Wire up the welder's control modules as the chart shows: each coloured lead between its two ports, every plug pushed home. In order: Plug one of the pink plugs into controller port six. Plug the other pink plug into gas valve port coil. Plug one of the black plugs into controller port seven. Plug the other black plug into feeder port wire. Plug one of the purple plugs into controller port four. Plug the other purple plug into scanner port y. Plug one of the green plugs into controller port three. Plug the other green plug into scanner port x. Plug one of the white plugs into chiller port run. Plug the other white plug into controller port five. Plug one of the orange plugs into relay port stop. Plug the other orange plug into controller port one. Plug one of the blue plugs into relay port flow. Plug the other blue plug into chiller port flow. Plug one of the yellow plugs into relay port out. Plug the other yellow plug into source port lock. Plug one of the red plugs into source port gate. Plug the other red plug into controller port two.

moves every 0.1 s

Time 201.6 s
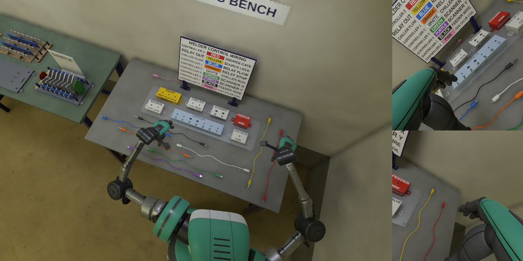C568 R605786341501600500553499585096t515488623i521606624m504606625r487607622l472604602e624780254 L466806367500600499447499415096t515512623i521394624m504394625r487393622l472396602e412813301

hold
Lm500502500
Li498500500m500519499r500511501l500502501
Li496500500m500544485r500542494l502524507
Li495500500m502554462r502563467l506554496
Lm502539457r503549448l507560468
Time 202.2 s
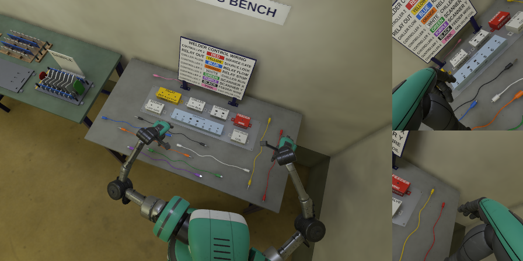C568 R605786341501600500553499585096t515488623i521606624m504606625r487607622l472604602e624780254 L466806367500600499447499415076t515512623i517395624m505448598r489451601l476439605e412813301

Li498500500m502516470l505537455
Ll501510466
Lm500501494l500500486
Lm500500496r500500498l500498495
Rm500498500 Lm500500497r500499496l500499497
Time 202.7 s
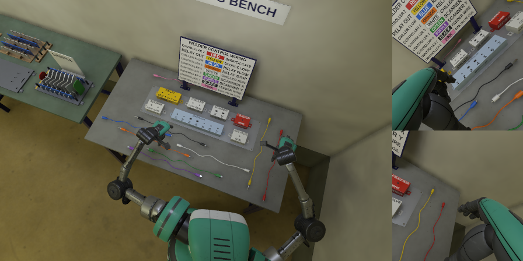C568 R605786341501600500553499585096t515488623i521606624m504606625r487607622l472604602e624780254 L466806367500600499447499415072t515512623i515394624m506456575r490460569l479461561e412813301

Ri498500500m500481499r500489501l500498501
Ri496500500m500456485r500458494l502476507 Lr500500498
Ri495500500m502446462r502437467l506446496
Rm502460457r503451448l507440468
Ri498500500m502484470l505463455
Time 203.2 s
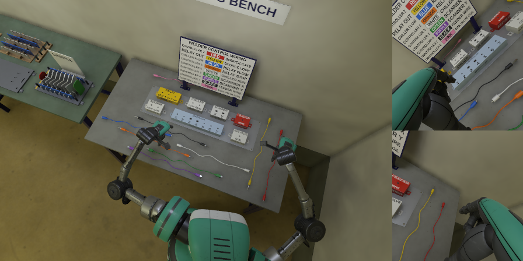C568 R605786341501600500553499585072t515488623i516604624m506545585r490540580l478541585e624780254 L466806367500600499447499415072t515512623i515394624m506456574r490460567l478461560e412813301

Rl501490466
Rm500499494
Ri500499500m500500496r500501495l500501494
R500498500t500506501i500494501 L500498500t500494502i500505502
R500496500t500511501i500489501 L500496500t500489502i500511502
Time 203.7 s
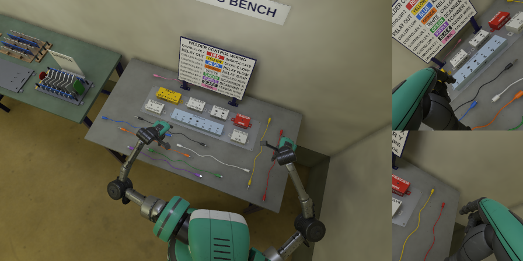C568 R605785341501600500553499585066t515492624i515601625m506544575r490540567l479539560e624780254 L466806367500600499447499415067t515509624i515398625m506456574r490460567l478461560e412813301

R500496500t500512501i500486501r500500499 L500496500t500489501i500511501
Rt500513500i500486500 Lt500489500i500512500
R500499499t500512500i500487500 L500499499t500491499i500510499
Rt500513500i500487500 Lt500490500i500512500
Rt500513500i500488500 Lt500489500i500512500
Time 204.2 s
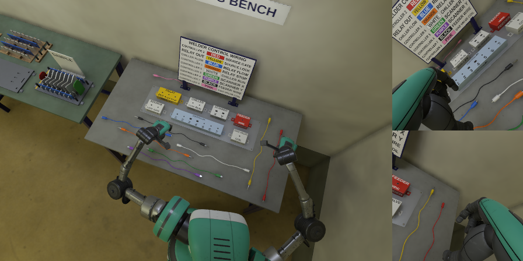C568 R605785341501600500553499585034t515512624i515578625m506544575r490540566l479539560e624780254 L466805367500600499447499415040t515492625i515418625m506456574r490460567l478461560e412813301

Rt500511500i500490500 Lt500489500i500512500
Rt500509500i500495500 Lt500490500i500510500
R500498500t500499500 L500498500t500491500i500505500
R499492499t501511498i501486497m500500498r500500498l500501498e499489496 L499493500t500501500e502498502
R499485499t500502500i500498500m500500499r499500500l501500500e498478493 L499486499t501489498i501514497m500500498r500500498l501500498e504493503
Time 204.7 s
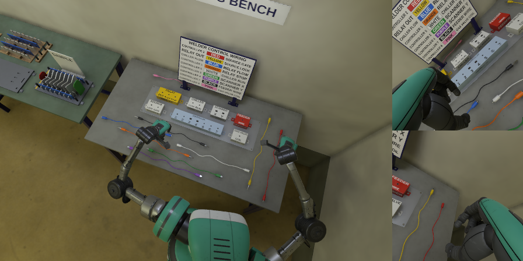C568 R605782341501600500553499585015t516524624i516564624m506544573r490540565l478539559e623778254 L466803367500600499447499415023t515481625i516429625m506456574r490460567l478461560e412812302

R499478498501500500500t500510498i500493498r500500499l501500500e497470491 L499479498501500500500t500497500i500502500m501500500r500500499l501500500e503486502
R499474498t499498501i499506502m500500501r500500501l500500501e495469492 L499474498t500490498i500507498m500500499l500500499e502481503
R500475499i499504501e495471494 L499475499t499502500i499494501m500500501r500500501l500500501e502480503
R500479500e495474495 L500479500e501481501
R500483501e496478496 L500483501e501483499
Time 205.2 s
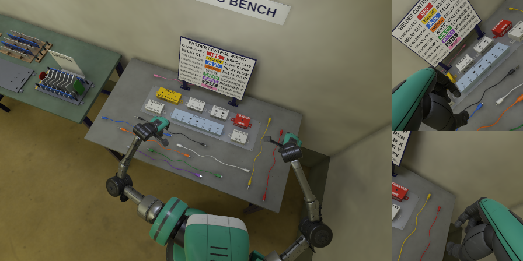C568 R604769341501600501553499585017t515524625i515569625m506544574r490540566l478539560e621762250 L466790367500600500447500415017t515476624i515431625m506456574r490460566l479461560e413802303

R500481500i500501500e496477496 L500481500e501481499
R500480500e496475495 L500479500e500479499
R500481500e496476496 L500480499e501481499
R500480500e496476497 L500480500e501481500
R501481500e496477497 L500481501e501481500
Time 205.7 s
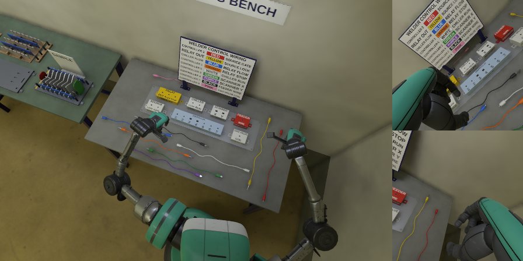C568 R605759341501600501553499585018t515524625i515570625m506544574r490540566l478539560e619749248 L466779367500600500447500415018t515476624i515430625m506456574r490460566l479461560e414792303

R501483501e497479497 L500483501e502483500
R500484501e497478497 L501483500e503484500
R500486501e498478497 L501485500e504487500
R501493500e499485497 L500493500499500500500e505494500
R501498500500500500500 Le504500501
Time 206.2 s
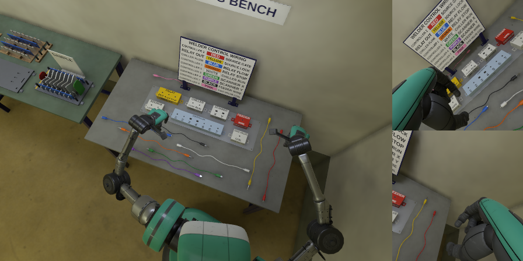C568 R605752341501600501553499585018t515524625i515570625m506544574r490540566l478539560e617738246 L466773367500600499447499415018t515476624i515430625m506456574r490460566l479461560e415784303

hold
hold
hold
hold
R499499499 B501502500
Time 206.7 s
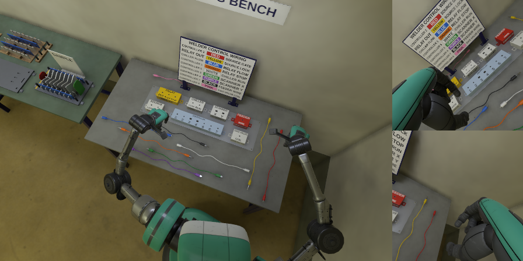C568 R605753341501600501553499585018t515524625i515570625m506544574r490540566l478539560e618738246 L466773367500600499447499415018t515476624i515430625m506456574r490460566l479461560e416785303

B503509500
B505520500
B508530500
B512539500
B514547501
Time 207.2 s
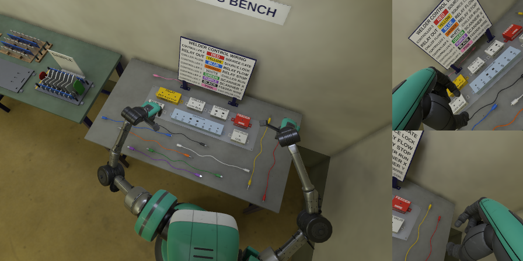C568 R595753352500600501553499585018t515524625i515570625m506544574r490540566l478539560e609738255 L456773378500600499447499415018t515476624i515430625m506456574r490460566l479461560e407785313

B515554500
B517558500
B518561500
B518562501
B518562500
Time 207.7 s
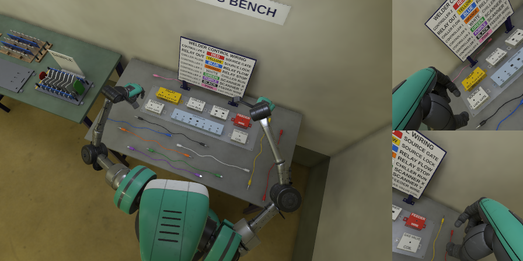C568 R572753378501600501553499585018t515524625i515570625m506544574r490540566l478539560e587738280 L433773403500600499447499415018t515476624i515430625m506456574r490460566l479461560e385785337

B517559500
B515553500
B514547501
B512539501
B509530500
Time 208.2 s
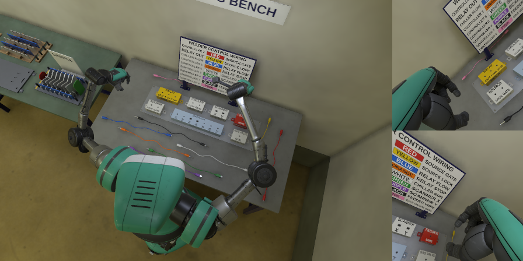C568 R553753398501600500553499585018t515524625i515570625m506544574r490540566l478539560e568738301 L414773424500600499447499415018t515476624i515430625m506456574r490460566l479461560e366785358

B505520500
B502510500
hold
hold
hold
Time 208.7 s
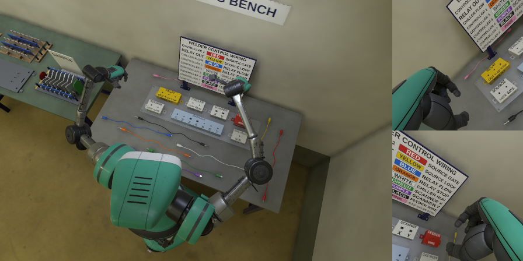C568 R552752400501600501553499585018t515524625i515570625m506544574r490540566l478539560e564738305 L412772425500600499447499415018t515476624i515430625m506456574r490460566l479461560e362785362

hold
hold
hold
hold
hold
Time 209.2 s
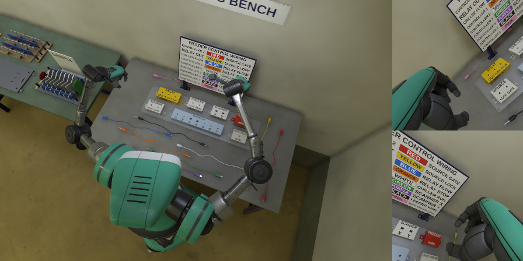C568 R551753401501600501553499585018t515524625i515570625m506544574r490540566l478539560e564738305 L412773426500600499447499415018t515476624i515430625m506456574r490460566l479461560e362785362

R501499499
R500500500
R499501501500500501500
R498503503502501504500
R497506505504502508500
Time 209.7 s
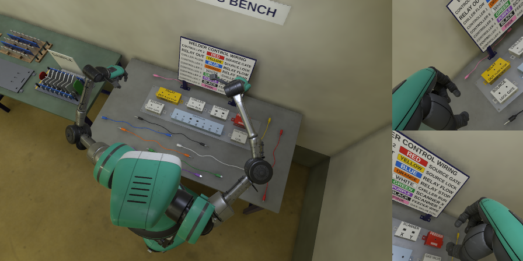C568 R550754401496600503554500584018t515524625i515570625m506544574r490540566l478539560e565739305 L412773426500600499447499415018t515476624i515430625m506456574r490460566l479461560e363785362

R495510508507503513500
R494512510509505518500e509513494
R492514512510506524500e511515491
R491514514512508529500e512519491
R491511514513511534500e513524488
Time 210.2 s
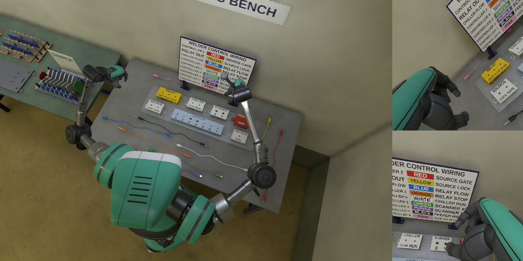C568 R545760409458588523561509578018t515524625i515570625m506544574r490540566l478539560e569747302 L412773426500600499447499415018t515476624i515430625m506456574r490460566l479461560e363785362

R493509512513514540500e514528486
R497504510513516546500e515528480
R504502508512518550500e514530478
R513495505511519554500e513530474
R523493501510520558500e511532473
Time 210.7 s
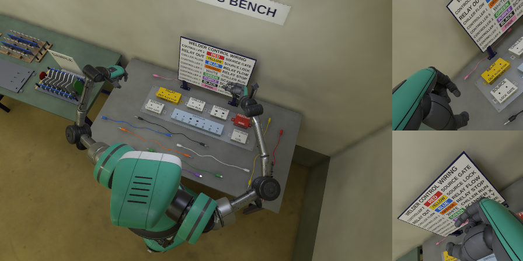C568 R547757415421509561555555563018t515524625i515570625m506544574r490540566l478539560e578765289 L412773426500600499447499415018t515476624i515430625m506456574r490460566l479461560e363785362

R535493495509521562500e510531469
R548494489509522564500e508529466
R559498482509522565500e506526463
R567503475510522565500e504522462
R573510467512521564500
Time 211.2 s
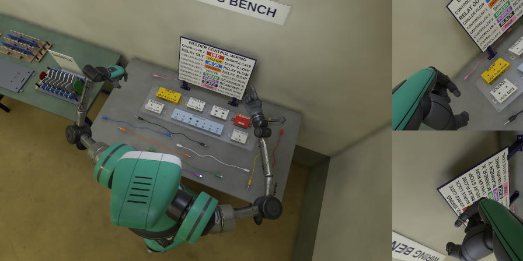C568 R577754407481438576500577563018t515524625i515570625m506544574r490540566l478539560e580775273 L412773426500600499447499415018t515476624i515430625m506456574r490460566l479461560e363785362

R575518459514521561500e501516461
R575524453515521558500e500509462
R571528447518520555500e498507464
R564531443520520550500e497504466
R556534441520520545500e497500469
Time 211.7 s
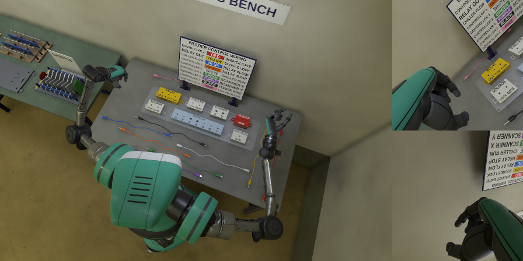C568 R617769378571446545468532589018t515524625i515570625m506544574r490540566l478539560e580780253 L412773426500600499447499415018t515476624i515430625m506456574r490460566l479461560e363785362

R548533440521520539500e496499472
R540531442521520534500e496496476
R532529445520519528500e497494479
R525525449518517523500
R519521455516515518500
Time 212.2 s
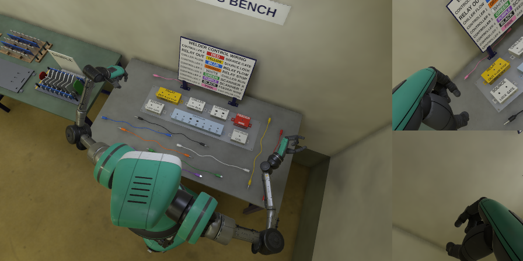C568 R637786347599485504493485599018t515524625i515570625m506544574r490540566l478539560e578777240 L412773426500600499447499415018t515476624i515430625m506456574r490460566l479461560e363785362

R514515462514514514500
R510513470511512511500
R506509478508509507500
R503505486506505504500
R502502493503503502500
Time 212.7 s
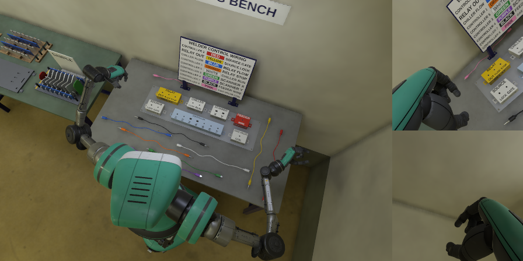C568 R641792334599501488512469594018t515524625i515570625m506544574r490540566l478539560e578775236 L412773426500600499447499415018t515476624i515430625m506456574r490460566l479461560e362785362

hold
hold
hold
hold
L505513509
L511527518
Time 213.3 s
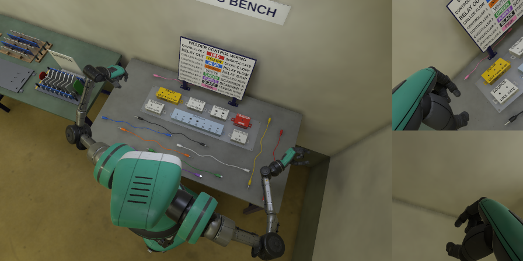C568 R641792334599501487513469594018t515524625i515570625m506544574r490540566l478539560e578775236 L413775427500600499447499415018t515477624i515430625m506456574r490460566l479461560e363785362

L514537524
L515539528501499501500
L517535532503498505500
L519528536505496509500
L517520537506495512500e509478520
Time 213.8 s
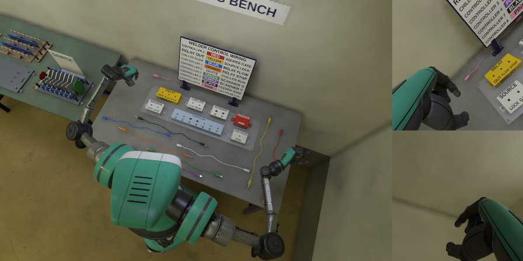C568 R641792334599501487513469594018t515524625i515570625m506544574r490540566l478539560e578775236 L422793443492600501450497414018t515477624i515430625m506456574r490460566l479461560e364782365

L514514537508494514500e521493524
L515510537509493515500
L516511537508493515500
L517510537508493515500
L517510536509494516500
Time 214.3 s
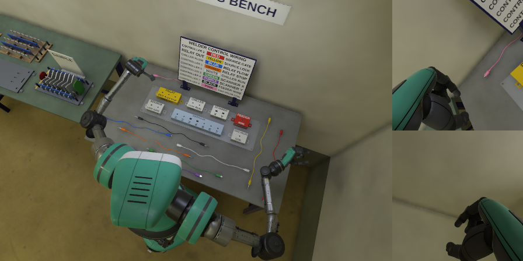C568 R641792334599501487513469594018t515524625i515570625m506544574r490540566l478539560e578775236 L429800463465593511461496408018t515477624i515430625m506456574r490460566l479461560e381784378

L516510535509494516500
L515510534508494515500
L514509531507495514500
L511507525506496511500
L506503514504498507500
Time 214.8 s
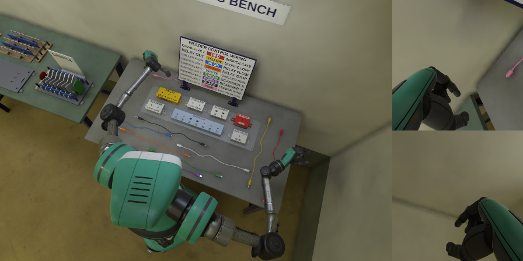C568 R641792334599501487513469594018t515524625i515570625m506544574r490540566l478539560e578775236 L436804480442580517471499404018t515477624i515430625m506456574r490460566l479461560e403784386

L502500505
hold
hold
hold
R500504500e499505499 L500504500e500506500
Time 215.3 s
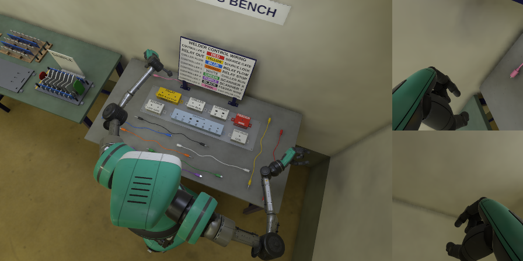C568 R641792334599501487513469594018t515524625i515570625m506544574r490540566l478539560e578775236 L436804481440578518471500404018t515477624i515430625m506456574r490460566l479461560e404784387

R500511500e499513499 L500511500e502516500
R500519500e500521499 L501519500e504526500
R500523500e500524500 L501523500e504530501
R501528501e500526500 L500528500e503532500
R501524500500500500500e500524500 L500524501e503529501
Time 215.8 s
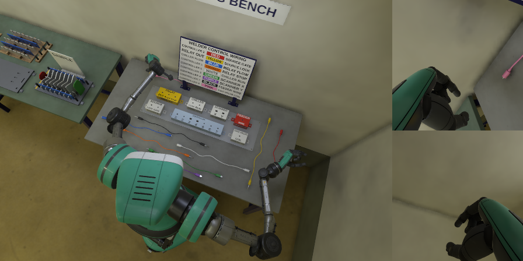C568 R641803334599501487513469594018t515524625i515570625m506544574r490540566l478539560e577785236 L437815481440578518471500404018t515477624i515430625m506456574r490460566l479461560e406797386

R500521500e501521500 L500521500e502526502
R499519500e502518500 L500519500e501525502
R500518500e502517500 L500518500e501525503
R500520499e502518500 L500520500e502526503
R500520499e502518500 L500521500e502526502
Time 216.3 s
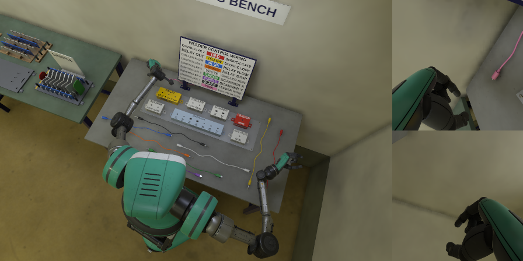C568 R641814334599502487513469594018t515524625i515570625m506544574r490540566l478539560e578796236 L437827482440578518471500404018t515477624i515430625m506456574r490460566l479461560e406811387

R500517500e502515500 L500518500e502524503
R500517500e503515501 L499517499e501524503
R500518500e503514501 L499517499e501525503
R500518500e503513501 L500518500e502526503
R500515499e503511501 L500515500e503526504
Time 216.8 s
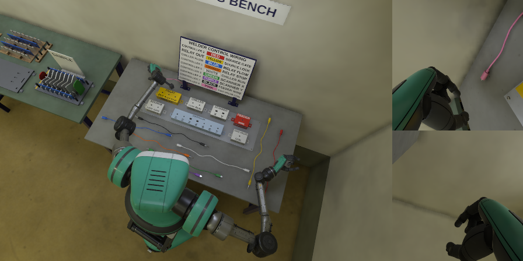C568 R641824334599501488512469594018t515524625i515570625m506544574r490540566l478539560e580804236 L437837482440578518471500404018t515477624i515430625m506456574r490460566l479461560e407825388

R500512499e504506501 L500511499e504526505
R499504499 Le504517503
L500499500
hold
R500501499 L499501499
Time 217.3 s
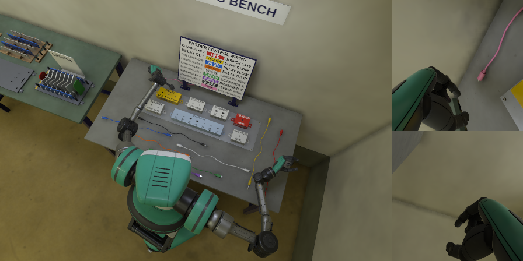C568 R641827334599501487512469594018t515524625i515570625m506544574r490540566l478539560e581804237 L437839482440578518471500404018t515477624i515430625m506456574r490460566l479461560e408832390

hold
hold
L503505507
L508508516
L512512524
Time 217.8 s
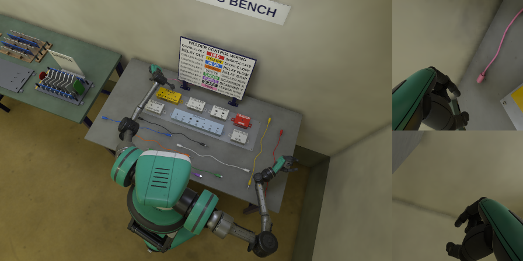C568 R641827334599501487512469594018t515524625i515570625m506544574r490540566l478539560e581805237 L438841485440578517472500404018t515477624i515430625m506456574r490460566l479461560e411831391

L515514528501500500500
L514513527
L512511523501500500500
L507507514
L503503506
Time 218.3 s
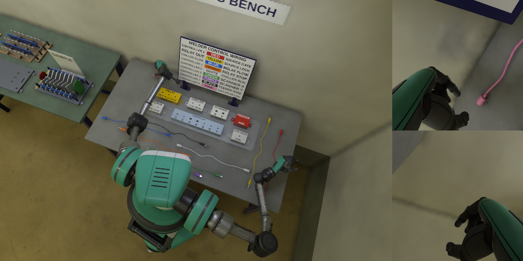C568 R641827334599501487512469594018t515524625i515570625m506544574r490540566l478539560e581805237 L444847497439577517472500404018t515477624i515430625m506456574r490460566l479461560e424825394

L500500501
hold
hold
L499506501t500499500i500501500
L497513502t501494499i501506499m500500499r500500499l500500499
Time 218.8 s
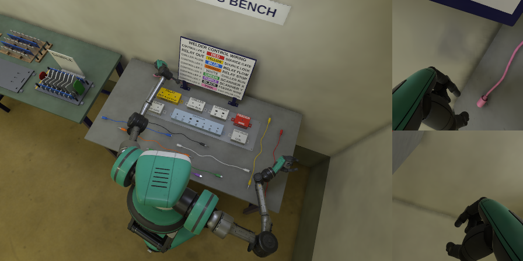C568 R641827334599501487512469594018t515524625i515570625m506544574r490540566l478539560e581805237 L444848497439577518472500404018t515476624i515430625m506456574r490460566l479461560e424825394

L495519503t500498500i500502500m499500500l501500500
L493522503t500497500i500503500m499500500l500500499
L494523503t500503501i499498501m500500501l500500501
L495522502t500499500i500502500l500500501
L497517501t500501500i500499500
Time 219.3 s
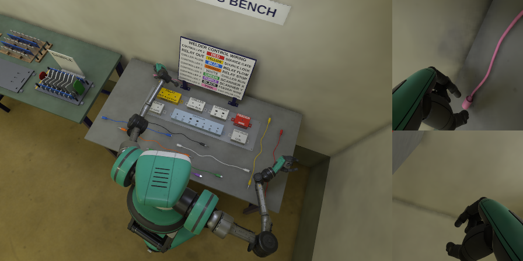C568 R641827334599501487512469594018t515524625i515570625m506544574r490540566l478539560e581805237 L442859499439577518472500404014t515474624i515433625m506457574r490460566l479461560e423828393

L498513500
L499508500
hold
Lt501495499i500505499m500500499l500500499
Lt501489498i501511497m500500497r500500497l500500497
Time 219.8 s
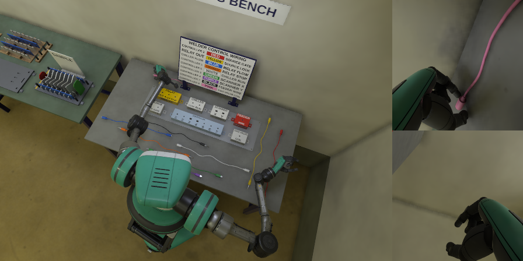C568 R641827334599501487512469594018t515524625i515570625m506544574r490540566l478539560e581805237 L441862499439577518472501404014t514474624i515433625m506456574r490460566l479461560e423828393

Lt502483496i502517495l501500497
Lt502486496i502515495m500500497r500500497
Lt502489497m500500497r500500497l501499497
Li502512497m500500497
Lt502489497m500500497r500500497l500500498
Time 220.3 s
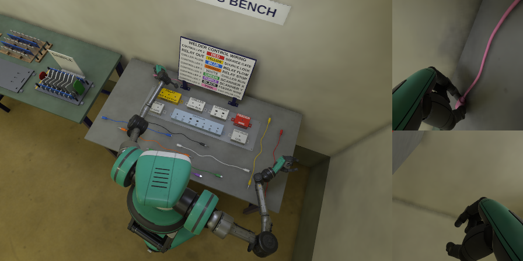C568 R641827334599501487512469594018t515524625i515570625m506544574r490540566l478539560e581805237 L441862499439577519472501404002t514465622i516441623m506456569r490460561l479460555e423828393

Lt502488496i502513496m500500497r500500497l500500498
Lt502487496i502514495m500500497l500500498
L496493500
L492479501m500500497r499499499l500499498
L486465503499500497500t502490497i502510497r499499499
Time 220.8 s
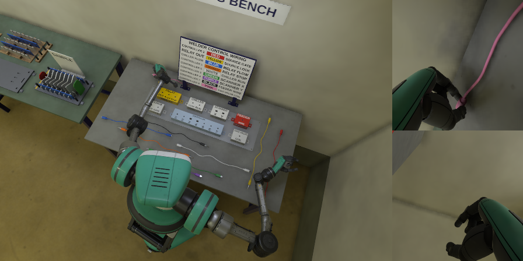C568 R641827334599501487512469594018t515524625i515570625m506544574r490540566l478539560e581805237 L439856500440578518472500404002t515466623i516441624m507456564r490460558l479460552e421827394

L482459502498499493500t501495499i501505499m500499498
L479460500498499488500t501496499i501504499r500499499l500499499
L476465499497499485500
L475469499496498483500t501494499i500506499r500498499
L476469499496498482500
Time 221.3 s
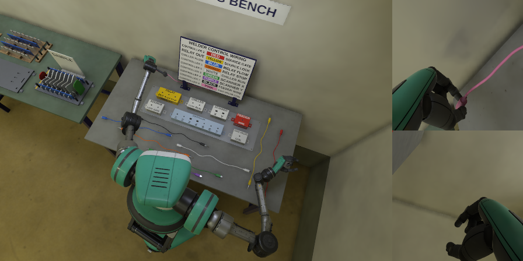C568 R641827334599501487512469594018t515524625i515570625m506544574r490540566l478539560e581805237 L429839500458590513474502403003t515466623i516440625m507455563r490458556l478458551e414822395

L478470498497498482500
L479471496497498482500t501493499i501507498
L482473492496499482500i501508497
L485473489496499482500
L488474487496498482500i501508498
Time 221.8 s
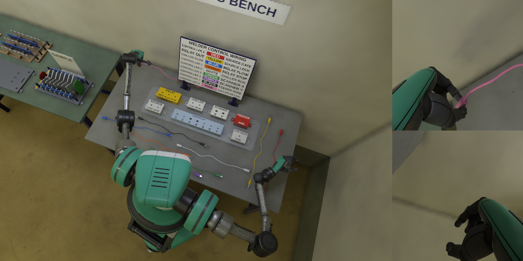C568 R641827334599501487512469594018t515524625i515570625m506544574r490540566l478539560e581805237 L420825496490599506477503403003t515466624i516441625m507455563r490457556l478458551e408815396

L489474486496498482500t501491497
L490474485496498482500
L489474485496498482500
L489475486496498482500t500493498
L489476486496499482500
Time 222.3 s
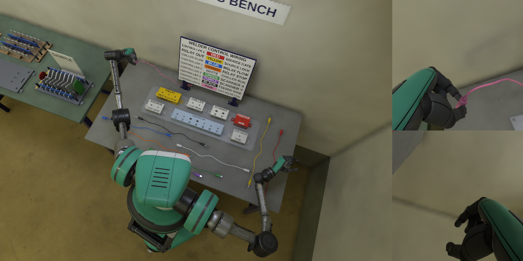C568 R641827334599501487512469594018t515524625i515570625m506544574r490540566l478539560e581805237 L415811488523597499482503402002t515465624i516440626m507455563r490457556l478458551e403811396

L489476486496499482500
L489476486497498483500
L491478487497498484500t501493498
L493482489497499486500
L495489493498500491500
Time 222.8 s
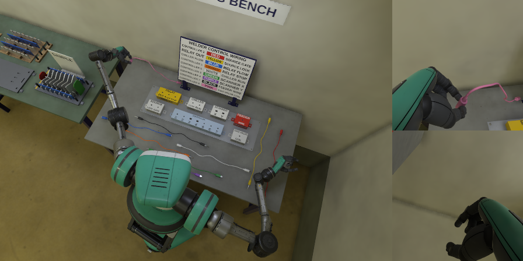C568 R641827334599501487512469594018t515524625i515570625m506544574r490540566l478539560e581805237 L411798481552585495486502401003t514465624i516440626m507455563r490457556l478458551e400808396

hold
hold
L500499500
hold
R500499499
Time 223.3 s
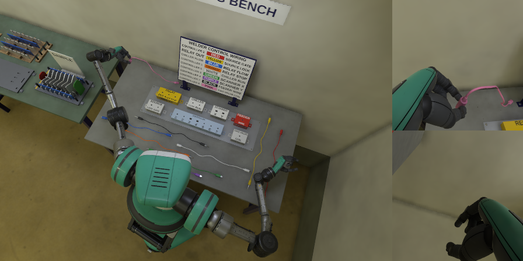C568 R641827334599501487512469594018t515524625i515570625m506544574r490540566l478539560e581805237 L411797481554584494486502401003t514465624i516440626m507455563r490457556l478458551e400808396

R500494499e499499499 L500495499e497496498
R499488499501500499500e497497498 L500487499e496488496
R499481499e496493497 L499480498e497479495
R499476499e496490496 L499476498e498473495
R499474499e495489496 L499474499e498471496
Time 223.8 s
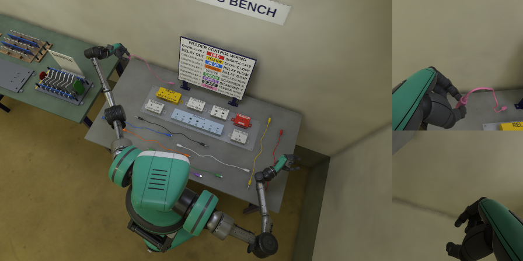C568 R640817334599500487512468594018t515524625i515570625m506544574r490540566l478539560e579800235 L411788480554584494486502401003t514465624i516440626m507455563r490457556l478458551e398796394

R500479499e496491497 L499478500e499475496
R501484500e496493498 L500483501501500500500e499480496
R501484501e495494498 L501484501e499481496
R500482500e495493498 L500482500e499478496
R500481499e495492498 L500481499e500476496
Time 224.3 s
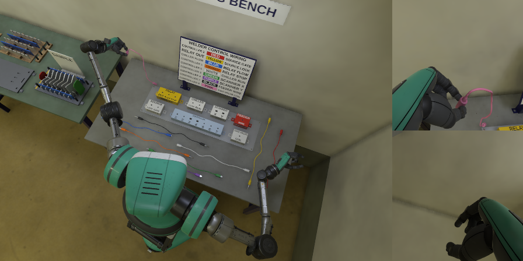C568 R641808334599501487512468594018t515524625i515570625m506544574r490540566l478539560e577797234 L411778480554584495485503401003t514465624i516440626m507455563r490457556l478458551e398787392

R499480499e494492499 L500481500e499475496
R499480500e494492499 L500480500e499474496
R500480500e494492499 L500479500499499500500e499473496
R501479500e494492500 L501479501e500473497
R500481500e493494500 L500481501e500474497
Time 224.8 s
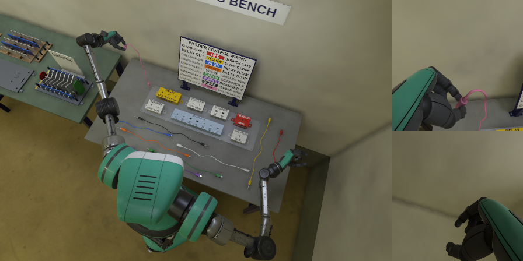C568 R641797333599501487512468594018t515524625i515570625m506544574r490540566l478539560e574793233 L411767480554584494486502401003t514465624i516440626m507455563r490457556l478458551e398772390

R500484500499500501500e491497501 L500483501e499477497
R500488500e490500502 L501488500e499482497
Re491507502 L501495500
L500499501
hold
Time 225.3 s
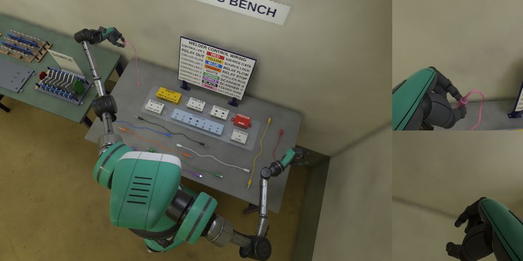C568 R641793334599502487513469594018t515524625i515570625m506544574r490540566l478539560e569794234 L411763480554584494486502401003t514465624i516440626m507455563r490457556l478458551e397765389

Li502509497
hold
hold
hold
hold
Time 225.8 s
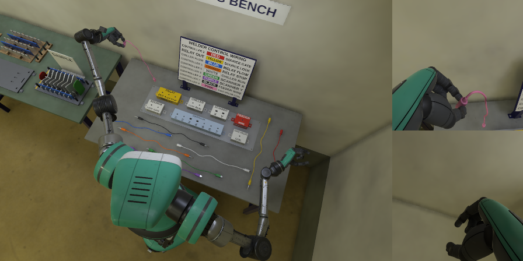C568 R641792334599501487512469594018t515524625i515570625m506544574r490540566l478539560e570794234 L411762481554584494486502401003t514466624i516441625m507455563r490457556l478458551e397765389

hold
hold
hold
hold
hold
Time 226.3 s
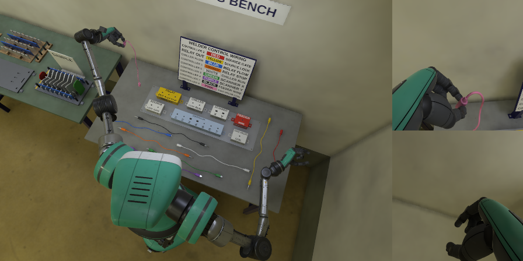C568 R641792334599501487512469594018t515524625i515570625m506544574r490540566l478539560e570794234 L411762481554584494486502401003t514466624i516441625m507455563r490457556l478458551e397765389

hold
hold
hold
hold
hold
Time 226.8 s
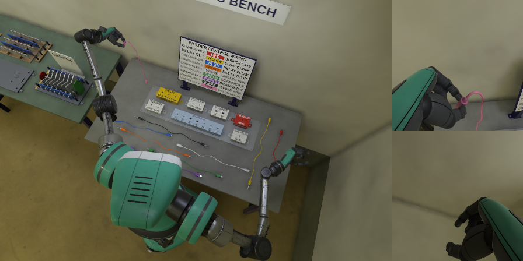C568 R641792334599501487512469594018t515524625i515570625m506544574r490540566l478539560e570794234 L411762481554584494486502401003t514466624i516441625m507455563r490457556l478458551e397765389

hold
hold
hold
hold
hold
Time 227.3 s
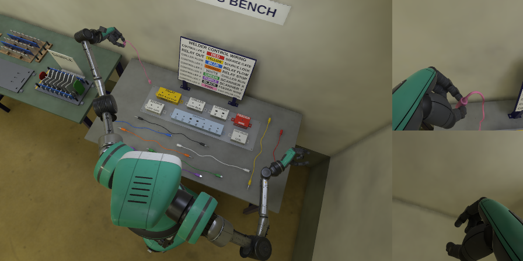C568 R641792334599501487512469594018t515524625i515570625m506544574r490540566l478539560e570794234 L411762481554584494486502401003t514466624i516441625m507455563r490457556l478458551e397765389

Lt502493498
hold
hold
hold
hold
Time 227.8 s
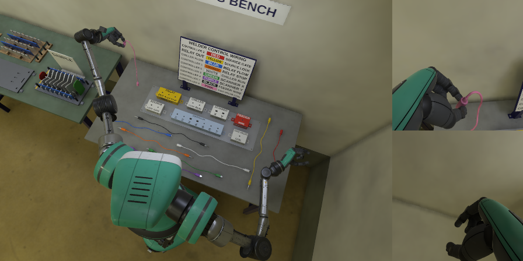C568 R641792334599501487512469594018t515524625i515570625m506544574r490540566l478539560e570794234 L411762481554584494486502401003t515466624i517441625m507455563r490457556l478458551e397765389

hold
hold
hold
hold
hold
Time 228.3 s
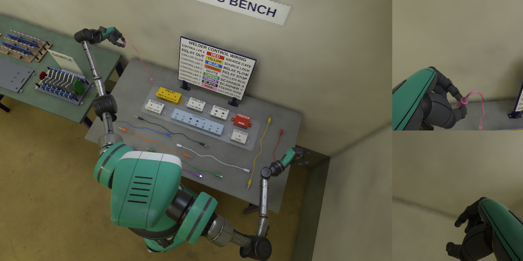C568 R641792334599501487512469594018t515524625i515570625m506544574r490540566l478539560e570794234 L411762481554584494486502401003t515466624i517441625m507455563r490457556l478458551e397765389

hold
hold
hold
hold
hold
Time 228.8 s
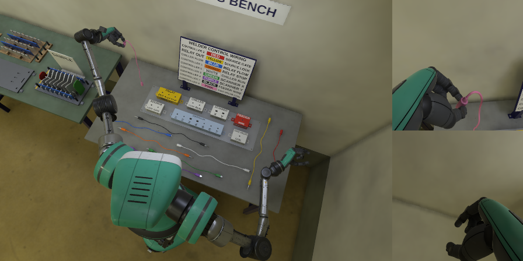C568 R641792334599501487512469594018t515524625i515570625m506544574r490540566l478539560e570794234 L411762481554584494486502401003t515466624i517441625m507455563r490457556l478458551e397765389

hold
hold
hold
hold
hold
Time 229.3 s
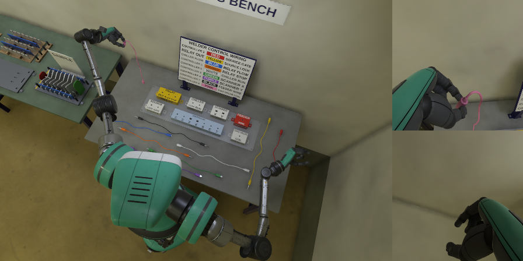C568 R641792334599501487512469594018t515524625i515570625m506544574r490540566l478539560e570794234 L411762481554584494486502401003t515466624i517441625m507455563r490457556l478458551e397765389

hold
hold
hold
hold
hold
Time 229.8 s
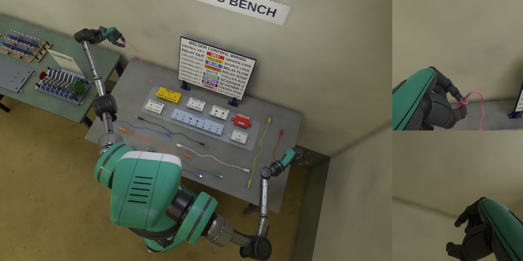C568 R641792334599501487512469594018t515524625i515570625m506544574r490540566l478539560e570794234 L411762481554584494486502401003t515466624i517441625m507455563r490457556l478458551e397765389

hold
hold
hold
hold
hold
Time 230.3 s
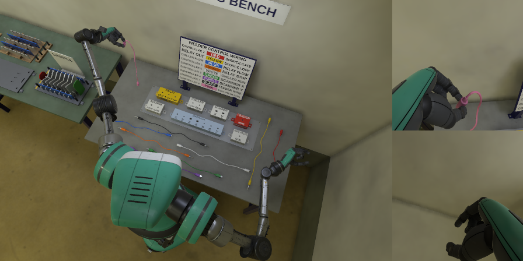C568 R641792334599501487512469594018t515524625i515570625m506544574r490540566l478539560e570794234 L411762481554584494486502401003t515466624i517441625m507455563r490457556l478458551e397765389

hold
hold
hold
hold
hold
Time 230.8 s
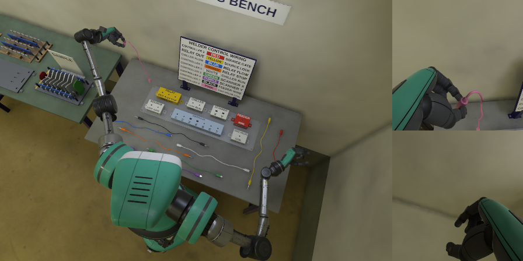C568 R641792334599501487512469594018t515524625i515570625m506544574r490540566l478539560e570794234 L411762481554584494486502401003t515466624i517441625m507455563r490457556l478458551e397765389

hold
hold
hold
hold
hold
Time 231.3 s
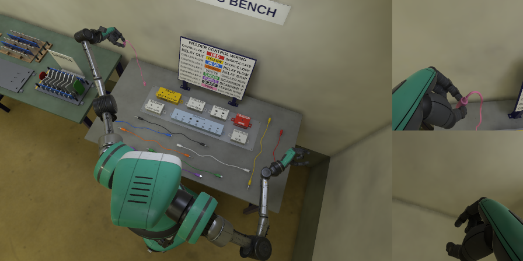C568 R641792334599501487512469594018t515524625i515570625m506544574r490540566l478539560e570794234 L411762481554584494486502401003t515466624i517441625m507455563r490457556l478458551e397765389

hold
hold
Lt503493498
hold
hold
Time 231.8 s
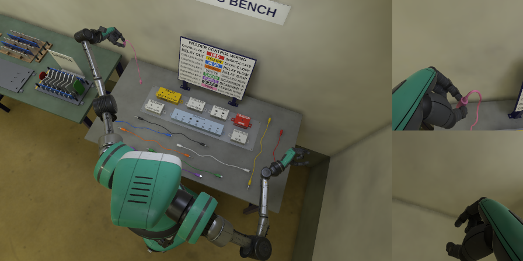C568 R641792334599501487512469594018t515524625i515570625m506544574r490540566l478539560e570794234 L411762481554584494486502401003t516466624i517441625m507455563r490457556l478458551e397765389

hold
hold
Lt500492498i500508497
hold
hold
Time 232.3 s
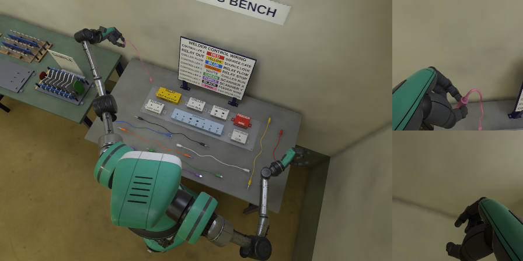C568 R641792334599501487512469594018t515524625i515570625m506544574r490540566l478539560e570794234 L411762481554584494486502401003t516466624i516442625m507455563r490457556l478458551e397765389

hold
hold
hold
hold
hold
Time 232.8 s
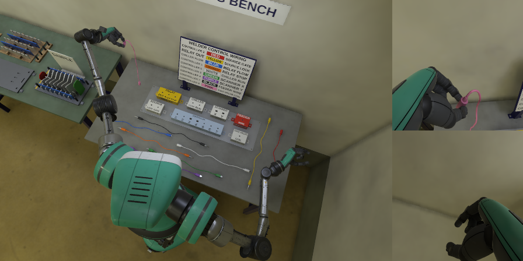C568 R641792334599501487512469594018t515524625i515570625m506544574r490540566l478539560e570794234 L411762481554584494486502401003t516466624i516441625m507455563r490457556l478458551e397765389

hold
hold
L512493488499501499500
L525486477499501497500
L536486471499501497500t500491497i502509497
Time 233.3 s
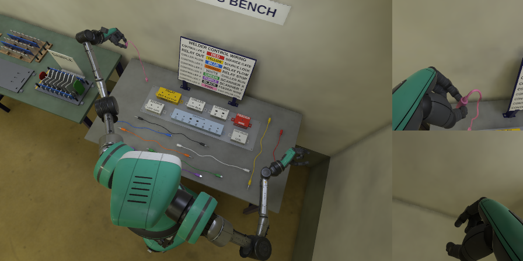C568 R641792334599501487512469594018t515524625i515570625m506544574r490540566l478539560e570794234 L416759476556583494486502401003t516466624i516441625m507455563r490457556l478458551e399770389

L542488471499502497500t500489497i502511497
R501500500 L547493473t500487496i502512496
L549497475499501498500t501486496i502514495
R500500500 L550499476t502484495i503516494
L550499477t502483494i503518493
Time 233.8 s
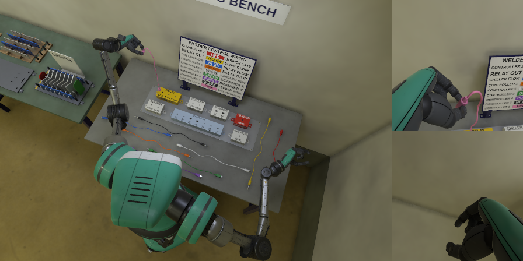C568 R641792334599501487512469594018t515524625i515570625m506544574r490540566l478539560e570794234 L440756462559581493485502401002t515465624i516441625m507455563r490457556l478458551e410783388

L551499477499501499500
L550499477
L550499477499501499500
L550499477499501498500
L549499477
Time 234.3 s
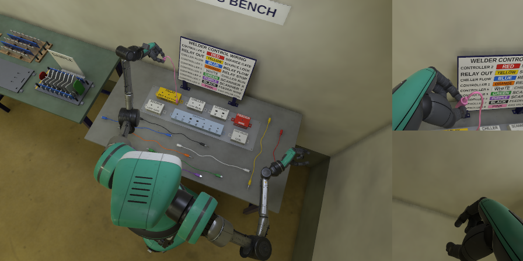C568 R641792334599501487512469594018t515524625i515570625m506544574r490540566l478539560e570794234 L467756449560580491484501401002t514465624i516442625m507455563r490457556l478458551e422789385

L549499477
L549499476500501499500t503485495i503516494
L548499475499501498500t503483494i503518493
L545500471499501497500t502485495i502516494
L543501468499501497500t502491497i501511496e512507493
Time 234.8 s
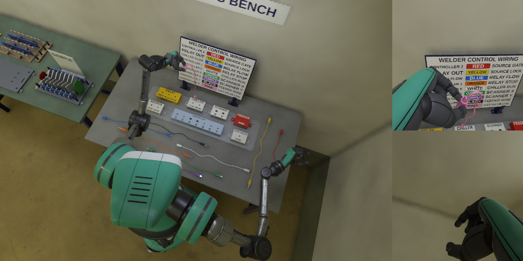C568 R641792334599501487512469594018t515524625i515570625m506544574r490540566l478539560e570794234 L493755435562578490483501401002t515465624i516442625m507455563r490457556l478458551e435792382

L540502465499501497500t502492498i502509497e502506496
L538502463499501496500e500505497
L537502461499501496500t502490497i502510496e500503498
L538502461499502496500t502487496i502512495e505502497
L538502462499502496500t502485495i502514495e506500498
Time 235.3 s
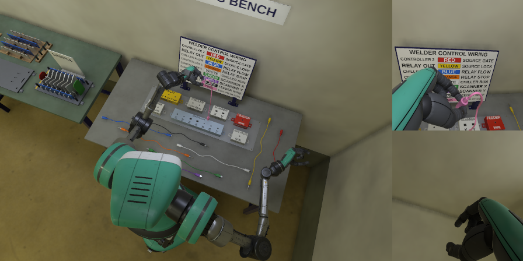C568 R641792334599501487512469594018t515524625i515570625m506544574r490540566l478539560e570794234 L515756415567574488482501402003t515466624i517442625m507455563r490457556l478458551e436795380

L538503462499501496500t501487496i501512496e504497500
L537502462499501496500t502490497i501510497e505494501
L537502462498502496500t502488496i502512495e507492502
L537502461498502495500t502486496i502514495e509490503
L537502461499501496500t502484495i502516494e509485504
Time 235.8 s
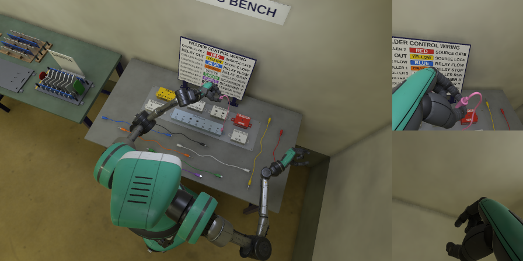C568 R641792334599501487512469594018t515524625i515570625m506544574r490540566l478539560e570794234 L535758394572568485479500402002t515466624i516442625m507455563r490457556l478458551e440791380

L537502462499501496500t503482493i503517493e509479506
L536501463499502496500e509475506
L531503468499501496500t502483494e511480503
L525501474499501497500e515488497
L514501485t502486495i501515494
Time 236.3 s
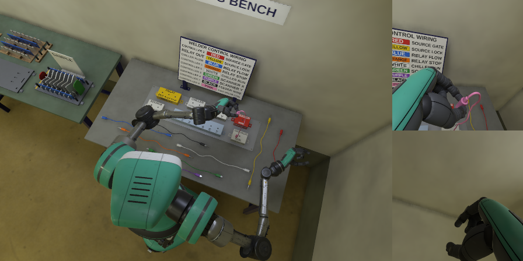C568 R641792334599501487512469594018t515524625i515570625m506544574r490540566l478539560e570794234 L553759375575564483478500402002t515465624i517442625m507455563r490457556l478458551e446781382

Lt502491498i501509497
L500499500t502493498i501507498
L499499501
hold
Lt501492498
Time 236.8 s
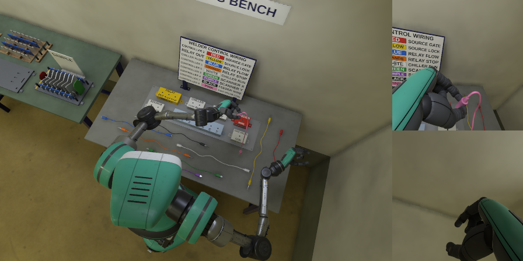C568 R641792334599501487512469594018t515524625i515570625m506544574r490540566l478539560e570794234 L554759374575563482478500403003t515466624i516441625m507455563r490457556l478458551e448781381

hold
B499497501
B495490504
B491482508
B488475511
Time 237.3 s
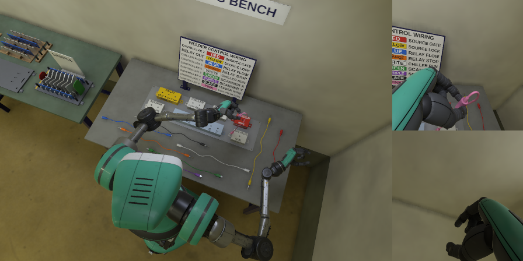C568 R642792333599501489511470595018t515524625i515570625m506544574r490540566l478539560e573794231 L555759373576563483479499402003t515466624i516441625m507455563r490457556l478458551e449781377

B486469513
B483465515
B482463516
B482463516
B484465516
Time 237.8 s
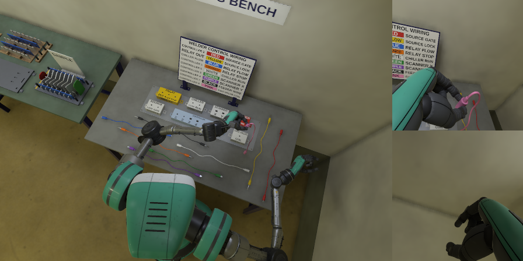C568 R651792325600501494506469595018t515524625i515570625m506544574r490540566l478539560e587794221 L562759359576563488484500401003t515466624i516441625m507455563r490457556l478458551e455781359

B485468514
B487473511
B490480508
B495488505
hold
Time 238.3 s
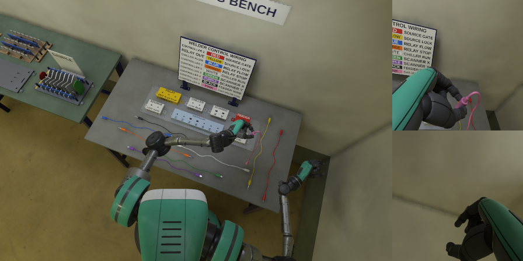C568 R658792320600501498502469595018t515524625i515570625m506544574r490540566l478539560e597794214 L568759351577563491488500401003t515466624i516441625m507455563r490457556l478458551e460781348

hold
hold
hold
hold
hold
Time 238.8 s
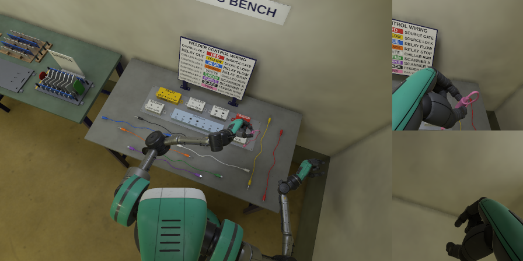C568 R657792321600501498502469595018t515524625i515570625m506544574r490540566l478539560e597794214 L567759352577563490488500401003t515466624i516441625m507455563r490457556l478458551e460781348

hold
hold
hold
hold
hold
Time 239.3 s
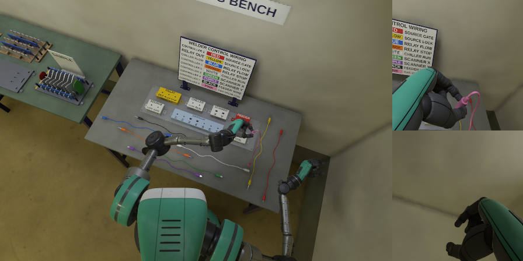C568 R657792321600501498502469595018t515524625i515570625m506544574r490540566l478539560e597794214 L567759352577563490488500401003t515466624i516441625m507455563r490457556l478458551e460781348

hold
hold
hold
hold
hold
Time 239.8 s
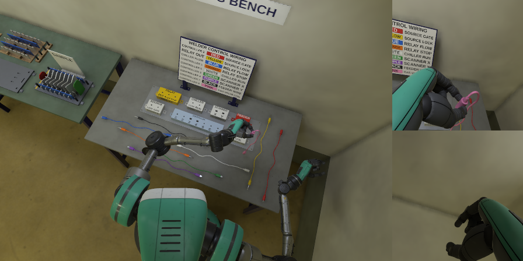C568 R657792321600501498502469595018t515524625i515570625m506544574r490540566l478539560e597794214 L567759352577563490488500401003t515466624i516441625m507455563r490457556l478458551e460781348

hold
hold
hold
hold
hold
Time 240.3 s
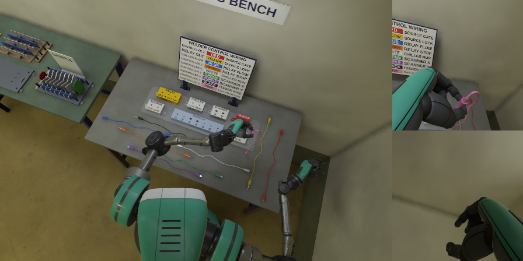C568 R657792321600501498502469595018t515524625i515570625m506544574r490540566l478539560e597794214 L567759352577563490488500401003t515466624i516441625m507455563r490457556l478458551e460781348

hold
hold
hold
hold
hold
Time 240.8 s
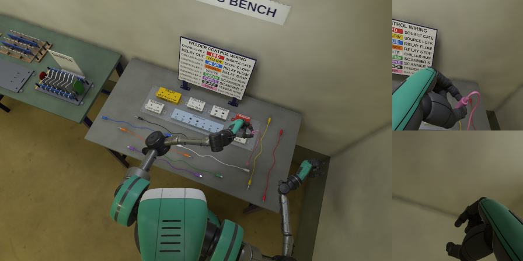C568 R657792321600501498502469595018t515524625i515570625m506544574r490540566l478539560e597794214 L567759352577563490488500401003t515466624i516441625m507455563r490457556l478458551e460781348

hold
hold
hold
hold
hold
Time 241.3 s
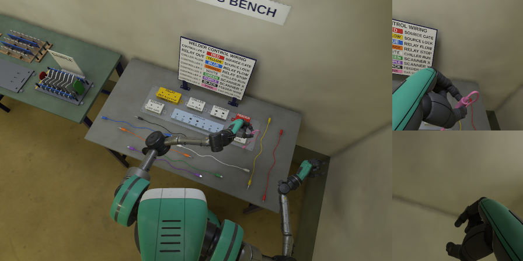C568 R657792321600501498502469595018t515524625i515570625m506544574r490540566l478539560e597794214 L567759352577563490488500401003t515466624i516441625m507455563r490457556l478458551e460781348

hold
hold
hold
hold
hold
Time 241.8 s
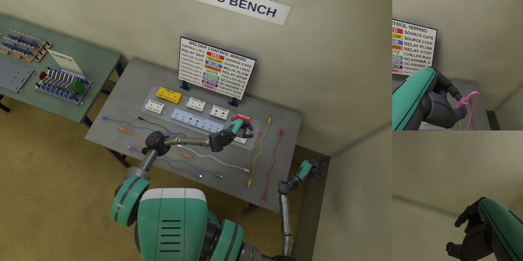C568 R657792321600501498502469595018t515524625i515570625m506544574r490540566l478539560e597794214 L567759352577563490488500401003t515466624i516441625m507455563r490457556l478458551e460781348

hold
hold
hold
hold
hold
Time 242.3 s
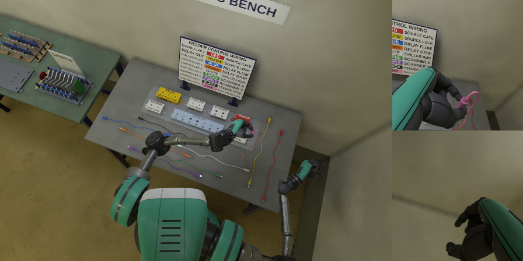C568 R657792321600501498502469595018t515524625i515570625m506544574r490540566l478539560e597794214 L567759352577563490488500401003t515466624i516441625m507455563r490457556l478458551e460781348

hold
hold
hold
hold
hold
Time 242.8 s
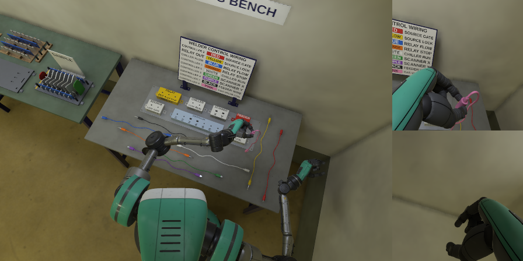C568 R657792321600501498502469595018t515524625i515570625m506544574r490540566l478539560e597794214 L567759352577563490488500401003t515466624i516441625m507455563r490457556l478458551e460781348

hold
L504513498
L508526497
L510535497
L508537498500499499500
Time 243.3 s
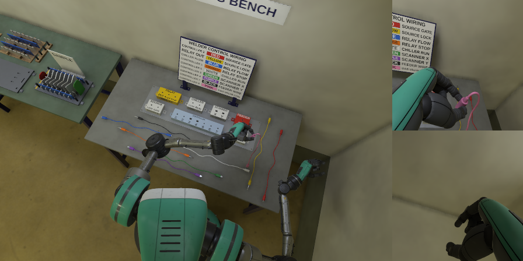C568 R657792321600501498502469595018t515524625i515570625m506544574r490540566l478539560e597794214 L570768351577563490488500401003t515466624i516441625m507455563r490457556l478458551e460786346

L496535504e483518498
L481529511
L470522516
L466518518
L466517518
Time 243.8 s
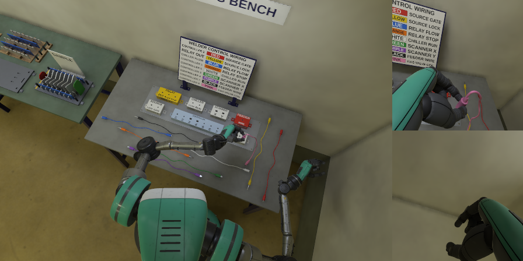C568 R657792321600501498502469595018t515524625i515570625m506544574r490540566l478539560e597794214 L560783357578562491489500401003t515466624i516441625m507455563r490457556l478458551e445795345

L467516518e460506499
L467516518e459503498
L467517519e460502496
L470520521
L475522523
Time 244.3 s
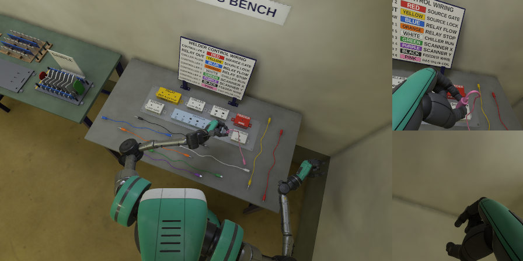C568 R657792321600501498502469595018t515524625i515570625m506544574r490540566l478539560e597794214 L543793367578562491489500401003t515466624i516441625m507455563r490457556l478458551e424797344

L481525525
L486528527
L488529528
L489529528t501491497i501509497
L488529528
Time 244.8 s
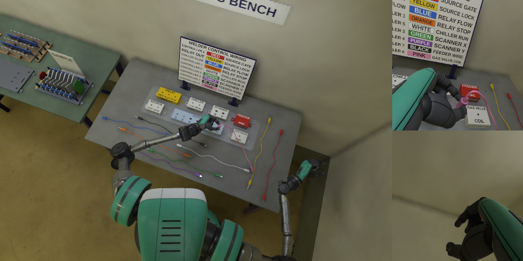C568 R657792321600501498502469595018t515524625i515570625m506544574r490540566l478539560e597794214 L535808382578562491489499401003t515466624i516441625m507455563r490457556l478458551e414799340

L488529527e493499497
L489530526t501492498i501508497e495499498
L490531526t501491498i501509497e498501498
L491534523t502489497i502511496e501504498
L493534522t502486495i502513495
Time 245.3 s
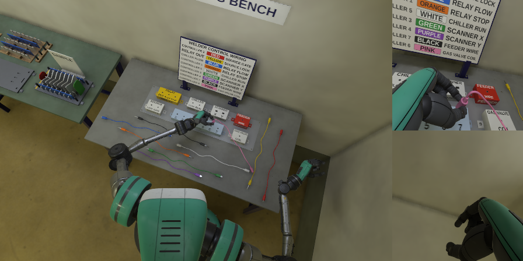C568 R657792321600501498502469595018t515524625i515570625m506544574r490540566l478539560e597793214 L530825396578562491489499401003t515466624i516442625m507455563r490457556l478458551e412800339

L494536517t502485495i503514495
L495536513501499501500t502483494i503516494
L497533507t502483494i503517493
L499528502
L500516500500500500500
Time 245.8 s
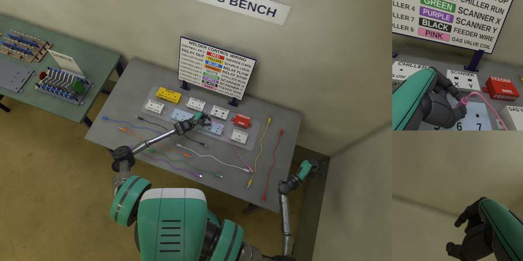C568 R657792321600501498502469595018t515524625i515570625m506544574r490540566l478539560e597793214 L528843402577563491489500401002t515465624i517442625m507455563r490457556l478458551e415804337

L500505500t502485495i502515494
Lt502490497i501510497
Lt501493498i500507498
L500499500500500499500
L501501500498500496500
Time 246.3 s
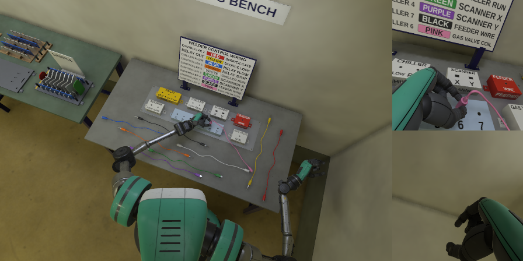C568 R657792321600501498502469595018t515524625i515570625m506544574r490540566l478539560e597793214 L528844402578562491489500401003t515466624i516441625m507455563r490457556l478458551e416804336

L501503500496500493500
L501503499495500492500
L501502499495500493500
hold
L500501500
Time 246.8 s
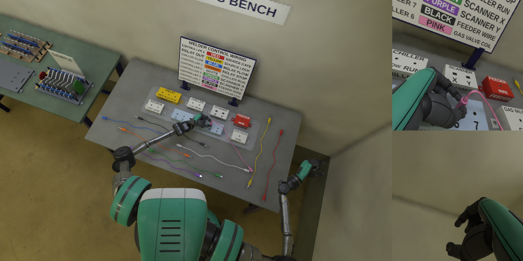C568 R657792321600501498502469595018t515524625i515570625m506544574r490540566l478539560e597793214 L529845401584553487488494401003t515466624i516441625m507455563r490457556l478458551e416804336

L500502500
L500504500
L500504500
L500504500
L500505500
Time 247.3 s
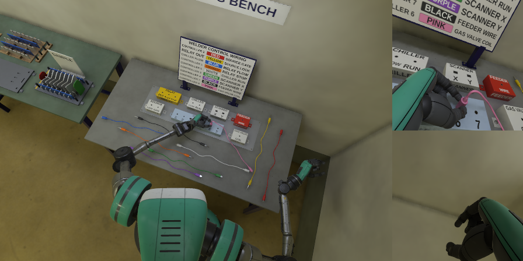C568 R657792321600501498502469595018t515524625i515570625m506544574r490540566l478539560e597793214 L529847401584553487488494401003t515466624i516441625m507455563r490457556l478458551e416805336

L500505500
L500505499t500492498i501509497
L500504499500500500500t500490497i502511496
Lt500488496i502513495
L500503499t500486496i502514495
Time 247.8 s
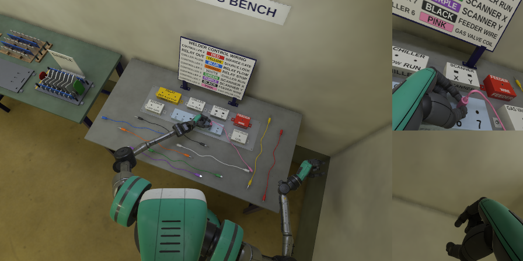C568 R657792321600501498502469595018t515524625i515570625m506544574r490540566l478539560e597793214 L529848402584552487488494401002t516466624i516442625m507455563r490457556l478458551e417805336

Lt500481493i503518492
L500506498502500500500t502470486i506528485m500500501l500500501
L500509497504500500500t503466483i507532482
L500510497505500500500
L500512497505500500500m500500499l501500500
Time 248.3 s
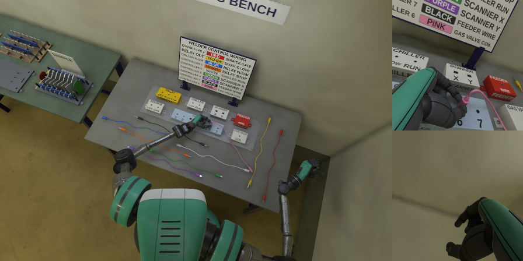C568 R657792320600501498502469595018t515524625i515570625m506544574r490540566l478539560e597793214 L529849401585552490488500401000t516464624i516443624m507455564r490457556l478458551e417808334

L500515498
L501517498
hold
hold
L501511498
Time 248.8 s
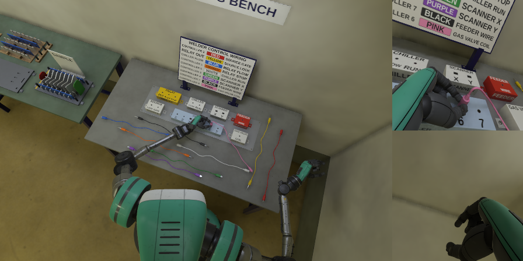C568 R657792320600501498502469595018t515524625i515570625m506544574r490540566l478539560e597794214 L529849401585552492489504401000t518463623i516443624m507455563r490457556l479458551e417809333

L501507498
hold
L501507498
hold
L501507498499500500500
hold
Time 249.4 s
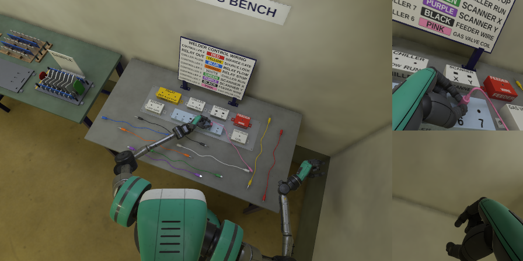C568 R657792320600501498502469595018t515524625i515570625m506544574r490540566l478539560e597793214 L529849401585553492489503401000t518463623i516443624m507455563r490457556l479458551e417809333

hold
L501509497
L500511497500500500500
L500513497501500500500
L499515497
L499517497499500500500
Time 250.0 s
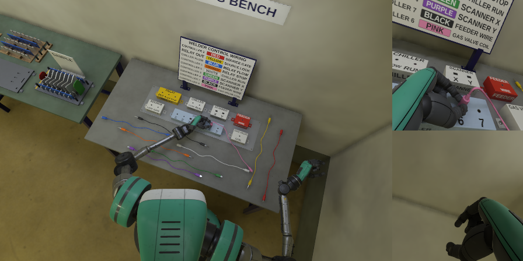C568 R657792320600501498502469595018t515524625i515570625m506544574r490540566l478539560e597793214 L529849401585552493489506401000t518463623i516443624m507455563r490457556l479458551e417810332

L500519498
L500519498496500501500
L499518498493500501500
L500518498
L501518497
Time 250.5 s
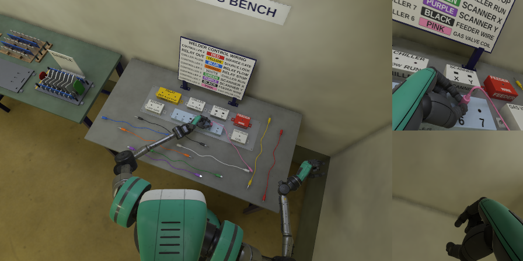C568 R657792320600501498502469595018t515524625i515570625m506544574r490540566l478539560e597793214 L529850401585553492488503401000t519463623i516443624m507455563r490457556l479458550e417809333

L501518496501500500500
L501518496505500499500
L500518496504500499500
L499518497
L500517498495500500500t501476488i505525486l499500501
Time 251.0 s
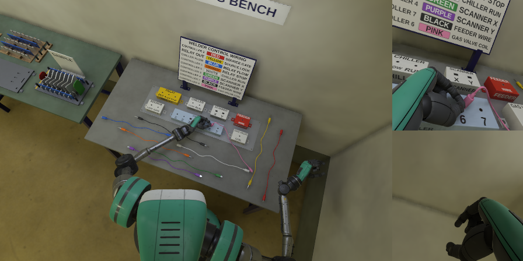C568 R657792320600501498502469595018t515524625i515570625m506544574r490540566l478539560e597793214 L528850401585553496489511401000t518456621i517447623m507455562r490457556l480458550e418812330

L501515498493500500500t501482492i504521490m500500501
L502511498494500499500t500487495i503516493r499500501l499500502
L502507498496500499500t499493497i502512495m500500502r499500502e499497503
L502506497t499498499i501506498m500500503r499501503l500501503
L502506498t498503501i500501500m500501504r500501503l500501504
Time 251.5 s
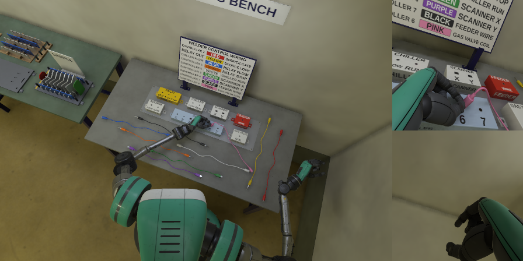C568 R657792320600501498502469595018t515524625i515570625m506544574r490540566l478539560e597794214 L528850401584554494489506401000t517457621i517446624m507456565r490458558l479459551e417810332

Lm500501504r500501503
Lt499501500i500502499m500500503r500501503l499501504
Lt500499500i501503499l499501502
L500504500t500503501i500499500m499500502r500500502
L499501501t499509502i499492501m499501503r500500502l499501502
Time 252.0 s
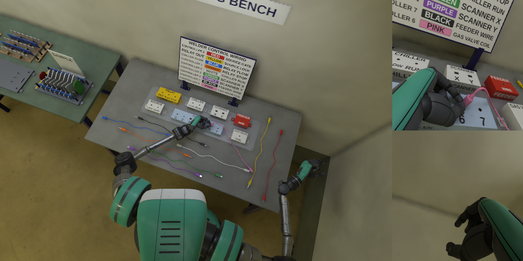C568 R657792320600501498502469595018t515524625i515570625m506544574r490540566l478539560e597793214 L528850401584554494489506401000t516460622i517446624m507456569r490459561l480461554e417810332

L501500501t499514502i498488502m500501504r500499503l499499504
L503500500i498488501r500500502l499499504
L504500498m500500502r500500502l499499504
L505500498i500498500
Lm500499501r500501502l500500503
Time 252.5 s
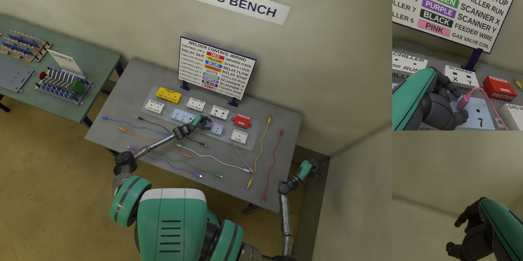C568 R657792321600501498502469595018t515524625i515570625m506544574r490540566l478539560e597793214 L529849401585553493489505401013t515473624i515432625m506457574r490459565l479460559e417810332

hold
hold
Lt500494500i500505500l500500499
hold
Lt500495500i500505500
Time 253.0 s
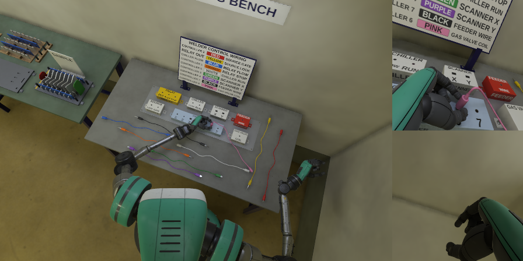C568 R657792321600501498502469595018t515524625i515570625m506544574r490540566l478539560e597793214 L530849401585553493488505401007t515469624i515437626m507456574r491460566l479461560e417810332

Lt500495500i501505500
Lt500496500i501505500
Lt500496500i500501500
Lt500497499i500505499
Lt501490496i502512496m500500498r499500498l500500498
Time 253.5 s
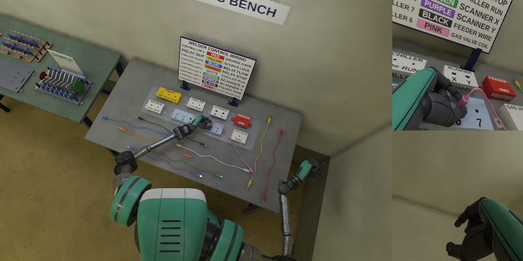C568 R657792321600501498502469595018t515524625i515570625m506544574r490540566l478539560e597793214 L530849401585553493488505401003t515465625i515439626m507456574r491460566l479461560e417810332

Lt501484494i503518493m500500497r500500497
Lt502482493i503519492m500500497r500500497l500500497
Li503518493m500500497r500500497
Lt502482493m500500497r500500497l501500498
Lm500500497r500500497l500499498
Lm500500497r500500497l500499498
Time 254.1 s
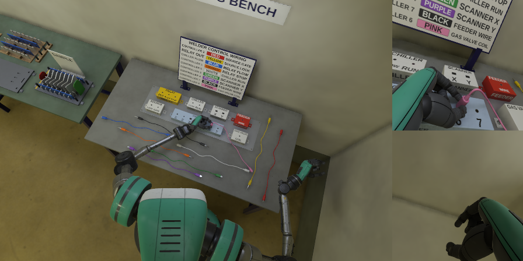C568 R657792321600501498502469595018t515524625i515570625m506544574r490540566l478539560e597793214 L530849401585553493488505401001t515465624i516441625m507456568r490460561l479460555e417810332

hold
Lt502482494m500500497r500499497l500500498
hold
L500502500499500500500t503473489i505526488m500500497l500499498
L499505500498500500500t504467484i506532483m500499498r499499499
L499507501497500500500t505466483i507533482m500499498l500499499
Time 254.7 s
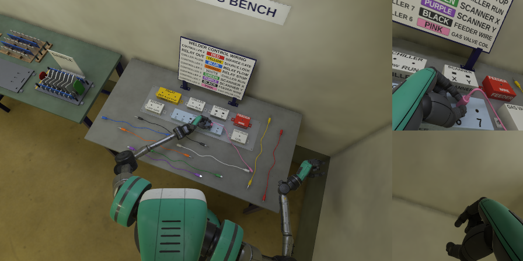C568 R657792320600501498502469595018t515524625i515570625m506544574r490540566l478539560e597793214 L530849401585552492488504401001t515464624i516442625m507455564r490459557l479458552e417809333

L498510501497500500500r499499499
L498512501497499501500t504466483r500498499
L498515501496499501500
L498517500
L498519500
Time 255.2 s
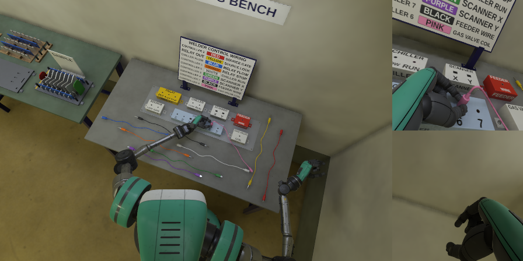C568 R657792320600501498502469595018t515524625i515570625m506544574r490540566l478539560e597793214 L529850401585553491489501401000t518463624i516441625m507455563r491458556l479458550e418808334

L498520499496500500500
L498520499494500500500
L498520499493500500500
L499520499
L499520498499500500500
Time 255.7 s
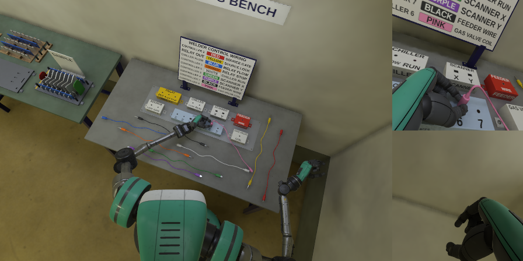C568 R657792320600501498502469595018t515524625i515570625m506544574r490540566l478539560e597794214 L529850402584553489489498401000t518463624i516442625m507455563r491458556l480458550e418806336

L499520497504500499500
L499520498505500499500
L498519498
L498519499497501499500
L498519500494501500500
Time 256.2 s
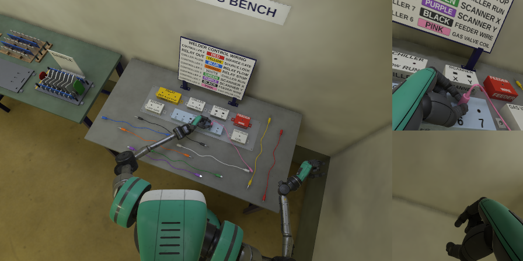C568 R657792320600501498502469595018t515524625i515570625m506544574r490540566l478539560e597794214 L529850401585553492488505401000t519463624i516441625m507455563r491458556l480458550e418809333

L499516499493500500500
L499510499
L499507499
hold
hold
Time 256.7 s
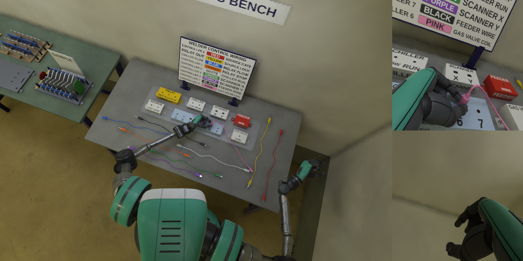C568 R657792320600501498502469595018t515524625i515570625m506544574r490540566l478539560e597794214 L529850401584553491489500401000t518463624i516441625m507455563r491457556l479458550e417808334

hold
hold
L499504500t500482493i503518493l499500500
L499501501499500500500t501500500i500501500l500500501
L500499501499500504500t500501500i500499500l501500500
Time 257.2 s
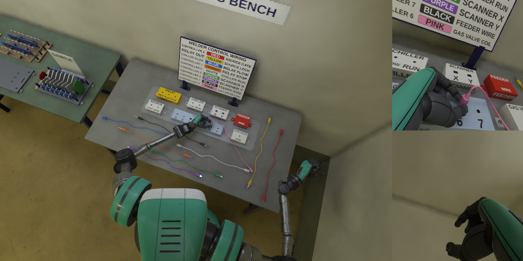C568 R657792321600501498502469595018t515524625i515570625m506544574r490540566l478539560e597794214 L529849402583554490488500401003t518465624i516440626m507455563r490457556l479458550e417807335

L501498501500500508500t500501500i500499500l501500500
L502496500501500510500t500501499i500498499
L503495500502500512500t500501499i500497499e505493508
L504495500502500512500t499508500i500492500m500502503r500501502l500501502
L503496501502500511500t498508500i500494500m500501503r500502506l500501503
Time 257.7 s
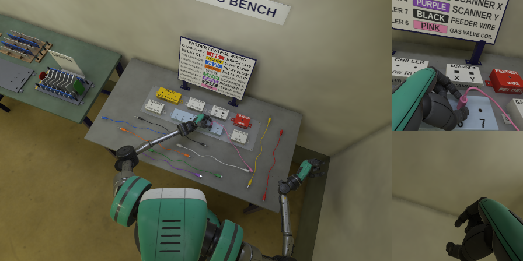C568 R657792321600501498502469595018t515524625i515570625m506544574r490540566l478539560e597794214 L530848402571570492489500401011t518471624i516434625m507456565r490458558l479459551e419805338

L502498500501500507500t498505501m500501507r500500505l500502506
Lt498501500i499500500m499501507r500501503l500501504
L500500499m499500506r500500502
Lt499500500m500500503r499500502l500500502
Lm500500502r499500502
Lm500500502r500500502l500500502
L500500499r500500502l500500502
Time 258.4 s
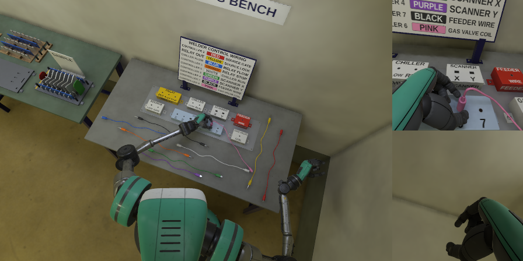C568 R657792321600501498502469595018t515524625i515570625m506544574r490540566l478539560e597794214 L530848402568573492489500401014t515474624i515432625m506457573r490459564l479460558e421804339

L500500498
L500500497t500495500i500504500r500501501l500501501
Lr500501501
Lt500495500i500504500
Lt500496500i501504500
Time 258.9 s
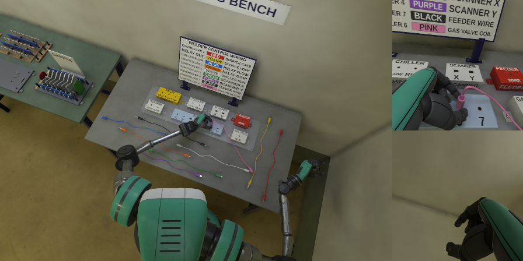C568 R657792321600501498502469595018t515524625i515570625m506544574r490540566l478539560e597794214 L530848401568573492489500401007t515469624i515436625m506457574r490460566l478461560e420804338

Lt500496500i501504500
Lt500496500i501505500
Lt500496500i500505500
Lt500497499i500503499
Lt501490497i501509497m500500498r500500498l501500498
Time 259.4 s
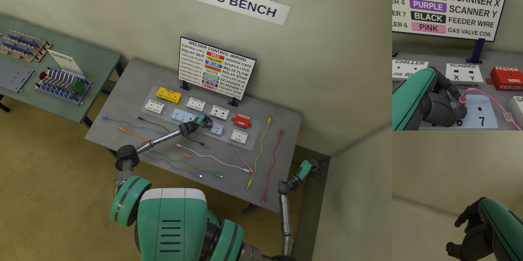C568 R657792321600501498502469595018t515524625i515570625m506544574r490540566l478539560e597794214 L530848401568573492489500401003t515466625i516439626m506457574r490460566l478461560e420804338

Lt501484494i502516494m500500497r500500497
Lt502482493i503517493m500500497r500500497l501499497
Lt502482493i503518493m500500497r500500497
L499499500m500500497r500500497l501500498
Lm500500497r500500497l500500498
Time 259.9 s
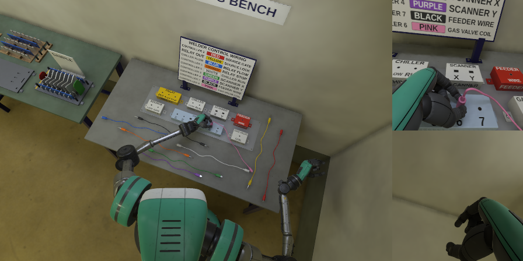C568 R657792321600501498502469595018t515524625i515570625m506544574r490540566l478539560e597794214 L530848401568573492489500401001t515464624i516440625m506456570r490460562l479460556e420804338

Lm500500497r500500497l500500498
hold
Lm500500497r500499497l500499498
hold
Lm500500497l500499498
hold
Lm500499498r500499499l500499499
hold
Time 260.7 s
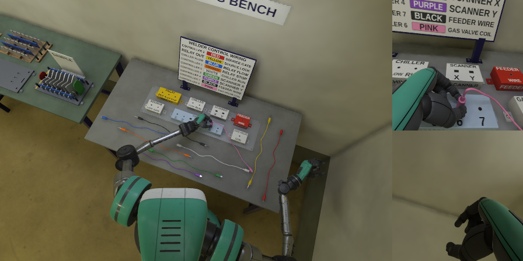C568 R657792321600501498502469595018t515524625i515570625m506544574r490540566l478539560e597794214 L530848401568573492489500401002t515464624i516440625m507455563r490458557l478458551e420804338

hold
L499501499501500500500t503473488i505526488r499499500
L499504498502500500500t504466484i507532483
L499506498503500500500t504466483i507533482r500499499
L498508498503500500500
L498510499502500500500
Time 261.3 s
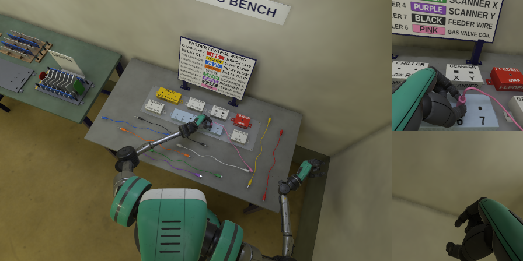C568 R657792320600501498502469595018t515524625i515570625m506544574r490540566l478539560e597794214 L530849401569573496488505401000t516463624i516440625m507455563r490457556l478458551e420806337

L498512499501500500500
L498514499501500501500
L499515499
L499514499
hold
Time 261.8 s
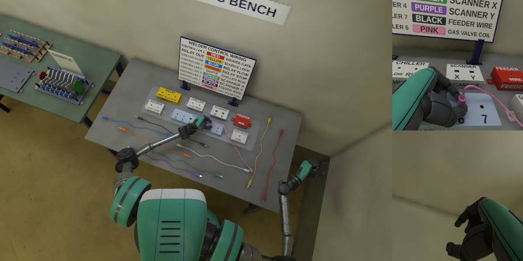C568 R657792320600501498502469595018t515524625i515570625m506544574r490540566l478539560e597794214 L530850401569572497488507401000t518463624i516440625m507455563r490457556l478458551e420807336

L500506499t500468484
L500502499
L500502499
hold
hold
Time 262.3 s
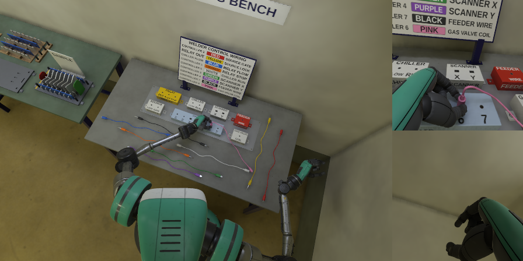C568 R657792321600501498502469595018t515524625i515570625m506544574r490540566l478539560e597794214 L530850401569573497488507401000t517463624i516440625m507455563r490457556l478458551e419807336

R487508504501505504500 L499501500t500475489i505526488
R473517509501509509500 L499499501t500491497i502510497
R463522513501512512500 Lt500501500i500499500
R460523513501513513500 L498497501
R459524513501513514500 L492484501t500501500i499498500
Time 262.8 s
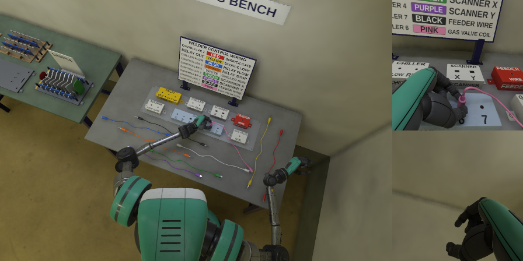C568 R644801324597517482523469592018t515524625i515570625m506544574r490540566l478539560e590807226 L529849401568573497488506401004t517466624i516439625m507455563r490457556l478458551e419806336

R459524513502514514500 L485469501t500501500i499498500
R459524513502514514500 L483457500t500506500i500495500m500500502r500501501l500501501e477479508
R459524513501514514500 L486451500t499506500i500496500m500501505r500503503l500500503
R459525513501514513500e472513540 L490449500t499505500i500498500m500501504r500502506l500501503
R459526513501514513500 L493449500t499503500i500498500m500501507r500501504l501503504
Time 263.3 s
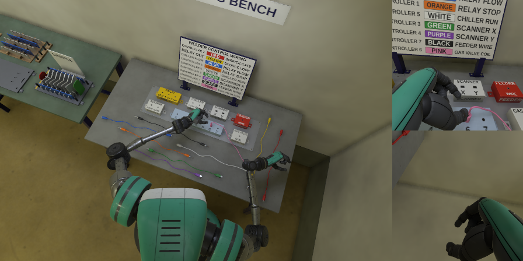C568 R621816330582542460552476582018t515524625i515570625m506544574r490540566l478539560e575820248 L522827401568573497489507401011t516472624i515434625m507456567r490460559l478459554e409797339

R459527513501513514500 L495454500t499505500i499496500r500500503l501502505
R458527513502513514500 L496464500i500497500m500500505r500500502
R457527513502514514500 L497480500i500498500r500500502l500499503
R457528513501514513500 L499493500m499500502r500500502l500500502
R459531512501512512500 Lr500500502
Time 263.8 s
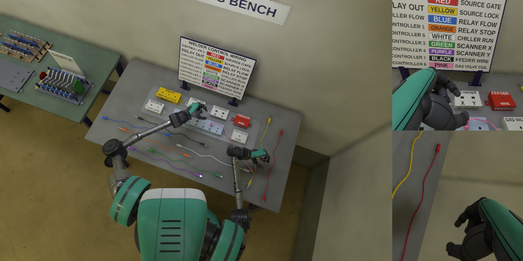C568 R598832337556561444576491565018t515524625i515570625m506544574r490540566l478539560e557822266 L520812401568573497488506401018t515476624i515430625m506457573r490460564l478461559e407791342

R462533511501510511500 Lr500500502
R469532508501507508500 Lr500500502
R476527506501505505500e488498509
R487516503501503503500e498498505
R496505501
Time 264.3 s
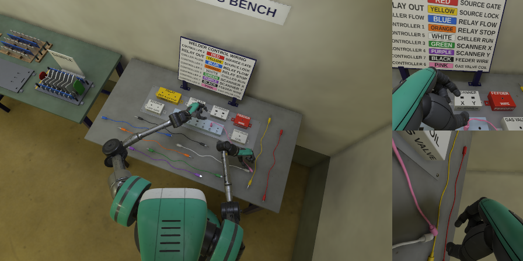C568 R582846341540568438584500555018t515524625i515570625m506544574r490540566l478539560e548821273 L520812401568573497488506401018t515476624i515430625m506457574r490460566l478461560e407791342

R500500500
L500499500
hold
hold
R502504501t501503500i500498500
R503509502t501509498i501492498m500500499r500500499l501500499
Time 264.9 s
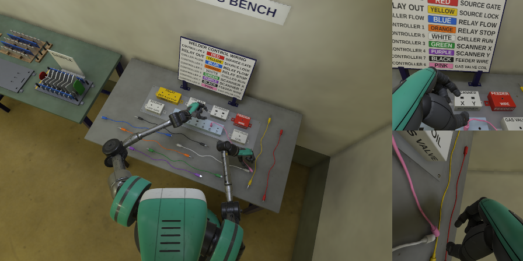C568 R583848341540568439584500554016t515525625i515569625m506544574r490540566l478539560e548821273 L520812401568573497488506401018t515476624i515430625m506457574r490460566l478461560e407791342

R504512504t500503500i500498500m500499500r500499500l501500500
R505513504t500508498i500493498m500500499r500500499l500500499
R505514504t499497501i499502501m500500501r500500501l500500501
R503514503e504497503
R502514502t500495501e507497502
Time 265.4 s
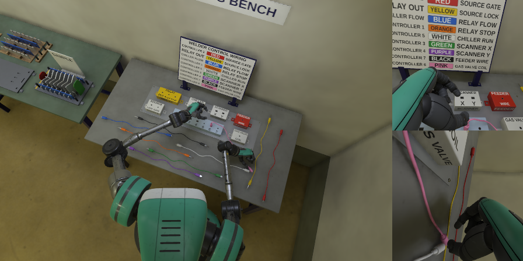C568 R585856344540568439584500554013t515527625i515567625m506543574r490540567l479539560e549819275 L520812401568573497488506401018t515476624i515430625m506457574r490460566l478461560e407791342

R502514500e504498501
R502513497e501502497
R502510494e501504494
R503506490
R504502488
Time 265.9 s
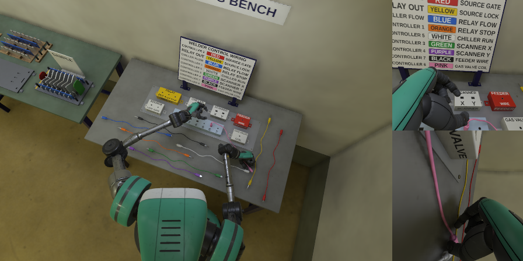C568 R586861341540568439584500555014t515526624i515567626m506543574r490540567l479539560e550820272 L520812401568573497488506401018t515476624i515430625m506457574r490460566l478461560e407791342

R504501488
R503502490
hold
R501501498
hold
hold
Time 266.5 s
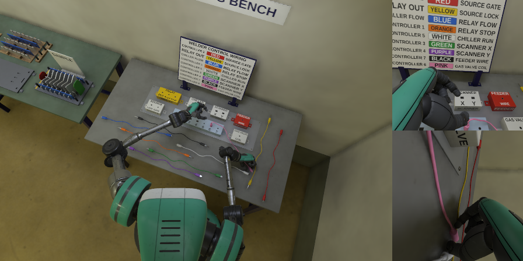C568 R587861337540568439584500555014t515526624i515567625m506543574r490540567l479539560e551822268 L520812401568573497488506401018t515476624i515430625m506457574r490460566l478461560e407791342

Rt500503500i500497500
Rt500506500i500495500
Ri500494500
Rt500505500i501493500
Rt500504500i501492500
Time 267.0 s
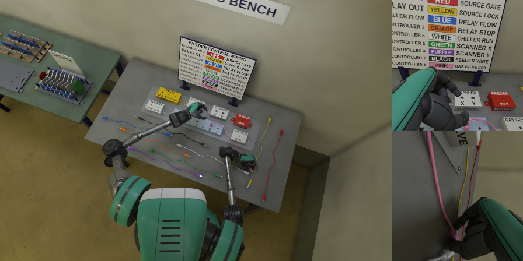C568 R588861337540568439584500555006t515532624i515564626m506543574r490540567l479539560e551822268 L520812401568573497488506401018t515476624i515430625m506457574r490460566l478461560e407791342

Rt500504500i501492499
Rt500505500i501490499
Rt500504499i501491498r500500499l500500499
Rt501511496i502485495m500500497r500500497l500500498
R500502499t502518493i504479491l501500497
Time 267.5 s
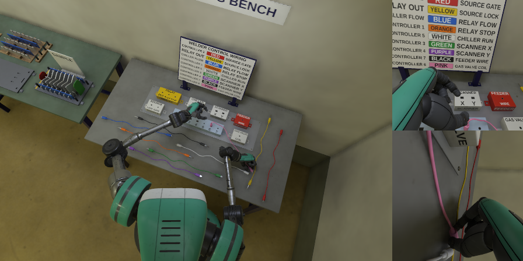C568 R588861337540568439584499555002t515534625i515559627m506543574r490540565l479539559e551822268 L520812401568573497488506401018t515476624i515430625m506457574r490460566l478461560e407791342

Rt503519492i504479491m500500497r500500497
Rt503520493i504478492m500500497r500500497l501501497
Rm500500497r500500497
Rt502519493m500500497r500500497l500500498
Ri502478491m500500497r500500497l500500498
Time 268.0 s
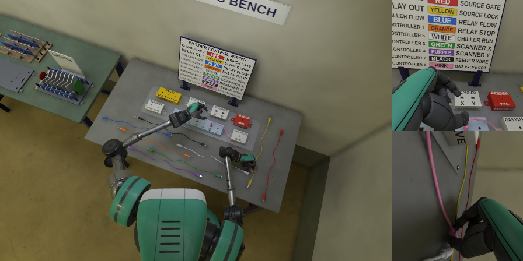C568 R588860337540568439584499554001t515535624i517559627m506544569r490540561l479540555e551822268 L520812401568573497488506401018t515476624i515430625m506457574r490460566l478461560e407791342

R499501501500500502500
R499484502503498505500m500500497r500501497l500501498
R499465504507497509500t503516495i504481493m500500497l500501498
R499452505510496512500t503515496i503483494m500500497
R498450506511495513500t503517495i503482493m500501498r499501499l500501499
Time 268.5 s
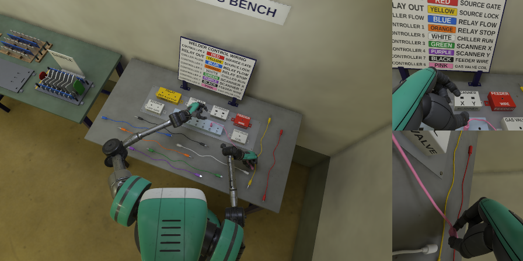C568 R587849339534578447581504558002t515535625i517559627m506544564r490541557l478541552e553823266 L520812401568573497488506401018t515476624i515430625m506457574r490460566l478461560e407791342

R497459509511495514500t502519493i502480492l500501499
R497471513511495514500t502521492i503479491m500501499r500501499
R497482517511495514500r500502499
R497489518511495514500t502514495i503485494e501497506
R496493519511495514500t502509497i502489497e508496503
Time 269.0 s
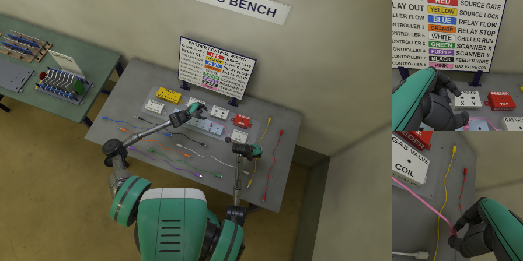C568 R584834348514594470572512569002t515534625i516559626m506545563r490543556l478542551e555821269 L520812401568573497488506401018t515476624i515430625m506457574r490460566l478461560e407791342

R496494519512495514500t502511497e515495500
R496494519512495514500t502514496i502486496e518494498
R497494518512495514500t501515495i502484494e519494497
R497495518512495514500t502517494i503482493e519494496
R497495519512495514500t502519493i504481492e519494496
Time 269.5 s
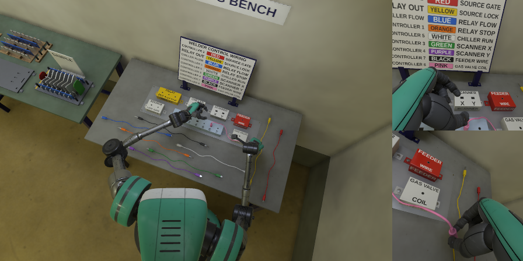C568 R581832358493599489562513577002t516534625i516558626m506545563r490543556l478542551e563818268 L520812401568573497488506401018t515476624i515430625m506457574r490460566l478461560e407791342

R497495519512495515500t502521492i504479492e515495497
R496495519512495515500e506498499
R496495519512495514500t502520493e502498500
R496495519512495514500t505519493i499478491e505497499
R497496518512495514500e504497500
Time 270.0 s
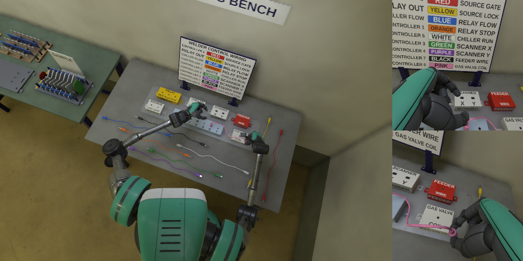C568 R578829369468594508550510586000t512536624i522558627m506545563r490543556l478542551e568816268 L520812401568573497488506401018t515476624i515430625m506457574r490460566l478461560e407791342

R497497518512495515500t508519493i497478490e499499502
R496497519512495514500e499498504
R496501520512495514500t510518494i495478490e504497502
R498515518511496513500e501499501
R499531515509497511500t512519493i497478490e499501500
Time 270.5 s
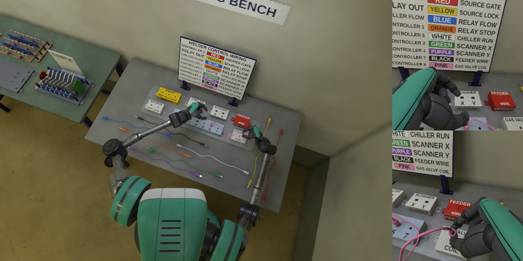C568 R575829380444580522540503592002t514534625i519558626m506545563r490543556l478542551e568815270 L520812401568573497488506401018t515476624i515430625m506457574r490460566l478461560e407791342

R499538510506498508500i500480492e500501499
R501536506504499504500e499501500
R501523502t500521492i503483493
R499509500501500501500
Rt494516494i503484494
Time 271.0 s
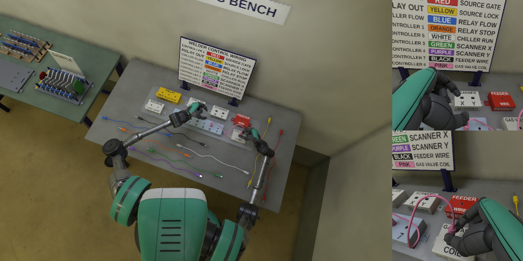C568 R575843384436573525537500593001t525536624i516558626m506545563r490543556l478542551e568815270 L520812401568573497488506401018t515476624i515430625m506457574r490460566l478461560e407791342

Rt493510497i502488496
Rt493508498i502490497
hold
Rt497510497
hold
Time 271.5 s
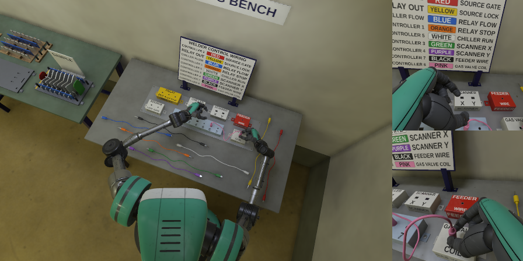C568 R575843384436573525537500593003t517534625i516559626m506545563r490543556l478542551e567815270 L520812401568573497488506401018t515476624i515430625m506457574r490460566l478461560e407791342

hold
hold
hold
hold
R500501502501500496500
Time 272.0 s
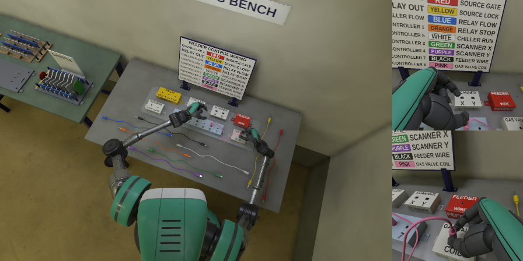C568 R575843384437573525537500593003t516534625i516559626m506545563r490543556l478542551e567815270 L520812401568573497488506401018t515476624i515430625m506457574r490460566l478461560e407791342

R501501503501500493500
R501501503501500494500
R501501502
R500503501500500499500
R499504500
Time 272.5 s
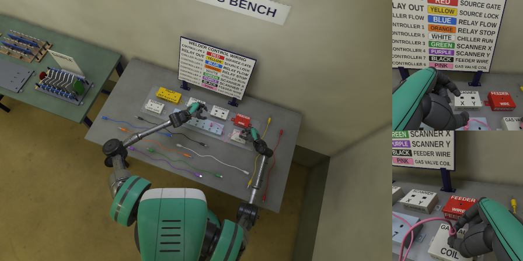C568 R576844385442577526537496593003t516534625i516559626m506545563r490543556l478542551e567815270 L520812401568573497488506401018t515476624i515430625m506457574r490460566l478461560e407791342

R499504500
R500505500
R500505500
R500506499
Rt500513496i501488496
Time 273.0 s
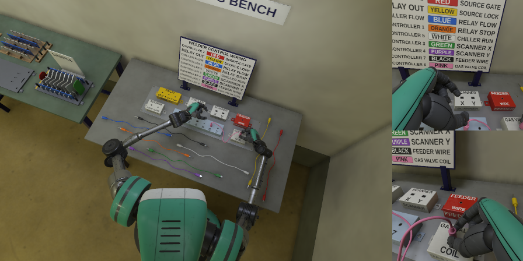C568 R576846385442577527537496593003t517534625i516559626m506545563r490543556l478542551e567815270 L520812401568573497488506401018t515476624i515430625m506457574r490460566l478461560e407791342

Rt500515495i502486495
Rt500516494i502484494
Rt500518493i503482493
Rt500519493i504480493
Rt500520493i504479492
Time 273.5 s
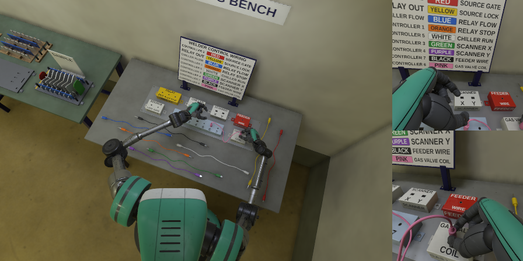C568 R576846385442577527537496593002t517535624i518559627m506545563r490543556l478542551e567815270 L520812401568573497488506401018t515476624i515430625m506457574r490460566l478461560e407791342

R500505499501500499500t501530487i505469485m500500501
R500507499503500498500t502535483i504464480
R499509498504500498500t503536482i505463479
R499511497504500498500m500500499e500505491
R499514498503500498500t502535482e501504493
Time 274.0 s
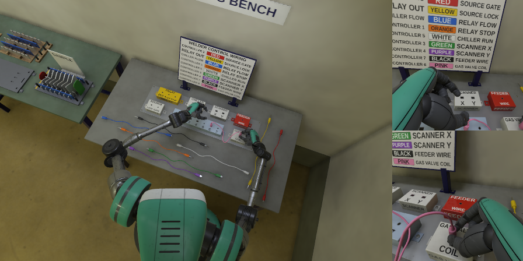C568 R576847385445577533537487592000t519537624i516559626m506545563r490543556l478542551e567817267 L520812401568573497488506401018t515476624i515430625m506457574r490460566l478461560e407791342

R499515498
R498515498
hold
R498509499t499534483
R498504499
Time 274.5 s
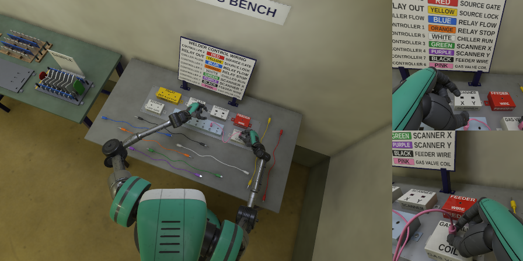C568 R576848385445577533537486592000t519537624i516559626m506545562r490543556l478542551e567817267 L520812401568573497488506401018t515476624i515430625m506457574r490460566l478461560e407791342

R498503499
R499503499
hold
Rt499534483i508462479
Rt499532484i507464480
R499502500t499516494i504481493
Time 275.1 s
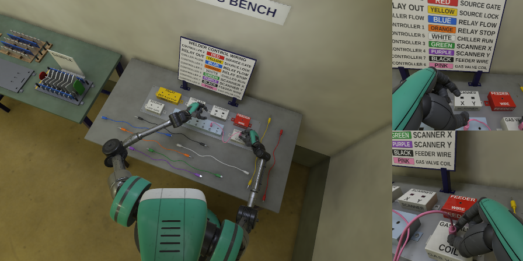C568 R576848385445577533537487592000t518537624i516559626m506545562r490543556l478542551e567817266 L520812401568573497488506401018t515476624i515430625m506457574r490460566l478461560e407791342

R499501501t501500500i499500500
R499500501t500499500i499501500
Rt500499500i499502500
R503490499t500499499i499502499
R510475495t500498499i499503499
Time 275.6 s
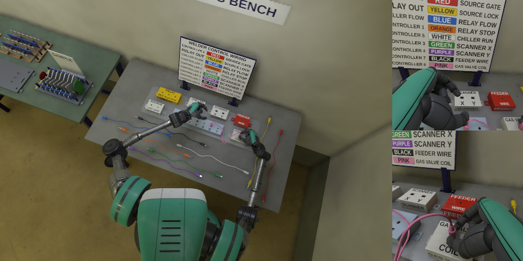C568 R576847385445577532537488592005t519533624i516561627m506545562r490543556l478542551e567817266 L520812401568573497488506401018t515476624i515430625m506457574r490460566l478461560e407791342

R514460493t499492500i499507499m500500502r500499502l500500502
R513452492t498494501i500505500m500499507r500498506l501498505
R511448494t498496501m500499505r500499504l500499503
R508448496t498500500m500499507r500497504l501498505
R505452498t499497500i500503500m500500505r500498504
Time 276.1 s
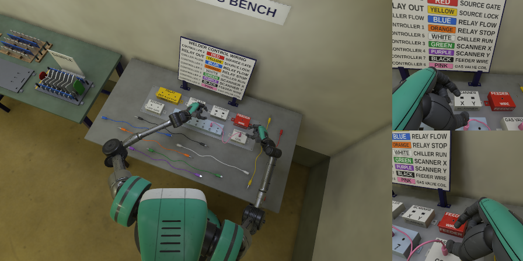C568 R582822381445577532537488592014t516527625i515567626m507544569r490541561l478540555e574813266 L520812401568573497488506401018t515476624i515430625m506457574r490460566l478461560e407791342

R504460499t499497500m500500505l501499504
R503473499t499497500l500500502
R501488499r500501502
hold
hold
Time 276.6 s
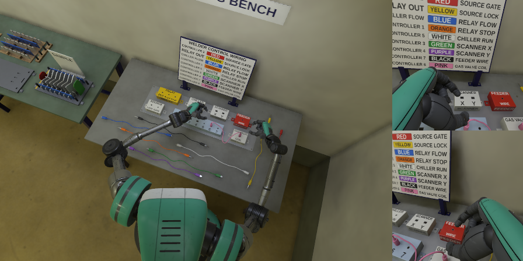C568 R583810381445577532537488592018t515524624i515570626m507544574r490540566l479539559e577809268 L520812401568573497488506401018t515476624i515430625m506457574r490460566l478461560e407791342

B500501502
B500507511
B499516523
B499519528
B499514521
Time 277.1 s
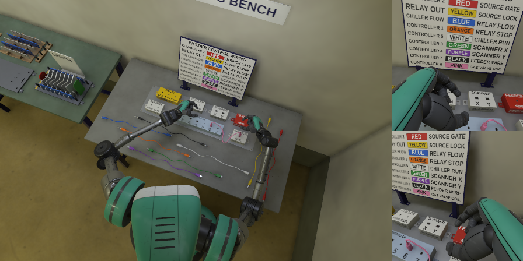C568 R568810389443577528531488594018t515524624i515570626m507544574r490540566l479539559e571809275 L504812406568573501495506400018t515476624i515430625m506457574r490460566l478461560e397791339

hold
R506500497500500501500
hold
hold
hold
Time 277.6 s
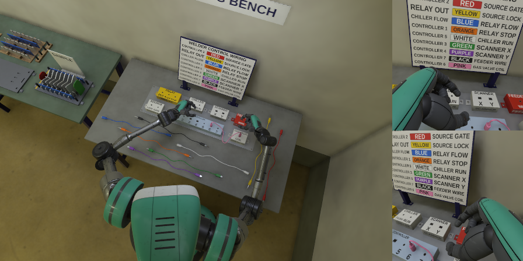C568 R568810389442577528530488595018t515524624i515570626m507544574r490540566l479539559e570809277 L504812406568573501495506400018t515476624i515430625m506457574r490460566l478461560e395791338

hold
hold
hold
hold
hold
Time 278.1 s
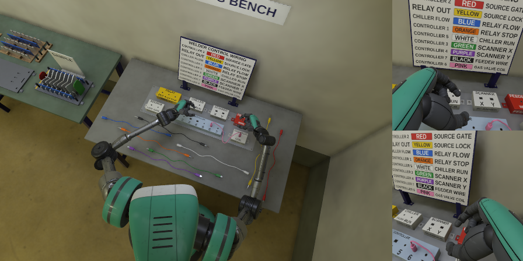C568 R568810390443577528530488595018t515524624i515570626m507544574r490540566l479539559e569809277 L503812406568573501495506400018t515476624i515430625m506457574r490460566l478461560e395791339

L490501502501501506500
L479502503502502512500
L473502504503502516500
R498500499500500499500 L472503503504503518500
R492502498497501494500 L472504503504503519500
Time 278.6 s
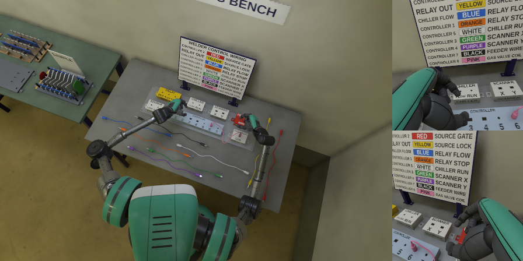C568 R567810390444578527530488595018t515524624i515570626m507544574r490540566l479539559e569809277 L491814408548588504489510401018t515476624i515430625m506457574r490460566l478461560e391786339

R484505496495502489500 L472504504503503519500
R478507495493502485500 L472504504503503519500
R475508494492502483500 L471504504504503519500
R475508494491502482500 L471504504504503519500
R475508494491502482500 L472505503503503519500
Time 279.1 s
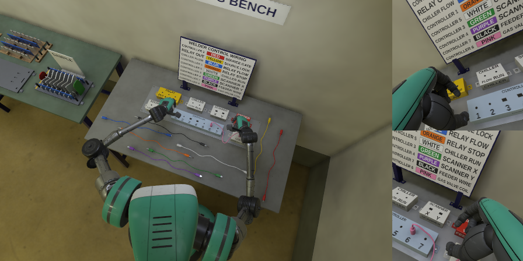C568 R555815386471594517531493595018t515524624i515570626m507544574r490540566l479539559e568810278 L474817410515598509480512403018t515476624i515430625m506457574r490460566l478461560e388782339

R475508495492502482500 L472505504503503518500
R474509495492502482500 L472507503504503518500
R474510495492502482500 L471509504504503519500e494493498
R473510494491502482500 L470512504504503519500e495494498
R473513494491502482500 L469515504504503519500e495497497
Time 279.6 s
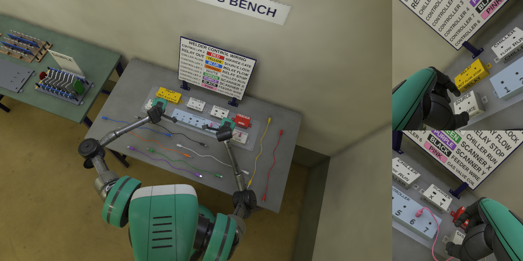C568 R541822383507600501534497594018t515524624i515570626m507544574r490540566l479539559e561807286 L455823413478596517470510405018t515476624i515430625m506457574r490460566l478461560e384778337

R473516494491502483500 L469518503503503519500
R473517494492502483500 L469518504503503519500
R472519494492503482500 L469519504504503519500
R472520494492503482500 L468520503504503518500
R471521494491502482500 L467521503504502518500
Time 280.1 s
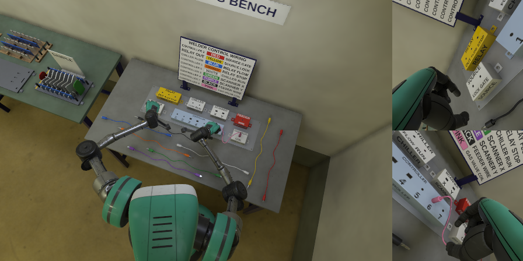C568 R529831379536592487538499592018t515524624i515570626m507544574r490540566l479539559e551805293 L438832415451584524463505407018t515476624i515430625m506457574r490460566l478461560e382779335

R470524493491502483500e469493516 L466525504504502518500
R469527493492502483500e470489516 L465530505503503517500
R473528493494501486500e472488515 L469530504502502513500
R477527494495501490500e475489511 L475527503502501509500
R487518496497501495500e484493506 L487516501
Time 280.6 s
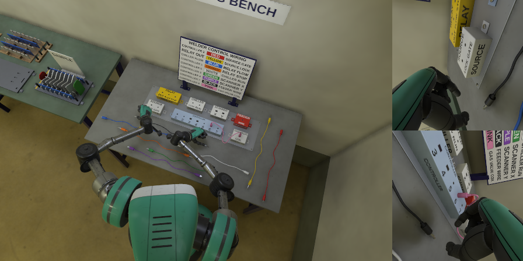C568 R516845376557578474541500591018t515524624i515570626m507544574r490540566l479539559e536800301 L422846418433568529459500409018t515476624i515430625m506457574r490460566l478461560e380782333

hold
hold
hold
R500508500500500500500t500502500i500497499e500499501 L499507500t500498500i500502500
R500516501t500505499i500493498e499497502 L498516500t500497500i500503500
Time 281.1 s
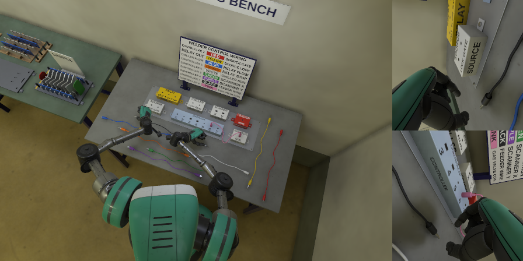C568 R516848375557578474541500591016t515525624i515569625m507544574r490540566l479539559e534799302 L422849418433568530459500409017t515475624i515431625m506457574r490460566l478461560e380782332

R501520501t500502500i500498500e498497502 L498522499t501491498i501509498m500499498r500500498l501499498
R502522500t500505499i500495499e497498501 L498523500t500499500i500502500m500499500r499500500l501500500
R502522499t501511497i502490497m500500497r500500497l500500498e495501499 L499522499t500494499i500507499m500500499r500500499l500500499
R502520500t500499500i500501500m500500501r500500501l501500500e493503498 L499520499t499504501i499497501m500500501r500500501l500500501
R500516500r500500501l500500501e494504498 L499516499t500503501m500500501
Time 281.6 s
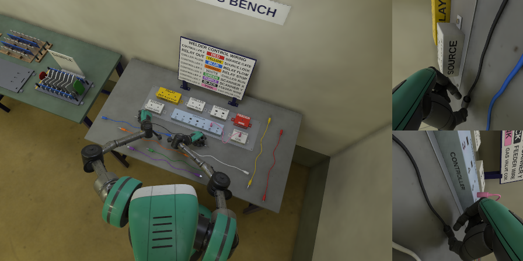C568 R517859376557577473541501591007t516531623i516563624m507543573r490540565l479539559e531799302 L421861418433568530459500409010t515471624i516435625m506457573r490460566l479461559e383787333

R500511499t499493502 L499511500
R500506499 L500506500
hold
R501502500500501500500
Rt501504500i500500501 Lt501496500i500503500
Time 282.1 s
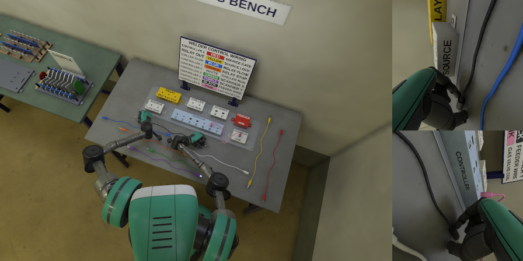C568 R517861376557578474542500591013t514526624i515566625m507544575r490540566l478539560e530800302 L421862418433568530459500409014t514473624i515433625m506456574r490460566l479461560e384788333

Rt501506500i500498501 Lt501494500i500505500
Ri500497501
Rt500505500i500495500 Lt501495500i501506500
Rt500505500i501494500 Lt501495500i501507500
Ri501493500 Lt501495500i501507500
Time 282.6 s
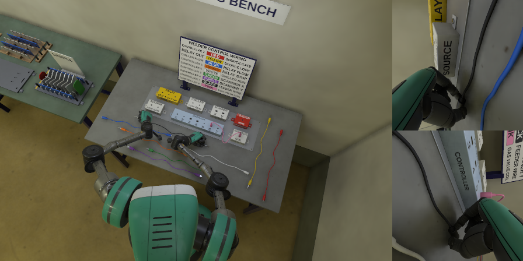C568 R517861376558578474542499591004t515534625i515563626m507544575r490540566l478539560e530800302 L421862418433568530459500409004t515466625i515438627m506456574r490460566l479461560e384788333

Rt500505500i501492500 Lt500495500i501509499
Rt500503499i501494498 Lt500496499i501508498
Rt501510496i502487495m500500498r500500498l501500498 Lt501489496i502514495m500500498r500499498l500500498
Rt502516494i503481492m500500497r500500497 Lt503483493i504520492m500500497r500500497
Rt502518493i504479492m500500497r500500497l501500497 Lt503481492i504521491m500500497r500500497l501500497
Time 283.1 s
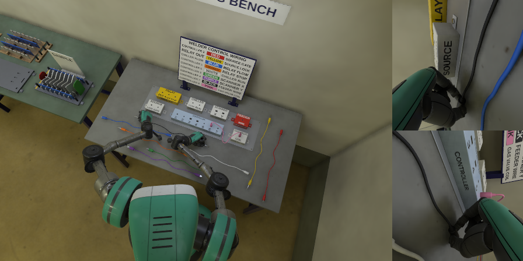C568 R517861376558577474542499591001t515536624i515560626m507544572r490540564l479539558e530800302 L421862418433568530459501409001t515465624i516440626m506456572r490460564l479461558e384788333

Rm500500497r500500497 Lt502481493i504522492m500500497r500500497
Rm500500497r500500497l501500498 Lm500500497r500500497l501499498
Rm500500497r500500497l500500498 Lm500500497r500500497l500500498
Rm500500497r500500497l500500498 Li502522491m500500497r500500497l500500498
hold
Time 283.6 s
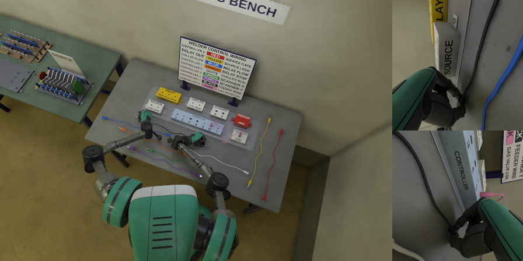C568 R517861376558577474542499591001t515537624i516561626m507544568r490540559l479539554e530800302 L421862418433568530459501409001t514464624i516441626m506456567r490460559l479460554e384788333

R501496500501500503500m500500497r500501497l500501498 L503496499500499499500t504482494m500500497r500499497l500499498
R506480501504501507500e528495502 L508479499501496495500
R511463503507503510500t502514495i502482494m500500497l500501498e541483506 L514461499502494491500t504484495i503518493m500500497l500499498
R514452504509504512500t503516494i502481493m500500497r499501499l500501498e544477505 L517451498503493489500t503485495i502516494m500499498r499499499l500499498
R514449503509504513500t503517494i502480492m500501498e541481500 L519448498503492488500t504482494i503517493m500499498
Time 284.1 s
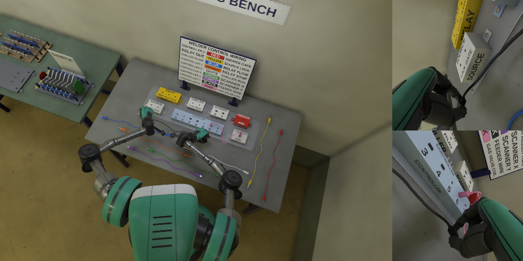C568 R521845378544588482546495589001t515536624i517560626m507544563r490541557l478541551e545794303 L427846417441576527468509406002t515466624i516441626m506455563r490459557l478459551e382784333

R514448503509504513500i502481492r500501499l500501499e536485497 L518447498503492488500t503480493i503519493r500499499
R516453505510504513500r500502499 L521453498503492487500i503520492r500499499
R518462507510505513500 L526461497503490486500e507494508
R521473509509504512500 L532473495503490485500t503480493i504520492r500499499e513499511
R523486511509504511500t501516494i503484494 L537486493504490485500t503483494i503518493
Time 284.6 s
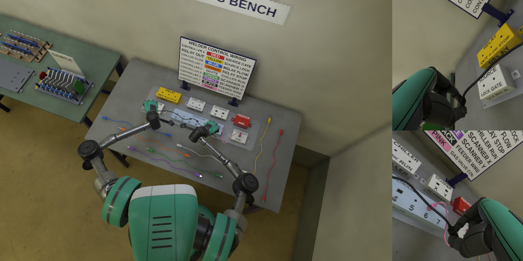C568 R529826381521598497553491584002t516535624i516559625m507545563r490543556l478542551e562789299 L442826415458588524488521403002t515465624i516441626m506455563r490457556l478458551e383780336

R524496511508504511500t500510497i502490497m500500499 L539496492504490485500t502489497i502512496
R524498511508503511500t500508498i501492498e515509485 L540498492504490485500t502490497i501510497
R523499511509503511500 L540499492504490485500
R523499511509503511500t500509497 L540498492504490485500
R523499511509503511500m500500501 L539499492504490485500t501488496i502512496
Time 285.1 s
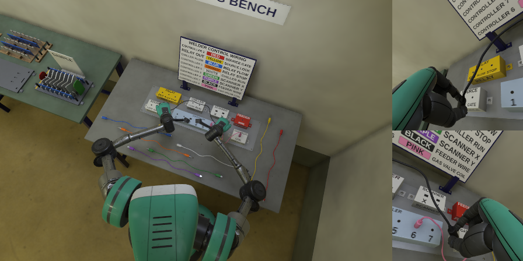C568 R541825388501599511560491579002t516535624i515560626m507545562r490543556l478542551e570793292 L464825410480595525514528405003t516466625i516441626m506455563r490457556l478458551e396787341

R524500511509504510500 L539499491505490485500
R524500511508504510500 L540499491505490485500t501487496i502513496e527511506
R523500511508503511500 L540499491504490484500t501490497i502510497
R523499511509503511500 L540499492504490484500
R524499511509504511500t500509497i502490496 L539500491504490485500t501488497i502513496
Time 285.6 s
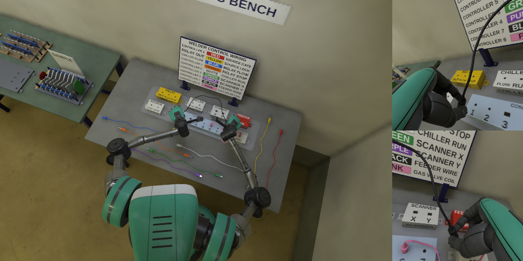C568 R553825395482595527567491574002t516535624i515560626m507545563r490543556l478542551e576796285 L487825406503595531540527412003t516465624i516441626m506455563r490457556l478458551e411794343

R523500511509504511500i502491497 L540499491504490485500t501486496i502515495
R523500511509503511500 L539499491505490485500t501484495i502516494
R523500511509503510500t500511497i501489497 L539500491505490485500t501482493i503518493e532508497
R523500511509504510500t500509497i501491497 L540500491504491485500t501481493i503520493e533506496
R523500511509504511500t500508498 L540499491504491484500t501486495i502514495e534506495
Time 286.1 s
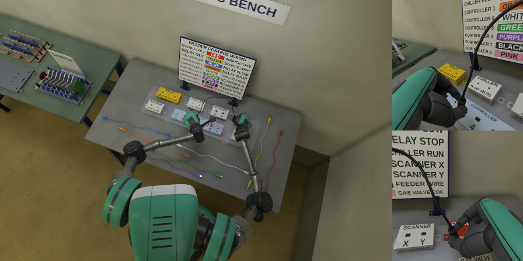C568 R566824402465582545573494568002t515535624i516560626m507545563r490543556l478542551e578798280 L511824401525588541564517425002t516465624i515441626m506455563r490457556l478458551e433800341

R522500511509503511500t501509497i502490497 L540500490504490484500t501485495i503516494
R522501511508503511500 L540501490505490485500t501483494i503518493
R522501511508503511500t501512496i502488496e501499499 L541501490505490485500t501484495i503516494
R522508511508503510500t500509497i501490497 L539508491504491486500t501483494i503518494
R522520510507503508500t500511497i501488496 L536522491503493488500t502484495i503516495
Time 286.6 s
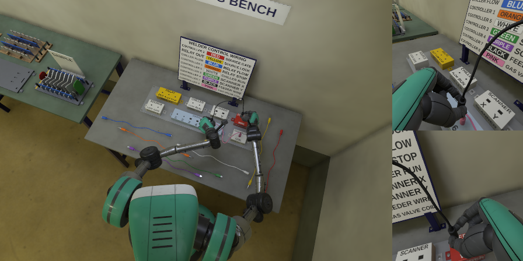C568 R577826408454568557577499564002t515535624i516560626m507545563r490543556l478542551e578798280 L531826397537577552578505437002t515465624i516441626m506455563r490457556l478458551e449802336

R517530508506503506500t501513496i502486496 L531532491502495491500t502483494i503518493
R513532505504502504500t502515495i503484495 L523534493502497495500t502481493i503520492e520499490
R507525503502501502500t502517494i503483494 L513527496501499498500t502480493e512495498
R503513501t502519493i503481492 L504513499e504496500
Rt501516495i502484494m500500499
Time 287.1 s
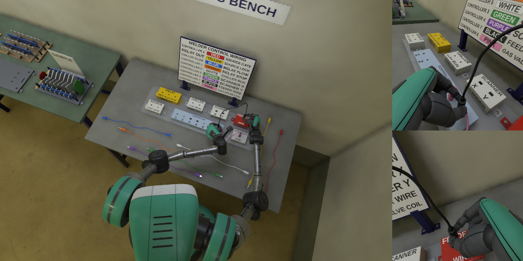C568 R582838411451563561578500562002t515535624i516559626m507545563r490543556l478542551e574801282 L540839395540573555580501441002t516465625i516441626m506455563r490457556l478458551e459802331

Rt501511497i502490497 Lt501483494i503517493
Rt500509497i501492497 Lt500489496i502512496
Rt501509497 Lt501490497i502510497
Ri501491497 Lt501490497
Rm500500501 L500500501
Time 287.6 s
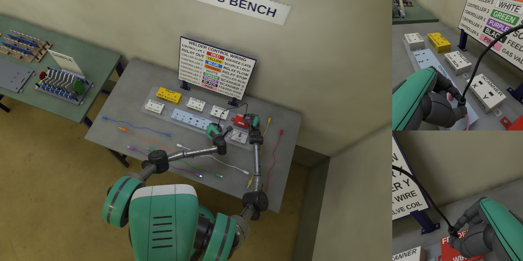C568 R582838411452563561578500562002t515535624i516560626m507545562r490543556l478542551e574801282 L540839394540573555580500440003t515466624i516441626m506455563r490457556l478458551e459802331

R499499501
L500500500
hold
hold
R500502499
R499505499500500499500 L499499499500500501500e500496504
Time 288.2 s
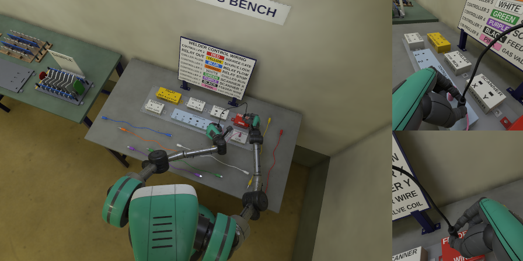C568 R582838411452563561578500562002t515535624i515560626m507545563r490543556l478542551e574800282 L540839395540573555580500440003t515466624i516441626m506455563r490457556l478458551e459802331

R499505499 Le500494506
R499503500500500499500 L499500500500500501500
R500503500 L499503500e500497503
R499504499 L499506500e501497502
R499505499 Le500498501
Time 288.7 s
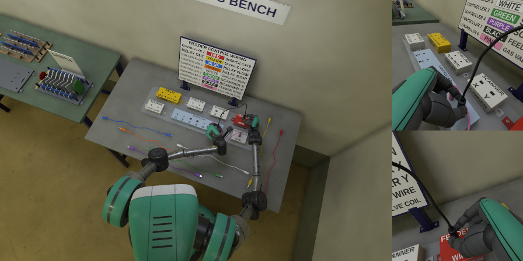C568 R581841411453564561578499562002t515535624i515560626m507545563r490543556l478542551e573801282 L539841395539574555580502440003t515466624i516441626m506455563r490457556l478458551e459800333

R500504500 L500501500
R500505500 L502500502
R500504500 L505500504e507494502
R500503500 L505500506e508491503
R500501500 L505499506e508491502
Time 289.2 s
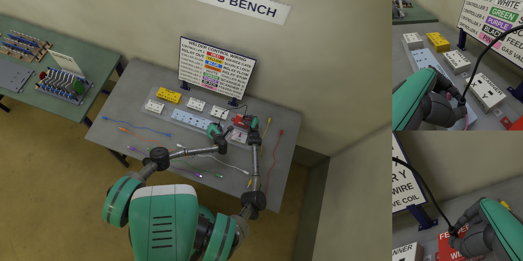C568 R581843411453564561578499562002t515535624i515560626m507545563r490543556l478542551e572802283 L541841396539574555580502440003t515466624i516441626m506455563r490457556l478458551e461798334

L505499506e508491501
L504500505e508492501
L504499504e506494500
Le503495501
L498499498
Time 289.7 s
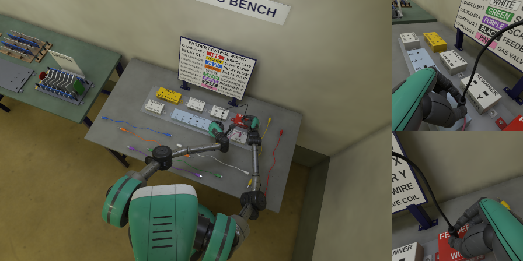C568 R581843411453564561578499562002t515535624i515560626m507545563r490543556l478542551e572802283 L543841399539574555580502440003t515466624i516441626m506455563r490457556l478458551e464794334

L494498494e491499506
L493498492e490501507
L494499493i502512496e492502505
hold
L499501499i501511496
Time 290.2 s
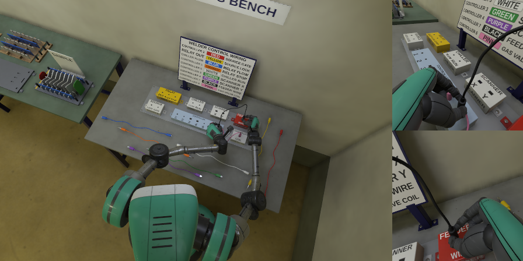C568 R581843411453564561578499562002t515535624i515560626m507545563r490543556l478542551e572802283 L541841396539574555580502440003t515466624i517441626m506455563r490457556l478458551e460794336

L500502500
L500504500
L500505500
L500505500
hold
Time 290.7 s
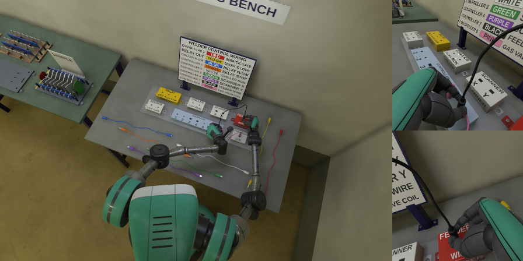C568 R581843411453564561578499562002t515535624i515560626m507545563r490543556l478542551e572802283 L541843396539574555580502440003t515466625i516441626m506455563r490457556l478458551e461795336

L500501499
hold
hold
R499502499501500499500t501511497i502489497 L500502500t501488497i502513496r500500501
R499505499t501516495i503484495 L500504499500500501500t501483494i503518493m500500501
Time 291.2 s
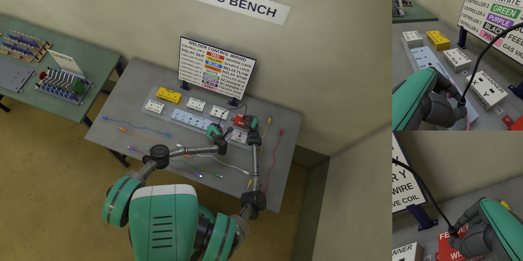C568 R581843411453564561578498562002t515535624i516560626m507545563r490543556l478542551e572802283 L541844396539574555580502440003t515466625i516441626m506455563r490457556l478458551e461795335

R499506499501500499500t501517494i503483494 L500506499501500502500t501482494i503519493
R499507499501500498500t501518493i503481493 L500507499t502480493i504521492
R500508499501500498500t501522491i503477491 L501508499501500502500t502477491i504524490r499500499
R499510499501500498500t502525489i504474488 L501510500t502473489i504527487m500500499
R499512499t502527487i505470486 L501511500500500502500t502470487i503531485
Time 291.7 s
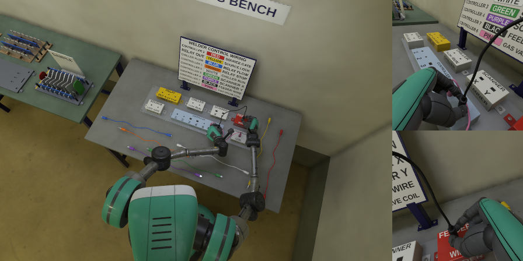C568 R581844410455563563578493562000t516537624i515560626m507545563r490543556l478542551e571803282 L541846395537574557580505440001t517465624i519441626m506455563r490457556l478458551e463796334

R499514499500500499500t503530485i507467483 L501511500500500502500t502468485i503534482
R499513499500500499500t503533483i507464481 L501511500t503465482i506537479
R499513499499500499500 L501512499500500501500
R499515499499500499500t502532484 L501514500
R499517500 L501515500
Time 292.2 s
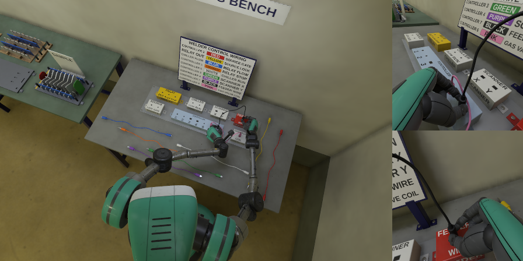C568 R581847410456562565578490562000t518538623i516560626m507545563r490543556l478542551e570805282 L541849395536573558580508441000t518463624i516441626m506455562r489457556l478458551e465797332

R499518499 L501513500
R498517499 L502512500
R498513499 L501511500
hold
R499506500 L501506500
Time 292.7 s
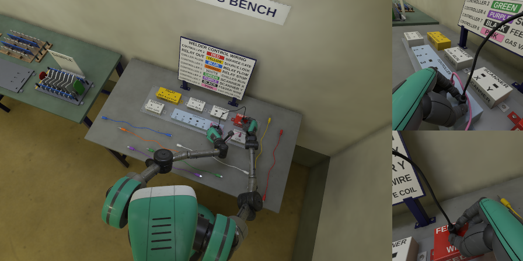C568 R581849410457562565578490562000t517539623i516561626m507545563r490543556l478542551e569805283 L541850395536573559580508441000t518463624i516441626m506455562r489457556l478458551e465797331

R499502500 L502502500
R499502500 L502502500
L501502500
Rt503531483
hold
Rt502524489i505471487 Lt502473488i506529486
R500501500t501509497i502490497 L501502500t500491497i501511497
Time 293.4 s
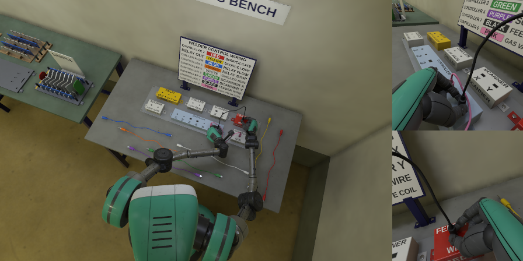C568 R581849410456563564578491562000t517538623i516561626m507545563r490543556l478542551e569805282 L541849395535574558580508441001t518463624i515440626m506455562r489457556l478458551e465797332

R501500500t500499500i500501500 L501501500t500501500i500499500
R501499500i499501500 Lt500501500i500499500
R501497499t499499500i499501500 L500498500t500502500i500499500
R506485492t500499500i500502500 L497486494t500502500i500499500
R511471486t500494500i500505499m500500502r500499501l500499501e521498479 L493472489t500505500i500496499m500500502r500501501l500501501e483495515
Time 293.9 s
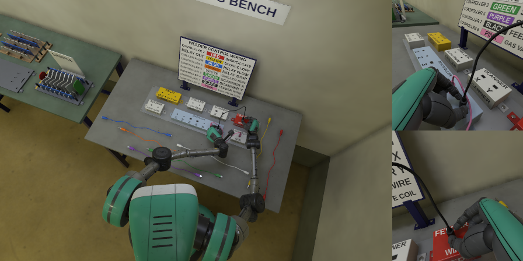C568 R583845408456563564578491562004t516535624i516564626m507545563r490543556l478542551e571805280 L540846394536574557580507441006t517467624i515437627m506455562r489457556l478459551e463797333

R511458484t499492500m500501504r500500503e524493478 L492460487t499507500i500494498r501503503e481490517
R508451486i499502499m499499506r500499504l501498505 L493454488t498505500i499496499m500501507r500502506l501502505e485488516
R506448490m499500506r500497504l501499503 L495451492m500501504r500501504l501501504e490486513
R505450494t500496500i500502500r500498505l501499506 L496451495t499504500i500498500m500501507r500500503e494485511
R504454496t499496500m500500502r500500504 L498450497t499504500i500498500m500500505r500500502l500500502e497482510
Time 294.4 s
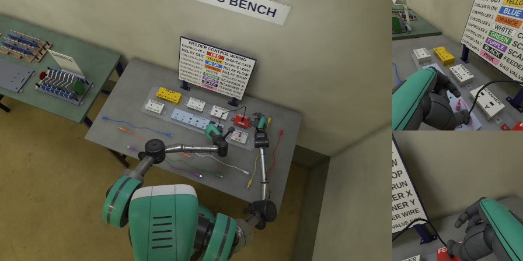C568 R587819402457563564578491562015t515527624i515569625m506545571r490540563l479539557e582800272 L537821389536574557580507440015t516474624i515431625m506457570r490460562l478460555e456790341

R503464497m500500502r500500504 L498453497m500500505r500500502e499482509
R502479498t500498501m500500502l500500502 L498458497r500500502l500500502
Rm500500502 L498466498r500500502
Rr500500501 L499481499r500500502l501500502
Rm500499501 Lr500500502
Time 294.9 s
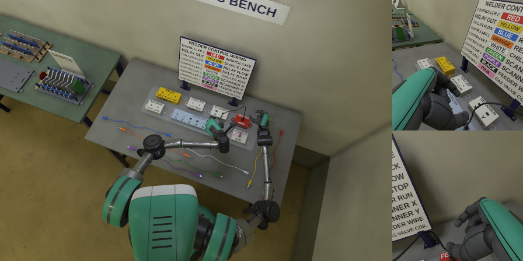C568 R587812402456563564578491562018t515524625i515570625m506544573r490540566l479539560e585797271 L536804387535574557580507441018t515476624i515430625m506457574r490460565l479461558e456783344

Rm500499501
Ll500500501
B500501500
B498504500
B495510500
B492517500
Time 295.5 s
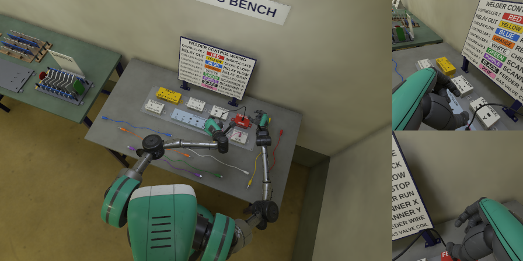C568 R585812402456563564578492562018t515524625i515570625m506543574r490540566l479539560e583797271 L534805387535574557580508441018t515476624i515430625m506457574r490460566l479461560e454783344

B488524500
B485530501
B482535501
B480540500
B478544500
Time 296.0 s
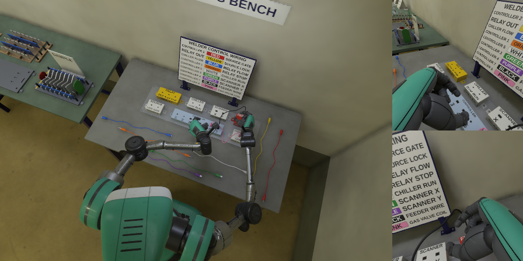C568 R564812400456563564578492562018t515524625i515570625m506543574r490540566l479539560e564797270 L513804385535574557580508441018t515476624i515430625m506457574r490460566l479461560e435783342

B477547500
B476548500
B476549500
B476548500
B477547500
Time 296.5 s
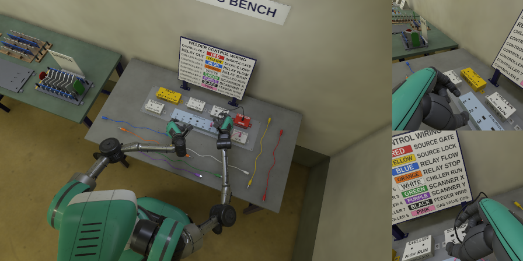C568 R534812397456563564578491562018t515524625i515570625m506543574r490540566l479539560e535797267 L483804383535574557580507441018t515476624i515430625m506457574r490460566l479461560e406783340

B478544501
B480540501
B482535500
B485530500
B488524500
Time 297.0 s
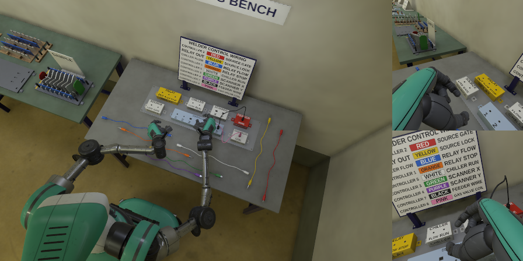C568 R512811396456563564578491562018t515524625i515570625m506543574r490540566l479539560e512797265 L461804381535574557580507441018t515476624i515430625m506457574r490460566l479461560e383783338

B491517500
B495510500
hold
hold
hold
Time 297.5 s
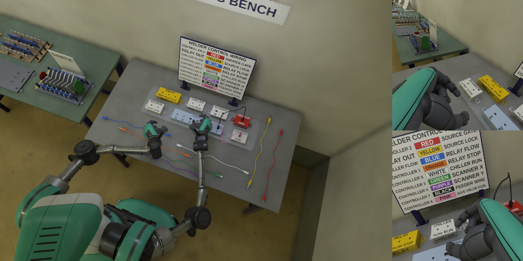C568 R509812395456563564578492562018t515524625i515570625m506543574r490540566l479539560e507797265 L458804381535574557580508441018t515476624i515430625m506457574r490460566l479461560e377783337

hold
hold
hold
L500500499500502502500
L503501496499506507500
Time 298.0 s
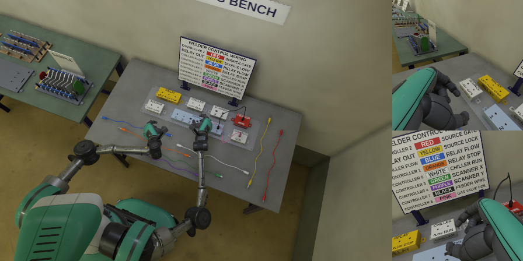C568 R509812395456563564578491562018t515524625i515570625m506543574r490540566l479539560e507797265 L458804380535575556579509439018t515476624i515430625m506457574r490460566l479461560e377783337

L504504491499513514500e496489505
L502508485498520522500e493482509
L495514482496526531500e490477511
L486521481494529539500e488474511
L475526483493529545500e487471510
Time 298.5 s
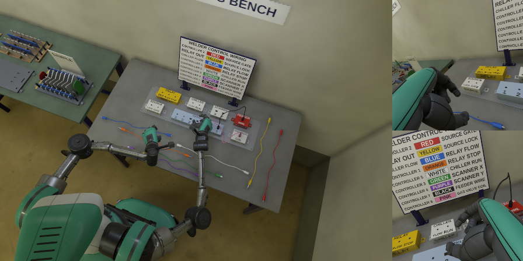C568 R509812395456563564578491562018t515524625i515570625m506543574r490540566l479539560e507797265 L454813371509591541532536413018t515476624i515430625m506457574r490460566l479461560e373774342

L462531487491528549500e486469509
L450532491489526550500e484468508
L443528494487522547500e484469506
L441522496487517542500e485474504
L446516497488512536500e488477502
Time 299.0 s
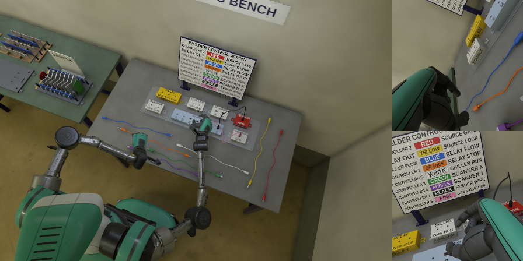C568 R509812395456563564578491562018t515524625i515570625m506543574r490540566l479539560e507797265 L423828368447579532467516407018t515476624i515430625m506457574r490460566l479461560e365757345

L457510498490508527500e490483501
L473505499493504516500e494488500
L488502499496501507500e498497500
hold
L500500500
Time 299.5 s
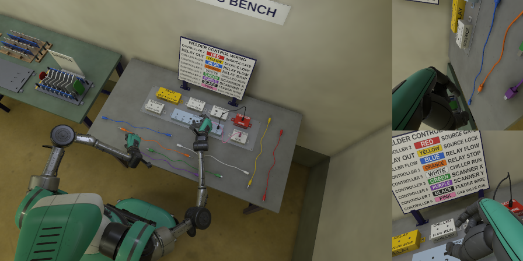C568 R509812395456563564578491562018t515524625i515570625m506543574r490540566l479539560e507797265 L412830367433568529460500408018t515476624i515430625m506457574r490460566l479461560e362753346

L501498501500500500500
L500500500
R499500494497499497500 L500513499
R499500487493498492500 L500530499
R499500482491497488500 L500539500
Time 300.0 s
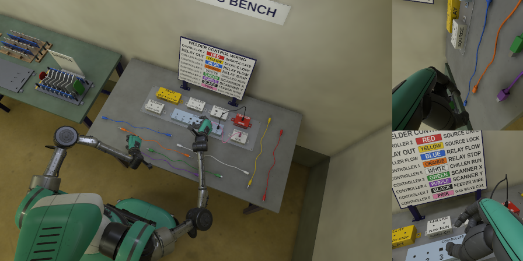C568 R509812391460570559576489564018t515524625i515570625m506543574r490540566l479539560e508796263 L412838367433568529461500408018t515476624i515430625m506457574r490460566l479461560e363756346

R498500480489497486500 L500538500501501500500e511521498
R498501479488497486500 L500526499e508513498
R498501478488496486500 L500510499e504505499
R497501478488496485500 L500501500
R497501478488496485500
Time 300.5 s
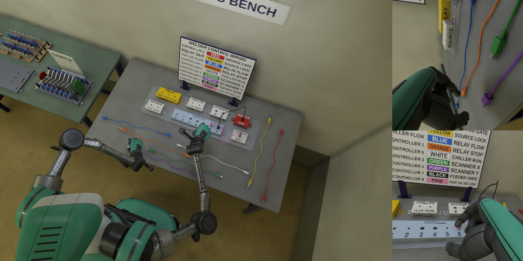C568 R508814379479589540569484571018t515524625i515570625m506543574r490540566l479539560e513792259 L412847367433568530460500408018t515476624i515430625m506457574r490460566l479461560e366763345

R498501479488496486500
R498502479488496486500
R497502479488496486500
R497502479488497486500
R497504478488497485500
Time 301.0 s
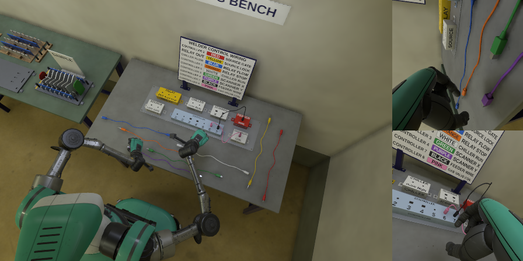C568 R508816367503598518560483579018t515524625i515570625m506543574r490540566l479539560e515788257 L412847367433568530460500409018t515476624i515430625m506457574r490460566l479461560e366763345

R497506478487496485500
R497508478487496486500
R497513477488497486500e502495498
R497517476488497486500
R497518476488496486500
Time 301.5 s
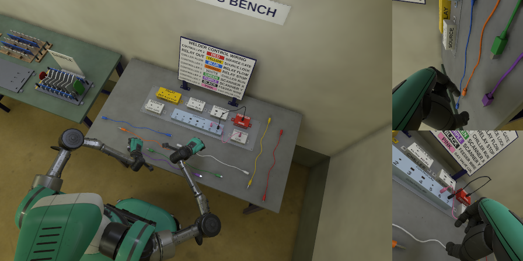C568 R508822353529596497550487585018t515524625i515570625m506543574r490540566l479539560e516786256 L412847367433568530460500408018t515476624i515430625m506457574r490460566l479461560e366762345

R496520476488496486500
R497520476488497485500
R497520475488497485500
R497520475488497486500
R498524474488497486500
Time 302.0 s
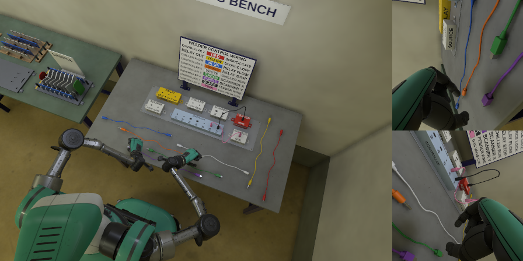C568 R507833339554582480542494590018t515524625i515570625m506543574r490540566l479539560e516789254 L412847367433568530460500409018t515476624i515430625m506457574r490460566l479461560e366762345

R497529472488497486500
R497532473490497488500
R498530477493498491500
R499521484496499495500
hold
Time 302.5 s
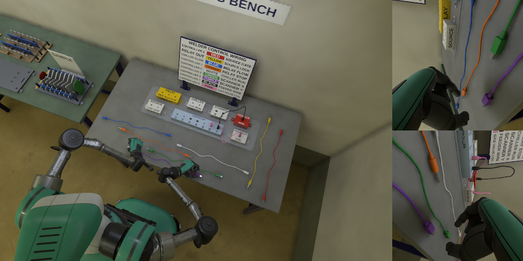C568 R507846327568568472538500592018t515524625i515570625m506543574r490540566l479539560e514794252 L412847367433568530460500409018t515476624i515430625m506457574r490460566l479461560e366762345

R500501499
hold
Rt500502500i500499500 Lt500499500i500501500
R500505500t500504499i500497499 L500505499t500498500i500503500
R501512500t500502500i500499500e499501503 L499513499t500500501i500501500e499513500
R501518500t500504499i500497499 L498519499t500497500i500503500e497522499
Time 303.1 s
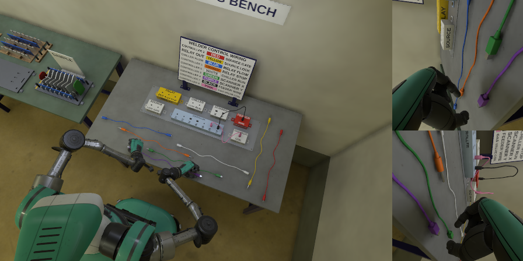C568 R507850328567568472539500592014t515527624i515569625m506543574r490540566l479539560e514794252 L412850367433568530460500408016t515475625i515431625m506457574r490460566l479461560e366765345

R501521500500499500500t501510498i501491498m500500498r500500498l500500498 L496522500t500490498i501510498m500500498r500500498l500500498e498522498
R501521500t501516495i502485496m500500497r500500497l501500497 L497522500t500499500i500501500m500500501r500499500l501500500
R500519500t499496501i499502501m500500499r500500499l501500500 L498520499m500500501r500500501l500500501
R500516499m500500502r500500502l500500501 L499516499r500500501l500500501e497516498
R501512499l500500502 L499512500e496516498
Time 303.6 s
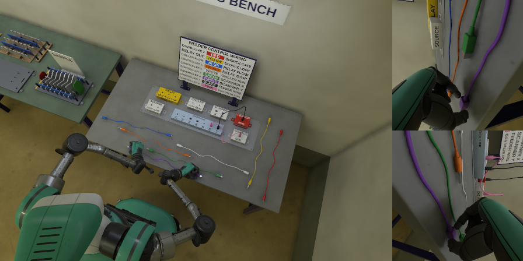C568 R508861328568568472538500593012t515527624i515566625m506543574r490540566l479539559e512798253 L411861367433568530460500408014t515474625i515433625m506457574r490460566l478461560e365776343

R500507500 L499507500e498511498
R500502500 L500502500
hold
Rt501503500 Lt500497500i500501500
Rt500507500i500496500 Lt500493500i500505500
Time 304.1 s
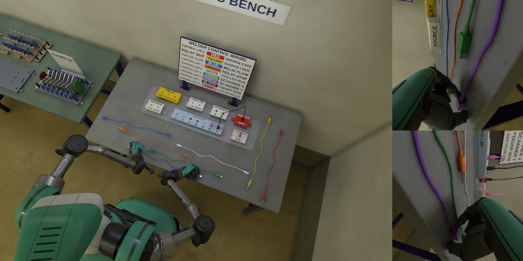C568 R508861328568568473538500593013t514527625i515567625m506543574r490540566l479539560e512798253 L411862367433568530460500409013t514473625i515434625m506457574r490460566l478461560e365777343

hold
Rt501506500i501495500 Lt500494500i500505500
Rt501505500i501495500 Lt501494500i501505500
Rt501505500i501495500 Lt501494500i501506500
Rt500505500i500494500 Lt501497499i501503499
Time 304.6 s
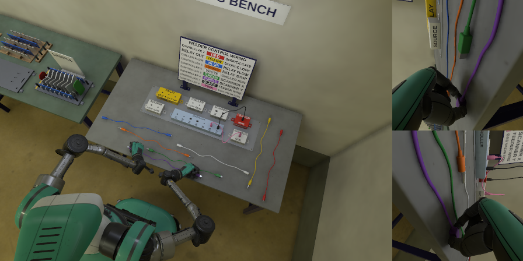C568 R508861328568568473538499593003t515535625i515563626m506543574r490540566l479539560e512798253 L411862367433568530460501409003t515465625i515438626m506457574r490460566l478461560e365777343

Rt501505498i501494498 Lt501491496i501510496m500500498r500500498l501500499
Rt501512495i502487495m500500497r500500497l500500498 Lt502484494i503516494m500500497r500500497l501500497
Rt502518492i503481492 Lt501487496i502512496m500500497r500500497
Rt502515495i503485495m500500497r500500497l501500497 Lt501491498i501508498m500500497r500500497l501500497
Rt501509497i501491497m500500497r500500497 Lt501490497i501510497m500500497r500500497
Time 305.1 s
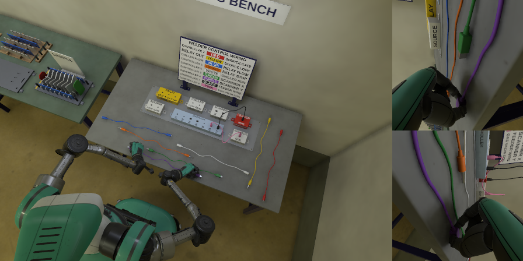C568 R508861328568568473538500593001t515536624i516561625m506544571r490540563l479539557e512798253 L411862367433568530460500409002t515465625i516440625m507456570r490460562l479461556e365777343

Rm500500497r500500497l501501497 Lt501492497i501508497m500500497r500500497l500500498
Rt501510497m500500497r500500497 Lm500500497r500500497l500500498
Rt501509497m500500497r500500497l500500498 Lm500500497l500500498
Rt501512496i502488496m500500497l500500498 Li501508498m500500497r500499497l500499498
R501491502501500503500t501514495i502486495m500500497r500501497l500500498 L501490502498500496500
R503477504503500507500t502516494i503484494m500500497l500501498 L504476503496500490500m500500497l500499498
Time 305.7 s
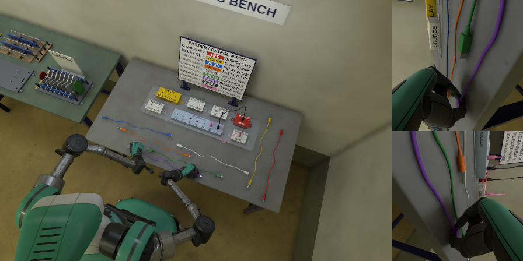C568 R508860328566570473538500593001t515536624i515561625m507544565r490540558l479540553e512797252 L411861367435570529460500409002t515465624i515439625m507456565r490459558l479460553e364776344

R505465506504500510500m500501498 L505465505494500486500m500499498r500499499
R506460507505500512500t501510497i501490497m500501498r499501499l500501499 L505460505493499483500t501491498l500499499
R506458508505500513500t501508498i501491498l500501499 L505457505493499482500t501489497i502511497m500499499r499499499e464474505
R506459507505500514500i501492498r499501499 L506457505493500482500t501491498i501509498r499499499e465476502
R507459507505500514500t501508498r500502499 L506458506492500482500t501490497i502511497r499498499e465481499
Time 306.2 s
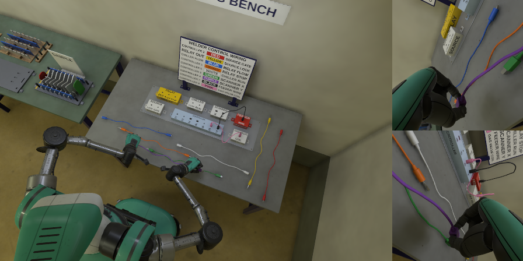C568 R510840332549585480537500593002t515536624i515561626m507545563r490542556l478542551e519787245 L415840369459589519460501408003t515465624i516439626m507455563r490458556l478459551e346763347

R507459507505500513500 L505459506492499482500t501488496i502513495e466484497
R506459508505500513500 L505459506493499482500t502486495i503514494
R506459507505500513500 L505459506493500482500t501489496i501511496
R507459507505501513500e506481491 L505458506493500482500t501491498i501508498
R507460507505500513500 L505460505492499483500t501491497
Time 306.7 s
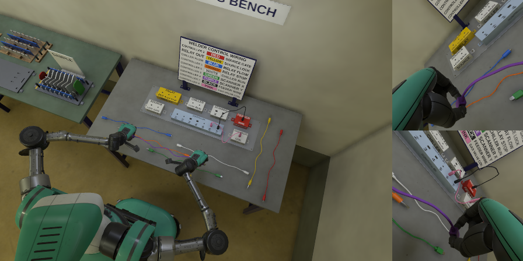C568 R512819336527596489537500593002t515536624i515561626m507545563r490543556l478542551e523777240 L419819372491599506461502408003t514465624i516440625m507455563r489457556l478458551e328757344

R506464506505500512500 L505464505493499484500
R505470505504500510500 L504470505495500486500t501492497
R504480504503500506500 L502480503497500491500t501492498
R502491502501500503500
hold
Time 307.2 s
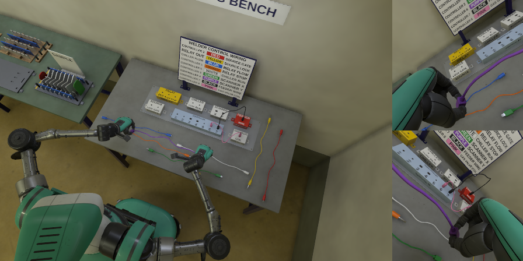C568 R514806338513599495537500593002t515536624i515561626m507545563r490543556l478542551e524773238 L422806373511599497462502407003t514465624i516440626m507455563r489457556l478458551e321755341

hold
hold
hold
R500500499 L500500499
R500501499
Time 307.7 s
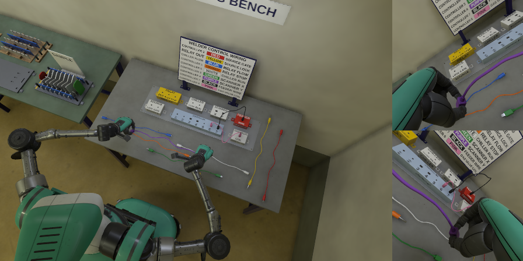C568 R514806338512599495537500593002t515536624i515561626m507545563r490543556l478542551e524773238 L422806373511599497462501407003t514465624i516440626m507455563r489457556l478458551e321756341

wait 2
L500500500
hold
B502498500
B507495500
B513490500
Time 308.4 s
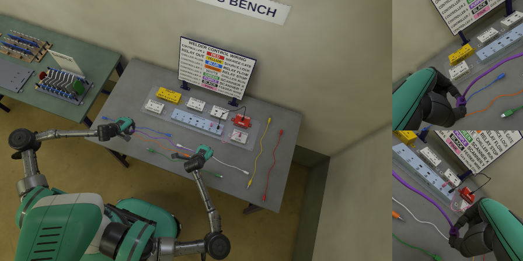C568 R515806338513599495537500593002t515536624i515561626m507545563r490543556l478542551e526773238 L422806373511599497462502407003t514465624i516440626m507455563r489457556l478458551e322756342

B520484500
B526480500
B530476499
B533473499
B537471500
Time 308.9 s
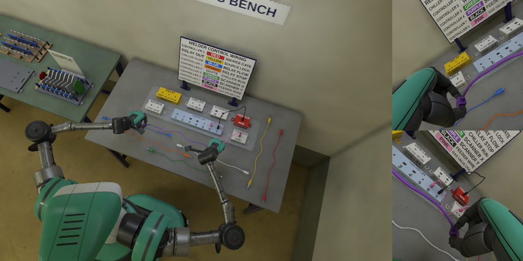C568 R531806348513599495537500593002t515536624i515561626m507545563r490543556l478542551e541773247 L439806383511599497462501407003t514465624i516440626m507455563r489457556l478458551e338756352

B539470500
B539469500
B539469500
B538471499
B535473499
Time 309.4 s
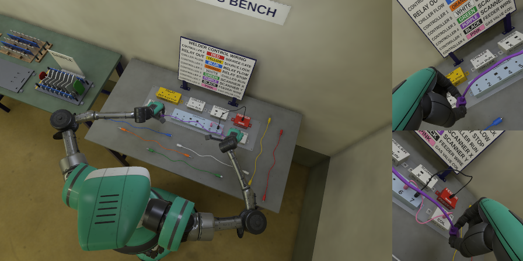C568 R554806361512599495537500593002t515536624i515561626m507545563r490543556l478542551e564773261 L462806397510599497462501408003t514465624i516440626m507455563r489457556l478458551e361756365

B530476500
B526479500
B521483500
Lt502492498 B515488500
B508494500
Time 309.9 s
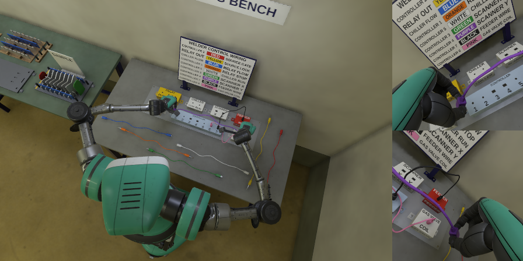C568 R569807370512599495537501593002t515536624i515561626m507545563r490543556l478542551e578773269 L477806405510599497462501408003t515465624i516440626m507455563r489457556l478458551e375756373

hold
hold
hold
hold
hold
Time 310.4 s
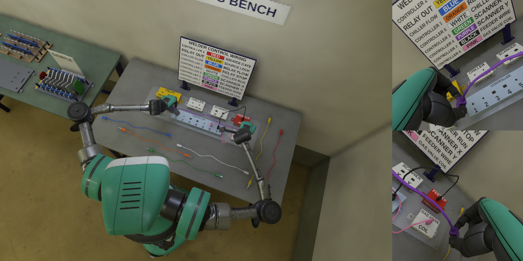C568 R569806370513599495537500593002t515536624i515561626m507545563r490543556l478542551e579773269 L477806405511599497462502408003t515465624i516440626m507455563r489457556l478458551e376756374

hold
hold
hold
hold
R495500512502500506500 L506500501498500496500
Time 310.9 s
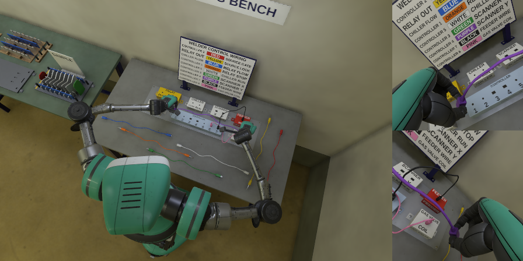C568 R569806370513599495537500593002t515536624i515561626m507545563r490543556l478542551e579773269 L477806405511599497462501408003t515465624i516440626m507455563r489457556l478458551e376756374

R491500525505500512500 L513500502496500492500
R488500534507500516500 L517501503496500489500
R486501536507500518500t502510497i502490497 L518501503495500488500
R485501537507500518500t502509497i502491497 L519500502495499487500t501491497i501510497
R485500537508500518500t502511496i502489496 L519500502495499487500t501492498i501509497
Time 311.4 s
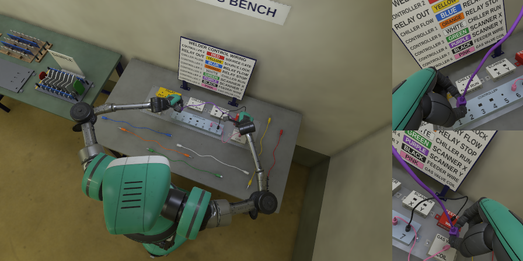C568 R561806387484599505537501593002t515536624i516561625m507545562r490543556l478542551e576778280 L486806406529595489463501407003t515465624i516440626m507455563r489457556l478458551e377759374

R485501536508500518500t501513496i501487496 L519501502495500487500t501491497
R485501536508500519500t502514495i502486495 L519501503495500487500t501492498
R485502537508500519500t502516494i503484494 L519501503495500487500t501490497i501510497
R486504537508501518500t502518493i503482493 L519503503495499487500t501492497i501508497
R487510537508501517500 L519509502495499487500t501490497i501510497
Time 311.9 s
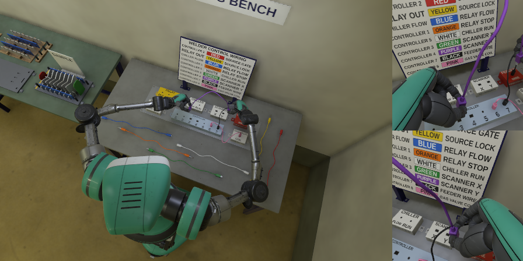C568 R552807408452586518536501593001t515537624i516561625m507545562r490543556l478542551e570785293 L498807407551584480463500407003t515465624i516440625m507455563r489457556l478458551e380765375

R488519534507500516500 L518519502495500488500t501491497i501509497e508515501
R494534525505500511500 L515535503497500492500t502489497i502511497e509519500
R501547516503501506500 L511549503498500495500t501487496i502513495e511525499
R504554510 L508555503499499497500t502485496i503515495e511529497
R504554508501501501500 L507555503500499498500t502484495i503516494e512529496
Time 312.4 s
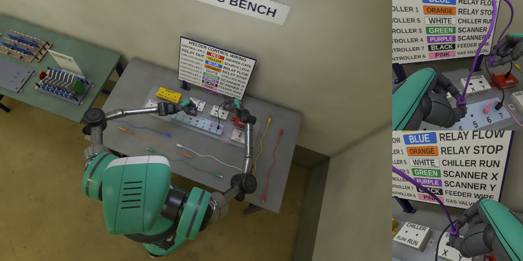C568 R550828421437574524536501593001t515537624i515561625m507545562r490543556l478542551e558796304 L507829408562575475463500407002t515465624i516440625m507455563r489457556l478458551e387780375

R504546506501501501500 L506548502500500498500t502482493i503518493e512527495
R503538505501500501500 L504540501500500498500e510521495
R502522503 L502523501e506512497
Le502505499
Rt502515495i503485495 Lt502485495i503515494
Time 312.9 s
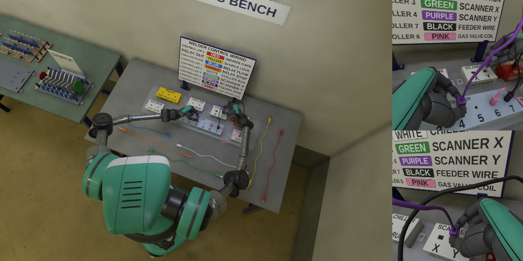C568 R551841423436573525536500593001t515537624i515561625m507545562r490543556l478542551e553798307 L508843409564573475463500407002t515465624i516440625m507455563r489457556l478458551e390785373

Rt501509497i502490497 Lt501491498i501510497
Rt501508498i501492498 Lt501493498i501508497
Lt501492498i501508498
hold
R500499501 L500499501
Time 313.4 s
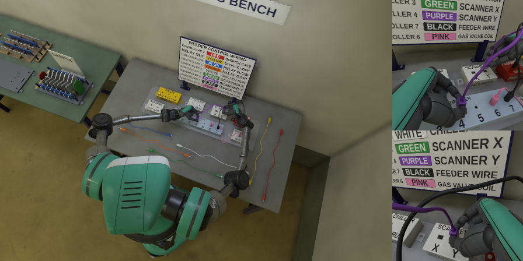C568 R551841423436573525536500593002t515536624i516561626m507545562r490543556l478542551e553799307 L508843409564573475463500407003t515465624i516440625m507455563r489457556l478458551e390785373

hold
hold
hold
R501502499500503499500 L500502499499498500500
R502504498501504497500 L500505499499496499500
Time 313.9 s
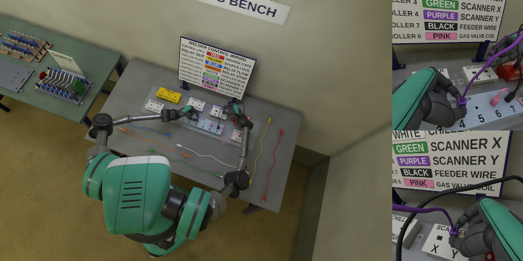C568 R552842423438574527539499592002t515536624i515561626m507545562r490543556l478542551e554799306 L508843409564573476465500406003t515466625i516440626m507455563r489457556l478458551e390786373

R501504498501503498500 L500505499
R500503499 L500504499
R500504500 L500503500
R500504500 L500505500
R500504500 L500505500
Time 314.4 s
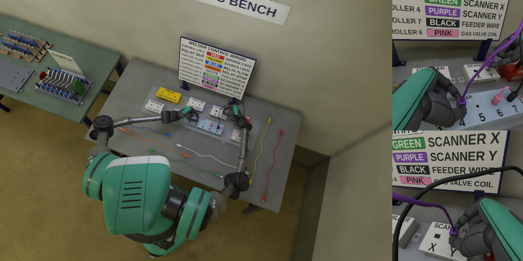C568 R552844423439574528540498592002t515536624i515561626m507545562r490543556l478542551e554800305 L508846409565572477467500406003t515466625i516440626m507455563r489457556l478458551e390789372

R500504500 L500504500
R500506500 L500505500
R500506499 L499506500
R500505499 L499505500t501491497i501509497
R500504500499500499500t500510497i501489497 L500504500499499500500t501489496i501511496
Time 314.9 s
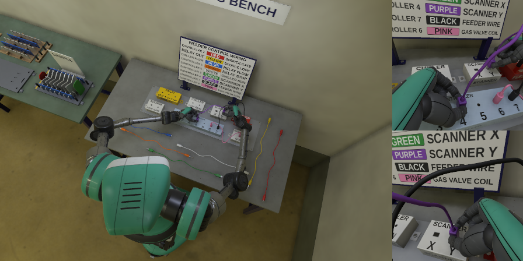C568 R552846423439574528540498592002t516536624i516561626m507545562r490543556l478542551e553800306 L508847409566572477467500406003t515465624i516440625m507455563r489457556l478458551e391790372

Rt501512496i502488496 Lt501487496i502513496
Rt500514495i502486495 Lt501485495i502514495
Rt501515494i503484494 Lt501484495i503516494
Rt501517494i503483494 Lt501482494i503518493
R499505499500500500500t502527488i505473488m500500501r500500501 L499505499501500500500t503472488i505527487m500500501
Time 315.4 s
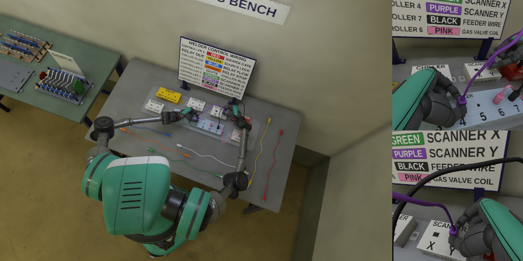C568 R552846423440575528540498592001t516537624i516561625m507545562r490543556l478542551e553800306 L509847409566572477467500405002t516465624i516441625m507455563r489457556l478458551e391790371

R499507499501500500500t503533483i506467483 L499508499502500500500t504466484i507532483
R500509499502500499500t503534483 L499510499502500500500t504466483i507533482
R499509499i506466482r500500499 L499510498503500500500
R499510498501500499500 L498513498502500500500i507533482m500500499
R499512499501500499500 L498515499502500500500
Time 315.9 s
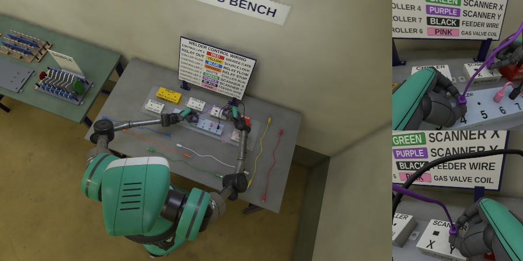C568 R552847423441574532541493591000t516538624i517561625m507545563r490543556l478542551e552802305 L508849409568571481467506406001t517463624i516440625m507455563r489457556l478458551e390794369

R500514499501500499500 L499517499
R500516499 L499519499
R499517499 L499516500
R499516499
L500510499
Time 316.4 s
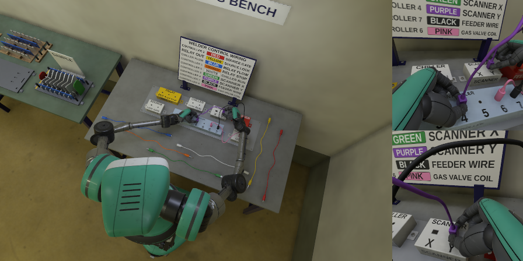C568 R552849423441573534541491591000t517538624i517561625m507545563r490543556l478542551e551803304 L508850409568571482467508406000t518462623i516440625m507455562r489457556l478458551e390796368

R499516499 L500503499
R499511499 L500500500
R499503499
R499500499
hold
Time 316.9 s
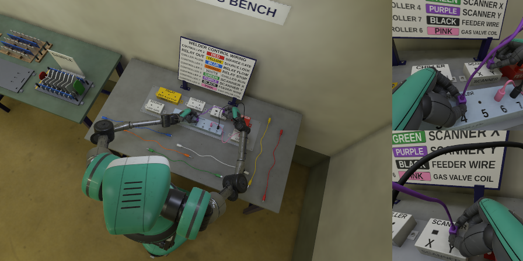C568 R552848423441574532541492591000t516538624i516561625m507545563r490543556l478542551e552803304 L508850409567572481467506406000t517463624i516440625m507455562r489457556l478458551e389795369

R499501499
Rt504533483i506466482m500500499
Rt504531484i506467483 Lt504469484i507533483
R499501500t501516494i502483494 L499501500t502484494i503517494
R499499500t500499500i501500500m500500501e502496500 L499499500t500501500i501500500
Ri501501500m500500501 L499498500i500499500
R499499500t500499500i500501500 Lt500501500i500499500
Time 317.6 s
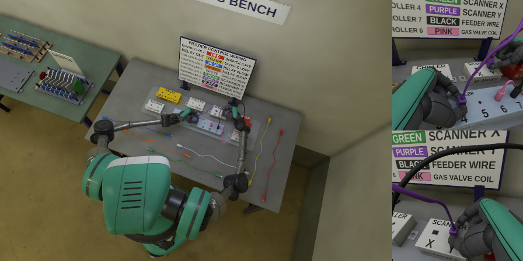C568 R552848423441574532541493591003t516536624i516563626m507545563r490543556l478542551e553802304 L508850409567572481467506406004t517465624i516437626m507455562r489457556l478458551e389795369

R505492494t500499500i500501500 L493490501t500501500i499499500
R514480485t500497500i500502500 L484475503501501499500t500503500i499498500
R520472475t500492500i500504499m500499504r500499502l500499501 L478467501504505498500t499507500i499496499m500500502r500500503l501502502e473475504
R519469466m500499507r500498506l501498505 L476468494508510497500m500501507r500502506l501502506e470473502
R518470460t499495500i499501500m500499507r500499504l500499504 L477472490511513497500i500499500m500501505r500501503l500501504
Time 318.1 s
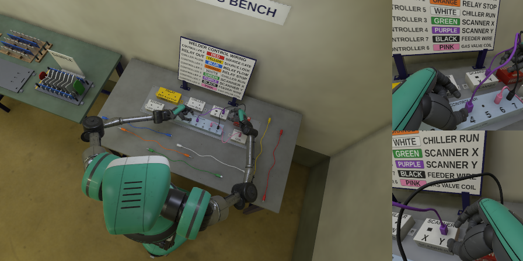C568 R559836411442575532541492591012t516529624i516568625m507544569r490541560l479540554e562800292 L498837408567572481459515410012t516471624i515433625m507456567r490458560l479461555e379786370

R517469459t499496500i499500500m499500506r500499503l500499503 L479475489512514496500t499503500i500500501m499501507r500502505l500500502
R520470461t499495500i499501500m499499503r500498504l501498503 L481477489512514496500t499505500i500498500m499500505r500501504l500500502
R524470464i500502500m500500502 L481478489512515496500m499500505r500501504
R527470466m500501502r500499503l501499502 L485480488513515496500m500500502
R529470467r500500502l500500501 L491484486513515496500i500499500m500500502r500500502l501500502
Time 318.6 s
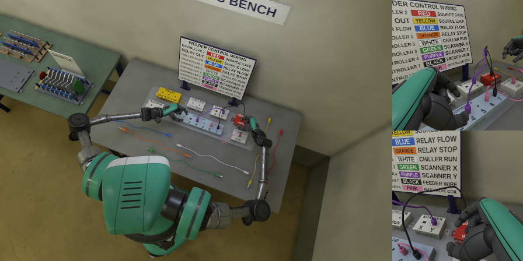C568 R571820391442575532541493591018t515524624i515570625m506544574r490539564l479538558e572792272 L489825402567571481440538430018t515476624i515431625m506457573r490460565l478461558e367774368

R533472470499499498500m500500501e511478477 L498489483512515496500
R539477475498499494500r500501501l500501501e509479485 L504491482512514496500
R544483482497498490500e506484497 L507493481512514496500l500500501
R547490488495498486500l500501501 L508494481512514496500
R549493492494498484500 L507494482512514495500
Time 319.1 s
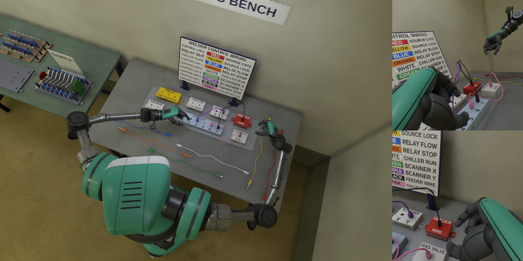C568 R594811380455585526537491592018t515523624i515570625m506543574r490540566l479539559e576783266 L491820392568571479428556459018t515476624i515430625m506457574r490459566l478461560e367771368

R549495493493498483500 L507494482512514495500
R548495494493498483500 L507493481512514496500
R548495493494499482500 L507493481513514496500
R544495493494499484500 L507493481513514496500
R538496494495499486500 L507493481512514496500
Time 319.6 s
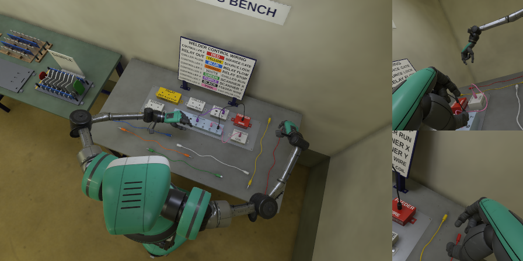C568 R622809375484598514532492594018t515523624i515570625m506543574r490540566l479539559e577778278 L495816381568570479427569496018t515476624i515430625m506457574r490459566l478461560e371769371

R524498497497499490500 L507493481512515496500
R510499499 L507494482512515496500
L508495482512514496500
L509498481512514495500
L511501481513514495500
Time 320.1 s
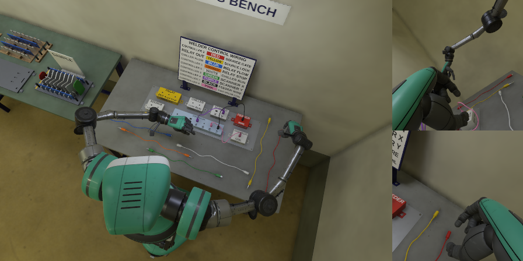C568 R625809375488598513531491595018t515523624i515570625m506543574r490540566l479539559e577778279 L499815372568570477436571528018t515476624i515430625m506457574r490459566l478461560e376769373

L512504481513513495500
L512504481512513495500
L512505481512514496500
L512505481513514496500
L512505481513514495500
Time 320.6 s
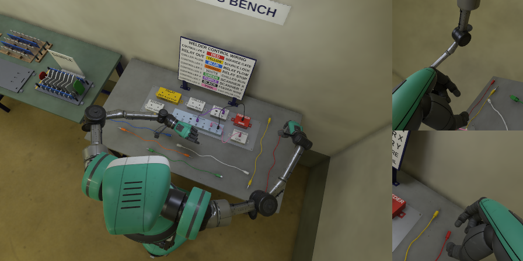C568 R625809375488598513531491595018t515523624i515570625m506543574r490540566l479539559e577778278 L506817361568569476453566559018t515476624i515430625m506457574r490459566l478461560e386770376

L512504481512513495500
L512504481512513496500
L512504481513514496500
L512505481513514495500
L513505481512514495500
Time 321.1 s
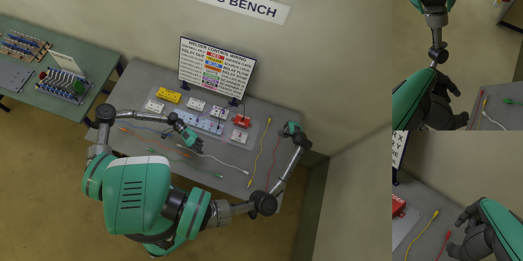C568 R625809375488598513531491595018t515523624i515570625m506543574r490540566l479539559e577778278 L512820351568569475477552582018t515476624i515430625m506457574r490459566l478461560e397770378

L513505481512513495500
L513507481513513495500
L513512482513513496500
L513516482513514496500
L514518483513514495500
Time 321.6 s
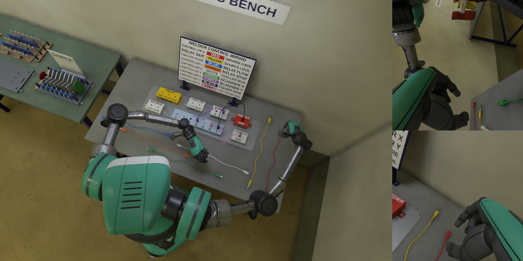C568 R625809375488598513531491595018t515523624i515570625m506543574r490540566l479539559e577778278 L520826341568569474504532595018t515476624i515430625m506457574r490459566l478461560e411769378

L514519483512513495500
L514520482512513495500
L515521483513513495500
L515523483513513495500
L515527486511511496500
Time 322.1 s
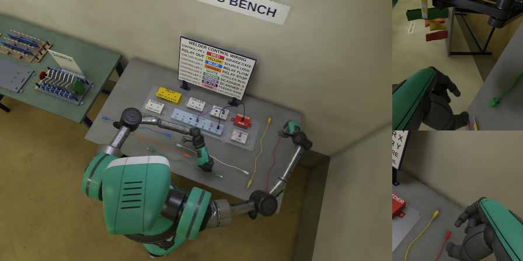C568 R625809375488598513531491595018t515523624i515570625m506543574r490540566l479539559e577778278 L529840331568568473532506595018t515476624i515430625m506457574r490459566l478461560e430773373

L514531491509509496500
L510523495506506497500
L504510498503503499500
hold
hold
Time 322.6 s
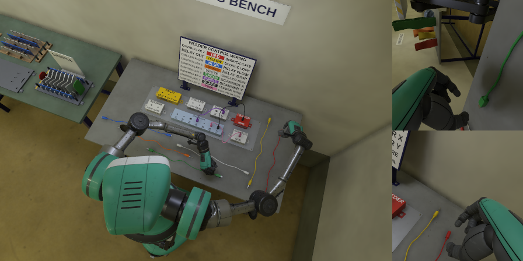C568 R625809375488598513531491595018t515523624i515570625m506543574r490540566l479539559e577778278 L531846330568568472538500593018t515476624i515430625m506457574r490459566l478461560e435776370

L500501500
L503507498i500501500
L506515495t501495500i501506499m500500499r500500499l501500499
L509520493t500499500i500502500m500499500r500501500l501500500
L510522493t500497500i500503500m500499500e510520487
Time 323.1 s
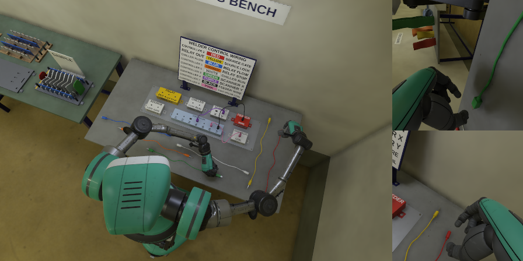C568 R625809375488598513531491595018t515523624i515570625m506543574r490540566l479539559e577778278 L534853328568568472538500593015t515474624i516433625m506456574r490460566l479461559e438780367

L509522494t501491498i501509498m500500498r500500498l500500498e508523486
L507520496t500499500i500502500m500501500r500499500l500501500e506522487
L505516497t500502501i499497501m500500501l500500501e504517489
L503512498r500500501e503512492
L501506499e501506496
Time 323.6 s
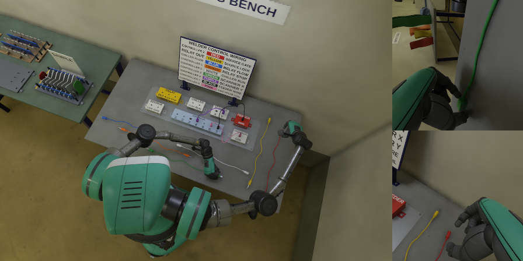C568 R625809375488598513531491595018t515523624i515570625m506543574r490540566l479539559e577778278 L538862326568568472538500593013t515473624i515433626m506456574r490460566l479461560e442790361

L500503500
hold
Lt501496500i500504500
Lt501494500i501506500
Li501507500
Lt501495500i501508500
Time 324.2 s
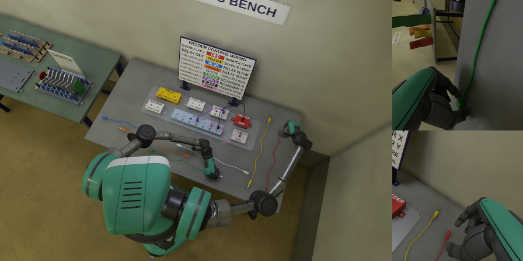C568 R625809375488598513531491595018t515523624i515570625m506543574r490540566l479539559e577778278 L538862326568568472537500593007t515469624i515436626m506456574r490460566l479461560e442791361

Lt500496500i501508499
Lt500495500i501509499
Lt500496499i501507498
Lt501489496i502514495m500500498r500500498l500500498
Lt502483493i503520492m500500497r500500497l501500497
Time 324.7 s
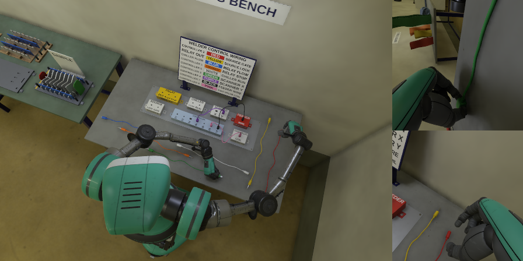C568 R625809375488598513531491595018t515523624i515570625m506543574r490540566l479539559e577778278 L538862326568568472537500593003t515467625i516441626m506456574r490460566l479461559e442791361

Lt503481493i504521492m500500497r500500497
Lm500500497r500500497l501499497
Lm500500497r500500497
Lm500500497r500500497l500500498
Lm500500497r500500497l500500498
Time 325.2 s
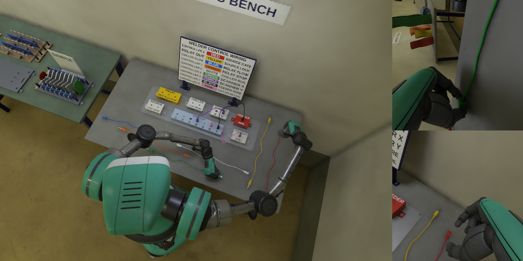C568 R625809375488598513531491595018t515523624i515570625m506543574r490540566l479539559e577778278 L538861326568568472537501593002t515466624i518442626m506456569r490460561l479460555e442791361

hold
L498500503m500500497r500499497l500499498
L495486507e490495508
L492470512500499501500m500500497l500499498e483489516
L488465515496495502500t503487496i500515495r500499499
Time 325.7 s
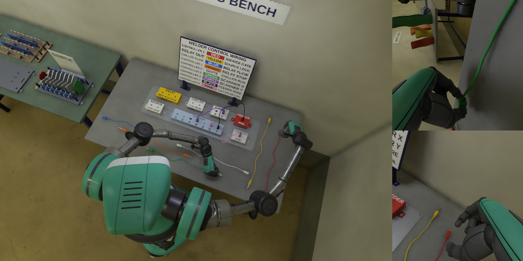C568 R625809375488598513531491595018t515523624i515570625m506543574r490540566l479539559e577778278 L536855329568568473537501593002t515466624i519442626m506456565r490459557l478459552e438789364

L483470517491491504500t503488496i499513495m500499498r500499499l500499499
L482478517488488505500t503487496i500515494
L482485516487487505500t503484495i502517494r499499499
L483489515487487505500t503482494i503518493
L483489515487487505500t502484495i502516494r500499499
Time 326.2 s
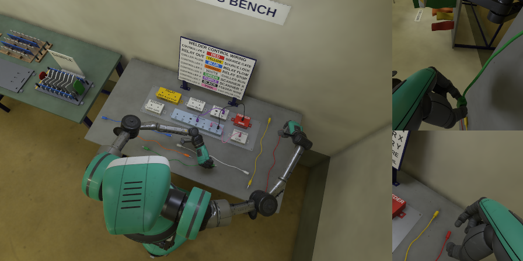C568 R625809375488598513531491595018t515523624i515570625m506543574r490540566l479539559e577778278 L527844338568569474515522596003t516466624i516442626m506455563r490458556l478458551e422787372

L483489515487487505500t502486496i502515495
L482489515487487505500t501491498i501510497
L482489515487487505500
L483489515487488505500
L484490516487488505500t501490497
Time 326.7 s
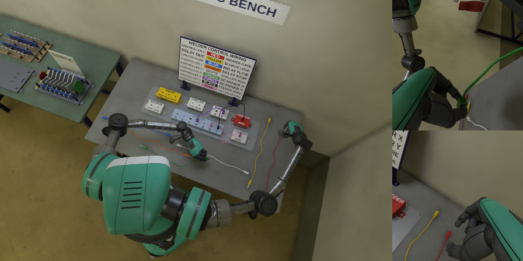C568 R625809375488598513531491595018t515523624i515570625m506543574r490540566l479539559e577778278 L518838346567569474489545589004t516467625i516442626m506455563r490457556l478458551e407787374

L484492516487487506500
L486494516487486506500
L487495515487487505500
L487496516488487505500
L487497516488487505500
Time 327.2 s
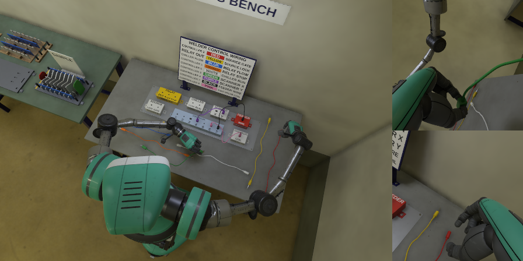C568 R625809375488598513531491595018t515523624i515570625m506543574r490540566l479539559e577778278 L510835355566570474463561570004t516467625i516441626m506455563r490457556l478458551e394788373

L488497516487487505500
L488496516487486505500
L487496516488486505500
L487496516488487505500
L487496515488487505500
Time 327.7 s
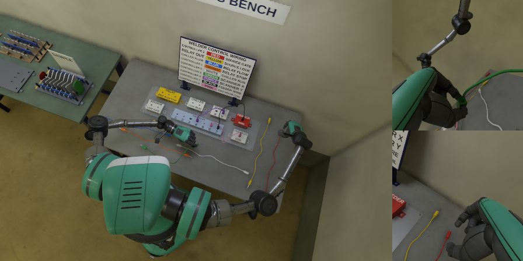C568 R625809375488598513531491595018t515523624i515570625m506543574r490540566l479539559e577778278 L503833364566571474442570542004t516467625i516441626m506455563r490457556l478458551e383787371

L487496515488487505500
L488497516488487505500
L489497516488486505500
L490497517488486505500
L492498518487486505500
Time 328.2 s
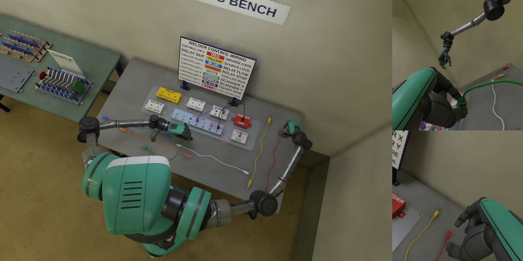C568 R625809375488598513531491595018t515523624i515570625m506543574r490540566l479539559e577778278 L497832372565571474429569510004t516467625i516441626m506455563r490457556l478458551e374785368

L494499519488486505500
L494499518488487505500
L494499518488487505500
L495500519488486505500
L495500518488486505500t500490497i502510497
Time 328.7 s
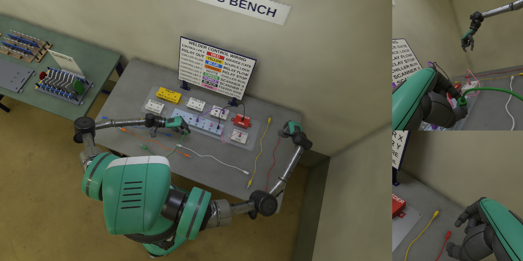C568 R625809375488598513531491595018t515523624i515570625m506543574r490540566l479539559e577778278 L494831383565571474424560475003t516467625i516441626m506455563r490457556l478458551e370782367

L494500518488486505500
L495499519488486505500
L495499518488486505500
L495499519488486505500
L496500519488487505500
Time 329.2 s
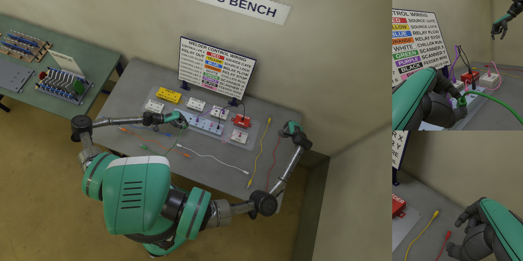C568 R625809375488598513531491595018t515523624i515570625m506543574r490540566l479539559e577778278 L491831393565572475430544444003t515466624i516441626m506455563r490457556l478458551e368778368

L500500519488487505500
L503500519488486506500
L505500519488486506500t501489497i501512496
L506501518489486505500t502487496i502514495
L507501518489486505500t502489497i502512496
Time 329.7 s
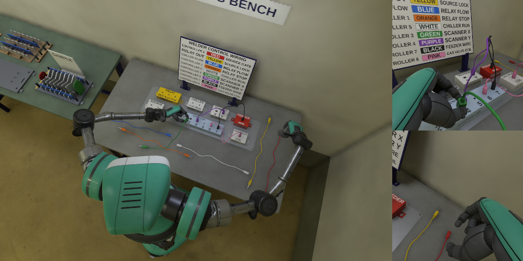C568 R625809375488598513531491595018t515523624i515570625m506543574r490540566l479539559e577778278 L493832403564572475444522420003t515466624i516442626m506455563r490457556l478458551e373770372

L507502519488486506500t502487496i502514495
L507505519488487505500t502488496i502512496
L508511519490488505500t502486495i502514495
L508521514494492504500t502484495i503515495
L507527508497496502500t502483494i502517493
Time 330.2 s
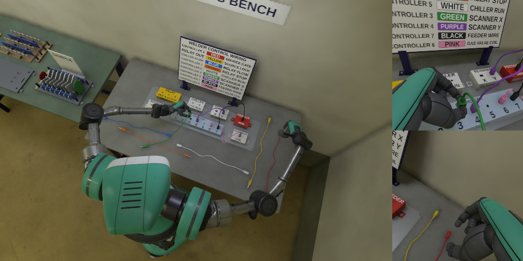C568 R625809375488598513531491595018t515523624i515570625m506543574r490540566l479539559e577778278 L497837413564573475462501407003t515466624i516442626m506455563r490457556l478458551e385766377

L503520503t503481493i503519492
L500507500t503480493i504520492
Lt502483494i503517494
Lt502489497i500512496
L500499500t503491498i497510497
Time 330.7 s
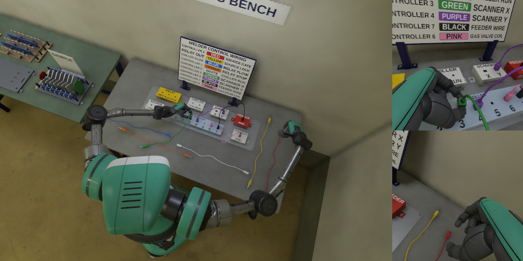C568 R625809375488598513531491595018t515523624i515570625m506543574r490540566l479539559e577778278 L497843413563573475463500407003t514466624i518441626m506455563r490457556l478458551e387770377

Lt504491498
hold
Lt503490497i501510497
hold
L500500500
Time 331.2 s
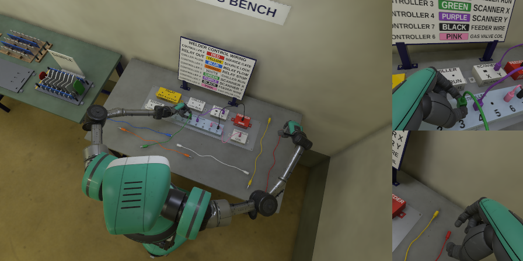C568 R625809375488598513531491595018t515523624i515570625m506543574r490540566l479539559e577778278 L498843413563573475463500407003t516467625i516441626m506455563r490457556l478458551e387770377

L500503500501499500500
L501506501501498499500
L500506501
L499503501
L500503500
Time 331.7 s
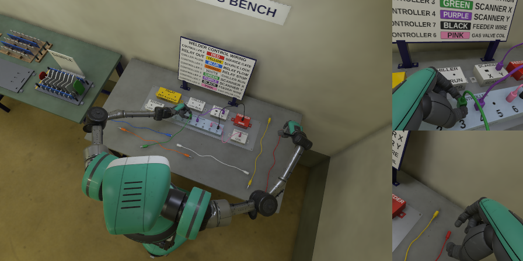C568 R625809375488598513531491595018t515523624i515570625m506543574r490540566l479539559e577778278 L498845414564573477465501406003t516467625i516441626m506455563r490457556l478458551e386773376

L500504500
L500504500t500490497
L500504500
L500506499
L500507499
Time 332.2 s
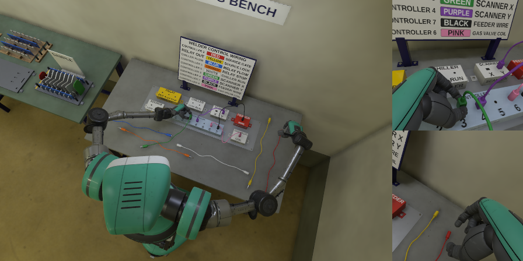C568 R625809375488598513531491595018t515523624i515570625m506543574r490540566l479539559e577778278 L498847414565573477465501406003t516466624i516441626m506455563r490457556l478458551e387776376

Lt501489497i502511496
Lt500488496i502513495
Lt501486495i503515494
Lt501484494i503517494
L499502500t502478492i504522491
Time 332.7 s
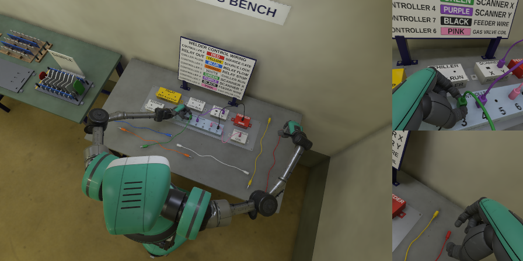C568 R625809375488598513531491595018t515523624i515570625m506543574r490540566l479539559e577778278 L498848414565573477465501406003t516466624i517442626m506455563r490457556l478458551e387777375

L499504499502500500500t503467485i505532483m500500501r500500501
L499507499t504465483i508535481
L498509499502500500500
L498510499502500500500i507536480m500500499r500500499
L498512499502499500500
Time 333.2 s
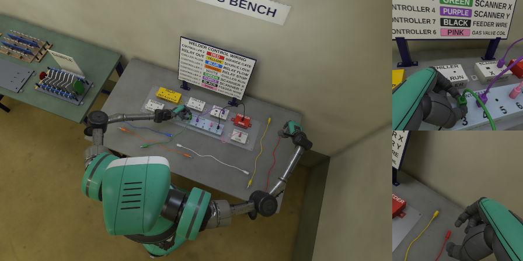C568 R625809375488598513531491595018t515523624i515570625m506543574r490540566l479539559e577778278 L498849414566572479465505407001t517465624i516442626m506455563r490457556l478458551e385780374

L498514499
L498515499
L500513499500500501500
L499513499
L499512499
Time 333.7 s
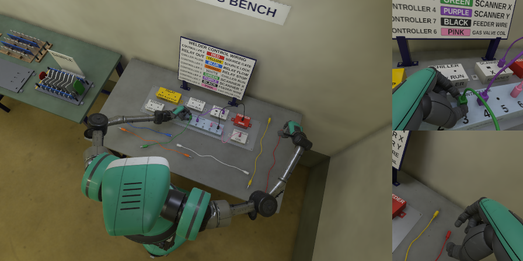C568 R625808374488598513531491595018t515523624i515570625m506543574r490540566l479539559e577778278 L498850414567572481465508407001t519465624i517442626m506455562r490457556l478458551e385784373

L500506499
L500501499
L500501499
hold
hold
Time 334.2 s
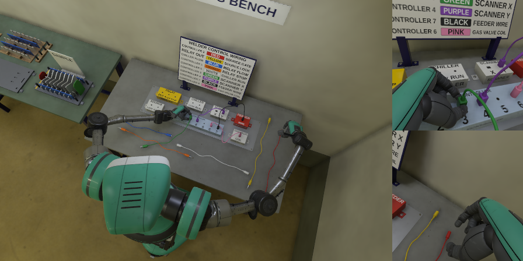C568 R625809375488598513531491595018t515523624i515570625m506543574r490540566l479539559e577778278 L498850414566573481465507406001t517465624i516442626m506455562r490457556l478458551e385783373

hold
L499500500t502475490i505527488
L499498500t500493498i501508498
Lt500501500i501500500
L497497501t501501500i501499500
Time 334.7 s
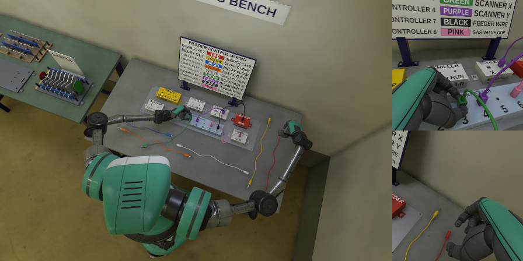C568 R625809375488598513531491595018t515523624i515570625m506543574r490540566l479539559e577778278 L498850414566573481465506406004t517466624i516440627m506455562r490457556l478458551e384782373

L489485502t500501499i500499499
L480472503t500502499i499498499
L471466501t499506500i499494499m500500502r500501502l500501501
L466464498m500501505r500501504l501502503
L463464495t498503501i499496500m500503506r500503504l501502506
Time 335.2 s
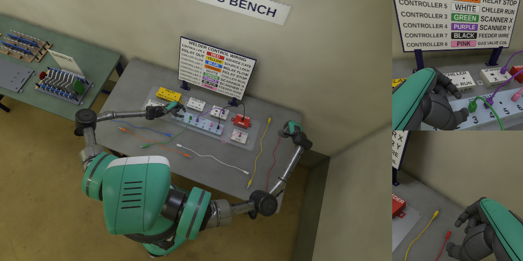C568 R625809375488598513531491595018t515523624i515570625m506543574r490540566l479539559e577778278 L486836415566573481466507406012t517472624i515434625m506455565r490458558l478459552e373770372

L462465492t499503500i500498500m500500505r500501506l500500504e467463485
L462467488t499504500i500497500m500499504l500500502e468464481
Re500499500 L463468485m500499504r500500504l500500502e467467476
Re500499499 L463469481m500500502e466476470
Re500500499 L463471477m500500502r500500502l500500502e463489463
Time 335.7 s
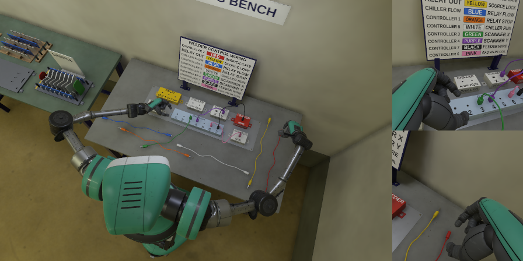C568 R625809375488598513531491595018t515523624i515570625m506543574r490540566l479539559e577777278 L465818408566573482466507406018t515476624i515430626m507456572r490460565l478460558e354754360

L465472476m500500502e461507457
R500499500 L468473476500501499500e464521453
L471476478m500500502l501501501
L476481482
L487488490
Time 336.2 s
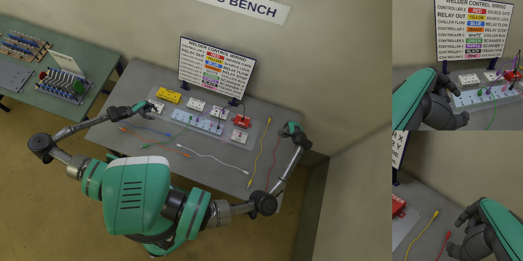C568 R625809375488598513531491595018t515523624i515570625m506543574r490540566l479539559e577777279 L448805397566573482466507406018t515476624i515430626m507456574r490460566l479461559e337763336

L496496497
hold
hold
hold
B501495500
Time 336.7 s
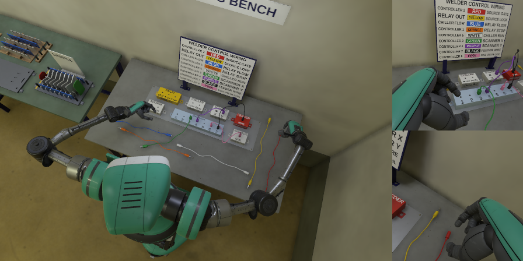C568 R625809375488598513531491595018t515523624i515570625m506543574r490540566l479539559e577777279 L447804396566573481465507406018t515476624i515430626m507456574r490460566l479461559e336764335

B502487500
B502478500
B503470500
L504499498500500501500 B505462499
B505455499
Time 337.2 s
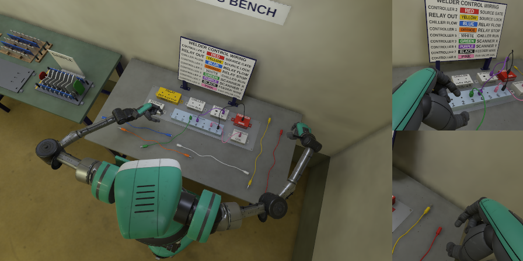C568 R638808371488598513531491595018t515523624i515570625m506543574r490540566l479539559e590777275 L460804393566573481465507406018t515476624i515430626m507456574r490460566l479461559e349764331

B505450500
B506446500
L501499499 B507443499
B507441499
B507441500
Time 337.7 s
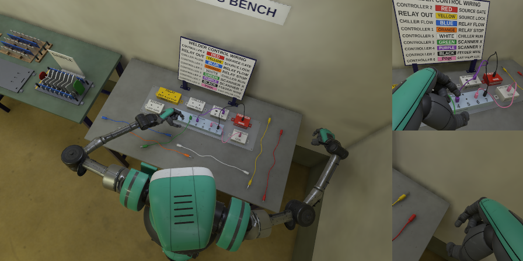C568 R667809363488598513531491595018t515523624i515570625m506543574r490540566l479539559e618777267 L489804385566573480465506407018t515476624i515430626m507456574r490460566l479461559e378764324

B507442500
B506446500
B506450500
B505456499
B504463499
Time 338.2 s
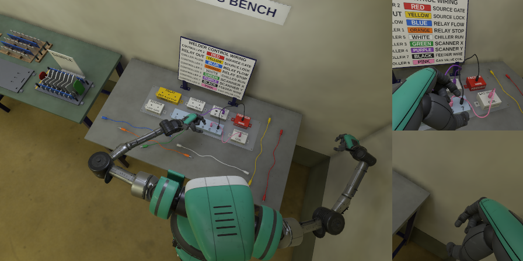C568 R695809356488598513531491595018t515523624i515570625m506543574r490540566l479539559e645777260 L517804377565573480465506407018t515476624i515430626m507456574r490460566l479461559e405764317

B503471500
B503479500
B502488500
hold
hold
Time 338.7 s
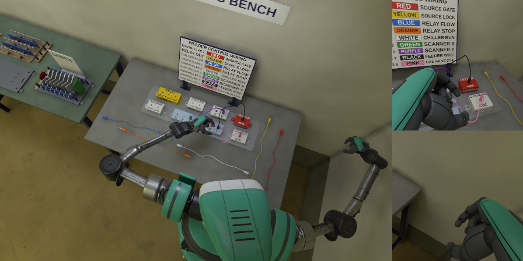C568 R704809353487598513531491595018t515523624i515570625m506543574r490540566l479539559e655777257 L527804375565573480465506407018t515476624i515430626m507456574r490460566l479461559e415764314

hold
hold
hold
hold
hold
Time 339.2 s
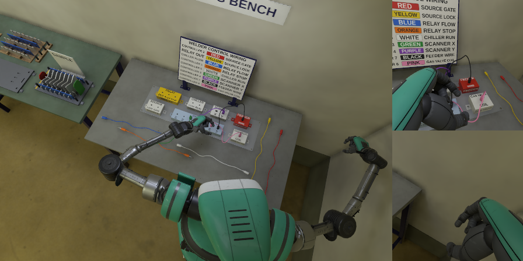C568 R704809353488598513531491595018t515523624i515570625m506543574r490540566l479539559e655777257 L526804375566573480465506407018t515476624i515430626m507456574r490460566l479461559e415764314

hold
hold
hold
L500501500501501502500
L500503500502501503500
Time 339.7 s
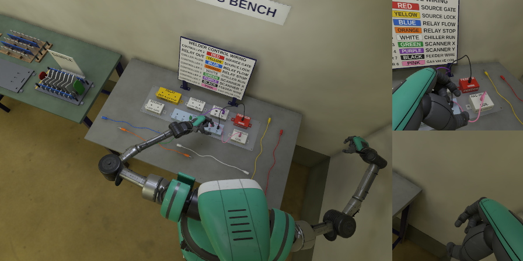C568 R703809353488598513531491595018t515523624i515570625m506543574r490540566l479539559e655777257 L526804375565574480464507407018t515476624i515430626m507456574r490460566l479461559e415764315

L499505500502502505500
L498506500503503507500
L497507500504503508500
L498508500505504510500
L498509500506505511500
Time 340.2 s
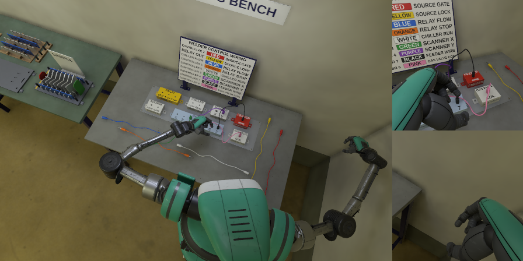C568 R703809353488598513531491595018t515523624i515570625m506543574r490540566l479539559e655777257 L524808375553583482458508409018t515476624i515430626m507456574r490460566l479461559e416762317

L498510501507506512500
L498511501508506514500
L499511502508506514500e507495512
Re499502500 L500510503508507514500e507500513
L501510504509508515500e508502513
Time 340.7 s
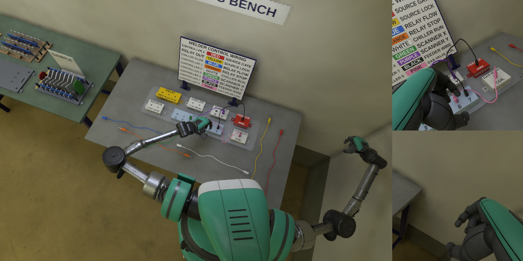C568 R703809353488598513532491595018t515523624i515570625m506543574r490540566l479539559e655778257 L523814377531595490447509416018t515476624i515430626m507456574r490460566l479461559e419760322

Re499500500 L502510504511508516500e510504515
L503508505511507514500e511507514
L504506506511507513500e510509513
L505505507511506513500e511512514
L506503507511505511500e511515512
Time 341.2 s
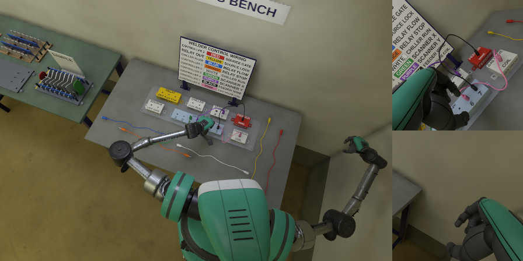C568 R703809353488598513531491595018t515523624i515570625m506543574r490540566l479539559e655778257 L524818380505600507433509426018t515476624i515430626m507456574r490460566l479461559e424764330

L505502508511504510500e511519510
L504501509511502509500e510521508
L502500510511500508500e510523506
L499499511510498507500e509525503
L494499512509495506500e508528499
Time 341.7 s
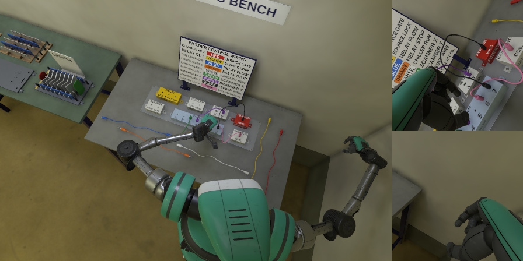C568 R703809353488598513531491595018t515523624i515570625m506543574r490540566l479539559e655778257 L525819386490596526430512430018t515476624i515430626m507456574r490460566l479461559e429776334

L489499513508493506500e508529496
L483500513508491506500e506529492
L477502512507489506500e504529488
L471504511505487506500e503529485
L464505509504485506500e502528481
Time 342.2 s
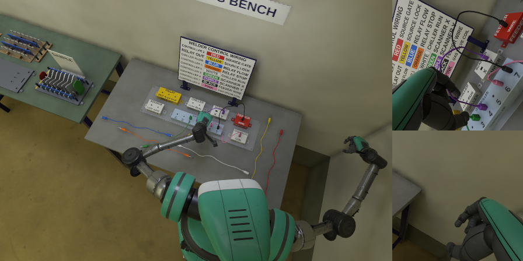C568 R703809353488598513531491595018t515523624i515570625m506543574r490540566l479539559e655778257 L514819393475590534443515419018t515476624i515430626m507456574r490460566l479461559e432791329

L458507507503483507500e501526479
L453508503501482507500e500524477
L449510500500481508500e499522476
L446511496500481509500e499519474
L445510492499481509500e498516474
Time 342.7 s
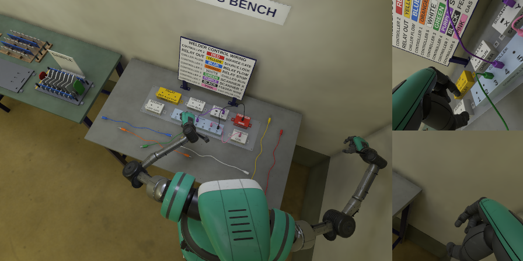C568 R703809353488598513531491595018t515523624i515570625m506543574r490540566l479539559e655778257 L487824394453585524471511405018t515476624i515430626m507456574r490460566l479461559e431803316

L445509488498481509500e498513474
L446509485497482509500e498510475
L449507483497483509500e497507477
L453506481497484509500e497506479
L458505481497485508500e498504481
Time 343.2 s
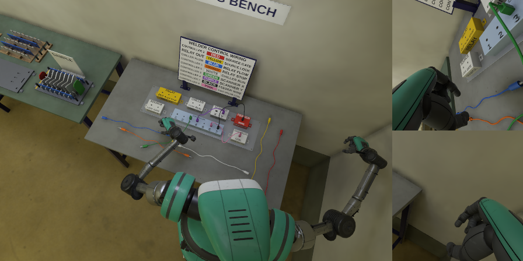C568 R703809353488598513531491595018t515523624i515570625m506543574r490540566l479539559e655778257 L457828385436577501503503400018t515476624i515430626m507456574r490460566l479461559e429808301

L463503481497487507500e498502483
L469501483497489507500e498502485
L475501485498491506500
L481500489499493505500
L487500491499495503500
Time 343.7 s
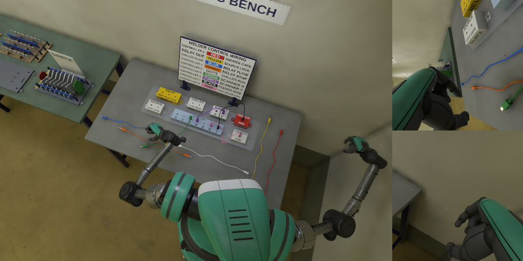C568 R703809353488598513531491595018t515523624i515570625m506543574r490540566l479539559e655778257 L440829376430570485522501402018t515476624i515430626m507456574r490460566l479461559e428808293

L492500495499497502500
hold
hold
hold
L500517500
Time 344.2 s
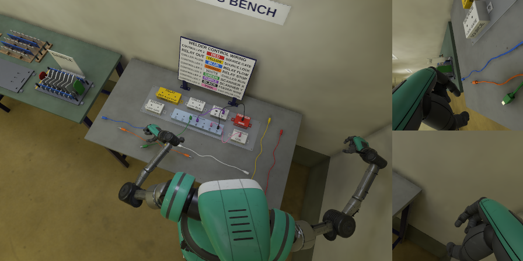C568 R703809353488598513531491595018t515523624i515570625m506543574r490540566l479539559e655778257 L438830374429568482525500403018t515476624i515430626m507456574r490460566l479461559e428808293

L500535500
L500541499
L501536500500501500500
L501522500
L500508500
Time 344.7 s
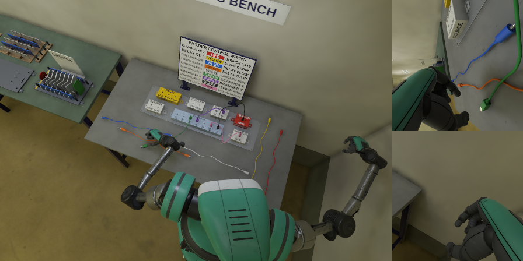C568 R703809353488598513531491595018t515523624i515570625m506543574r490540566l479539559e655778257 L438846374429568482524500403018t515476624i515430626m507456574r490460566l479461559e430811289

hold
hold
L496507498t500498500i500503500
L492515497t500497500i500504499m500500499
L489520496t501491499i501509498m500500498r500500498l500500498
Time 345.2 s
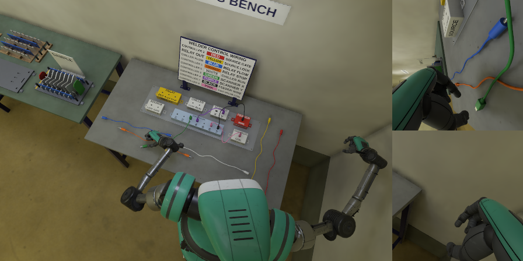C568 R703809353488598513531491595018t515523624i515570625m506543574r490540566l479539559e655778257 L435852373429568482524500403012t516473624i516435625m507456573r490460565l479461559e430811286

L489522495500499500500t499500500i500501500m499500500r499500500l500500501
L490523496t500495499i500506499m500500499r500500499l500500499
L492521497t499503501i499497501m500500501r500500501l500500501
L494517498i499497501
L496512498
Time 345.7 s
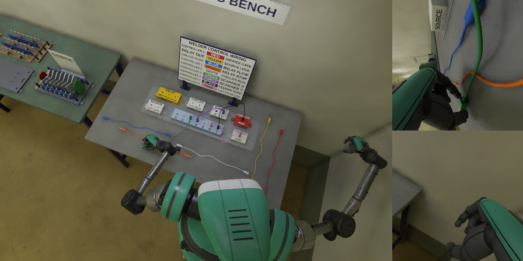C568 R703809353488598513531491595018t515523624i515570625m506543574r490540566l479539559e655778257 L432862372429568481525500403013t515473625i515434625m506456574r490460566l479461559e431812284

L498506499
L499502500
hold
Lt501494500i501506500
hold
Lt501493500i501507500
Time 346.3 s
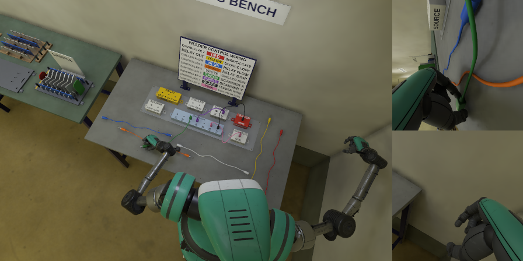C568 R704809353488598513531491595018t515523624i515570625m506543574r490540566l479539559e655778257 L431863372429568482525500403009t514470625i515436626m506456574r490460566l479461560e431812284

Lt501494500i501508500
Lt501495500i501508500
Lt500499500i501508499
Lt501492497i502511496m500500499l500500499
Lt502485494i503517493m500500497r500500497l500500497
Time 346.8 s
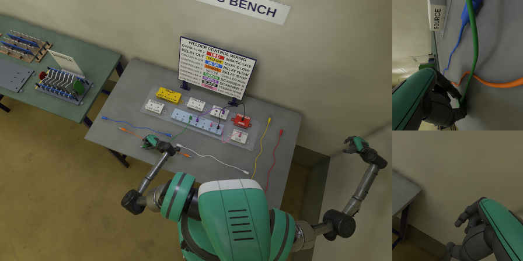C568 R704809353488598513531491595018t515523624i515570625m506543574r490540566l479539559e655778257 L431862372429568482525500403003t515467625i515440627m506456574r490460566l479461559e431812284

Lt503479492i504521491l501500497
Lm500500497r500500497l501499497
Lt502482494m500500497r500500497l501499498
Lm500500497r500500497l501499498
Lm500500497r500500497l500500498
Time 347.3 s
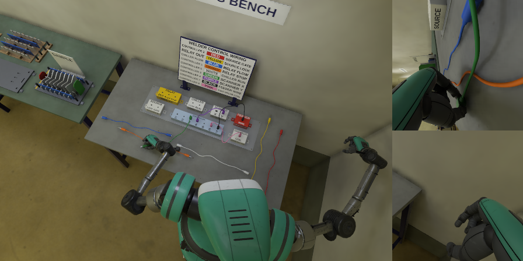C568 R704809353488598513531491595018t515523624i515570625m506543574r490540566l479539559e655778257 L431862372429568482525501403002t515465624i516441626m507456569r490460561l479460555e431812284

hold
Lm500500497r500499497l500500498
L502492501499501497500e495496501
L505475505499502494500m500500497l500499498e492492502
L507458510499502492500t502481493r499499499
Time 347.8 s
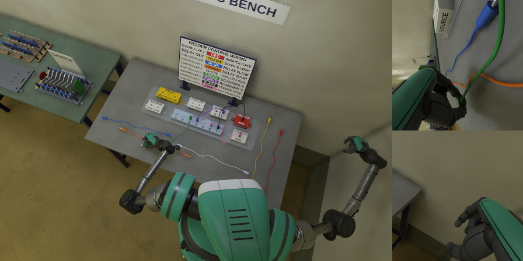C568 R703809353488598513531491595018t515523624i515570625m506543574r490540566l479539559e655778257 L432856373432572483523498403002t515465624i517441626m507456564r491459557l479459552e429810284

L509449512499503490500t502483494i502519493m500499498r499499499l500499499
L515452517499504487500t502485495i501517494l500499499
L523460524499505485500t503483494i503519493r500499499
L529469531499505483500t503485495i503517494e507503535
L532477534499505482500t502491497i502511496m500500499r500499499
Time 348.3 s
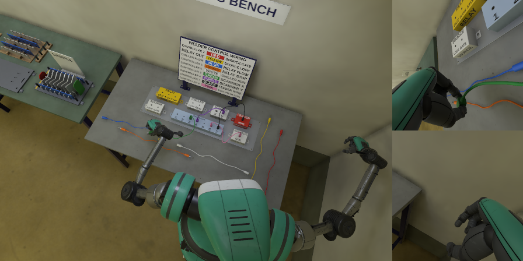C568 R703809353488598513531491595018t515523624i515570625m506543574r490540566l479539559e655778257 L447834388455588486512491401003t515465624i516441626m507455563r490458556l478458551e431810299

L533481535499505481500
L534482535499506481500t502488496i502513495
L534482535499506481500t502485495i502514495
L534483535499505481500t502483495i502516495
L534484535500505481500t503482494i502518494
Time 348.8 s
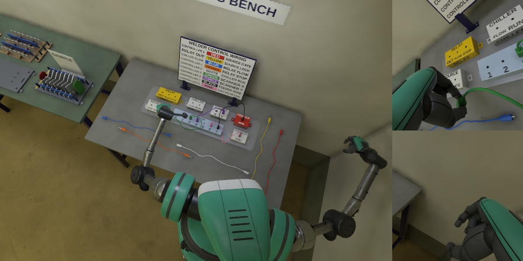C568 R703809353488598513531491595018t515523624i515570625m506543574r490540566l479539559e655778257 L466825407486598487498486401002t515465624i516441626m507455562r490457556l478458551e441810319

L536486535500505481500t503481493i503520492
L539490532500506481500
L542495527500506481500
L544499524499505481500
L546501523499505481500
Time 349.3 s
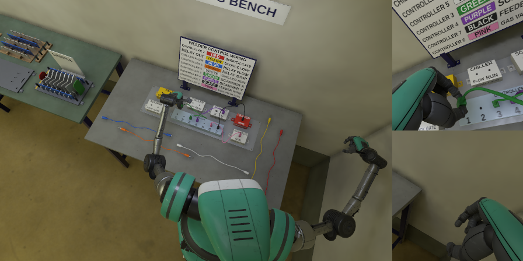C568 R703809353488598513532491595018t515523624i515570625m506543574r490540566l479539559e655778257 L488821420516598485484487402002t515465624i517441626m507455562r490457556l478458551e453809331

L547502522500505481500
L548504521500505481500
L548506518499505481500
L548510513499505481500
L549515509499505481500
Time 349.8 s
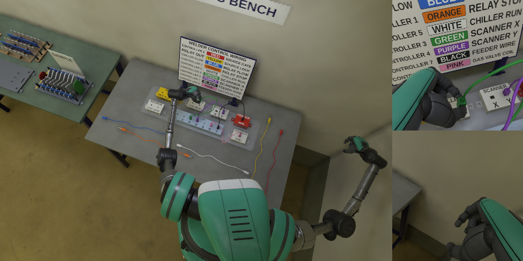C568 R703809353488598513531491595018t515523624i515570625m506543574r490540566l479539559e655778257 L515823429547586479470493405002t515465624i517441626m507455562r490457556l478458551e468809338

L550519505500505481500
L546526499500504484500
L539535493499503488500
L530540488499502492500t504481493
L519538485
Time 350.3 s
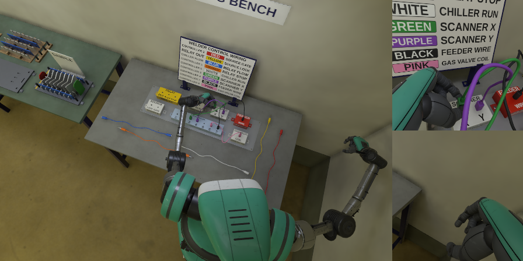C568 R704809353488598513531491595018t515523624i515570625m506543574r490540566l479539559e655778257 L536838426563573474462500407002t515465624i517441626m507455562r490457556l478458551e480813336

L510528488t504484495i501517494
L504513494t503489497i500511496
Lt503491497i500509497
Lt502490497m500500501
Lt501490497
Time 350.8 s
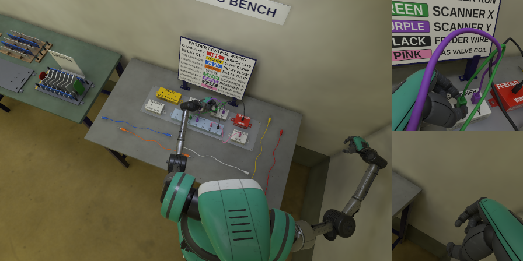C568 R703809353488598513531491595018t515523624i515570625m506543574r490540566l479539559e655778257 L538843424563573475463500407003t517466624i516441626m507455562r490457556l478458551e481816332

hold
L500500500502501500500
L501499501505504501500
L502499502506504501500
L502499502504503500500
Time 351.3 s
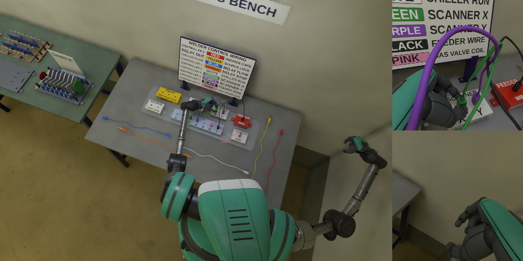C568 R703809353488598513531491595018t515523624i515570625m506543574r490540566l479539559e655778257 L538843425562575477459506409003t517466624i516441626m507455563r490457556l478458551e481816333

L501504500
L500508500t500490497
L500508499
L500503500
L500501504
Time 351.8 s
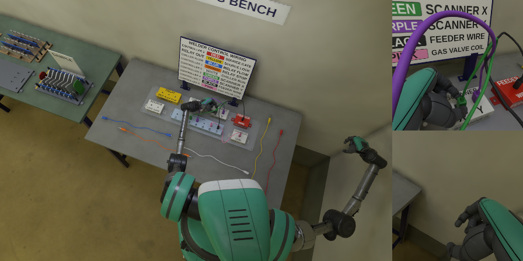C568 R703809353488598513531491595018t515523624i515570625m506543574r490540566l479539559e655778257 L539846425562575476458506410003t516466624i516441626m507455563r490457556l478458551e481816333

L501499509
L502499508
L501499505
L500501501
L500500500t500491498i502510497
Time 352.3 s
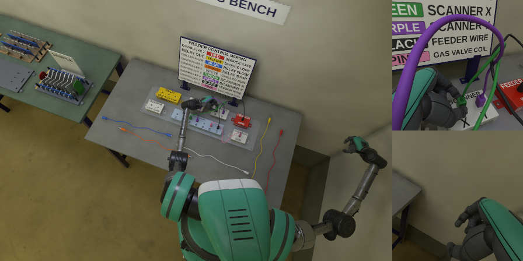C568 R703809353488598513531491595018t515523624i515570625m506543574r490540566l479539559e655778257 L539846428562575476458506410003t516466624i516441626m507455563r490457556l478458551e483813336

L500501500
L500503500
L500505500
L500507500t499490497i501511497
L500507500t499488496i502513496
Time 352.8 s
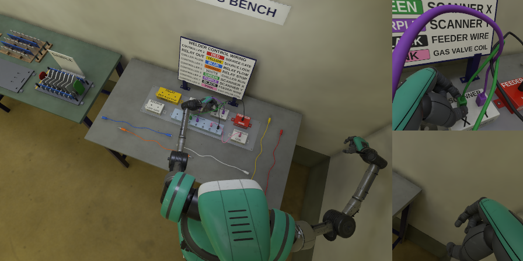C568 R703809353488598513531491595018t515523624i515570625m506543574r490540566l479539559e655778257 L539848428562575477458507410003t517466625i516441626m507455563r490457556l478458551e483813336

Lt499486495i502514495
Lt499484495i502516494
Lt499482494i502518493
Lt500479493i504520492
L500505499t501469486i506530485r500500501l500500501
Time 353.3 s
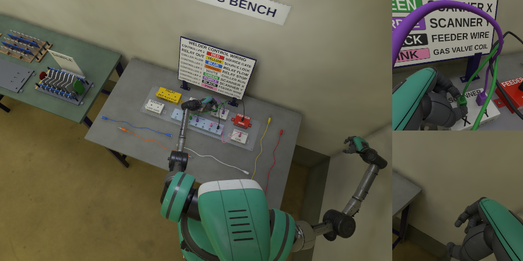C568 R703809353488598513531491595018t515523624i515570625m506543574r490540566l479539559e655778257 L539848428562575477458507410002t517465625i518442626m507455563r490457556l478458551e483813336

L500507499501500500500t502464482i506535480
L500508499502500500500
L500511498502500500500i506535480r500499499
L500513498502500500500
L500514498501500500500
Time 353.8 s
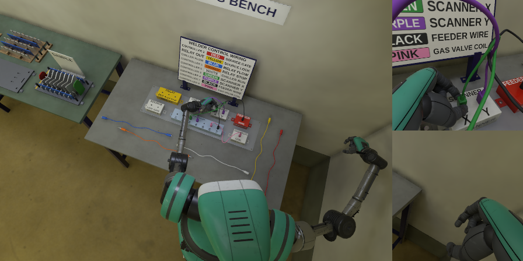C568 R703809353488598513531491594018t515523624i515570625m506543574r490540566l479539559e655778257 L539850428563575480458511410001t518464624i516441626m507455563r490457556l478458551e483814334

L500515499
L500514499
L500515499t502466483i507536480l501500499
hold
L501510499
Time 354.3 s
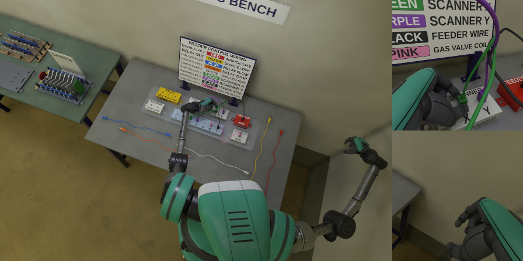C568 R703808353488598513531491594018t515523624i515570625m506543574r490540566l479539559e655778257 L539850428564575481459512410001t520464624i516442626m507455563r490457556l478458551e483814334

L501504499
L501502499
hold
hold
L501505499
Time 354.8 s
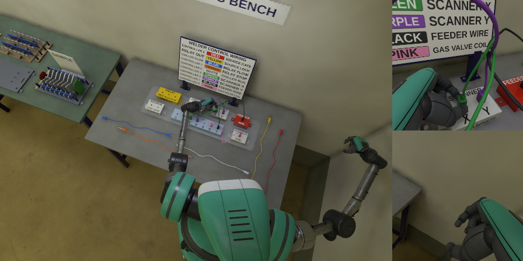C568 R703809353488598513531491595018t515523624i515570625m506543574r490540566l479539559e655778257 L539850428563575480458511410001t518464624i516441626m507455563r490457556l478458551e483815334

L501508499499500501500
L501511500498500501500
L500513500
L500515499498500501500
L501517499
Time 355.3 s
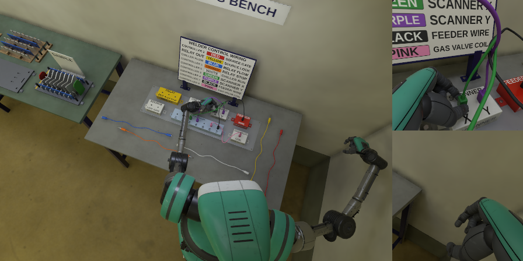C568 R703808353488598513531491594018t515523624i515570625m506543574r490540566l479539559e655778257 L539850428563575479458511410001t520464624i516442626m507455563r490457556l478458551e483814335

L501517500496500503500
L500516500494500503500
L501515499
L502515498498500502500
L502515498503500501500
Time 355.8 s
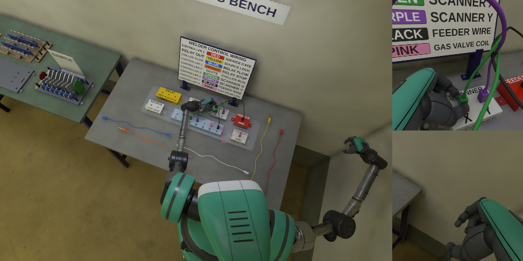C568 R703808353488598513531491594018t515523624i515570625m506543574r490540566l479539559e655778257 L539851428563575478458508409001t521464624i516442626m507455563r490457556l478458551e483812336

L502515497506500499500
L501515498504500499500
L501515499
L501515499497500502500
L502513499495500503500
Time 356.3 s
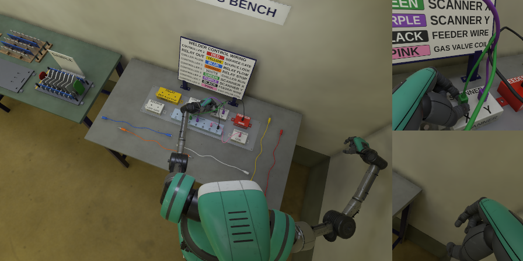C568 R703808353488598513531491594018t515523624i515570625m506543574r490540566l479539559e655778257 L539851428564574481458513410000t522464624i516442626m507455563r490457556l478458551e483814334

L503508499495500503500
L503502499
L502501499
hold
hold
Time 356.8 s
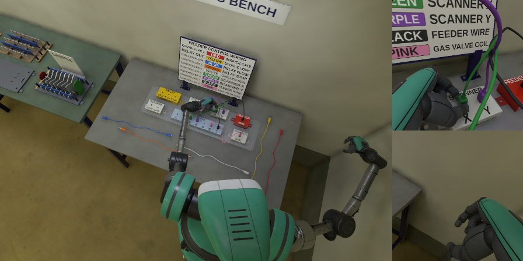C568 R703809353488598513531491595018t515523624i515570625m506543574r490540566l479539559e655778257 L539850428563575479458509410001t520464624i516442626m507455563r490457556l478458551e483814335

L501501500t500473488i506528486
L501500500t500491497i502510497
L500500500t500501500i500499500
L500499500t500501500i500499500
L501496500t500501500i500498500
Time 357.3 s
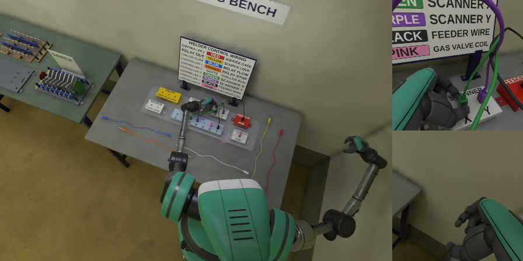C568 R703809353488598513532491595018t515523624i515570625m506543574r490540566l479539559e655778257 L539850428562575478458509410005t520467625i516439626m507455563r490457556l478458551e483814335

L501493500t500501500
L500490500t499504499i499495499m500500502r500501501l500501501
L499489499t497507499i499494499m500499504r500501502l501503503
L500491499t496505500m500500505r500502506l500501504
L501493499i500498500m500502507r500501504l500501503
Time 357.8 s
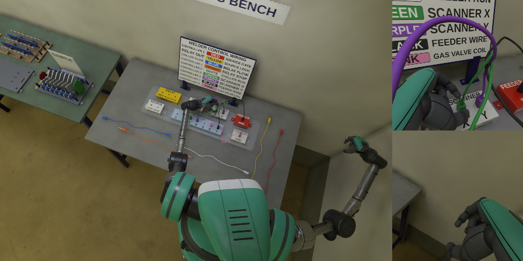C568 R703809353488598513531491595018t515523624i515570625m506543574r490540566l479539559e655778257 L539845428562575479458509410014t517474624i515433625m507456569r490459560l478460554e482814334

L501496499t498500500r500501507l500501505
Lm499501504r500501505
Lt499499500r500501503l501500504
Lt499498500i500502500m500500502r500500502
Lt499496500i500505500
hold
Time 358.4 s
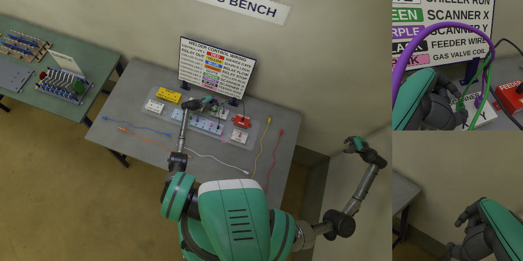C568 R703809353488598513531491595018t515523624i515570625m506543574r490540566l479539559e655778257 L539845427562575478458509410010t515471624i515435625m507457573r490460566l479461559e482814334

Lt500497500i500505500
Lt500497500i500505500
Lt500497500i501505500
Lt500497500i501505500
Lt500497500i501505500
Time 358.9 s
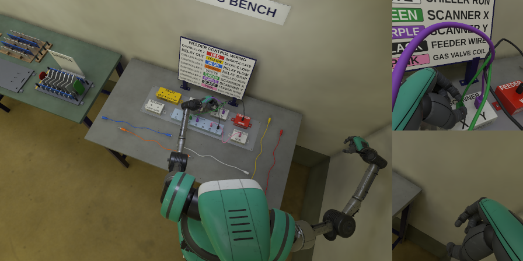C568 R703809353488598513531491595018t515523624i515570625m506543574r490540566l479539559e655778257 L539845427562575478458509410002t515466624i516442626m507457574r490459566l479461560e482814334

Lt500497500i500502500
Lt500496500i500500499
Lt500499500i500505499
Lt500494498i501511497m500500498r500500498l500500498
Lt500492497i502513496m500500497r500500497
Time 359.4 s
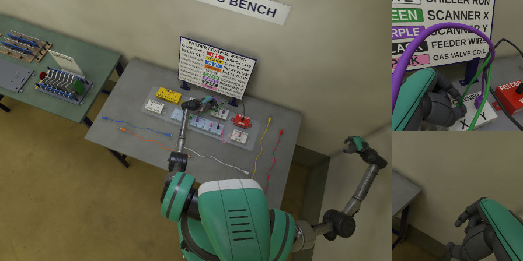C568 R703809353488598513531491595018t515523624i515570625m506543574r490540566l479539559e655778257 L539844427563575479458509410000t515464624i516445626m507457573r490459566l479461559e482814334

L500503500t500491497i502512496m500500497l501500497
L500505499m500500497r500500497
L500507499t500490497i502513496m500500497r500500497l501500497
L500510499t501488496i503515494m500500497
L500512499t500485495i503517493m500500497r500500497l500500498
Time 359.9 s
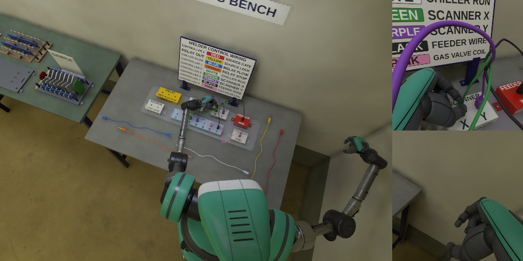C568 R703809353488598513531491594018t515523624i515570625m506543574r490540566l479539559e655778257 L539845428563575479458510410000t517463624i517446626m507457568r491460561l480461555e482814335

L500514499t500483494i503519492m500500497l500500498
L501516499t500481493i503521491m500500497r499500497l500500498
L500518498t500480492i504522490l500499498
L501518498m500499498r500499498
L501517498l500499499
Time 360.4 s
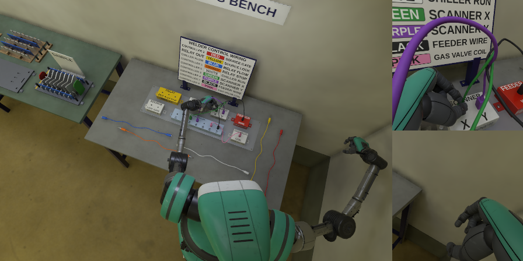C568 R703808353488598513531491594018t515523624i515570625m506543574r490540566l479539559e654778257 L539845428564574480459511410000t519461623i517447626m507456564r490460557l479460552e483813335

L501511498
L501505498m500499499r499499499l500499499
L500504498
L500504498
Li504522490r500498499
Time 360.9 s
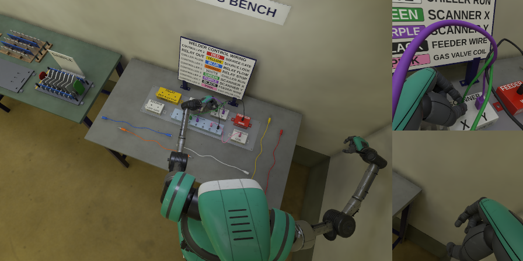C568 R703809353488598513531491595018t515523624i515570625m506543574r490540566l479539559e655778257 L540845428563575479458509410000t518461623i516447626m507455563r490458556l478459551e482814335

hold
Li504522490r500499500
L501502500t499488496i502514494m500501503r500501502l500501501
L501500500t498501499i500499498m500502507r500502506l501501505
L501500500t497510501i498489500m500501507r500501506l501503506
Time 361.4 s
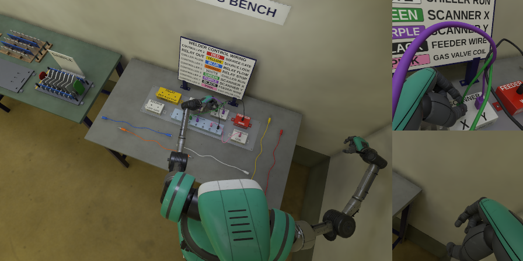C568 R703809353488598513531491595018t515523624i515570625m506543574r490540566l479539559e655778257 L540845428563575478458509410000t517464623i516445625m507457568r490459560l479460554e482814335

L498499501t498511501i499487500r500501504l501501506
L484492506t498511501i499489500m500500502r500500502
L468484511t499505500i500496500m500500502r500500502l500500503
L457479513t499500500m500500502r500500502
L452478513t500498500m499500502r500500502l500500501
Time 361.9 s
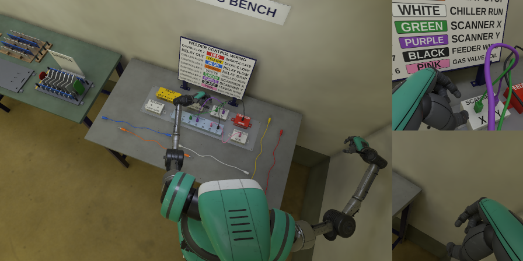C568 R703809353488598513531491595018t515523624i515570625m506543574r490540566l479539559e655778257 L525838432562575479458509410014t515474624i515433625m507456572r490459564l479461560e477811338

L450478510m499500502
L450477507t500502500i499498500m500500502r500501501
L451475503t500504500i499497500r500501501
L452472499
L452472496i500499500
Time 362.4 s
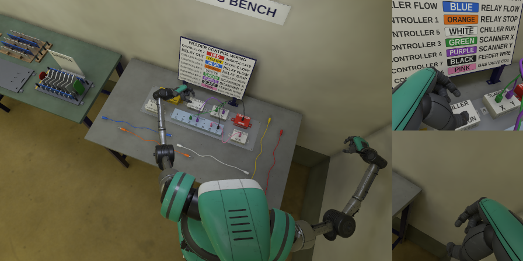C568 R704809353488598513531491595018t515523624i515570625m506543574r490540566l479539559e655778257 L499825435562575479458509410018t515476624i515430626m507457574r490460566l479461560e465804341

L452472493
L454472489
L455473484
L456474479
L459475476
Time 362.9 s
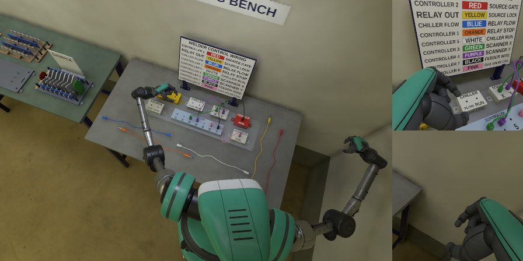C568 R703809353488598513531491595018t515523624i515570625m506543574r490540566l479539559e655778257 L474811427562575479459509409018t515477624i515430626m507457574r490460566l479461560e453800339

L464478478
L471483482
L484490490
hold
L500500500
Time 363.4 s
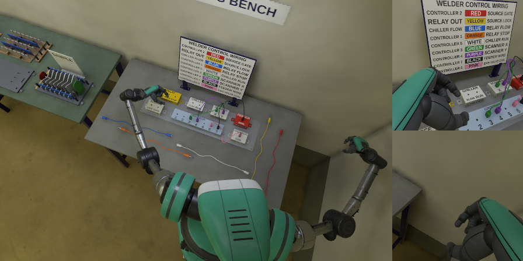C568 R703809353488598513531491595018t515523624i515570625m506543574r490540566l479539559e655778257 L464805421562575479458509409018t515477624i515430626m507457574r490460566l479461560e446799335

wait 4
L500500499
hold
hold
hold
B499501500
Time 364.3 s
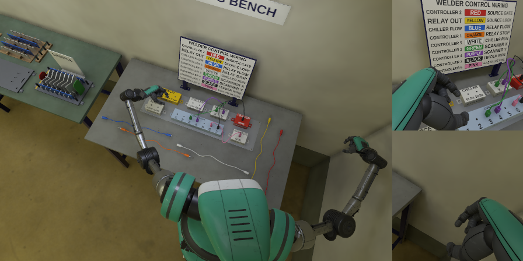C568 R703809353488598513531491595018t515523624i515570625m506543574r490540566l479539559e655778257 L464805420562575478458509410018t515477624i515430626m507457574r490460566l479461560e446800335

B497506500
B495514500
B492522500
B489528500
B486533500
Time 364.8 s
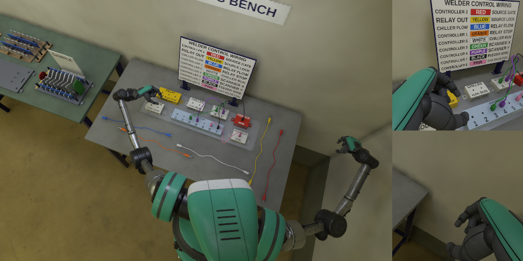C568 R690809354488598513531491595018t515523624i515570625m506543574r490540566l479539559e641778257 L451805420562575478458508410018t515477624i515430626m507457574r490460566l479461560e433800335

B485538500
B483542500
B482545500
B482546500
B482546500
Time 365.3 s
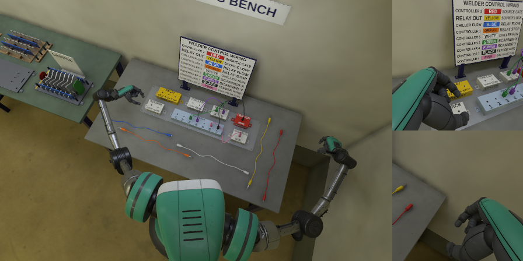C568 R667809353488598513531491595018t515523624i515570625m506543574r490540566l479539559e621778257 L427805420562575478458509410018t515477624i515430626m507457574r490460566l479461560e412800335

B482545500
B483542499
B484539499
B486534500
B489528500
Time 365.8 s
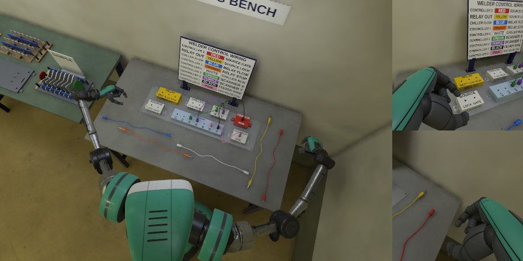C568 R644808353488598513532491594018t515523624i515570625m506543574r490540566l479539559e597778257 L405805420563575478458509410018t515477624i515430626m507457574r490460566l479461560e389800335

B492522500
B494515500
B497507500
hold
hold
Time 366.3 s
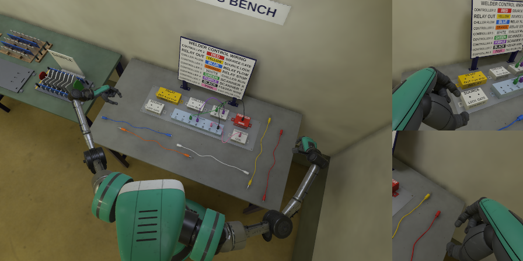C568 R639809353488598513532491594018t515523624i515570625m506543574r490540566l479539559e590778257 L399805420562575478458509410018t515477624i515430626m507457574r490460566l479461560e382800335

hold
hold
hold
hold
L503499500
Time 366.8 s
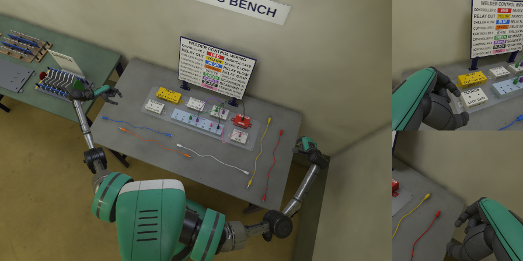C568 R639809353488598513532491594018t515523624i515570625m506543574r490540566l479539559e590778257 L399805420562575478458509410018t515477624i515430626m507457574r490460566l479461560e382800335

L509497501499501500500
L515496502499502501500
L521495502499503502500
L528492502498504502500
L536490502497505502500e509496509
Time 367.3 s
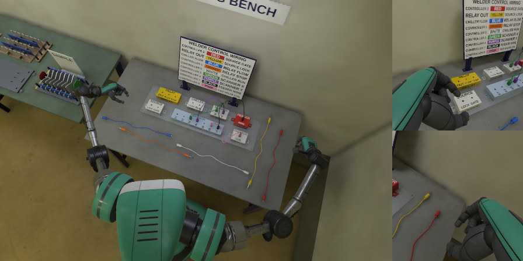C568 R639809353488598513532491594018t515523624i515570625m506543574r490540566l479539559e590778257 L411802421559576473453505412018t515477624i515430626m507457574r490460566l479461560e385799338

L542488502498506503500e510495510
L548486500498506503500e512494511
L554484498498507504500e515493512
L559483494498507506500e517491513
L562482490498507507500e518490514
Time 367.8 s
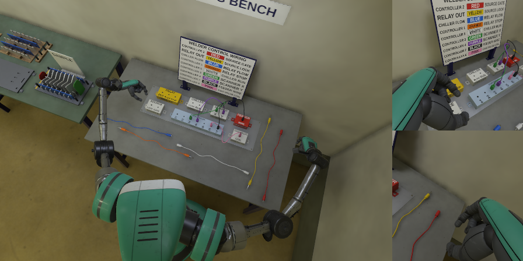C568 R639809353488598513532491594018t515523624i515570625m506543574r490540566l479539559e590778257 L439794419547580463442496419018t515477624i515430626m507457574r490460566l479461560e392795344

L566480486499508507500e519488514
L568481482499508509500e521486515
L569480477500508510500e522483515
L568482471502507511500e523482514
L566484466503507512500e523481512
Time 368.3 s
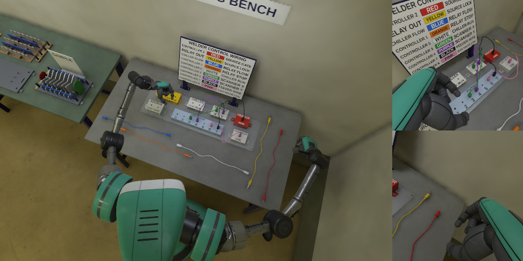C568 R639809353488598513532491594018t515523624i515570625m506543574r490540566l479539559e590778257 L474784407525587458433485428018t515477624i515430626m507457574r490460566l479461560e403787352

L563488461504506513500e523478512
L559492458505506514500e522476511
L553496456507505515500e522474509
L546502455508504516500e522474507
L539507455509503516500e522471506
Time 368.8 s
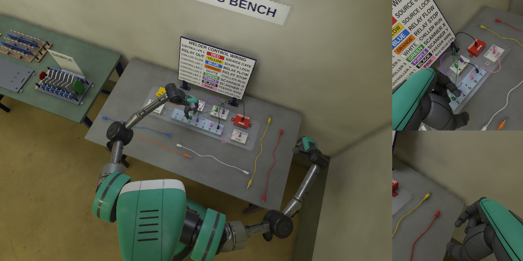C568 R639809353488598513532491594018t515523624i515570625m506543574r490540566l479539559e590778257 L502783384495595468432473432018t515477624i515430626m507457574r490460566l479461560e416774357

L531513458511501516500e519472504
L522516462512500515500e518473502
L514520467513500515500e517472501
L507523472513499515500e517471499
L500525478514497515500e514473498
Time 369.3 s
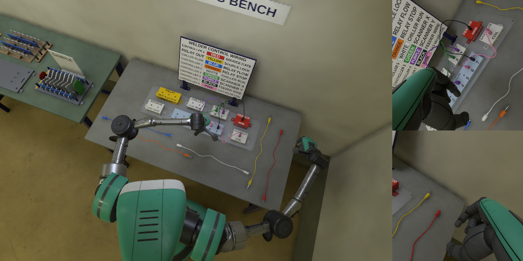C568 R639809353488598513532491594018t515523624i515570625m506543574r490540566l479539559e590778257 L509794366467594491441472424018t515477624i515430626m507457574r490460566l479461560e425759358

L494523485514497513500e514470496
L488525491514497513500e511475496
L484519496515496512500e511473494
L480521500514496511500e510478494
L479514505513496509500e507479494
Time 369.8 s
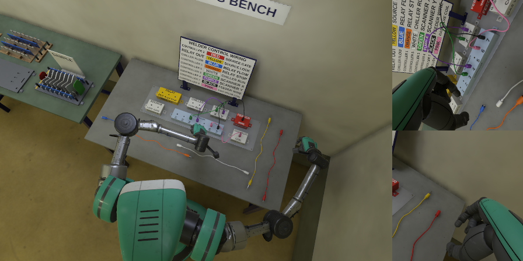C568 R639809353488598513532491594018t515523624i515570625m506543574r490540566l479539559e590778257 L501805365447584513452483414018t515477624i515430626m507457574r490460566l479461560e431745356

L478512507512496509500e506480494
L477511508512496508500e506483494
L478507509511496507500e504483494
L480505510509496506500e504485494
L482503509508497505500e503488495
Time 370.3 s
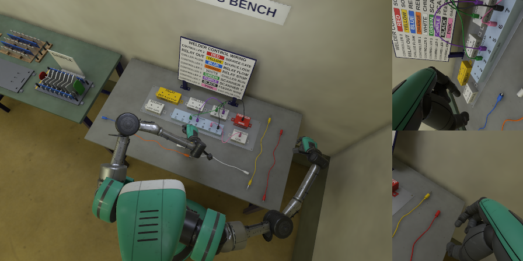C568 R639809353488598513532491594018t515523624i515570625m506543574r490540566l479539559e590778257 L488809370435572524460495408018t515477624i515430626m507457574r490460566l479461560e434735353

L485502507507498504500e502491496
L489500505505498503500e502494497
L493500503e501496498
L496500502501499501500
hold
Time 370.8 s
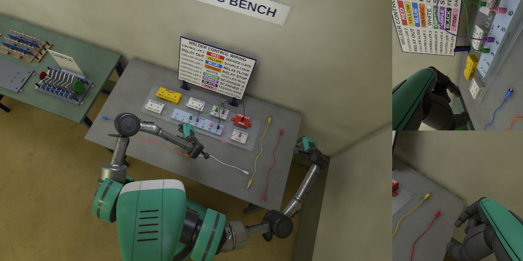C568 R639809353488598513532491594018t515523624i515570625m506543574r490540566l479539559e590778257 L484809372432568527463500407018t515477624i515430626m507457574r490460566l479461560e435732351

hold
hold
R486506495497501494500 L500516500
R470513491494502488500 L500533500
R459518488493501485500 L499544499
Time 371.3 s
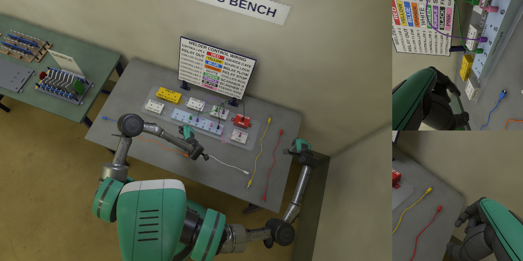C568 R631813350500600508533493594018t515523624i515570625m506543574r490540566l479539559e591778250 L484819373432568527463499407018t515477624i515430626m507457574r490460566l479461560e437736352

R455519488492501484500 L499547500e510536507
R454520488492502483500 L499550500e505545508
R453521488492502483500 L499549500501501499500e502546506
R452524488491502484500 L499543500e499544504
R453520488491502483500 L500532501e501532500
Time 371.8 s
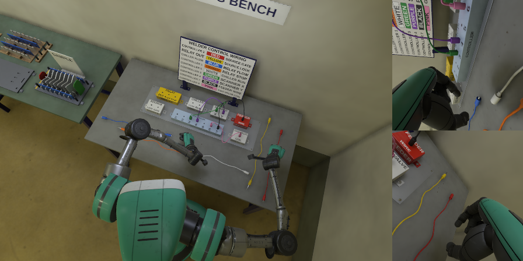C568 R608824343531595492534497594018t515523624i515570625m506543574r490540566l479539559e591777239 L484843373432568527462500407018t515477624i515430626m507457574r490460566l479461560e440758355

R451525486491502483500 L499521500500500500500e502519499
R451525487491502483500 Le499506500
R453529487492502485500 L500500499
R457532488493501487500
R465531490494501490500
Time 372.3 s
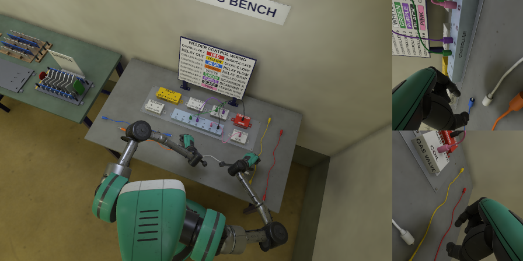C568 R583841335556580478537499593018t515523624i515570625m506543574r490540566l479539559e586792248 L484847373432568528462500407018t515477624i515430626m507457574r490460566l479461560e440763355

R473528493496501493500
R486517496
R495506498499500499500
R500500500
hold
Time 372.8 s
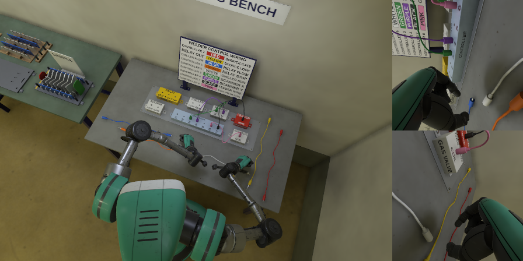C568 R579845334559578477537500593018t515523624i515570625m506543574r490540566l479539559e584796249 L484846372432568528462500407018t515477624i515430626m507457574r490460566l479461560e440763355

R500501500t501502500i500497500 L500501500t500497500i500502500
R499507498500502500500i500498500 L499507500t501494499i501506499
R499514496500504500500t501507499i501492498m500500498r500500499l500500499 L498515499t500498500i500502500e499514499
R499519495500506500500t500499501i500499500m500501500r499500500l501500500 L497520498e497522499
R498522494500506500500t500505499i500494499m500500499r500500499 L497522498e498522498
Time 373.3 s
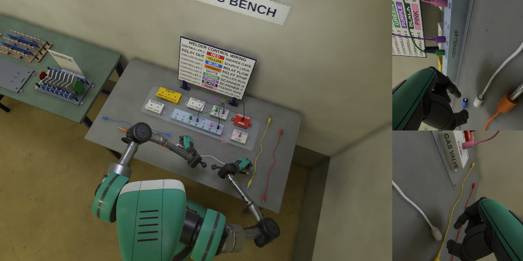C568 R579852333557578473543500590013t515526624i516566625m506544573r490540565l479539559e582798250 L483853372432568527463500407014t515474624i515433626m507457574r490460566l479461560e439768355

R499522495500504500500t499499501i499502501m500500501r500500501l500500501 L497522499e498522497
R500518497500502500500 L498519500e496521497
R500515498 L499516500
R499512499t500499500 L499511499
Ri500501500 L500505500
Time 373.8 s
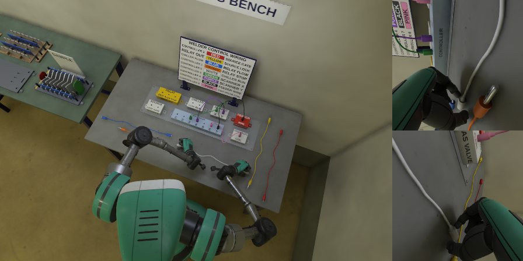C568 R578860331556578471546500589014t515526625i515567625m507543574r490540566l479539560e580802250 L483862372432568528462500407014t515474624i515433626m507457574r490460566l479461560e439777353

R500501500
hold
Rt500503500i500497500 Lt501497500i500503500
Rt500505500i500495500 Lt500495500i500506500
Rt500505500i500495500
Rt500505500i500495500 Lt501495500i501507500
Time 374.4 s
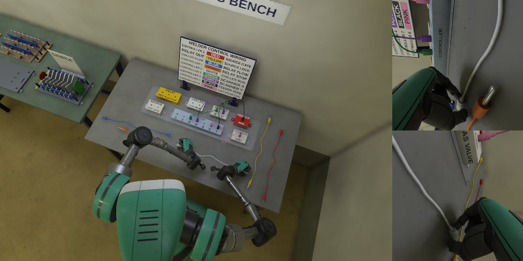C568 R578860331556578471546500589007t515531624i515563626m506543574r490540566l479539560e580802250 L483862372432568528462500407008t515470624i515437626m507457574r490460566l479461560e439778353

Rt500504500i500495500 Lt501495500i501507500
Rt500504500i501494500 Li501508499
Ri500499500 Li501507499
Rt500507498i501493498m500500499r500500499l500500499 Lt501494498i502510497m500500499l500500499
Rt501513495i502486494m500500497r500500497l500500497 Lt502486495i503516494m500500497r500500497l501500497
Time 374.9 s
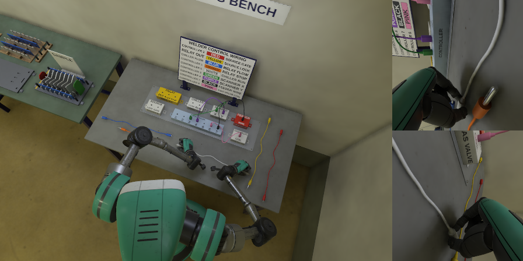C568 R578860331556578471546500589003t515534625i516560626m506543574r490540566l479539560e580802250 L483862372432568528462501407003t515467625i516441626m507457574r490460566l479461559e439778353

Rt502518493i503481492l501500497 Lt502481493i504520492
Rm500500497r500500497 Lm500500497r500500497l501499497
Rt502518493m500500497r500500497l501501498 Lt502481493i503520492m500500497r500500497l501500497
Rm500500497r500500497l501500498 Lm500500497l500500498
Rt502518494m500500497r500500497l500500498 Lm500500497r500500497l500500498
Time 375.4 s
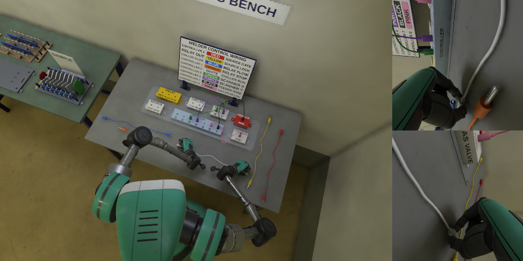C568 R578860331556578471546500589001t515535624i516558625m507544569r490540561l479540555e580802250 L483861372432568528462501407002t515466624i517442626m507456569r490460561l479461555e439777353

Rm500500497r500500497l500500498
R500497501501501500500 L500499499499499499500t502482494m500500497r500499497l500499498
R499483504504503502500m500500497r500501497l500501498 L500484502499498494500
R498466507508506505500 L501466507499497489500t503482494m500500497l500499498
R497454509511508506500e508487500 L501452509498496485500t503483495i502518493r500499498
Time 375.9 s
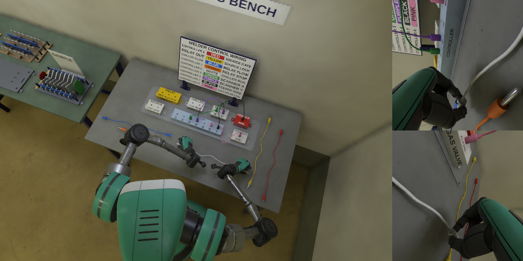C568 R578853333552581474550496587001t515535624i516558625m507544565r490541557l479541552e581800250 L483855373438574526465503406002t515466624i518442626m507456565r490459558l479460552e434773356

R496449509513508507500m500501498r499501499l500501499 L501447509498496483500t503481494i502520492m500499498l500499499
R496448510513509507500 L501445510498495483500t503481493r499499499e465469507
R496449510513509507500 L501446510498495483500m500499499r499498499e466471504
R497448510513509507500t503518493r500502499 L501446510498495483500i499521491e465476501
R497448510513509507500 L501447511498495483500e468481498
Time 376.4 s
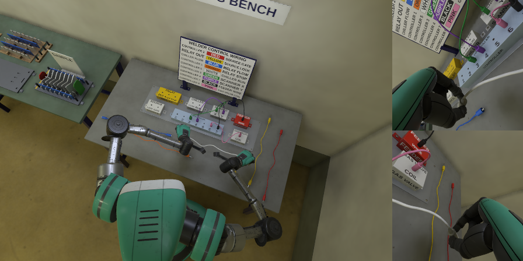C568 R575826339538592488564483575002t515535624i516558625m507545563r490542556l478542551e584795252 L485827378463591518475509404002t515465624i522442626m507455563r490457556l478458551e415758359

R494452512513509507500 L501451513498495483500t505482494e472484496
R490460515514509507500 L503458515498496484500t506485495i497519492
R484475520514509507500 L506474520498496485500t506491497i495513495
R479489525514509508500 L509488525498496485500t505492498i495511496
R477495529514510508500 L510495528499496486500t504490497
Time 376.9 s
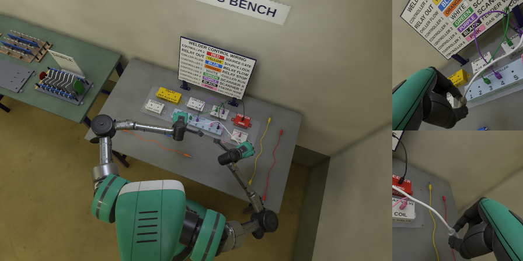C568 R568809349524597508578476557002t515535624i516558625m507545563r490543556l478542551e580796262 L488809387490599512486511402003t518467625i516442626m507455563r490457556l478458551e403754357

R475498530514510507500 L511498528499496486500t501489497i501510497
R474499529514509507500 L511499528499497486500t500487496i502511496
R474499528514509507500e481512526 L510498527499497486500t499485495i502514495e497505500
R474499527515509507500 L510498527499496486500t499484495i503516494e497504500
R474500528515509507500 L511499527499496485500t499482494i503518493e499508500
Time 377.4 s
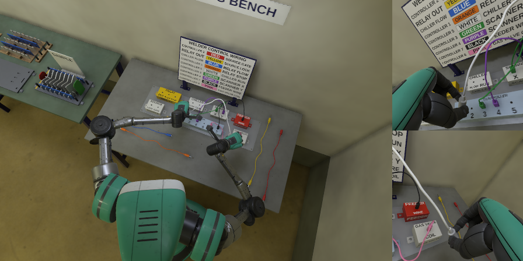C568 R554808365514594530590475536002t515535624i516558625m507545563r490543556l478542551e569804277 L495808402515598509495510401003t519466624i516442626m507455563r490457556l478458551e402758357

R475499529514509508500 L512498528499497485500t500481493i504519492e500507500
R474499528514509508500 L511499528499496486500
R474500527515509507500 L511500527499496486500
R474499528515509507500 L511500527499497486500i500520492
R474500528514509507500 L511500527499496486500
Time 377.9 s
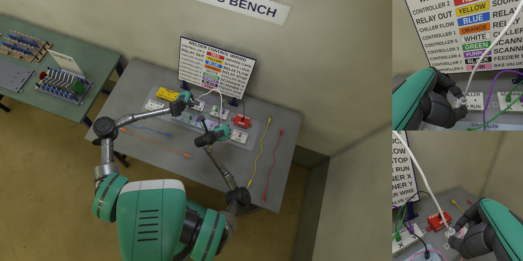C568 R540807382508584553597482514001t515535624i516558625m507545563r490543556l478542551e554807288 L503807417539592508504507400002t516466624i520442626m507455563r490457556l478458551e404762357

R474499528514510507500 L512500527499496486500
R474499528515510508500e472498518 L512500527499496486500
R474502528515509508500 L511502527499496486500
R475513526513508507500 L510513524499497487500e512512500
R478525523511507505500 L509526521500497489500e513516499
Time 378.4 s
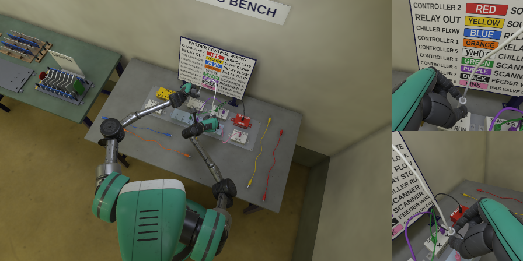C568 R526809398508569572600495494001t515535624i516558625m507545563r490543556l478542551e538807297 L510809432560579509512502401002t516466624i517442626m507455563r490457556l478458551e410768358

R484538516507504503500 L506540514500498492500e513521498
R490547508504501502500e492506497 L503550506500499496500e511524497
R494550504502501501500e498504497 L502553503500499498500e513525495
R496550503e498501500 L502553502e515526494
R496543504501500501500e499498503 L501547502500499499500e516523494
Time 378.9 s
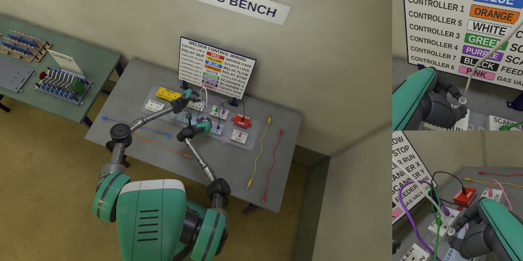C568 R520833404510564576599499488002t515535624i516558625m507545563r490543556l478542551e532809297 L512834436567574509514500401002t516466624i517442626m507455563r490457556l478458551e417780356

R496534503e500495505 L500538502e514518494
R498520501e500496503 L500522501501500499500e509510496
Re500498501 Lt504482494
Lt504487496i501515495
Lt503492498i500510497
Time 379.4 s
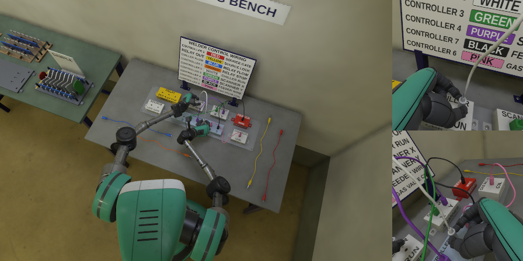C568 R520842405509563577599500489001t515535624i516558625m507545563r490543556l478542551e532807298 L512844437568573510514500401003t517466624i517442626m507455563r490457556l478458551e421784354

hold
Lt500491498
Lt499491497
hold
hold
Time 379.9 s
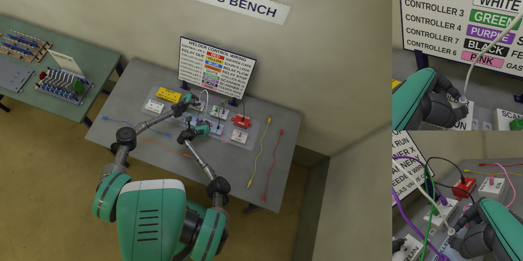C568 R520842405509563577599500489001t515535624i516558625m507545563r490543556l478542551e532807298 L512844437568573510514500401003t518467624i516442626m507455563r490457556l478458551e421785354

R500502499501500499500 L500502499504500503500
R501504498502500498500 L501504498508500505500
R501504498502500498500 L501504498508500503500
R501502499 L500502499
R501503499 L500503499502500501500
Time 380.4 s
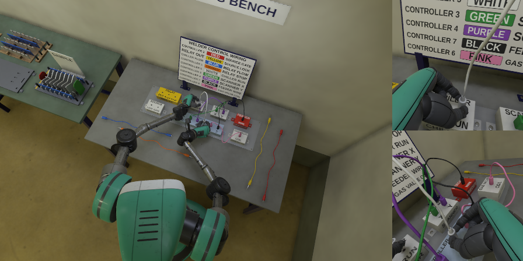C568 R520844405510561578599498489001t515535624i516558625m507545563r490543556l478542551e532808298 L512846437564575517514510402003t517467624i516442626m507455563r490457556l478458551e421787353

R500504499 L500503500
R500504500 L500504500500500500500
R499504500e501497503 L500505500
R499505500e503495504 L499506500t499491498
R500506500e502496503 L499505500
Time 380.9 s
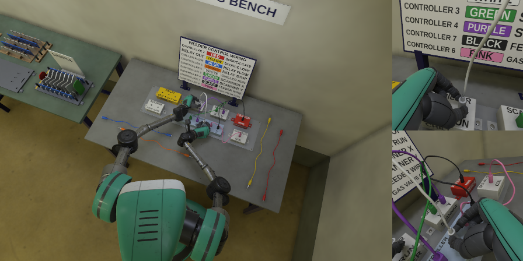C568 R520846404510561579599498488001t516535624i516558625m507545563r490543556l478542551e532807298 L512848437564575518514511402003t517467624i516442626m507455563r490457556l478458551e422789353

L500505499t498489497i502512496
Lt498487496i502514495
R500503501499500500500 Lt499485495i503516494
Lt499483494i503517493
Lt500482493i504519492
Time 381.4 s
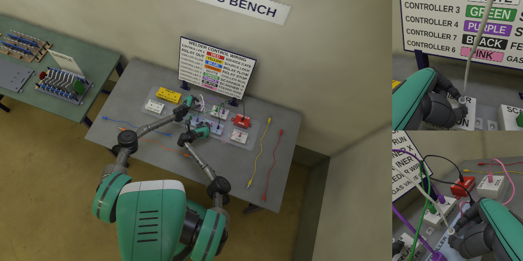C568 R520846404511561578599498488001t516535624i516558625m507545563r490543556l478542551e532807299 L512848437564575518514511402003t517466624i516442626m507455563r490457556l478458551e422789352

Lt500481493i504520492
Li502520492
Lt500482494
hold
R500503501
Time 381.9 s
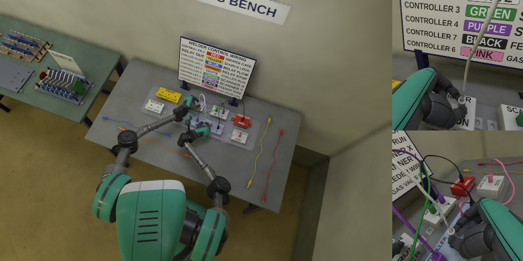C568 R520846404511561578599498488001t516535624i516558625m507545563r490543556l478542551e532807299 L512848437564575518514511402002t516466624i516442626m507455563r490457556l478458551e422789352

hold
Rt500517494
hold
hold
hold
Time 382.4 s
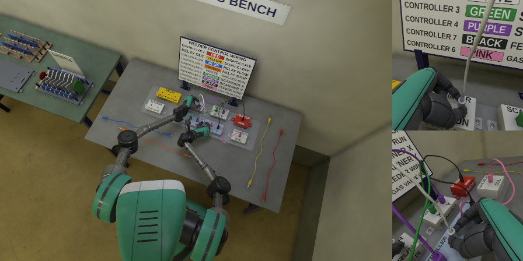C568 R520846404511561578599498488001t516535624i516558625m507545563r490543556l478542551e532807299 L512848437564575518514511402002t516466624i516442626m507455563r490457556l478458551e422789352

hold
R500506501499500499500 L500506501499500500500
R499508501499500498500t502527489i505474488e498497503 L500508501498500500500t503472488i506528486m500500501
R499509500499500498500t503533484i507468483e498496504 L500510501497500500500t503466483i507535481
R500511501499500498500t503534483i507467482e497497503 L501512502t503465483
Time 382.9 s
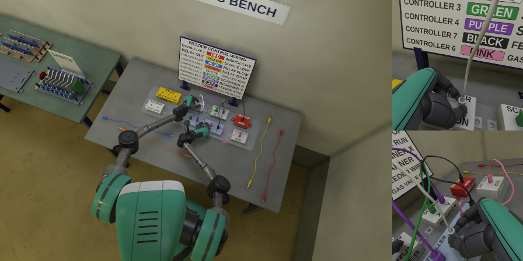C568 R520847404513561579599495488000t517536624i516558625m507545563r490543556l478542551e532806300 L512849437565574516514509401001t516465624i516442626m507455563r490457556l478458551e424789352

R500513502e497498503 L501514502498500501500i507535480
R500514502e497498503 L500515501m500500499
Rt501532484
R500508502
R500504502 L500506500
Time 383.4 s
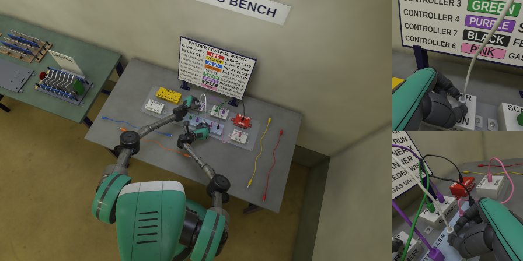C568 R520849404513560579599494488000t519537623i516558625m507545563r490543556l478542551e532804301 L512850437565574515514508401001t517465624i516442626m507455563r490457556l478458551e425789352

R500500503e503496503 L501502500
L501502501
hold
R500501501 L500502500
hold
Rt500532484i507466481
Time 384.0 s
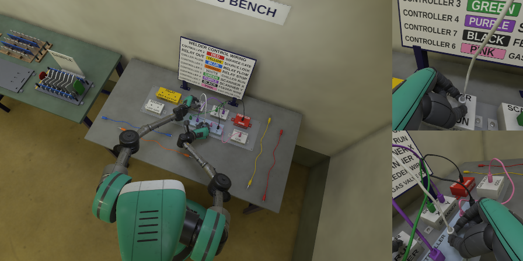C568 R520848404513561578599494488000t517537623i516558625m507545563r490543556l478542551e533804302 L512850437565575515514508401001t517465624i516442626m507455562r490457556l478458551e424789352

Rt499525489i505474487 Lt501474489i505528487
R499500501t500509497i502491497 L501501500t500491497i501510497
R499499500t500499500i500501500 L501500500t500501500i500499500
R499499500t500499500 L500500500t500501500
R499497499t500498500i499501500 L499497500t500502500i500499500
R498486491t500498500i499501500 L493484498t500502500i500499500
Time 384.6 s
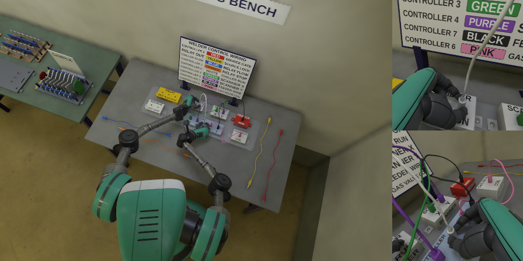C568 R519847404513561578599494488004t517534624i515561626m507545563r490543556l478542551e533804301 L512849437564575515514507401006t516468624i516439626m507455562r490457556l478458551e423788353

R497473484t500494500i500504499m500500502r500499501l500499501 L486468497t500505500i499494499m500500502r500501501l500501501
R498463482t499494500i500505499m500501504r500499502l500499504 L484455496t500505500i500493499r500501502l501502503e467477508
R498456484i500504500m500500505r500498506l500499503 L486450495i499495499m500501507r500502506l501502505e470473507
R499453489t499498501m499499506r500499504l501498503 L490448497t499501500m500501504r500501504e476474505
R500452493t499496501i500504501m499499504r500499507l501498503 L494449498t499503500i499498500m500501507r500501506e483476504
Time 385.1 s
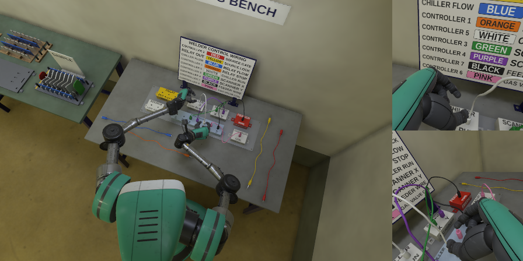C568 R518825395512561578599494489013t516528624i515567625m506544570r490541561l478539555e543801300 L505824435564575516515508401013t515473624i515433625m507456568r490459561l479461556e408778356

R500452496t499496500r500499505l501499503 L496454499t499504500i500497500m499500505r500501505l500500502e487478503
R500453496m500500502r500499503e507483508 L496463499m499500505r500501503e491483502
R499459496m500500502r500500501l500500502e505484508 L498479499r500500502l500500502
R499467497m500500502r500500501
R500482498m500500502 Ll501500502
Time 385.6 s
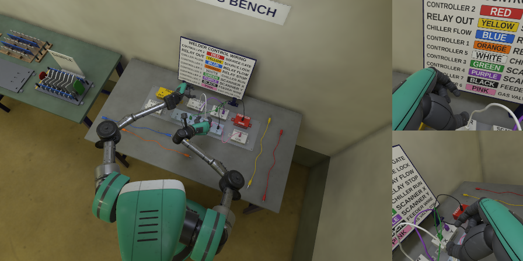C568 R518804393513561578599494488018t515524624i516570626m506544572r490540566l478538559e547794303 L504811435564575515514508401018t515476624i515430625m506457574r490460566l478461558e404771357

hold
L500500500
Rm500500501
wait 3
R499500499
hold
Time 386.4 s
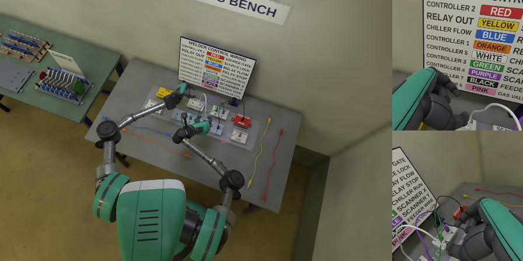C568 R518804393513561578599494488018t515524624i516570626m506544574r490540566l478538559e547793304 L504811435564575515514507401018t515477624i515430625m506457574r490460566l479461560e404771357

hold
R500500500
hold
B500503500
B499511500
B498521500
R496499501500500499500 B498531500
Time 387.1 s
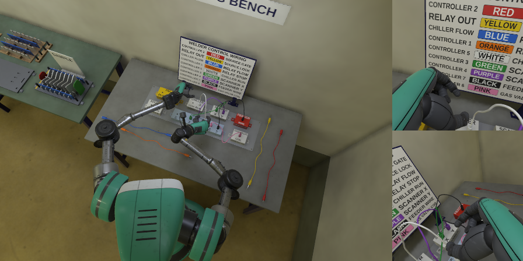C568 R515804394512561578599495488018t515524624i516570626m506544574r490540566l478538559e542793305 L501811436564576515514508401018t515477624i515430625m506457574r490460566l479461560e400771358

B498540501
B497546501
B497548501
B497547501
B497544501
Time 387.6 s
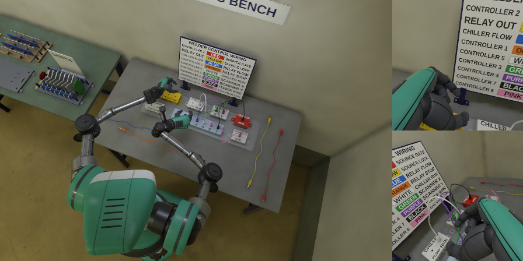C568 R490804402513561578599494489018t515524624i516570626m506544574r490540566l478538559e519793313 L476812444564575515515507401018t515477624i515430625m506457574r490460566l479461560e377771365

B497537500
R501500499 B498529500
B499519500
hold
hold
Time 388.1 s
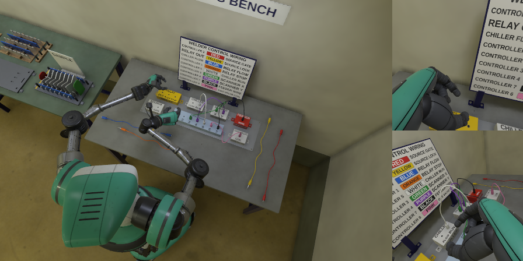C568 R476804407513561578599493489018t515524624i516570626m506544574r490540566l478538559e507793317 L462812448565575515515507401018t515477624i515430625m506457574r490460566l479461560e364771369

hold
hold
hold
hold
hold
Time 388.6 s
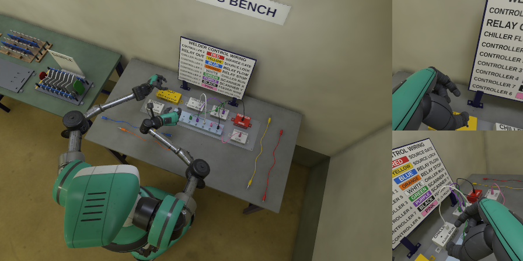C568 R477804406513561578599494489018t515524624i516570626m506544574r490540566l478538559e507793317 L463812448564575515515507401018t515477624i515430625m506457574r490460566l479461560e364771369

hold
hold
R499500499499499499500
R492500499496495497500e502495502
R483501496491488493500e506487504
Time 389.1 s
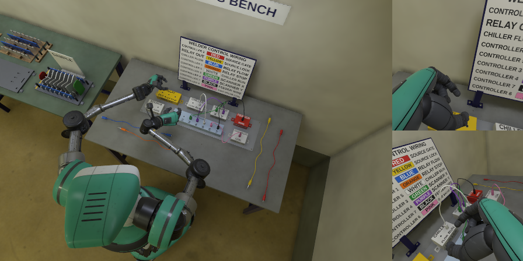C568 R476804406512563577599492492018t515524624i516570626m506544574r490540566l478538559e507793317 L464812448564575515515508401018t515477624i515430625m506457574r490460566l479461560e364771369

R477504491484480487500e510478506
R475510484477474481500e513470507
R479518476470471476500e514464507
R489527466465470472500e516459505
R505532457460471470500e517455502
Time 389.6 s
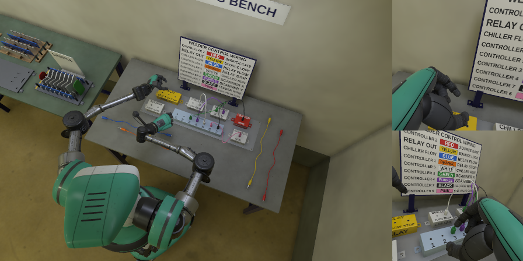C568 R466815392515591540577464553018t515524624i516570626m506544574r490540566l478538559e516771321 L463812448564575515515507401018t515477624i515430625m506457574r490460566l479461560e364771369

R522533451458474469500e516454499
R535530448458479471500e515455496
R542524447460485475500e512459494
R542515452464490480500e509465493
R535508461471493485500e507472493
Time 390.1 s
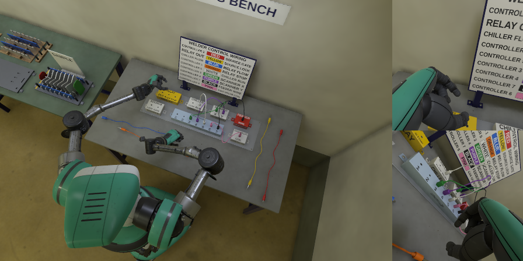C568 R485828365550586488543487589018t515524624i516570626m506544574r490540566l478538559e521754318 L464811448564575515514508401018t515477624i515430625m506457574r490460566l479461560e364771369

R524504473481497491500e505484495
R512501487490499496500e503492497
Re499497500
hold
hold
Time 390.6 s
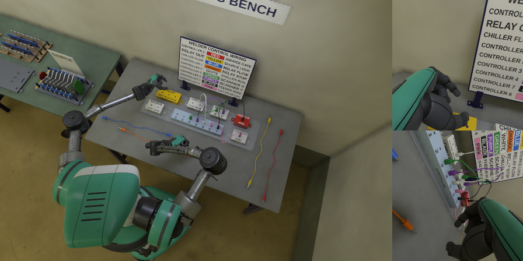C568 R492828358558578475540500592018t515524624i516570626m506544574r490540566l478538559e522749317 L464811448564575515515508401018t515477624i515430625m506457574r490460566l479461560e364770369

hold
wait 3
R500499500
hold
hold
hold
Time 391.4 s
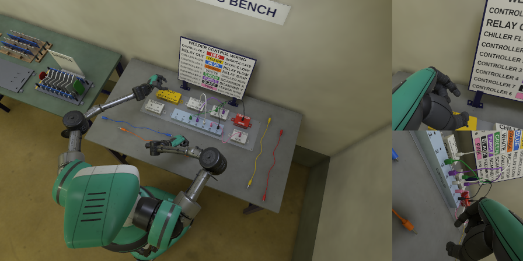C568 R492828358557578475540500592018t515524624i516570626m506544574r490540566l478538559e522749317 L464811448564575515515508401018t515477624i515430625m506457574r490460566l479461560e364770369

L492501494500501506500
L484502487501503512500
L480503483502504516500
L478504482502505518500
L477504481501505519500
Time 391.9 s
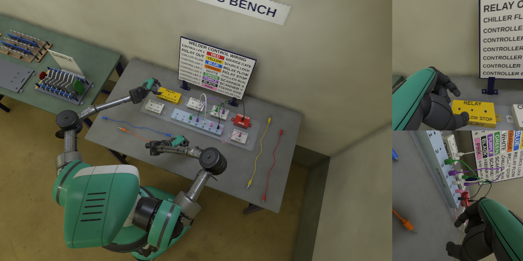C568 R492828358557578475540500592018t515524624i516570626m506544574r490540566l478538559e522749317 L453814441545588514506513401018t515477624i515430625m506457574r490460566l479461560e359767368

L478504481501505519500
L478505481501505519500
L478505481501505519500e491489498
L478505481501505520500
L477505481501505520500
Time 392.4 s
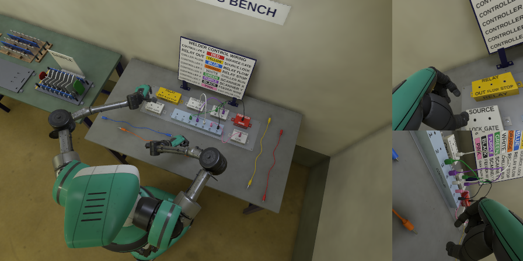C568 R492828358557578475540500592018t515524624i516570626m506544574r490540566l478538559e522749317 L440817431512598515492516402018t515477624i515430625m506457574r490460566l479461560e353762367

L477506480501505519500
L477508480501505519500
L477510480501505519500
L476512480501504519500e495496498
L476515480502504519500e495498498
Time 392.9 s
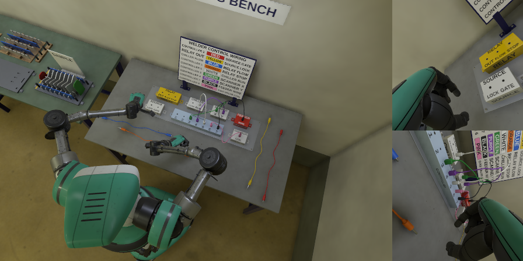C568 R492828358557578475540500592018t515524624i516570626m506544574r490540566l478538559e522749317 L426822420480596518479514403018t515477624i515430625m506457574r490460566l479461560e348760365

L476518479502505519500e498499499
L475519479501505519500
L474519479501504519500
L474520478501504519500
R500503500 L474521478501504519500
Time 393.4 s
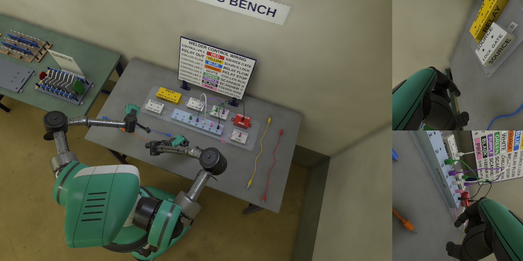C568 R492828358557578475540500592018t515524624i516570626m506544574r490540566l478538559e522749317 L410832409450583524467507406018t515477624i515430625m506457574r490460566l479461560e346762364

R500518500 L473526478501504518500
R500534500500500499500 L473531477501504517500e501509500
R500540500 L475531480501503513500e502509500
R499536500 L480527484501502509500
R499522499501500500500 L488517491500501505500
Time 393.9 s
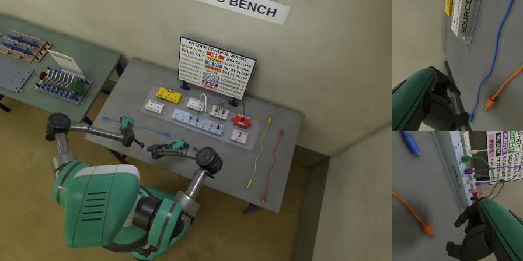C568 R492845358558577474540500592018t515524624i516570626m506544574r490540566l478538559e518759320 L397846399433568529460500408018t515477624i515430625m506457574r490460566l479461560e346767364

R500507499
hold
hold
hold
hold
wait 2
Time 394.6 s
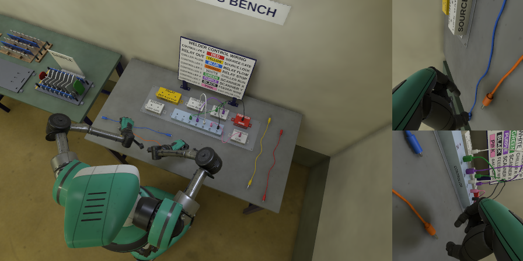C568 R492846358558577475540499592018t515524624i516570626m506544574r490540566l478538559e518760320 L397847399433568529460500408018t515477624i515430625m506457574r490460566l479461560e346767364

R500507500i500497499 L499507500
R501515500t500505499i500492498m500500499r500500499l500501500 L498515499t501495499i501505499r500500499l500500499
R501520500500499500500t500501501i500498500m500499500r499500500 L498521499t500499500i500501500r501500500l500500501
R500522500t500503500i500497500r500500499 L498523499t500497500i500502500r500500499l501500500
R500522500t501509498i501491498m500500498r500500498l501500498e500521498 L499522499t501492498i501508498m500500498r500500498l500500498
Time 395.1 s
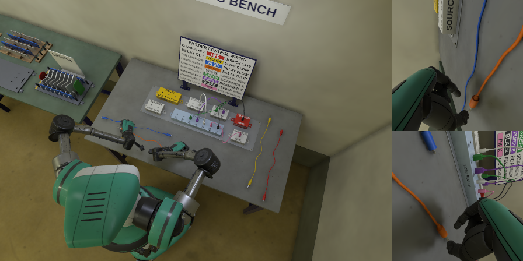C568 R492855358559577475539500592012t515527624i516565625m506543574r490540566l478539559e517765321 L396856399433568529460500408014t515474624i516432625m506457574r490460566l479461560e348771364

R500519500t499500500i500502500m500501500r500500501l501500501e501521497 L499519499t500501500i499500500m500500501r499500500l500500499
R501515499t499497501i499505501r500500501e500513498 L499515499t500495499i500505499m500500499r500500499
R500511499 L499511499t499504501i499497501m500500501r500500501l500500501
R499506500 L499506500t500497500i500503500
Lt500504501i500497501r500500501
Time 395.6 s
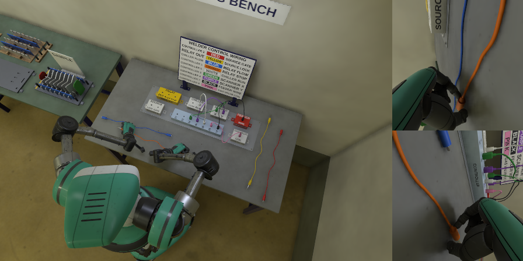C568 R492861358559577476539499592014t514526625i515567625m506544574r490540566l479539560e516772320 L396862399433568529460500408010t515471623i515435625m506457574r490460565l479461559e351775365

R500500500t501500500 Lt500503501i499497501
Rt501504500i500497500 Lt500500501i499500501
Rt501506500i501495500 Lt500496500i500503500
Ri501494500 Lt501495500i501505500
Rt501505500i501494500 Lt501495500i501506500
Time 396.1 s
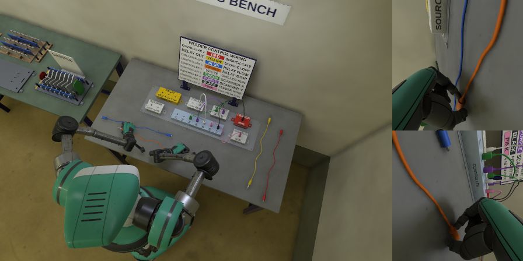C568 R492861358559577476539499592007t515532625i515563626m506544574r490540566l479539560e516772320 L396862399433568529460500408008t515469624i515435626m506457574r490460566l478461559e351775365

Rt500505500i500493500 Lt501496500i501506500
Rt500505500i501493500 Lt500496500i501507499
Rt500501500i500496499 Lt500496500i501508499
Rt501507497i502490496r500500499l500500499 Lt501500500i500503499
Rt502515495i503484494m500500497r500500497l500500497 Lt501494498i501509497
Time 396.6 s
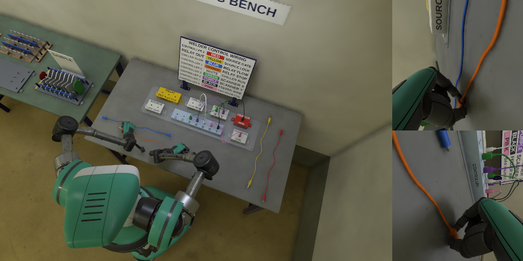C568 R492861358559577476539499592003t515534625i516559626m506544574r490540566l479539559e516772320 L396862399433568529460500408004t515467625i515439626m506457574r490460566l478461559e351775365

Rt502520492i503481492 Lt502487495i503515494m500500497r500500497l501500498
Rm500500497r500500497l501500497 Lt502481493i503519493
Rt502519493m500500497r500500497 Lm500500497r500500497l501500497
Rm500500497r500500497l501501498 Lm500500497r500500497
Rm500500497r500500497l500500498 Lt502483494m500500497l501500498
Lm500500497r500500497l500500498
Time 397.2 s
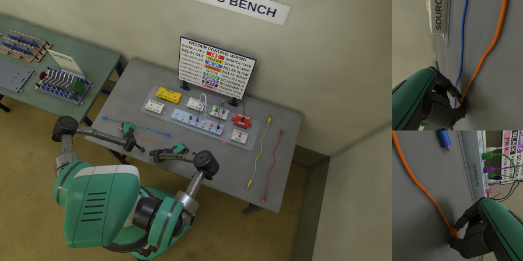C568 R492861358559577476539499592002t515535624i516559625m506544568r490540560l479540554e516772320 L396862399433568529460500408001t515465624i516441625m506456569r490460561l479461555e351775365

R500498500500500501500m500500497r500501497l500500498 L501498500
R500484504503501504500 L505484505499499496500m500500497r500499497l500500498e495490500
R501467509506502507500t502516495i503484495m500500497r500501498l500501498 L510466511499498492500t502485495i503515494m500500497l500499498e489480499
R501456511507503510500t501510497i502489497m500500497r500501498 L515453514499497489500t501487496i502513496m500500497r500499498e485477497
R501453513508504511500t501508498i501491498 L517450515498496487500t501493498i501508498m500500497l500499498e484479495
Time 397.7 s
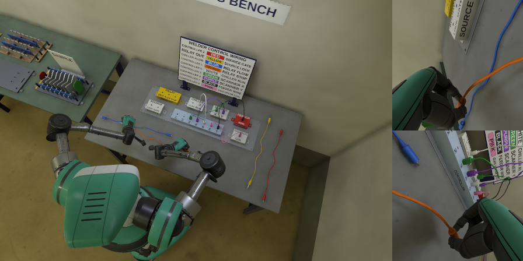C568 R492847362548586481542496591002t515534624i516559626m507545564r490541557l478541552e523764317 L401847403441577526464504407002t515465624i516441626m506456565r490459557l479460552e347768364

R500458517509504512500t501510497i501490496r499501499l500501499 L521456518498496485500m500499498r499499499e491482497
R499467521510505514500t501509498i501491497r499502499 L525466521498495484500l500499499
R498480523510505515500 L528478522498495482500r499499499
R497490525511505514500t501510497 L529488523498495481500
R496494525511505514500 L529493523498495481500t501491498i502509497r500499499
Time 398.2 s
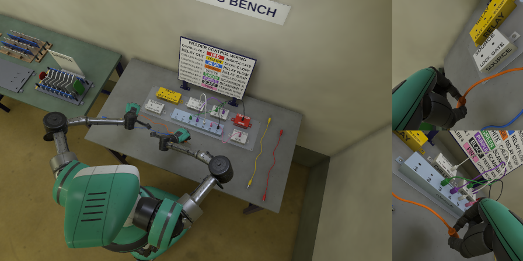C568 R489835374524597496552491585003t515534625i516559626m507545563r490543556l478542551e531759311 L416835414466593518474509404003t515466624i516441626m506455563r490458556l478459551e346763364

R496494525511504515500e506503494 L529493522498495481500t501489497i502511496
R496494524511504515500t501509497e506503494 L529493521498495481500t501487496i502513495
R496494524512504514500t502511496i502489496e505506495 L529493522498495481500t502485495i502514495r500499500
R496495524512505514500t502513496i502487496e505508495 L529494522498495481500t502483494i503516494
R496495524511505515500t501511497i502489497e504510495 L529495522498495481500t502482493i503517493
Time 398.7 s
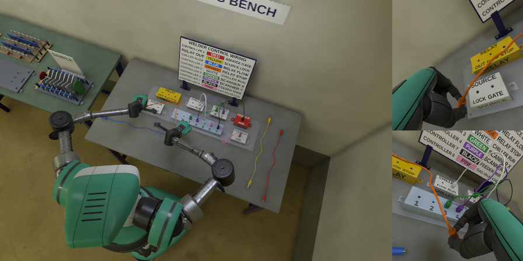C568 R486832388497599516561489578002t516534624i516559626m507545563r490543556l478542551e534762308 L433832426499599511488511401002t515465624i517441626m506455563r490457556l478459551e351765366

R496494525511505515500t501513496i502487496e503509496 L529495522498495481500
R496495524511504515500t501514495i502485494e502509497 L529494522498495481500i502518493
R496496524512504515500t501516494i503483493e501511498 L528495521499495481500
R496496524512505514500t501518494i503482493 L529495521499495481500
R495496524511505514500t501519493i503482493 L529496521498495481500
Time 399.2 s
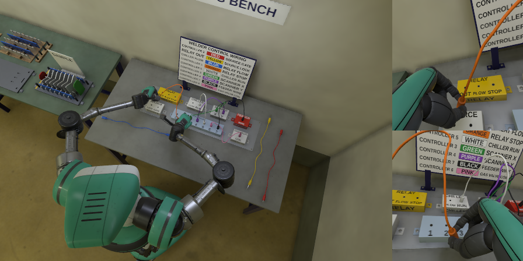C568 R483829403474589536570492571002t515534624i516558626m507545563r490543556l478542551e534767307 L451829438532594508501509400002t515465624i516441625m506455563r490457556l478459551e359769368

R495496524511504515500t502519493 L529496522498495481500e520508503
R496496524512505515500 L528496522498494481500
R495498524512505514500 L529498521499494481500
R495507524511504514500 L529508520499495482500
R495516523510504513500 L528518519499496484500
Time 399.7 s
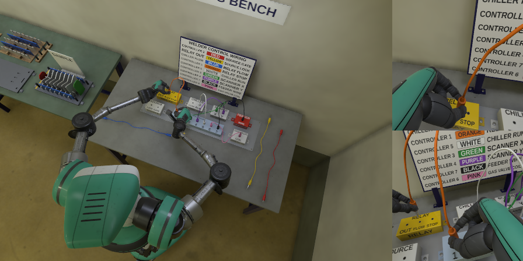C568 R480829417456570555577498564002t516535624i516558626m507545563r490543556l478542551e531776308 L468829449561578509512502401002t515465624i516441625m506455563r490457556l478459551e372775369

R496525518508503510500e486524505 L521529514499497489500
R498528512505502506500 L514532508500498494500
R499518505 L506521503
R499506500 L501508500
Rt501516494i503484494 L499501499t502486495i503515494l500499500
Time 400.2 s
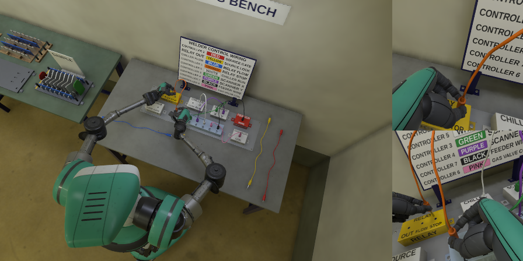C568 R479838421452563560578500562002t516535624i516558626m507545563r490543556l478542551e526785309 L473839452568573510514500401002t515465624i516441625m506455563r490457556l478459551e383783367

Rt501511497i502490497m500501499 L500500499500499500500t501491497i502510497m500500499
Rt500509498i501492498 Lt501493498i501508498
hold
Ri501491497
Rm500500501 Lm500500501
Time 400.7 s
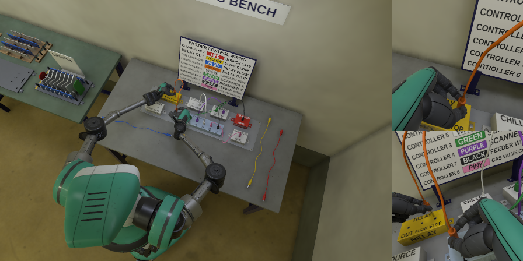C568 R479838421452564560578500562003t515534625i516559626m507546562r490543556l478542551e526785309 L474839452567573510515500401003t515466624i516440626m506455562r490457556l478458551e383783367

hold
hold
hold
R500502500501501499500 L499502499501500500500
R501503500 L499504499503500500500
R501503500501500499500 L499504500
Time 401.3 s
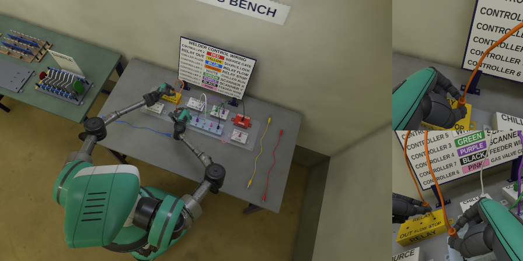C568 R479839421453563561579499561003t515534625i516559626m507546563r490543556l478542551e526785309 L473840452567573511515502401003t515466624i516440626m506455563r490457556l478458551e383784367

R501503500 L500502500
R500504500 L500503500
R500504500 L500504500
R500504500 L500505499
R500504499 L500504499
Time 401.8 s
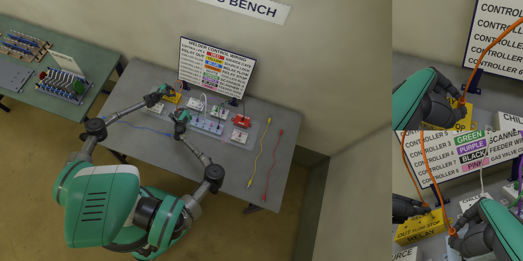C568 R479841422453563562579498562003t515534625i516559626m507546563r490543556l478542551e525787309 L473842452567573512515503401003t515466624i516440626m506455563r490457556l478458551e383785367

R500504499 L500504500
R500504500 L500505500
R500503500
hold
hold
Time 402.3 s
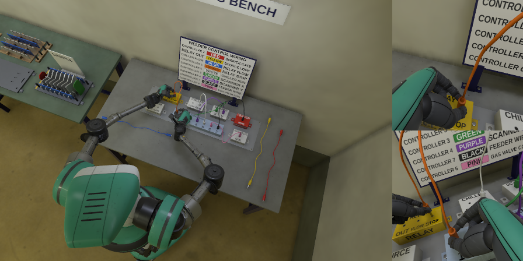C568 R480843422453563562579498562003t515534625i516559626m507546563r490543556l478542551e525788309 L473844452568573512515503401003t515466624i516440626m506455563r490457556l478458551e384786366

hold
hold
hold
R499502499501500499500t501511496i502489496 L500502499501500500500t501490497i502510496
R499505499501500498500t502517494i503484494m500499500r500500501 L500505499502500500500t502485495i503516494l501501500
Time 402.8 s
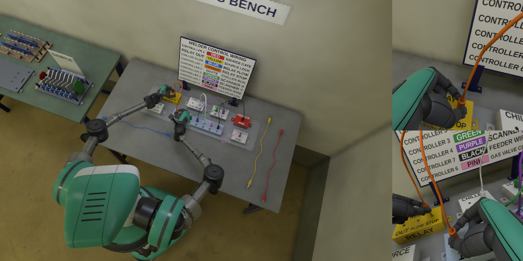C568 R479843421454563562579497562003t515534624i516559626m507545563r490543556l478542551e525788308 L473844452567573513515504401003t515466624i516441625m506455563r490457556l478458551e384786366

R499507499501500498500t502518494i503483494 L500507498502500500500t502484495e502502499
R499508499502500498500 L500508498502500501500t502482494i503517494e502503499
R499509498502500497500t501521492i503480492r500500499 L500510499502500501500t501479492i503521491e502505498
R499511498t501523490i504476489 L500512499502500501500t502476490i504525489
R499511500501500498500t501527488i505472487 L500513499t502474488i505529486
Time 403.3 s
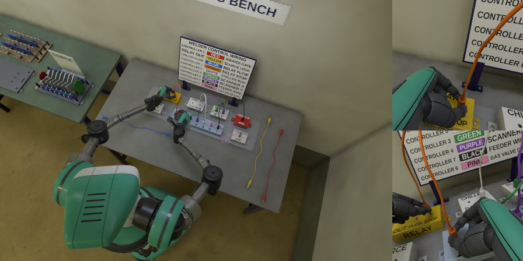C568 R479846421456563564579492561001t517536624i516559626m507545563r490543556l478542551e523791308 L473847452567572516515508401001t517464624i516441625m506455563r490457556l478459551e385788365

R498511499501500498500t502529486i506469485 L500512498501500501500t502471486i506532484
R498512498t501532484i506466482 L500513498t502468484i507534481
R499515499t501533483i506464480e495512496 L501515499i507535481l500499500
R499517500t501532484 L501517499i506535481
R499518500t502532483 L501518499499500501500t502469484
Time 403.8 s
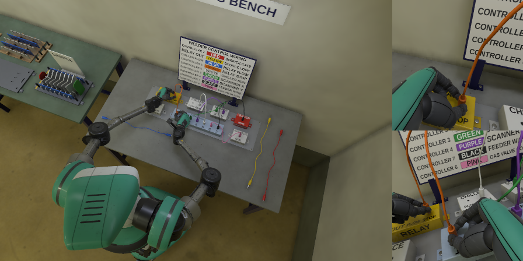C568 R479849421458563565579489561000t518537624i517560626m507545563r490543556l478542551e522794307 L473849452567572517515510402000t518463623i516440626m506455563r490457556l478458551e386790364

R498513500 L501515499
L501509498
R498504500 L501505499
R498501500 L501501499
R498500500 L501500498
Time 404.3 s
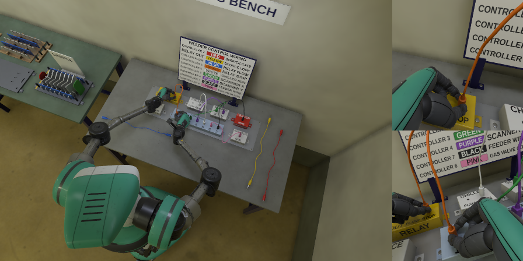C568 R479849421458563565579490561000t518537624i517560626m507545563r490543556l478542551e522795307 L473850452567572517515510402000t517463623i516440626m506455563r490457556l478458551e386791364

hold
L501501498
hold
Rt501525489i504472487 Lt502476489i505528487
R499500500t500509497i501490497 L501500499t500492497i501510497
R500500500t500499500i500501500 L501499500t500501500i500499500
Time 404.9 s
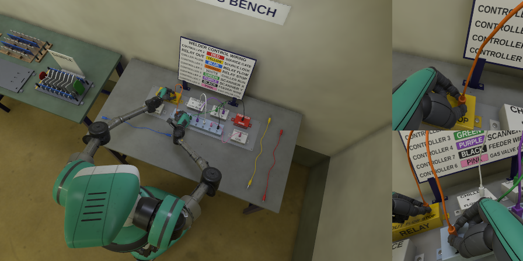C568 R479849421458563565578490561001t518536624i516560626m507545563r490543556l478542551e522795307 L473850452567573517515509402002t517464623i515439626m506455563r490457556l478458551e386790364

Rt500499500i500501500 Lt500501500
R501497499t500499500i500501500 L500497500t500501500i500499500
R506485493t500498500i500501500 L493484498t500502500i500499500
R510470486t500494500i500504499m500500502r500499501l500499501e523484489 L486468496t500506500i500495499m500500502r500501501l500501501
R511458484t499493500i499505499m500498504r500499502e527477488 L483456495t499506500m500499504r500500503l500500503
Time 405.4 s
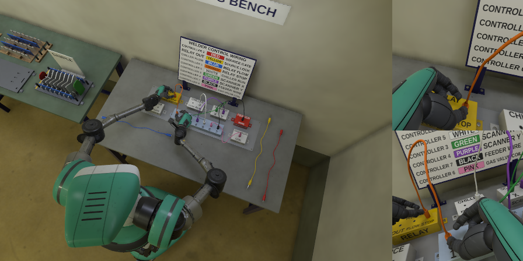C568 R482840417457563565579490561008t517531624i516564626m507544564r490542556l478541551e527791304 L470841451567573517515509402009t517469623i516435625m506455564r490457557l478458552e379788366

R509451486t498495500i499503499m500499507r500498506l501498505e524475490 L485450495t499505501i500497500m500500505r500502506l500501504
R507449490i499501500m500499507r500499504l501499504e520474492 L489448497i499500500r500501503l501502506
R505449494t498496500i499502500m500500503e516475494 L493448498t499505501i499497500m500502505r500503504
R504455496t499496500i499503500m500500502r500498503l500500502e512478496 L495454499m500502504r500501505l500500502
R502463496m500500502r500498503e509482496 L496464499m500501504l500500502
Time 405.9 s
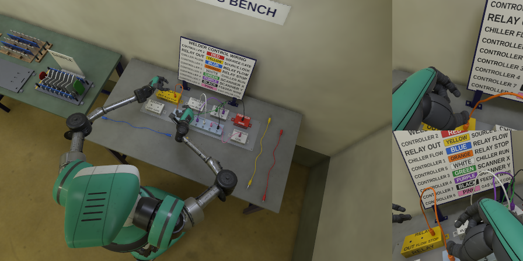C568 R485813412457563565579490561016t515525624i515569625m507543572r490539563l478539557e538777300 L465813449567573517515509402017t515476625i515430625m506457572r490460565l478460558e365774369

R501478498r500499503l500500502 L498479499r500500502
Rm499500502 L499492499m500499502r500500501l501501501
Rm499501502r500501501l501500502
R500500500r500501501
Rr500501501 B500501500
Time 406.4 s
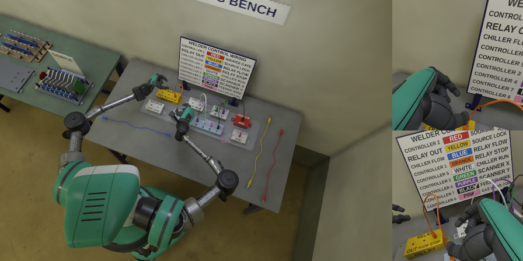C568 R485812412457563565578490561017t515524624i515570625m506543574r490540565l479539559e538776300 L464811449567573517515509402018t515476625i515430625m507456574r490460566l479461559e365773369

Rl500500501 B501509500
Rr500500501 B502521500
B503534500
B503543501
B504547501
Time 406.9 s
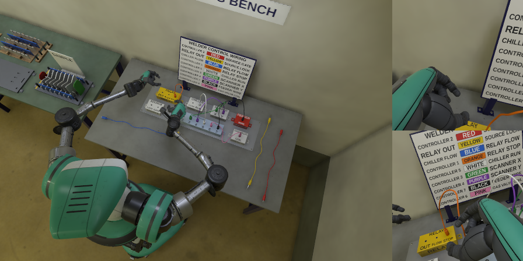C568 R468812420457563564578490562018t515524624i515570625m506543574r490540566l479539560e522776308 L447811458567573517515509402018t515476625i515430625m507456574r490460566l479461559e348773377

B504544500
B503535500
B501521500
hold
hold
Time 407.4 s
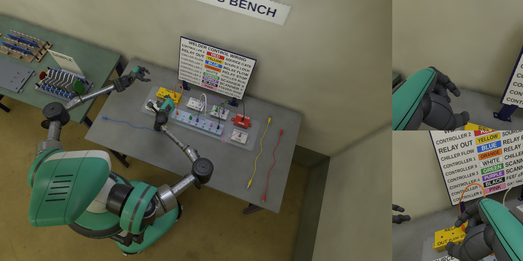C568 R459812425457563565578490561018t515524624i515570625m506543574r490540566l479539560e512776312 L438811462567573517515509402018t515476625i515430625m507456574r490460566l479461559e339773382

hold
hold
hold
hold
hold
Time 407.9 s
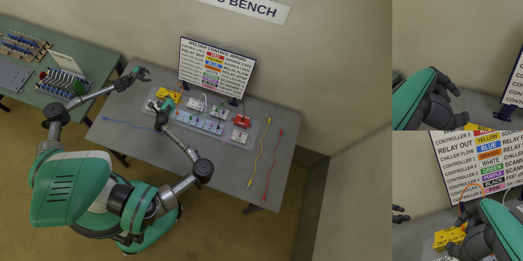C568 R459812425457563564578490561018t515524624i515570625m506543574r490540566l479539560e512776312 L438812462567573517515509402018t515476625i515430625m507456574r490460566l479461559e339773382

L502499499
hold
hold
L490501495500501506500
R499500500499500499500 L481503489500502513500
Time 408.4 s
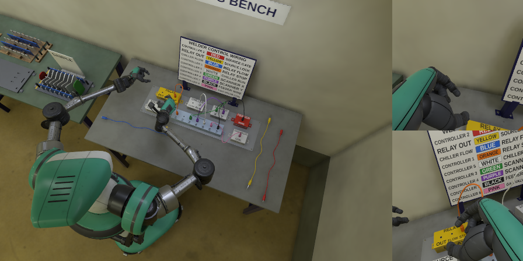C568 R459812425457563564578490561018t515524624i515570625m506543574r490540566l479539560e513776312 L436812461562577516513510401018t515476625i515430625m507456574r490460566l479461559e338772381

R500499496497499495500 L477503486500503517500
R500498492493497491500 L476504484500503518500
R500498490491496487500 L475504483500503519500
R500497490490496485500 L474505483500504519500
R500498491489496485500 L474505484500504519500e489487498
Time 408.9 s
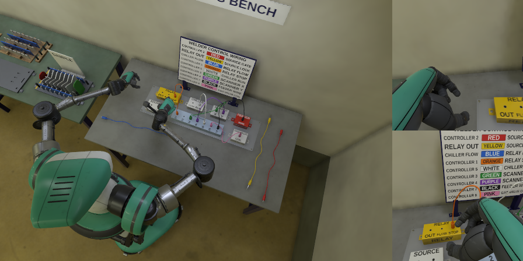C568 R460811420469579552572484567018t515524624i515570625m506543574r490540566l479539560e513771314 L421815452534593514503514401018t515476625i515430625m507456574r490460566l479461559e330767380

R499498490488495485500 L474505484500503520500
R499498490489495485500e495481509 L475505483500503520500
R499499490489496485500 L474506483499504520500
R499498490489496485500 L474506483499504520500
R499499490489496485500 L474507483500503519500
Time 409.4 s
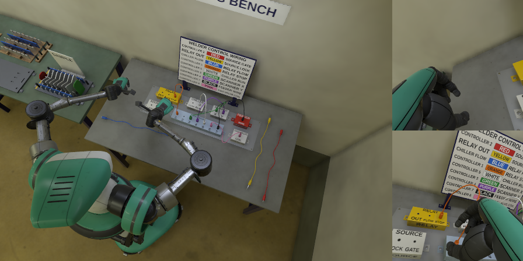C568 R460811414490594533561480576018t515524624i515570625m506543574r490540566l479539560e510762318 L406818443500599514492514401018t515476625i515430625m507456574r490460566l479461559e325763379

R499499490489496485500 L474510483500503519500
R499500490489496485500 L473513483500503520500
R500502490489496485500 L473516482500503520500
R499505490489496485500e489489510 L472518482500503519500e495499498
R499511489489495485500e488492511 L472519482500503519500e495499498
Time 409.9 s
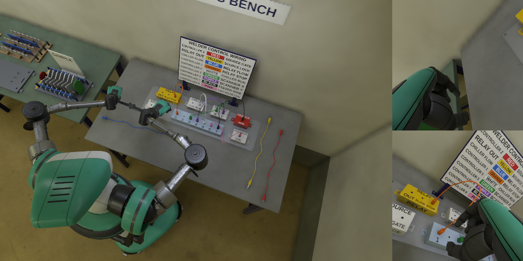C568 R461814407518598511548481586018t515524624i515570625m506543574r490540566l479539560e504756325 L388827433463592516481510402018t515476625i515430625m507456574r490460566l479461559e321762377

R499517489489496485500e486497512 L472519482500503519500
R499523489489496486500e487502511 L471519482500503519500
R499526489489496486500e485504512 L471521481500503519500
R499529488489496485500 L469527480499503519500
R499528488489496485500 L468530480500503517500
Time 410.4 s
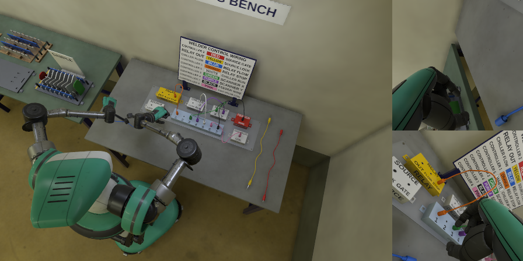C568 R462827401541591495538487591018t515524624i515570625m506543574r490540566l479539560e497758330 L372838424438576519474503404018t515476625i515430625m507456574r490460566l479461559e319764376

R499528488489495485500 L472530483500502514500
R499528488490495485500 L478527486500501509500
R499529486490496485500 L488516492500501505500
R499530486490496486500e479512510
R500528486491496488500e480511509
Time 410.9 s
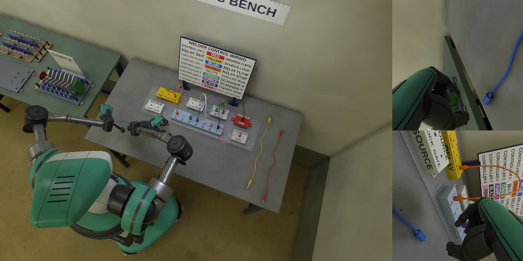C568 R463842393565574483529497596018t515524624i515570625m506543574r490540566l479539560e487764336 L364847419430568521472500404018t515476625i515430625m507456574r490460566l479461559e318769375

R501523487493497490500
R500514491496498494500 L500500500
hold
hold
hold
R501507500500501500500i500499500 L499508499t500497500i500501500
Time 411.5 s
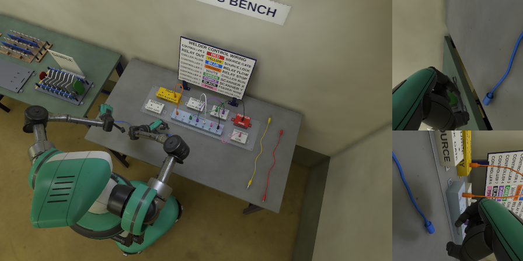C568 R463847390571568481526500596018t515524624i515570625m506543574r490540566l479539560e483767337 L364847419430568521472500404018t515476625i515430625m507456574r490460566l479461559e318769375

R501514501t500505500i501494499m500500499r500500499l500500499e499515498 L499516499t500492499i501506499m500500499r500500499
R501520501500501500500t500501501i500498500m501500500r500501500l501500500e499522497 L498521499t500498500i500502500m500500501r500499500
R502521500500502500500t500503500i500496500e498520497 L498522499t500496499i500504499m499500500r500500499e507507502
R502521500t501510498i501490498m500500498r500500498l500500498 L498522499t500502500i500500501m500500501r500500501
R501518500t500499500i499500500m499500500r500499500l500499500e497515497 L499518500t500502500
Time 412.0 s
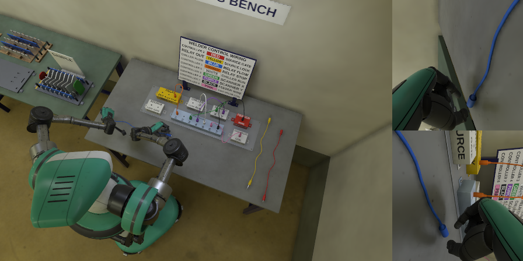C568 R464856391570568479529500596009t515529624i515564625m507543573r490541566l479539559e481777336 L363857419429568521472500404011t515471624i515433625m506456574r490460566l479461559e321773376

R501515499t500497501i500503501l500500501e499515496 L499515499
R501511499r500500501e500513496 L499511499
R500506500t500498500i500502500m500500501 L500506500
L500502500
Li500500499
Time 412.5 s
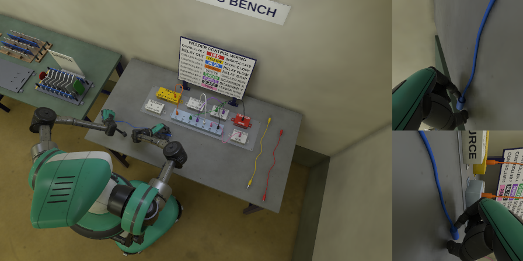C568 R464861391570568479529500596013t515527624i515567625m506543574r490540566l479539560e481782335 L363862419430568521472500404014t515473624i515433626m507456574r490460567l479461559e323775376

Rt500503500i500498500 Lt500497500i500505499
Rt500505500i500496500 Lt500495500i500506500
Ri500496500 Lt501495500i500504500
Rt501504500i501495500 Lt501496500i501506500
Rt501504500i501494500 Lt501496500i501507500
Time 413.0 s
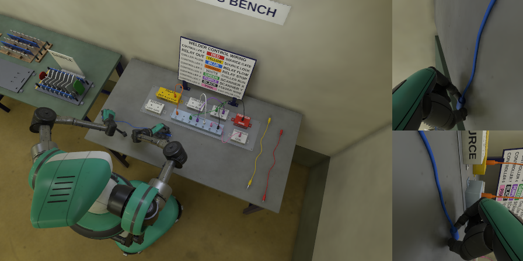C568 R464861391570568479529499596007t515532624i515564626m506543574r490540566l479539560e481782335 L363862419430568521472500404007t515468624i515437626m507456574r490460567l479461559e323775376

Ri501494500 Lt501496500
Rt500504500i501493499 Lt500496500i501509499
Rt500504500i501492499 Lt500501500i501508499
Rt500503499i501494498 Lt501494498i502512496m500500499r500500499
Rt501509497i502487496m500500497r500501498l500500498 Lt502486495i503517493m500500497r500500497l500500498
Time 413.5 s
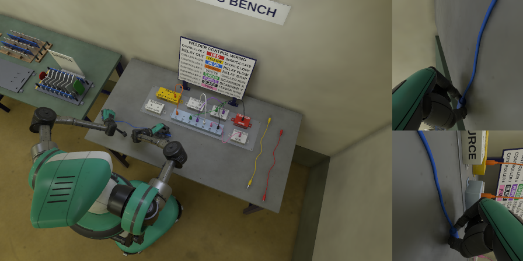C568 R464861391570568479529499596003t515534625i515560626m506543574r490540566l479539560e481782335 L363862419430568521472501404003t515467624i516441626m507456574r490460566l479461559e323775376

Rt502516494i503481493r500500497 Lt503480493i504520492l501500497
Rt502518493i503481492m500500497r500500497l501500497 Lt502481493m500500497r500500497
Rt502518493i504480492m500500497r500500497 Li503520492m500500497r500500497l501499498
Rm500500497r500500497l501501498 Lm500500497r500500497l500500498
Ri503481493m500500497r500500497l500500498 Lm500500497r500500497l500500498
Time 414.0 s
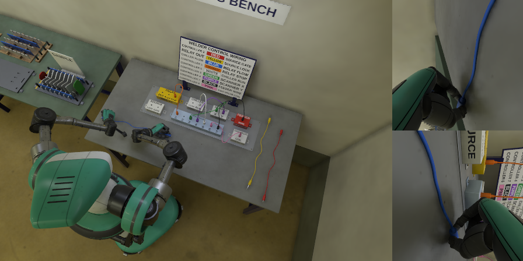C568 R464861391570568479529499596001t515535624i517559626m506544569r490540561l479540556e481782335 L363862419430568521472501404002t515465624i515441626m507456569r490460561l479460555e323775376

Rm500500497r500500497l500500498
Lm500500497r500499497l500499498
R501498500500500501500t502517494i503482493m500500497r500501497l500501498 L500499500499499499500
R503486501504503503500t502518494i503481493m500500497l500501498 L502487502499499496500m500500497r500499498l500499498
R504472503508507506500t502515495i503483494m500500497l500501498 L505472504499498493500t502485495i503517494m500500497r500499498
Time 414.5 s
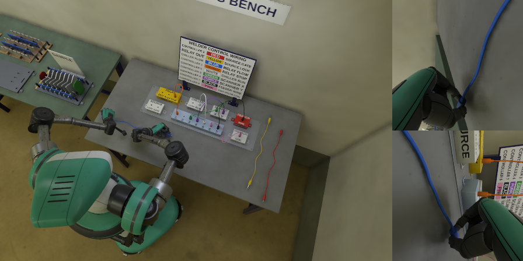C568 R465858391568571480532497595001t515535624i516559626m506544565r491541557l479541553e482781335 L364858420432571520473501404002t515465624i516441626m507456565r490459558l479459552e321774376

R505462504511509508500t501510497i502489496r499501499l500501498 L507461504499498490500t502490497i502512496l500499498
R506458504512510508500t501509497i501490497m500501498r499501499 L508457504500498489500t502492498i502510497m500499498r499499499e481479493
R506456504513510508500t501511496i502488496e519480494 L508456504500498489500t501492498r499499499
R506457504513510508500t502513496i503486496r500502499e519479493 L508456504499497490500r499498499
R506457504513511509500t502515495i503484494 L508456505499497489500
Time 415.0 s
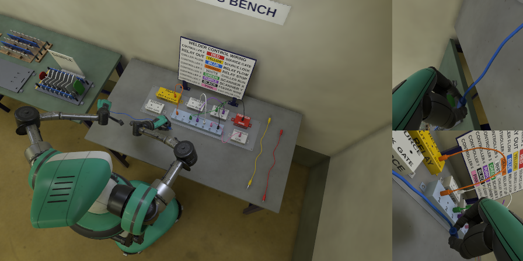C568 R467835393552585488550481585002t515535624i517559626m506545563r490543556l478542551e493771332 L368836422447583516478504403003t515467624i516442626m507455562r490457556l478458551e312764372

R506458503512511509500t502517494i502483493 L508457505499498489500
R506456504513511508500t502519493i502481492 L508455505499498489500
R507458503513510508500i503482493 L509456505499497489500
R507460505512510508500e512486492 L511459506499497489500
R509465507512510508500e507487495 L515464508499497488500
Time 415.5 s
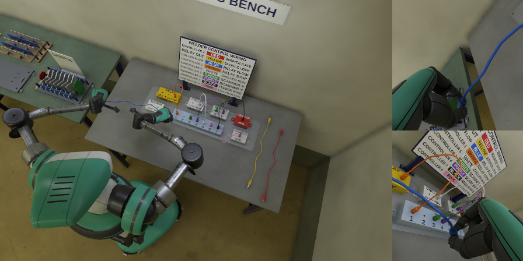C568 R470813396536593501568472568002t515535624i516559626m506545563r490543556l478542551e501764327 L374814424465593513483507402003t515467624i516442626m507455562r490457556l478458550e306758367

R512475513513511508500t502516495i503484495 L525474511499497486500
R515485518513511509500t502510497i502490497 L536484514499497484500
R518492521513510509500t501508498i501491498 L542491517499497483500
R519494523513510508500i501491497 L545493518499496483500t501489497e522498515
R519495523513510508500t501509497i501490496e502503498 L545494518499496482500t501487496i501512496e524498514
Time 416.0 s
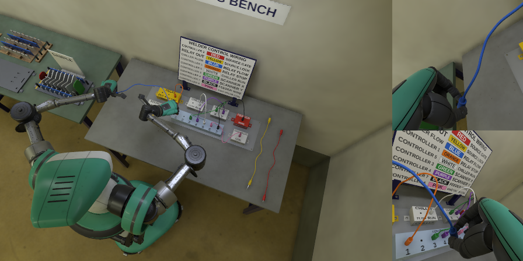C568 R478807407523596519584471546003t516534624i516559626m506545562r490543556l478542551e504764325 L396807432493599509492508401003t515466624i516441626m507455562r490457556l478458550e314756373

R519495522513510508500i502491497e502502498 L545494518500496482500t502486495i502514495e524501513
R518493522514510508500t501510497i501490497e501503498 L544493518500496482500t502484494i503516494
R518496521513510509500t501512496i502488496e499506501 L544495517499496482500t502483494i503517494
R518494522514510509500t501513496i502486495e499503501 L545494517500496482500t502481493i503519492
R518495522514510508500t501511496i502488496 L545496517500496482500
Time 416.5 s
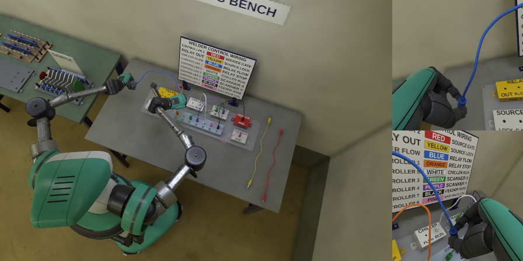C568 R487803420513591539595477522002t516535624i516559626m506545562r490543556l478542551e504766324 L422804442525597507502507400002t516466624i516442626m507455562r490457556l478458550e328757380

R518495523514510508500t501513496i502487496 L545495518500497481500
R518495522513510509500t501512496i502488496 L544495518500496481500i503519493
R517495522513510508500t501513496i502486496 L544495518500496482500
R517496522513510508500t501515495i502484494 L545497517500496482500
R518501522513510508500t501517494i503483493 L544503517500496483500e532511502
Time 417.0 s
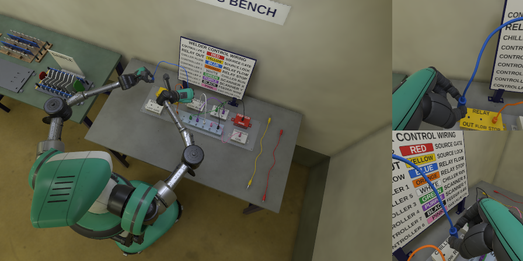C568 R497801433508581558600490499002t516535624i516559626m506545562r490543556l478542551e501769327 L447801451555583508511503401002t516465624i516442626m507455562r490457556l478458550e344763383

R516509520513509508500t502519493i504481492 L541510516500496484500e534513501
R511526514509507505500i503482493 L530528511500497489500e526519498
R506543507505504503500 L517545505500499494500e518524497
R503550503 L508553502501499497500e513526495
R501551502502501500500 L505554502e515526494
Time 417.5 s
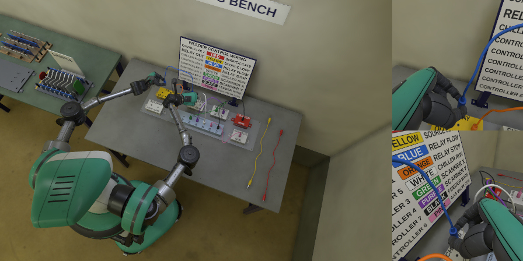C568 R502819439508575566599498490002t516535624i516559626m506545562r490543556l478542551e496777329 L460820455566574509514500401002t516465624i516442626m507455562r490457556l478458550e358773383

R501551502502501500500 L505554501501500499500e516525492
R502550501502501501500 L505554500e518525491
R502543501 L504547500e518522490
R501535501 L503538500500499500500e517518490
R500519500 L501521500e511510494
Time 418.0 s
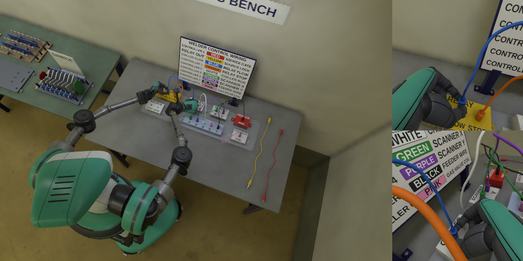C568 R503843441508573568599500489002t516535624i516559626m506545562r490543556l478542551e487787330 L463844456567573509515499401002t516465624i516442626m507455562r490457556l478458550e368786377

Le504504498
R500499499t502516495i503484495 L499500500501500500500t502484495i503517494
Rt501510497i502490497 L500500499t501490497i502511496
Rt501508498i502491498 Lt501492498i502509497
Ri501491497
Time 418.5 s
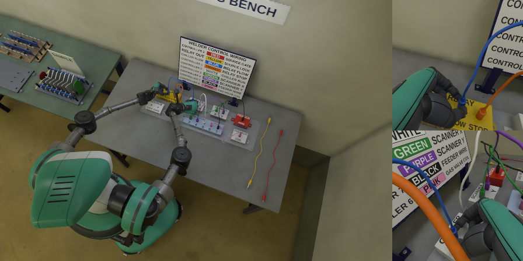C568 R503843440508573568599500489003t516535624i516560626m506545562r490543556l478542551e487787330 L463844456567573510515500401003t516466624i516441626m507455562r490457556l478458550e368786377

Li501509497
hold
hold
hold
hold
hold
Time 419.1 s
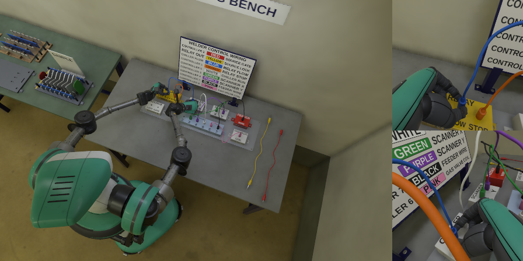C568 R503843440508573568599499489003t516534624i516559626m506545562r490543556l478542551e487787330 L463844456567573510515500401003t516466624i516441626m507455562r490457556l478458550e368786377

R500502501501500500500 L499501501
R500503502 L499503501501500500500
R500503502501500501500 L500504501
R500502501 L500503501
R500503500 L500502500
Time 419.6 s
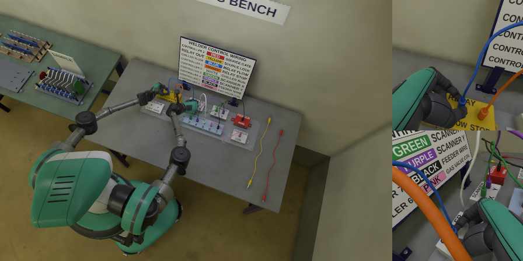C568 R503844441508572569599501489003t516534624i516559626m506545562r490543556l478542551e486788331 L463846456567573511515501401003t516466624i516441626m507455562r490457556l478458550e369787377

R499504500 L500503500
R499504500 L499504500
R500504499 L499504500
R500505499 L500505500
R500506499 L500506500t500490497
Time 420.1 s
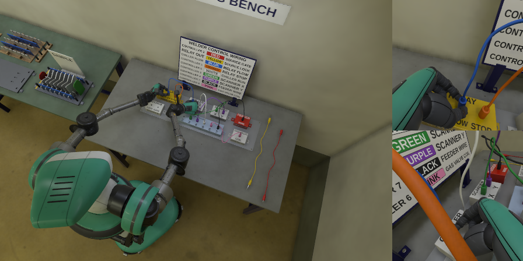C568 R503846441508572569599500489003t516534624i516559626m506545562r490543556l478542551e484789331 L463848456568573511514501401003t517466624i516441626m507455562r490457556l478458550e370788376

R500505500t501510497i501491497 L500505500t500488496i502510497
Rt500512496i501489496 L500504500500500501500t500486495i502512496
Rt500514495i502487496 Lt499485495i502515495
Rt500515495i502485495 Lt500484494i503517494
Rt500517494i503483494 Lt500483494i503519493
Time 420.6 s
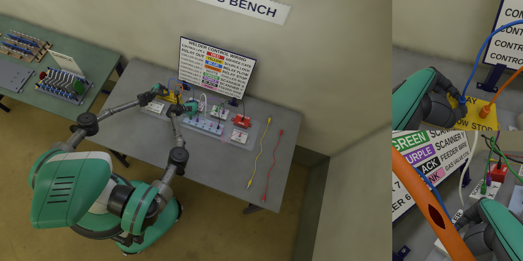C568 R503847441508572569599500489002t517536624i516560626m506545562r490543556l478542551e484789331 L462848456567573511515501401002t517465624i516441626m507455562r490457556l478458550e371788376

Rt500518494i503481493 Lt500482493i503520492
hold
Rt501519493i504479492 Lt500480492i504522491
R499506500499500498500t502529486i506469485m500500501 L501506499502500501500t501470486i506532484m500500501r500500501l500500501
R498508500499500495500t503533483i507465481 L501509498505500501500t502467483i507535481
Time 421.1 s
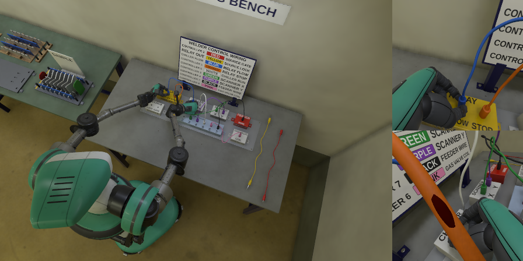C568 R503847441510572569599497489000t517537624i516560626m506545563r490543556l478542551e482789331 L463849456567573514515505401001t517464623i516441626m507455563r490457556l478458551e371789375

R497510501499500493500t502534483i506465481 L500511497506500501500t502467483
R497511501499500494500t502533483i507464481 L500512497506500502500i507536480r500500499
R498513501499500496500 L501514498504500502500t501468484
R499515501 L502516499
L502516500
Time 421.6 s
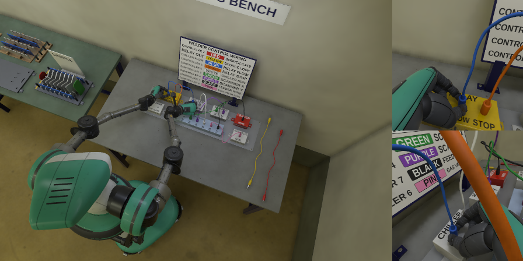C568 R502849441516571569599489488000t518538623i516560626m506545563r490543556l478542551e478790333 L463850456566572519515513402000t518463623i516441626m507455563r490457556l478458551e371792374

hold
R499507501 L501508500499500501500t502469484i507537479m500500499
R499503501 L501504500
R500502501 L501503499
R499502501499500501500
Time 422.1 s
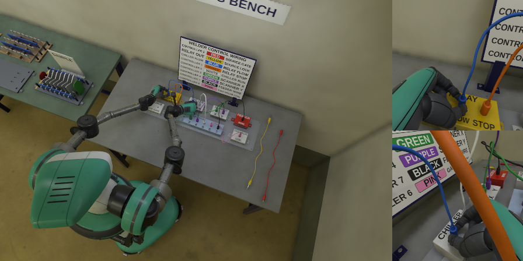C568 R502849441516571568599490488000t518537623i515560626m506545563r490543556l478542551e479790332 L463850456566573519515512402000t518463623i516441626m507455562r490457556l478458551e370792374

hold
hold
R500501500t501520492i504476491 L500502500t501480492i504524490
R500500500t500504499i501496499 L500501500t500496499i500504499
Rt500499500i499501500 Lt500501500i500499500
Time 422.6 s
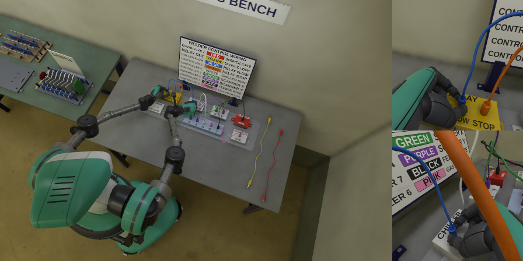C568 R502849441515572568599490488002t518536624i518561627m506545563r490543556l478542551e479790332 L463850456566573519514512402002t517464624i515440626m507455562r490457556l478458551e370791374

R500497499t499499499 L498499499t500501500i500499500e496496503
R499487490t500498499i499501499e525493492 L489486497t500502500i500499500e478491509
R497474478t500498500i499501499e542488484 L479471493t500502500i500499500e459487513
R495465467t499493501i498505499m500499503r500498502l500499502 L470464486t499506500i500494499m500501503r500501502l500501502e447485511
R495464459t498494501m500499505r500499504l500499503 L464463480i500495499m500501504r500501504l501502503e443484507
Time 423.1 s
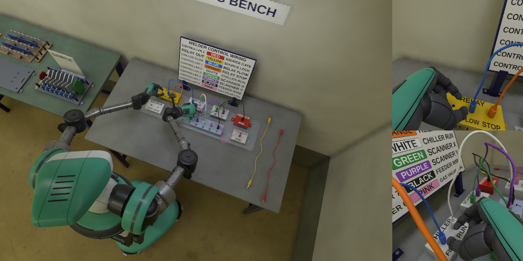C568 R501837431515572568599490488009t517531624i515565626m506544565r490542557l478541552e494786326 L453838452566573519515512402009t517469624i516435626m507456564r490458557l478459552e355787379

R496465457t498495501i499503500m500499503r500498507l501497504 L460466478t498505500m499501508r500503504l501503504e443483502
R498467458498499499500t498496500i500502500m500498504l501498506 L460467477t499503501m499500505r500501505l501501505e446483497
R505468463494495497500t499495500i500503500m500498504r500500503l500500504 L462468476t499505501i500497500r500500504e449483493
R511471468489492494500r500500502l500500503 L465468473m500500502r500500504l500499503e454482491
R514474472487490493500m500500502r500500502 L472467467m500500502r500500502l500500502e459483489
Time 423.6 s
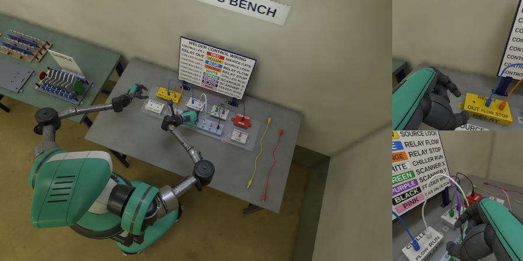C568 R502821410514578561599483498016t515524624i515570625m507542571r490541564l478539558e513778311 L432821439566573519515512402017t515476624i516431625m506456571r490459564l478461558e327778377

R515476475487489492500m500501502l501500502 L479466461m500500502r500500502e466485488
R516477476486489492500r500500502 L483466458m500500502e471486488
R517478478486490492500m500501502r500499501 L484468459m500500502r500501501e474486488
R518483482486490492500 L486472464m500500502e478488489
R520489488486489492500 L489477471e484490491
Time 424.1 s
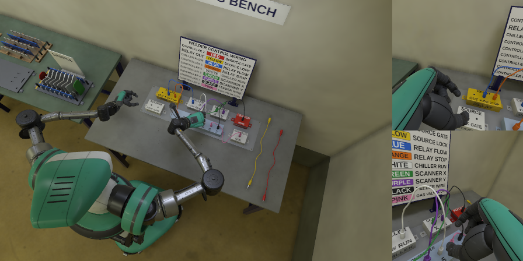C568 R512811398516589543593472523018t515524624i515570626m507543573r490540566l479539560e522768299 L423805418566573519515512402018t515476625i516430626m506457574r490460566l478461559e311771371

R522493492487489492500 L494487483
R524496493487490492500 L499495494
R524497494486490492500
R523496495486489493500
R523496494487489493500
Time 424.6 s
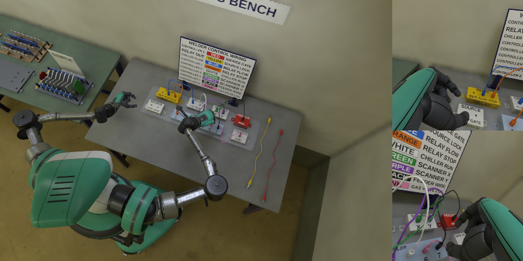C568 R524809394523595523582469549018t515524624i515570626m507543574r490540566l479539560e525764292 L422803415566573518515512402018t515476625i516430626m506457574r490460566l478461559e309769369

R523496493487489492500
R522496494487490492500
R523497494487490492500
R523497494487489492500
R523497494487489492500
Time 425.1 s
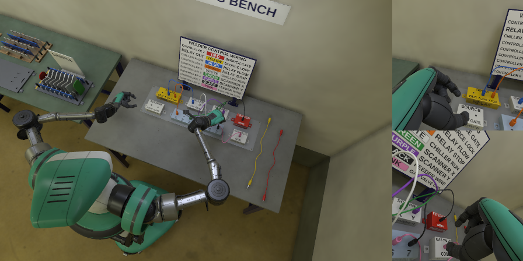C568 R538807389535593504563473573018t515524624i515570626m507543574r490540566l479539560e526761287 L422803415566573518514512402018t515476625i516430626m506457574r490460566l478461559e309769369

R522497493487490492500
R521497494488490492500e501493496
R519497495489491493500
R515497495491493495500
R508498497495496497500
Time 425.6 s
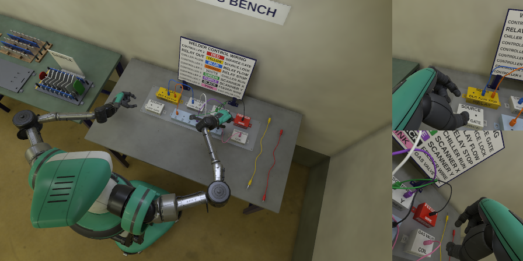C568 R547806386545589493550481585018t515524624i515570626m507543574r490540566l479539560e527758285 L422803415566573518514512402018t515476625i516430626m506457574r490460566l478461559e309769369

R503499499
hold
R500500500500500500500
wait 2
B501497499
B503491497
B504484495
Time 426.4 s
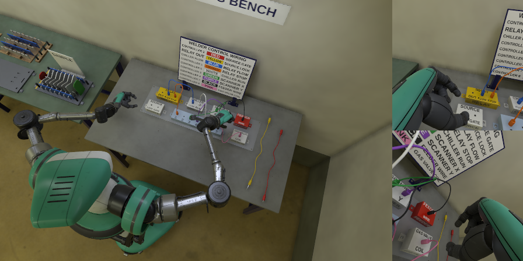C568 R550805385546588492550481585018t515524624i515570626m507543574r490540566l479539560e531758283 L425803415566573518514512402018t515476625i516430626m506457574r490460566l478461559e314769370

B506477493
B508470490
B510464488
B511458487
B512453485
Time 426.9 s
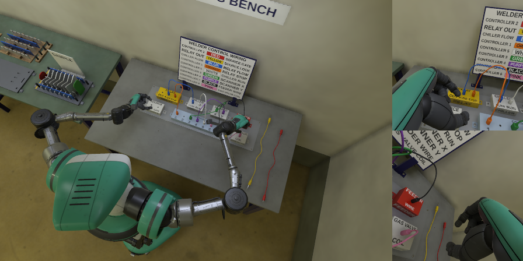C568 R571806378546588491553481583018t515524624i515570626m507543574r490540566l479539560e546758277 L447803412567573516510512401018t515476625i516430626m506457574r490460566l478461559e332769371

B513448483
B515443482
B516439481
B516436479
B517433478
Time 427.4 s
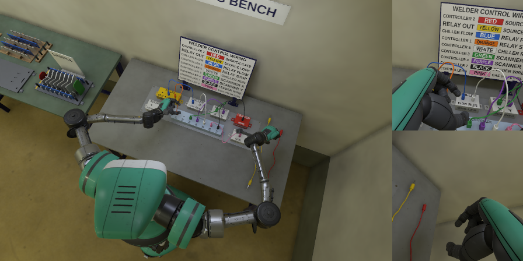C568 R609806361545589488559481579018t515524624i515570626m507543574r490540566l479539560e577758262 L488803404567573511503512401018t515476625i516430626m506457574r490460566l478461559e370769371

B517431478
B518430478
B518429477
B518429477
B517430477
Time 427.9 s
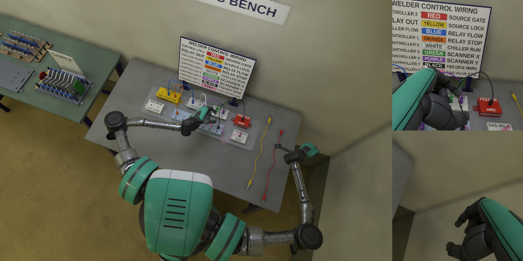C568 R653806337543589484565482574018t515524624i515570626m507543574r490540566l479539560e613758242 L536803390568573505495512401018t515476625i516430626m506457574r490460566l478461559e416769367

B517432478
B517434479
B517436480
B515440480
B514444482
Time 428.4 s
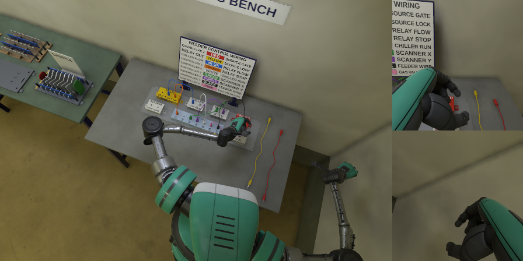C568 R696806309542589480571482568018t515524624i515570626m507543574r490540566l479539560e650758216 L584803372568573499486512402018t515476625i516430626m506457574r490460566l478461559e466769359

B513448483
B512453485
B511459487
B510465489
B508471491
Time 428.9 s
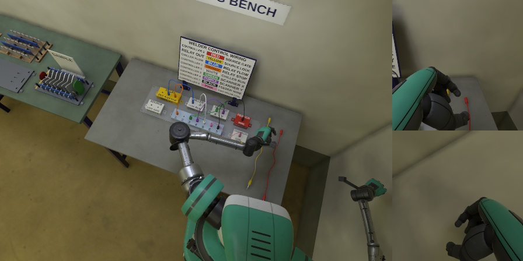C568 R719806292541589478574482564018t515524624i515570626m507543574r490540566l479539560e665758203 L610803361568573496482512402018t515476625i516430626m506457574r490460566l478461559e487769354

B506478493
B504485495
B502492497
hold
hold
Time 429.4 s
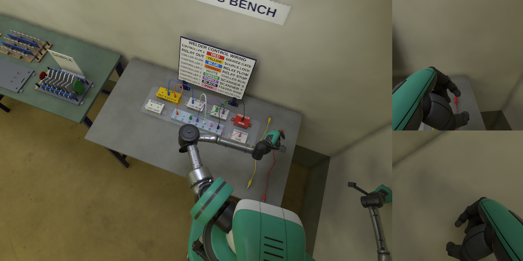C568 R726806286540589478575481563018t515524624i515570626m507543574r490540566l479539560e671758198 L618803356568573495480512403018t515476625i516430626m506457574r490460566l478461559e496769352

R498499501
hold
hold
L501503504504504503500
L501507510509508505500
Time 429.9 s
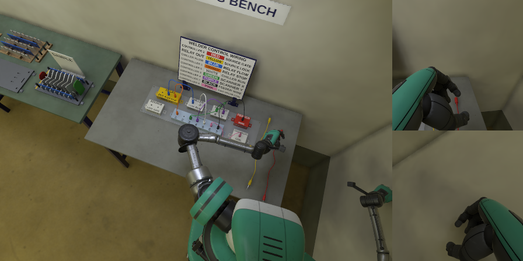C568 R725806286541589478575481563018t515524624i515570626m507543574r490540566l479539560e671758198 L618803357567574495478514403018t515476625i516430626m506457574r490460566l478461559e495769352

L501509514511510507500
L502510514512511508500
L503510514513512508500
L503510514513512508500
L502510514513512508500
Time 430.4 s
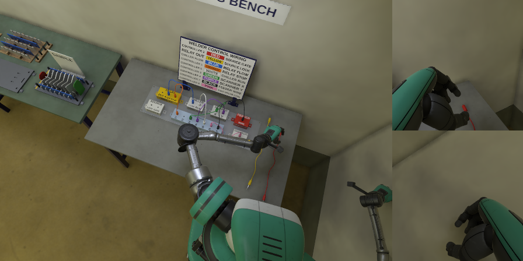C568 R725806287541589478575481563018t515524624i515570626m507543574r490540566l479539560e671758198 L619809365555584500455530415018t515476625i516430626m506457574r490460566l478461559e495769352

L502510514513512508500
L502510514513512507500
L502510514513512507500
L501510514513512508500e505494502
L502510513512512508500
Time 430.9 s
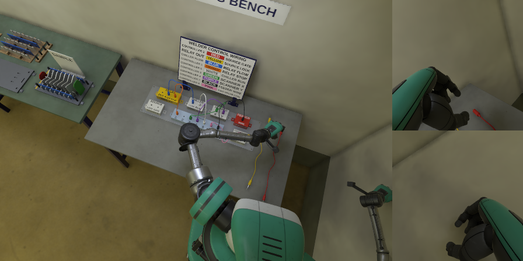C568 R725806287541589478575481563018t515524624i515570626m507543574r490540566l479539560e671759198 L619816374542590512431540440018t515476625i516430626m506457574r490460566l478461559e498766353

L502510513512511508500
L502511513513511508500
L502511514513512508500
L502511514513512508500
L502511514513512507500
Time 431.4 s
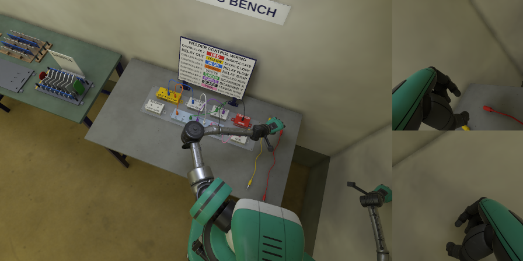C568 R725806287541589478575481563018t515524624i515570626m507543574r490540566l479539560e671759198 L620821381533591524416540464018t515476625i516430626m506457574r490460566l478461559e501765354

L502512514512512508500
L502513514512512508500
L502513515513512508500
L502513515513512508500e515490502
L502513515513511508500e518489502
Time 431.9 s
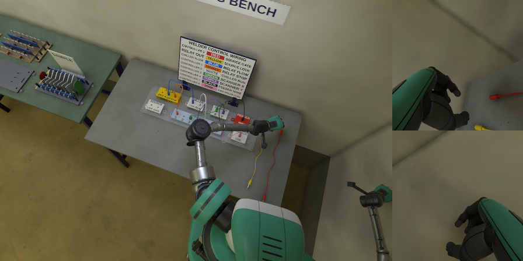C568 R725806287541589478575481563018t515524624i515570626m507543574r490540566l479539560e671758198 L621828390527588539405532493018t515476625i516430626m506457574r490460566l478461559e508761355

L501513515513511507500
L501513514513512508500
L502513515513512508500
L502514515512512508500
L501518516512512508500
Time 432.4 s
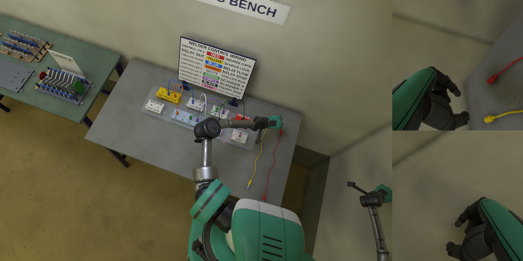C568 R725806287541589478575481563018t515524624i515570626m507543574r490540566l479539560e671758198 L622836400525580555404514523018t515476625i516430626m506457574r490460566l478461559e521757355

L501521518512511508500
L501525518511510507500
L501524516509508505500
L500515510505505503500
hold
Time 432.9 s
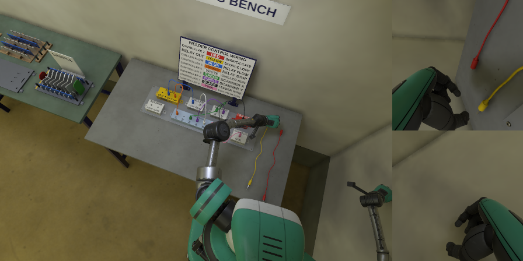C568 R725806287541589478575481563018t515524624i515570626m507543574r490540566l479539560e671758198 L623847407526574563407500538018t515476625i516430626m506457574r490460566l478461559e528762354

L500499500501500500500
hold
hold
L501508503t500498500i500503500
L503516507500499500500t500495499i500505499l501500500
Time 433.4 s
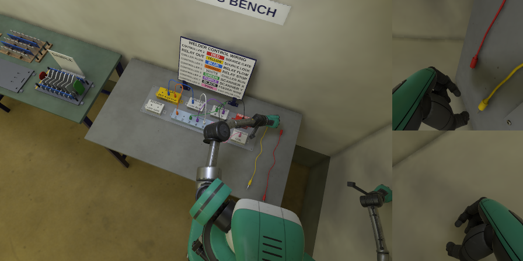C568 R725806287541589478575481563018t515524624i515570626m507543574r490540566l479539560e671758198 L623848408526573563407500538017t515476625i516431626m506457574r490460566l478461559e529763354

L504521510t500498500i500502500
L504522511500499500500t500494499i500505499
L503522509t501489497i501510497m500500497r500500497l500500498
L502520507t499501500i499499500m500500501r500499500l500500501
L501516506t499505501m500500501r500500501l500500501
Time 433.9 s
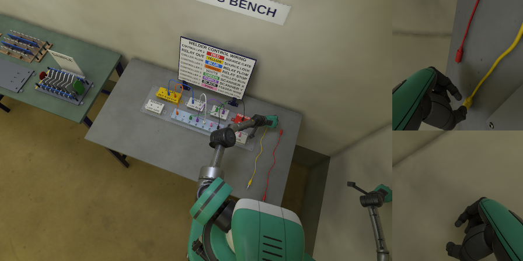C568 R725806287541589478575481563018t515524624i515570626m507543574r490540566l479539560e671758198 L625859413525573563407500537004t516467623i516439624m506457572r490460564l479461558e537774351

L501512504t499507502
hold
L500502500
hold
Lt501496500i500501500
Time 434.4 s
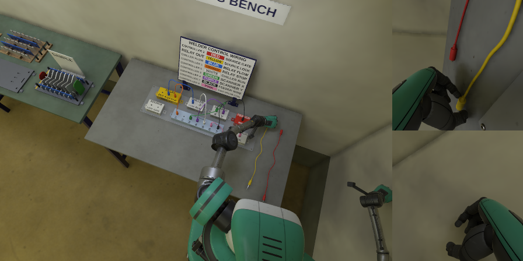C568 R725806286541589478575481563018t515524624i515570626m507543574r490540566l479539560e671758198 L625862414525573564407500537013t514473624i515434625m506456574r490460566l479461560e539778349

Lt501494500i500504500
hold
Lt501495500i500504500
Lt501495500i501505500
Lt501495500i501505500
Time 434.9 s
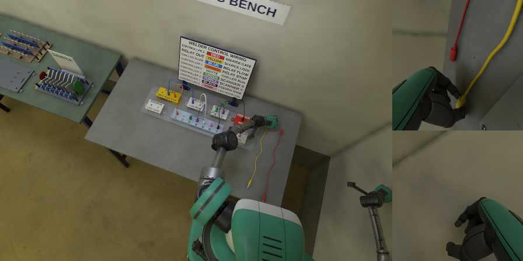C568 R725806286541589478575481563018t515524624i515570626m507543574r490540566l479539560e671758198 L626862414525573564407500537004t514465625i515436626m506457574r490460566l479461560e539778349

Lt501495500i501506500
Lt501500500
Lt501493497i501509497m500500499r500500499l500500499
Lt502486495i503515494m500500497r500500497l500500497
Lt502481493i503520492l501500497
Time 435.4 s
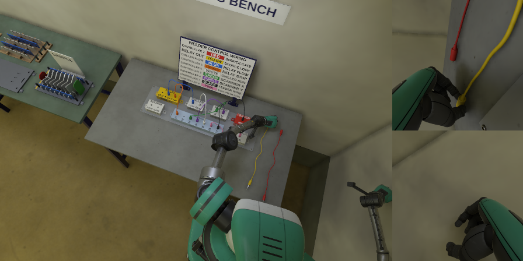C568 R725806286541589478575481563018t515524624i515570626m507543574r490540566l479539560e671758198 L626862414526573564407500537001t515463624i515439625m506456572r490460564l478461558e539778349

Lm500500497r500500497
Li503519493m500500497r500500497l501499498
Lm500500497l501499498
Lm500500497r500500497l500500498
L498499500m500500497l500500498
L497485497m500500497r500499497l500500498
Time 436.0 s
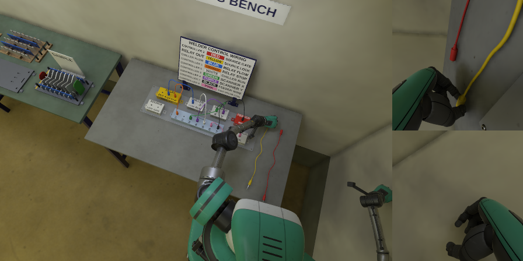C568 R725806286541589478575481563018t515524624i515570626m507543574r490540566l479539560e671758198 L625862414525573564407500537000t515463624i515439625m506456567r490460560l479460554e539778349

L497466492t502485495i503516495m500500497l500499498
L496453487498498499500t502487495i503514495m500500497r500499498l500499498
L495451483496496498500t501489496i502512496r500499498
L496459480491494496500t502487495i502514495m500499498l500499499
L497471478487491494500t502485495i502516495r500499499
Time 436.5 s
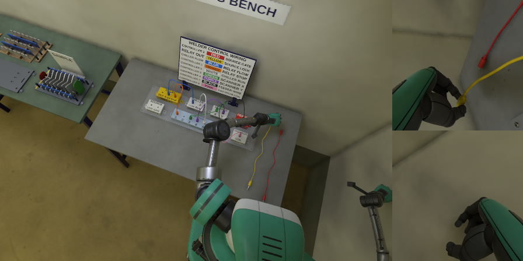C568 R725806286541589478575481563018t515524624i515570626m507543574r490540566l479539560e671758198 L623841407524576560405505532001t515463624i516439625m507456563r490459557l478459551e527758354

L497478479486489494500t502483494i502517494r499498499
L497480479486488494500t502482493i502518493
L497481479486489493500i503518493
L497481480486489493500
L497481480486489493500
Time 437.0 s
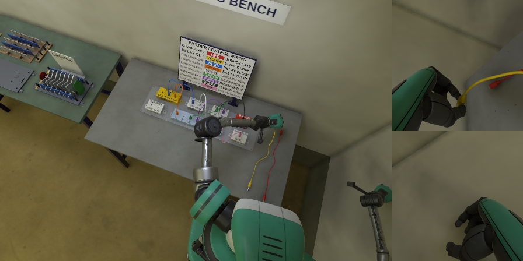C568 R725806287541589478575481563018t515524624i515570626m507543574r490540566l479539560e671758198 L621830395523587544403523507001t515463624i516439625m507455562r490457556l478458551e516752355

L496482480486489493500t502485495i502515495
L496482480486489493500t502483494i503517494
L497482480486489493500t502482493i503518493
L497482480486489494500
L496483480486489494500
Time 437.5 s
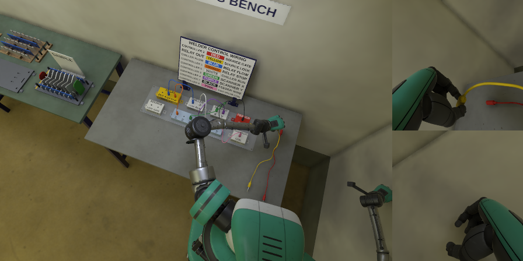C568 R725806287541589478575481563018t515524624i515570626m507543574r490540566l479539560e671758198 L620821383527593526408533480001t515463624i515439625m507455562r490457556l478458551e506753354

L496486481486489493500
L495491483486489493500
L495495486486489493500t502485495i502515495
L495498487486489493500t502487496i502513496
L495500486486489494500t501492498i501508498
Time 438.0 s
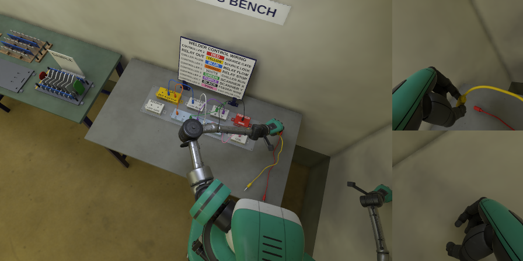C568 R725806287541589478575481563018t515524624i515570626m507543574r490540566l479539560e671758198 L618816374536593508420535452001t515463624i515439626m507455562r490457556l478458551e498758353

L494500486486489494500
L494500486486489493500
L494501487487488493500
L495501486487488493500
L495501486486489493500
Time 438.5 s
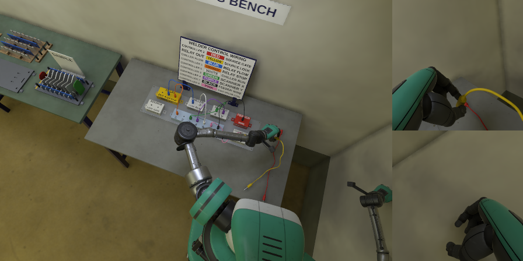C568 R725806287541589478575481563018t515524624i515570626m507543574r490540566l479539560e671758198 L615817366547588494437529428002t514464624i515439626m507455562r490457556l478458551e493763351

L495500486486489493500
L494500486486489494500e492503497
L494501485486489494500e494501498
L494501486486489493500
L494502486486489493500
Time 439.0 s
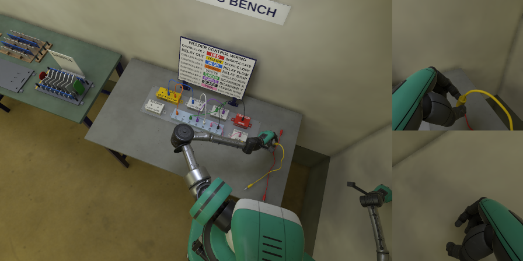C568 R725806287541589478575481563018t515524624i515570626m507543574r490540566l479539560e671759198 L612817357562577483459512410002t514464624i515439626m507455562r490457556l478458551e488766350

L495500486487490493500
L495501488489491494500
L496501490491492496500
L498500494494495498500
hold
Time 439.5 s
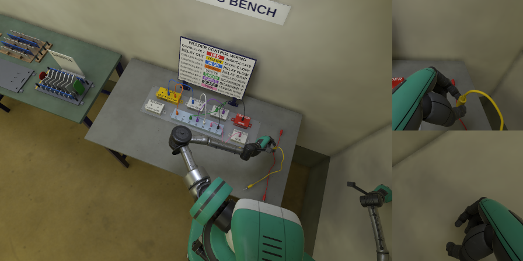C568 R725806287541589478575481563018t515524624i515570626m507543574r490540566l479539560e671759198 L610817352570568480472500404002t514464624i515439626m507455562r490457556l478458551e487768349

hold
hold
hold
hold
L500500499
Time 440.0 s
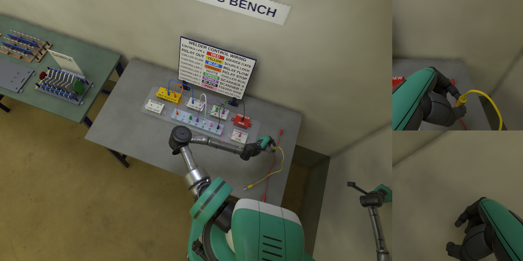C568 R725806287541589478575481563018t515524624i515570626m507543574r490540566l479539560e671759198 L610817352570568480472500404002t514464624i515439626m507455562r490457556l478458551e487768349

hold
L500500499
hold
hold
hold
hold
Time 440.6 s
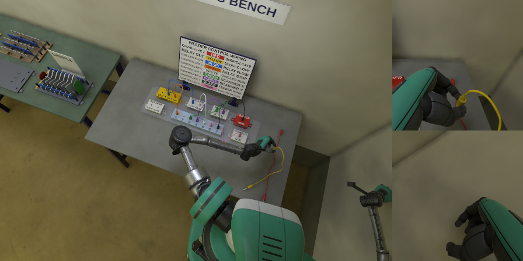C568 R725806287541589478575481563018t515524624i515570626m507543574r490540566l479539560e671759198 L610817352570568480472500404002t514464624i515439626m507455562r490457556l478458551e487768349

B499503501
B498507502
B497511503
B496515505
B495519507
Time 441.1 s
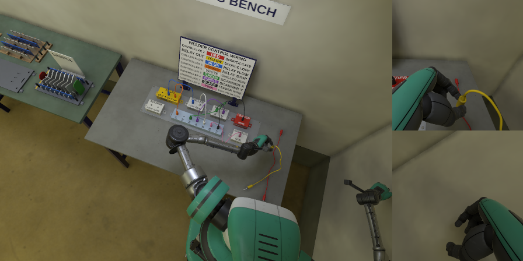C568 R721806290541589478575481564018t515524624i515570626m507543574r490540566l479539560e668759202 L606817354570568480473500404002t514464624i515439626m507455562r490457556l478458551e481768350

B494523508
B492527508
B491530509
B491534511
B490537512
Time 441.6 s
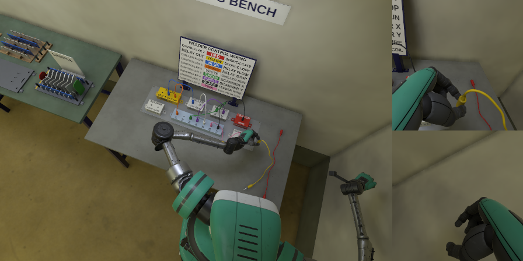C568 R705806302541589480572481566018t515524624i515570626m507543574r490540566l479539560e655759212 L587817362571568483477500403002t514464624i515439626m507455562r490457556l478458551e464768354

B489540513
B488542514
B487545515
B486547515
B486550516
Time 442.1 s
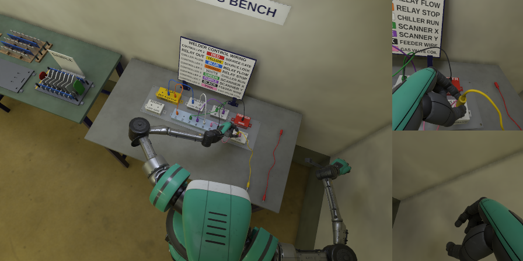C568 R680806321543589482569482570018t515524624i515570626m507543574r490540566l479539560e634759228 L559817374572568486482500402002t514464624i515439626m507455562r490457556l478458551e436768360

B485551517
B485552517
B485553517
B485554517
B484554518
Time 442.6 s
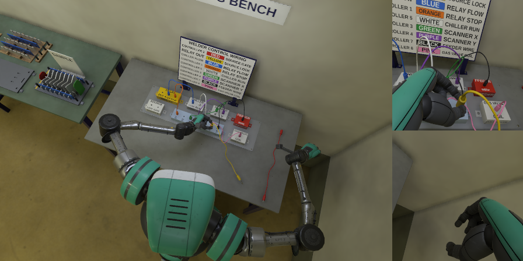C568 R644806343544589485564481575018t515524624i515570626m507543574r490540566l479539560e603759249 L520817388572568492489500401002t514464624i515439626m507455562r490457556l478458551e394768365

B484555518
B484555517
B485554517
B485553517
B485552517
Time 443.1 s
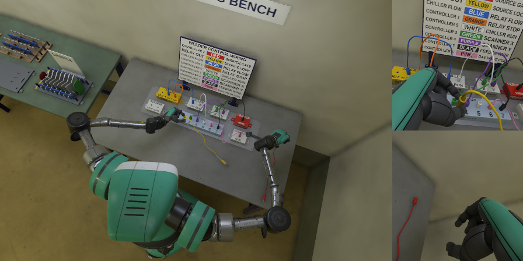C568 R612806359545589487559481578018t515524624i515570626m507543574r490540566l479539560e580759261 L486817397573568496495500400002t514464624i515439626m507455562r490457556l478458551e366768366

B485550517
B486548516
B487546515
B488544514
B488542513
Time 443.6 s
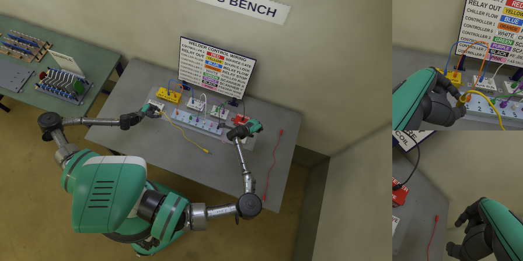C568 R581806374545589490554481582018t515524624i515570626m507543574r490540566l479539560e554759274 L453817404573568500500500400002t514464624i515439626m507455562r490457556l478458551e335768366

B489539513
B490536512
B491533510
B491529509
B493525509
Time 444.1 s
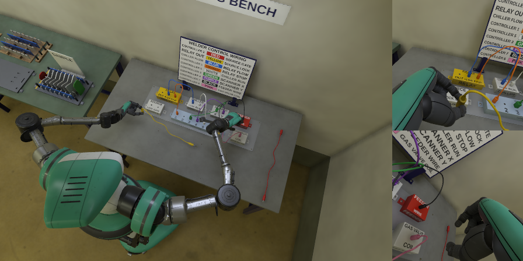C568 R557806383546588492551481584018t515524624i515570626m507543574r490540566l479539560e535759282 L428817408573568503505500400002t514464624i515439626m507455562r490457556l478458551e312768365

B494522507
B495518505
B496514504
B498509504
B499505502
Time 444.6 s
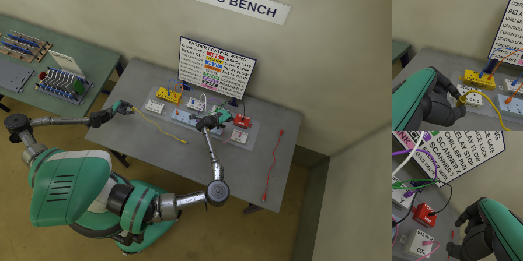C568 R546806387546588493549481585018t515524624i515570626m507543574r490540566l479539560e526759286 L416817409573568505507500400002t514464624i515439626m507455562r490457556l478458551e301768364

hold
hold
hold
hold
hold
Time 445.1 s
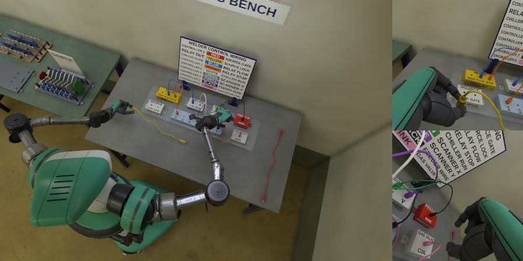C568 R546806387546589493549481585018t515524624i515570626m507543574r490540566l479539560e526759286 L416817409573568505507500400002t514464624i515439626m507455562r490457556l478458551e301768364

R497500499
R485503493498499499500
R471506487496498498500
R460507483494497497500
R454508481493496497500
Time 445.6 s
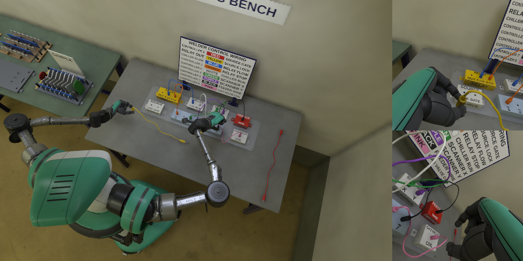C568 R536808383548587490546484587018t515524624i515570626m507543574r490540566l479539560e526759285 L416817409573568505507500400002t514464624i515439626m507455562r490457556l478458551e301768364

R452510482493496497500
R452513484493497497500e497499514
R453518490493497497500
R453522497494497497500
R454526503495498498500
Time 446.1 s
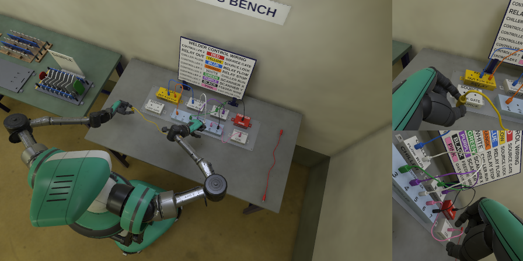C568 R510816376554582484540492591018t515524624i515570626m507543574r490540566l479539560e524761294 L416817409573568505507500400002t514464624i515439626m507455562r490457556l478458551e301768364

R456528506496498498500
R457529508496498498500
R457529508496498499500e478514537
R460532507496498499500e477513534
R465534506497498498500 Lt502492497
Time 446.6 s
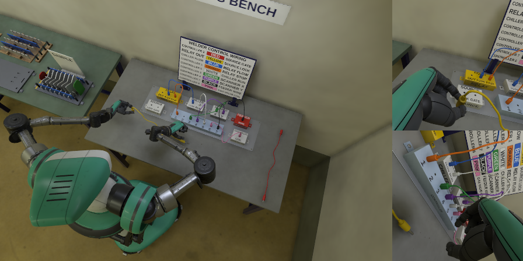C568 R486834380558579479536498593018t515524624i515570626m507543574r490540566l479539560e510771317 L416817409573568505507500400002t514464624i515439626m507455562r490457556l478458551e301768364

R475534504497498499500
R484529503
R493518501500499500500
hold
R500500500500500500500
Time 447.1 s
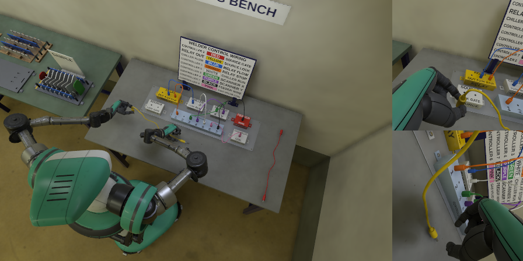C568 R480844381559578479534500594018t515524624i515570626m507543574r490540566l479539560e506776320 L416817409573568505507500400002t515464624i515439626m507455562r490457556l478458551e301768364

hold
hold
hold
R504507499i500499500
R507515498t501505499i501494499l500500499
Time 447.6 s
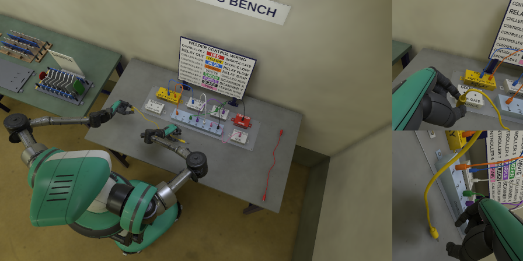C568 R481846381559578478535500594017t515524624i515570626m507543574r490540566l479539560e506776320 L416817409573568505507500400002t515464624i515439626m507455562r490457556l478458551e301768364

R508521498t500502500i500497500
R508522498t500504499i500496499
R507522498t500509498i501490497m500501498r500501498l500500498e498506499
R505520498t500500501i500498500m500501501r500501500l500500501
R504516499t500504499i500495499m500500499r500500499l500500499
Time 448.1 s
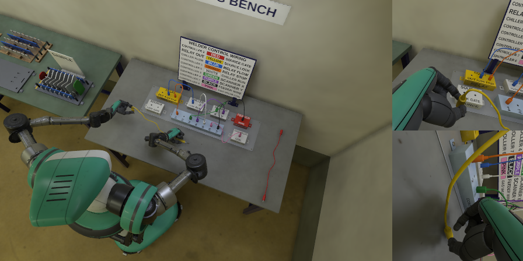C568 R485858380559578478535500594008t515530624i516562624m507544573r490541565l479539559e505780319 L416817409573568505507500400002t515464624i515439626m507455562r490457556l478458551e301768364

R503512499t500495502i499506502m499500502r500500501l500500501
R501506499t500496501
Rm500500501r500500501
hold
Rt500504500i500497500
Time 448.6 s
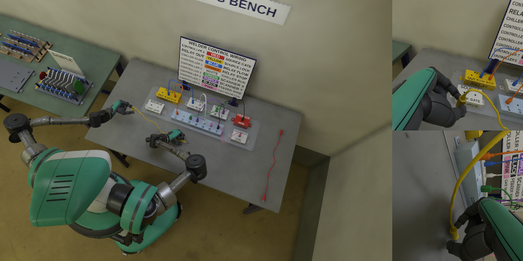C568 R485860380559578478535500594013t515526625i515566626m506544574r490540566l478539559e505782319 L416817409573568505507500400002t515464624i515439626m507455562r490457556l478458551e301768364

Rt500507500i500494500
hold
Rt500505500i501494500
Rt500505500i501494500
Rt500501499i500498499 Lt500493498i501510497
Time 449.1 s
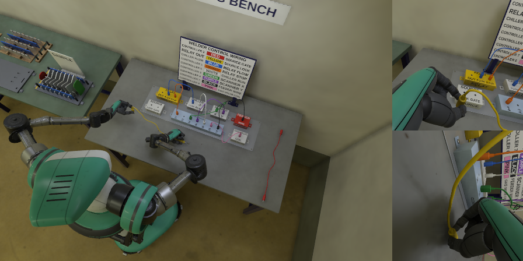C568 R485860380559578478535500594003t515533625i516560626m506543574r490540566l478539559e505782319 L416817409573568505507500400002t515464624i515439626m507455562r490457556l478458551e301768364

Rt500508497i501492497m500500499r500500499l500500499
Rt501515494i502485494m500500497r500500497l501500497
Rt502519493i503482493
Rm500500497r500500497l501501497
Rt502517494i503482493m500500497r500500497
Rt502514495i503485494m500500497l500500498
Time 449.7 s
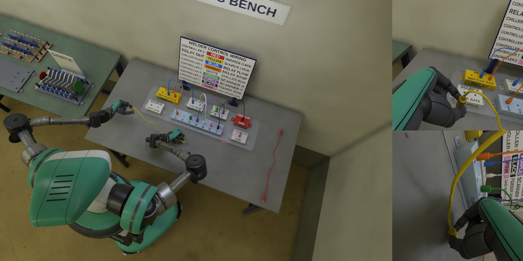C568 R485860380559578478535500594001t515535624i516559625m507544570r490540562l479540555e505782319 L416817409573568505507500400002t514464624i515439626m507455562r490457556l478458551e301768364

Rt501508498i502490497m500500497r500500497l500500498
Rt500507498i501492497m500500497l500500498
Rm500500497r500501497l500501498
Rt501508498i501492498m500500497l500501498
Rm500500497
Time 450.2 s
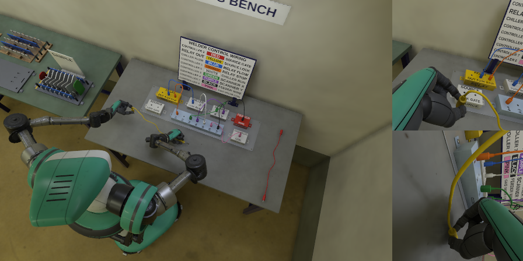C568 R485860380559578478535500594002t515534624i516559625m507544565r490541558l479541552e505782319 L416817409573568505507500400002t514464624i515439626m507455562r490457556l478458551e301768364

Rm500501498r499501499l500501499
hold
hold
Ri501492497m500500499r500501499
R500499500
R497488505502502503500 L503500503
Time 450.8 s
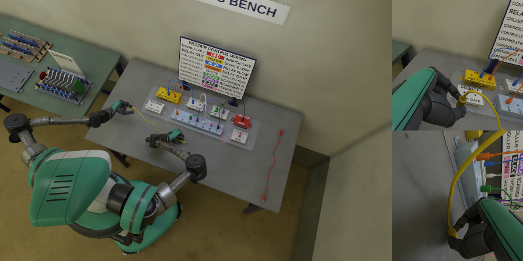C568 R485860380559578478535500594003t515534624i516559625m507545563r490542556l478542551e505782319 L416817409573568505507500400002t514464624i515439626m507455562r490457556l478458551e301768364

R491473512506503508500 L506500509
R487460517508504511500e507484499 L508499513
R485455520509504512500e506482500 L510499514
R484456522510505514500e505485500 L511500516
R483462522510505515500 L512500518
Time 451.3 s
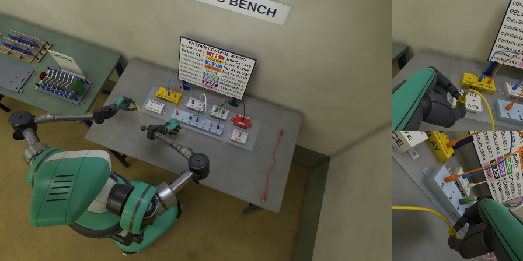C568 R478841390541590487542494591003t515534624i516559625m507545563r490543556l478542551e508774318 L421817416573568505507500400002t514464624i515439626m507455562r490457556l478458551e306768368

R483473521510505515500 L513501520
R483483521511505515500 L514501521
R484490521511505515500 L514502522t502492498
R484492521511505515500 L513502522t502490497i502511496
R483492520511505515500 L513501522t502488496i502513495e517498510
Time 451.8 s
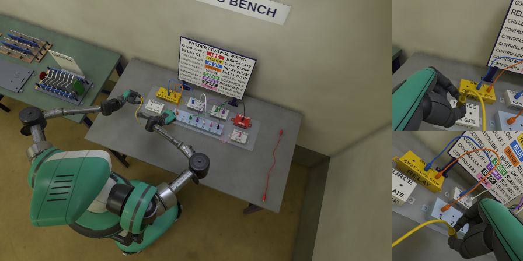C568 R468832402514599503552490585003t515534624i516559625m507545563r490543556l478542551e508775319 L428818427573568504506499400002t515464624i515439625m507455562r490457556l478458551e315770374

R483493520511505515500 L513501521t501485496i502514495e518498510
R484493520511505515500 L514502521t502484494i503516494e519500509
R484494520511505515500 L514503521t502482494i503518494e518501508
R483492521512505515500t501509497i501491497 L514501522501500499500t502482493i503518493e519500508
R483494520511506515500i501492497 L513502522
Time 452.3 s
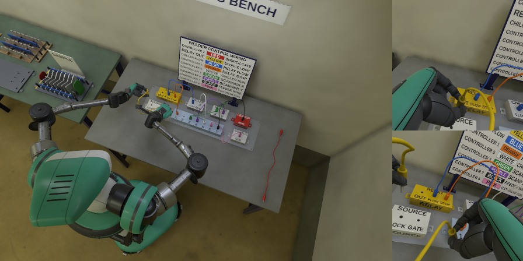C568 R457828414488596524563489577003t515534624i516559625m507545563r490543556l478542551e505780320 L436819439573568504506500400001t515464624i515440625m507455562r490457556l478458551e325769379

R483493520511505515500e494507503 L513502522500500500500
R483494520511505515500t501508498i501492498 L513502521
R483494520512505515500t501509497i501491497 L514502521
R483494520512505515500t501511497i502488496 L514502521
R483494520511505515500t501513496i502487495 L514502521
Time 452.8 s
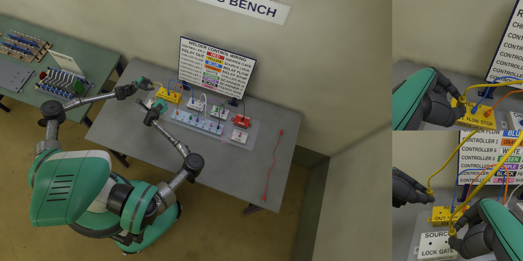C568 R447824426465583545572493569002t515534624i516559625m507545563r490543556l478542551e501785322 L444821451573568504506500400001t515464624i516440625m507455562r490457556l478458551e337770383

R483496520511506515500t502515495i503485494 L513503522501500500500
R483509519510505513500t502516495i503484494e484516504 L513516519
R485526517509504511500t502518494i503483494e481520503 L513532515
R489535514506503508500e481521501 L511540510
R493536509504502505500t502517494i503482493e483519500 L508539506
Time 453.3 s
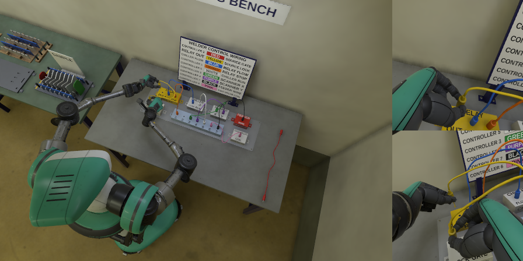C568 R438833437452564560578500562001t516535624i516559626m507545563r490543556l478542551e490796324 L451834460573568504505500400001t515464624i516440625m507455562r490457556l478458551e355777383

R496524504 L505527502
hold
R500501499t502516494i501483493 Lt502483494i503517494
R500500499t501510497i500488496r500501499 Lt501489496i502512496
Rt501506498i500492497 Lt501492498i501508498
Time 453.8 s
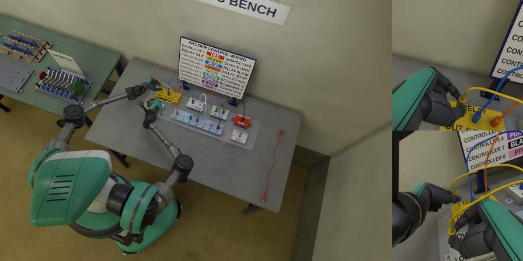C568 R438838438452563561579500562002t516535624i516559625m507545563r490543556l478542551e488798324 L452839460573568504506500400002t515464624i516440625m507455562r490457556l478458551e356779382

hold
Rt501507498
Rt501508498i501493498 L499500501
hold
hold
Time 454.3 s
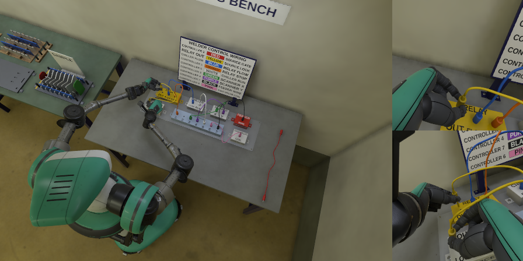C568 R438838438452563561579500562003t516534624i516559625m507545563r490543556l478542551e488798324 L452839461573568504506500400002t515464624i515439626m507455562r490457556l478458551e357779382

hold
hold
R501500500496500497500 L501503499499500500500
R501500500492500493500 L501506498
R500500501490499492500t501508497i501491497 L501505498499500499500
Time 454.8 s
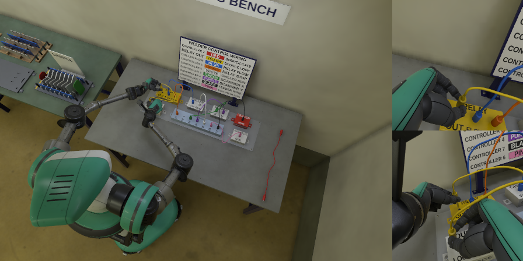C568 R438838438455569558579499562002t516534624i516559626m507545563r490543556l478542551e488796325 L452840460573568504506499400002t515464624i515439626m507455562r490457556l478458551e357780382

R499500501491500493500t501507498i501492497 L500503499
R500500500494500494500 L500503500
R500501499496500496500 L500504500
Rt500508498 L500505499
L500505499
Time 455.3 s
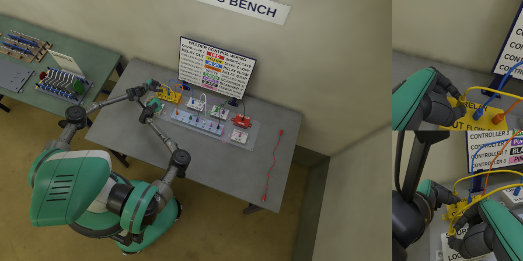C568 R438839437462578550579499562003t516534624i516558625m507545563r490543556l478542551e485793328 L452843460574567503506499400002t515464624i515439626m507455562r490457556l478458551e358781381

R501501500499500500500i501493498 L500505500
R501503500 L500504500
R500504500500500500500 L500503500
R499505500
R500505500
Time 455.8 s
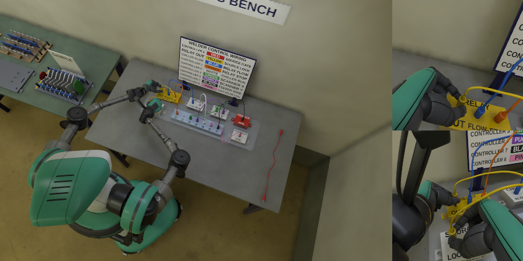C568 R438841438462578549579499562002t516534624i516559625m507545563r490543556l478542551e485794329 L452845460574567503506499400002t515464624i515439626m507455562r490457556l478458551e359782381

R500505499
hold
hold
hold
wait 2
L500499499
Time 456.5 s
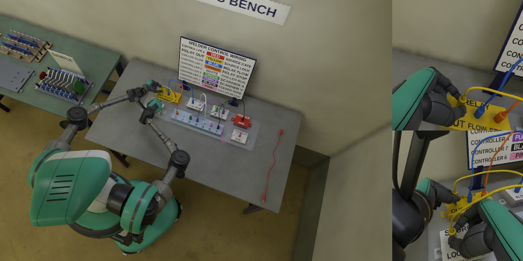C568 R438842437462578549579499562002t516534624i516559625m507545563r490543556l478542551e484794328 L452845460574568503506499400002t515464624i515439626m507455562r490457556l478458551e359782381

hold
hold
R500502500501500499500t501509497i502490497m500500501r500500501 L499502499t501490497i502511496m500500501
R500505499t501514495i503485494 L499505499501500500500t502485495i503516494
R499507498501500498500t501515495i503484494 L499507499502500500500t502484494i503517494
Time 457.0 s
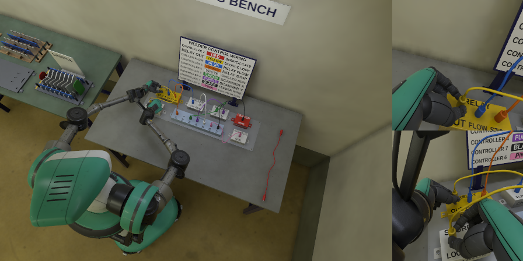C568 R438843437463578550579498562002t516535624i517558625m507545563r490543556l478542551e484795328 L452846460574567504506500400002t515464624i516440625m507455563r490457556l478458551e359783380

R499508498502500498500t500515495i502484494 L500508498502500501500t502481493i503518493
R499509499502500498500t501519493i503481492m500500499r500500499 L500510498t501478491i503522491
R499511499t501522491i504477490 L500512499501500501500t501475490i504525489
R498511500500500498500t501525489i504474488e497501501 L499515499501500501500t502473488i506529487m500500499
R498511500501500498500t501528487i504471485e497501501 L499514498501500501500t502470485i506532484
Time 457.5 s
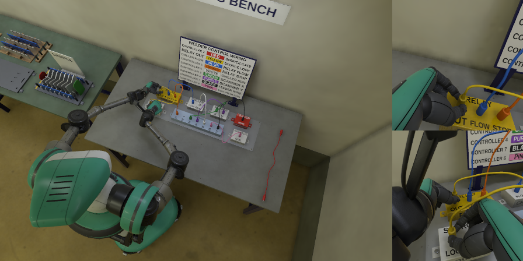C568 R438846437466577553578493562000t517536623i516558625m507545562r490543556l478542551e483796328 L452848460574567507506503400000t517462624i515439625m507455563r490457556l478458551e359787379

R498513499t502530485i507468483 L499514498t502467483i507535482
R499514499t502531485i507466482 L500516498
R499516500 L500518499i506535481
R498518501t499530485i507466481 L500519499t502468483
Rt503521489i505476486 L500516498
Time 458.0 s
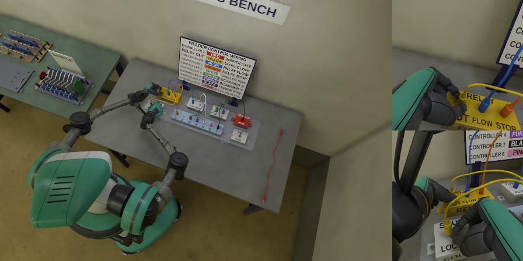C568 R439851436467578553579492561000t515545620i517552623m507545562r490543556l478542551e482798327 L452851460574567507506504400000t517461624i516439625m507455562r490457556l478458551e361789378

R494502503i505475486m500500501
R494498503t500492504i499504502m499499512r500497510l501497509 L500506498
R494494503t500496504i499501502 L500502498
R495494504t500498503 L500501498
Rt500503501i500497501 Le500496501
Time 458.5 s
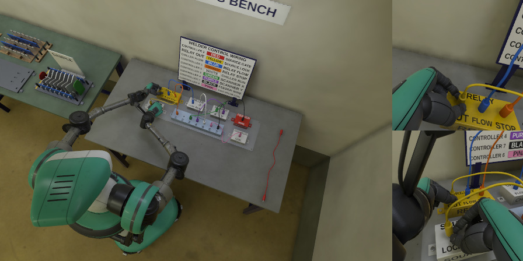C568 R439849436467578553579492561000t513540625i516556626m506543574r490540566l479539560e483797327 L452851459573568507506504400000t516461623i516438625m507455562r490457556l478458551e360789378

Rt502507498i501491497l500501499
Rt504507497i502490496m500500498r500500499
Rr500500498l500500498
Rt503504499i501494498r500500499l500500499
R497498500t500501500i500499500m500500501r500500501l500500501
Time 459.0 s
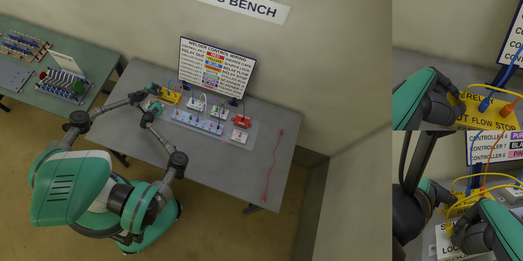C568 R439849436466578553579492561000t513540624i516557626m506544572r490540564l479539558e482797327 L452851459573568507506504400000t516461623i516438626m507455562r490457556l478458551e360788378

R499498500t500500501i500501501m500500502
R499499500t500498500i500501500
R499498500t500498500i500501500
R499495500t501497500i500502499
R499492501t501492500i499505499
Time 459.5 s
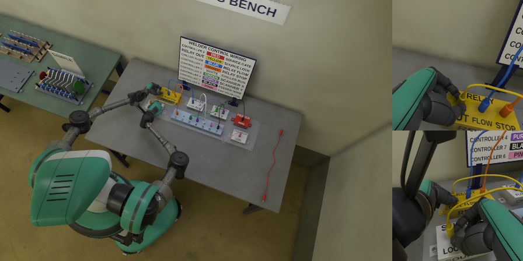C568 R439847437466578553578492562001t512536625i516560626m506544574r490540566l479539559e483797327 L452851459573568507506504400000t516461623i516438625m507455562r490457556l478458551e360788378

R499490501t502489500i499510498
R499488500t502491500i499508499
R499488500t502495500i500504500
R499490501t501499500i500500501
R497493503 Lt504468483
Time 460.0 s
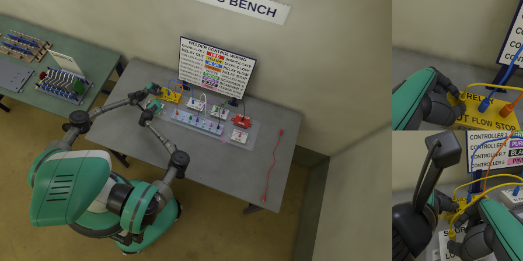C568 R438842437466578553578492562013t514527624i515567626m506544574r490540566l479539559e484795328 L452851459573568507506504400000t516461623i516438625m507455562r490457556l478458551e360788378

R496496504i500499500
hold
hold
Rt501502500i500498500
Rt500505500i500495500
R500499500t500505500i500495500
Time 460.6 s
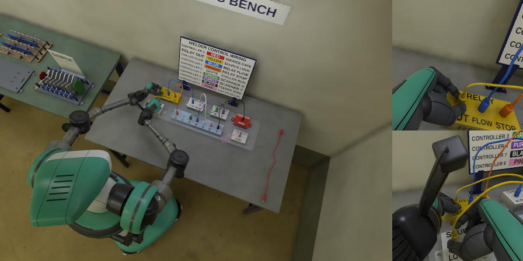C568 R437842438466578553578492562010t515529625i515565626m506544574r490540566l479539559e483795328 L452851459573568507506504400000t516461623i516438625m507455562r490457556l478458551e360788378

Rt500505500i500494500
Rt500505500i500494500
Rt500505500i501494500
Rt500505500i501494500
Rt500506498i501494498
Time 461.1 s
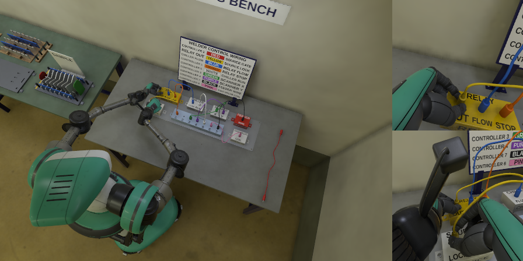C568 R437842438466578553578492562000t515535625i516558626m506544574r490540566l479539559e483795329 L452851459573568507506504400000t516461623i516438626m507455562r490457556l478458551e360788378

Rt501510497i502489497m500500497r500500498l500500498
R500502499r500500497e501498502
R500505499t500510498i501490497m500500497r500500497l501500497
R500508499t500510497i501489496m500500497r500500497
R500511499t500511496i502488495m500500497r500500497l501501498
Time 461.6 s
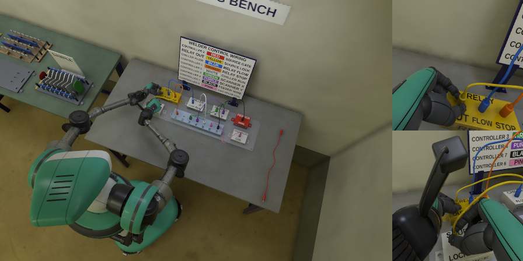C568 R437842438466577554578492562000t516538625i516555626m506544570r490540562l479539556e483794329 L452851459573568507506504400000t516461623i516438626m507455562r490457556l478458551e360788379

R500513499t500513496i502486495m500500497l500500498
R500515499t499514495i502485494m500500497r500501498l500501498
R500515499t499515495i502484494 L500502499
R500514499t500516494i503483493l500501499
R500514498t500517494i503482493m500500499r499501499
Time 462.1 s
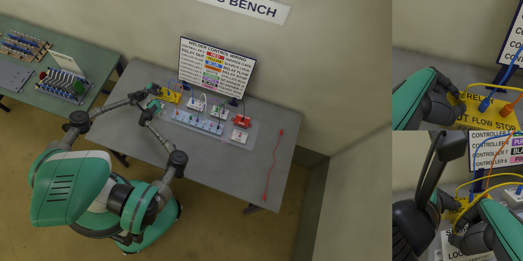C568 R437844438466577554578492562000t517538624i516555626m506544567r490541559l479541554e482796329 L452851459573568507506504400000t516461623i516438626m507455562r490457556l478458551e360788378

R500517498t500518493i504481492m500501498r499501498l500500499
R500518499
Rt499520492i504479491r500501498l500500498
R500512498t499521492i504479491m500500499
R500505498t499522491i504478490m500500498r500501499l500501499
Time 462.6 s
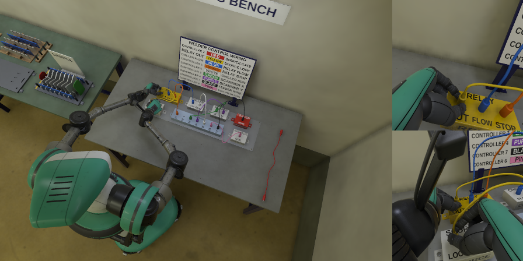C568 R437845438466576554578491562000t518539624i517555626m506545565r490542557l478541552e482796328 L452851459573568507506504400000t516461623i516438626m507455562r490457556l478458551e360788378

R500503499
hold
hold
R500502499t499520492i503478491 L500501499t503478490i504524490
R499500500t498511495i501488494m500499503r500499502l501500501 L499500499t501495498i501506498
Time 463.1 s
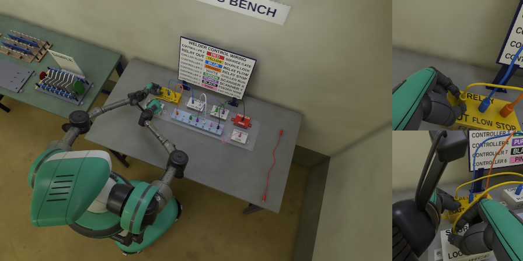C568 R437844438466577553578492562000t518539624i517555626m506545563r490543557l478542552e482796328 L452851459573568507506504400000t517461624i519438626m507455562r490457556l478458551e360788379

R499500500t497497499i499503498m500500506r500499504l501498505 L499499499t500501500i499500500
R500499497t498489500i499511499m500499506r500498508l501498507 L498496500t499502500i498499500
R507489486t498488500i499512500l500499503e517494494 L490487499t499502500i499499500
R513478474i499510501m500500502r500499505l500500502 L480475497t499502500i499499500
R516475463t499497500i499503500m500500502r500500502l500500502 L471469493t499508500i499496499m500501503r500501502l500501501
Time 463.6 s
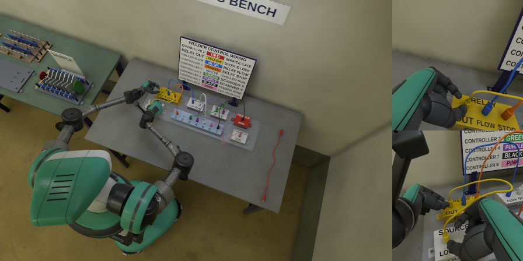C568 R441838431466578553579492561014t515527624i515568625m506544570r490540566l478540558e489794326 L446844459573568507506504400005t516465624i516435626m507455562r490457556l478458551e352785380

R516479454i500499500m500500502l500500502 L464470489i499498499m500501506r501503503l500500503
R517481451m500500502e539494470 L461471488t499506501r500502506l500501503e449481498
R519480452499499499500t501497500i500503500m500500502l501499501e536490469 L460473488500501499500t500505501i500499500m500500506r500501504l501502505e452479495
R526479458497498497500i500503500m500500502e534485469 L459475487t500505500i500497500l501502504
R533476466496497495500m500500502e532479470 L460474485t500504500m499499503r500500502l500500503
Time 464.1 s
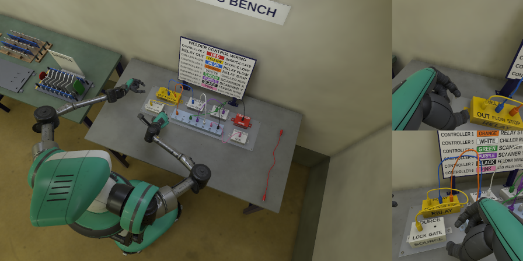C568 R452828406468580551577491563017t515524624i515569625m506544573r490540566l479539560e509790310 L425829453573567507506504400016t515475624i515431625m507456571r490460562l478461557e326776378

R539475473494497493500e529475471 L466474480m499500502r500500502l500500502
R543474478493496491500e525473471 L473472473m500500502r500500502
R545474480492496490500e522472471 L482473466m500500502r500500502l501500501
R545474480492496490500e519474471 L491474460m500500502r500500502l501500501
R545475480492495490500e516475470 L496475458r500500502
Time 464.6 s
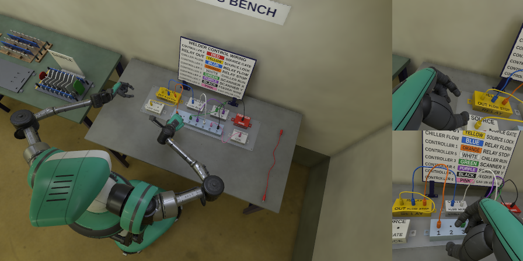C568 R476815394479590538571487569018t515524624i515570625m506544574r490540566l479539560e522776294 L414814435574567507506504400018t515476624i515430625m506456574r490460565l479461559e307768369

R546477482492495490500e513477470 L497476459
R548482488491495488500 L497478465
R550489493490494487500 L497483472
R551494496489494486500 L498491484
R552496498489494485500 L500497495
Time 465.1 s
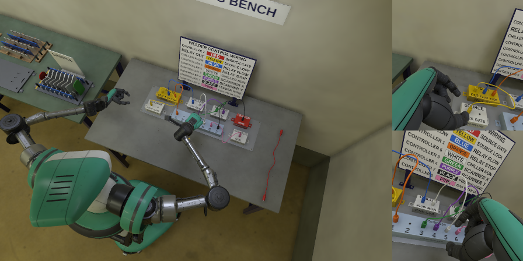C568 R503808388498598520560485578018t515524624i515570625m506544574r490540566l479539560e526767282 L412805421573567507506504400018t515476624i515430625m506456574r490460566l479461559e299765363

R551497499489494485500
R550497498489494485500
R543497497491495487500
R535497498493496489500e500495500
R520499499496498494500e500496501
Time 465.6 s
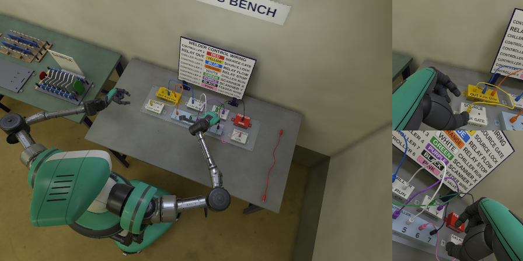C568 R527807386519598504549487586018t515524624i515570625m506544574r490540566l479539560e527765280 L413805421574567507506504400018t515476624i515430625m506456574r490460566l479461559e299765363

Re500497501
R500501500500500499500
R499499500
hold
hold
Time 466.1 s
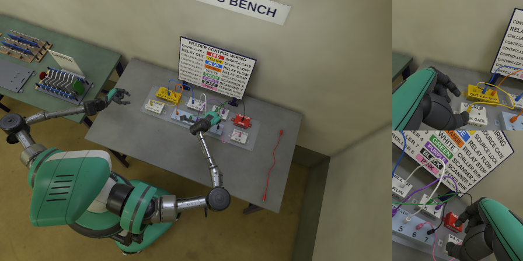C568 R527807386521598504549486586018t515524624i515570625m506544574r490540566l479539560e527764280 L413805421574567507506504400018t515476624i515430625m506456574r490460566l479461559e299765363

B501496499
B503490497
B505483494
L504500499500500501500 B507476491
B509468489
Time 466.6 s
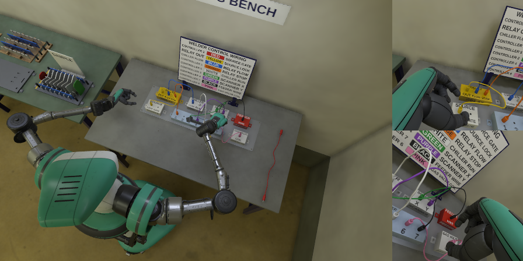C568 R538806383521598503551486585018t515524624i515570625m506544574r490540566l479539560e534764277 L424805420574567505504503400018t515476624i515430625m506456574r490460566l479461559e307765364

B510462487
B511456485
B513451482
B515445481
B516441479
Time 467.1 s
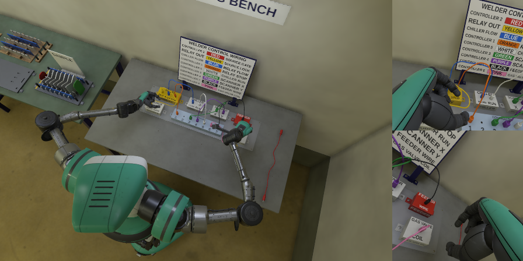C568 R570806370521598502556486582018t515524624i515570625m506544574r490540566l479539560e558764266 L459805415574568500497503400018t515476624i515430625m506456574r490460566l479461559e338765366

B517437478
B517434477
B518432477
B518431476
B518430475
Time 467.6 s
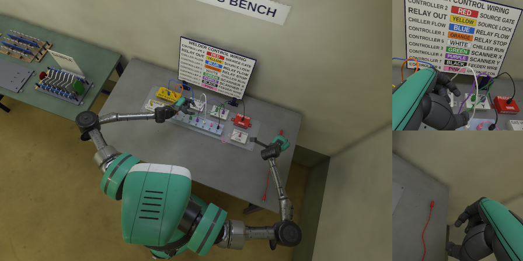C568 R615807350521598500563486576018t515524624i515570625m506544574r490540566l479539560e592764248 L508806404573568494488503401018t515476624i515430625m506456574r490460566l479461559e381765366

B518430475
B518431476
B518433477
B517435477
B516438478
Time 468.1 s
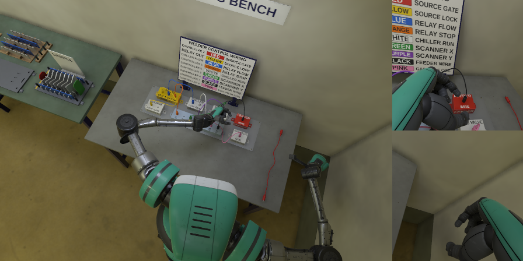C568 R657807325521598498570486570018t515524624i515570625m506544574r490540566l479539560e626764225 L555806389572568487480503402018t515476624i515430625m506456574r490460566l479461559e426765362

B515442480
B514447482
B513452483
B512458485
B510465487
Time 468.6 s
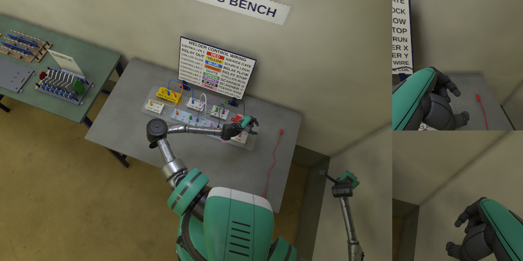C568 R686807305520598497574486566018t515524624i515570625m506544574r490540566l479539560e649764206 L589805375571568483473504404018t515476624i515430625m506456574r490460566l479461559e460765357

B508471490
B506478492
B504485495
B502492497
hold
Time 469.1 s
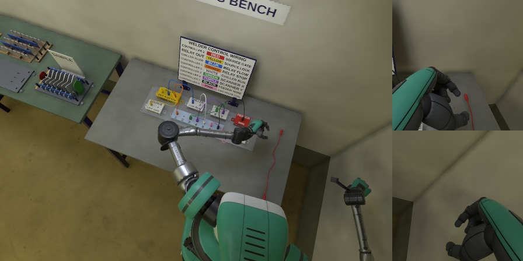C568 R695807297520598497576486564018t515524624i515570625m506544574r490540566l479539560e658764199 L600805370571568481471504404018t515476624i515430625m506456574r490460566l479461559e472765354

hold
hold
hold
hold
L505502501505503502500
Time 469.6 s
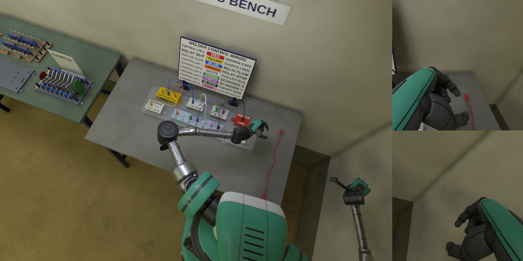C568 R695807298521598497576486564018t515524624i515570625m506544574r490540566l479539560e658764199 L600806370570569482470506405018t515476624i515430625m506456574r490460566l479461559e473765354

L508506502509507505500
L510508503512509506500
L511508504513510507500
L511509504514510507500
L511509503514510507500
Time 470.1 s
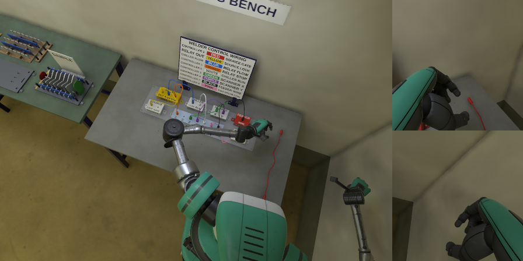C568 R695807298521598497576486564018t515524624i515570625m506544574r490540566l479539560e658764199 L605811372559580487453521414018t515476624i515430625m506456574r490460566l479461559e479766356

L511509502514510507500
L512508503514510507500
L512508503514510507500
L512509503513510507500
L511509502513510507500e516495504
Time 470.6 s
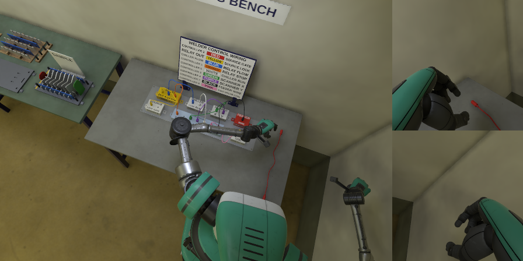C568 R695807298521598497576486564018t515524624i515570625m506544574r490540566l479539560e658764199 L611816374546589499434533432018t515476624i515430625m506456574r490460566l479461559e487766359

L511509502514510507500
L511509503514510507500
L511510502514510507500
L511509502514510507500
L512509503513510507500
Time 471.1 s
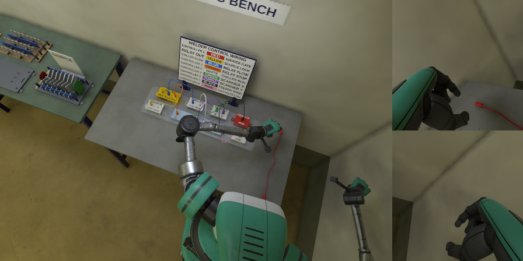C568 R695807298521598497576486564018t515524624i515570625m506544574r490540566l479539560e658764199 L616821376535592515419538456018t515476624i515430625m506456574r490460566l479461559e495764360

L512509503513511507500
L511511502514511507500
L511512502514510507500e518496501
L512511503514510506500e519496500
L512512503514510507500
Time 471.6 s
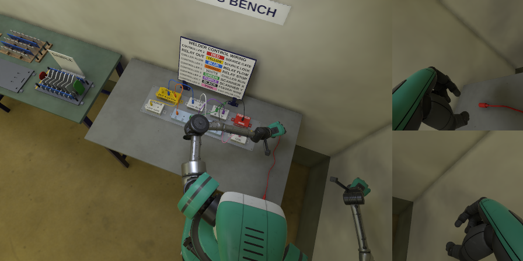C568 R695806298521598497576486564018t515524624i515570625m506544574r490540566l479539560e658764199 L623827378528590532408535483018t515476624i515430625m506456574r490460566l479461559e505762361

L512512502514510507500
L512514502513510507500
L512513503513510507500
L512513503514510507500
L511513503514510507500
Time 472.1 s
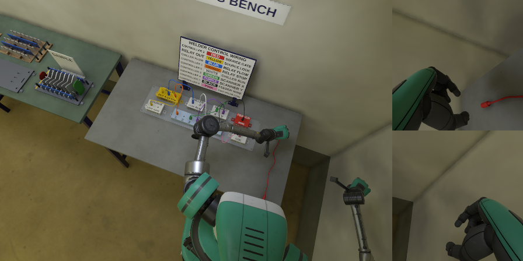C568 R695807298521598497576486564018t515524624i515570625m506544574r490540566l479539560e658764199 L629835380524583550403523509018t515476624i515430625m506456574r490460566l479461559e516761360

L511513502514510507500
L512513503514510507500
L513516503513511507500
L514519504513510506500
L513521504512509505500
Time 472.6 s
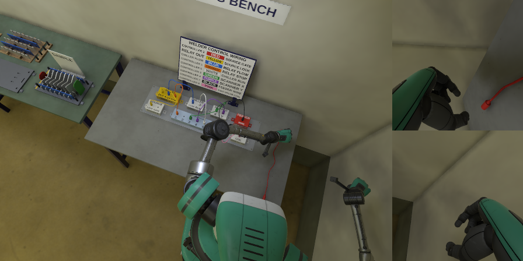C568 R695807298521598497576486564018t515524624i515570625m506544574r490540566l479539560e658764199 L636843383525572565405505531018t515476624i515430625m506456574r490460566l479461559e528764357

L511520503509507505500
L507511502505504503500
hold
hold
hold
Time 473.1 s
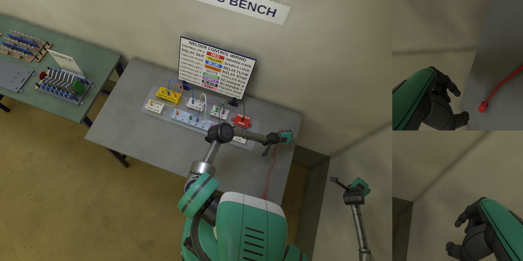C568 R695807298521598497576486564018t515524624i515570625m506544574r490540566l479539560e658764199 L639847384526568568407500536018t515476624i515430625m506456574r490460566l479461559e533767354

L501507505t500497500i500502500
L503515511500499500500
L504520514t501491498i501508498m500500498r500500498l500500499
L504520514t499500500i499500500m500500501r500500501l500501500
L503521513t500495499i500505499m500500499r500500499l500500499
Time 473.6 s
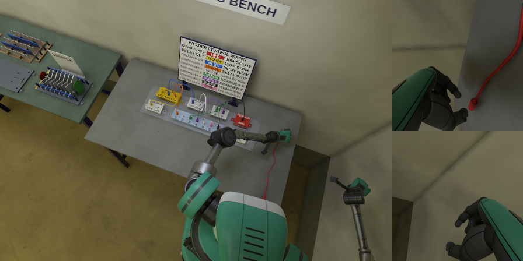C568 R695807298521598497576486564018t515524624i515570625m506544574r490540566l479539560e658764199 L641856390526568568407500535011t515471624i515433625m506457574r490460566l479461559e536774352

L503520510t499503501i499498501m500500501r500500501l500500501
L502516507500499500500t500497500i500503500l501500500
L501511505t500504501i500498501l500500501
L500506502
hold
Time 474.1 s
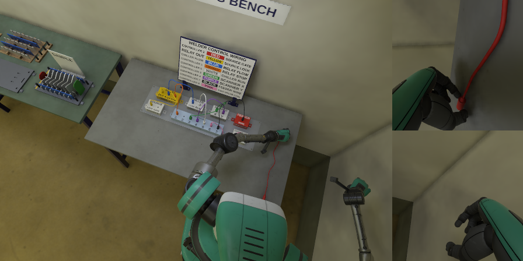C568 R695807298521598497576486564018t515524624i515570625m506544574r490540566l479539560e658764199 L641862393525568569406500535012t514472624i515434625m506457574r490460566l478461560e540782347

hold
L500502500t501497500i500502500
L500502500500500500500t501494500i500504500
Li500505500
Lt501494500i501505500
Lt501495500i501506500
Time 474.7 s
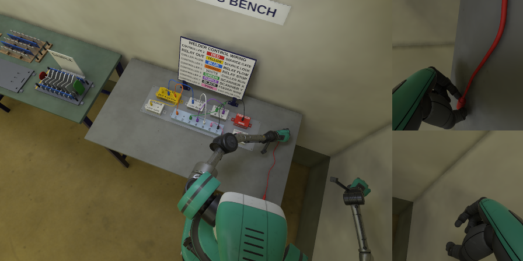C568 R695807298521598497576486564018t515524624i515570625m506544574r490540566l479539560e658764199 L642862393526568569406500535006t514468625i515436626m506457574r490460566l478461560e540782347

Lt501495500i501507500
Lt501495500i501507500
Lt501496499i501507498
Lt501489496i502513495m500500498r500500498l501500498
Lt502482493i503519492m500500497r500500497
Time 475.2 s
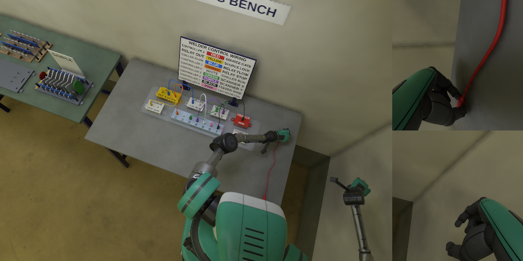C568 R695807298521598497576486564018t515524624i515570625m506544574r490540566l479539560e658764199 L642862393526568569406500535002t515465625i515439626m506456574r490460566l479461559e540782347

Lt502481492i503520492m500500497r500500497l501500497
Lt502481493i504521492m500500497r500500497
Lm500500497r500500497l501500497
Lm500500497r500500497
Lm500500497r500500497l500500498
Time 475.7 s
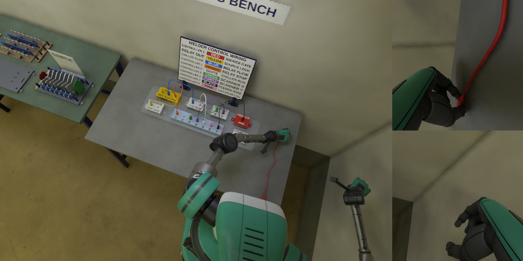C568 R695807298521598497576486564018t515524624i515570625m506544574r490540566l479539560e658764199 L642862393526568569406501535001t515463624i516439626m506456569r490460561l479461555e540782347

L499500499m500500497r500499497l500500498
L498486495
L497468492m500500497r500499498l500499498e491465516
L495454489499499499500t502484494i501519493m500500497e488453517
L492452486496497498500t503482493i502520492r500499498
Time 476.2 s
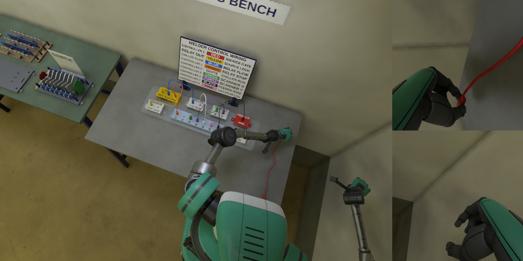C568 R695807298520598497576486564018t515524624i515570625m506544574r490540566l479539560e658764199 L641851390526568569406501534001t514464624i516440626m506456564r490459557l479460552e536770353

L491459486492493496500m500499498l500499499
L489473486489490494500r499499499
L490480488488488493500r499498499l500499499
L490482489487488492500
L490484489487489492500t503484495i501518494
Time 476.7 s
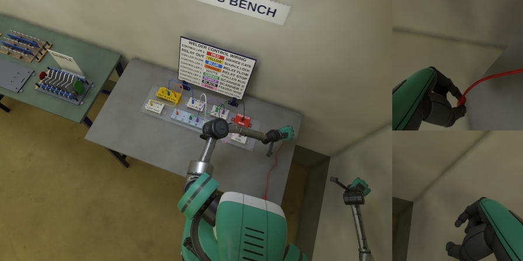C568 R695807298521598497576486564018t515524624i515570625m506544574r490540566l479539560e658764199 L635836383523578559403517515001t515464624i517440626m506455562r490457556l478459551e526761358

L490484489488489493500t503486495i501516494
L490484488488488493500t503488496i501514495
L490484488487488492500t502491498i501510497
L490485489487488492500t502490497i501510497e484499503
L490484490488489493500i501509497
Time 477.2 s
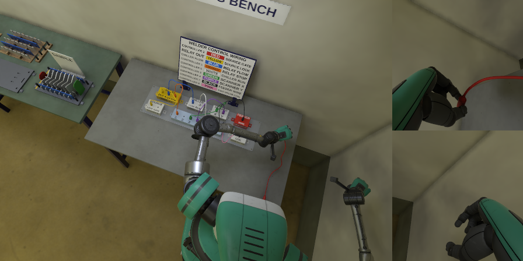C568 R695807298521598497576486564018t515524624i515570625m506544574r490540566l479539560e658764199 L630828376524587544406531488002t516465625i516440626m506455562r490457556l478459551e516761360

L490484489488489493500t501490497
L490485488488488492500i501510497
L489486489487488492500
L488488491487489493500t501489496i502512496
L487491493488489493500t501491497i502510497
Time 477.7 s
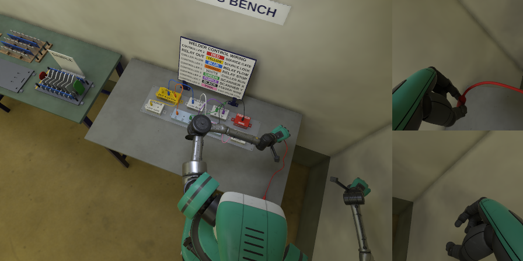C568 R695807298521598497576486564018t515524624i515570625m506544574r490540566l479539560e658764199 L623820369529592527418538458002t516465624i515440626m507455562r490457556l478459551e506763361

L486495495488488492500
L484498496488488492500
L484499497488489493500i501510497e483502500
L484499497487489493500
L484498497487489492500
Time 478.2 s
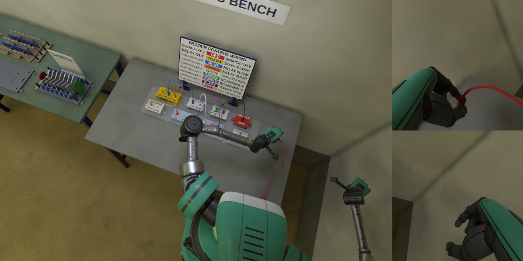C568 R695807298521598497576486564018t515524624i515570625m506544574r490540566l479539560e658764199 L616819367537592514433537435002t516465624i516440626m507455562r490457556l478459551e499765361

L484498496488489492500m500500501
L484500496488488493500
L484499496487488493500
L484499497487489492500
L483500496488489492500
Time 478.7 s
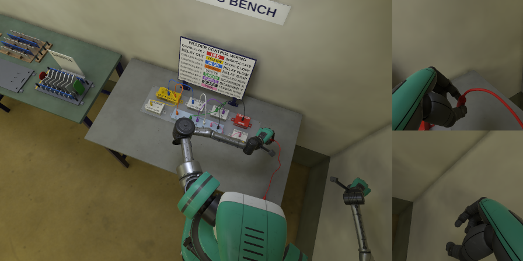C568 R695807298521598497576486564018t515524624i515570625m506544574r490540566l479539560e658764199 L608818364549587502454527415002t516465624i516440626m507455563r490457556l478459551e489769359

L483499496488488493500
L484499496487488493500
L484499497488489492500
L484500496488489492500
L484500496488489493500
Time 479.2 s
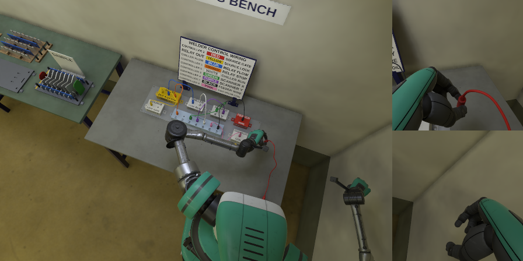C568 R695807298521598497576486564018t515524624i515570625m506544574r490540566l479539560e658764199 L599817362561579495477511403002t516465624i516440626m507455563r490457556l478459551e480770357

L486500496489491494500e487496496
L489500497491492495500
L494499498
hold
L501500500500500500500
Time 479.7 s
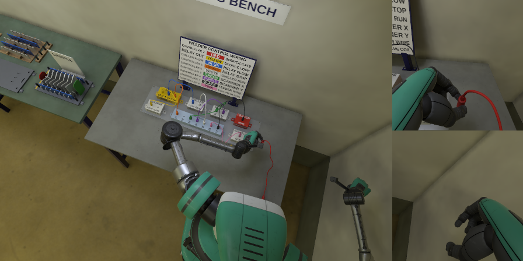C568 R695807298521598497576486564018t515524624i515570625m506544574r490540566l479539560e658764199 L595817361567573493489500401002t516465624i516440626m507455563r490457556l478459551e476769355

L501500500
Lt500491497
hold
B500501500
B499504502
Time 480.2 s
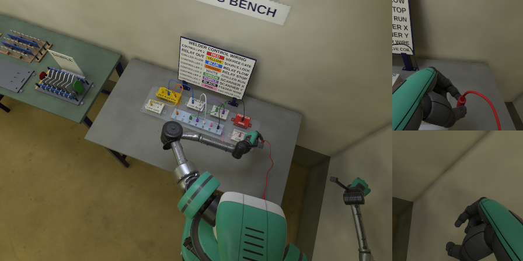C568 R695807298521598497576486564018t515524624i515570625m506544574r490540566l479539560e658764199 L595817361567573493489500401002t515465624i516440626m507455563r490457556l478459551e476769355

B497508504
B495513505
B494519507
B493523509
B491527511
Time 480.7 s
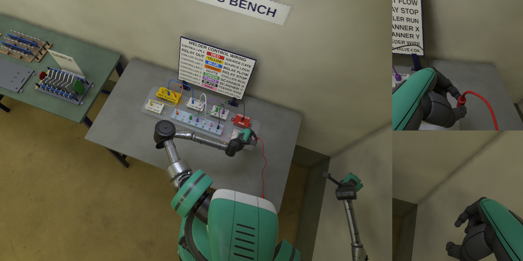C568 R686807305521598497574486566018t515524624i515570625m506544574r490540566l479539560e651764205 L585817365568574494491500400002t515465624i516440626m507455563r490457556l478459551e466769357

B490531513
B489536515
B487539516
B486542517
B485545518
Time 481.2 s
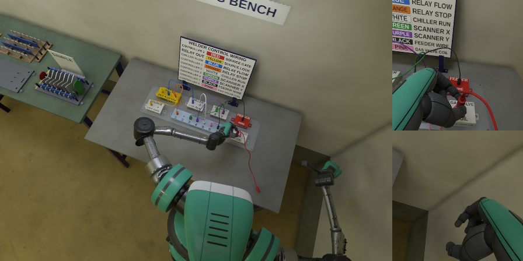C568 R663807321521598498570486570018t515524624i515570625m506544574r490540566l479539560e635764219 L559817376568574498497500400002t515465624i516440626m507455563r490457556l478459551e441769360

B484547519
B484549520
B484550521
B483551521
B482552521
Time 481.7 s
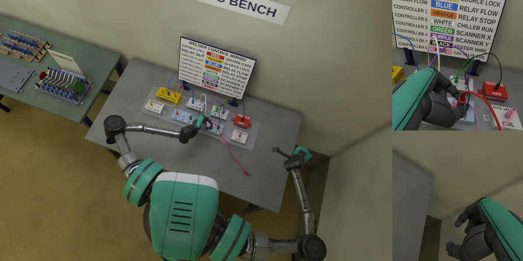C568 R631807340521598500565486575018t515524624i515570625m506544574r490540566l479539560e611764236 L523817387568573503505500400002t515465624i516440626m507455563r490457556l478459551e407769363

B482553521
L499499499 B483552521
B483551521
B483550521
B484548520
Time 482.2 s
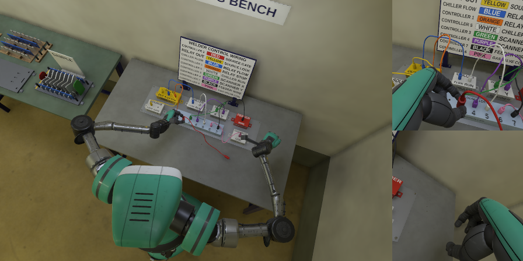C568 R596807358521598501559486580018t515524624i515570625m506544574r490540566l479539560e584764253 L484817396567573509512500401002t515465624i516440626m507455563r490457556l478459551e371769363

B485546518
B486543517
B487540517
B488537515
B489534513
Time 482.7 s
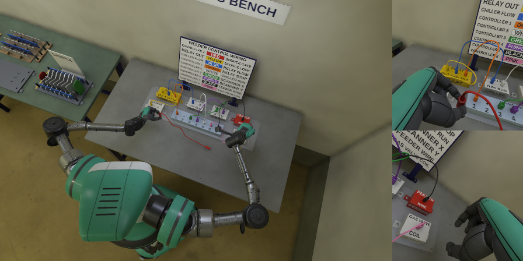C568 R567807370521598503553486583018t515524624i515570625m506544574r490540566l479539560e561764264 L453817401567573513519500402002t515465624i516440626m507455563r490457556l478459551e341769360

B490529512
B492525511
B494520508
B495516506
B496511505
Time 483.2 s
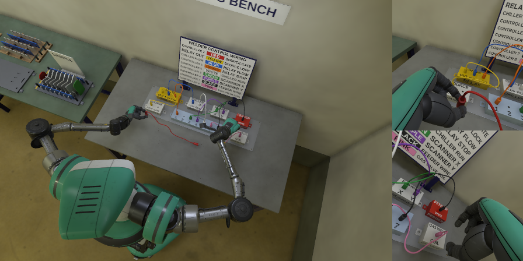C568 R550806376521598504550486585018t515524624i515570625m506544574r490540566l479539560e548764270 L435817403566573515522500403002t515465624i516440626m507455563r490457556l478459551e325769358

B498506503
hold
hold
hold
hold
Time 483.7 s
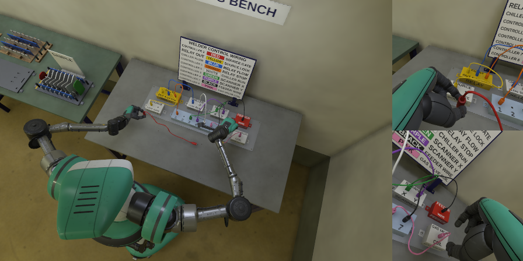C568 R548807377520598504550486586018t515524624i515570625m506544574r490540566l479539560e547764271 L433817403566573516523500403002t515465624i516440626m507455563r490457556l478459551e323769358

hold
hold
hold
hold
hold
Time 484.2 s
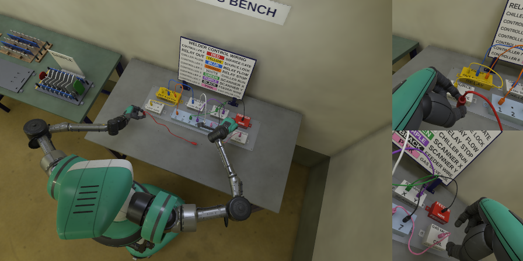C568 R548807377521598504550486586018t515524624i515570625m506544574r490540566l479539560e547764271 L433817403566573516523500403002t515465624i516440626m507455563r490457556l478459551e323769358

hold
hold
hold
hold
hold
L503506504500494500500
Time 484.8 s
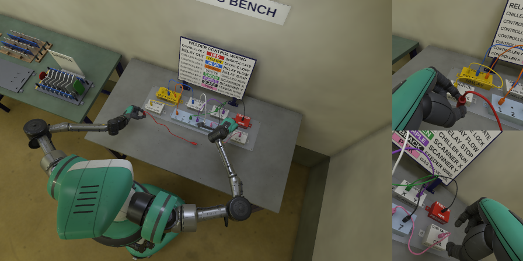C568 R548807377521598504550486586018t515524624i515570625m506544574r490540566l479539560e547764271 L433817403566573516523500403002t515465624i516440626m507455563r490457556l478459551e323769358

L505514509500487500500
L507518511500483500500t502490497i502511496
L508519512500482500500t501491498i501510497
L509520513500481500500t502489497i502512496
L509521513500481500500t501490497i501510497
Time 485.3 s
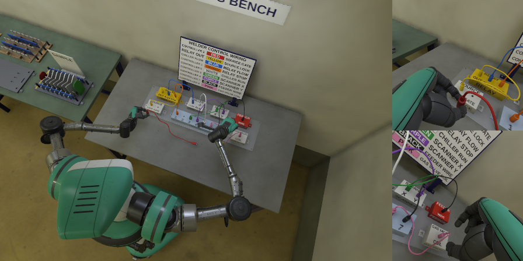C568 R548807377521598504550486586018t515524624i515570625m506544574r490540566l479539560e547764271 L436826409559573534550500413002t515465624i516440626m507455563r490457556l478459551e337778366

L509520513500481500500t501488496i502512496e535516512
L509520514500481500500t501490497i501510497e537514510
L510521519500483500500t501489497i502512497e536517506
L511522524500486500500t501487496i502514496e534523501
L512520527500489500500t502485495i503516494
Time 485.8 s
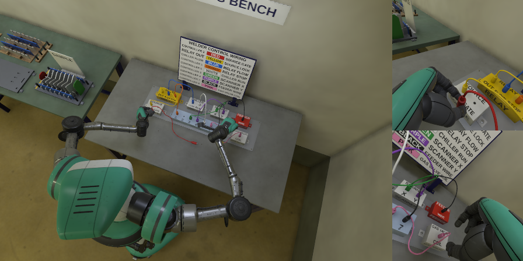C568 R548807377521598504550486586018t515524624i515570625m506544574r490540566l479539560e547764271 L442837420546573551575499434002t515465624i515440626m507455563r490457556l478459551e356787370

L512518528500492500500t502483494i503517493
L511513527501495500500t502481493i503519492
L508508523t503480493
L504503513
L501500504t503481493
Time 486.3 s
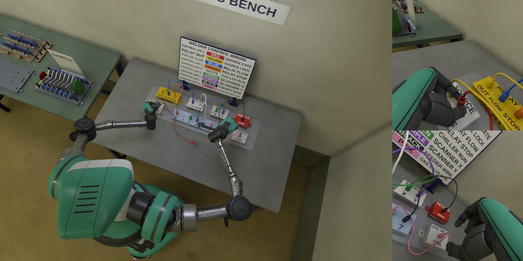C568 R548807377521598504550486586018t515524624i515570625m506544574r490540566l479539560e547764271 L446844432541573555580500440002t515464624i516441626m507455563r490457556l478459551e367792370

Lt502484494i503516494m500500499
Lt502489497i502511497
Lt501491497i501509497
hold
hold
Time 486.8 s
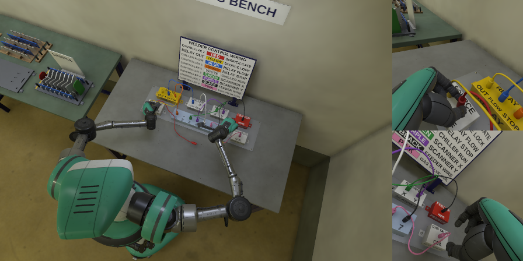C568 R548807377521598504550486586018t515524624i515570625m506544574r490540566l479539560e547764271 L446844432541573555580500440003t515465624i515440626m507455562r490457556l478459551e367791370

L500501500
L501504501
L502505501
L502504500
L501503500
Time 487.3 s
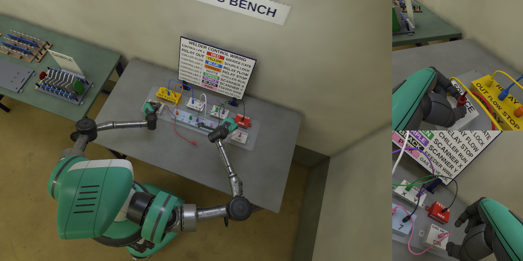C568 R548807377521598504550486586018t515524624i515570625m506544574r490540566l479539560e547764271 L447846432541573555580500440002t515465624i515440626m507455562r490457556l478459551e368792369

L500504500
L499504500
L499504499
L500505500
L500506500e501508495
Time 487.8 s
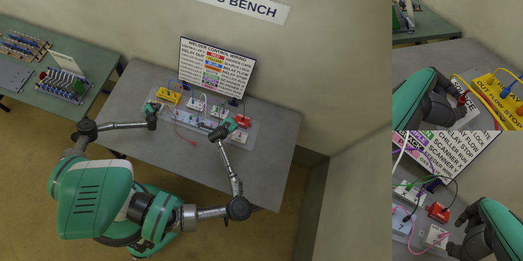C568 R548807377521598504550486586018t515524624i515570625m506544574r490540566l479539560e547764271 L447848433541573555580500440002t515465624i516440626m507455562r490457556l478459551e369793369

L500505500t501489497i502510497m500500501e500509495
Lt501487496i502512496
L500504500t500486495i502514495
Lt500484495i502516495
Lt500482494i503518494
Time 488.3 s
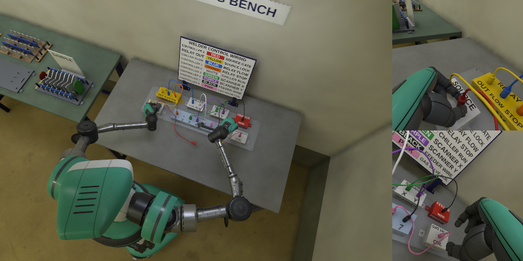C568 R548807377521598504550486586018t515524624i515570625m506544574r490540566l479539560e547764271 L447849433541572555580500440002t516464624i515440626m507455563r490457556l478459551e369795368

Lt501478492i504522491
L500506499500500501500t502468485i506533483r500500501
L501508498501500503500t502466483i507535481
L501510498502500504500t503465482i507535481
L500512498502500504500r500500499
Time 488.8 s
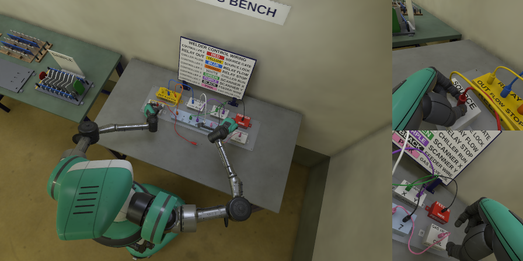C568 R548806376521598504550486586018t515524624i515570625m506544574r490540566l479539560e547764271 L447849432539572558580505440000t517463624i516440626m507455563r490457556l478459551e370796367

L500514498501500503500t502466483
L500515499
L500512500
Lt502466483
L500507500
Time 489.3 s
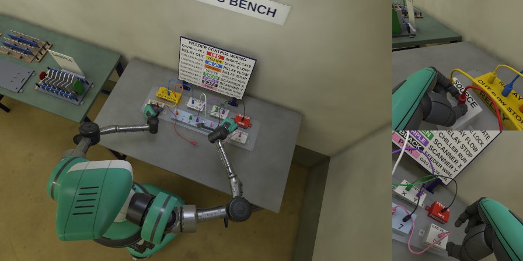C568 R548806376521598504550486586018t515524624i515570625m506544574r490540566l479539560e547764271 L447851432538571559580507440000t518463624i516440626m507455563r490457556l478459551e371797367

L501503500
L501503500
hold
hold
hold
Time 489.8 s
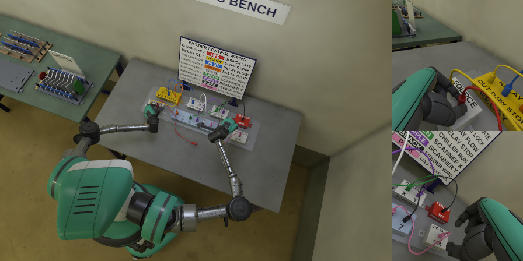C568 R548806377521598504550486586018t515524624i515570625m506544574r490540566l479539560e547764271 L447850432537572558580507440000t517463624i516440626m507455563r490457556l478459551e371797367

R486506496496499495500 L500502500t502472487i505530486
R471511492493498491500 L499500500t501489496i502512496
R460515490491498488500 Lt500501500i499500500
R456517488489498486500 L498498499t500501500i499499500
R453519490489498486500 L493489490t500501500i500498500
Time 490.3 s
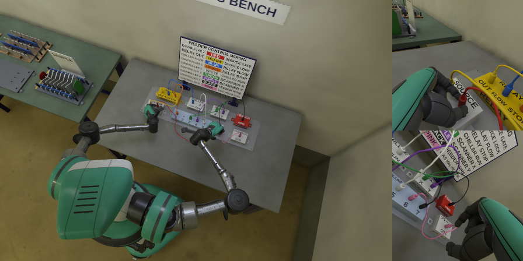C568 R531813371539592491545490589018t515524624i515570625m506544574r490540566l479539560e545766278 L447850431537573558580507440004t517466624i515438626m507455563r490457556l478459551e370797367

R453522493489498486500e486508541 L486478481t500501500i500498500e478491503
R454526500490498487500e481510547 L479472474t499505500i499495500m500501502r500501501l500501501e471489503
R456528507491498488500e474514550 L474471471t498507500m500499504r500501502l501503503e467489501
R458531512491498489500e468517549 L471472471m500501506r500502506l501502505e465490498
R460532515492498490500e464518546 L469470474499500500500t499502500i500500499m500501503r500501504e465487496
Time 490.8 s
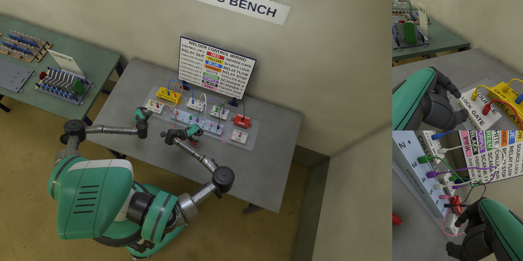C568 R509828374559578478540496592018t515524624i515570625m506544574r490540566l479539560e534773303 L434835417538573558580506440012t516472624i515433626m507456568r490459560l479461554e355792368

R463535514493498491500e462519539 L466469482498500500500t499505500i500497499m500502505r500502504e463484495
R468537512494499492500e463520531 L463468490497500499500r500502503l500500504e461481492
R476535509496499494500e469519521 L461468494496500499500m500501503r500501503l500499503e460478490
R485531505497499497500e478516512 L462469496496500499500m499500502r500500502l500500503e461476487
R493519502 L467472497496499500500
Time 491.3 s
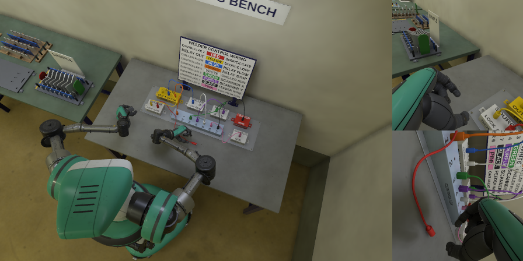C568 R496845379568568471539500592018t515524624i515570625m506544574r490540566l479539560e516783318 L414819412539575553580501440017t515476624i515430625m506457573r490461564l478461559e334781363

R498505501500499500500 L474476498497499500500m500499502r500499501
L485487498498500500500r500499501
Lr500499501
R501500500 Lr500500501
L500500501
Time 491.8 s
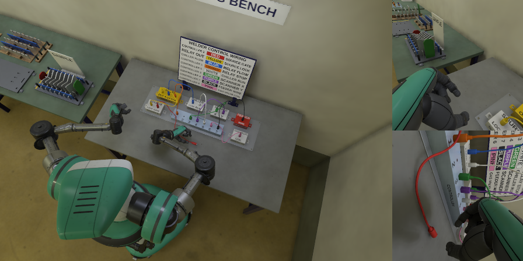C568 R496846379568568472538500593018t515524624i515570625m506544574r490540566l479539560e515784318 L408814412539577551580500440018t515476624i515430625m507457574r490460566l478461560e327776359

hold
hold
R504507498
R509515498t500505499i500495499m500500499r500500499l500500499
R512520497500501500500t500502500i500499500m500500501r500499500
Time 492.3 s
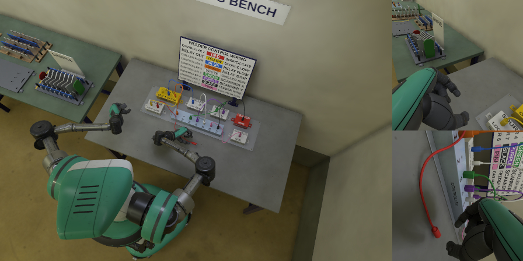C568 R498850378568568472538500592015t515526624i515568625m506544574r490540566l479539559e516785317 L408814412538577551580500440018t515476624i515430625m507457574r490460566l478461560e327776359

R512522497t500503500i500498500m499500500r500500499
R511522497t500508498i501492498m500500498r500501498l500501498
R509520497t500499500i500499500m500501500r500501500l500500501
R506516497t500505499i500495499m500500499r500500499l501500500
R504512498t500496502i499504502m500500502r500500502l500500501
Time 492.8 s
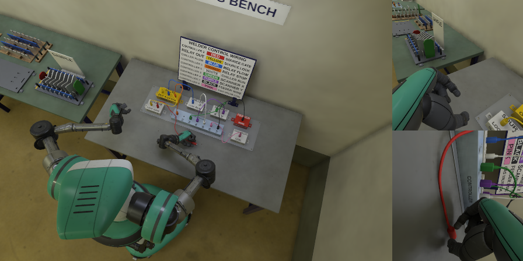C568 R503860377568568471539500592008t516530623i516564624m506544573r490540565l479539559e516790315 L408814412538577551580500440018t515476624i515430625m507457574r490460566l478461560e327776359

Rt500503500i500498500m500499500r500500501
R500502500t499496501i499503501m500500501r500500501
Rt500501500i500499500
Rt500503501i500497501
hold
Rt500504500i500495500
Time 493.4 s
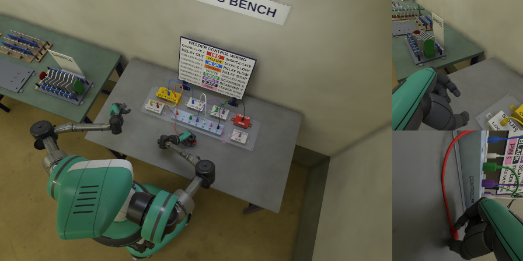C568 R503861377568568472539500592006t515532625i515563626m506544574r490540566l478539559e516790314 L408814412538577551580500440018t515476624i515430625m507457574r490460566l478461560e327776359

Rt500506500i501493500
Ri501492500
Rt500501500i501494499
Rt501507497i502489496m500500499r500500499
Rt502514494i503483493m500500497r500500497l501500497
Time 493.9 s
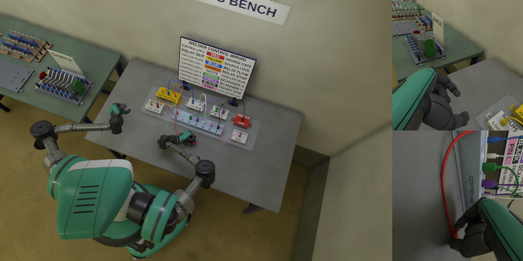C568 R504861377568568472539500592002t515534624i515560626m506544574r490540565l478539559e516790314 L408814412538577551580500440018t515476624i515430625m507457574r490460566l478461560e327776359

Rt503520492i504480491
Rt502519493m500500497r500500497
Rm500500497r500500497l501500498
Rm500500497l500500498
Rm500500497r500500497l500500498
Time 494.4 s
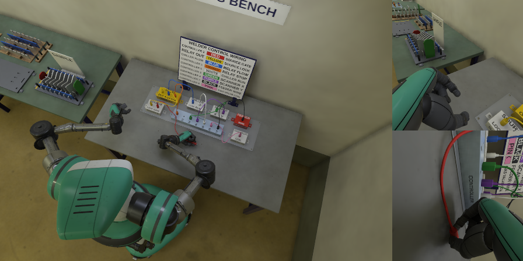C568 R504861377568568472539499592001t515535624i517559626m506544569r490540561l479539555e516790314 L408814412538577551580500440018t515476624i515430625m507457574r490460566l478461560e327776359

Rm500500497l500500498
R499499499t503518494m500500497r500501497l500501498
R497484500e504490502
R495466502500500501500i502481493m500500497l500501498e507482503
R493456504503502502500t503516495i501483494r499501498e508481503
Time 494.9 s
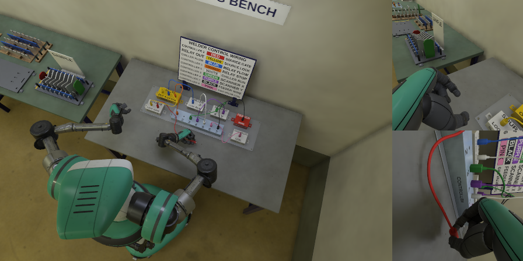C568 R502849378566570473539499592001t515535624i516559626m506544564r490541557l478541552e519784315 L408814412538577551580500440018t515476624i515430625m507457574r490460566l478461560e327776359

R492458505507505504500t503518494i502481493m500501498l500501499e506485502
R493471506510508506500t503518493r500501499l500501499
R493483506512510507500r500502499
R493490505514510508500
R494490506514510508500t503513496i501486495
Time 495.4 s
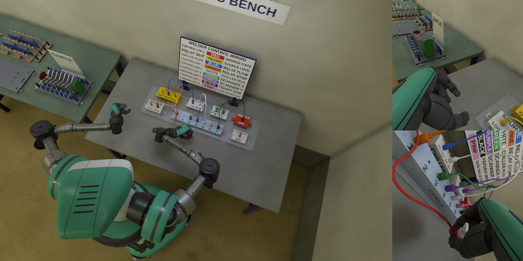C568 R498840381554582479553486583002t515535624i517559626m506545563r490543556l478542551e520783315 L408814412538577551580500440018t515476624i515430625m507457574r490460566l478461560e327776359

R494490506514510508500t503508498i500491497
R494490506514510508500t502508498
R494491505514510508500
R494491505514511508500
R494491505514510508500
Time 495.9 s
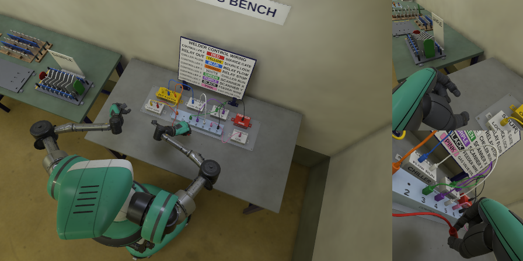C568 R494835385537593494571476566003t516534624i516559626m506545563r490543556l478542551e520786313 L408814412538577551580500440018t515476624i515430625m507457574r490460566l478461560e327776359

R493491505514510508500
R494491506515510508500e500502499
R494492506515510509500
R495495508514510509500
R496498510514510508500
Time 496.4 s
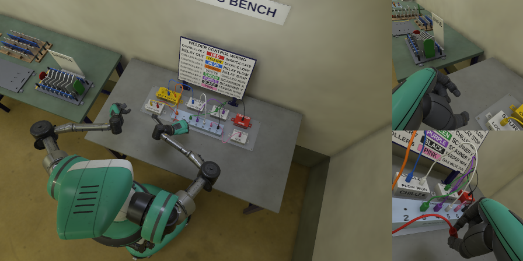C568 R490832389523596514586473544003t516534624i516559626m506545563r490543556l478542551e519788312 L408814412538577551580500440018t515476624i515430625m507457574r490460566l478461560e327776359

R497500511514510508500
R497501512514510508500
R496502512514510508500
R496502512515510508500
R497502512515510508500
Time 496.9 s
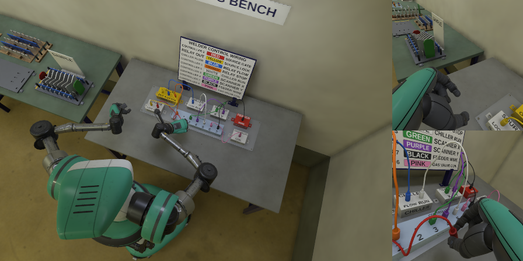C568 R488832397513592537595478520003t516534624i516559626m506545563r490543556l478542551e516793312 L408814412538577551580500440018t515476624i515430625m507457574r490460566l478461560e327776359

R497502512514510508500e494507501
R497502512514510508500e494506501
R497502512515510508500
R496502512515510509500
R496503513514510509500
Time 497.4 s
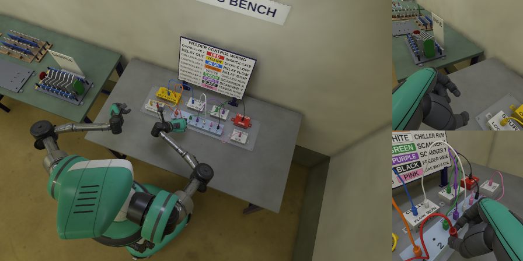C568 R486833404508581558600492498003t516534624i516559626m506545563r490543556l478542551e512798313 L408814412538577551580500440018t515476624i515430625m507457574r490460566l478461560e327776359

R499509517513509507500
R503516523511507506500
R506521526506504504500t501511497
R508521524t501513496i502489496e486499509
R506513514501500500500t501514495i502486495
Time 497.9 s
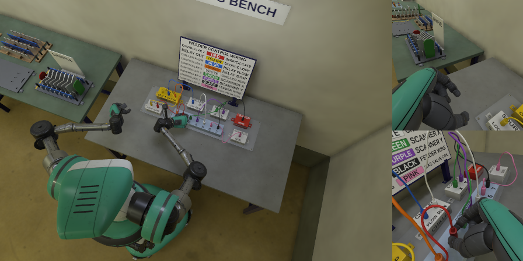C568 R488842417508573567599500488002t516535624i516559626m506545563r490543556l478542551e504801316 L408814412538577551580500440018t515476624i515430625m507457574r490460566l478461560e327776359

R503504504t501516495i502484495
Rt501513495i502486495
Rt500508497i501491497
hold
hold
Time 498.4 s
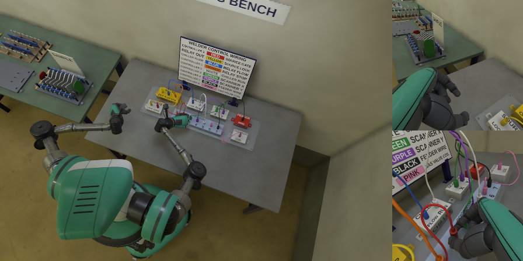C568 R489842417508573568599500488003t516534624i516559626m506545563r490543556l478542551e503801316 L408814412538577551580500440018t515476624i515430625m507457574r490460566l478461560e327776359

Rt501509498
hold
R500499500
hold
hold
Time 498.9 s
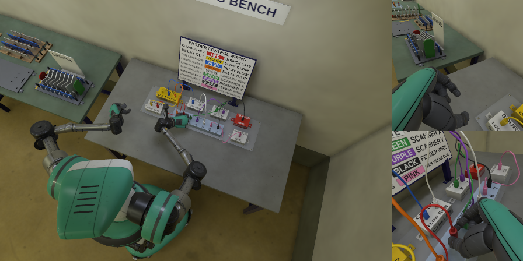C568 R489842417508573568599500488003t516534624i516560626m506545563r490543556l478542551e503801316 L408814412538577551580500440018t515476624i515430625m507457574r490460566l478461560e327776359

hold
R500500500
R499502501499500498500
R499504501498500497500
R499504501
R500503501500500499500
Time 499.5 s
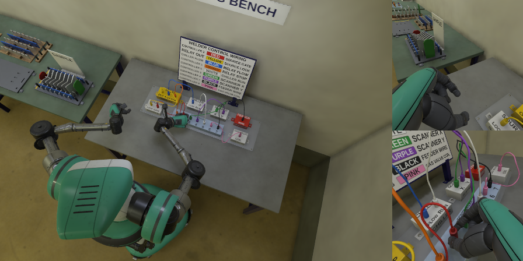C568 R488844417510574567599497489003t516534624i516560626m506545563r490543556l478542551e502801317 L408814412538577551580500440018t515476624i515430625m507457574r490460566l478461560e327776359

R500504500500500499500
R500504499
R500504500
R500504500
R500505500
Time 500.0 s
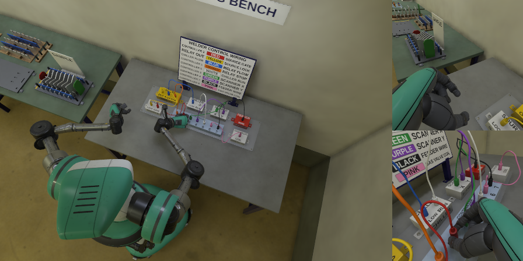C568 R489846418511574567599496488003t516535624i516560626m506545563r490543556l478542551e501801317 L408814412538577551580500440018t515476624i515430625m507457574r490460566l478461560e327776359

R500506499
Rt500510497i502490497
R500504500t499512496i502488496
Rt499514495i502486495
Rt499515495i502484495
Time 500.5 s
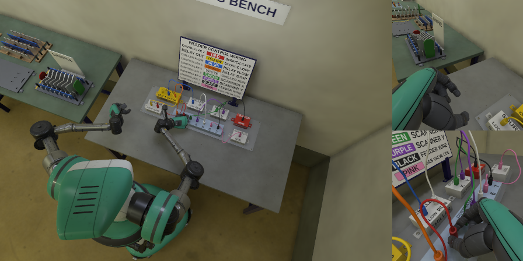C568 R489847417511574567599496488002t517535624i516560626m506545563r490543556l478542551e500802317 L408814412538577551580500440018t515476624i515430625m507457574r490460566l478461560e327776359

Rt500520492i503479492r500500501
R499506500499500499500t502531486i506469485m500500501l500500501
R499508499499500498500t503534482i507465481
R498510499499500497500
R498511499499500497500t502533483i507464481m500500499r500500499l501500500
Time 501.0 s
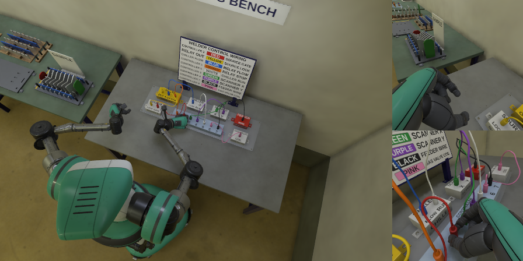C568 R488848417513573567599493488000t517537623i516560626m506545564r490543557l478542552e499802317 L408814412538577552580500440018t515476624i515430625m507457574r490460566l478461560e327776359

R499513499
R500514500
R500511501
hold
R500506500
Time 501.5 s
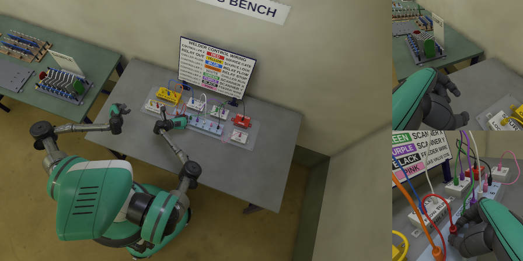C568 R488849417514573567599491488000t518537623i516560626m506545562r490543556l478542551e498802317 L408814411538577552580500440018t515476624i515430625m507457574r490460566l478461560e327776359

R500502500
R500502501
hold
hold
Rt503532484i507463480
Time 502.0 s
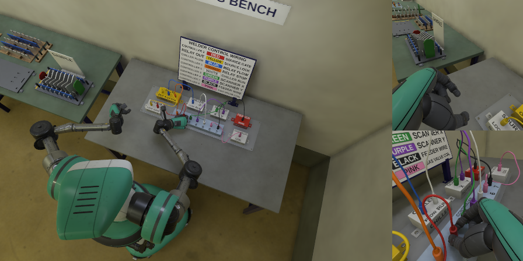C568 R488849417514573566599492488000t517537623i516560626m506545562r490543556l478542551e498802317 L408814412538577551580500440018t515476624i515430625m507457574r490460566l478461560e327776359

R500502500t502525489i505471487
R499501500t500509497i501490497
R499499500t500499500i500501500
Rt500499500i500501500
R499497498t500498500i500501500
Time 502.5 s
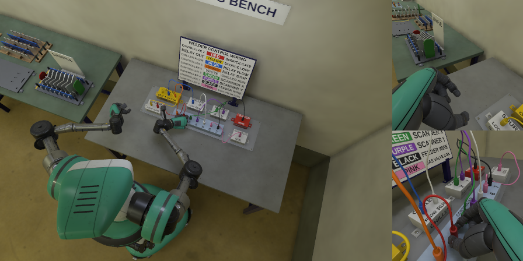C568 R488848417514574566599492488004t517535624i516563627m506545562r490543556l478542551e498802317 L408814412538577551580500440018t515476624i515430625m507457574r490460566l478461560e327776359

R497487490t500498500i500501500e511497497
R496476480t500495500i500504499m500500502r500499501l500499501e519496494
R494471470t499494500i499505498r500500503l500500503e523498489
R494470463t499495500i499503499m500499507r500498505l500499504e523499486
R497471460m500499504r500499503l501497504e524499485
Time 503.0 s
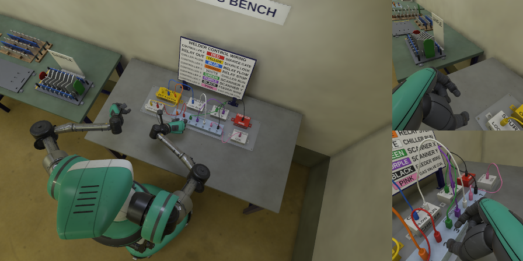C568 R485835403514574566599492489012t516529624i515568625m507544567r490542560l478541555e508801313 L408814412538577551580500440018t515476624i515430625m507457574r490460566l478461560e327776359

R502471461t499495500i500502500m500499507r500497504l501498504e524497484
R510470463i500502500m500500505r500498504l501499504e525495483
R515468466m500500505e526492482
R516472472r500500502
R513476478l500500501e524476494
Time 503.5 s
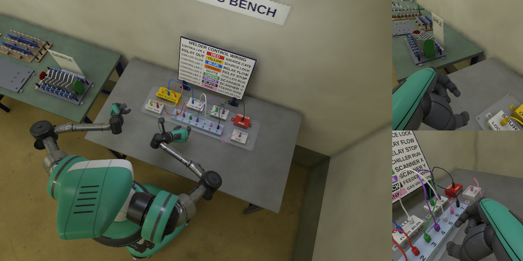C568 R490820385513574566599492489017t515524624i515570625m507543574r490540565l479539559e521798303 L408814412538577551580500440018t515476624i515430625m507457574r490460566l478461560e327776359

R512478481r500501501e528454502
R514478481t500499501r500501501e528448500
R514479480e522456495
R509487486e513474495
hold
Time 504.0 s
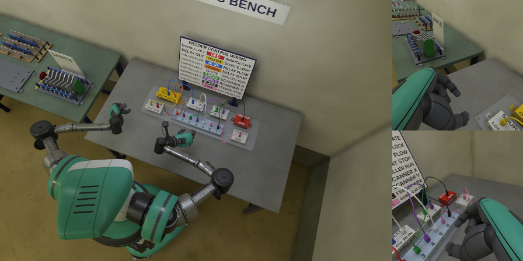C568 R496811376514574566599492488018t515523625i515570625m507543574r490540566l479539560e533778302 L408814412538577551580500440018t515476624i515430625m507457574r490460566l478461560e327776359

R501499500
hold
hold
hold
hold
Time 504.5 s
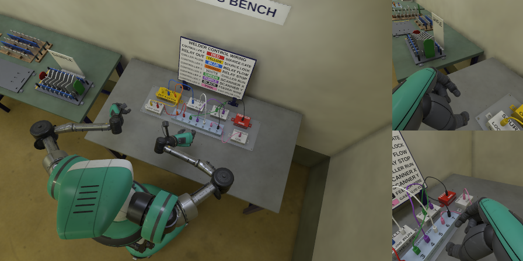C568 R496811377514574566599492488018t515523625i515570625m507543574r490540566l479539560e533777302 L408814412538577551580500440018t515476624i515430625m507457574r490460566l478461560e327776359

hold
hold
hold
hold
hold
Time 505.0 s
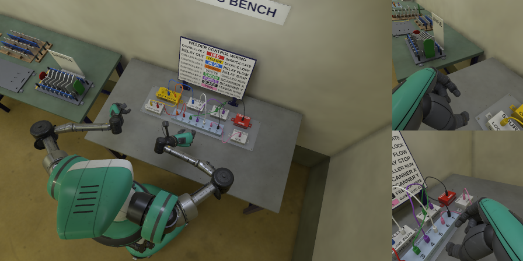C568 R496811377514574566599492488018t515523625i515570625m507543574r490540566l479539560e533777302 L408814412538577551580500440018t515476624i515430625m507457574r490460566l478461560e327776359

done
